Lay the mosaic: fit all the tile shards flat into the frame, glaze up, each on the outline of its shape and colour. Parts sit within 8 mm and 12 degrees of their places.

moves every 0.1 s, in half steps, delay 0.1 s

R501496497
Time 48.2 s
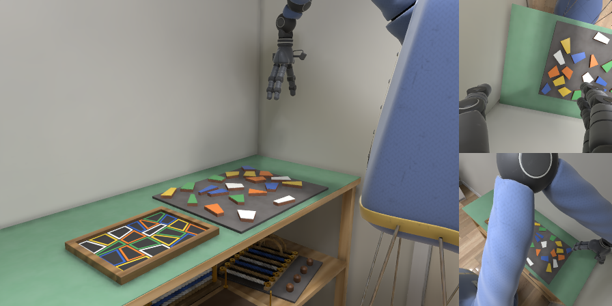C513 R557528627500600499444499417152t500408677i515590678m485590678e553388526

B500503503
B501510510
B503519520
B504528530
B505537539
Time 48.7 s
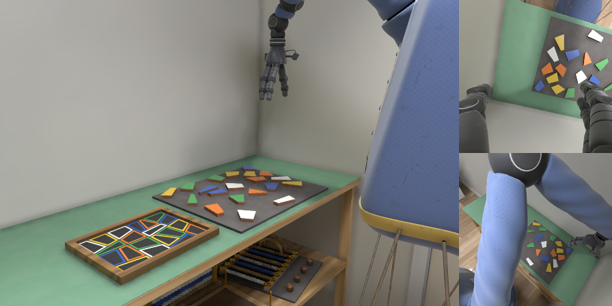C513 R545528620499600499448499415152t500408677i515590678m485590678e547387520

B506545547
B506552554
B506558561
B506562565
B506566569
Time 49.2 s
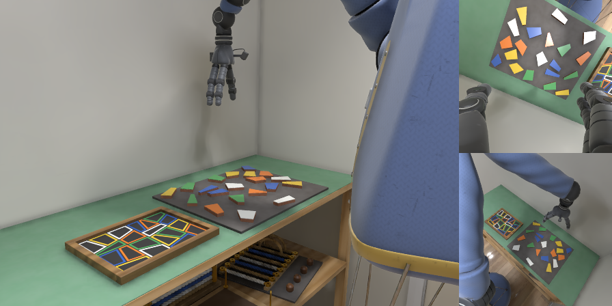C513 R493528577500600499466499406152t500408677i515590678m485590678e517387483

R502496495 B507566570
B507566570
B506565569
B506562566
B506558561
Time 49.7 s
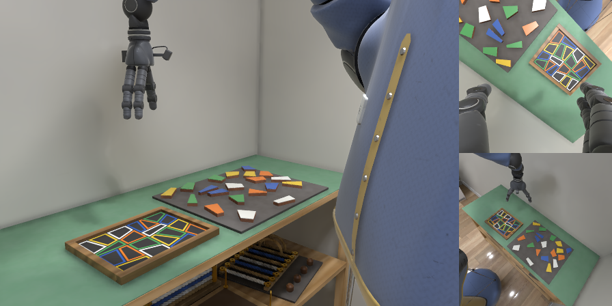C513 R435528500501600499495499400152t500408677i515590678m485590678e484387412

B506552554
B505546548
B505538540
B504530531
B503520522
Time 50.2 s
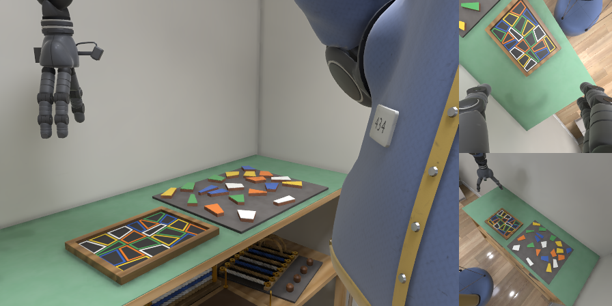C513 R414528451501600500511500401152t500408677i515590678m485590678e477388376

B501511512
hold
hold
hold
hold
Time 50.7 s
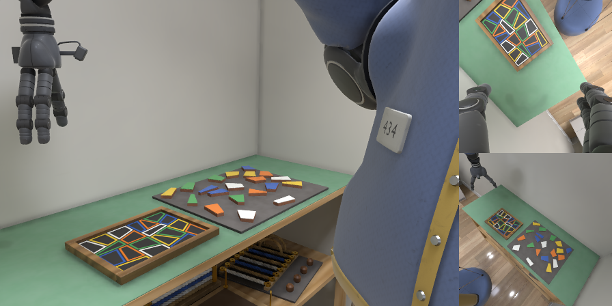C513 R411528443500600499514499401152t500408677i515590678m485590678e476388365

hold
hold
hold
hold
hold
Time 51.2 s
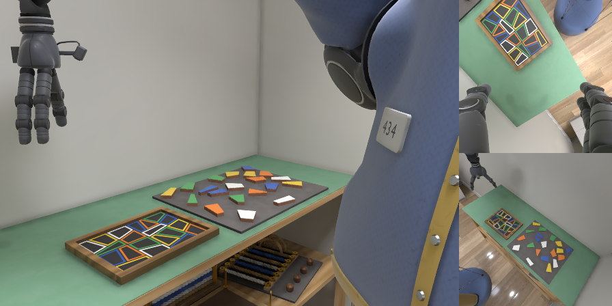C513 R411528442500600499514499401152t500408677i515590678m485590678e476388365

hold
hold
hold
R503496497
hold
hold
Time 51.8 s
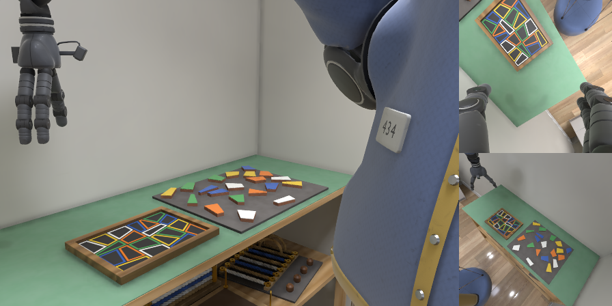C513 R411528442500600499514499401152t500408677i515590678m485590678e476388365

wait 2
Rt500504500i500496500m500496500
Rt500512500i500488500m500488500
hold
Rt500510499i500489499m500489499
Rt500508499i500490499m500490499
Rt500507500i500489500m500489500
Rt500506500i500488500m500488500
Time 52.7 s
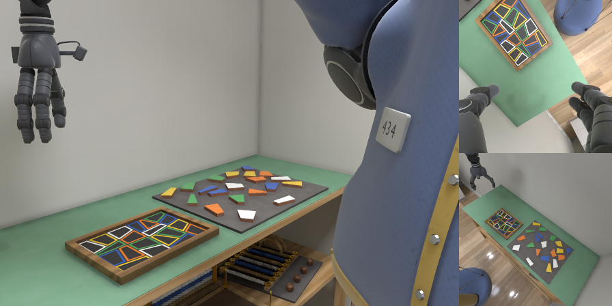C513 R411528442500600499514499401126t500424676i515572678m485572678e476388365

Rt500506500i500487500m500487500
Rt500507500i500488500m500488500
Rt500508500i500488500m500488500
Rt500508500i500488500m500488500
Rt500509500i500488497m500488497
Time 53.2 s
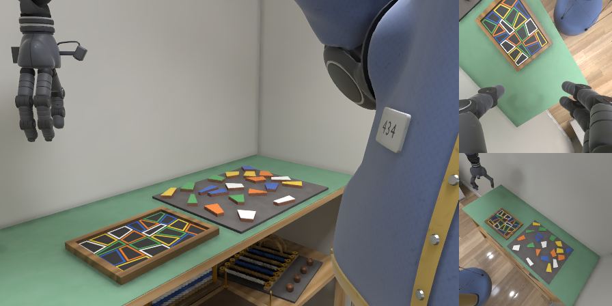C513 R411528442500600499514499401095t500436677i515553678m485553678e476388365

Rt500509500i500488492m500488492
Rt500510500i500487486m500487486
Rt500510500i500488485m500488485
Rt500510497i500491490m500491490
Rt500512490i500497495m500497495
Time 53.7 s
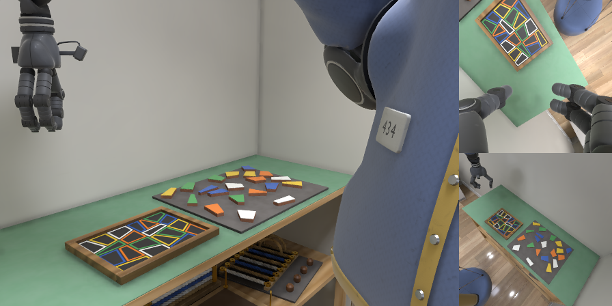C513 R411528442500600499514499401063t500448677i515534663m485534663e476388365

Rt500512485i500498498m500498498
Rt500512485
Rt500509495i500498500m500498500
Rt500503504i500495499m500495499
Rt500497504i500500501m500500501
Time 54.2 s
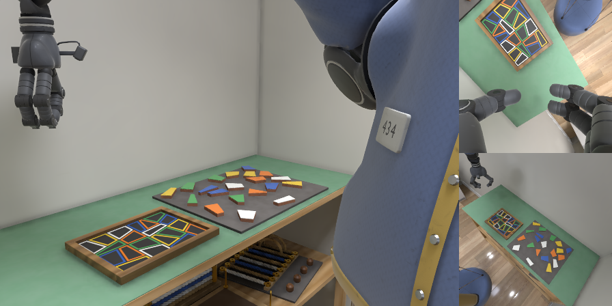C513 R411528442500600499514499401042t500466661i515531660m485531660e476388365

Rt500500496i500501500m500501500
Rt500502494
R505498502t500502496i500498499m500498499
R516506521500506500500t500505498i500494498m500494498
R531516545500514500500t500501499i500501500m500501500
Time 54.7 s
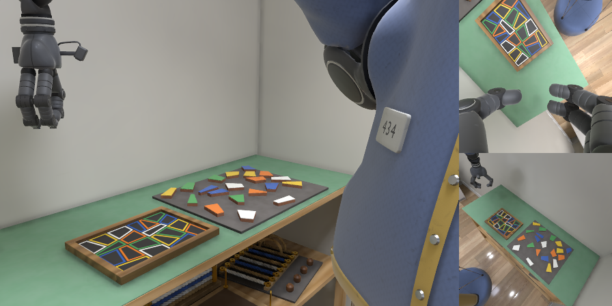C513 R412528443500600499514499401041t500467659i515530660m485530660e476388365

R544524568500518500500
R552530582500518500500i500504501m500504501
R556532587500518500500e471508568
R557532588503518501500e471510572
R559530588503518501500
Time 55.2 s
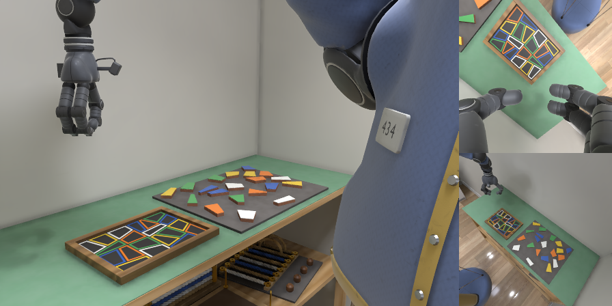C513 R426538467500600499495499400041t500468659i515531660m485531660e469389382

R558530586502520499500
R556532587502520499500
R556532587502518499500
R556532587502518499500e479520590
R556532587502520499500
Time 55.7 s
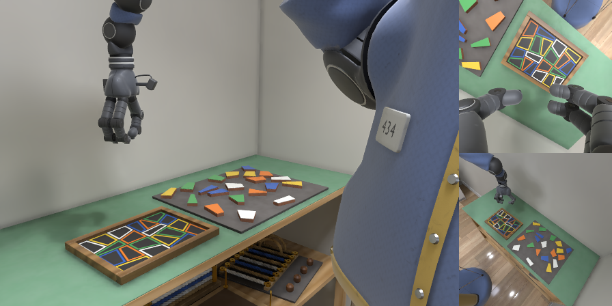C513 R439546489500600499479499402041t500468658i515531660m485531660e463392399

R556530587503520501500
R557530588503518501500
R556532587502518499500
R556532587500518500500e497528602
R556532587503518501500e505528605
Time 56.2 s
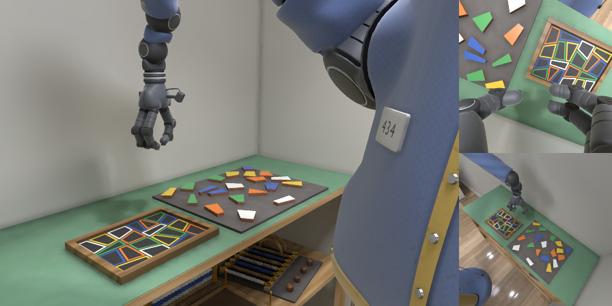C513 R454556514500600499461499408041t500468658i515531660m485531660e460398425

R558532586503520501500e506532601
R556530587502520499500
R555530585502518499500
R556532587503518501500
R556532587501520502500
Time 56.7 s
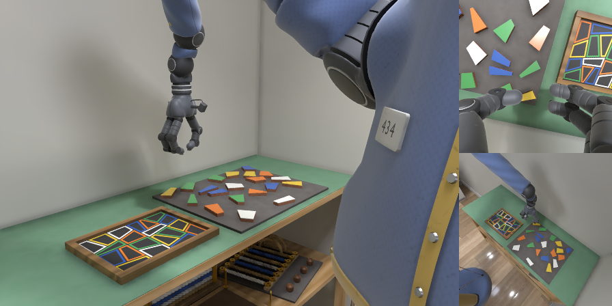C513 R469566539500600499445499417041t500468658i515531660m485531660e463405451

R556530587500520500500
R556530587502518499500e532542595
R556532587503518501500
R556530587503520501500
R556530587503518501500
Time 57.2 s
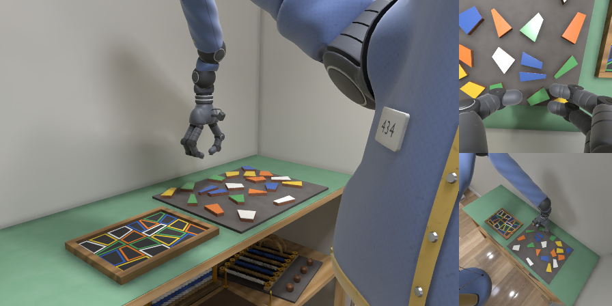C513 R486577567500600499429499430041t500468658i515531660m485531660e474417482

R554530586503518501500
R555532585503518501500
R556532587502520499500
R554530586502520499500
R556530587503518501500
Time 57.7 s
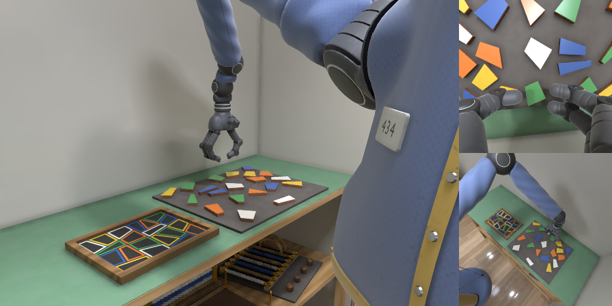C513 R501587592500600499417500444041t500468658i515531660m485531660e487429503

R556530587503518501500
R556530587503520501500
R555532585503520501500
R555532585503518501500
R550526578503516501500
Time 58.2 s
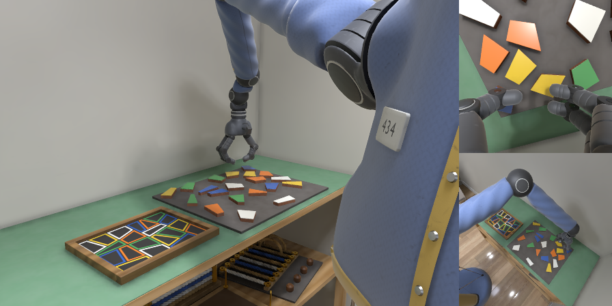C513 R516596617500600499409499460041t500468658i515531660m485531660e505445522

R544524568503516501500
R534518552503512501500
R525510537503508501500
R514502518
hold
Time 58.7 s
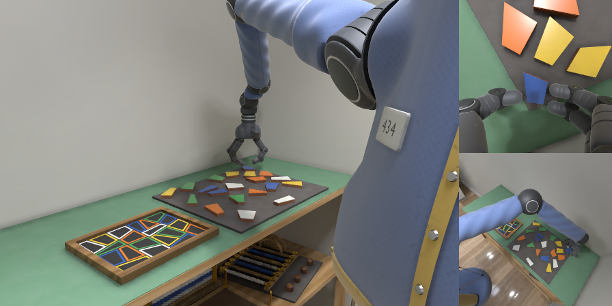C513 R524602630499600499405499469041t500468658i515531660m485531660e517455530

R501496497502500499500
hold
hold
R499500494
R497502488
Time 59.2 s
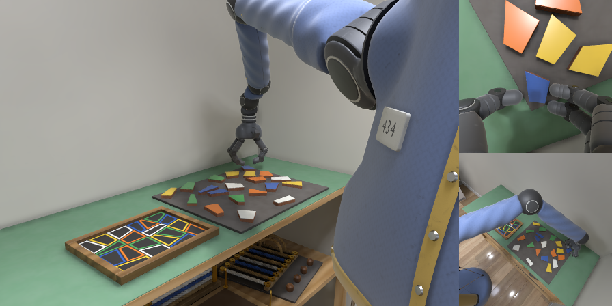C513 R524602630500600500405500469041t500468658i515531660m485531660e516455530

R498506490
R500510496
R502512499
R502510499
R503504497
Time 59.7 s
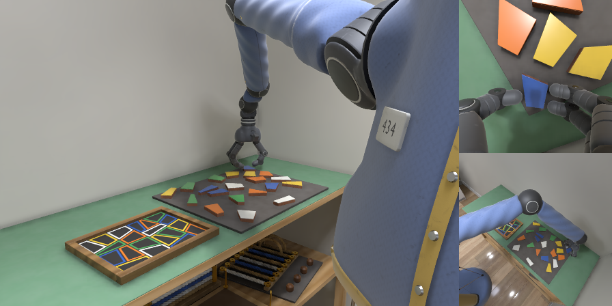C513 R523605629500600500405500469041t500468658i515531660m485531660e516457530

hold
hold
hold
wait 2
R503496497
hold
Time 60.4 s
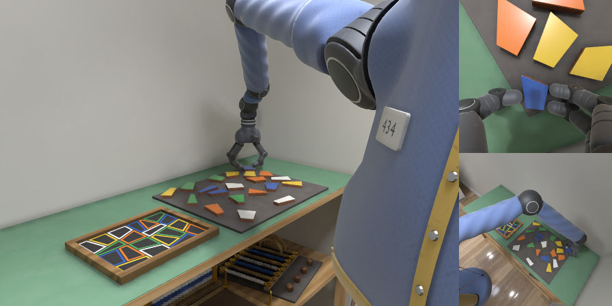C513 R523605629500600500405500469041t500468658i515531660m485531660e516457530

hold
R501496497
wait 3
R502498499
hold
R501498497
hold
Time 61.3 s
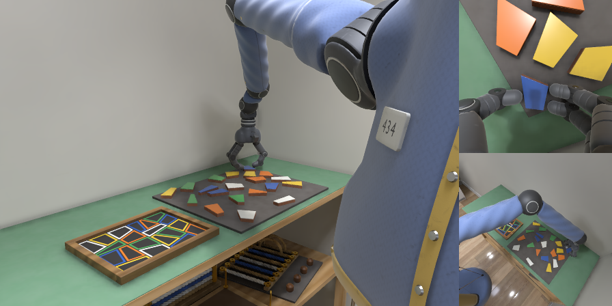C513 R523606629500600500405500469041t500468658i515531660m485531660e515457530

hold
Rt500506500i500496500m500496500
Rt500507500
Ri500495500m500495500
Rt500498500i500499500m500495500
Ri500500501m500496500
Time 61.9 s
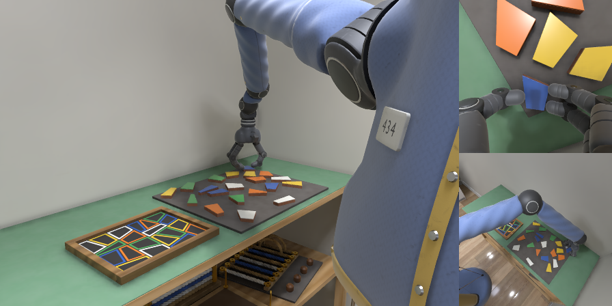C513 R523606629500600500405500469033t500472659i515529660m485528660e515457530

Rm500495500
Ri500501500m500495500
hold
Rt500503499i500497499m500499500
Rt500508497i500494498m500497498
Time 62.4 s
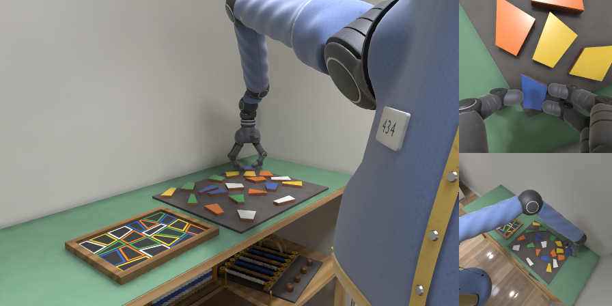C513 R523606629500600500405500469034t500469659i515529660m485522660e515457530

Ri500493498
R502488499t500508497m500495497
R501480497t500509497i500493498m500494497
R499470494500494500500t500509496
R497464488500486500500t500511496i500492497m500492497
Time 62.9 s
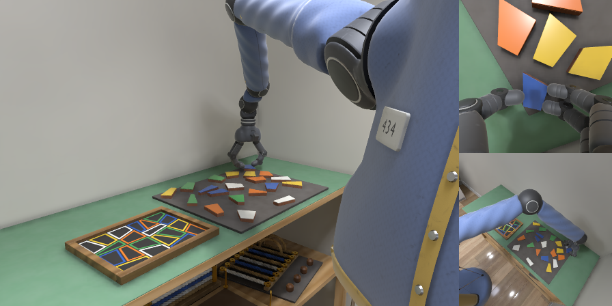C513 R523604629500600500405500469031t500471659i515527660m485522660e515455530

R489466474500474500500t500511495i500491497
R482476455500466500500
R474482442500462500500t500512495m500491496
R467488431500462500500t500513494i500489496m500490495
R465494428498462501500m500489495
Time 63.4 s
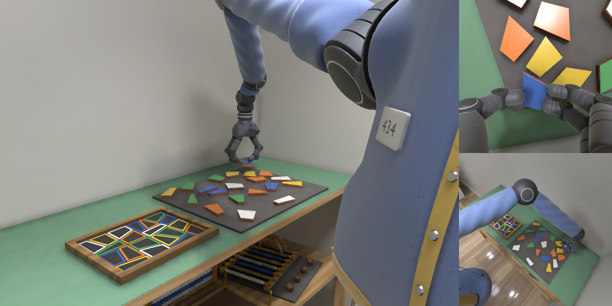C513 R518597620500600500416500446031t500471659i515527660m485522660e505448523

R468496429497462499500
R467498427499462498500t500514493
R465498428500462500500
R465496426498462501500
R465496428498462501500
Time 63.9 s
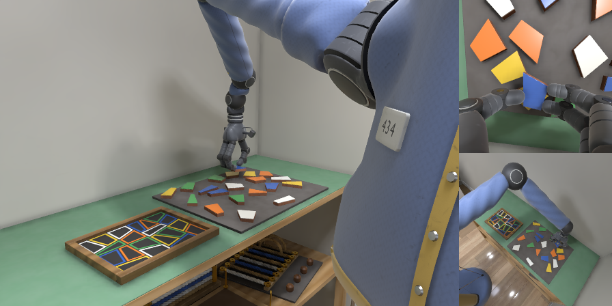C513 R508597600500600500442500419031t500471660i515527660m485522660e487442511

R465496428498462501500
R468496429499464498500
R468498429499464498500
R467498427498462501500
R467496427498462501500
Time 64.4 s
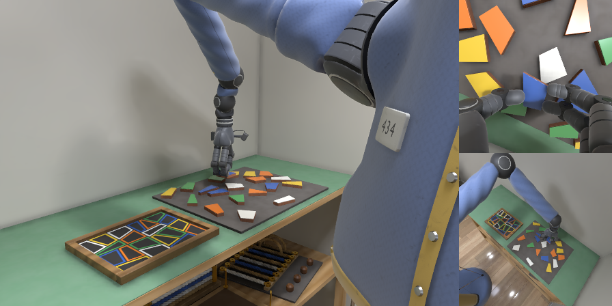C513 R498597578500600500478500402031t500471660i515527660m485522660e468440493

R465496428500462500500
R465496428499462498500
R465496428497462499500e463504455
R465496428498462501500
R468496429498464501500
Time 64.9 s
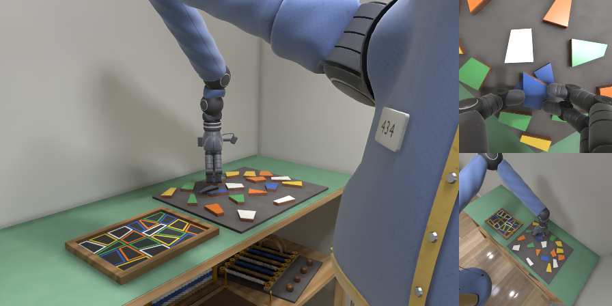C513 R488597560500600500512500401031t500471660i515527660m485522660e457439480

R467496427498464501500
R465498428500462500500
R468498429500462500500
R468496429500462500500
R467496427497462499500e471502445
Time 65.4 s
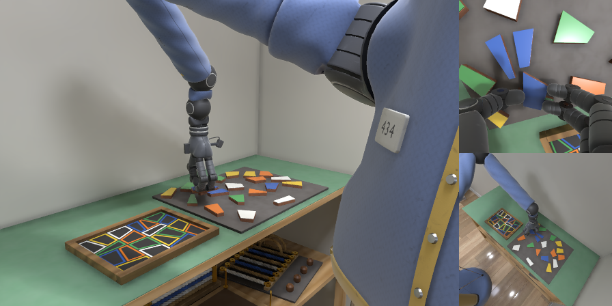C513 R479597540500600500546500411031t500471660i515527660m485522660e445440462

R465496428497462499500
R466496430500462500500
R467498427500464500500
R465498428500464500500
R466500430498462501500
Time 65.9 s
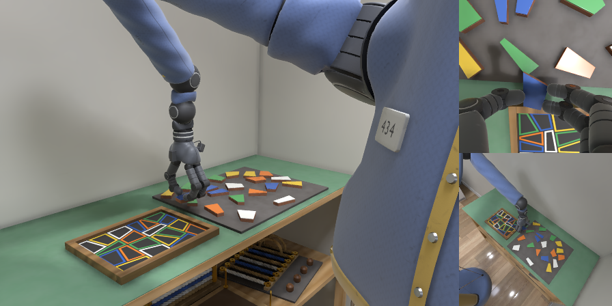C513 R469597520500600500575500434031t500471660i515527660m485522660e437440441

R471504434498464501500
R475506443500470500500e485512452
R480508454500478500500
R485508467498484501500
R494504483
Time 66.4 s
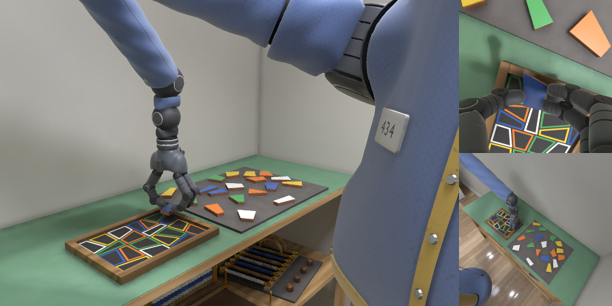C513 R461599504501600500592500460031t500471660i515527660m485522660e432442424

hold
hold
hold
R503498497502486499500
R502502495504476500500
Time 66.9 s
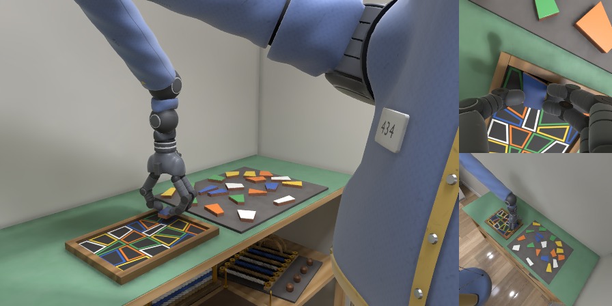C513 R460600502500600500593500463031t500471660i515527660m485522660e431442423

R502506495504482500500
R504510498
R503510501
R502508499
hold
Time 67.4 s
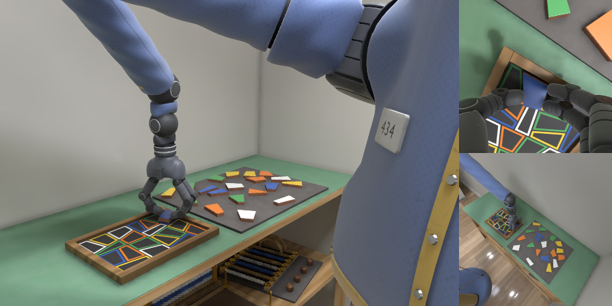C513 R460603502500600502597500475031t500471660i515527660m485522660e429447421

hold
hold
hold
Rt500511495i500492497m500492497
Rt500504498i500497499m500497499
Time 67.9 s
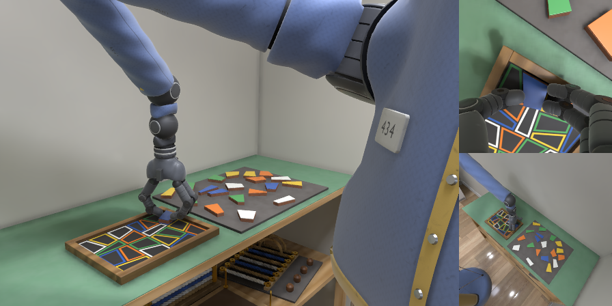C513 R460603501500600502597500475031t500471660i515527660m485522660e429447421

Rt500499500i500501500m500501500
Rt500497500i500502500m500502500
Rt500496500i500504500m500504500
Rt500493500i500507500m500510500
Rt500496500i500504500
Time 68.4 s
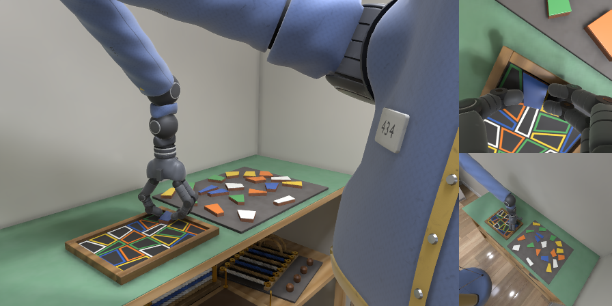C513 R460603501500600502597500475039t500468659i515531661m485526661e429447421

Rt500498499
R502496499
R502486499
R505476502500502500500
R519474513500512500500
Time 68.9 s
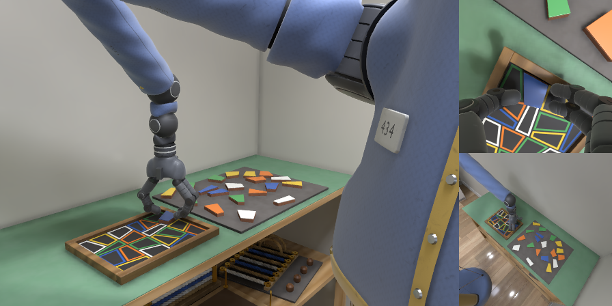C513 R460601502501600502597500474045t500466658i515533661m485533661e430445420

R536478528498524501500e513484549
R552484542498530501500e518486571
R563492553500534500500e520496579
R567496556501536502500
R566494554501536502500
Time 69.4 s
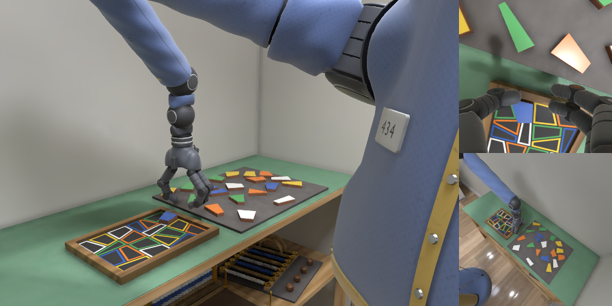C513 R474598514500600501585501447045t500466658i515533661m485533661e435442438

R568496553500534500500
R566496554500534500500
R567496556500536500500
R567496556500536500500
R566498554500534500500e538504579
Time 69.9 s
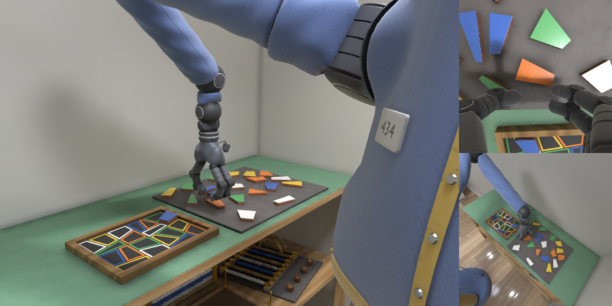C513 R490598528500600500565500424045t500466658i515533661m485533661e441442455

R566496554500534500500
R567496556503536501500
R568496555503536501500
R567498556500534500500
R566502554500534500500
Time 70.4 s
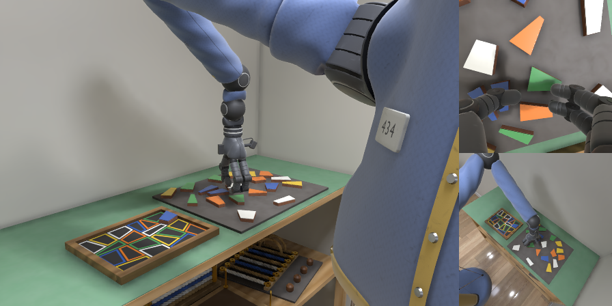C513 R508598544500600500535501407045t500466658i515533661m485533661e452442476

R561504549500532500500
R554506542500528500500
R542506534500522500500
R530506524500516500500
R516502511
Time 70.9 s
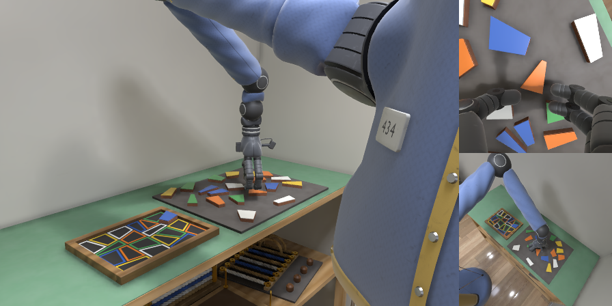C513 R522600557500600499510499400045t500466658i515533661m485533661e464445492

R507500501
hold
hold
R499506498
R497516499
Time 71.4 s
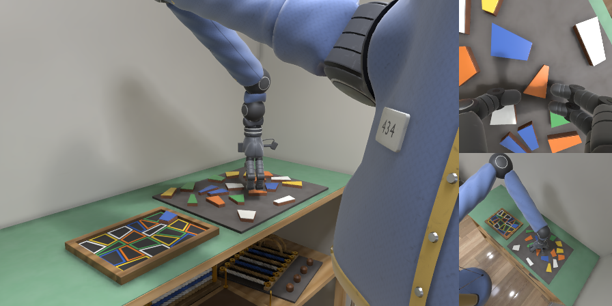C513 R523601558500600499508499400045t500466658i515533661m485533661e465446494

R499518498
R501514497
R502506499
hold
hold
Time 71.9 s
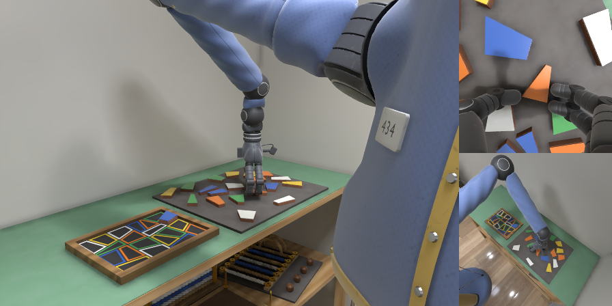C513 R522605558500600499508499400045t500466658i515533661m485533661e465448495

Rt500502500i500495499m500495499
Rt500503500
Ri500495499m500495499
Rt500506500i500495500m500495500
Ri500495500m500495500
Rt500499500i500500501m500500501
Rt500504497i500497498m500496498
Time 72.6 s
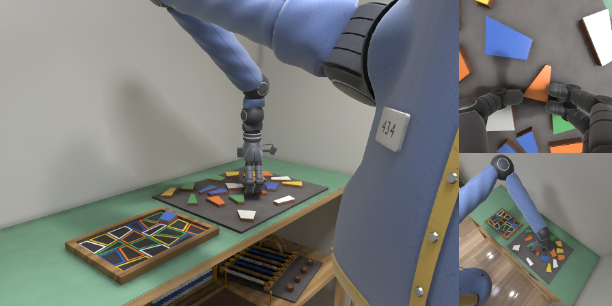C513 R522605558500600499508499400036t500469659i515528661m485527661e465448495

Rt500509496i500493497m500493497
Rt500510496i500493497m500493497
R501490497t500511496i500491497m500491497
R501480497t500512495m500490496
R500470496501494502500t500513495i500490497e500488496
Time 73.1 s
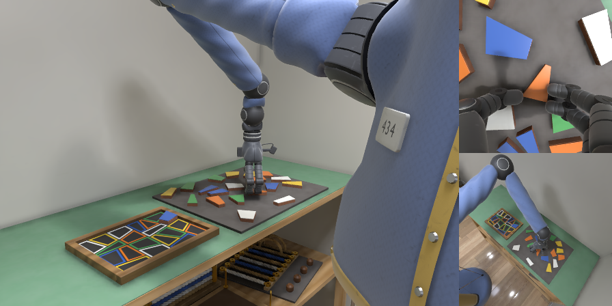C513 R522604558500600499508499400036t500469659i515527660m485527660e465448495

R499464492500486500500t500513494i500490496e498486490
R489468485500474500500
R479476479500466500500t500514494i500489496m500489496
R473482473500462500500
R466490467500462500500
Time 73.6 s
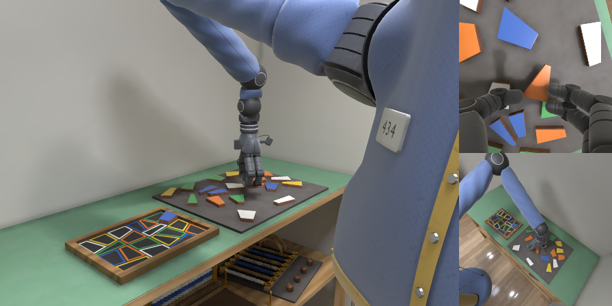C513 R517596553500600500533500406036t500469659i515528660m485527661e460444487

R464494464500462500500
R464496464498462501500
R465496465498462501500
R465496465500462500500
R464496464500462500500
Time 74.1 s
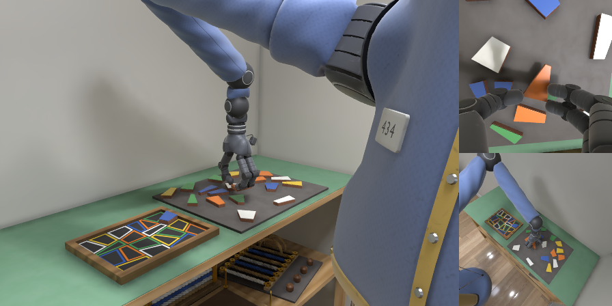C513 R508596545500600499563500422036t500469659i515528661m485527661e452445478

R461496463498462501500
R464498464498462501500
R465498465500462500500e476506465
R463496466500462500500
R464496464498462501500
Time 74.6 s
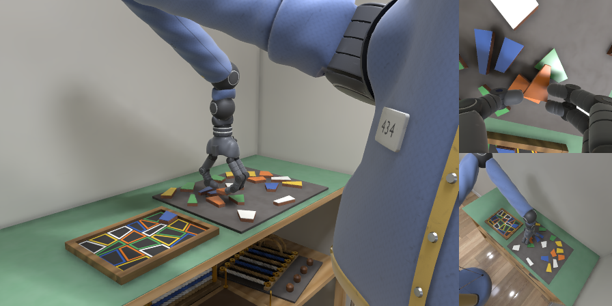C513 R497596535500600499587499450036t500469659i515528661m485527661e444446465

R464496464498462501500
R462496464500462500500
R462496464500462500500
R464496464499462503500
R465496465499462503500
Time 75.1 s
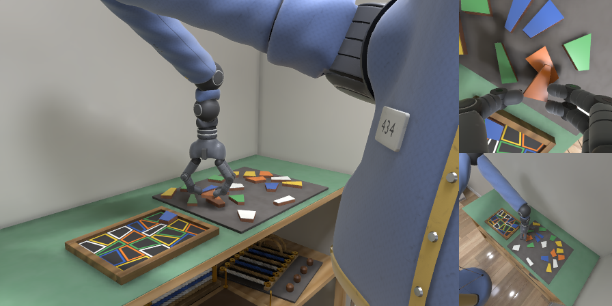C513 R486596525501600499599499485036t500469659i515528661m485527661e437448451

R465496465500462500500e483508457
R464496464500462500500e482508455
R464496464500462500500e483510457
R465498465498462501500
R463498466498462501500
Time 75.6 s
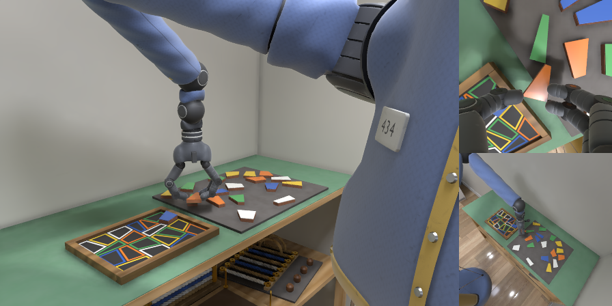C513 R474596515501600499596500526036t500469659i515528661m485527661e431449435

R465496465500464500500
R464496464501462502500
R464496464499462503500
R465496465498462501500
R463496466500462500500e491508456
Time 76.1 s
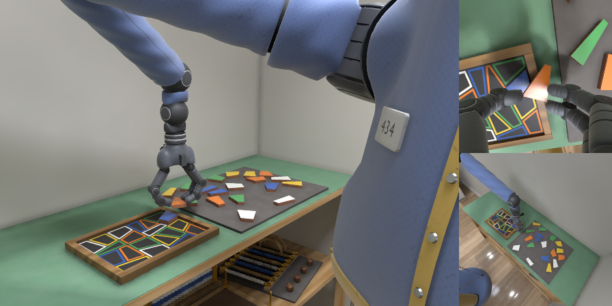C513 R465596506501600498583500557036t500469659i515528661m485527661e428451424

R462496464500462500500e493506455
R464498464498462501500
R464500464499464503500
R466504467501466502500
R472506471500470500500
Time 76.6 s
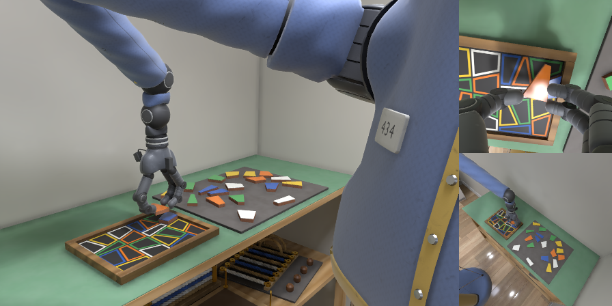C513 R454596497501600499557501582036t500469659i515528661m485527661e426453410

R479508477500476500500
R486508484501482502500
R492504493
R499498498498498501500
hold
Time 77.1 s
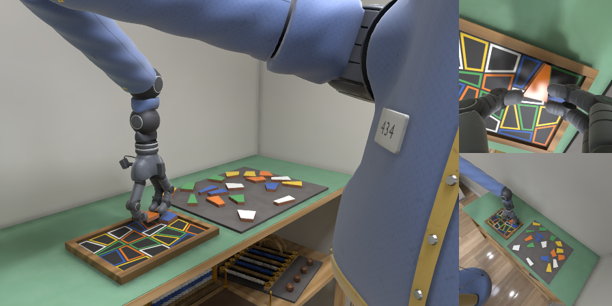C513 R449599493501600499542501591036t500469659i515528661m485527661e425456403

R504496498
hold
hold
hold
R502494499
hold
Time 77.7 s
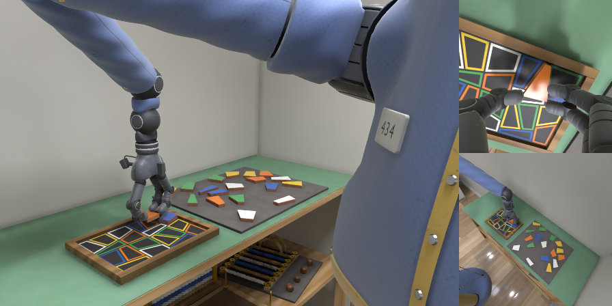C513 R449599493501600498542501591036t500469659i515528661m485527661e425456403

hold
hold
R501506497503500501500
R503516497505500502500
R503518497e495520504
R502516499e496514511
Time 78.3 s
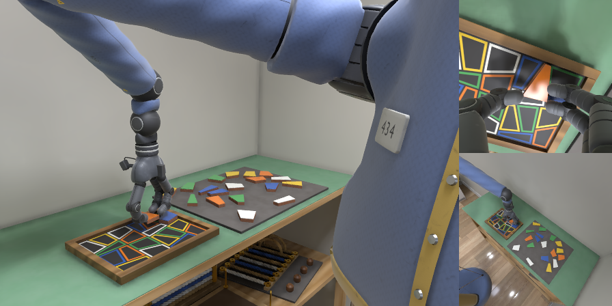C513 R449600492500600500542500591036t500469659i515528661m485527661e424458402

hold
R504500498
hold
hold
Rt500511495i500492497m500491497
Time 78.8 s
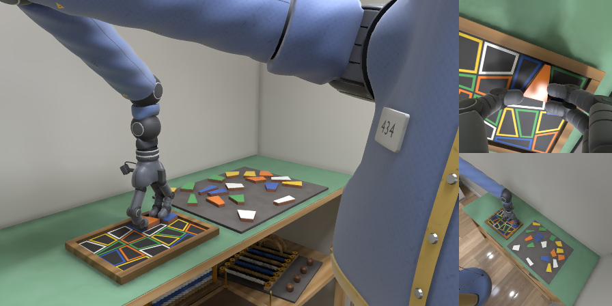C513 R449603493500600500542499591036t500469660i515527661m485527660e424459403

Rt500504498i500497499m500497499
Rt500499500i500501500m500501500
Rt500498500i500502500m500502500
Rt500496500i500504500m500504500
Ri500504500m500504500
Rm500504501
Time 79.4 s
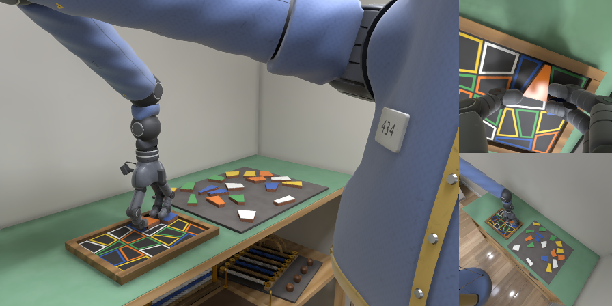C513 R449603492500600500542499591040t500467660i515530661m485529660e424459403

Rm500504501
R502496499
R502486499m500504501
R505476502500502500500m500502501
R520474515500510500500m500499500
R539478533500520500500t500501499
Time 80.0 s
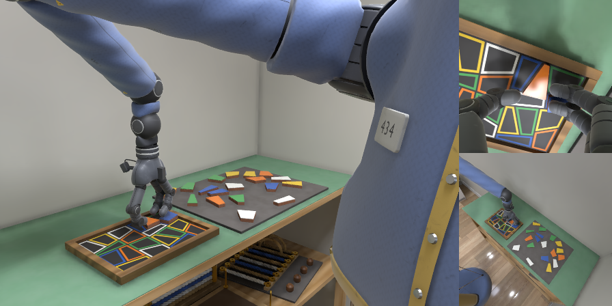C513 R450601493500600500543499590045t500465660i515532661m485533661e425458402

R553486551500524500500t500502499
R565492563500528500500e510496590
R571496567498528501500e512498600
R571496567500528500500e516504598
R571496567500528500500e516510594
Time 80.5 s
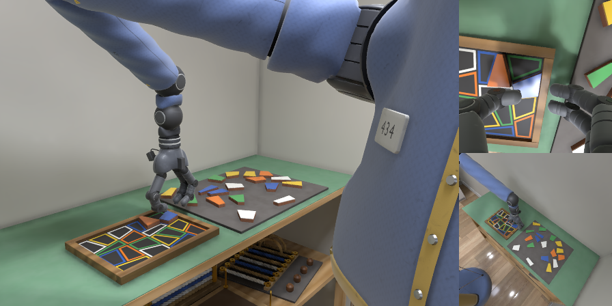C513 R464598507500600500562500578043t500466659i515532661m485532661e427455422

R571498565500528500500i500500499e518512595
R569500566502528499500
R569500566502528499500
R566504558500526500500
R559506553501524502500
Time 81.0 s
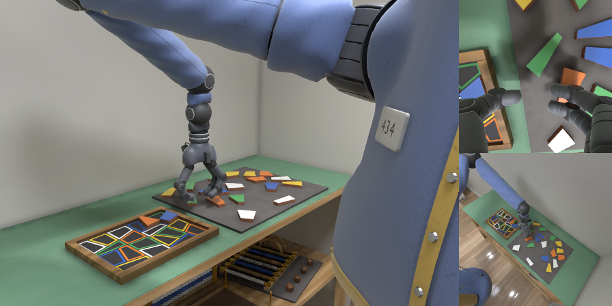C513 R483598526500600499581500558043t500466659i515531660m485532661e432457447

R545508541501518502500
R532506527502512499500
R516502512502506499500
R505498502
hold
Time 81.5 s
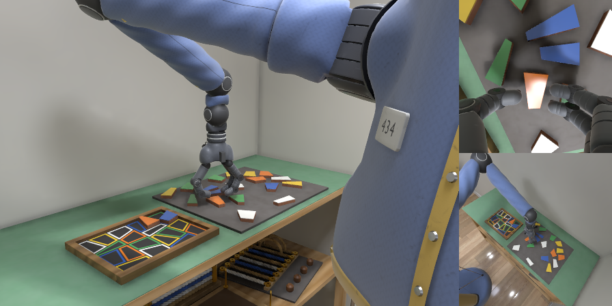C513 R493601537500600499589501545043t500467659i515532660m485532661e438459461

hold
R502508499t500502499i500499500m500498499
R502516499t500504499i500498500m500497499e504512514
R502516499t500502500i500499500m500498499
R501512497t500503499i500498499m500497499
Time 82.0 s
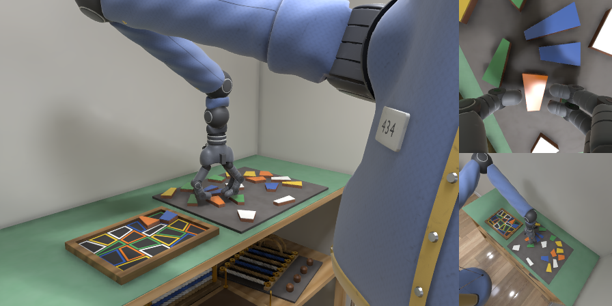C513 R493603537500600500589500545040t500468658i515531660m485531660e438460462

Rt500499500i500500501m500500501
R501498497m500501500
Rt500499501i500500501
hold
Rt500504500i500495499m500496500
Rt500505500
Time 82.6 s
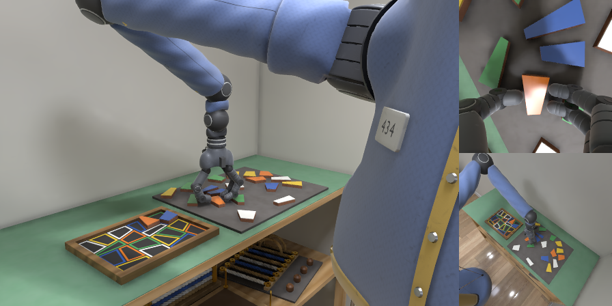C513 R493605537500600500589500545039t500469658i515530660m485530660e438461463

Rt500505500i500495499m500495500
Ri500495500m500495500
Rt500498500i500500501m500495500
Rm500495500
Ri500501500m500495501
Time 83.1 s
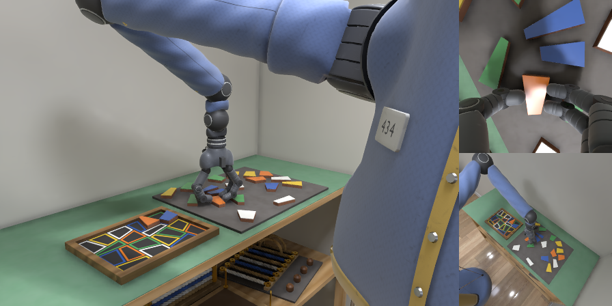C513 R493605537500600500589500545030t500472659i515526660m485523660e438461463

R502498499m500495500
Rt500499500m500495500
Rt500505499i500496499m500498499
Rt500506498i500495498
R502490499t500508498i500495498m500498498
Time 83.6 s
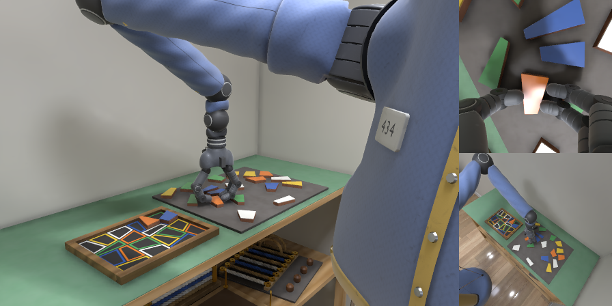C513 R493605537500600500589500545030t500470659i515527660m485518660e438461463

R504480498500502500500i500495498
R502470495500508500500t500507497m500495497
R499464492500514500500t500507497i500494498m500494497
R493468485500524500500t500508497m500493497
R488474477500534500500
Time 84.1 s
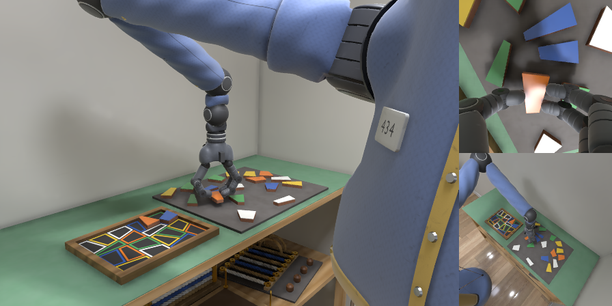C513 R493600536500600500592500540028t500472659i515525660m485520660e438457461

R483482468500538500500t500509496i500493498
R481488462500538500500
R478492461500538500500t500510495i500492497m500492496
R478496461500538500500
R478498460500538500500e494486472
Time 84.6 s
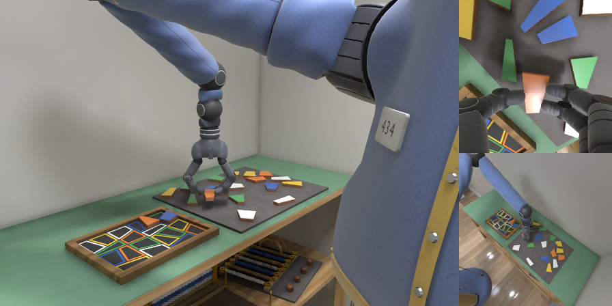C513 R488596528500600500600500506028t500472660i515525661m485520660e436450452

R479496459500538500500t500511494i500491496m500491496e497482473
R479496459500538500500
R478496460500538500500t500513494i500490496m500490496
R478496460500538500500
R478496460500538500500
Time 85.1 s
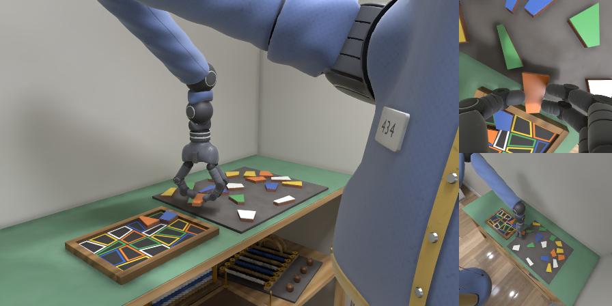C513 R481596517500600500595500469028t500472660i515525661m485520660e435445442

R478496460500538500500t500514492i500489495m500489494
R479496459500538500500
R479498459498538501500
R478496461498538501500e500486476
R478496461500538500500e500486471
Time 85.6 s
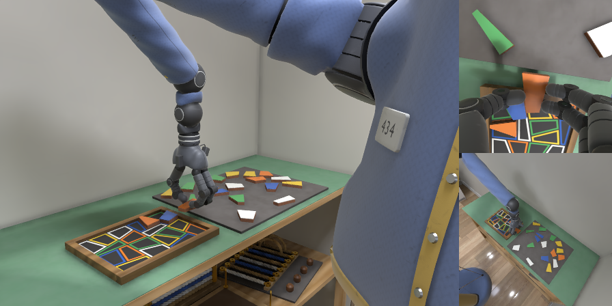C513 R475596506500600500577500436028t500472660i515525661m485520661e434440432

R478496460500536500500e497490469
R479496459500538500500e498490470
R478496460500538500500e500490470
R478496461500538500500e500492470
R478496461500536500500e500492470
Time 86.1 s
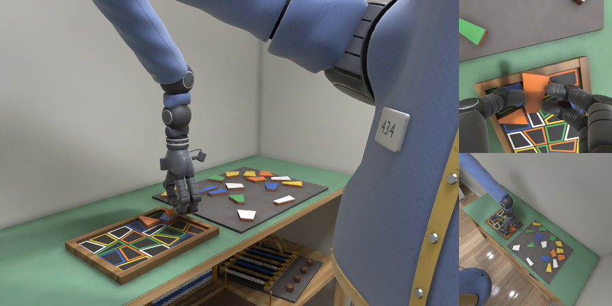C513 R467596494500600500545500411028t500472660i515525661m485520661e434435420

R478496461500538500500e500492470
R479496459500538500500e500492470
R479496459501538502500
R478496460501538502500
R478498460500538500500
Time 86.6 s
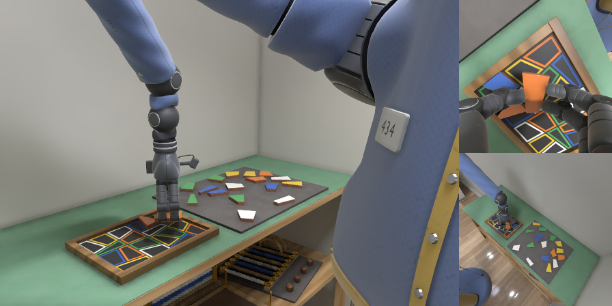C513 R462596484500600501514501401028t500472660i515525661m485520661e435432412

R478498461500538500500
R478496460498538501500
R479496459498538501500
R479496459500538500500e506492473
R478496461500538500500e506490473
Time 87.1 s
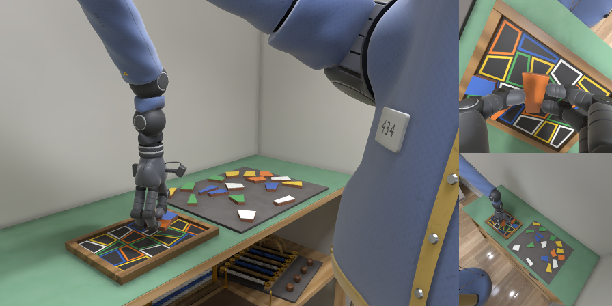C513 R454596472500600500473500404028t500472660i515525661m485520661e436428400

R478496461500536500500e504494474
R478496460500538500500
R479498459498538501500
R480500461499536503500
R480504465501534502500e493520459
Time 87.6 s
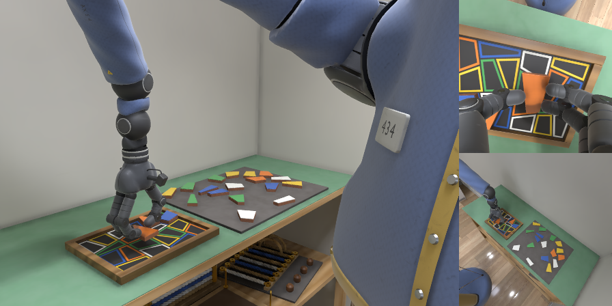C513 R448596463500600500443500418028t500472660i515525661m485520661e438426392

R483506466500532500500e486538445
R488508473500524500500e488532464
R492508482500516500500
R497504493498508501500
R501500497
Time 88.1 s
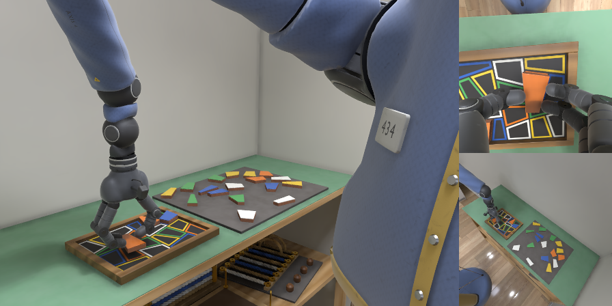C513 R444599455500600501423501436028t500472660i515525661m485520661e436431382

hold
R503496497
hold
R502500499501496502500e491518491
R502506504502494504500e485534487
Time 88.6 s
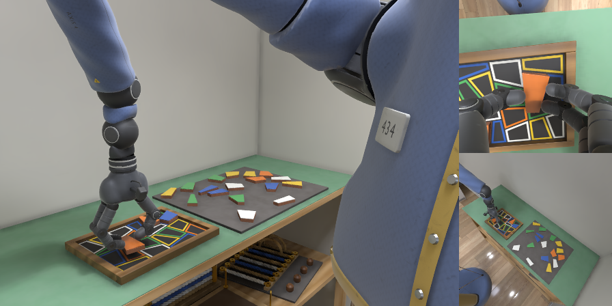C513 R444599455500600500423500436028t500472660i515525661m485520661e436431382

R499512503e483540486
R500512500m500489495e484540489
R504512498
R504508498
R504504498
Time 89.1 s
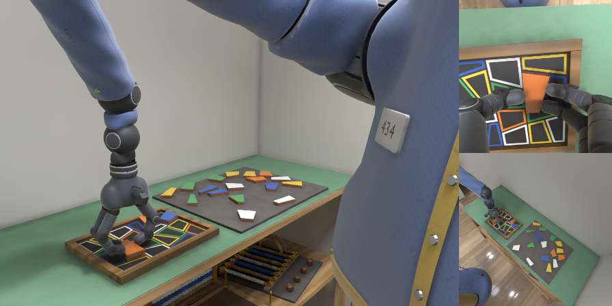C513 R443603455499600500425499434028t500472660i515525661m485520661e433439378

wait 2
R502498499t500508496i500495498m500495498
Rt500499500i500499500m500499500
Rt500498500i500502500m500502500
Rt500497500i500503500m500503500
Rt500496500i500505500m500506500
Ri500503500m500508500
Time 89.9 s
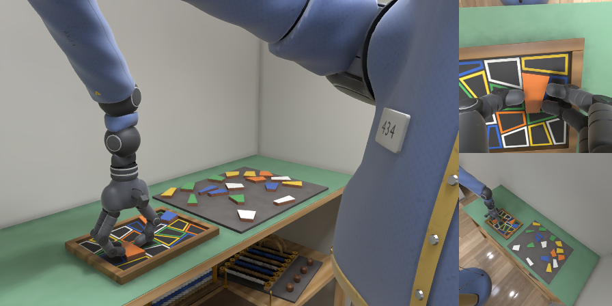C513 R443604455498600500424499434031t500470660i515527661m485522661e433440379

Rt500499499
Rm500504499
Rt500501499
hold
R502490499i500500499
R502480499
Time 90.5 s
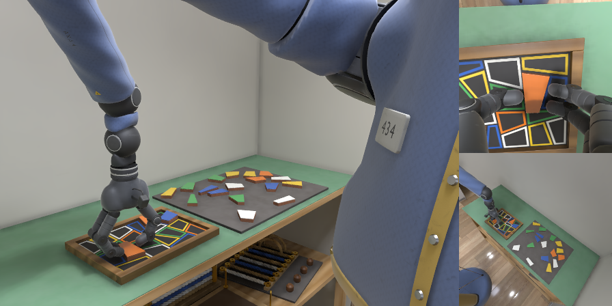C513 R443604455498600500424499434037t500469658i515529661m485529660e433440379

R514474507500504500500
R536476521500512500500
R557480538500518500500
R573486551500522500500
R583492557500524500500e492498589
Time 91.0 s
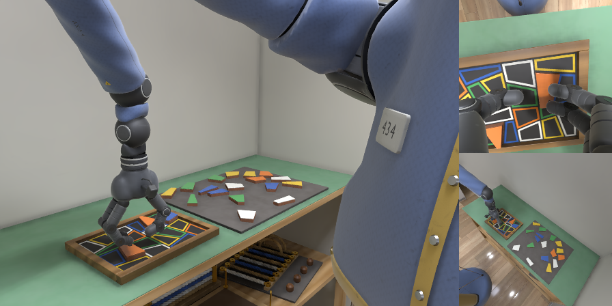C513 R450599460499600500419499441037t500469658i515529660m485529660e434436384

R585496558500524500500e493502597
R585496558500524500500e495508596
R586498556499524498500e498514597
R584496556501524497500e505510599
R587496557501524497500
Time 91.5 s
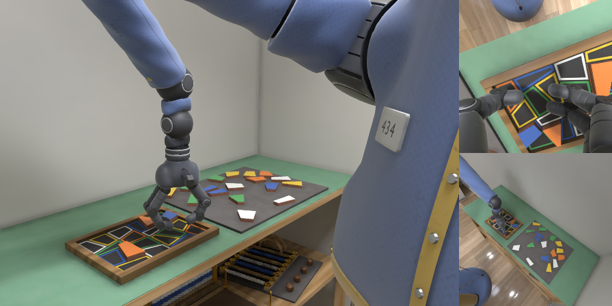C513 R473598477498600500408498461037t500469658i515529660m485529660e433435410

R588496559502524499500
R586498560500524500500
R585498558500524500500
R584500556502524499500e526516602
R583502553501522497500
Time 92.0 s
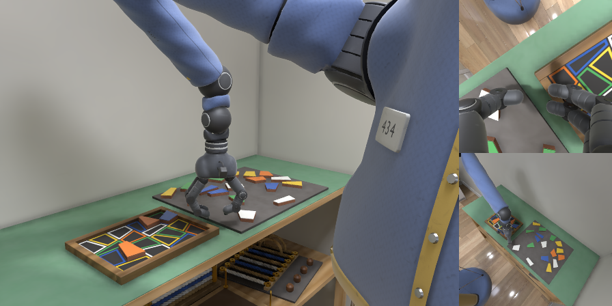C513 R496598494499600500401499483037t500469658i515529660m485529660e437438440

R574504548499520498500
R563506542502518499500
R546508530502514499500
R529506516
R513500505500502500500
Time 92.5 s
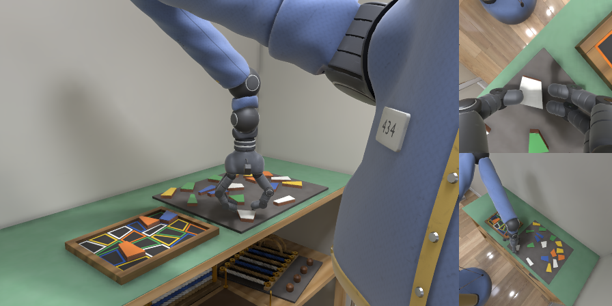C513 R514600507500600500400500502037t500469658i515529660m485529660e445442463

hold
hold
hold
R500508500t500495500i500506500m500506500
R499518498
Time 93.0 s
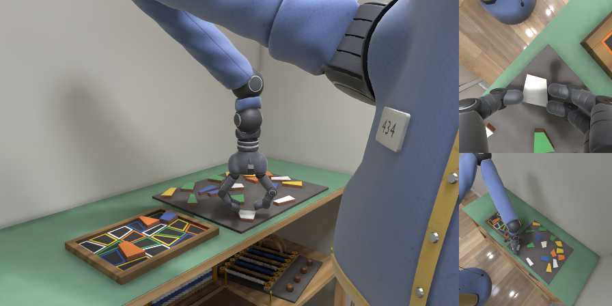C513 R516601507500600500400500503037t500469658i515529660m485529660e445443465

R499520498
R502514499
R504506498
hold
hold
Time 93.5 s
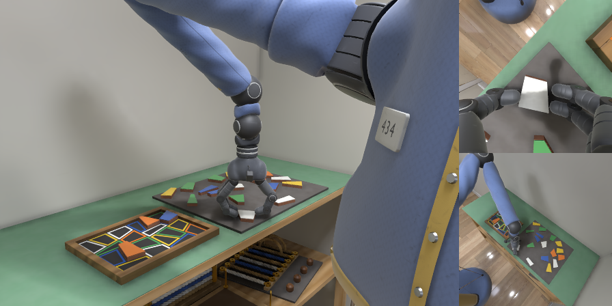C513 R515605508500600500400500503048t500465658i515535660m485535660e445446467

Rt500503500i500496500m500495500
Rt500504500i500495500
Rm500495500
Ri500495500m500495500
Rt500501500i500495500m500499500
Ri500495500m500500499
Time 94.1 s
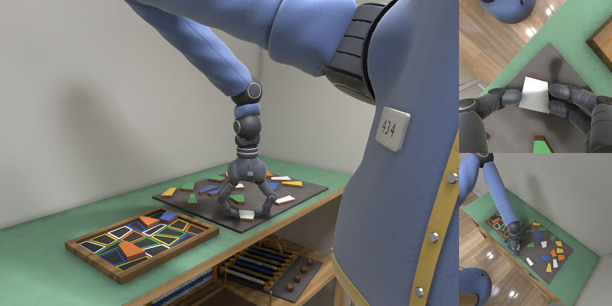C513 R515605507500600500400500503041t500467659i515530660m485531660e445446467

Ri500495501
Ri500500501m500499500
Rt500506498i500497498m500496499
Rt500511496i500493496m500492498
R502496499t500514494i500490495m500489496
R502490499
R501482497t500514494i500489495m500488496
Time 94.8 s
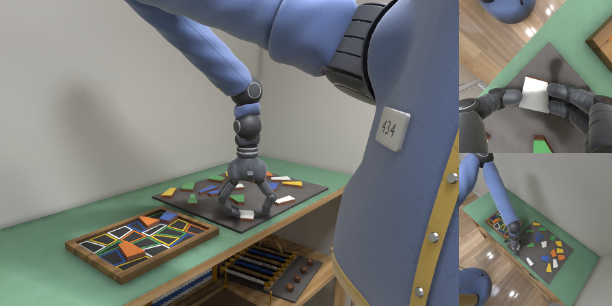C513 R515605508500600500400500503039t500467659i515527660m485531660e445446467

R500470496500494500500
R497464497500486500500
R487468495500476500500
R479476492500468500500e491484469
R469482490500464500500
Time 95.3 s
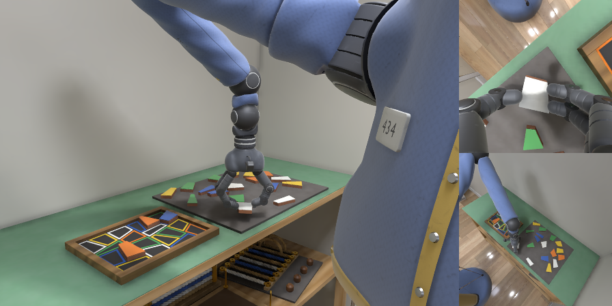C513 R513598507500600500401500489039t500467660i515527660m485531660e444441461

R462488489500464500500
R461494487500464500500
R460496485500464500500
R460496485500464500500
R461498487500464500500
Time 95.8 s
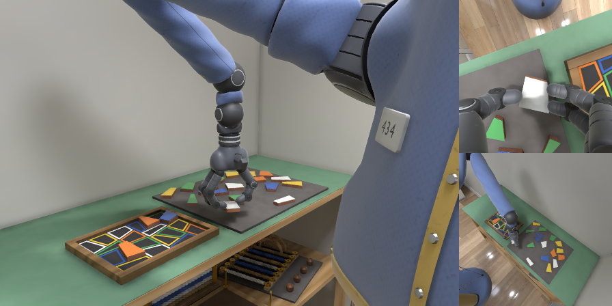C513 R502596503500600500411500455039t500467660i515527660m485531660e440439449

R462498489501464502500
R461496487499464503500
R460496485498464501500e491498471
R461496487500464500500
R459496488501464502500
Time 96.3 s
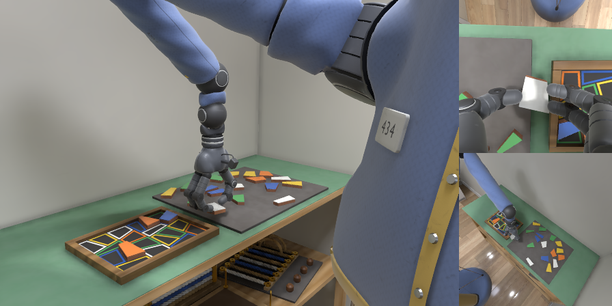C513 R489596500500600500435500424039t500467660i515527660m485531660e435439436

R459498486501464502500
R459496488500464500500
R461496487500464500500
R461496487500464500500
R461498487500464500500
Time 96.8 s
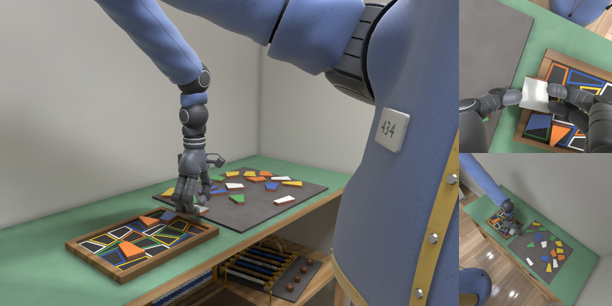C513 R477596496500600500465500406039t500467660i515527660m485531660e432440425

R460496485499464503500
R460496485499464503500
R459496488500464500500e494506472
R459496488500464500500
R460496485501464502500
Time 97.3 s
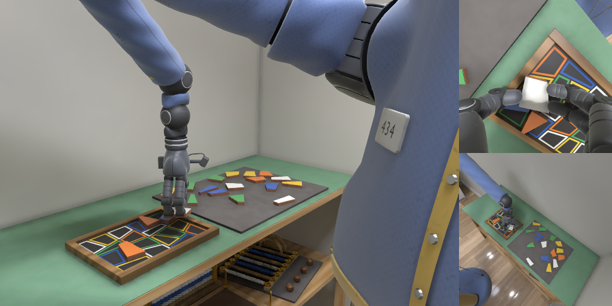C513 R467596493500600499496499400039t500467660i515527660m485531660e431441417

R460498485501464502500
R461496487500464500500
R461496487500464500500
R459496488498464501500
R461496487499464503500
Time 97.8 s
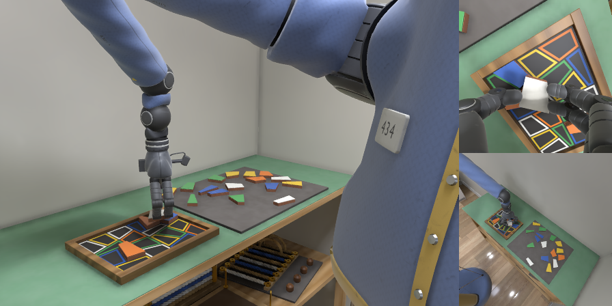C513 R454596489500600499534499406039t500467660i515527660m485531660e429444406

R461496487501464502500e495510480
R461496487500464500500e495510480
R459496488500464500500e495512478
R461498487501464502500
R461498487501464502500
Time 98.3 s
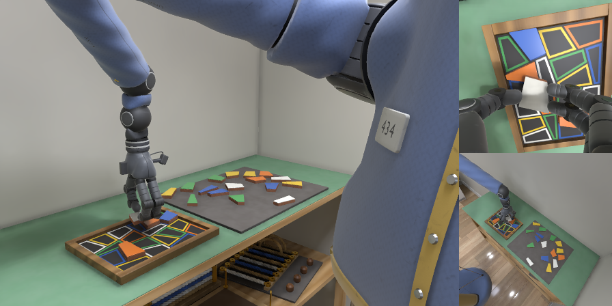C513 R443596487500600499562499422039t500467660i515527660m485531660e428445400

R461500487500466500500
R465504485498468501500
R468506488499470503500
R476508491501478502500
R484508494501484502500
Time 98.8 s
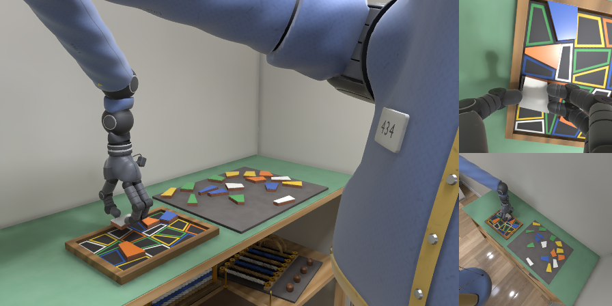C513 R433598483500600499584499446039t500467660i515527660m485531660e427451393

R492502497
R499498498500498500500
hold
hold
R503504501501500502500
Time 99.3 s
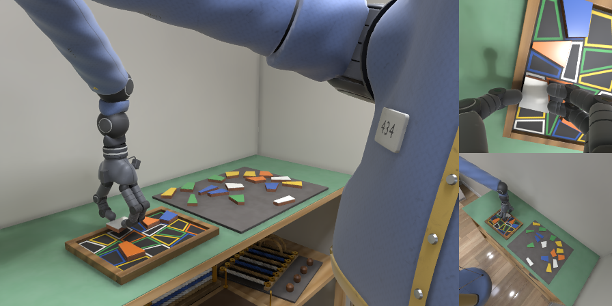C513 R431599483501600499586499449039t500467660i515527660m485531660e427452393

R503514501500500504500
R502516499
R502512499i500490496
R504506498
hold
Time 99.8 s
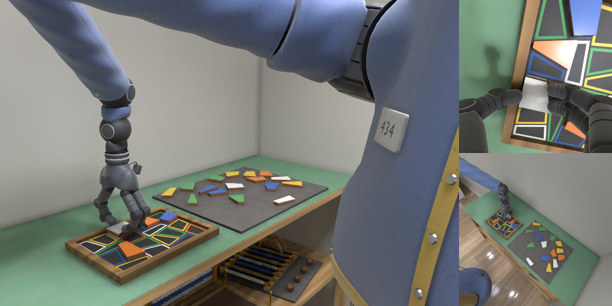C513 R431603483499600498586500449039t500467660i515527660m485531660e426454395

hold
R501496497
Rt500511495i500492497m500491497
Rt500504498i500497499m500497499
Rt500499500i500501500m500501500
Rt500498500i500502500m500502500
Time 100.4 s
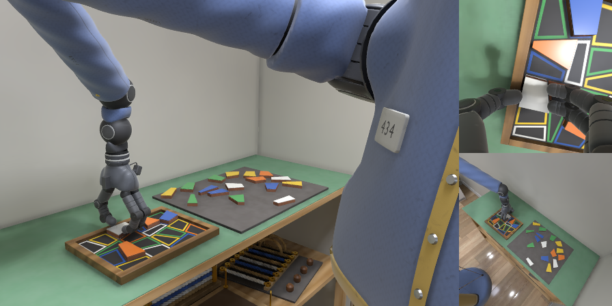C513 R431603483499600499586500449039t500467659i515527660m485531660e426455394

Rt500496500i500504500m500504501
Rt500495500i500507500m500504502
Rt500497500m500502500
Rt500500499
R502496499
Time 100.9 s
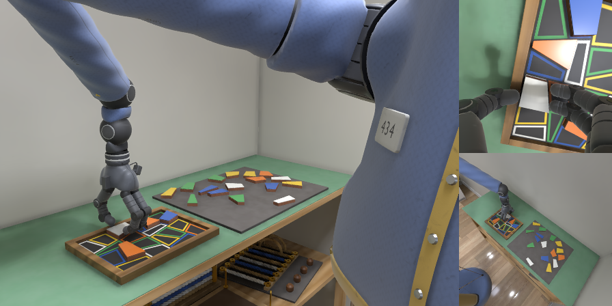C513 R431603483499600499586500449049t500463659i515533660m485535661e426455394

R502486499e501494508
R505476502e503486507
R515474524502496499500e502492523
R525476550502490499500
R533482577500488500500
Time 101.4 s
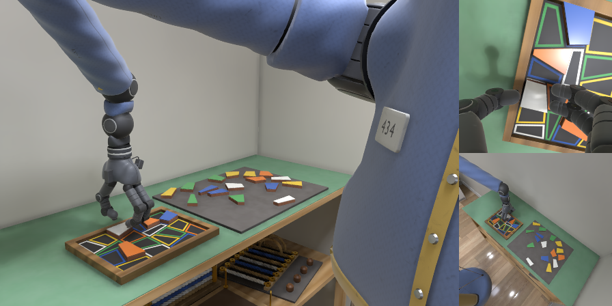C513 R433599487499600499587500451048t500464659i515534660m485534660e426452396

R540490594500488500500
R545494600500488500500
R547496600500488500500e504522601
R545496596503488501500e509520599
R546496598503488501500
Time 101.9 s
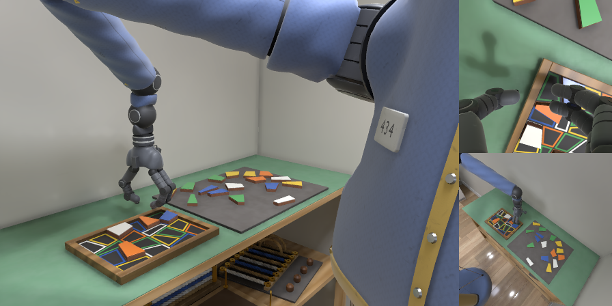C513 R445598516499600499593500463048t500464659i515534660m485534660e427456424

R543496597502488499500
R544496599502486499500
R543496597501486502500
R545496600503488501500
R543498597502488499500e533524597
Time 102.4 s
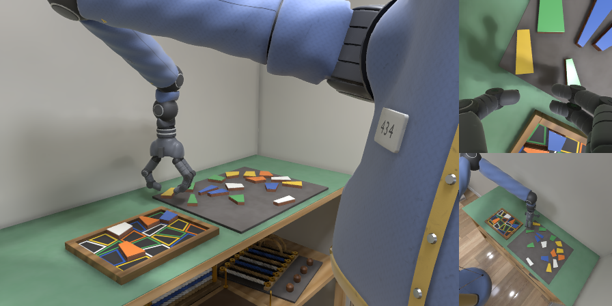C513 R457598544500600499597500475048t500464659i515534660m485534660e432462450

R543500595502488499500
R542502589503490501500
R537506578503490501500
R527506560503492501500
R521506541501494502500
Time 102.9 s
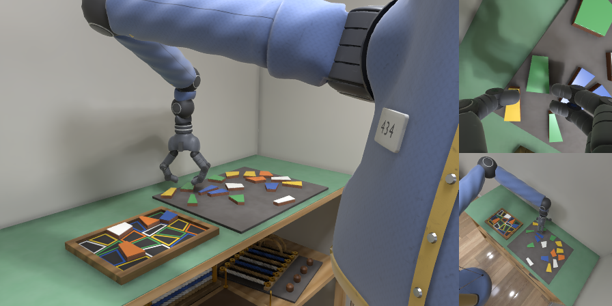C513 R466600566501600500599499485048t500464659i515534660m485534660e439467468

R512502521
hold
hold
R503496497502500499500
R504498498t500503500i500497500m500497500
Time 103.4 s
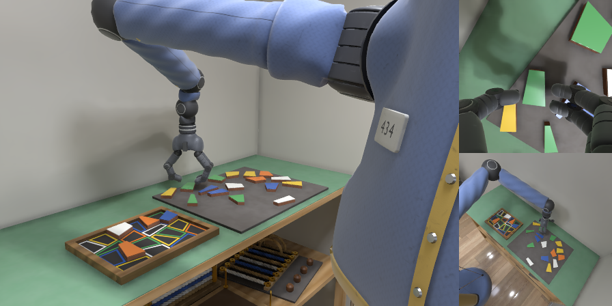C513 R468600571500600500599500486048t500464659i515534660m485534660e442469473

R504506498i500497499m500498499
R503516497i500498500m500497500
R501518497t500504499i500496499m500496499
R501512497t500501500i500499500m500499500
R501504497
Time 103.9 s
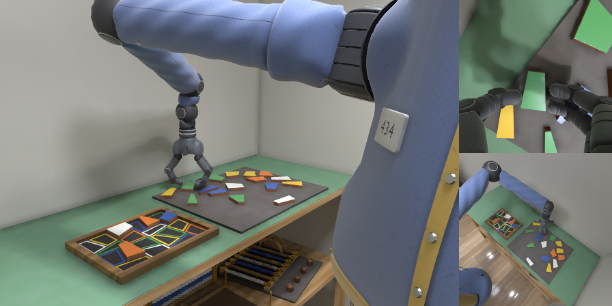C513 R468604571500600500599500486040t500468658i515531660m485531660e442471474

hold
R504496498
Ri500501500
Rt500504500i500496500m500496500
Rt500505500m500495500
Rt500505500i500495500
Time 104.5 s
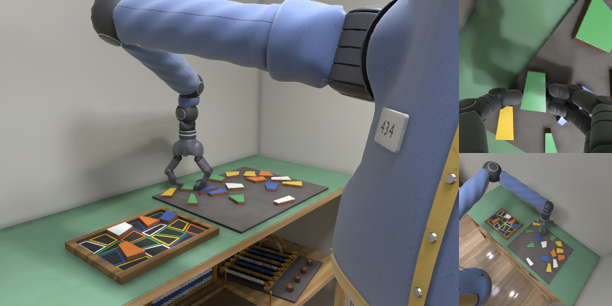C513 R468605571500600500599500486038t500469659i515529660m485530660e442471474

Rt500504500i500495500m500495500
Rt500498500i500496500m500499500
Ri500496501m500500499
Rt500501499i500499500m500498499
Rt500507497i500496498m500494498
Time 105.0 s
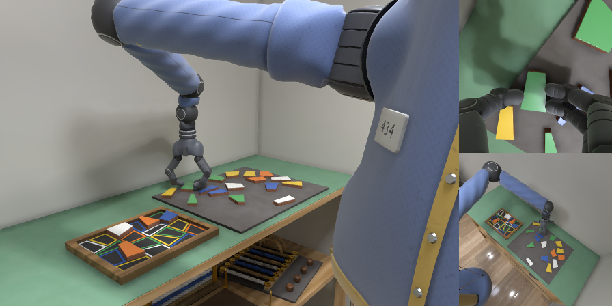C513 R468605571500600500599500486033t500470659i515523660m485527660e442472474

Rt500512495i500493496m500490497
Rt500513494i500491495m500489496
Rt500514494
R502490499i500490496m500488496
R501480497
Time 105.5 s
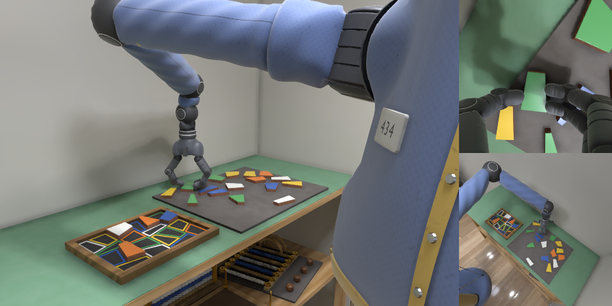C513 R468605571500600500599500486032t500471659i515523660m485527660e442471474

R501470493500506500500
R501464488500514500500
R502466475500524500500
R502474460500534500500
R500482445500538500500
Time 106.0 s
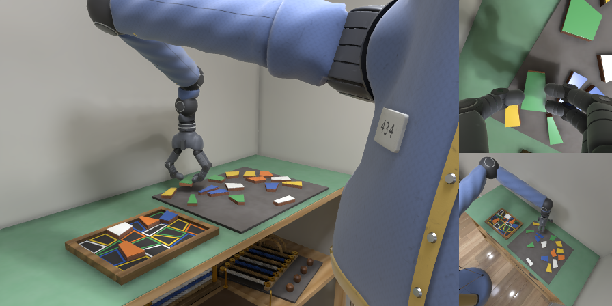C513 R468598567500600500596500473032t500471659i515523660m485527661e441466471

R500488436500538500500
R498492433500536500500
R498496433500536500500e489476466
R498498433500538500500
R498496433500538500500
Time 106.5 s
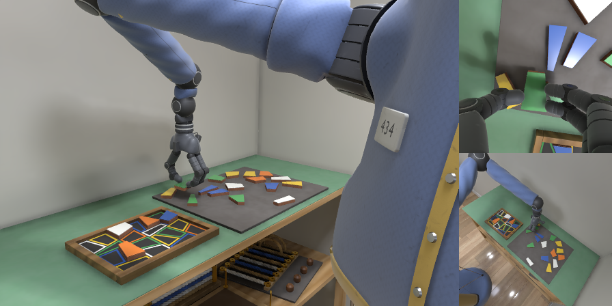C513 R467596549500600501580501440032t500471659i515523660m485527661e437457459

R500496432499536498500
R500496432497536499500
R498496431498536501500
R499496435500536500500
R498496433500538500500
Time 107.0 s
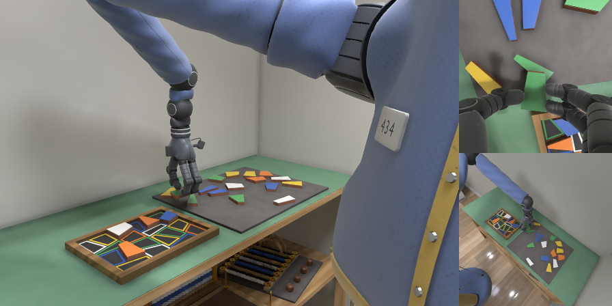C513 R466596531500600501553501415032t500471659i515523660m485527661e434450446

R498496431500536500500
R500496432500536500500
R498496433498538501500e500478465
R498496433498538501500e501478467
R501496434499536498500e498484461
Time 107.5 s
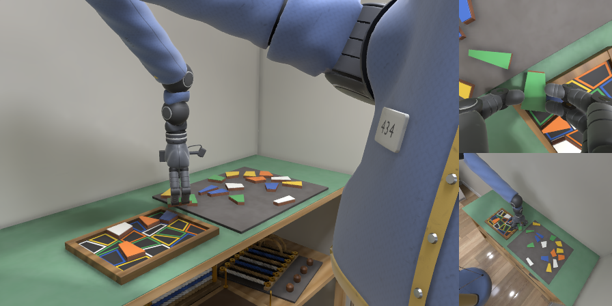C513 R465596512499600501519501402032t500471659i515523660m485527661e433443432

R500496432499536498500
R498496431500536500500
R498498431498536501500
R501500434498536501500i500491496m500488494
R500504441500534500500
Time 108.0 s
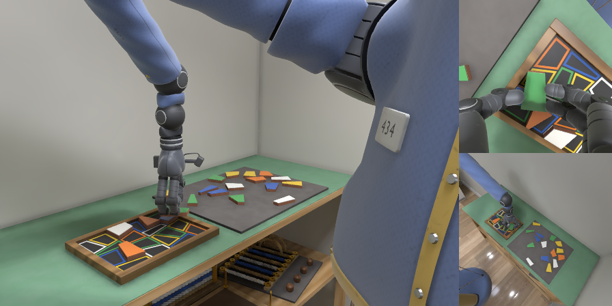C513 R465596493500600501484500401032t500471659i515523660m485527661e433437419

R498506446500530500500
R500508456498524501500
R500508470498516501500
R502504484
R504498494500502500500
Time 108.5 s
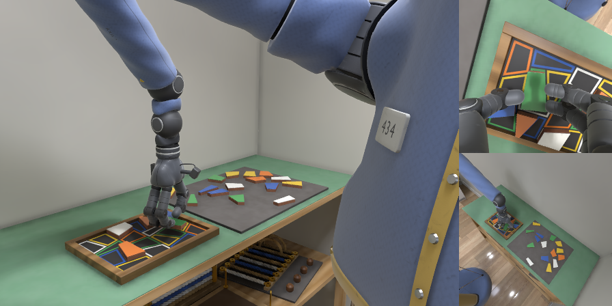C513 R464599482500600500462500408032t500471659i515523660m485527660e432437410

R504496498
hold
R501498497
R501506497501502502500
R503514497
R504516498503502501500
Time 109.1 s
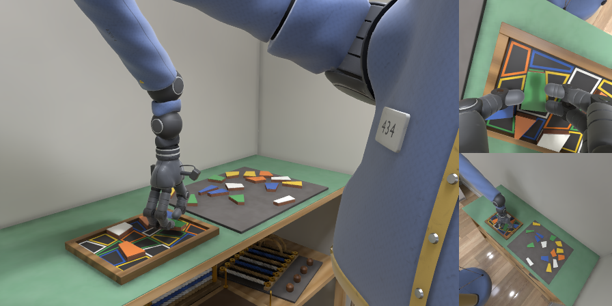C513 R464600482499600501460500408032t500471659i515523660m485527660e431439410

R504514498e495514509
R503508497e499508512
R502500499e497510508
hold
hold
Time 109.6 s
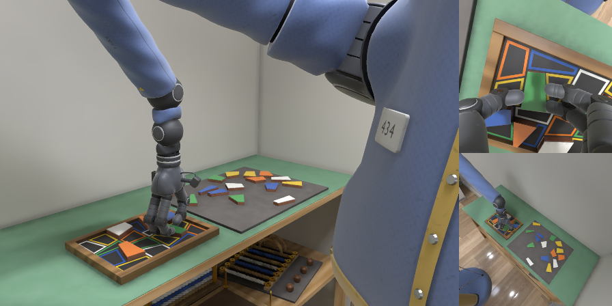C513 R464603482499600502460501408032t500471659i515523660m485527660e430440410

Rt500511495i500494498m500490496
Rt500504499i500498500m500497499
Rt500499500i500501500m500501500
Rt500497500i500502500m500502500
Rt500496500i500504500m500504500
Rt500496500i500507500
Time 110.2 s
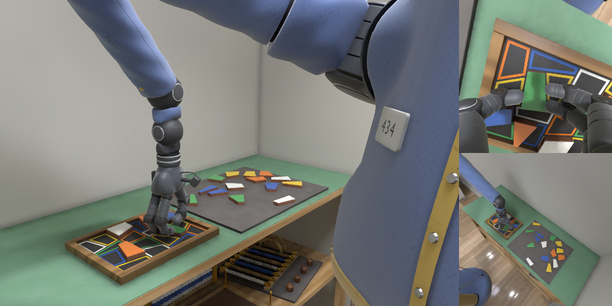C513 R464603482499600502460501408034t500469659i515524660m485528661e430440410

Rt500499500
Rt500500499
Rt500501499m500500499
R504486498
R505476502500502500500
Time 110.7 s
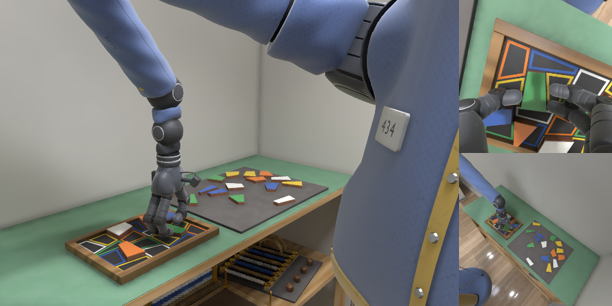C513 R464603482499600502460501408041t500468659i515531661m485531660e430440410

R517474519500508500500
R534478542500516500500
R549484566498522501500
R558488579498524501500
R562494584500524500500e521504605
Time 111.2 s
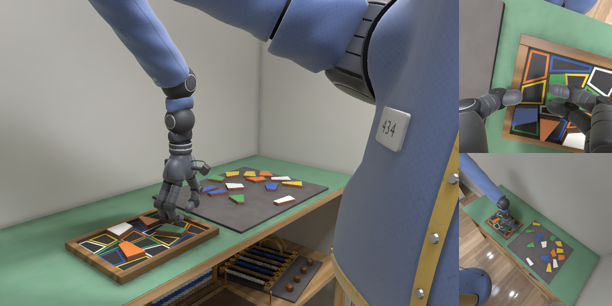C513 R472598493499600501448500415040t500468658i515531661m485530660e433437420

R563496581500524500500
R562496580500524500500
R562496580502524499500
R561496582502524499500
R561496582500524500500
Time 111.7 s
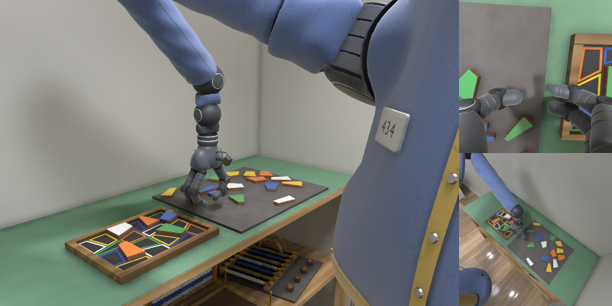C513 R489598516499600501430500429040t500468658i515531661m485530660e440438448

R562498584500524500500
R563502581500524500500
R558504575502524499500
R551504565502520499500
R540506550503514501500
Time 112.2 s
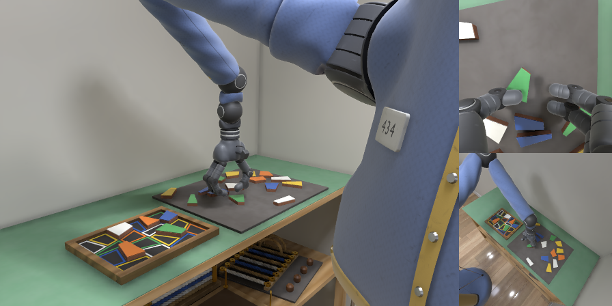C513 R505599539500600500415500447040t500468658i515531661m485530660e450442472

R529506535501510502500
R514504518500506500500
hold
hold
hold
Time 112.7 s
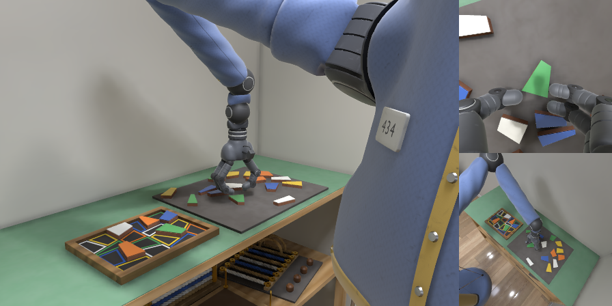C513 R510600546500600500412500453040t500468658i515531661m485530660e455444481

R503508497t500496500i500504499m500504500
R503518497i500504500
R504518498
R504514498
hold
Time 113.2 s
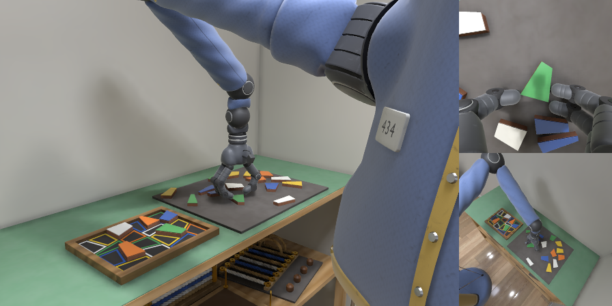C513 R510604546500600500412500452047t500464658i515534660m485534660e455446482

hold
R501496497
hold
R502498499
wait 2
R502498499
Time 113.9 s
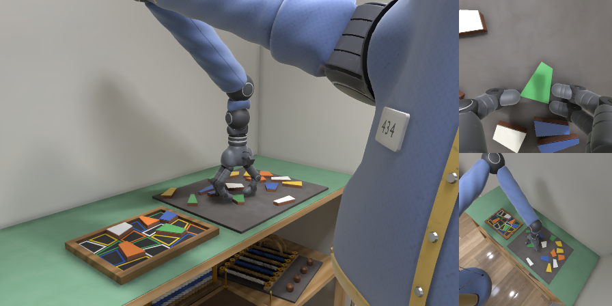C513 R510605546500600500412500452048t500464658i515534660m485534660e455447483

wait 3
Rt500504500i500495500m500495500
hold
Rt500504500m500495500
Rt500501500i500498499m500499499
Ri500498498m500498499
Rt500504498i500495498m500496499
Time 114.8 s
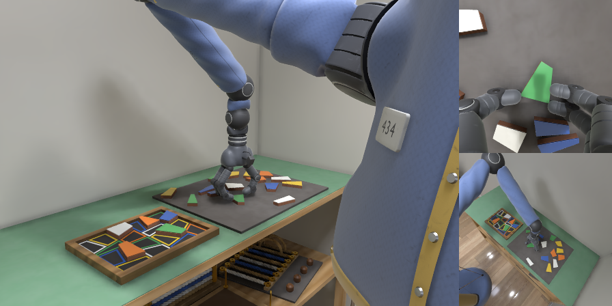C513 R510605546500600500412500452043t500466659i515531660m485531660e455447483

R504494498i500496499
R504486498
R501478497500496500500
R498468496500490500500t500505498i500496499m500496499
R495464494500482500500
R485470487500472500500e489492481
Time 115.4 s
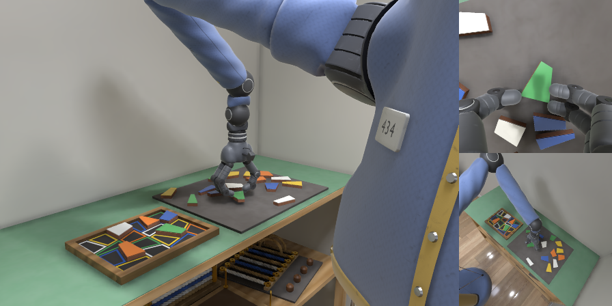C513 R509601545500600500414500449042t500466659i515531660m485531660e454445481

R477478482500464500500t500506498i500495499m500494499
R473486479500462500500
R470492476500462500500t500508497i500494498m500493498
R466496473500462500500
R466496473498462501500t500509497i500493497m500492497
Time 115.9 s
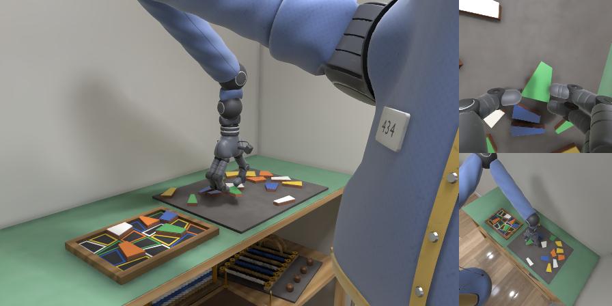C513 R503596541500600500435500424042t500466659i515530661m485531661e449443472

R469496475498464501500
R469496475500464500500t500510496i500492497m500491497
R467498475500462500500
R464496474501462502500t500511495i500491496m500491496
R467496475499464503500
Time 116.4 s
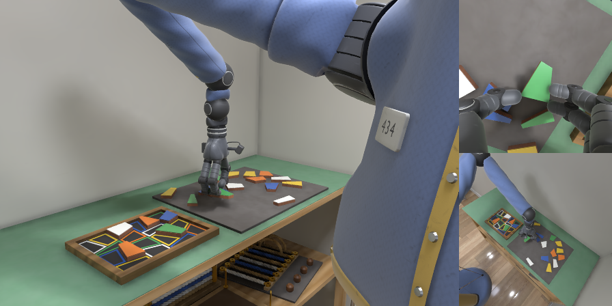C513 R493596534500600500466500406042t500466659i515530661m485531661e442445461

R469496475498464501500t500512495i500490496m500490496
R469498475500462500500
R466496473500462500500t500513495i500489496m500489496e483508468
R466496473500462500500
R467496475500464500500t500514494m500488495
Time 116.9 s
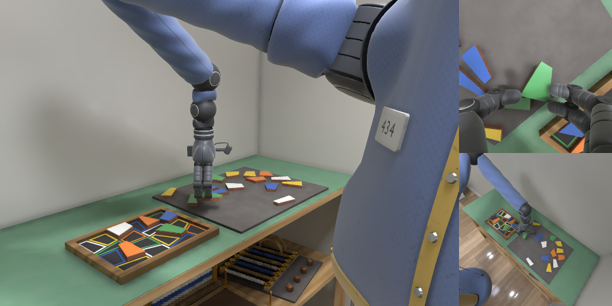C513 R483596527500600499502499400042t500466659i515530661m485531661e437447451

R469498475500464500500
R467496475498462501500
R467496475498462501500
R467496475501462502500
R469496475501464502500
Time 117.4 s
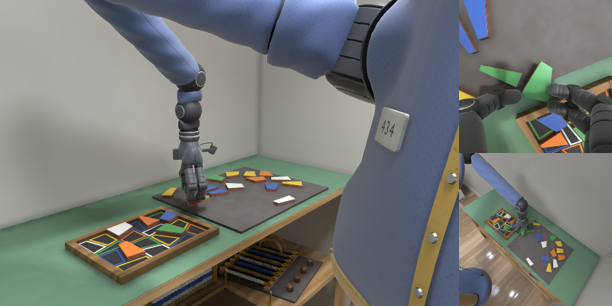C513 R473596520500600499538499408042t500466659i515530661m485531661e432449440

R468496473500464500500
R466498473500462500500
R467498475498462501500e490510474
R467496475498464501500e493506475
R468496477501464502500
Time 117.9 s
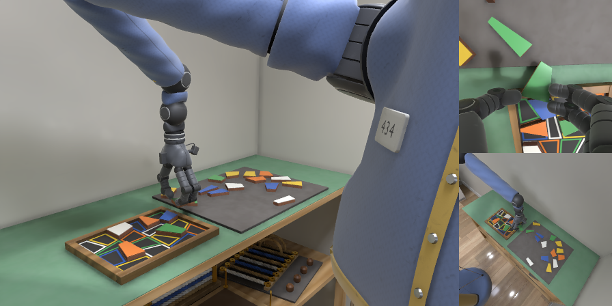C513 R463596514500600499569499427042t500466659i515530661m485531661e429452429

R469496475501462502500
R468496473500462500500
R467498475500464500500
R470502476498466501500
R472506477498468501500
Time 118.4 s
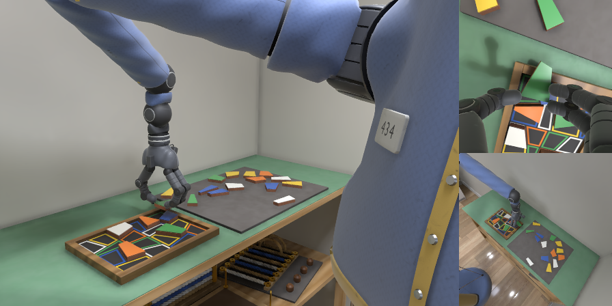C513 R454597507500600499590499456042t500466659i515530661m485531661e426454418

R477508482501472502500
R483508486501478502500
R491506489500488500500
hold
hold
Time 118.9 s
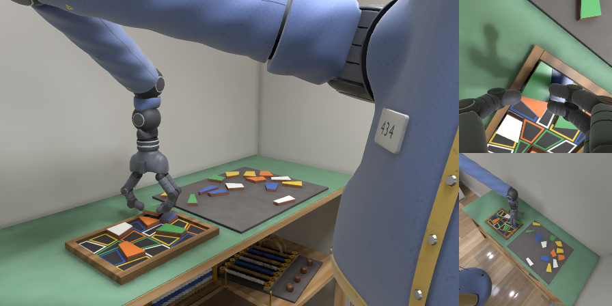C513 R447599503501600499598499478042t500466659i515530661m485531661e425458412

hold
hold
hold
R502494499
hold
hold
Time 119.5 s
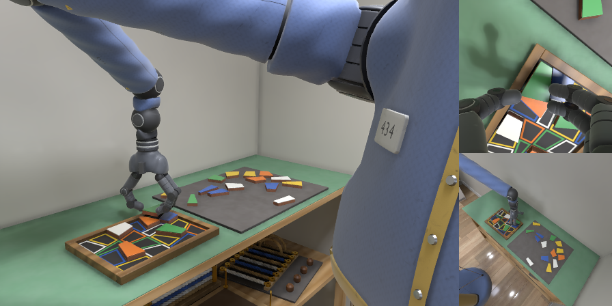C513 R447599503501600499598499478042t500466659i515530661m485531661e425458412

R503496497
hold
R501498497
R501504497e499504507
R503512497503502501500
R504514498
R502510499
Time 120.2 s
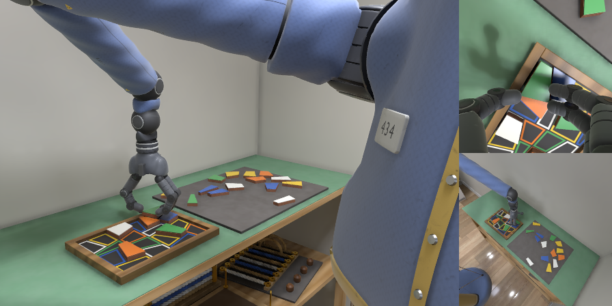C513 R447601502500600499597499478042t500466659i515530661m485531661e425459412

R502504499
hold
hold
Rt500508497i500494498m500494498
Rt500501500i500499500m500499500
Rt500499501i500502500m500502500
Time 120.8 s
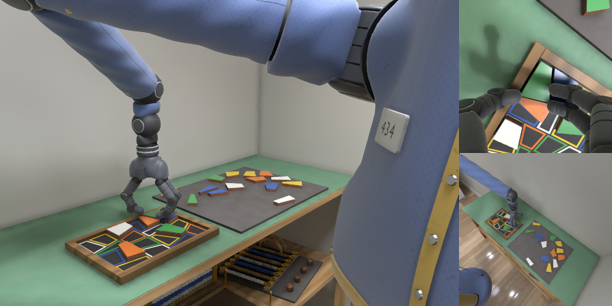C513 R447603502500600500597500477042t500466659i515530661m485531660e424460412

Rt500499502
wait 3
Rt500498501
hold
hold
Rt500498501
hold
Rt500498500
Rt500499499
Rt500499498
hold
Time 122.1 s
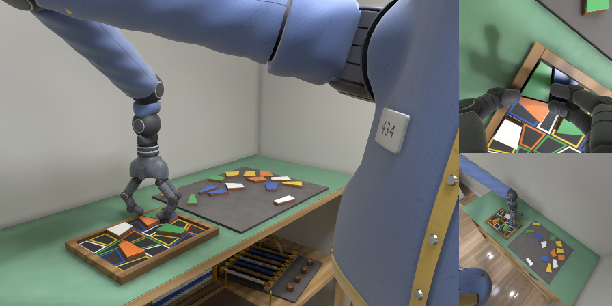C513 R447603502500600500597500477045t500465659i515532661m485532660e424460412

R501492497t500501500
R501482497t500502500
R510474513500504500500t500501500i500503500m500503500
R525474537500514500500t500499500
R539482563501522502500m500502500
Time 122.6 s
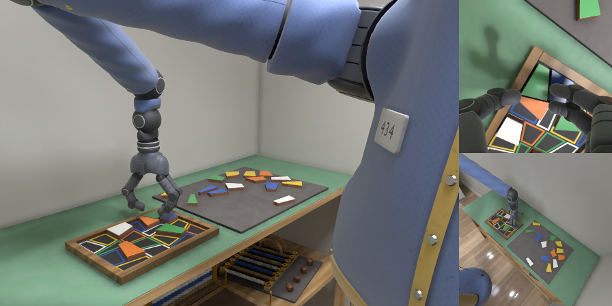C513 R449599505500600500597500475045t500466658i515533661m485533660e425458412

R552492582501524502500
R557496593500526500500e519506610
R558496595500526500500e524506612
R560494594501526502500e529506608
R559496592503526501500e534508605
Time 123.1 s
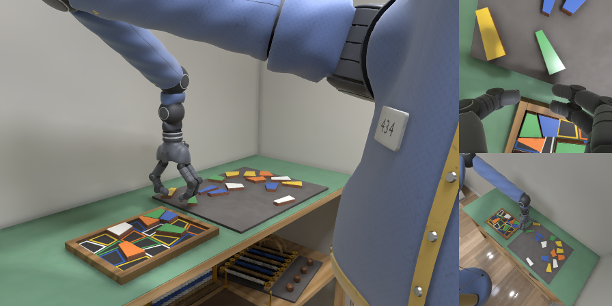C513 R463598529500600499588500452048t500465658i515535661m485535660e429457437

R557496593502528499500e537508602
R557496593500526500500e539514601
R558496595503526501500e545514600
R560496594503526501500e547514595
R557496593503526501500e553512594
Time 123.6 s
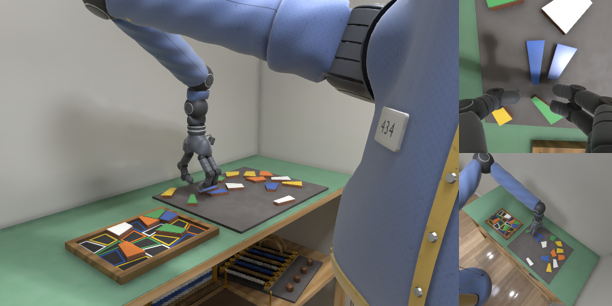C513 R478598556500600499573500431048t500465658i515535661m485535660e440458465

R557496593503526501500e557512593
R559496592501526502500
R557496593501526502500
R557496593502526499500
R557498593502526499500
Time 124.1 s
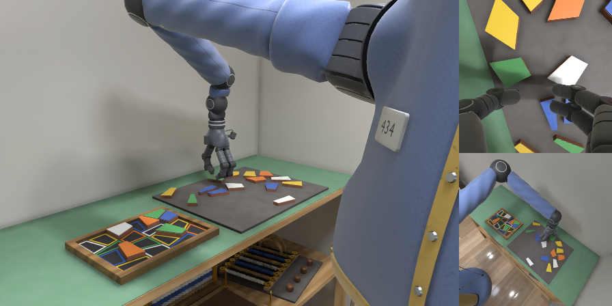C513 R495598585500600499551499414048t500465658i515535661m485535660e459460494

R555500589503526501500
R552504582503524501500
R544506568503518501500
R533506549503514501500
R519504529503508501500
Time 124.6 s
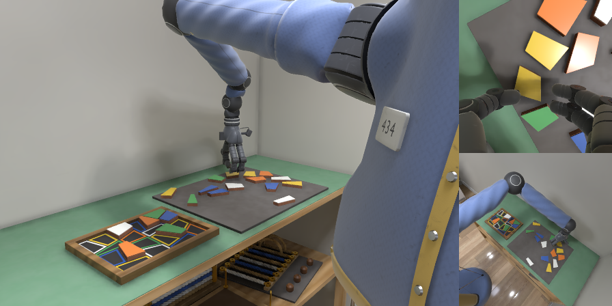C513 R507600605500600499534500406048t500465658i515535661m485535660e475464509

R509500509503504501500
hold
hold
hold
R502508499
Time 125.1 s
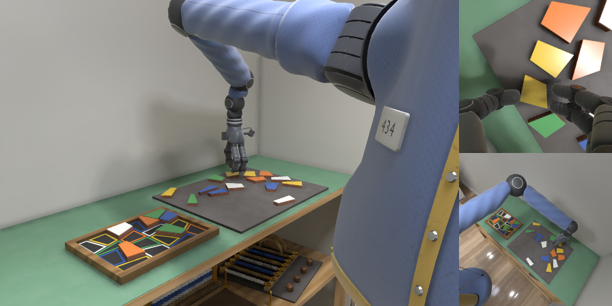C513 R508601608499600501531501405048t500465658i515535661m485535660e478464512

R504516498
R503518497
R501512497
R501504497
hold
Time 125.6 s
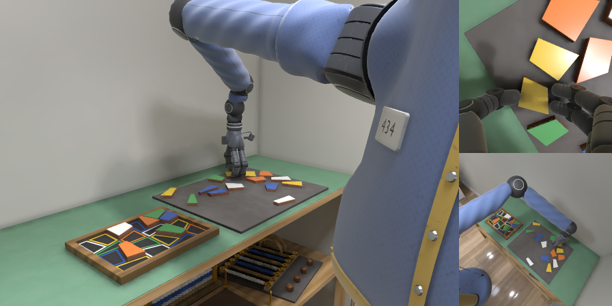C513 R508605608499600500531501405048t500465658i515535661m485535660e478467513

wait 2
Rt500504500i500495499m500495499
hold
Rm500495500
Rt500501500i500495500m500500501
Ri500495500
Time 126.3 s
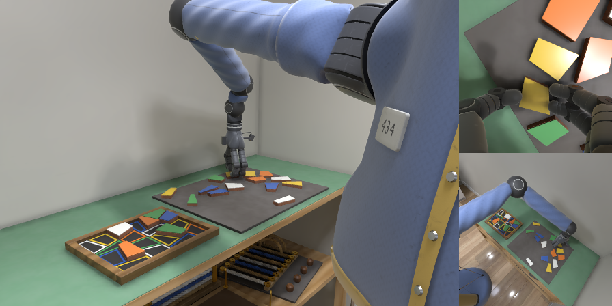C513 R508605608499600501531501405042t500467659i515531660m485532660e478467513

Ri500495500
Ri500500499m500499500
Rt500506498i500497498m500495498
Rt500511496i500493497m500492497
Rt500514495i500490497m500489496
R504494498
R504486498t500514494i500489496
R500476496500498500500
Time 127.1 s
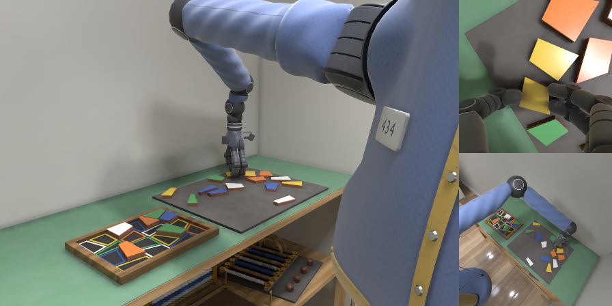C513 R508604608499600501531501405040t500467659i515528660m485532660e478467513

R498468490500494500500
R492464473500488500500
R486470449500482500500
R478478427499478498500
R471486410499476498500
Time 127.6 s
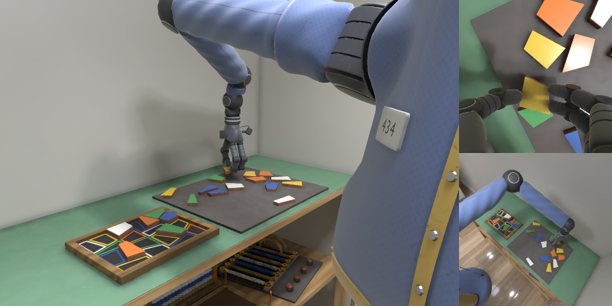C513 R506597600499600501541501409040t500467659i515528660m485532660e472463507

R466492399497476499500
R467494397497478499500
R467496397497478499500
R469498398497478499500
R467498397498476501500e448496429
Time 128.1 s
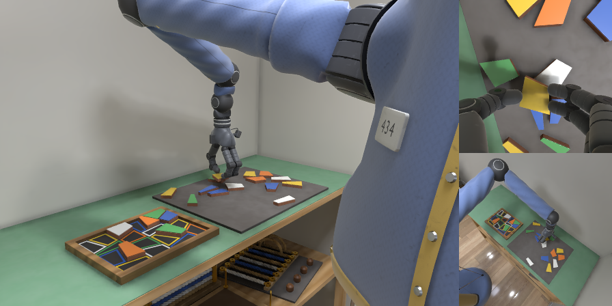C513 R496596572500600501560501420040t500467659i515528660m485532660e453460487

R467496397497478499500e452496427
R467496397497478499500e453500425
R467496397497476499500e457500423
R465496397497476499500
R466496399499478498500
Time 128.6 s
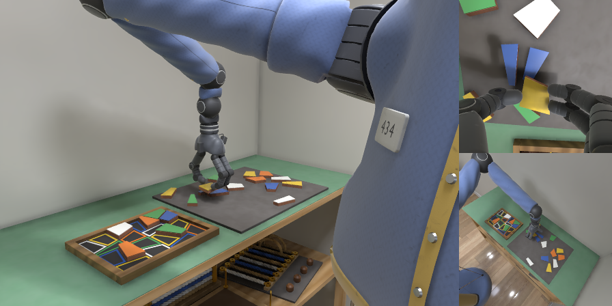C513 R486596544500600500577500436040t500467659i515528660m485532660e439458463

R466496399500478500500
R467498397498478501500
R468498398497478499500
R468498398497478499500e479496413
R467502403498478501500
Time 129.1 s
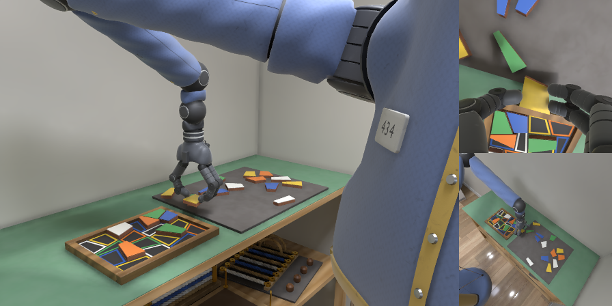C513 R476596515500600500589500454040t500467659i515528660m485532660e429457435

R472504412498480501500
R475506426497484499500
R483508446497488499500
R492506467
R498502486500498500500
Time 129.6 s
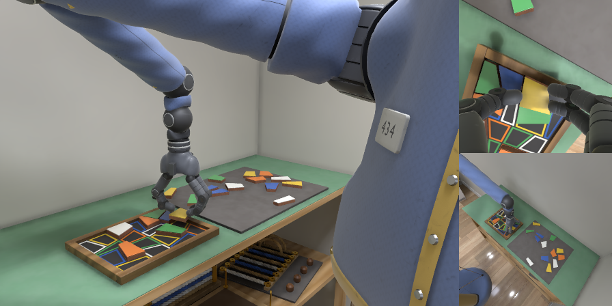C513 R469599495501600499595499468040t500467659i515528660m485532660e425458412

hold
hold
hold
R499500498501500502500
R497504499502498504500
R499510498
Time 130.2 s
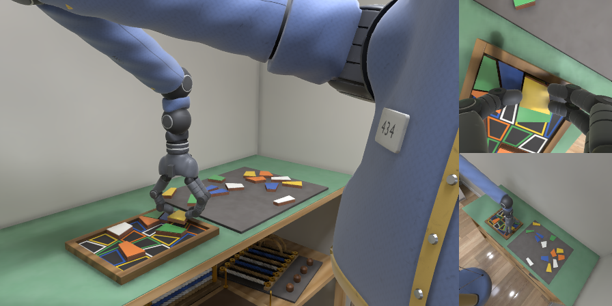C513 R469599495500600500595500468040t500467659i515528660m485532660e425459412

R501512497501500502500
R502510499
R502508499
hold
R503498497
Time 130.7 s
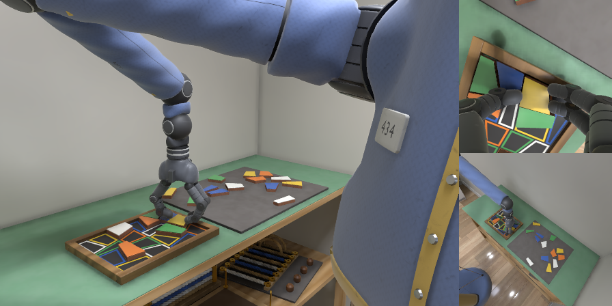C513 R468603495499600500595501469040t500468659i515528660m485532661e424461413

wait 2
Rt500511495i500492496m500492497
Rt500504499i500497499m500497499
Rt500499500i500501500m500501500
Rt500497500i500502500m500502500
Rt500496500i500504500m500504501
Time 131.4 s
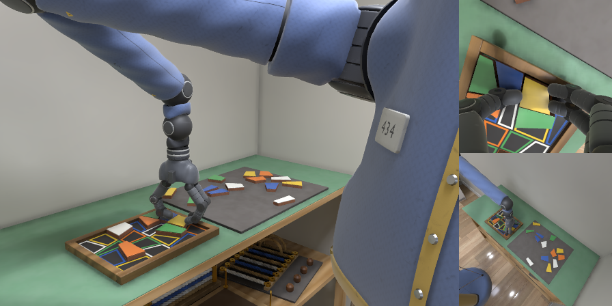C513 R468603495499600501595501469041t500467659i515528660m485532661e424461412

Rt500495500i500505500
Rm500502500
Rt500497501i500502500
R502496499
R502486499
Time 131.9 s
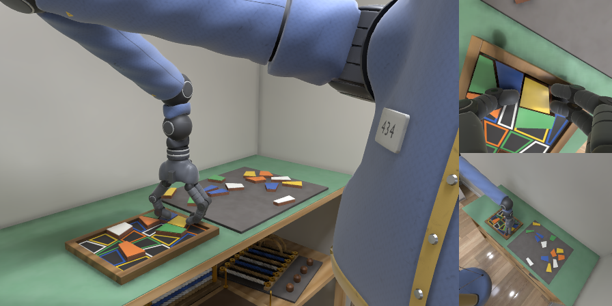C513 R468603495499600500595501469050t500462659i515533661m485535661e424461412

R505478502500502500500
R522474514500512500500t500501500i500502500
R542476530500524500500t500502499i500501500m500499500e509484551
R561486547500532500500e514490579
R575494559500534500500
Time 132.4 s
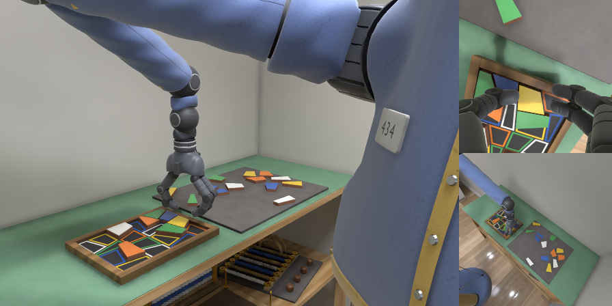C513 R474598500499600501590501457049t500463659i515534661m485535661e426457417

R578498561500534500500
R578496561500536500500
R577496560502536499500
R577496560502536499500
R577496560500534500500
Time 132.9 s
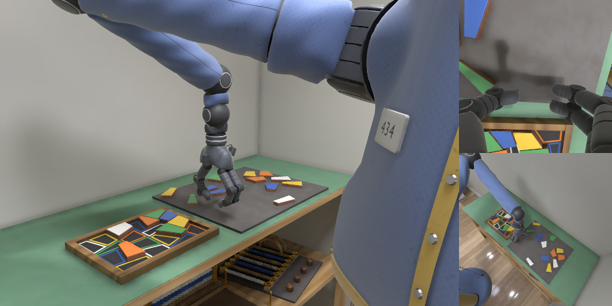C513 R495598517499600501571501429049t500463659i515534661m485535661e431458444

R580496561500534500500
R578498561502536499500
R578498561502536499500
R577498560501534502500e552504593
R577496560501534502500
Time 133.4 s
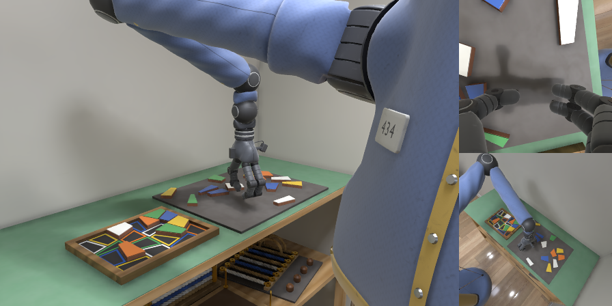C513 R516598535500600501543501410049t500463659i515534661m485535661e442460470

R579496559500536500500
R577496560502536499500
R575498560502534499500
R575498560500534500500
R577496560500536500500
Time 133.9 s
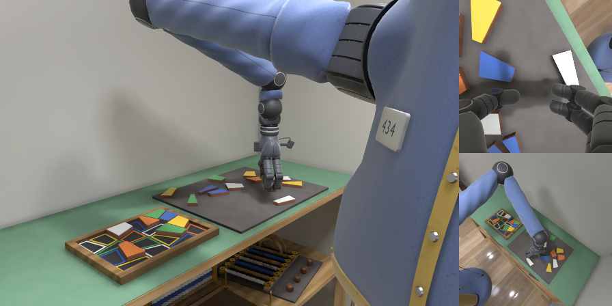C513 R537598552499600500510500400049t500463659i515534661m485535661e458461493

R580496561502536499500
R580498561502534499500
R576502558502534499500
R570504554502532499500
R561506547501528502500
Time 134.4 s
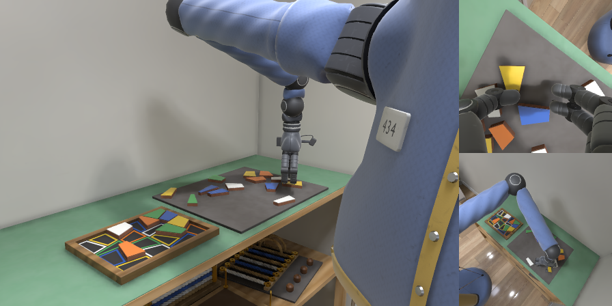C513 R558598570500600500476500403049t500463659i515534661m485535661e477464511

R547508536501522502500
R536508526502516499500
R518502512
hold
hold
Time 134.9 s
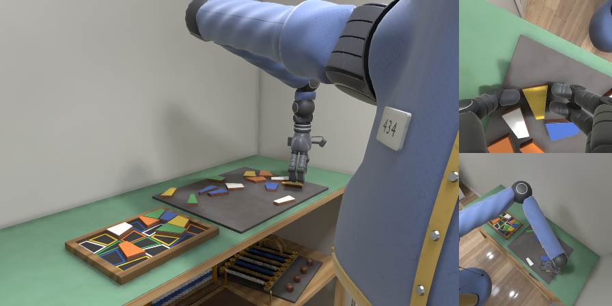C513 R568601578500600500461500408049t500463659i515534661m485535661e488467519

hold
R503508501
R501516502m500500499
R500518500
R501512497t500501500
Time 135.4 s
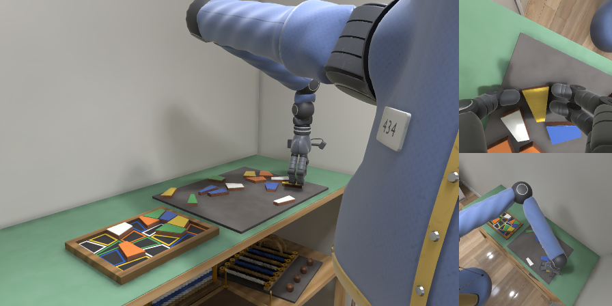C513 R567604578500600500461500408048t500464659i515534661m485534660e489468520

R503504497
hold
hold
R502498499t500503499i500496499m500496500
Rt500504499m500495500
Rt500504500
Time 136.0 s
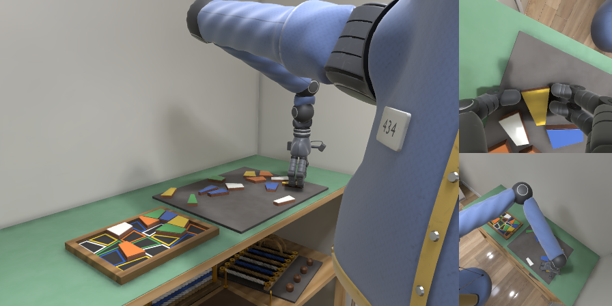C513 R567605578500600500461500408045t500466658i515533660m485533660e489468520

Rt500506500i500495500m500495500
Rt500501500m500499500
Ri500500501
Rt500505498i500497499m500497499
Rt500508497i500495498m500495498
Rt500506497i500496498m500496498
R501490497t500507497
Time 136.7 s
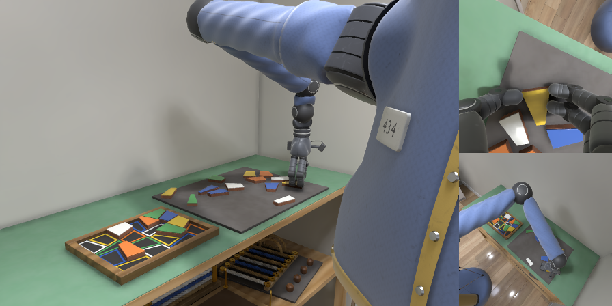C513 R567605578500600500461500408039t500468659i515530660m485529660e489468520

R501482497t500508497i500495499m500495499
R499472494500502500500i500494498
R494464487500504500500t500508497m500494498
R476466471500504500500
R458474451500506500500t500509496i500493497m500492497
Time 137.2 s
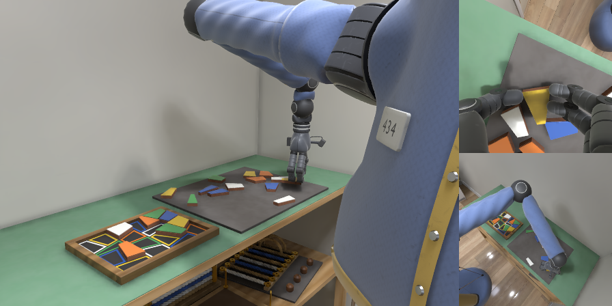C513 R566600577500600501460501408039t500469659i515530660m485530660e486466518

R442482434500506500500
R431490424498506501500t500510496i500492497
R426494419498506501500
R426496419500506500500t500511495i500491496m500491496
R426498419498508501500
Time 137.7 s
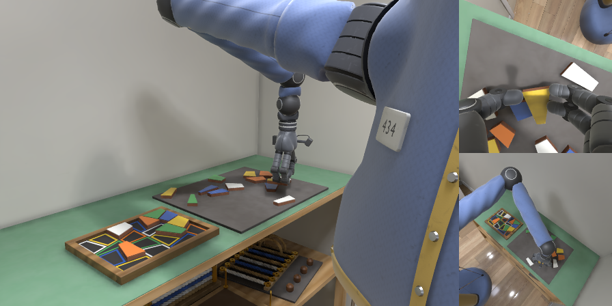C513 R547596557500600501454501411039t500469659i515530660m485530660e466457500

R426498419498508501500
R428496418498506501500t500513494i500490496m500490496
R428496418498506501500
R426496419498506501500
R426496419500506500500
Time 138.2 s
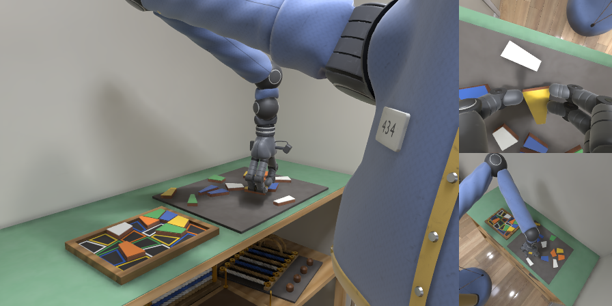C513 R529596536500600501449501414039t500469659i515530660m485530660e454451483

R426498419500506500500
R426498419498506501500
R426496419498506501500
R427496421498506501500
R426496419498506501500
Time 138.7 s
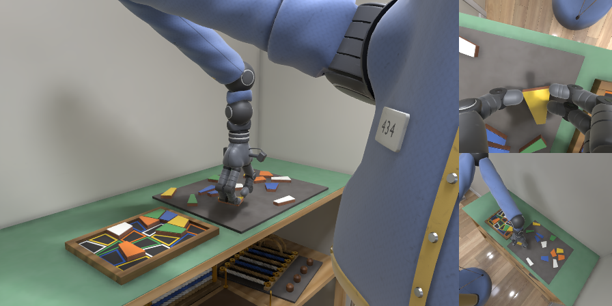C513 R508596514500600501444501417039t500469659i515530660m485530660e440446456

R426496419498508501500
R426496419498508501500
R426498417500506500500
R426498419501506502500
R429500420499506503500
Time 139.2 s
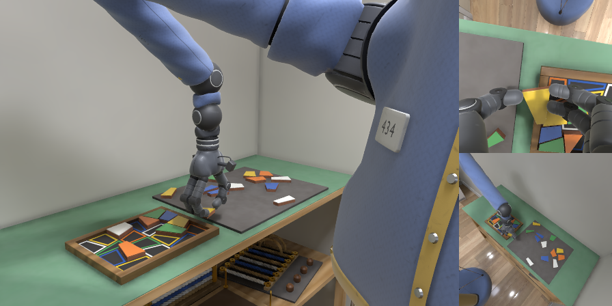C513 R484596489500600501438501422039t500469659i515530660m485530660e431442418

R434504426498506501500
R442506434498504501500e497500420
R455508448498504501500e499502444
R469508466e497506464
R486504482
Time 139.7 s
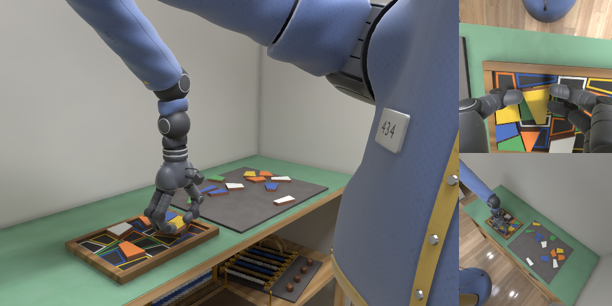C513 R468598471500600500434500425039t500469659i515530660m485530660e430442397

R498498495
hold
hold
R501506497501500502500
R500514500501498502500
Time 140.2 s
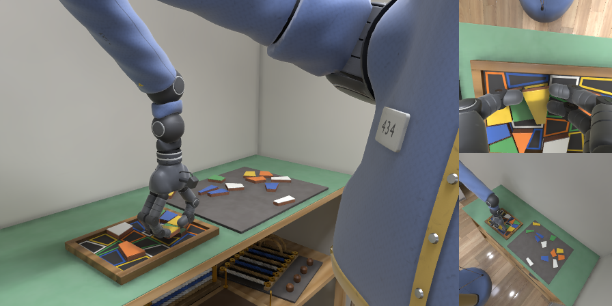C513 R467599470500600500434500425039t500469659i515530660m485530660e430441396

R500516500
R502512499
R504504498
R504498498
hold
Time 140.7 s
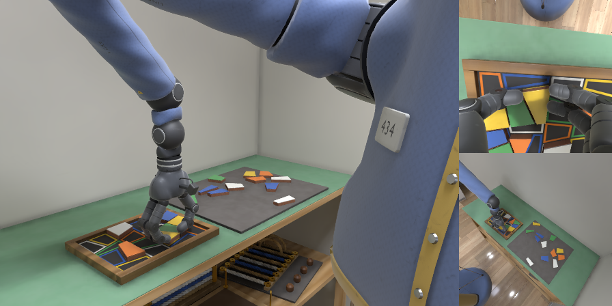C513 R467603470499600500435500424039t500469659i515530660m485530660e428445397

hold
Rt500510496i500492498m500492497
Rt500503499i500497499m500497499
Rt500499500i500501500m500501500
Rt500497500i500502500m500502500
Rt500496500i500504500m500504500
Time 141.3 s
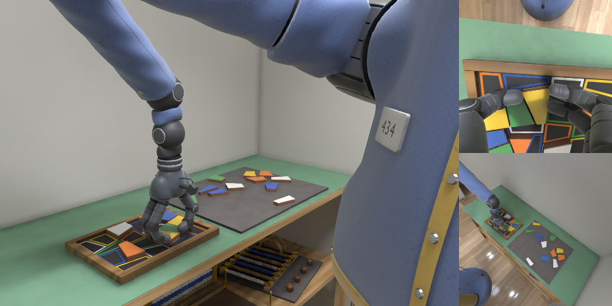C513 R467603470499600500435500424039t500469659i515530660m485530660e428445397

Rt500497500i500502500m500503500
Rt500498500
hold
R502496499
R502486499
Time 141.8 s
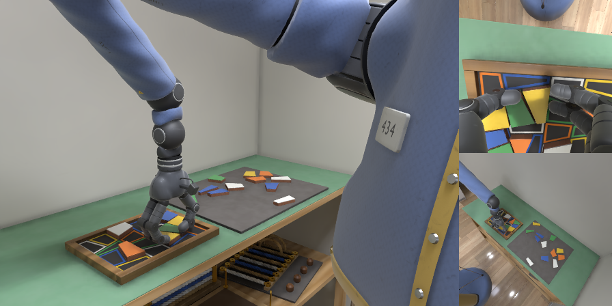C513 R467603470499600500435500424045t500465659i515533660m485533661e428445397

R502478504500502500500
R505474526500512500500
R508476553500522500500
R510486581500530500500
R511494598500534500500e505502599
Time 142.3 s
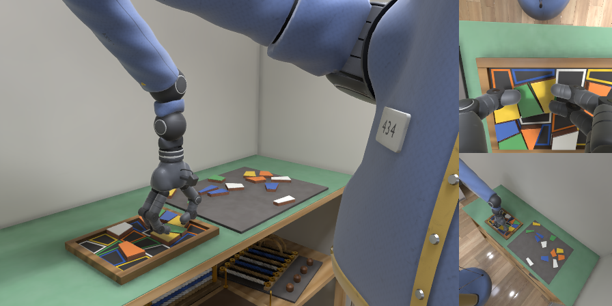C513 R468598479499600500426500433046t500465659i515533660m485533661e430442407

R514498604500534500500e509504603
R514496604503534501500e511508598
R513494602503534501500e514510595
R513496602503534501500e518508595
R513500602503534501500e520514594
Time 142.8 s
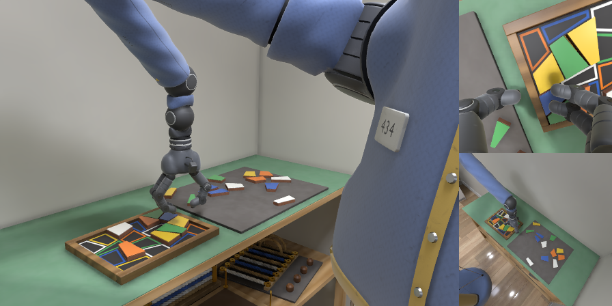C513 R470598505500600500409500458046t500465659i515533660m485533661e433442429

R511500603500534500500
R511502594500532500500
R512506585503528501500
R508506562503520501500
R505506541503514501500
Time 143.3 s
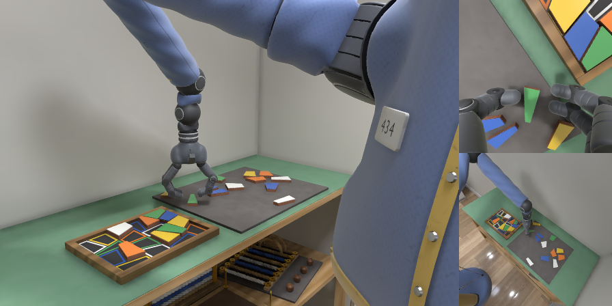C513 R473600532500600500401500488046t500465659i515533660m485533661e439444453

R505502520503508501500
hold
hold
hold
R502508499500500500500t500503500i500496500m500495500
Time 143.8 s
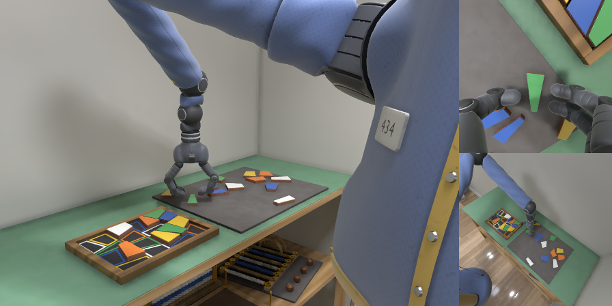C513 R473601538500600501400500495046t500465659i515533660m485533660e441445458

R503518501t500510500i500495500
R503518501i500495500m500495500
R502512499t500505500i500495500m500495500
R501504497t500502500i500495500m500495500
Rt500498499i500499499m500499499
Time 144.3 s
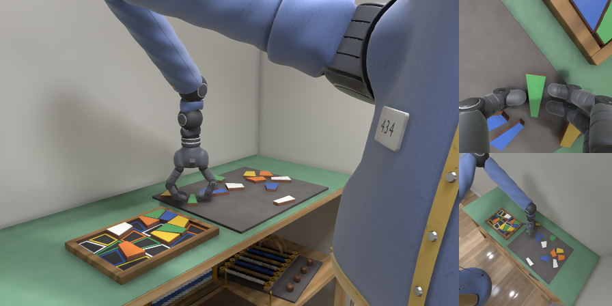C513 R473605539500600500400500495031t500474659i515527660m485527660e440448460

Rt500503498i500496498m500496498
Rt500499500i500499500m500498500
Rt500503499i500496499m500496499
Rt500503501i500496501m500496501
Rt500504501m500496501
Rt500503501i500496501m500496501
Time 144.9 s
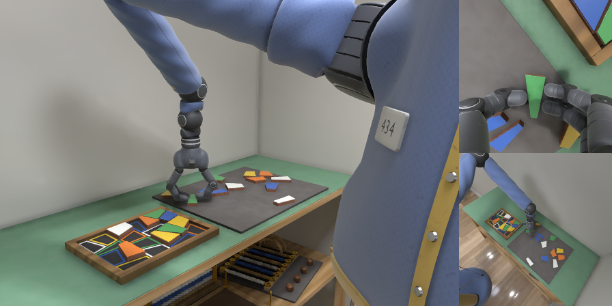C513 R473605539500600501400500495021t500477658i515521660m485521660e440448460

Rt500503500i500496500m500495500
Rt500499500i500500501m500495500
Rm500495500
Rt500501499i500499499m500499499
Rt500506497i500495498m500497498
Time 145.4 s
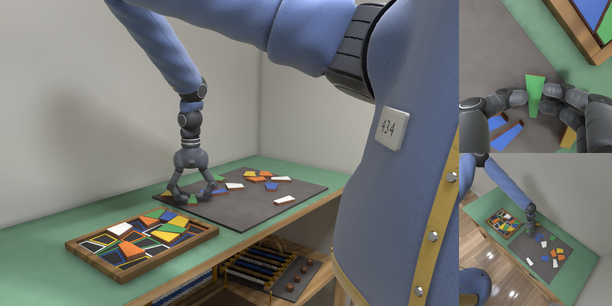C513 R473605539500600501400500495018t500477659i515520661m485516660e440448460

Rt500511495i500492496m500494496
Rt500513493i500490495m500492495
R501490497
R501480497t500513493i500489495m500491495
R500470496500494500500
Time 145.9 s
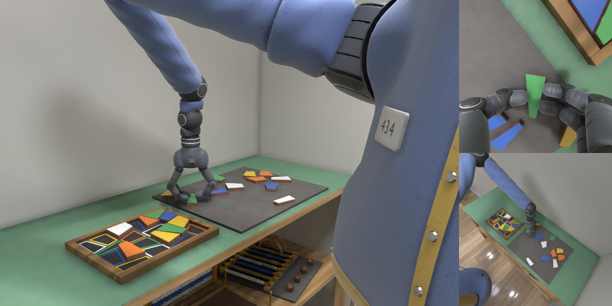C513 R473604538500600501400500495018t500478659i515520660m485516660e440448460

R499464494500486500500
R495466485500474500500
R490474472500466500500
R484484463500462500500
R479490459500462500500
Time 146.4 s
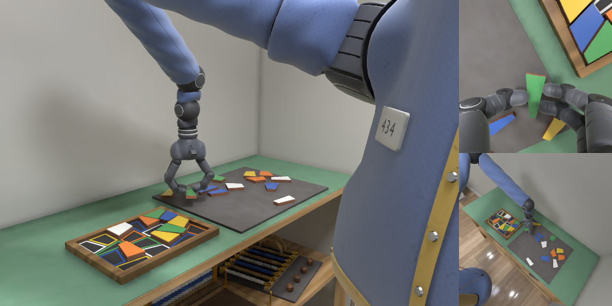C513 R471597534500600501404500473017t500478659i515520660m485516660e439444453

R478492455500462500500
R480494454500462500500
R480498456499462498500
R479498457497464499500
R478498455498464501500
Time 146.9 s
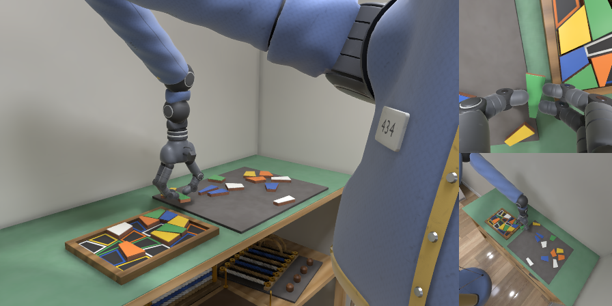C513 R464596521500600500422500437017t500478659i515520660m485516660e432447437

R480496454500462500500
R478496455500462500500
R478496455498462501500
R480498456498462501500
R478498455500462500500
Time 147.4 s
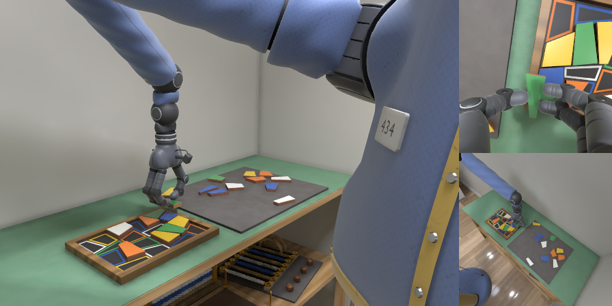C513 R458596510500600500447500415017t500478659i515520660m485516660e429448426

R478496455500464500500e491508456
R478494455500464500500e495506459
R480496456500462500500e493512459
R480498456498462501500e491510456
R478498455498462501500e493514459
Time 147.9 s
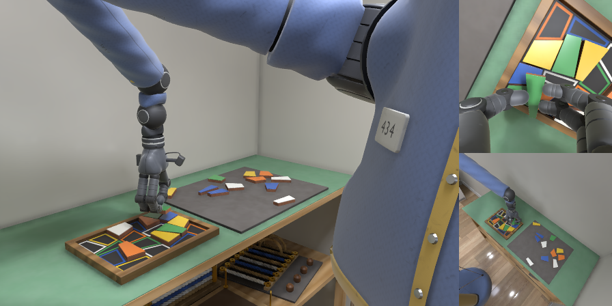C513 R451596498500600500481500402017t500478659i515520660m485516660e427450411

R478498455500464500500e496512456
R479496457500464500500
R479494457498462501500
R479496457498462501500
R480498454500464500500
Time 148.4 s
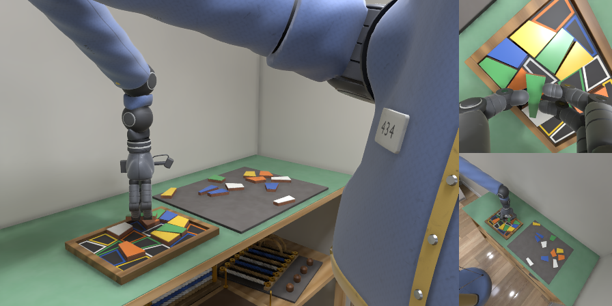C513 R444596485500600499521499402017t500478659i515520660m485516660e426452395

R480496454500462500500
R478496455500462500500
R478496455498464501500
R480498454498462501500
R480500456500462500500e504508459
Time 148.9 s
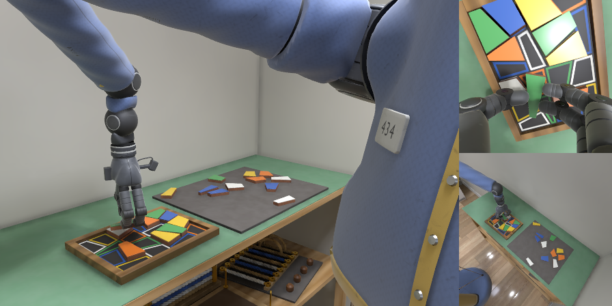C513 R438596473500600499555499416017t500478659i515520660m485516660e427454380

R479500457500464500500
R479502459499466503500
R484506463499470503500
R488508473500476500500
R491508480500484500500
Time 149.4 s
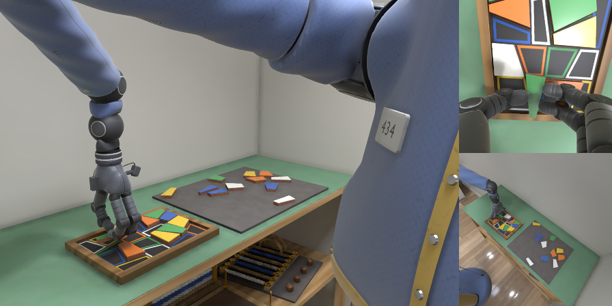C513 R432598463500600499576499435017t500478659i515520660m485516660e429456371

R497504488500492500500
hold
hold
R501500497501496502500
R500504496501492502500
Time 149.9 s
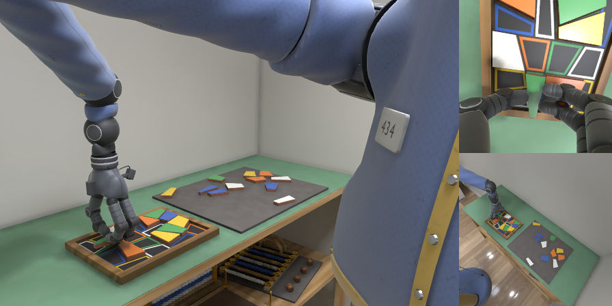C513 R431600461500600499581499441017t500478659i515520660m485516660e429458368

R503508497501494502500
R504510498
R504508498
R501506497
R501502497
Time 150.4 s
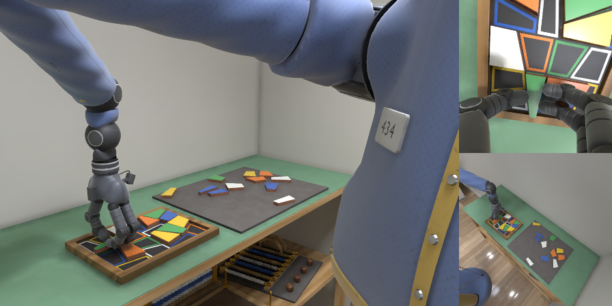C513 R431603461500600499582500443017t500478659i515520660m485516660e428461368

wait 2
Rt500507496i500494498m500496498
Rt500499500i500499500m500499500
Rt500498500i500502500m500502500
Rt500497500i500503500m500503500
Rt500496500i500505500m500505500
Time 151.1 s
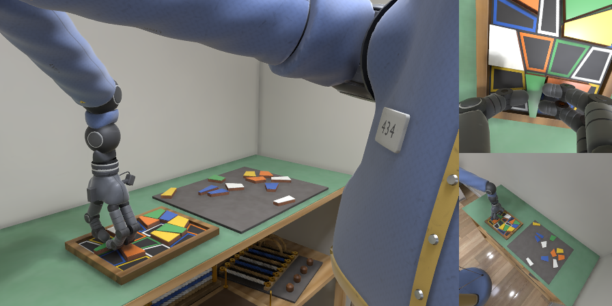C513 R431603461500600499582500443018t500477659i515520660m485516660e428461367

Rt500495500i500506500m500509500
Rt500497500i500505500
hold
Ri500502500
Ri500502500
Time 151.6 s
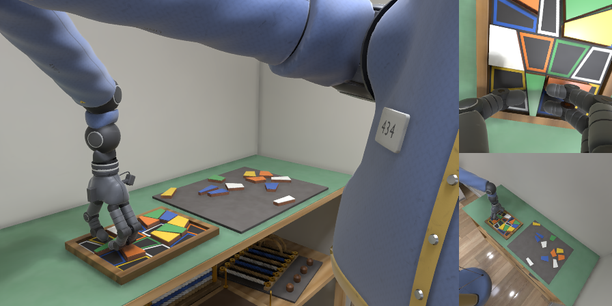C513 R431603461500600499582500443031t500472659i515526660m485525660e428461367

R502492499i500501500
R502482499t500501499
R506474513500496500500i500498500
R512474541500492500500
R518482571500490500500e485498575
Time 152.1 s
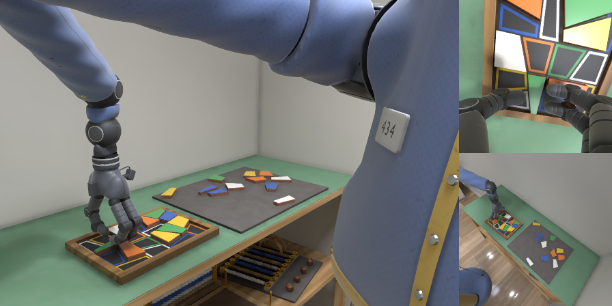C513 R432599463500600500583500445031t500473658i515527660m485526660e428459368

R525492594500486500500e481506600
R528496606500486500500
R528496606500486500500
R527494604500486500500
R528494606503486501500
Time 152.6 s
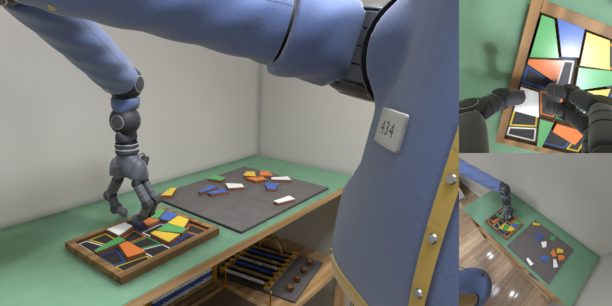C513 R438598491500600499590499456030t500473658i515526660m485526660e424461393

R529496608503486501500e499518606
R528498606500486500500
R528496606501486502500
R529496608503486501500
R528498606503484501500
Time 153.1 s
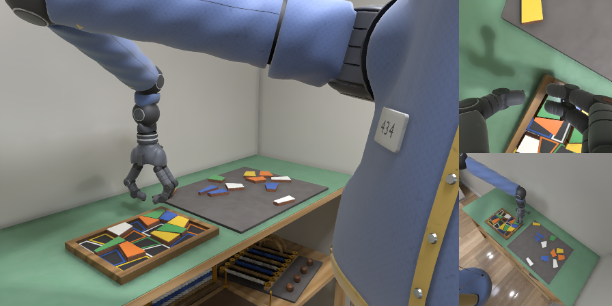C513 R445598521500600499595500469030t500473658i515526660m485526660e424465422

R527498604501484502500
R525500600501488502500e526520602
R525504594503488501500e526524593
R520506574503490501500e523526575
R516508554503492501500
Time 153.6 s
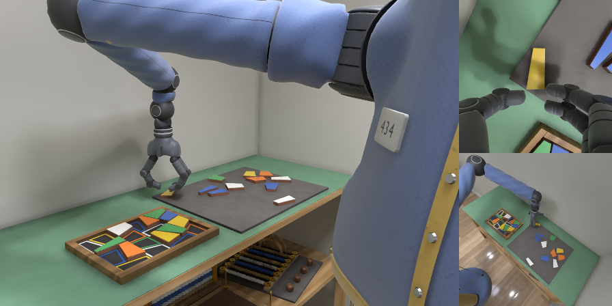C513 R451599549500600499598499482030t500473658i515526660m485526660e430471449

R509504531
R505500511
hold
R503496497500500500500
R502496499
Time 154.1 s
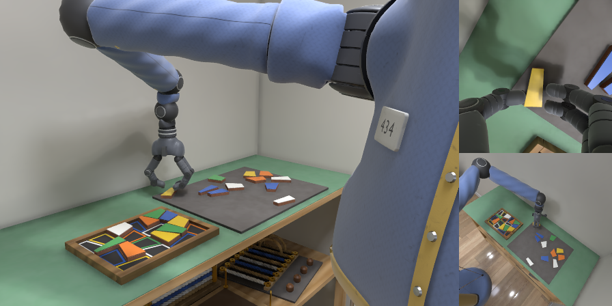C513 R453601556500600500599500485030t500473658i515526660m485526660e432473456

hold
R502502499
R503510497
R503516497
R502514499
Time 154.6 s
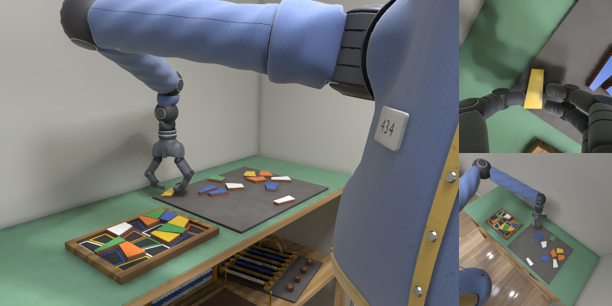C513 R453603556500600500599499485030t500473658i515526660m485526660e432475457

R502508499
hold
hold
hold
Rt500504500i500495500m500495500
hold
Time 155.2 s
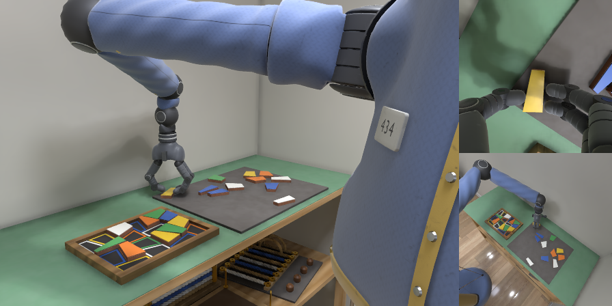C513 R453605556500600500599500485030t500473658i515526660m485526660e432476457

Rt500504500m500495500
Rt500503500i500495500m500495500
Rt500498500i500495500m500500499
Rt500499500i500499500m500499500
Rt500504497i500497498m500496498
Rt500509495i500495496m500493497
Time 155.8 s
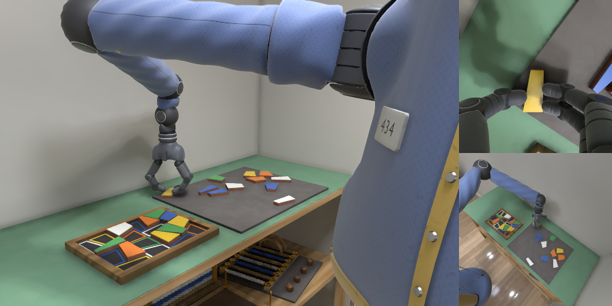C513 R453605556500600500599500485023t500475659i515519660m485521660e432476457

Rt500513494i500491496m500489496
Ri500491496m500489495
R504492498t500513494
R502486499
R500476496
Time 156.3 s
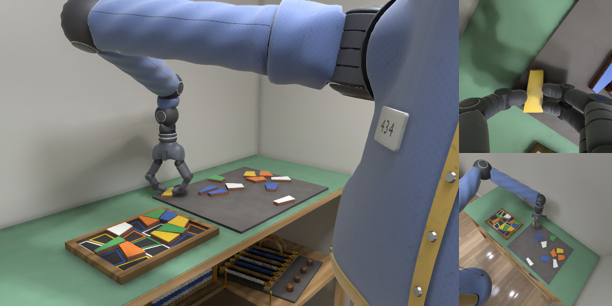C513 R453604556500600500599500485022t500476659i515519660m485521660e432476457

R501466488500504500500
R501464473500508500500
R500470452500510500500
R499478428500514500500
R499486409500514500500
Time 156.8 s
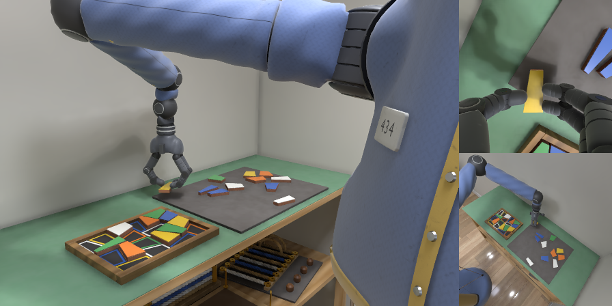C513 R452597548500600500598500478022t500476659i515519660m485521660e431470451

R498492398500514500500
R498494398499514498500e483484422
R498496398499514498500
R498496398497516499500
R496498399498516501500
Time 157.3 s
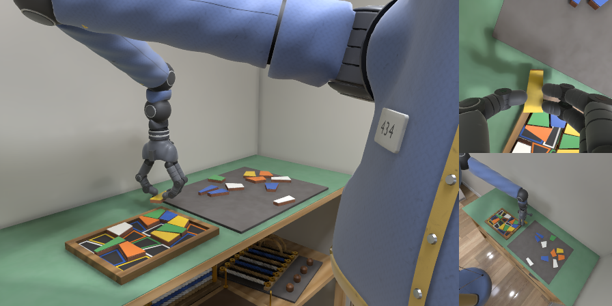C513 R451596520500600500593500464022t500476659i515519660m485521660e425464427

R498498398500514500500
R498496398499514498500
R497496396499514498500
R497496396497514499500e503488418
R499496400498514501500e506484416
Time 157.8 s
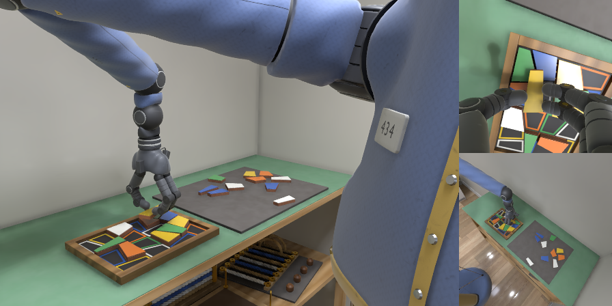C513 R450596492500600501587500452022t500476659i515519660m485521660e424461400

R498498398500514500500e510490410
R496498399499514498500
R495498397497514499500
R498498398498514501500
R498502402500514500500
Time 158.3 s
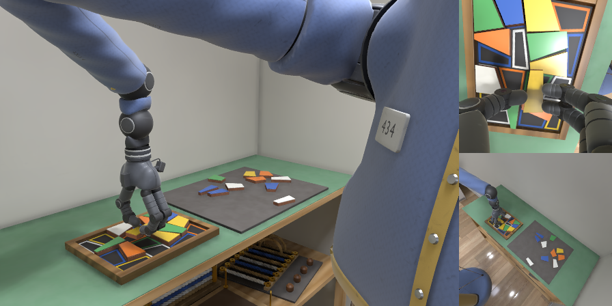C513 R449596464500600500580500440022t500476659i515519660m485521660e427458374

R497506411500512500500e524502417
R500508426498510501500
R500508445498508501500
R500506465499504498500
R501500487499502498500
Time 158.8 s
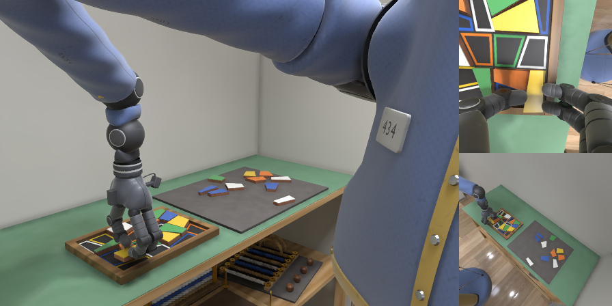C513 R449599444500600500573501432022t500476659i515519660m485521660e434458352

R503498497
hold
R502496499
R501498497500504500500
R503502497499510503500
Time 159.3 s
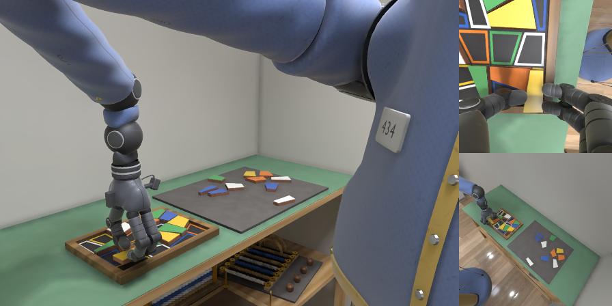C513 R448599443500600500573500431022t500476659i515519660m485521660e435458350

R505506496499510503500
R504510498500506500500
R501512497
R503510497
R504504498
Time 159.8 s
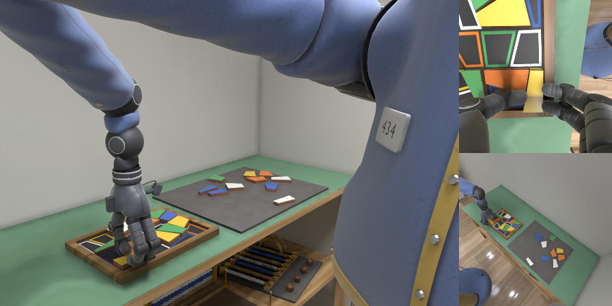C513 R449602442500600499568500427022t500476659i515519660m485521660e434460350

R502500499
hold
hold
Rt500507496i500495498m500494497
Rt500501500i500499500m500499500
Rt500498500i500502500m500502500
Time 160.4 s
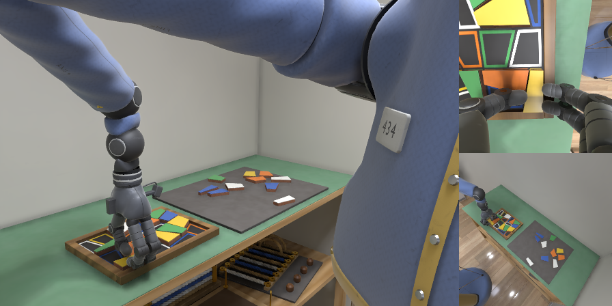C513 R449603442499600500568500427022t500476659i515519660m485522660e434461350

Rt500497500i500503500m500503500
Rt500496500i500504500m500504500
Ri500503500m500502500
Rt500497500m500501500
hold
R502492499
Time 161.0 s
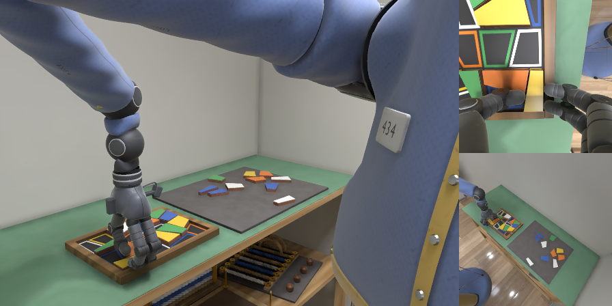C513 R449603442500600499568500427029t500472659i515523660m485525660e434461351

R504480498t500499501
R509474511500502500500t500501501i500502500
R521476537500508500500t500502500e487480545
R531482565500512500500i500501500
R540490585500514500500t500502500
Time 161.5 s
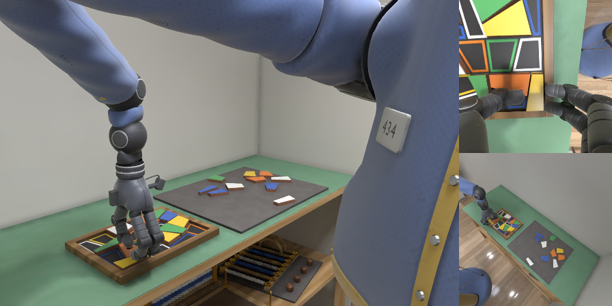C513 R451598448499600500565500424030t500472659i515525660m485525660e431457360

R547496595500516500500t500502500
R550496596500516500500
R550496596500516500500e479506624
R549496594503516501500e487506618
R550496596503516501500e491510618
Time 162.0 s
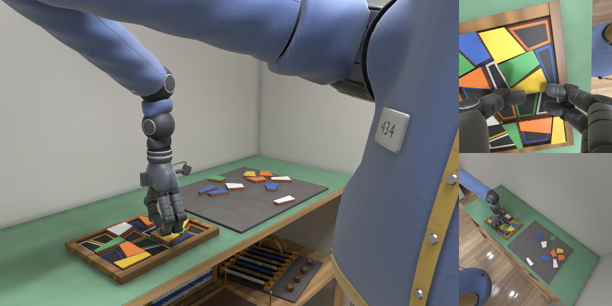C513 R462598472499600499555499416028t500474659i515525660m485525660e425458386

R547496595502516499500e497514615
R547498595500514500500
R549498594502514499500
R547496595502516499500
R547496595503516501500
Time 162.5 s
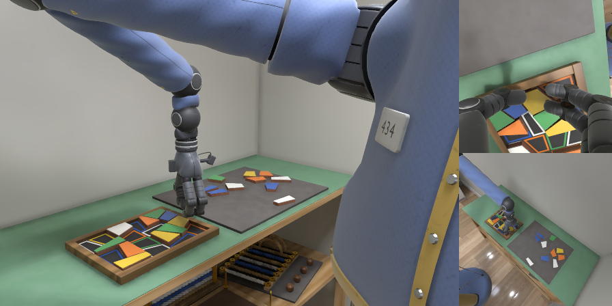C513 R475598499499600499542499409028t500474659i515525660m485525660e425460419

R550496596501516502500
R550496596500516500500
R547498595502514499500e532508602
R546496593503514501500e535508598
R546496593503516501500
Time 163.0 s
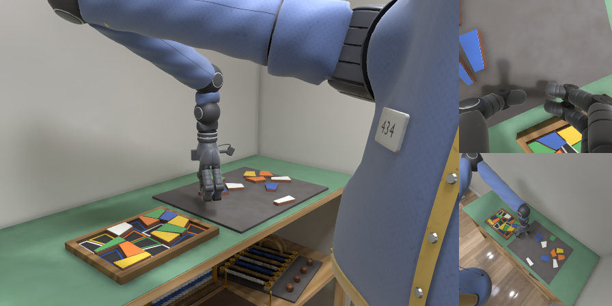C513 R489598530499600499526499404028t500474659i515525660m485525660e434462454

R548496597503516501500
R548498597503516501500
R549500594502516499500
R547500591502514499500
R541502582503512501500
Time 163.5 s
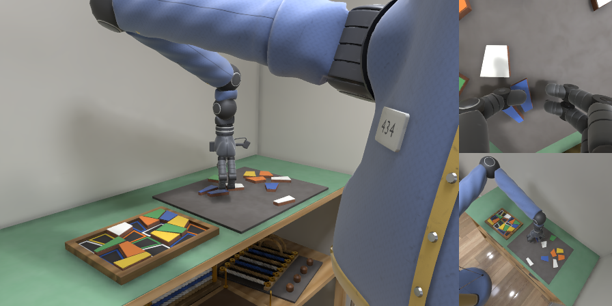C513 R500598554500600499512499401028t500474659i515525660m485525660e444465475

R535506568503510501500
R527508549503508501500
R515504528503506501500
R507500510
hold
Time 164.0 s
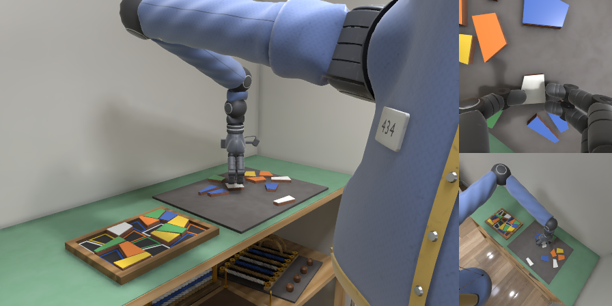C513 R508600571499600500504500400028t500474659i515525660m485525660e453467489

R501496497500500500500
hold
hold
R501508497t500491500i500508500m500508500
R501516497t500490500i500510500m500510500
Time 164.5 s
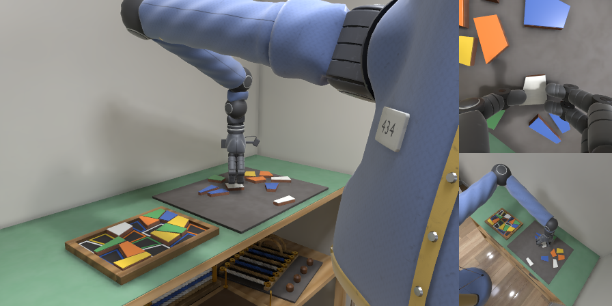C513 R509600572499600500503500400028t500474659i515525660m485525660e454467490

R502518499
R504514498
hold
hold
R501496497
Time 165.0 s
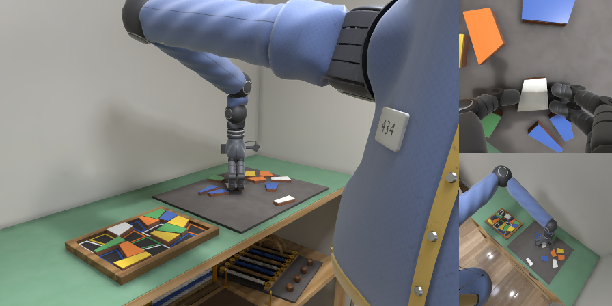C513 R509605572499600500503500400048t500464659i515535660m485535661e454469491

hold
R502498499
hold
hold
R502498499
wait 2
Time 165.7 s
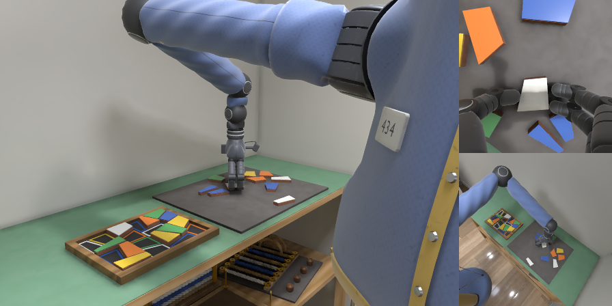C513 R508605572499600500503500400048t500464659i515535660m485535661e454470491

hold
Rt500505500i500495500m500495500
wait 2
Ri500495500m500499500
Rt500501499i500495500
Ri500495500
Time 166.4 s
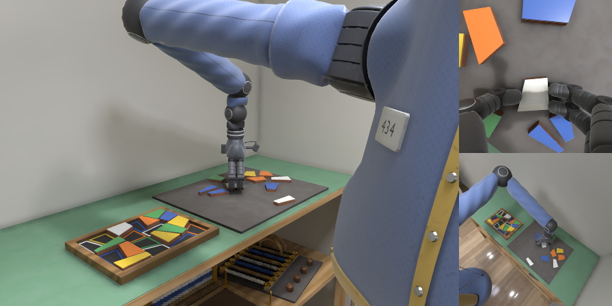C513 R508605572499600500503500400041t500467659i515530660m485532661e454470491

Ri500498500m500499499
Rt500506498i500497498m500495498
Rt500511496i500494497m500492497
Rt500514494i500490495m500489496
R502492499
R502486499t500514494i500490496m500489496
R502476495500498500500
R500466489500496500500
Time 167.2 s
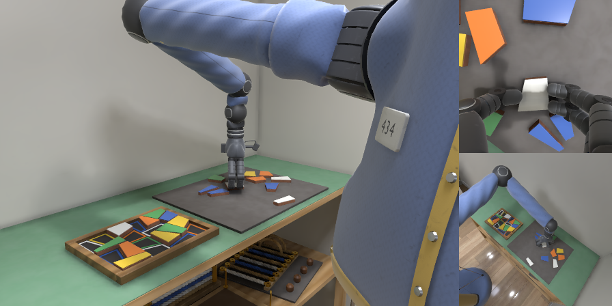C513 R508604572499600500503500400039t500467659i515527660m485531660e454469490

R492464473500492500500
R482470449500488500500
R470478428500484500500
R462486410500484500500
R459492400500484500500
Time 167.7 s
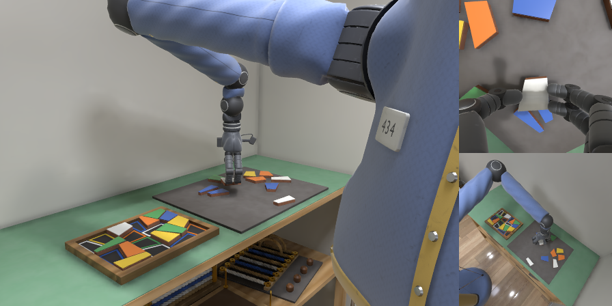C513 R504597561499600500513501401039t500468660i515527660m485531660e447465480

R459496398497484499500
R459498398497484499500
R459498398497484499500
R459496398498484501500
R456496397498484501500
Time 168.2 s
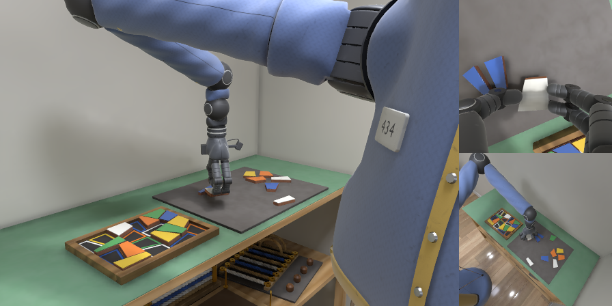C513 R491596530499600500529500404039t500468660i515527660m485531660e432463449

R456496397499484498500
R456498397499484498500
R458498396498484501500e480492402
R459496400498484501500e488488405
R457496399498484501500
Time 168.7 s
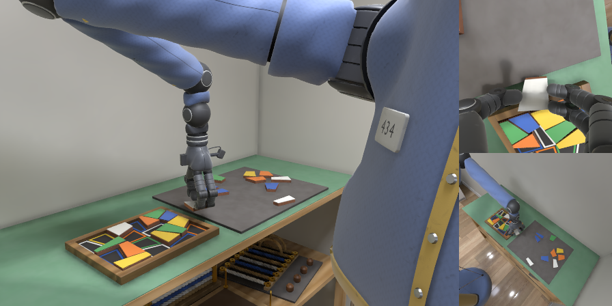C513 R479596505500600501542501409039t500468660i515527660m485531660e426461424

R457496399498484501500
R458498396497484499500
R459500398499484498500
R458502402500484500500
R462504410498486501500e511502403
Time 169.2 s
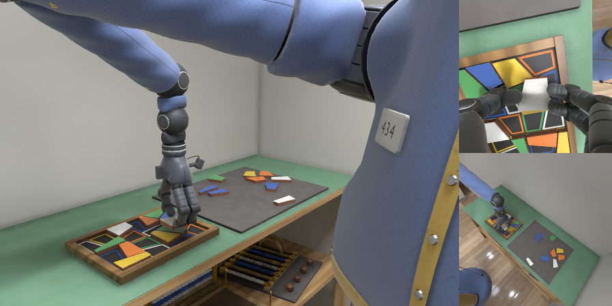C513 R467597476500600500556500417039t500468660i515527660m485531660e425460391

R471508425498490501500e511502423
R478510446498492501500e508508444
R487508466498494501500e504508470
R495500485
hold
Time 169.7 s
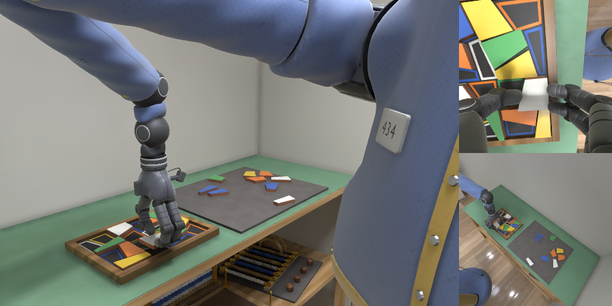C513 R459599459500600500564500423039t500468660i515527660m485531660e428461370

R502496499
hold
R502502499
R502512499
R501516497
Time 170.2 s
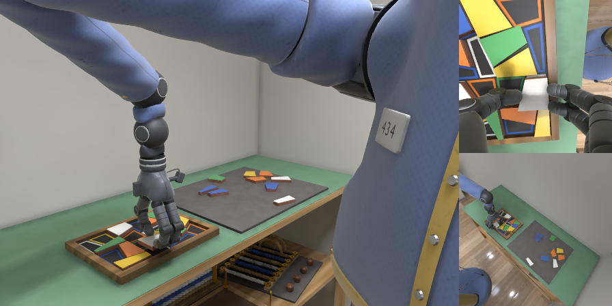C513 R459600458500600499564500423039t500468660i515527660m485531660e428461370

R502516499
R504510498
R504502498
hold
hold
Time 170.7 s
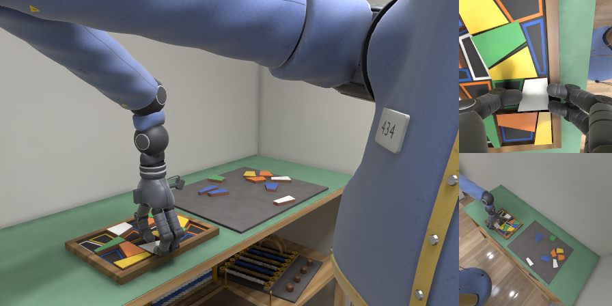C513 R459604458500600499564500423039t500468659i515527660m485531660e427464370

Rt500508497i500495498m500495499
Rt500501500i500499500m500499500
Rt500498500i500502500m500502500
Rt500497500i500503500m500503500
Rt500495500i500505500m500505502
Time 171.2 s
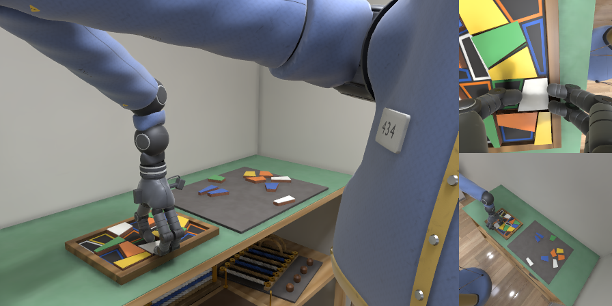C513 R459604458500600499564500423040t500467659i515527660m485532660e427464370

Ri500505500m500504503
Rm500504503
Rm500505503
R502494499m500505503
R502484499m500506504
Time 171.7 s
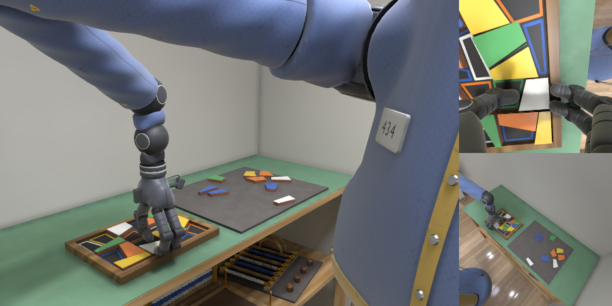C513 R459603458500600499564499423048t500463660i515533660m485534662e427464371

R511476510500502500500
R527474532500506500500i500502500m500498498
R544480555500510500500t500501500m500496496
R556484576500514500500t500501499i500501500m500496496e485496603
R562490584500514500500t500501499e487500618
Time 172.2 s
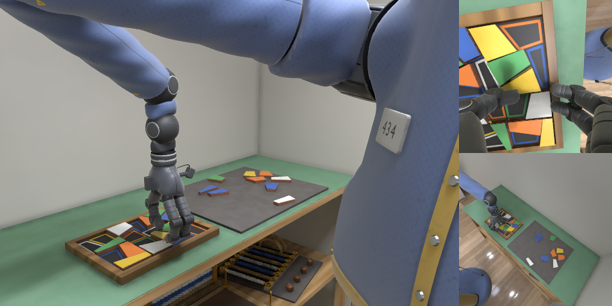C513 R466598468500600499559499419050t500463660i515534660m485536662e426461379

R563494586502512499500m500499499e493504617
R564496583502512499500e497512615
R564496583502512499500e503516619
R564498583501512502500
R563498586503514501500
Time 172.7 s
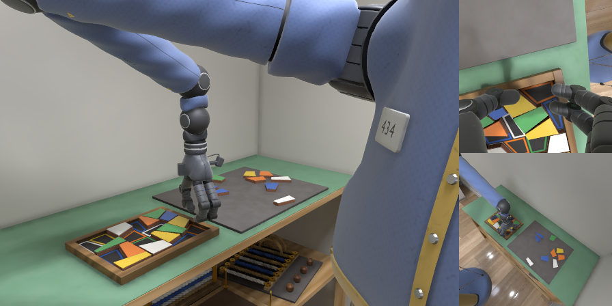C513 R482598492500600499549499413048t500464659i515534660m485534660e424461413

R563498586502514499500
R564496585502514499500
R564496583500512500500
R564496585500512500500
R564498583503512501500
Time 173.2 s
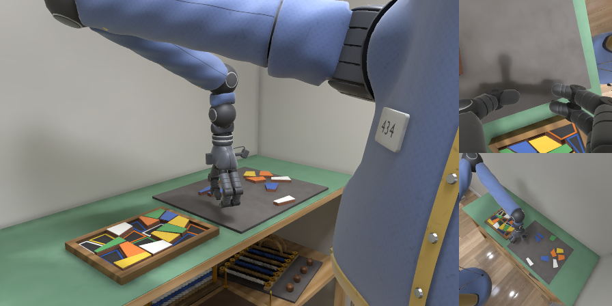C513 R500598516500600499538499407048t500464659i515534660m485534660e430464446

R564498583503514501500
R562498584502514499500
R562496584502512499500
R564496585503512501500
R564496585503514501500
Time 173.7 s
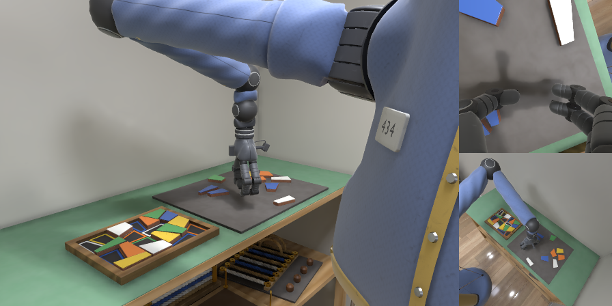C513 R516598541500600499526499403048t500464659i515534660m485534660e442467472

R564498585502514499500
R562498584502512499500
R562496584503512501500
R561496582503512501500
R562498584503512501500
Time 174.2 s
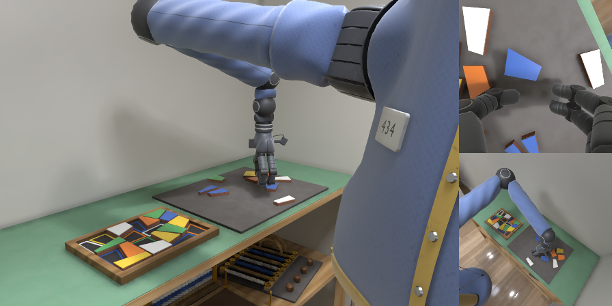C513 R534598565500600500513500401048t500464659i515534660m485534660e458470495

R564500583503514501500
R562502580503514501500
R555504574503510501500
R545506561502508499500
R533508544502508499500
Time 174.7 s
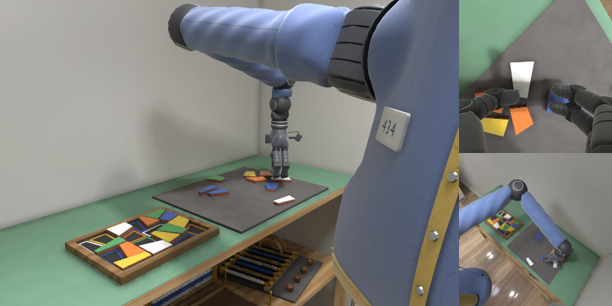C513 R549599588499600500502500400048t500464659i515534660m485534660e477473514

R520506526
R510500508
hold
hold
hold
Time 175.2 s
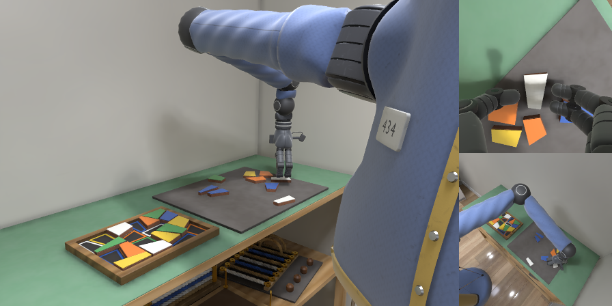C513 R553601593500600500499500400048t500464659i515534660m485534660e483475518

R502508499t500505500i500495500m500496500
R502518499
R502518499m500496500
R501512497i500499500m500499500
R501504497t500501500i500499500m500499500
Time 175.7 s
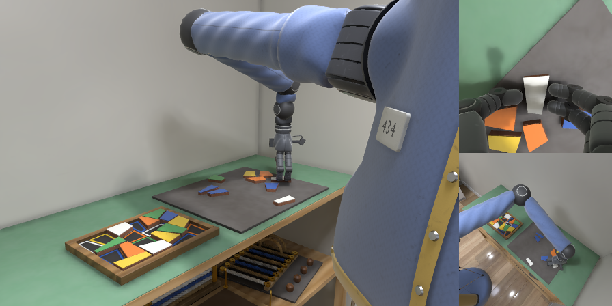C513 R553605593500600500499500400039t500468659i515530660m485530660e484476519

hold
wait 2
Rt500504500i500496500m500496500
Rt500505500i500495500m500495500
Ri500495500m500495500
Rt500503500i500495500m500495500
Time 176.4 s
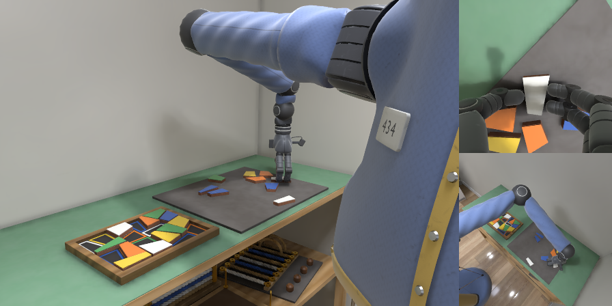C513 R553605593500600500499500400033t500471659i515527660m485527660e484476519

Rt500498500i500500499m500495500
Rm500495500
R504498498t500500499i500499499m500500499
Rt500504498i500496499m500498498
Rm500499499
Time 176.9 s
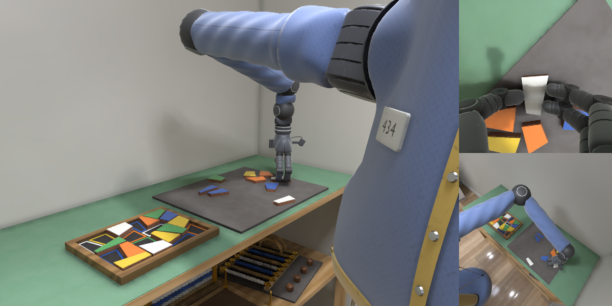C513 R553605593500600500499500400030t500471659i515525660m485522660e484476519

R501490497
R501480497t500504499i500496499m500498500
R498470495501502502500t500505499i500496499m500497499
R492466488501504502500t500505498i500495498
R477468473500506500500t500506497i500494498m500495498
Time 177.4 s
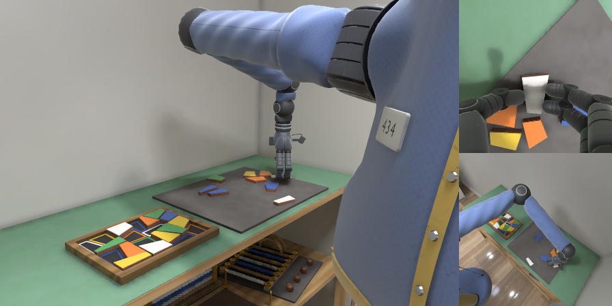C513 R552602593499600501498501400028t500472659i515524660m485522660e483475518

R458474455498508501500
R440482439498510501500
R431490430500510500500t500508497i500493498m500494498
R427494425499510498500
R426496423497508499500
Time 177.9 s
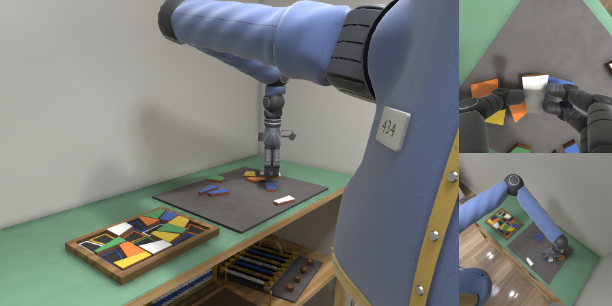C513 R539596580499600501491501400028t500472659i515524660m485522660e470469506

R428496427498508501500t500509496i500492497m500493497
R426498428498510501500
R426498428500510500500t500511495i500490496m500492497
R425498426500510500500
R427496425497510499500t500512494m500491496
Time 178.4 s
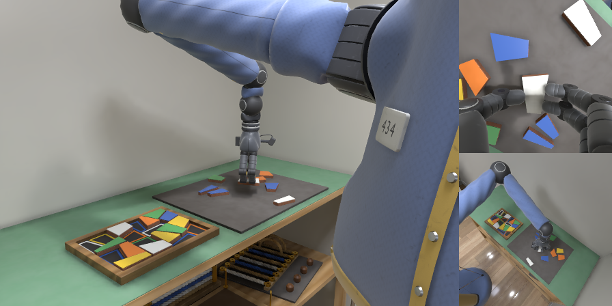C513 R516597557499600501480501402028t500472660i515524661m485522660e449462482

R428496427497508499500
R426496428498508501500t500513493i500489495m500490495
R425496426498510501500
R427496425500510500500
R425496426500508500500t500514493i500488495m500489495
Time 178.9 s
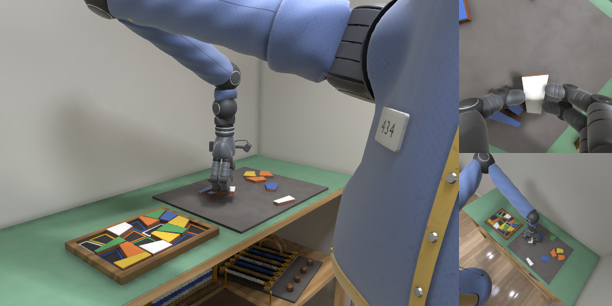C513 R495596537500600501471500404028t500472660i515524661m485521660e437456458

R425496426498508501500
R427498425498510501500
R428498427500510500500
R425496426500510500500
R427496425498508501500
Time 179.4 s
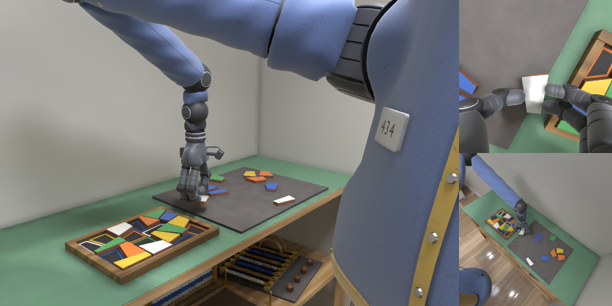C513 R474597517500600501463501407028t500472660i515524661m485521660e429452432

R428496427498508501500
R425496426498510501500
R425496426500510500500
R428496427500510500500
R427496425499510503500
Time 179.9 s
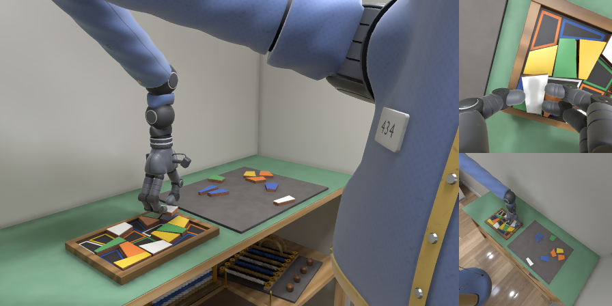C513 R455597498500600500455500411028t500472660i515524661m485521660e427449411

R428496427499508503500
R426498428500508500500
R425498426500510500500
R427500425499510503500e507494438
R435502433499508503500e507496447
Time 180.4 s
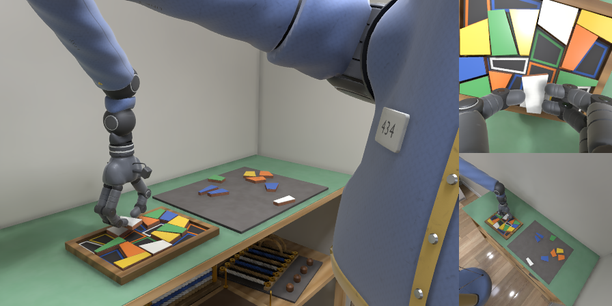C513 R434597478500600500447500415028t500472660i515524661m485521660e428447388

R441506441500506500500e505504456
R455508454500506500500
R468508468
R486504482
hold
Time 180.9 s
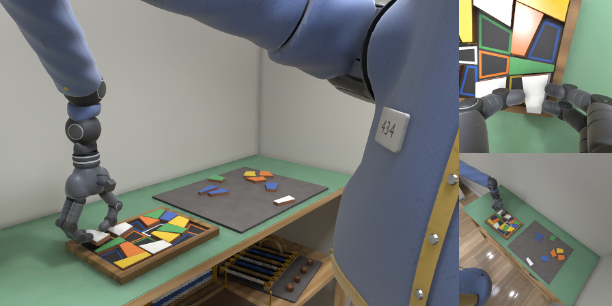C513 R419600463500600500442500419028t500472660i515524661m485521660e430447375

hold
hold
hold
R501496497
R501494497
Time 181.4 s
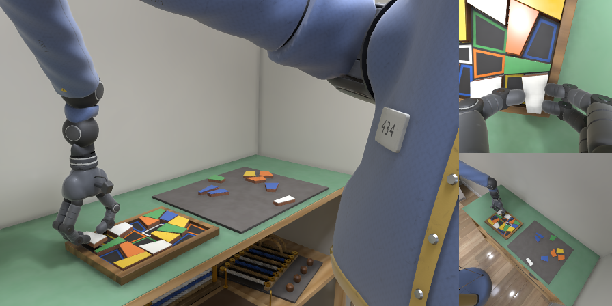C513 R419600463500600500442500419028t500472660i515524661m485521660e430447375

hold
R504496498500502500500
hold
hold
R501504497
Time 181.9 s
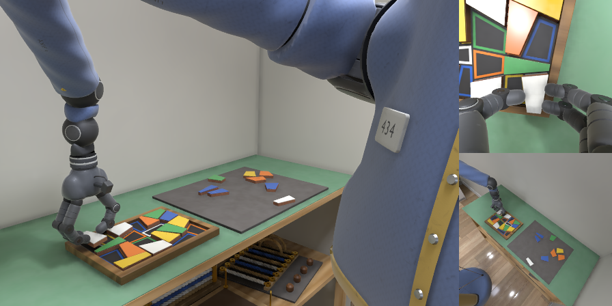C513 R419600463500600500441500419028t500472660i515524661m485521660e430447375

R498512496
R498516496
R499512498
R502504499
R504498498
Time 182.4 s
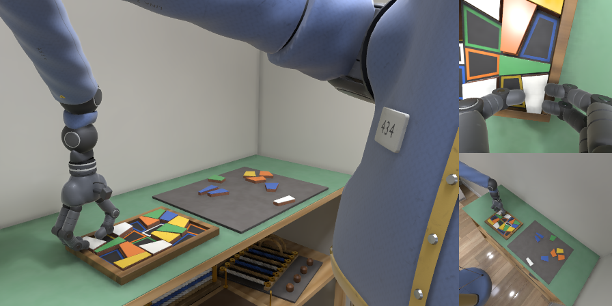C513 R418603463500600500441500419028t500472660i515524661m485521660e429450376

hold
hold
Rt500511494i500491496m500492497
Rt500504498i500497499m500497499
Rt500499500i500501500m500501500
Rt500498500i500502500m500502500
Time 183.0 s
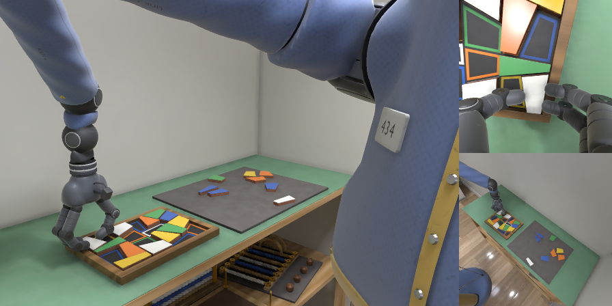C513 R418603463500600500441500419028t500472660i515524661m485521661e429450376

Rt500496500i500504500m500504500
Rt500496500i500505500m500507500
Rt500498500
Rt500500499i500502499
Rt500501499
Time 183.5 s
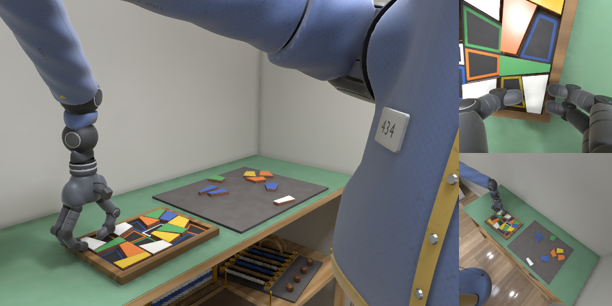C513 R418603463500600500441500419037t500468660i515529661m485528661e429450376

hold
Rt500501500
R502486499
R507476501500502500500
R526474510500512500500
R548476524500524500500
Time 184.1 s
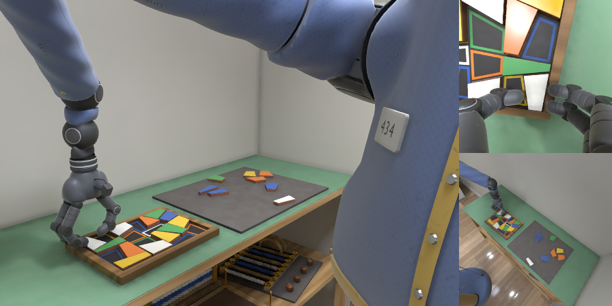C513 R421600464500600500438500421036t500470659i515529660m485529661e430447376

R571482541500532500500
R587490548500534500500
R593496550500534500500e494492570
R594496552500536500500
R593496550500536500500
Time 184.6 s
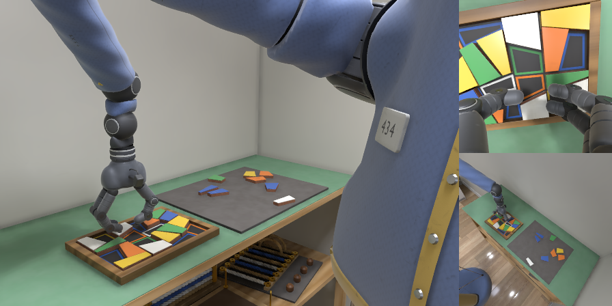C513 R440598475499600500418499442036t500470659i515529660m485529661e430444388

R595496550502536499500
R593496550502536499500
R592496549500536500500
R593496550500536500500e507502593
R593498550501536497500e511502594
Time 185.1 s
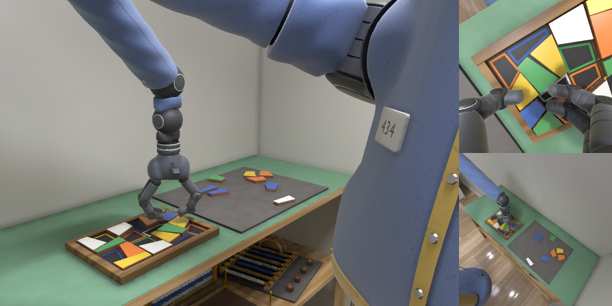C513 R466598490499600500403499475036t500470659i515529660m485529661e430443411

R593498550501534497500e513506593
R595496550500536500500e516510600
R595496550500536500500e518512599
R593496550502536499500e528512601
R591498551502536499500e528514597
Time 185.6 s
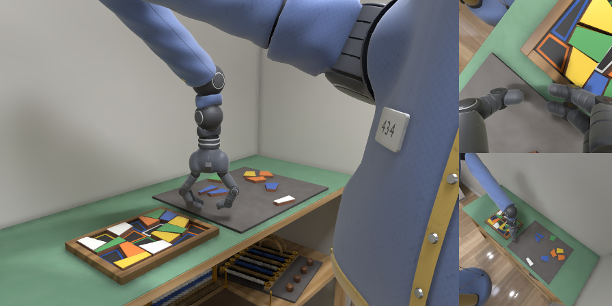C513 R491598505499600500400499509036t500470659i515529660m485529661e434443438

R593498550500536500500e531516598
R592496549500534500500e540514598
R592496549500534500500
R593496550502536499500
R593498550502536499500
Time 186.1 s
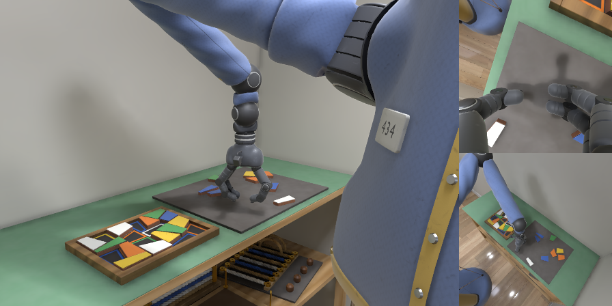C513 R516598519499600500409499542036t500470659i515529660m485529661e445445466

R592500549500536500500
R592500549500534500500
R586504545502532499500
R576506538502530499500
R558508531500522500500
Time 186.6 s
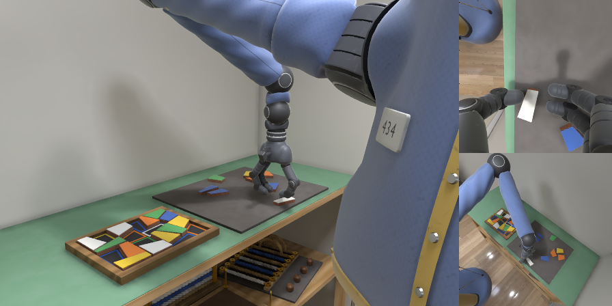C513 R542599534500600501430499572036t500470659i515529660m485529661e463450494

R542508521500516500500
R524504509
hold
R501496497
hold
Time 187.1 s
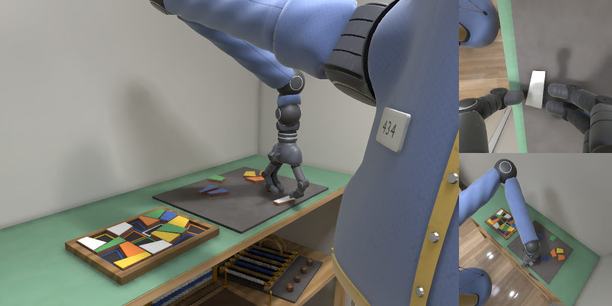C513 R548600537500600500436500577036t500470659i515529660m485529661e467452499

R502500499t500504500i500496500m500496500
R502508499t500503499i500498500m500497499
R502516499t500503500i500497500
R502518499t500502498i500498499m500497498
R504514498t500506497i500495498m500494498
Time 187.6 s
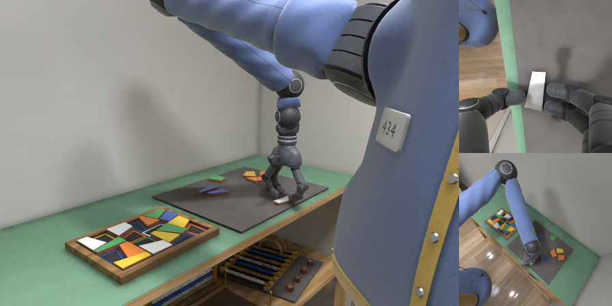C513 R548603538500600500436500576031t500473658i515526660m485526660e468453500

Rt500500499i500499500m500499500
Rt500502500i500497500m500497500
Rt500497502i500502501m500503501
R501498497m500502501
Rt500503501i500497501m500497501
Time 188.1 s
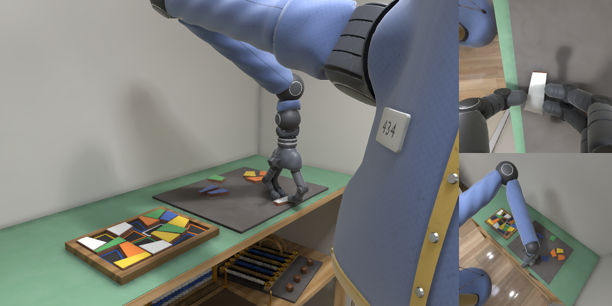C513 R548605537500600500436500576027t500474658i515524659m485524659e468454500

R502498499t500505501
hold
Rt500499500i500499500m500499500
Rt500504497i500497498m500497498
Rt500508495i500493497m500493497
R502496499t500507496i500495497m500494497
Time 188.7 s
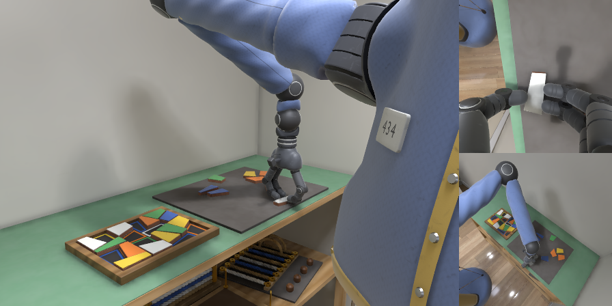C513 R548605537500600500436500576022t500477659i515521660m485521660e468454500

R502490499t500508496i500494498
R502482499t500509496m500493497
R500472496500494500500t500510495i500493497m500492497
R498464495500486500500
R490466492500474500500
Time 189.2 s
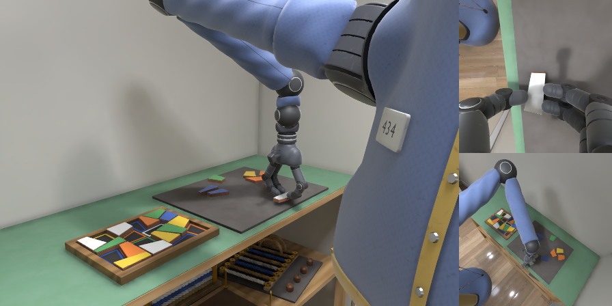C513 R547601537500600501433500574021t500477659i515521660m485521660e467453499

R481476487500466500500t500511494i500492497m500490496
R475484483500462500500
R467490480500462500500t500512493i500491496
R464494479498462501500
R464496479498462501500t500513493i500490496m500489495
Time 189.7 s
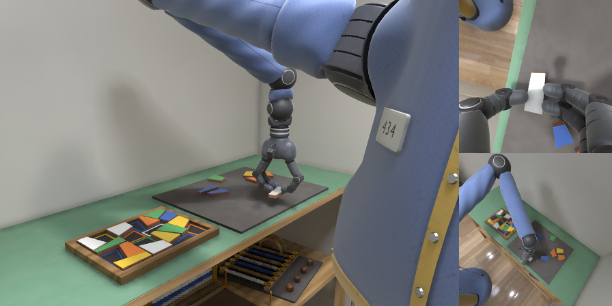C513 R540596533500600501412500548021t500477659i515521660m485521660e461450491

R466496478501462502500
R466496478501462502500
R466498478500462500500
R466498478500462500500
R464496479498462501500
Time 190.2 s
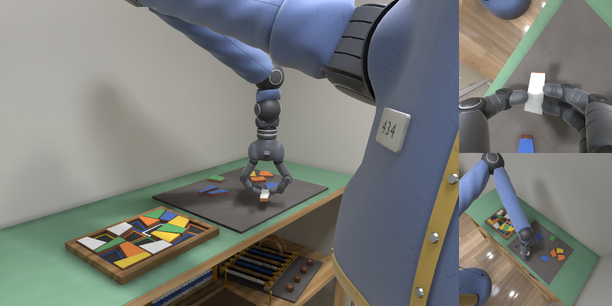C513 R530596528500600501401499512021t500477659i515520661m485521660e453450482

R464496479498462501500
R467498480500462500500
R467496480500462500500
R464496479500462500500
R464498479501462502500
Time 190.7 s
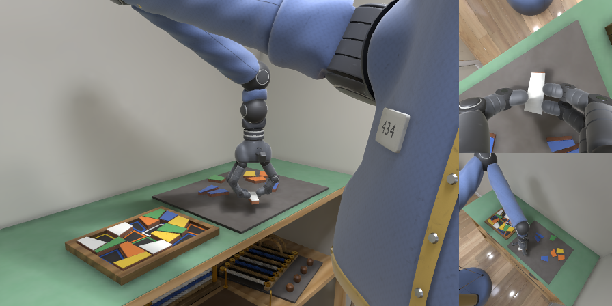C513 R519596522500600500403500475021t500477659i515520661m485521660e446450471

R466498478498462501500
R466496478498462501500
R466496478500462500500
R466496478500462500500
R464496479501464502500
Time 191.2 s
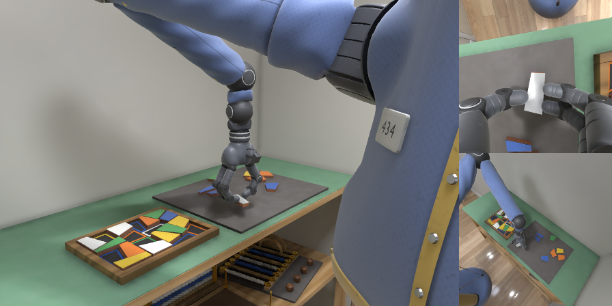C513 R509596516500600499419500441021t500477659i515520661m485521660e440451460

R464498479499462503500
R466498478498462501500
R467496480500462500500
R464496479500462500500
R464496479500462500500
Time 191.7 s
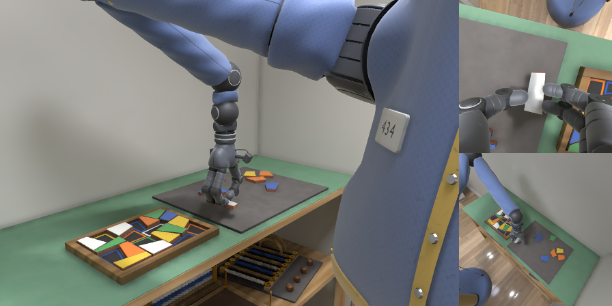C513 R499596511500600499446499416021t500477659i515520661m485521660e435451448

R464496479501462502500
R466496478499462503500
R466498478498462501500e486504465
R465498481500462500500e487504462
R464496479500462500500e489506461
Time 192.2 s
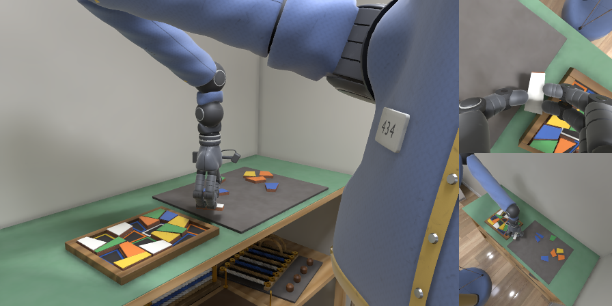C513 R488596505500600498480498402021t500477659i515520661m485521660e431452436

R464496479500462500500e489508461
R466496478501462502500
R466496478501462502500
R464496479500462500500
R464496479498462501500
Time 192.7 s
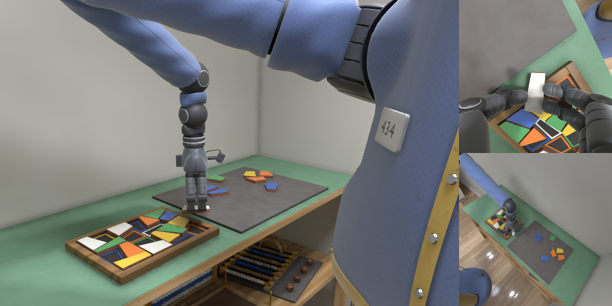C513 R478596499500600499517499402021t500477659i515520661m485521660e428453424

R464498479498462501500
R467498480501462502500
R466496478501462502500
R465496476500462500500
R464496479500462500500e496506467
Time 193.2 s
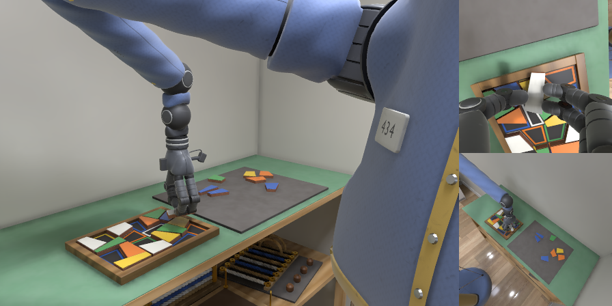C513 R467596493501600499555498417021t500477659i515520661m485521660e425455409

R464498479498462501500
R464498479499462503500
R467500480501464502500
R468502482500466500500
R472506482500470500500
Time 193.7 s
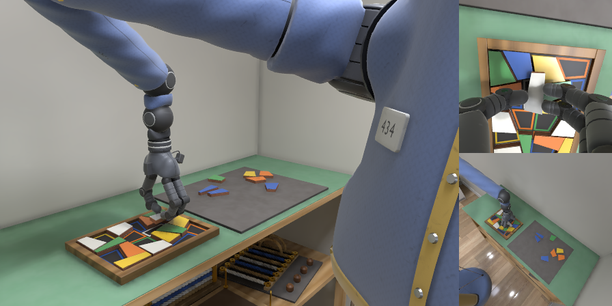C513 R457597488501600498579498439021t500477659i515520661m485521660e425456401

R480510485501476502500
R487508490501484502500
R493502494498492501500
hold
hold
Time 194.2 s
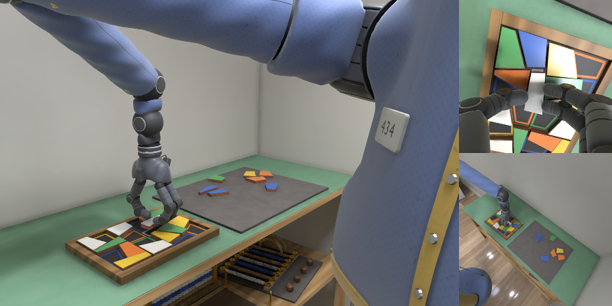C513 R452599486501600498588498453021t500477659i515520661m485521660e424459396

R504496498
R504498498
R504506498503500501500
R504512498505502502500
R504514498
R502512499
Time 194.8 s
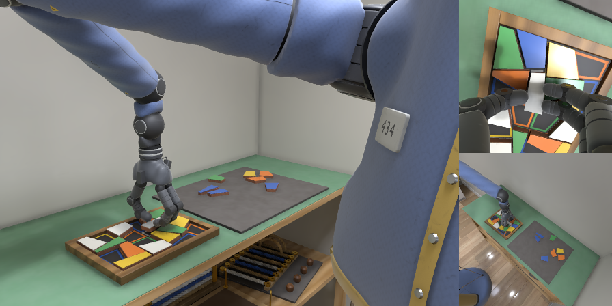C513 R453601486500600500588500452021t500477659i515520661m485521660e424462395

R502506499
hold
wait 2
Rt500507496i500495498m500495498
Rt500499500i500499500m500499500
Rt500498500i500502500m500502500
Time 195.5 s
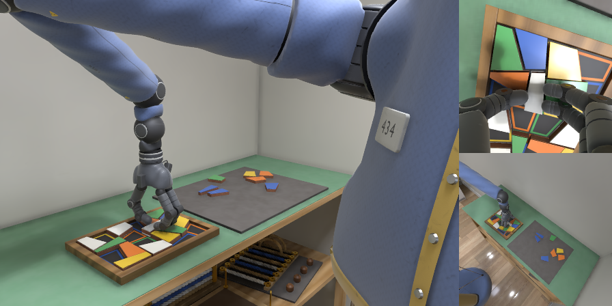C513 R453603486500600500588500452021t500477659i515520661m485521660e423463396

Rt500497500i500503500m500503500
Rt500497500i500504500m500504500
Rt500497500
Ri500503500
Rm500502500
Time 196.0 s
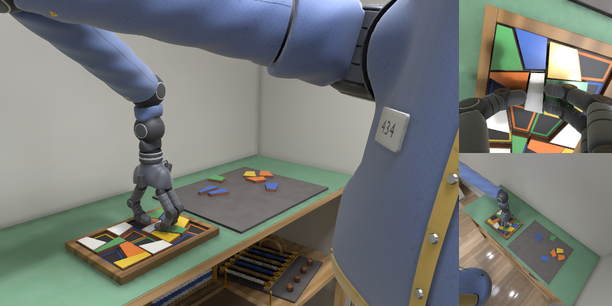C513 R453603486500600500588500452028t500474659i515523660m485524660e423463396

R502492499
R504482498
R511476510t500501500m500499500e504484518
R526474534501496502500i500499500
R543478557499492503500
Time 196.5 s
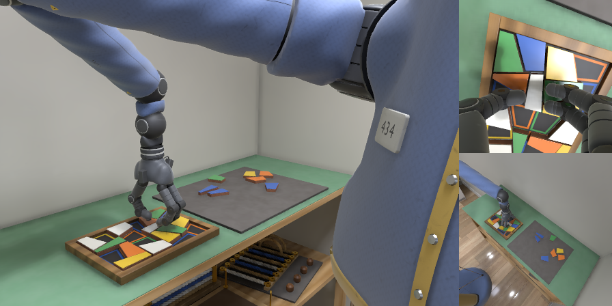C513 R454599488500600500588500453029t500473659i515525660m485525660e424460397

R555486574498490501500
R562492584500488500500
R563494586501488502500
R564496585501490502500e516512613
R564496585501490502500
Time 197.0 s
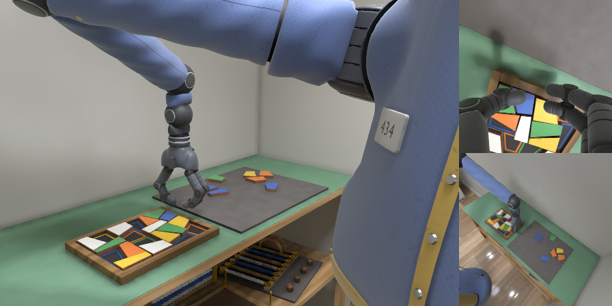C513 R469597510499600500593501462028t500474659i515524660m485524660e425461422

R563496586501490502500
R564498585501490502500
R564496585501490502500
R563496586502490504500
R563496586502490504500
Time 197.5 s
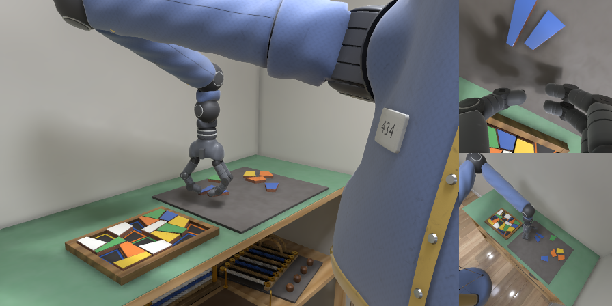C513 R486597535497600499596503472028t500474659i515524660m485524660e432465451

R564498583501490502500
R564498583503490501500
R564496585503490501500
R563496586501490502500
R563496586502490504500
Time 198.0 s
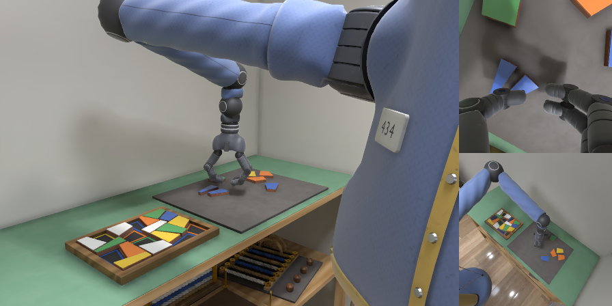C513 R503597559496600499598504481028t500474659i515524660m485524660e444469478

R563498586503490503500
R564496585503488503500
R562496584502488504500
R564496585501490502500
R562498584503490501500
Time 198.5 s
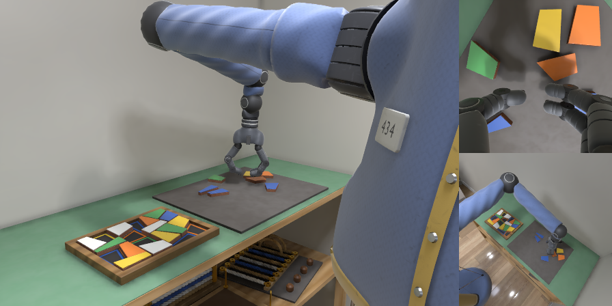C513 R522597586494600498600506493028t500474659i515524660m485524660e467475505

R563500586503490503500
R560502580503490503500
R555506574503492503500
R545508561503494503500e580506552
R535510544503494501500e572494542
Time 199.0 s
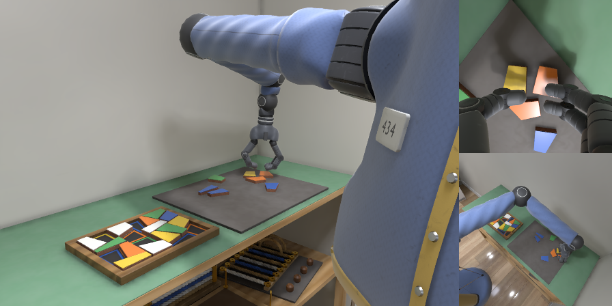C513 R536599607493600498600507501028t500474659i515524660m485524660e484479519

R520508526503496501500e552494529
R509502509
hold
hold
hold
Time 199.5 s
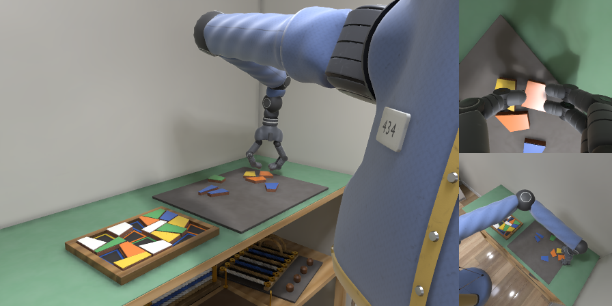C513 R539601612492600499600508504028t500474659i515524660m485524660e493477524

R504508498t500492500i500508500m500508500
R504518498
R504518498
R501512497
R501504497
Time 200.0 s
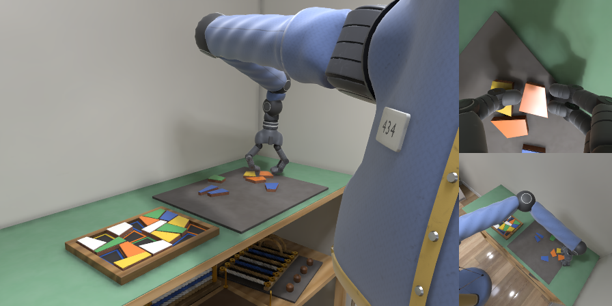C513 R540605612492600499600508504043t500466659i515531660m485532660e494478525

Ri500501500
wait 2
Rt500505500i500495500m500495500
Rt500507500
Ri500495500m500495500
Rt500499500i500495500m500499500
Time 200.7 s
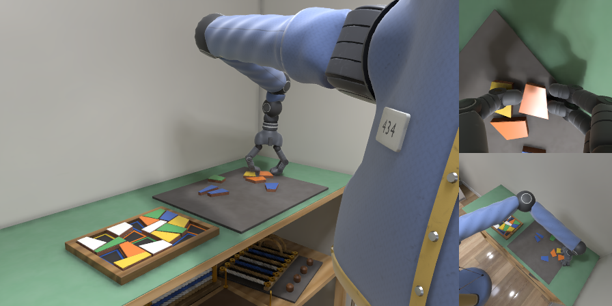C513 R540605612492600499600508504038t500469659i515529660m485529660e494478525

Ri500495500
Ri500495500
Ri500495500
Ri500495500
Ri500495500
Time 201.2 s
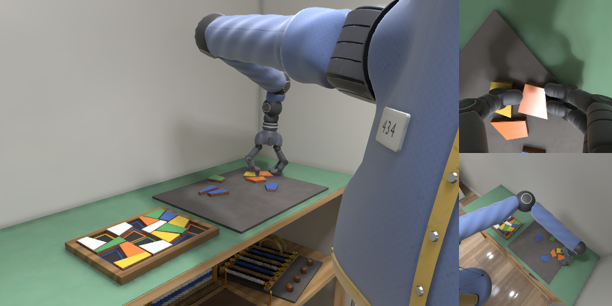C513 R540605612492600499600508504035t500468659i515523660m485529660e494478525

Rt500504499i500499499m500498499
Rt500508497i500497498m500495498
hold
R503492497t500508497i500495498m500494498
R503486497t500509496i500494497m500493497
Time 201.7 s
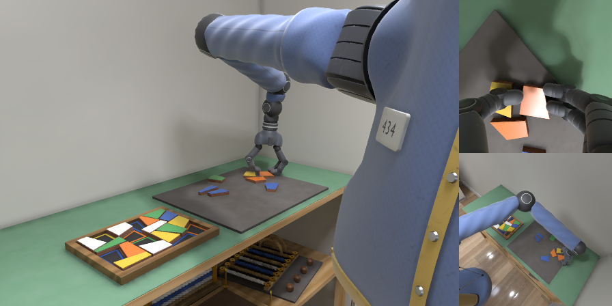C513 R540605612492600499600508504033t500469659i515521660m485529660e494478525

R500476496500496500500t500510496m500492497e511494506
R497466493500490500500t500511495i500492496m500491497e510478502
R489466481500482500500e501476497
R477470464500472500500t500513494i500491496m500490496e484480488
R466478448500464500500t500514494i500490496m500489496e472466477
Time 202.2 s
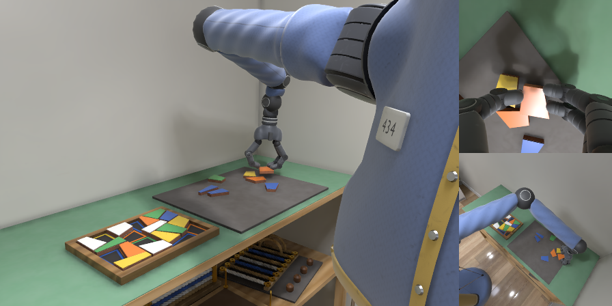C513 R537599609492600499599508514033t500469659i515521660m485529660e490471522

R455484435500462500500t500515493m500488495e460470470
R449488426500462500500i500490495m500488496
R449494426500464500500
R447498425498464501500
R449498424498462501500e448498458
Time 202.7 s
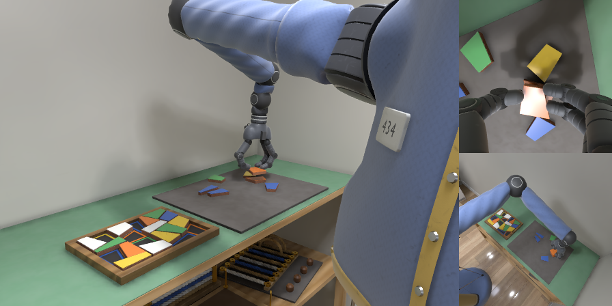C513 R526596592492600497589508545033t500470660i515521660m485529661e476466511

R449498424500462500500e459472457
R449496426500464500500e460470454
R449494424500464500500e454490451
R447496425500462500500
R447496425500462500500
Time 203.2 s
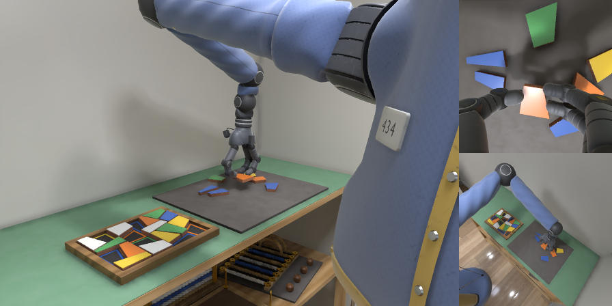C513 R509596569493600496564508576033t500470660i515521660m485529661e457460491

R449498426500464500500
R449498426498464501500
R450496428499464498500
R449496424500462500500
R448496423500462500500
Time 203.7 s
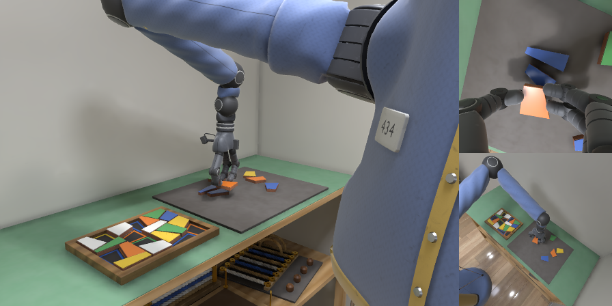C513 R496596551495600495537507593033t500470660i515521660m485529661e445461475

R449496426500464500500e463502431
R448496429500464500500
R449496426500464500500
R449498424500464500500
R449498424500462500500
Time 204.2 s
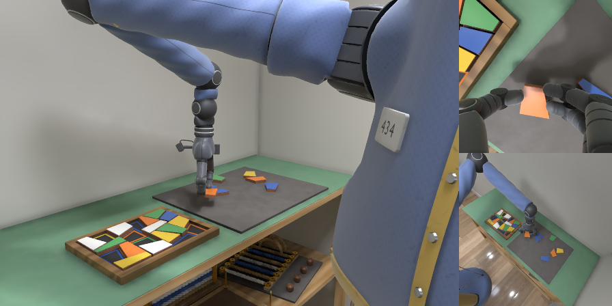C513 R481596531497600495502505600033t500470660i515521660m485529661e433462452

R449496424500464500500
R447496425500464500500
R449496426502464499500e480506412
R449496426502464499500
R449496424500462500500
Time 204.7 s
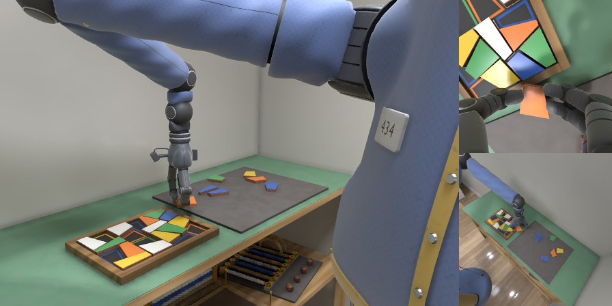C513 R466596510500600496466504594033t500470660i515521660m485529661e425463425

R449496426500462500500
R449496426502464499500
R449498426503464501500e498506407
R449500424501464502500e501504410
R451502430500466500500e503512418
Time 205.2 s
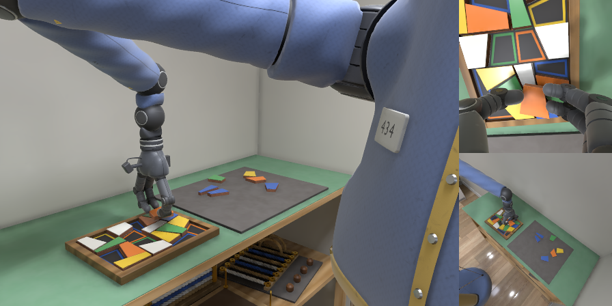C513 R451596489501600498435503576033t500470660i515521660m485529661e423465396

R456504436502468499500e505516423
R463508447502474499500e506512440
R472510458500480500500e504514455
R484506474501488502500
hold
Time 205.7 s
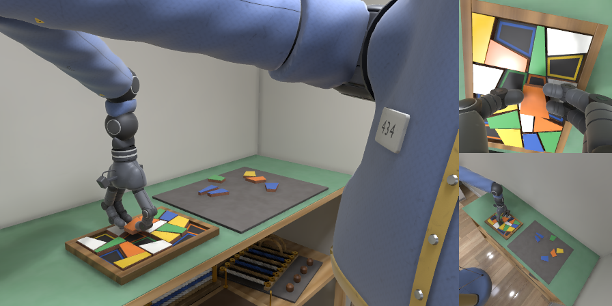C513 R440599473503600499417503555033t500470660i515521660m485529661e425467376

hold
R504496498498500501500
hold
hold
R497500499500508500500
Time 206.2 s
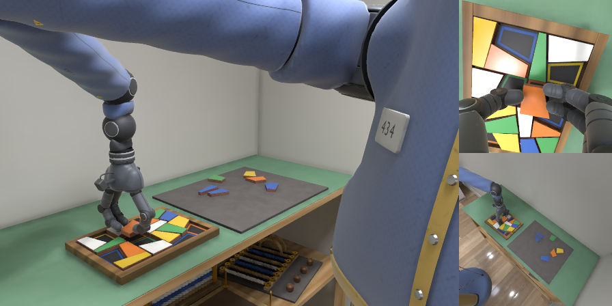C513 R439599472502600499416502554033t500470660i515521660m485529661e425468375

R496504500499516498500
R499506498501512497500
R501508497
R501508497
R502506499
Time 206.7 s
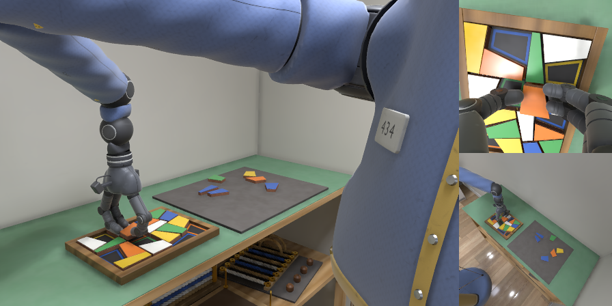C513 R438601472503600499420503560033t500470660i515521660m485529661e425469375

Rt500515492i500490496
hold
hold
R504498498t500508497i500495498m500494498
Rt500499500i500500499m500499500
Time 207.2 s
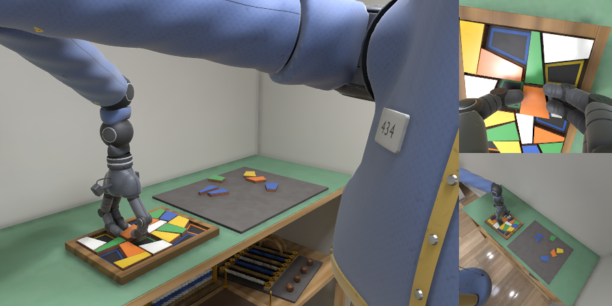C513 R438602472503600499420503560033t500470660i515521661m485529661e425470375

Rt500498500i500502500m500501500
Rt500497500i500503500m500503500
Rt500495500i500505500m500505500
Ri500509500m500507500
Rt500499499i500509500m500506500
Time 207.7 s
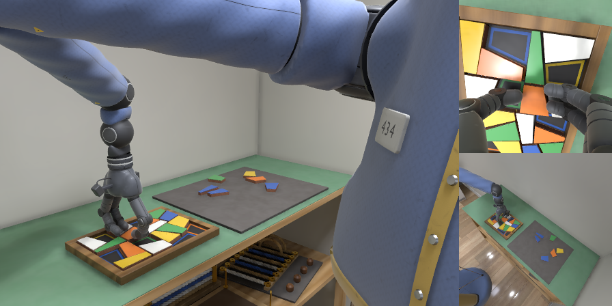C513 R438603472503600499420503560037t500467660i515523660m485530660e424470375

Rt500501499m500505500
R501490497i500504500
R502478499
R508472514500508500500t500501500m500498500
R519476538500520500500m500496500
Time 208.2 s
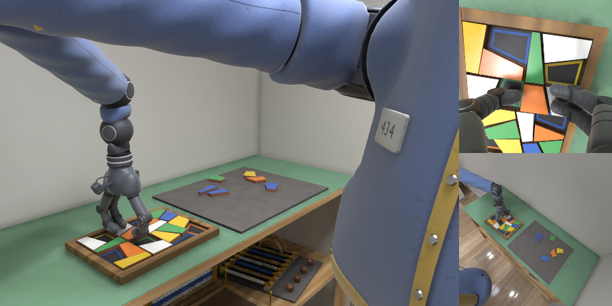C513 R438600473503600499421503561045t500466659i515532660m485536660e425468376

R531486565501528502500i500499500e490492581
R541494587501532502500m500497500e489494603
R546496598500536500500e492500613
R549496599500536500500e496506618
R549496599502536499500e501508616
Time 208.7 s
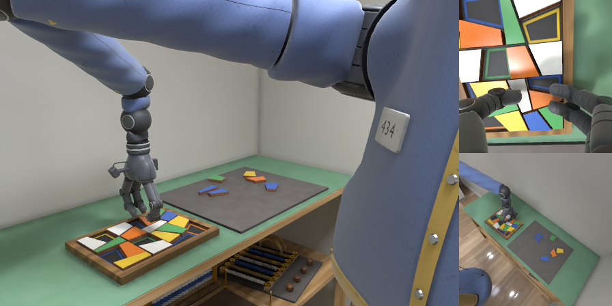C513 R447598492503600498439503579042t500467659i515531660m485532660e423466397

R549496599503536501500e506506611
R548496597503534501500e511504609
R548496597503534501500e517504611
R548496597503536501500e520506609
R549496599503536501500e527504609
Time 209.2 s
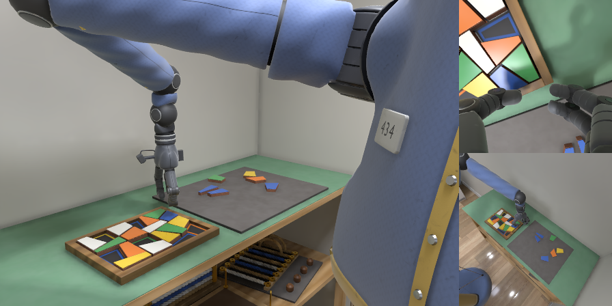C513 R459598520502600498469502595042t500467659i515531660m485532660e425465428

R547496600503536501500e530508605
R547496600503536501500e537504608
R548496597503534501500
R548496597503536501500
R549494599503536501500
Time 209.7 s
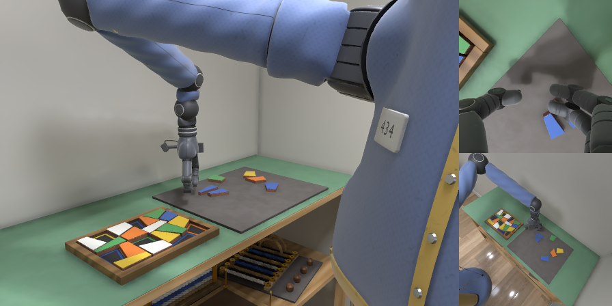C513 R472598548501600498504502600042t500467659i515531660m485532660e434465457

R548496597503534501500
R547498600503536501500e559504596
R547498600503536501500e565502596
R546500593503534503500e567506591
R542502584503530503500e565510581
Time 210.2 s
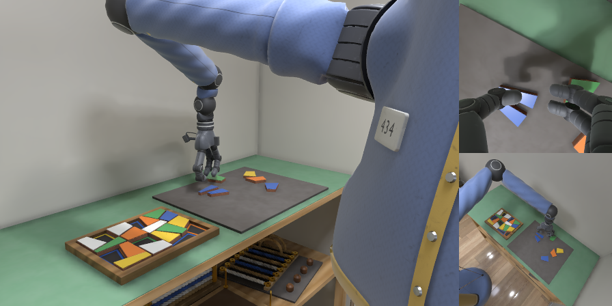C513 R484598576501600499538501592042t500467659i515531660m485532660e450465484

R534504570504526500500e557514569
R525506550503518501500
R516504530503512501500
hold
hold
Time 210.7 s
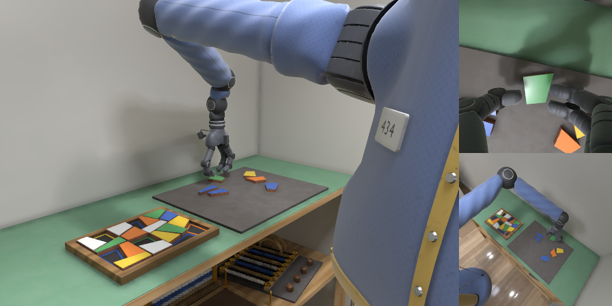C513 R492601594500600500557500582042t500467659i515531660m485532660e462466499

R503496497
hold
R504504498t500497500i500503500m500503500
R504514498
R504518498i500503500
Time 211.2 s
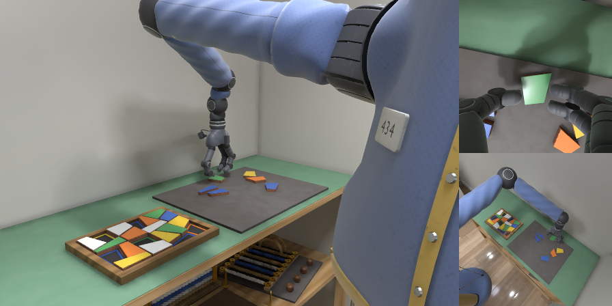C513 R493601594500600500558500582043t500466659i515532660m485532660e462466499

R503516497
R501510497
hold
hold
hold
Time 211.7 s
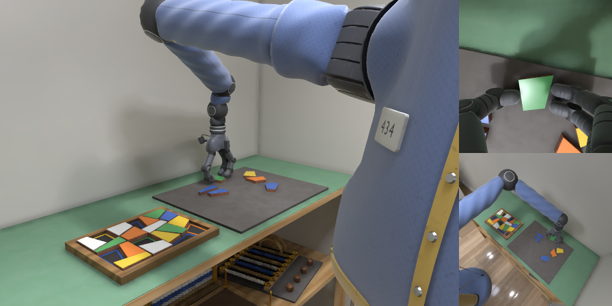C513 R493605594500600500558500582048t500464659i515534660m485535660e462469500

Rt500504500i500495500m500495500
hold
Rt500504500i500495500m500495500
Rt500501500i500499500m500495500
Rm500495500
Rm500495500
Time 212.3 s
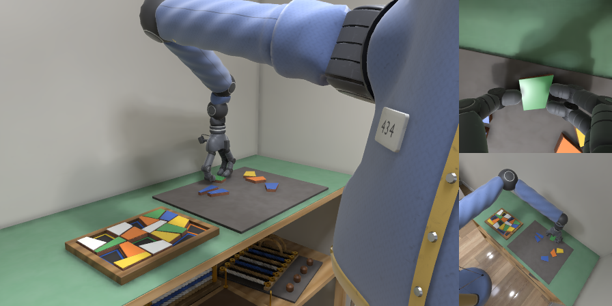C513 R493605594500600500558500582041t500467659i515531661m485528660e462469500

Rm500499500
Rt500506498i500496498m500497499
Rt500511496i500492497m500494497
Rt500514494i500489496m500490496
R503494497
R504486498t500514494
R500474496500504500500
R498466490500510500500
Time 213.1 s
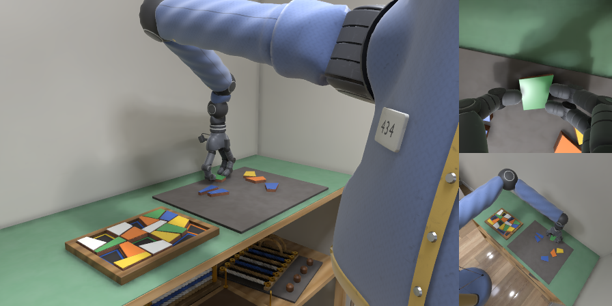C513 R493603594500600500558500581040t500467659i515531660m485527660e462468500

R493464475500518500500
R488470455500530500500
R480478430500538500500
R474486413500538500500e469462450
R468492405500538500500
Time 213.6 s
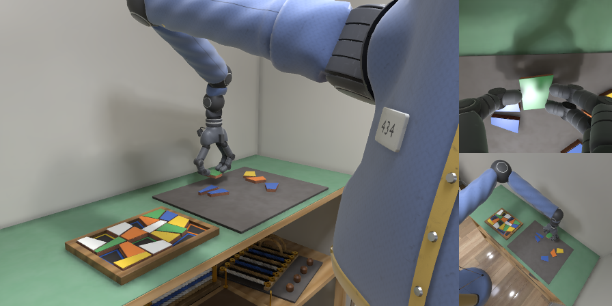C513 R488597579500600501579500561039t500467659i515531660m485527660e455456487

R470494404497538499500
R469496402497538499500
R468498405500538500500
R470496404500538500500
R469496402497538499500e479470444
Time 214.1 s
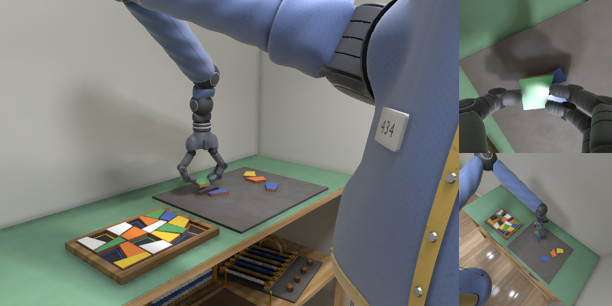C513 R479596553500600501596500528039t500467659i515531660m485527660e445447468

R469496402497538499500e484468444
R469496402498538501500e483472442
R470496404500538500500e481478438
R468496405500538500500e483476438
R467498403498538501500e488476440
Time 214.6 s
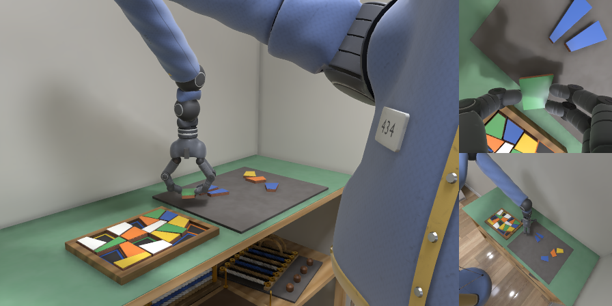C513 R471596529500600501600500495039t500467659i515531660m485527660e441438452

R470496404497538499500e490478439
R471496406499536498500e489480437
R467496403500536500500
R469496402498538501500
R470496404498538501500
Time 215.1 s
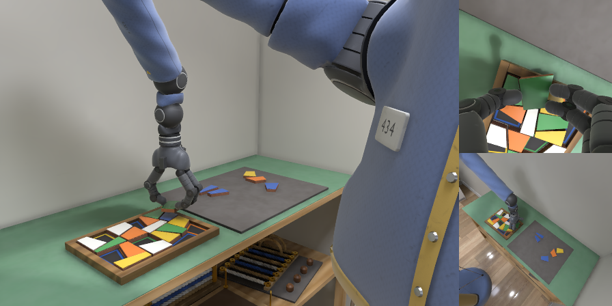C513 R461596499500600500590500456039t500467659i515531660m485527660e438429428

R470498404498538501500e497484435
R469500402498538501500e499486435
R470502408500536500500e500488436
R473504416500534500500
R478506431498528501500
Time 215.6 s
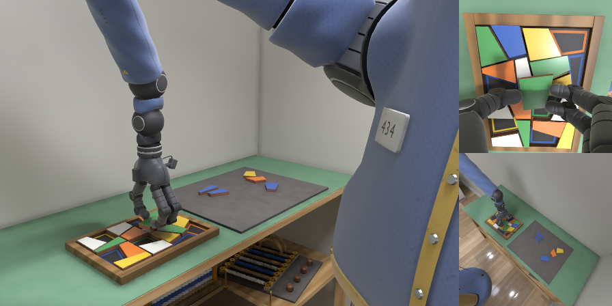C513 R453597476500600501571501429039t500467659i515531660m485527660e438425411

R483508448498520501500
R491508469498512501500
R498502486
hold
hold
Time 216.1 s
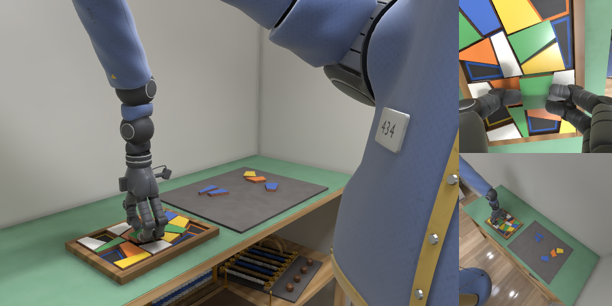C513 R450600466499600500560500420039t500467659i515531660m485527660e438425402

R504504498
R503512497
R501514497t500515493i500490497m500489495
R500510500
R502504499
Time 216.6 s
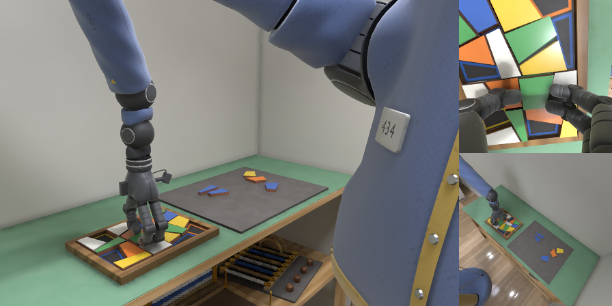C513 R450603466499600499560500420039t500467659i515531660m485527660e437427403

hold
hold
Rt500511495i500492498m500492496
Rt500504499i500497500m500497499
Rt500499500i500501500m500501500
Rt500498500i500502500m500502500
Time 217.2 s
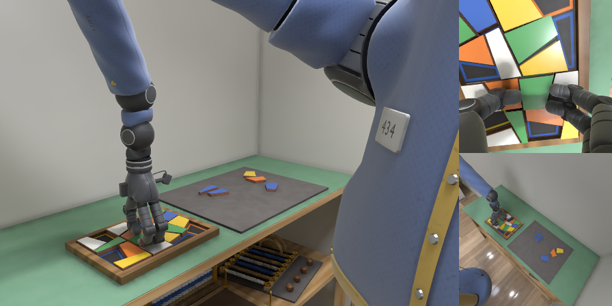C513 R450603466499600499560500420040t500467659i515531660m485527660e436428403

Rt500496500i500504500m500504500
Rt500495500i500505502m500505500
Rt500495501i500505503
Ri500505504
R504498498i500506504
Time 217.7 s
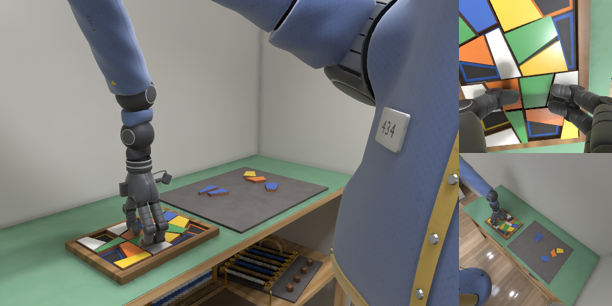C513 R450603466500600499560500420048t500462659i515533661m485532660e436428403

R504490498t500498500
R505480502t500500499i500507503
R514476522502494499500t500501499i500503501m500501500e507488521
R528476547502490499500t500502499i500497497m500502500e506492543
R540484570500488500500t500502500i500495496
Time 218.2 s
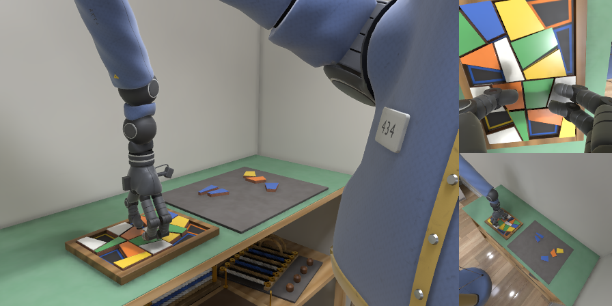C513 R452599470500600500563500422052t500461659i515539664m485533660e438425404

R547494586500486500500t500502500
R550498592500484500500
R551498589500484500500e506518592
R553496588500484500500e509518593
R553496588503484501500e511520587
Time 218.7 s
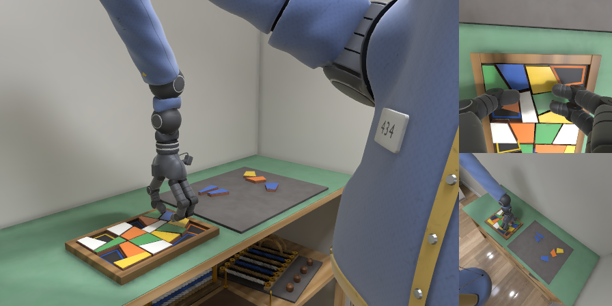C513 R464598494500600499573499432048t500464659i515535660m485534660e439427426

R552496591503486501500e512524585
R549496590502486499500e513528582
R551498589500484500500
R551498589500484500500
R553496590502486499500
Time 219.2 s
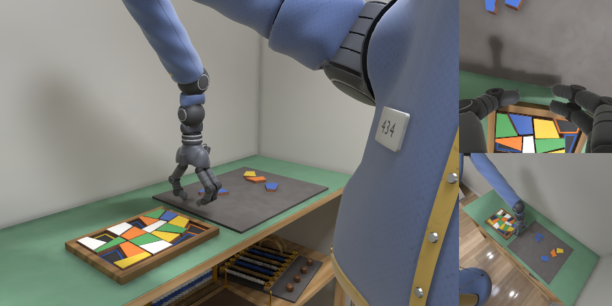C513 R479598522500600499584499445048t500464659i515535660m485534660e444434453

R553496588502486499500
R551496589503486501500e530528581
R552498591503484501500e535528583
R551498589500484500500
R551496589502486499500
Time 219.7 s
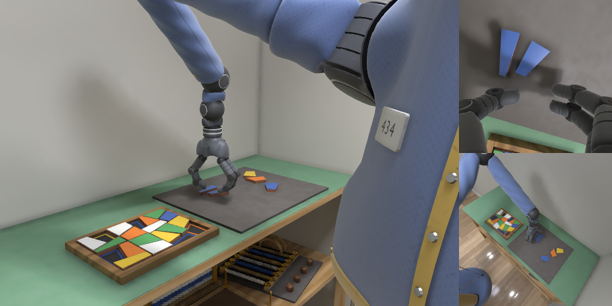C513 R492598545500600499590499457048t500464659i515535660m485534660e450439470

R552496591503486501500
R551496589501484502500
R553496590500484500500
R551498589503486501500e550534572
R551498589503486501500e554532572
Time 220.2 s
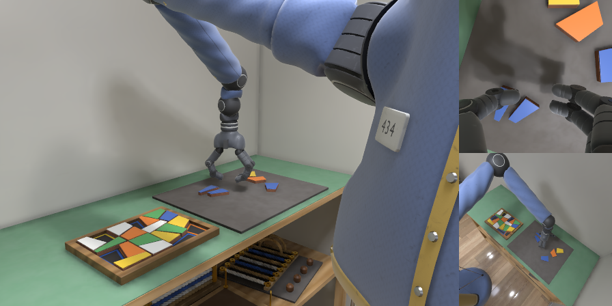C513 R505598571501600499596499471048t500464659i515535660m485534660e460447489

R550496587503484501500
R551498589503484501500
R550500587503486501500
R547502580503486501500
R540506570500488500500
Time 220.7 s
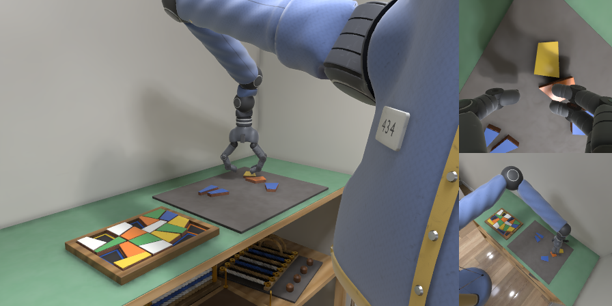C513 R519599596501600500599499485048t500464659i515535660m485534660e475456507

R533508555502492499500
R523508538503494501500
R513502518
hold
hold
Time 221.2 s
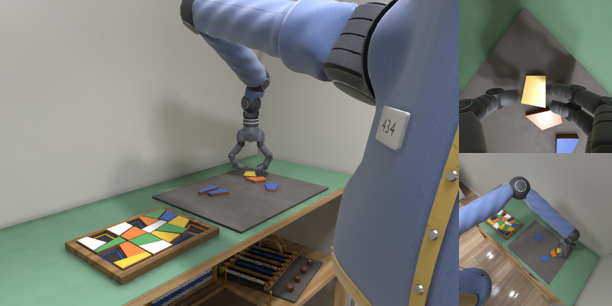C513 R525601608501600500600499492048t500464659i515535660m485534660e485462517

hold
R501508497t500501500
R502518499t500502500i500498499m500498499
R502518499i500498500m500498500
R501512497t500503499i500497499m500497499
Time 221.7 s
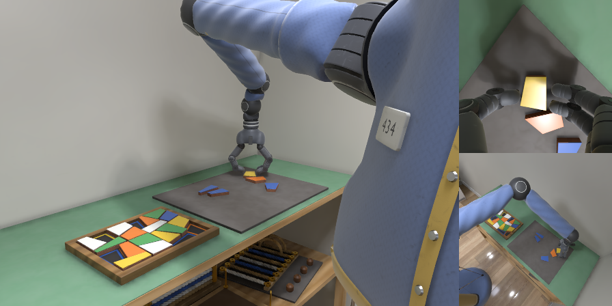C513 R525604608501600500600499491046t500465659i515534660m485534660e485464517

R501504497t500501499i500499500m500499500
Rt500503498i500497499m500497499
Rt500499500i500500501m500501500
hold
Rt500504501i500497501m500496501
Rt500506501i500495500
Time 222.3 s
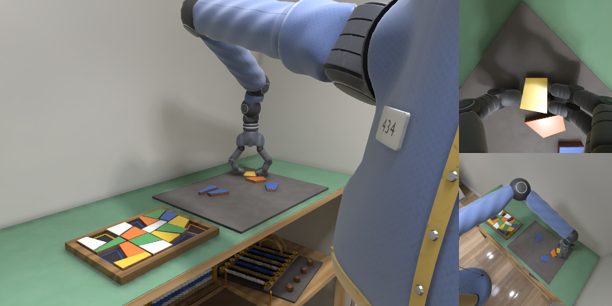C513 R524605608501600500600499491044t500466658i515532660m485532660e486465518

hold
Rt500499500i500495500m500499500
Ri500495500m500500499
Ri500499500
Rt500504499i500499499m500496499
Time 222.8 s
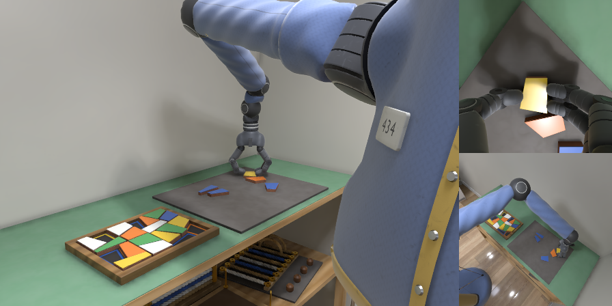C513 R525605608501600500600499491037t500468659i515525660m485530660e486465518

Ri500499499
Rt500504499i500498499
R503490497t500504498i500497499m500496499
R503482497t500505498
R499470494500506500500i500496499m500495499
R493464485500512500500t500506497m500495498
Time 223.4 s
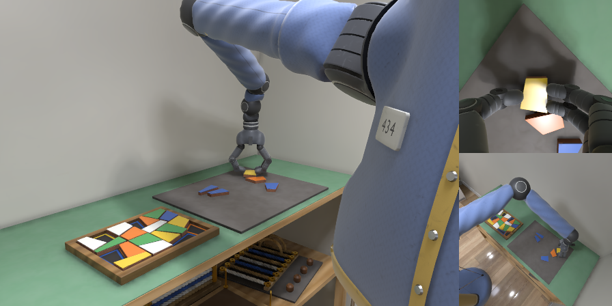C513 R524603608501600500600499491035t500469659i515526660m485529660e485464517

R481466467500522500500e491470484
R464474448500532500500t500507497i500495498m500494498
R450482428500536500500
R438488416500536500500t500508496i500493497m500493497
R437494412498536501500
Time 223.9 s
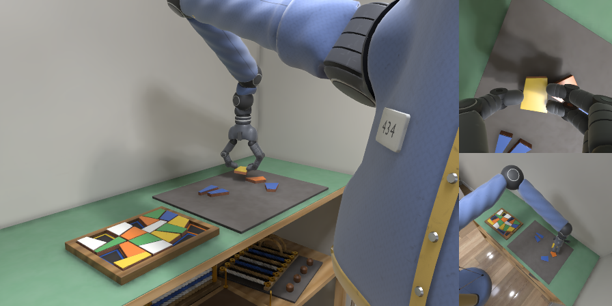C513 R515597594500600501594500465035t500470659i515526660m485529660e477453508

R437496412498536501500t500509496m500492497
R438498411499536498500
R438496411499536498500t500510496i500492497m500491497
R436496410498536501500
R437496412498534501500t500511495i500491496m500490496e477466453
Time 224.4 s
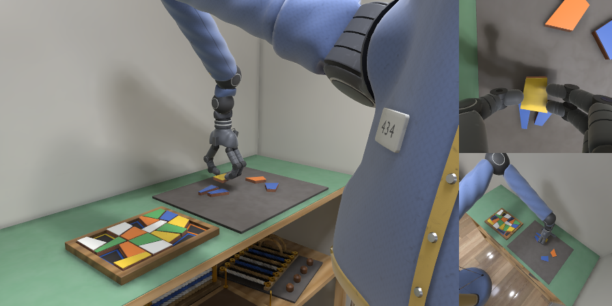C513 R497596570501600501575500434035t500470659i515526660m485528660e464441490

R439496413500534500500
R437496412500536500500t500512494m500489496
R436496410498536501500
R436496410498536501500t500513494i500490496
R437496412498536501500e482476451
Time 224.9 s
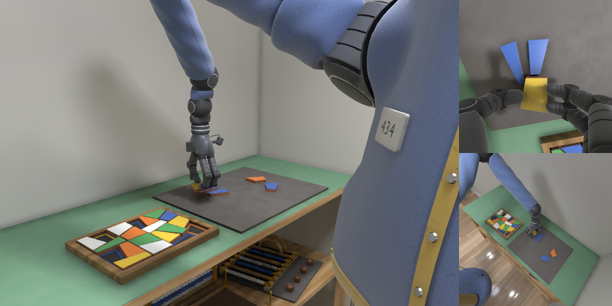C513 R479597545500600501548500412035t500470659i515526660m485528660e457430473

R437496414500534500500e485478452
R437496412500536500500e487476451
R438496411498536501500
R438496411498534501500
R437496412500534500500
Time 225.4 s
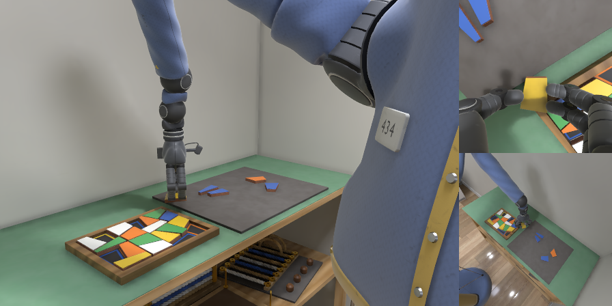C513 R459597518500600500512500401035t500470659i515526660m485528661e451420452

R437496412500536500500
R437496412499536503500e495484459
R438496411499536503500e496486462
R439496413498536501500e488492453
R437498414500534500500e463516418
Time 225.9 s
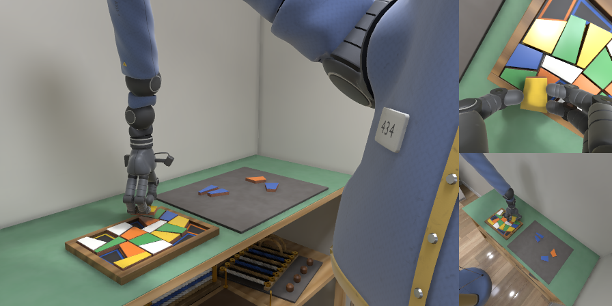C513 R441597494500600500477500403035t500470659i515526660m485528661e449415436

R437500414500534500500e445542382
R440504415498532501500e440560371
R449506426499528503500e447568381
R465508446499522503500e462558410
R477510462498516501500e474550442
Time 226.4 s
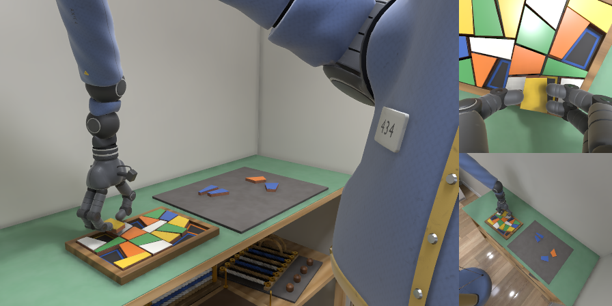C513 R427598475500600501452501412035t500470659i515526660m485528661e438425407

R490504483498510501500e484532474
R498498495
hold
hold
R501504497
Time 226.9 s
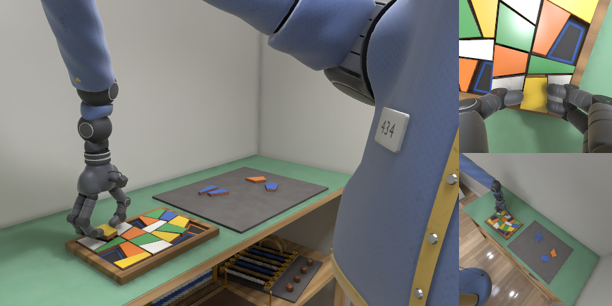C513 R424600471500600500447500415035t500470659i515525660m485528661e435431398

R501512497
R502514499
R502510499
R504504498t500514493m500488495
hold
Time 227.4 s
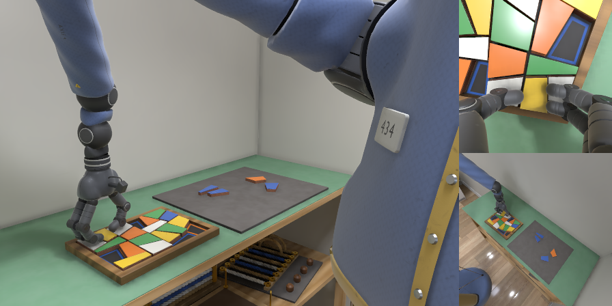C513 R424603471500600500447500415035t500470659i515526660m485528660e433434399

hold
Rt500507497i500495498m500494498
Rt500501500i500499500m500499500
Rt500498500i500502500m500501500
Rt500497500i500503500m500503500
Rt500495500i500505500m500505500
hold
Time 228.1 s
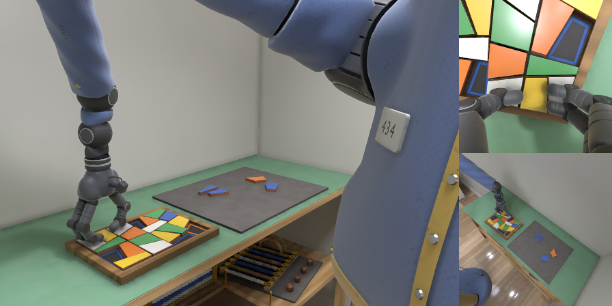C513 R424603471500600500447500415037t500468659i515526660m485529660e433434399

Rt500496501i500504501m500505501
Rt500497501i500504501m500504501
R502494499t500497501
R502484499m500503501
R513476510500496500500t500500501i500503500m500500501
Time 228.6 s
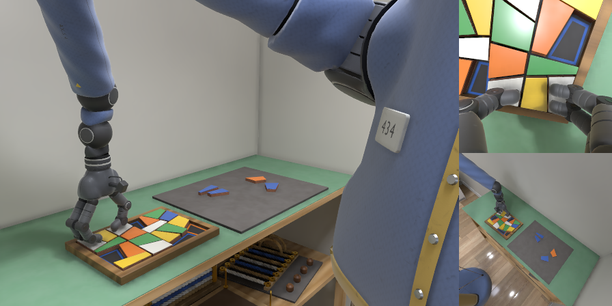C513 R424603472500600500447500415047t500464659i515531661m485534660e433433399

R530472528500490500500t500502500i500501500m500498500
R548480549500486500500t500503499
R563490566500484500500i500499500m500498499
R571496576500484500500t500502499e496514574
R571498576500484500500e499514577
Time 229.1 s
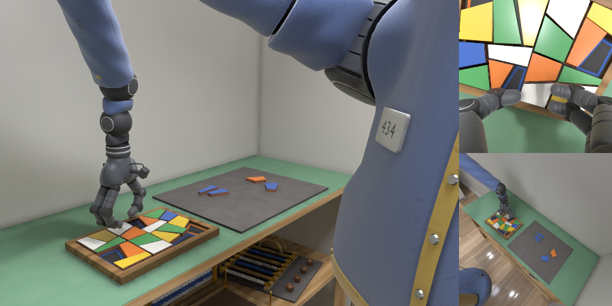C513 R435598484500600500457500410044t500466659i515533661m485533660e434432406

R571496576500482500500e499518577
R571496576502482499500e501522576
R572496577502482499500e502524578
R571498576500484500500
R571496576500484500500
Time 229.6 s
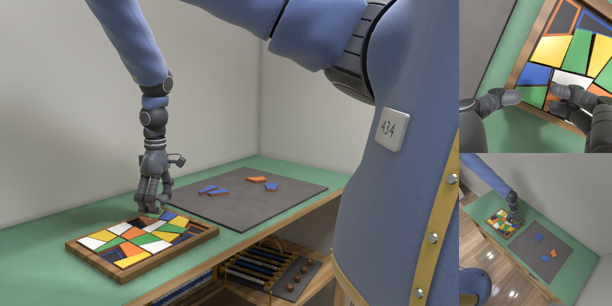C513 R454598506500600499473499404043t500466659i515532661m485532660e435435427

R572496577502482499500
R571498576502482499500
R573498575500484500500
R573496575501484502500e524526588
R571496576503484501500e526526583
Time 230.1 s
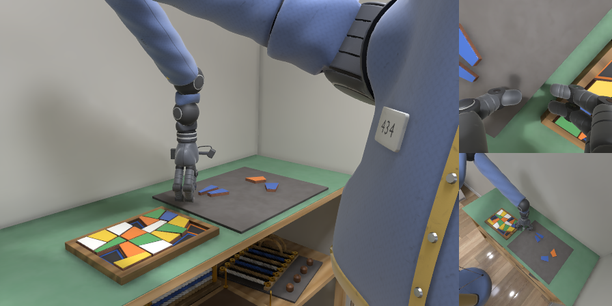C513 R474598527500600499489499401043t500466659i515532661m485532660e439441449

R571496576502484499500e527528580
R570496574500482500500e530530581
R570496574500482500500e534530581
R571498576502484499500
R572498577502484499500
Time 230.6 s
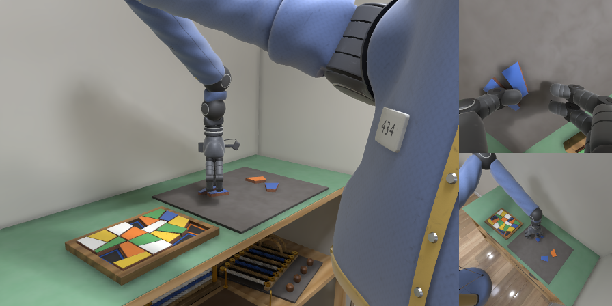C513 R495598552500600499508499400043t500466659i515532661m485532660e449448475

R570496574501484502500
R570496574501482502500
R571496576502482499500
R574498577502484499500
R570500574501484502500
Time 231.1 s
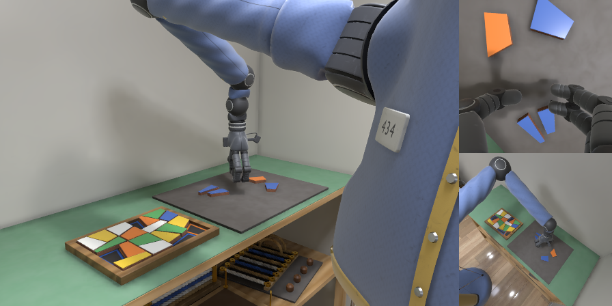C513 R514598573500600499524499403043t500466659i515532661m485532660e461456495

R567502571501484502500
R562504564503486501500
R552506553502488499500
R539508537502490499500
R523506522503494501500
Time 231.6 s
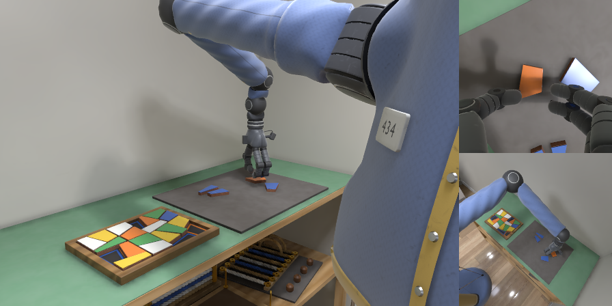C513 R529600590500600499537499407043t500466659i515532661m485532660e474464509

hold
hold
R501496497
hold
R502504499
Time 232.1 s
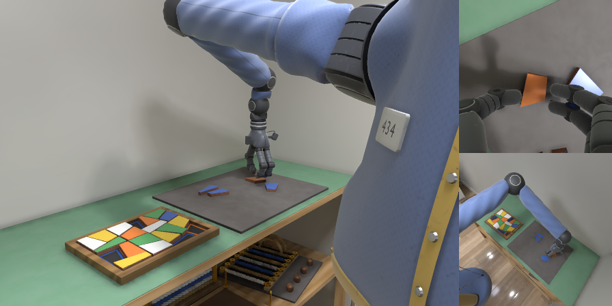C513 R530601591500600500538500407043t500466659i515532661m485532660e475464510

R502512499
R501516497
R501514497
R503508497
R503502497
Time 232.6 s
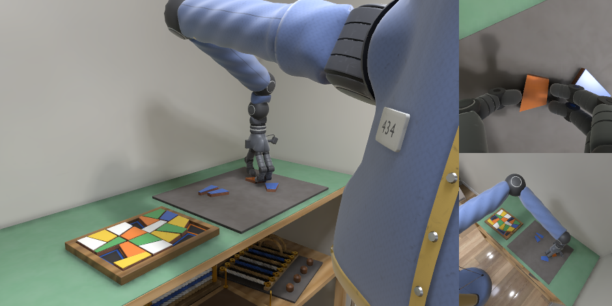C513 R530605591500600500538500407043t500466659i515532661m485532660e476466511

hold
hold
Rt500506500i500494500m500495500
hold
Rm500495500
Rt500499500i500499500m500499500
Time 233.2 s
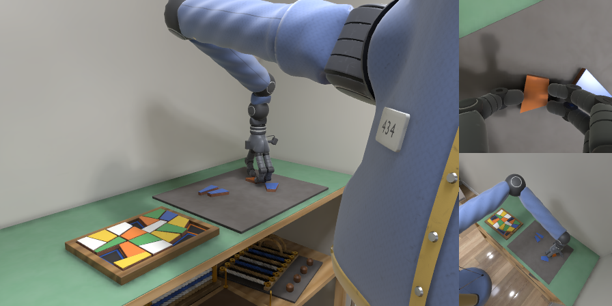C513 R530605591500600500538500407036t500470659i515528661m485529660e476466511

Rt500503498i500496498m500497499
R502498499t500508496i500492496m500493497
Rt500512494i500490495m500490496
hold
R504494498t500513494i500490497
R504486498m500490497
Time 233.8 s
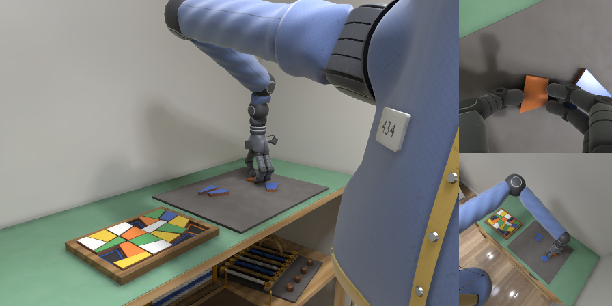C513 R530605591500600500538500407035t500470659i515527659m485528659e476466511

R500476496500502500500
R498466490500506500500
R491464475500512500500
R481470454500518500500
R470478432500520500500
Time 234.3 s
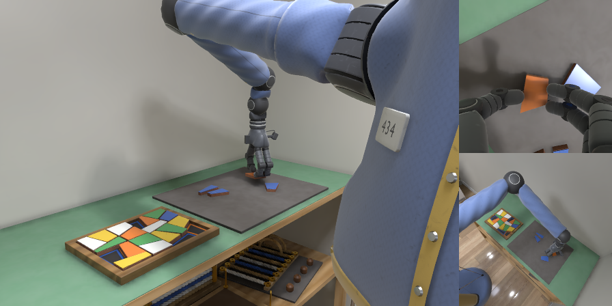C513 R528598588500600500531500405034t500470659i515527660m485528660e471461506

R462486414500522500500
R457492405500524500500
R457496403498522501500
R457496403498522501500
R457496405497522499500
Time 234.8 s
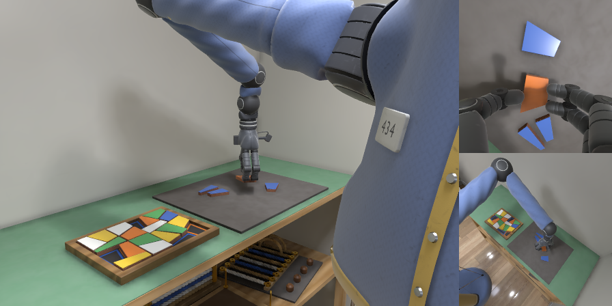C513 R518596566499600501512501401034t500470659i515527660m485528660e460454492

R457498403497522499500
R457498403500522500500e465474437
R457496403500522500500
R455494404498522501500
R455496404497524499500
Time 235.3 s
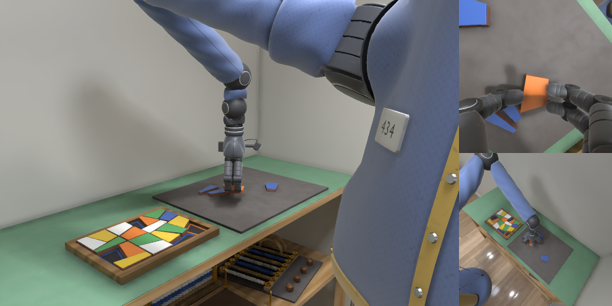C513 R505596539500600501490501400034t500470659i515527660m485528660e448445471

R457498403497524499500
R457498403498522501500
R457496403498522501500
R457496403500522500500
R457498403500522500500
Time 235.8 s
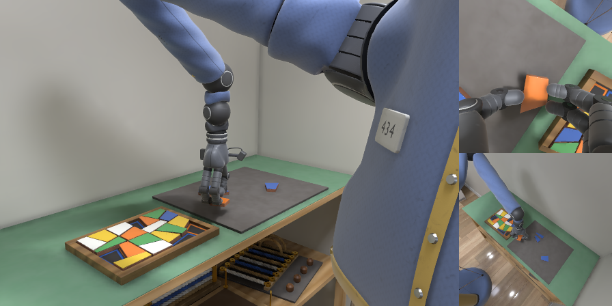C513 R491596510500600501466500406034t500470659i515527660m485528660e438438443

R459502409498522501500e482490425
R462506416498520501500e486492434
R469508431498516501500
R478508446498512501500
R485506467
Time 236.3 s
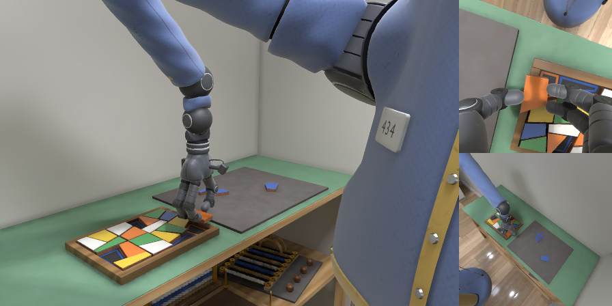C513 R482598489500600501450500413034t500470659i515527660m485528660e434436426

R494502487500502500500
R501498497
hold
hold
R504500498498504501500
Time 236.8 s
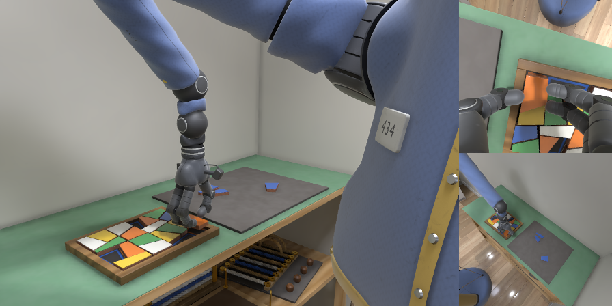C513 R480599485500600500448500415034t500470659i515527660m485528660e433437422

R504504500498508501500
R503508501
R502510499500502500500
R503510497
R504506498
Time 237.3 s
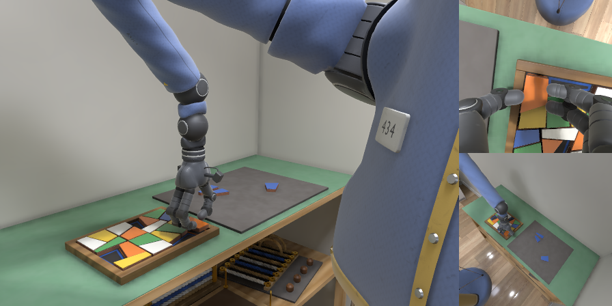C513 R480602485500600499444499417034t500470659i515527660m485528660e433438424

R502502499
hold
hold
Rt500510495i500493498m500493498
Rt500504498i500498499m500497499
Rt500499500i500501500m500501500
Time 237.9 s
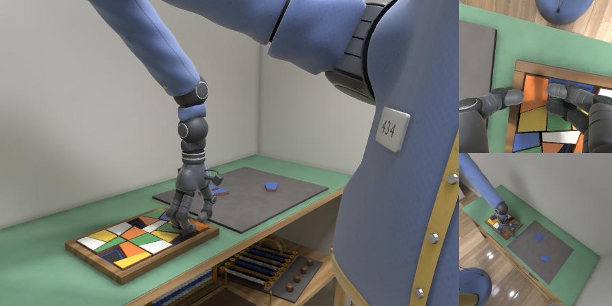C513 R480603485500600499444499417034t500470659i515527660m485528660e433440424

Rt500497500i500502500m500502500
Rt500496500i500504500m500504500
hold
hold
Rm500502500
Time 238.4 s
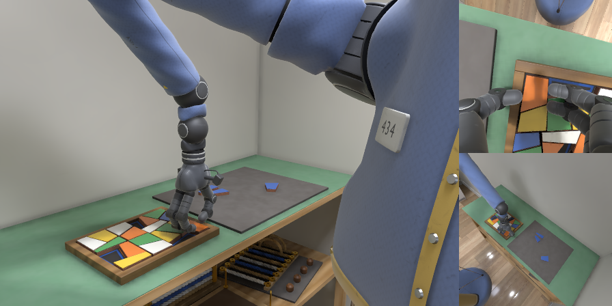C513 R480603485500600499444499417040t500467659i515530661m485530660e433440424

R504496498
R504486498
R503478503500498500500i500501500m500500501
R509474525500488500500t500501500
R515476548500476500500m500499500e513492544
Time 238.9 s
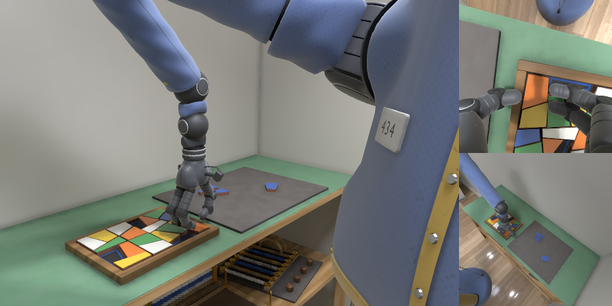C513 R481599487500600500448499415043t500466659i515531661m485532660e434437425

R520486574500470500500
R526494592500466500500i500500499
R528496597500464500500
R527496595501464502500
R527496595503464501500e518526580
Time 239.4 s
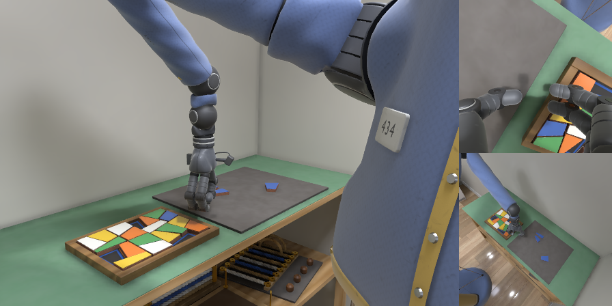C513 R486598509500600499475499403042t500467659i515531660m485531660e437439441

R526496593503464501500
R527496595502464499500
R527498595500466500500
R527500595501466502500
R527500595503464501500
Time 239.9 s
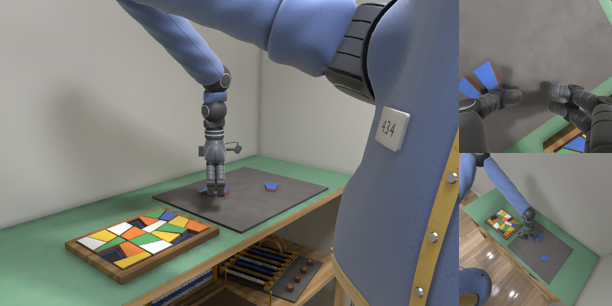C513 R493598536500600498509498400042t500467659i515531660m485531660e442446462

R526502587503468501500
R521506576503472501500
R518508560503478501500e526528552
R513508538501484502500
R508502518
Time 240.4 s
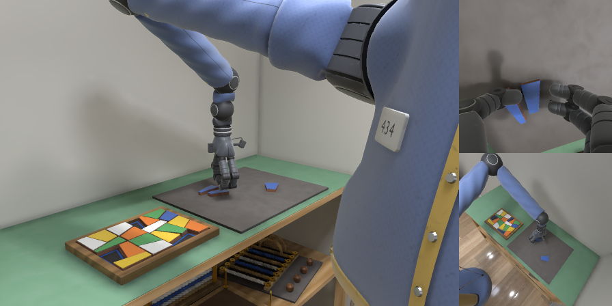C513 R498600558500600499535499407042t500467659i515531660m485531660e449454478

hold
hold
hold
R502508499t500503499i500497500m500497500
R502518499i500498500m500498500
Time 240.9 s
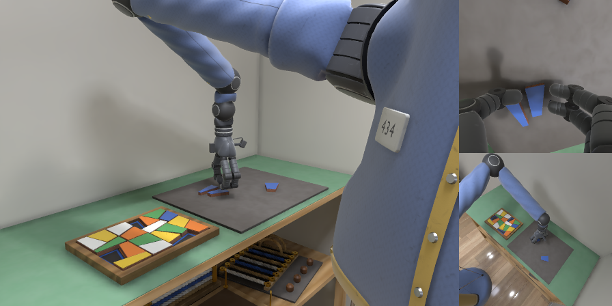C513 R499601559500600499537499407042t500467659i515531660m485531660e450455481

R501518497i500498500m500498500
R501512497t500503499i500498499m500498499
R502504499t500499500i500500501m500500501
R504500498t500502499i500498499m500498499
Rt500499501i500500501m500500501
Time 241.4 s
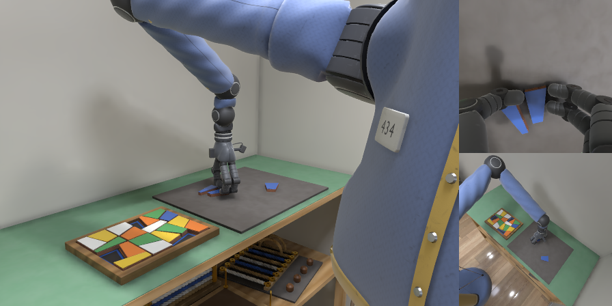C513 R498605559500600499537499407036t500470658i515529660m485529660e450458482

hold
Rt500503501i500497500m500496500
Rt500504501i500495500m500495500
Ri500495500m500495500
Rt500504500i500495500m500495500
Rt500501499i500499499m500498499
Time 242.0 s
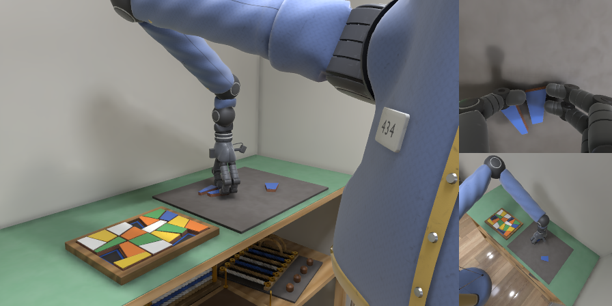C513 R498605559500600499537499407029t500473659i515525660m485525660e450458482

Rt500502498i500498499m500497499
R502496499m500498499
R502490499t500503498i500497499m500497499
R501482497500498500500
R500470496500494500500t500504499
R496464491500486500500i500496499m500497499
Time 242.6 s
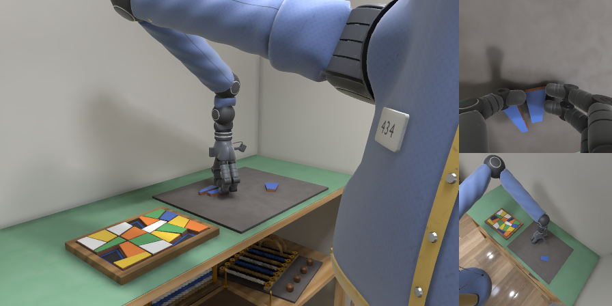C513 R498604559500600499538499407028t500473658i515525660m485524660e450457481

R487468480500476500500m500496499
R475474469500468500500t500505498i500495499m500495498
R465482461500466500500t500506497i500495498
R458488455500464500500t500507497i500494498m500495498
R458494451500464500500t500508497m500494498
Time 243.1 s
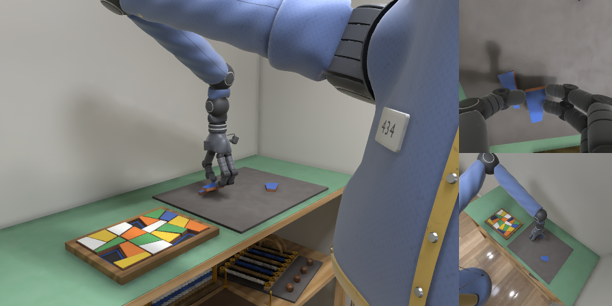C513 R491596552500600500561500421028t500473659i515524660m485523660e442455468

R456496450500464500500m500494497
R456496452498466501500t500509496i500493497m500493497
R456498450498466501500
R456498450498464501500i500492497m500492496
R456496450500464500500t500510495e477508449
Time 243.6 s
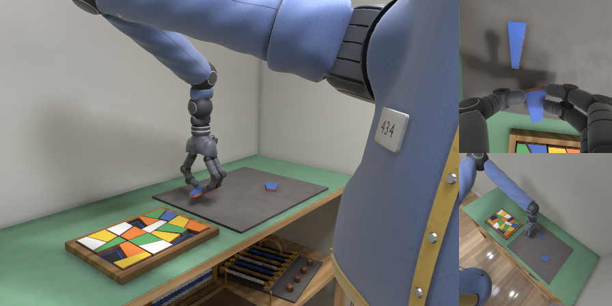C513 R480596540500600499583499444028t500473659i515524660m485524661e436457455

R456496452500464500500e480506450
R456496452498464501500t500511494i500491496m500491496
R456496452498464501500
R456496452501466502500
R456496450501466502500t500512494i500490496m500490496
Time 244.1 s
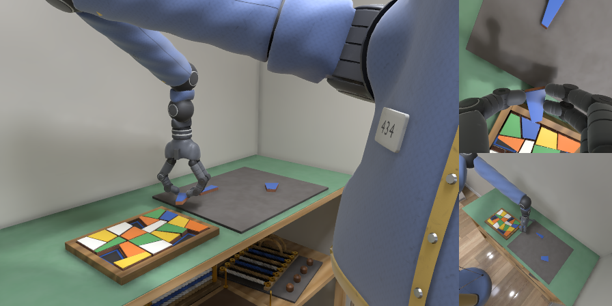C513 R467596526501600499597499476028t500473659i515524660m485523660e429458438

R456496450498464501500t500513493m500490495
R456498450498464501500t500512494
R456498452500464500500t500513493i500489495m500489495
R456496452500464500500e489510446
R456496450500466500500e492506449
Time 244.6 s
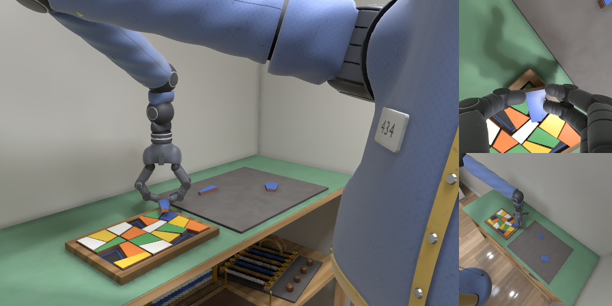C513 R454596513500600499599500511028t500473659i515524660m485523661e425460420

R456498452499466503500e492508449
R456500452499464503500t500512494i500490496m500491496e493514450
R461504456500468500500t500513493m500490495e495514454
R464506459500472500500i500489495m500489495
R473508468498478501500t500512494i500490496m500490496
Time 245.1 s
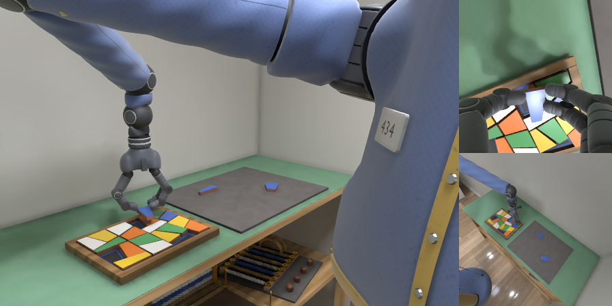C513 R441597500500600500590500543028t500473659i515524660m485523661e424462404

R481508478498484501500t500510495i500492497m500492497
R492504488501492502500
R500498496501498502500
hold
hold
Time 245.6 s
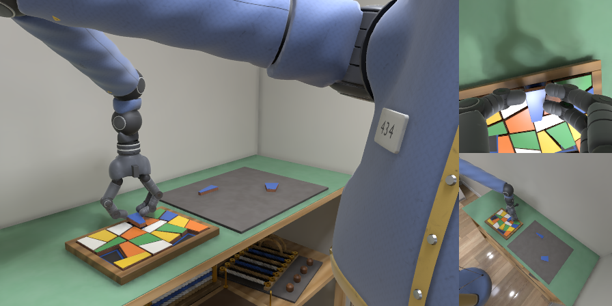C513 R437599495500600499584500554028t500473659i515524660m485523661e423464399

R502504499501496497500
R499512498500492496500
R499512498501494497500
R502510499
R502504499
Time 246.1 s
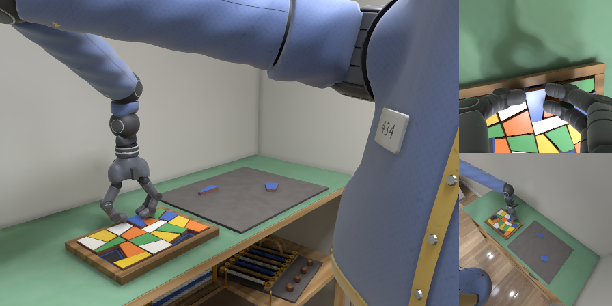C513 R436602495502600500582498557028t500473659i515524660m485523661e422467398

hold
Rm500492496
hold
Rt500507496i500494497m500494497
Rt500502499i500498499m500498499
Rt500499500i500501500m500501500
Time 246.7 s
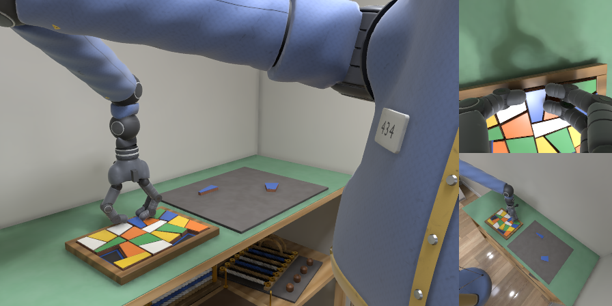C513 R436603495502600500582498557028t500474659i515524660m485524661e422467398

Rt500498500i500502500m500502500
Rt500496500i500504500m500504500
hold
Ri500502500
Rt500498500
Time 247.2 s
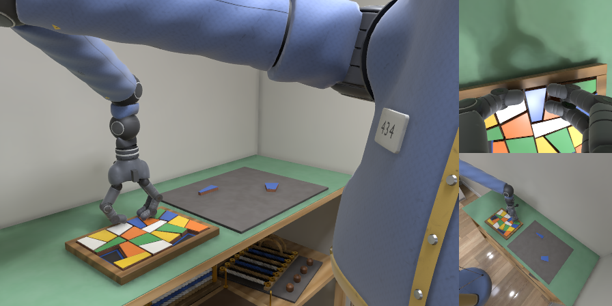C513 R436603495502600500582498557034t500470659i515528661m485527661e422467398

R504496498
R504486498
R505476502500502500500t500501500m500501500
R514474518500512500500
R529478535500524500500t500502500
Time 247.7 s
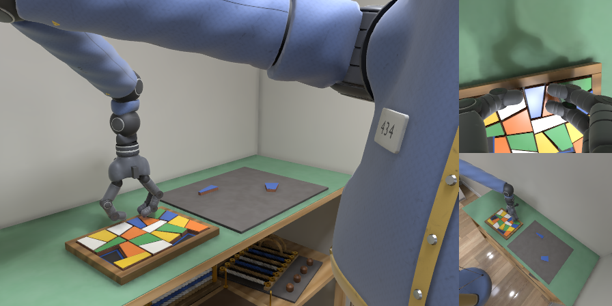C513 R437600496502600500583498556036t500469659i515528661m485528661e423466398

R541486552500532500500m500500499
R548494564500538500500e505494585
R551496569501538502500e509494593
R553496570501538502500e510494585
R554496568502538499500
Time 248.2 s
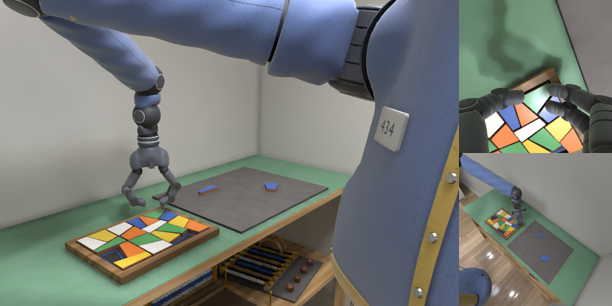C513 R450598514501600499598499522034t500471659i515528661m485528660e425462421

R553496568502538499500
R552496567501536502500
R553496568501536502500
R552496567502536499500
R553496568502538499500
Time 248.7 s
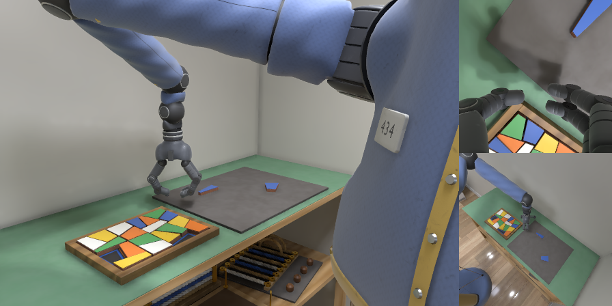C513 R464598534501600499599499486034t500471659i515528661m485528660e430461443

R552496567503538501500
R554496568501538502500e537494587
R553498568501538502500
R552500567503536501500
R548504562503534501500
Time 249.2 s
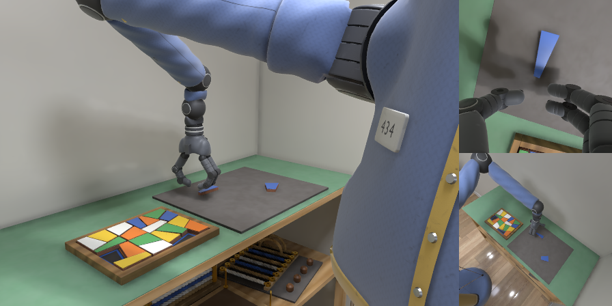C513 R477598552500600499589499454034t500471659i515528661m485528660e438459462

R542504554501530502500
R531506541501522502500
R524506529502516499500
R515502513502510499500
R505498502
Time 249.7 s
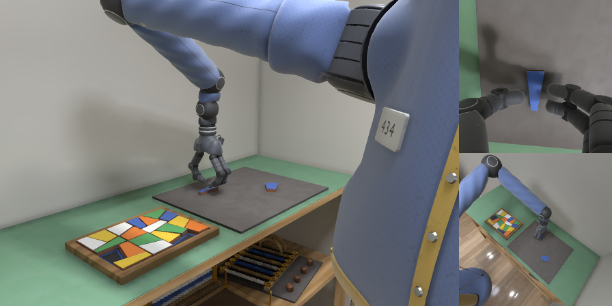C513 R485601564500600499576500435034t500471659i515528661m485528660e446460476

hold
hold
R502508499t500501500i500499500m500499500
R502518499t500505498i500495498m500496499
R502518499t500501499i500498499m500499499
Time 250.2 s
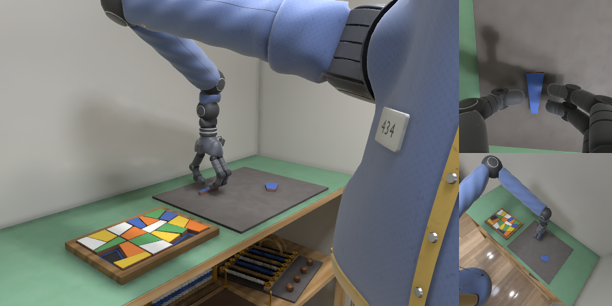C513 R486603564500600500576500435032t500472658i515527660m485527660e446462478

R501512497t500505498i500495498m500496498
R501504497t500501501i500499501m500498501
Rt500502500i500498500m500498500
Rt500500501i500500501m500499501
Rt500502499i500497499m500498499
Rt500503501i500496501m500497501
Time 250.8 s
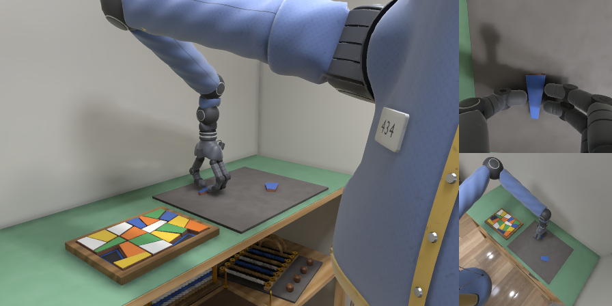C513 R485605564500600500576500435026t500475658i515524660m485524659e446463478

Rt500504501i500496501m500496501
Ri500496501m500496501
Rt500503500i500498500m500495500
Rt500498500i500500499m500495500
Ri500500499m500495500
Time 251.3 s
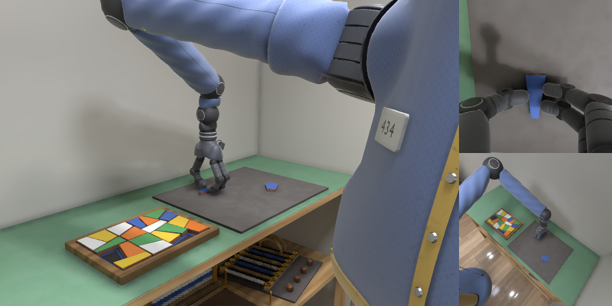C513 R485605564500600500576500435018t500478659i515520661m485518660e446463478

Rt500501499i500499499m500500499
Rt500506497i500495498m500497498
Rt500511495i500492497m500494497
Rt500513493i500489495m500491495
hold
R504490498t500513493
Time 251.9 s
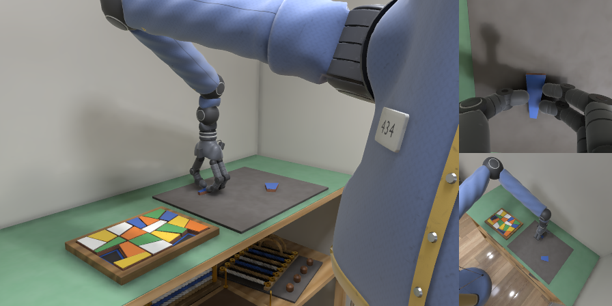C513 R485605564500600500576500435018t500478659i515520660m485516660e446463478

R503480497
R501470493
R499464483500498500500
R498468461
R495474439500498500500
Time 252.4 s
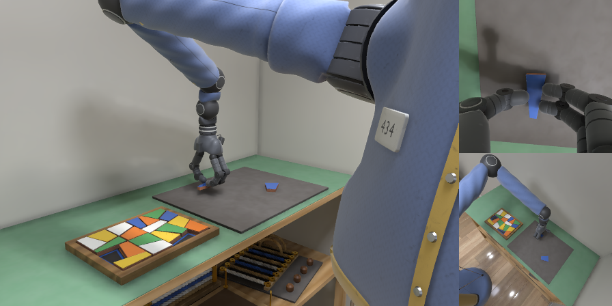C513 R485599561500600500576500435017t500478659i515520660m485516660e445460475

R491482416e473484444
R490488399500498500500e467486431
R490494395499496498500e469490431
R490496395e470494428
R488498396497498499500e472496427
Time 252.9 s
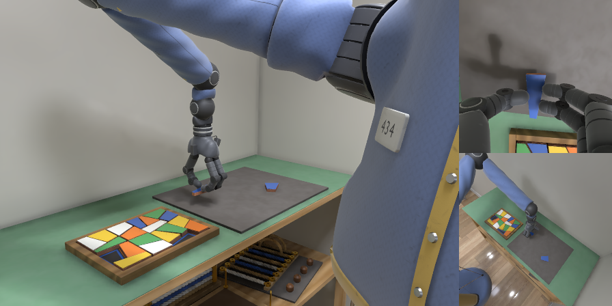C513 R482596533500600501578501437017t500478659i515520660m485516660e435453452

R488498396
R490498395498498501500
R490496395500496500500
R488496396
R488496396497498499500e486492419
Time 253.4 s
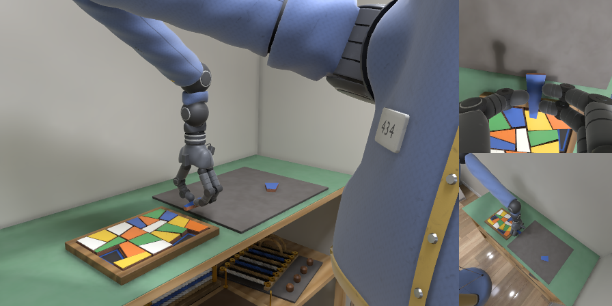C513 R478596507499600501579501439017t500478659i515520660m485516660e430451432

R488500396497498499500e490492419
R489502397e490500415
R490504404498498501500e491502416
R493506416e494504428
R494508433e496508443
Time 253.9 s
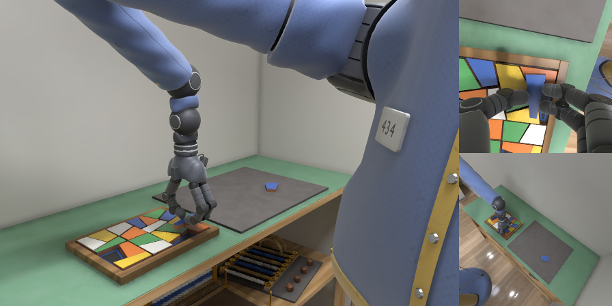C513 R475597480500600500580500440017t500478659i515520660m485516660e427449407

R497508453499498498500e497510460
R498504477
hold
hold
hold
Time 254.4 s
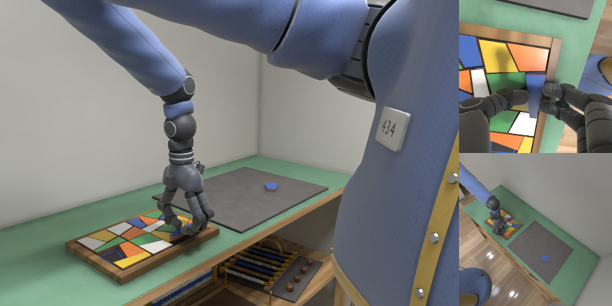C513 R474599471500600500581500441017t500478659i515520660m485516660e427450396

R505500496499498503500
R505506496499496503500
R505510498
R504510498
R501508497
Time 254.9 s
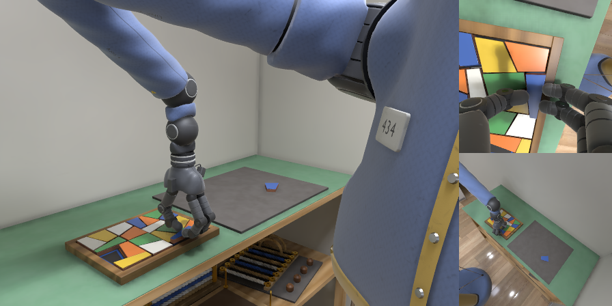C513 R475602471499600499582500442017t500478659i515520660m485516660e426452398

R501506497
R502502499
hold
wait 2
Rt500510494i500491496m500493497
Rt500504498i500497499m500498499
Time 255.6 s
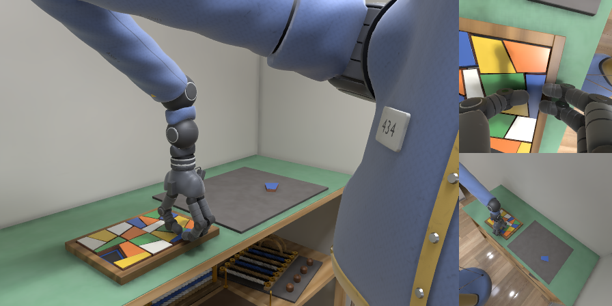C513 R474603471499600499582500442017t500478659i515520660m485516660e426453399

Rt500499500i500501500m500501500
Rt500498500i500502500m500502500
Rt500496500i500504500m500504500
Ri500503500
Rt500497500i500501500
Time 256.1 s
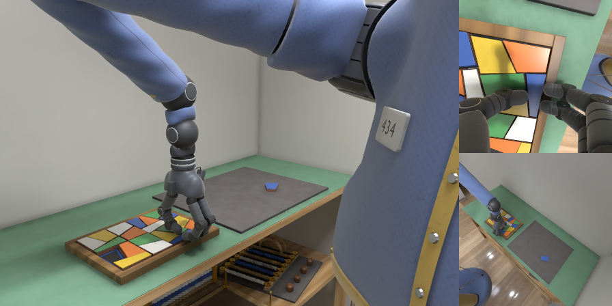C513 R475603471499600499582500442022t500476659i515522660m485519660e426453399

Rt500497501
hold
R502488499
R505476502500498500500
R519474522500494500500t500501500m500502500
R534478546500492500500t500502499
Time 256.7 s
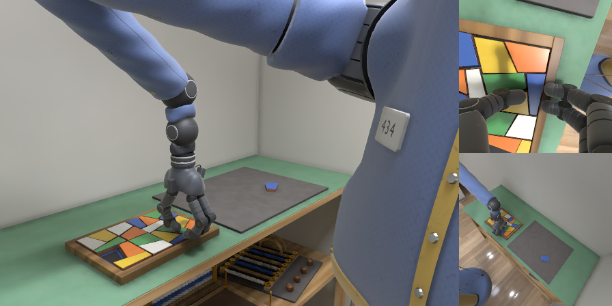C513 R475600472499600499583500444026t500473660i515523660m485521660e426451401

R551486569500490500500t500503499
R559494583500488500500e508508615
R563496588500488500500e513510621
R566496589502488499500e517516617
R565496587503488501500
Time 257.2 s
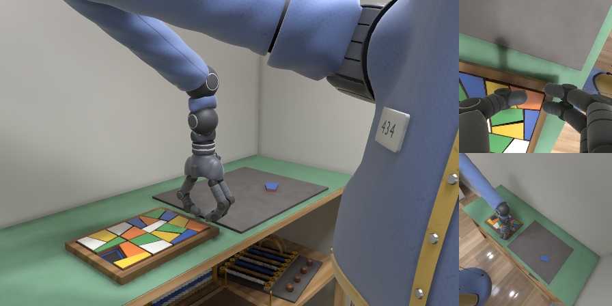C513 R488598491500600499587500452025t500475659i515523660m485522660e428451425

R563496588503488501500
R563496588502490499500
R563498588500490500500
R562498589500488500500
R563496588503488501500
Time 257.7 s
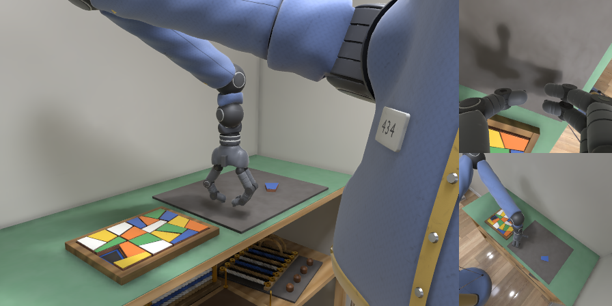C513 R507598519500600499593500463024t500476659i515523660m485522660e438457461

R563496588503488501500
R563496588502488499500
R563496588502488499500
R563498588503488501500e556520587
R564500590503488501500e560520585
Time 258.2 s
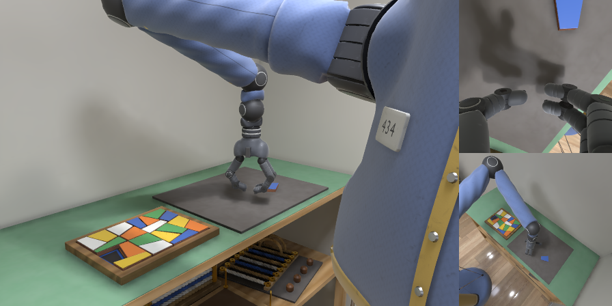C513 R522598542500600499596500473024t500476659i515523660m485522660e448462480

R563500586500488500500
R558502579502490499500
R552506571503492501500
R539508553503492501500
R529508535503494501500
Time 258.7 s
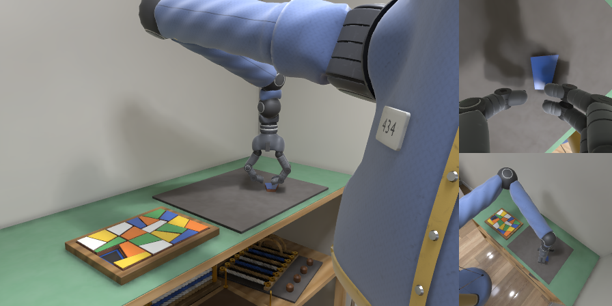C513 R538599565500600499599500483024t500476659i515523660m485522660e464467501

R514502518
hold
hold
R503498497
hold
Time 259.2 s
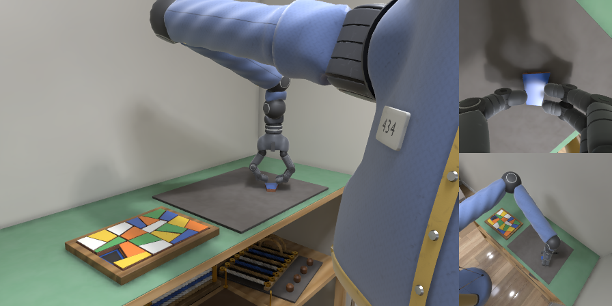C513 R541600570500600500599500486024t500476659i515523660m485523660e467469505

hold
R502508499500502500500t500492500i500508500m500509500
R502516499t500490501i500510500m500510500
R504518498t500491500
R504514498t500496500
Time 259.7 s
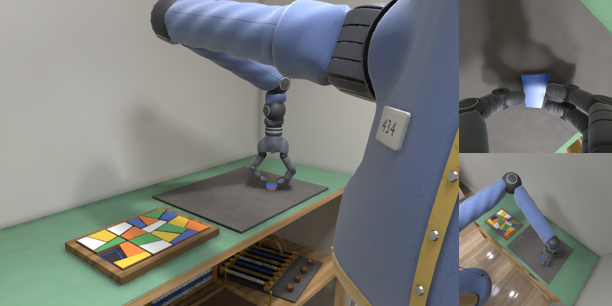C513 R541603571500600500599500485035t500470659i515528660m485528660e468470505

hold
hold
R501498497
hold
hold
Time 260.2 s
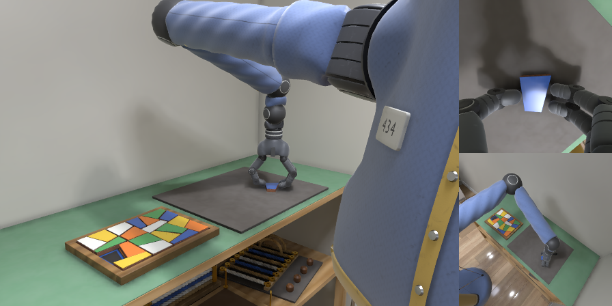C513 R542605571500600500599500485044t500466659i515533660m485532660e468471506

R502496499
Rt500502500i500495500m500495500
hold
Ri500495500m500495500
Rt500506500i500495500m500495500
Ri500495500m500495500
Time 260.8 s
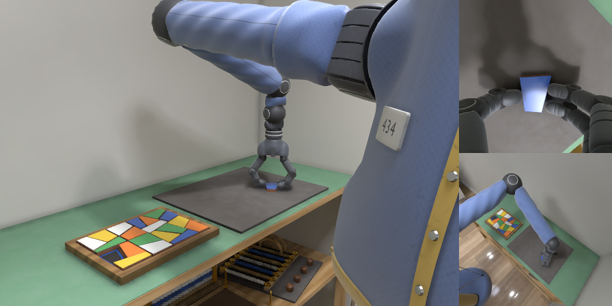C513 R542605571500600500599500485037t500468659i515528660m485528660e468471506

Rt500500499i500499500m500495500
Rt500499499m500495500
Rt500501499m500499500
Rt500506498i500495498m500498499
Rt500511496i500492497m500494497
Rt500514494i500489496m500491496
hold
R504494498t500515494i500488496m500490496
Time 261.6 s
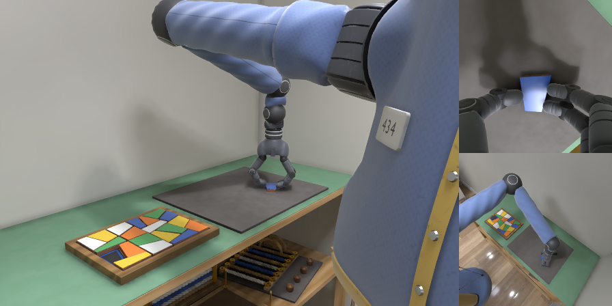C513 R541605571500600500599500485034t500469659i515527660m485523660e468471506

R504486498m500490495
R500476496
R496466491499496498500
R486466478499492498500
R469472459500488500500
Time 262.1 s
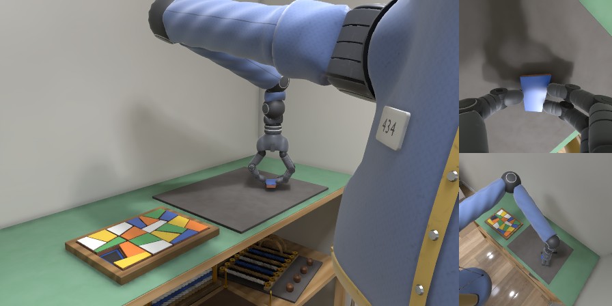C513 R540600569500600500599500487033t500469660i515527661m485523660e467469504

R451478441500484500500
R438486425500484500500
R430492417498484501500
R429494416498484501500
R429496416498484501500
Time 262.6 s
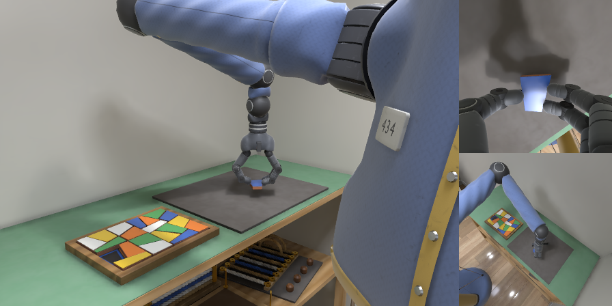C513 R524596551500600500600500502033t500469660i515527661m485523660e452465487

R429498416497484499500
R429498416497484499500
R429498416500484500500e455490409
R432496417500484500500
R432496417498484501500
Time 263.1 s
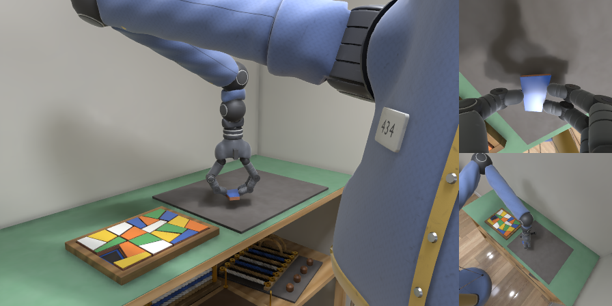C513 R504596527501600500598499517033t500469660i515527661m485523660e436462461

R429496416498484501500
R427498416498484501500
R429498416498484501500
R430496417498484501500
R429496416500484500500e484494391
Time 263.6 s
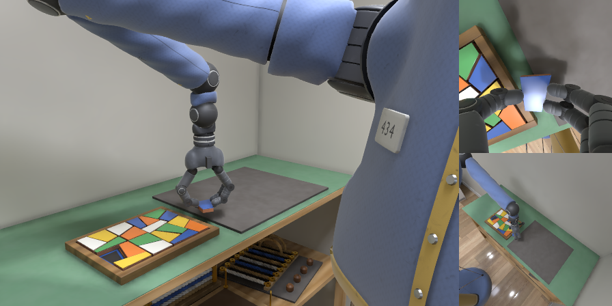C513 R484596504500600500594500533033t500469660i515527661m485523660e427460430

R429496416500484500500e490492390
R428496414498484501500e495494391
R429496416498484501500e499496391
R430498417498484501500e502496392
R429498416500484500500e509498393
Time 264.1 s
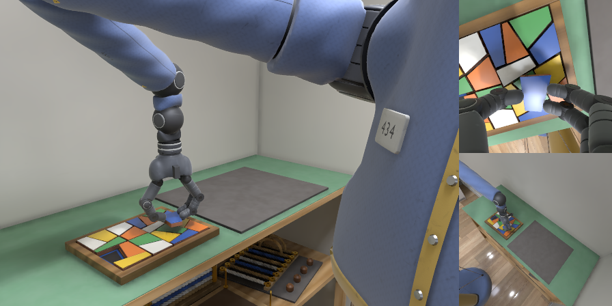C513 R464596480501600500588499547033t500469660i515527661m485523660e425457397

R429498416500484500500
R430498417499484503500
R433502418499484503500
R439506427498486501500
R451508439498488501500e514506443
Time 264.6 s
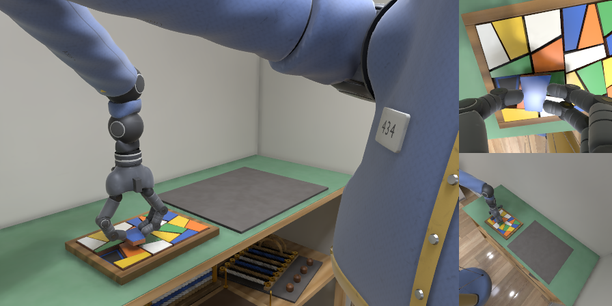C513 R442598456501600500579499561033t500469660i515527661m485523660e430458362

R463508455499492503500e510508458
R476506471499496503500e505506478
R492500488500498500500e501502493
R501496497
hold
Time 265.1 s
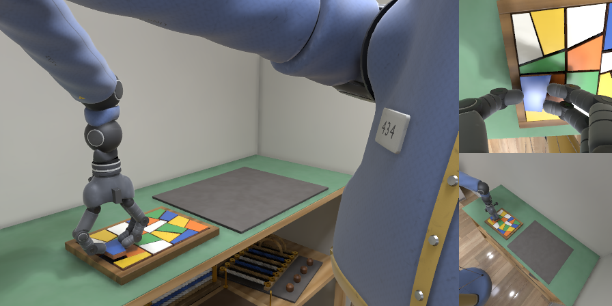C513 R437599449501600500577499564033t500469660i515527661m485523660e433458356

hold
R501504497499500503500
R501512497499502503500
R504514498501502502500
R502510499
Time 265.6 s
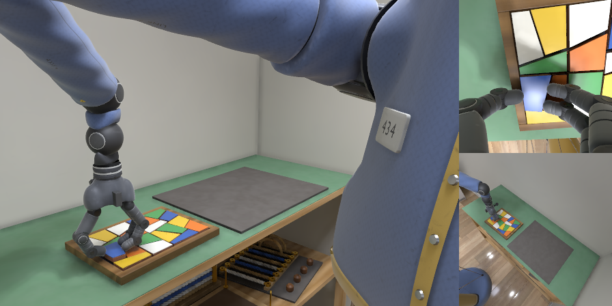C513 R436602449500600499577501564033t500469660i515527661m485523660e432459356

R501504497
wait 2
Rt500511495i500491497m500492496
Rt500504498i500497499m500497499
Rt500499500i500501500m500501500
Rt500498500i500502500m500503500
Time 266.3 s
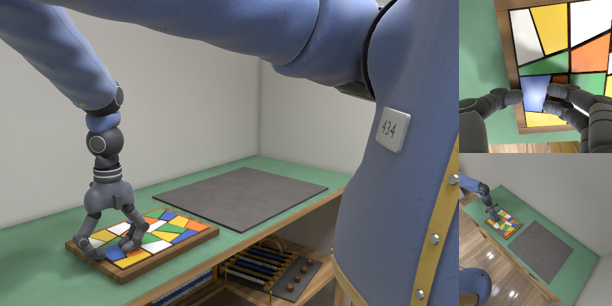C513 R436603449500600500577500564033t500469660i515527661m485523660e432461356

Rt500496500i500504500m500504500
R504498498t500495500i500505500m500505500
Rt500498499i500506500m500508500
Rt500500499i500506500m500508500
R502496499t500502499m500508500
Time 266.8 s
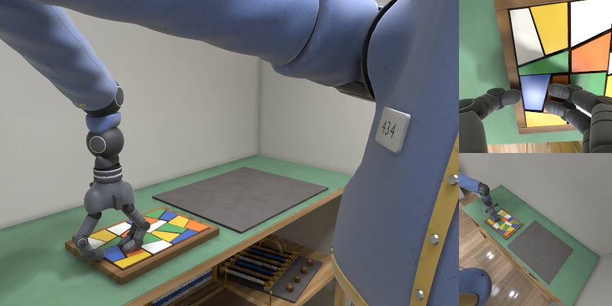C513 R436603449500600500577501564042t500465660i515530660m485528660e432461356

R502488499i500503501
R502478499i500500501m500501501
R502474499i500498500m500498500
R502476499i500497500m500497500
R502480499
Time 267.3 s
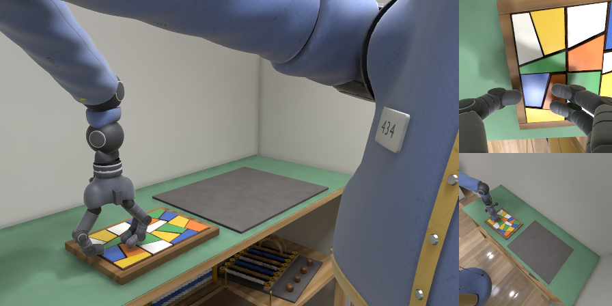C513 R436600449499600500577501564045t500467659i515534660m485534660e432458356

R502480499
R502470499m500499500
R502462499e508472499
R504472498
hold
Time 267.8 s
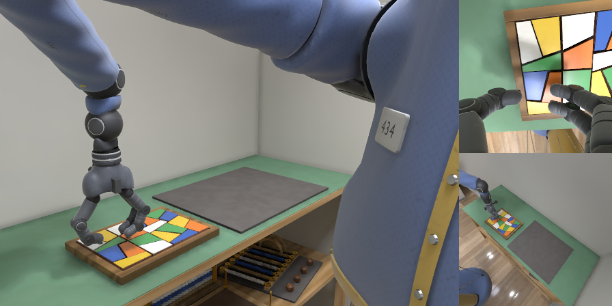C513 R436593449499600500577501564043t500467659i515532660m485532660e434453355

hold
hold
hold
R523484531t500497501i500504502m500504502
R543474566t500494507i500512514m500512514
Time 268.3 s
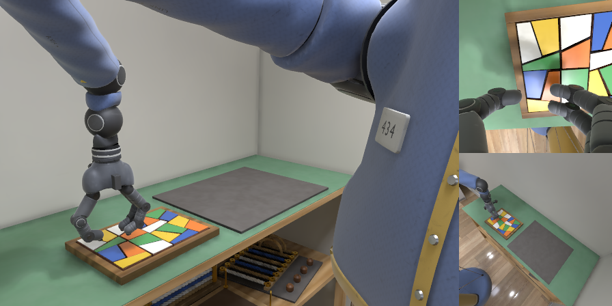C513 R436592449500600499577501564043t500467659i515532660m485532660e435452355

R551472580t500482517i500514516m500514516
R551472580t500474516i500520513m500520513e482486587
R550472576t500470510i500522506m500522506e486484587
R549472575t500472503i500530503m500530503e488488586
R549472575t500472500i500527502m500527502e490490586
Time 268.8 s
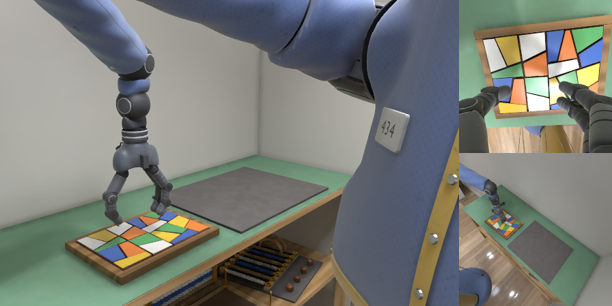C513 R449585470499600499577501564091t500441677i515554677m485554677e430447376

R550472576t500476499i500527500m500527500e493492587
R550472578i500517499m500517499e497492587
R550472576t500494500e501492585
R551470576t500498500e504492586
R549472575t500500499e505492585
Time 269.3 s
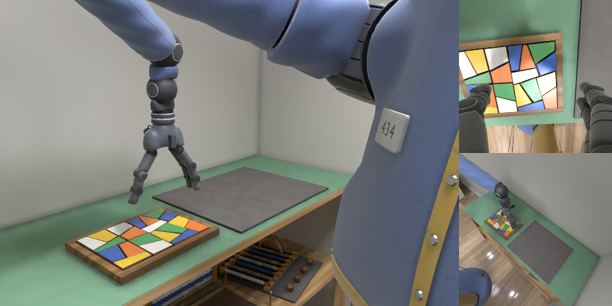C513 R462578492499600499577501564152t500408677i515590678m485590678e429443401

R549472575t500500499e508494586
R549472575e512494585
R546474569e513496578
R540476561e513498569
R532480547e510500552
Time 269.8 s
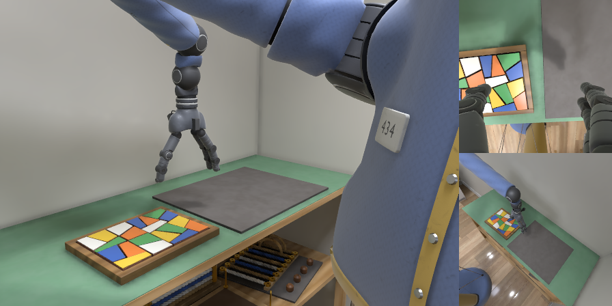C513 R475571515499600499577501564152t500408676i515591678m485591678e433439427

R524486533e506504539
R514492516e504504523
hold
R501496497
hold
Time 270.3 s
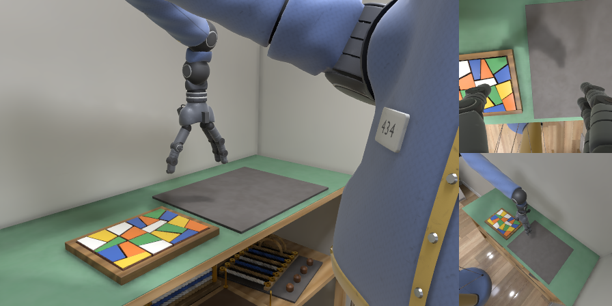C513 R479569521499600499577501564152t500408676i515591678m485591678e435438432

hold
hold
hold
hold
hold
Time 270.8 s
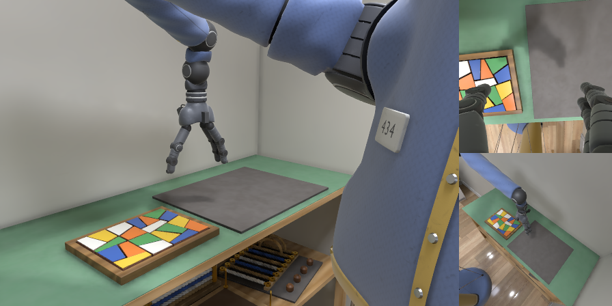C513 R479569521499600499577501564152t500408676i515591678m485591678e435438432

hold
hold
hold
hold
hold
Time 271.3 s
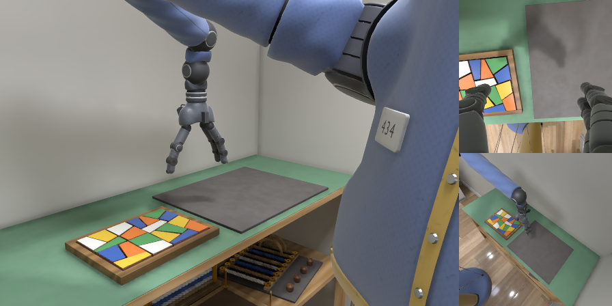C513 R479569521499600500577501564152t500408676i515591678m485591678e435438432

done
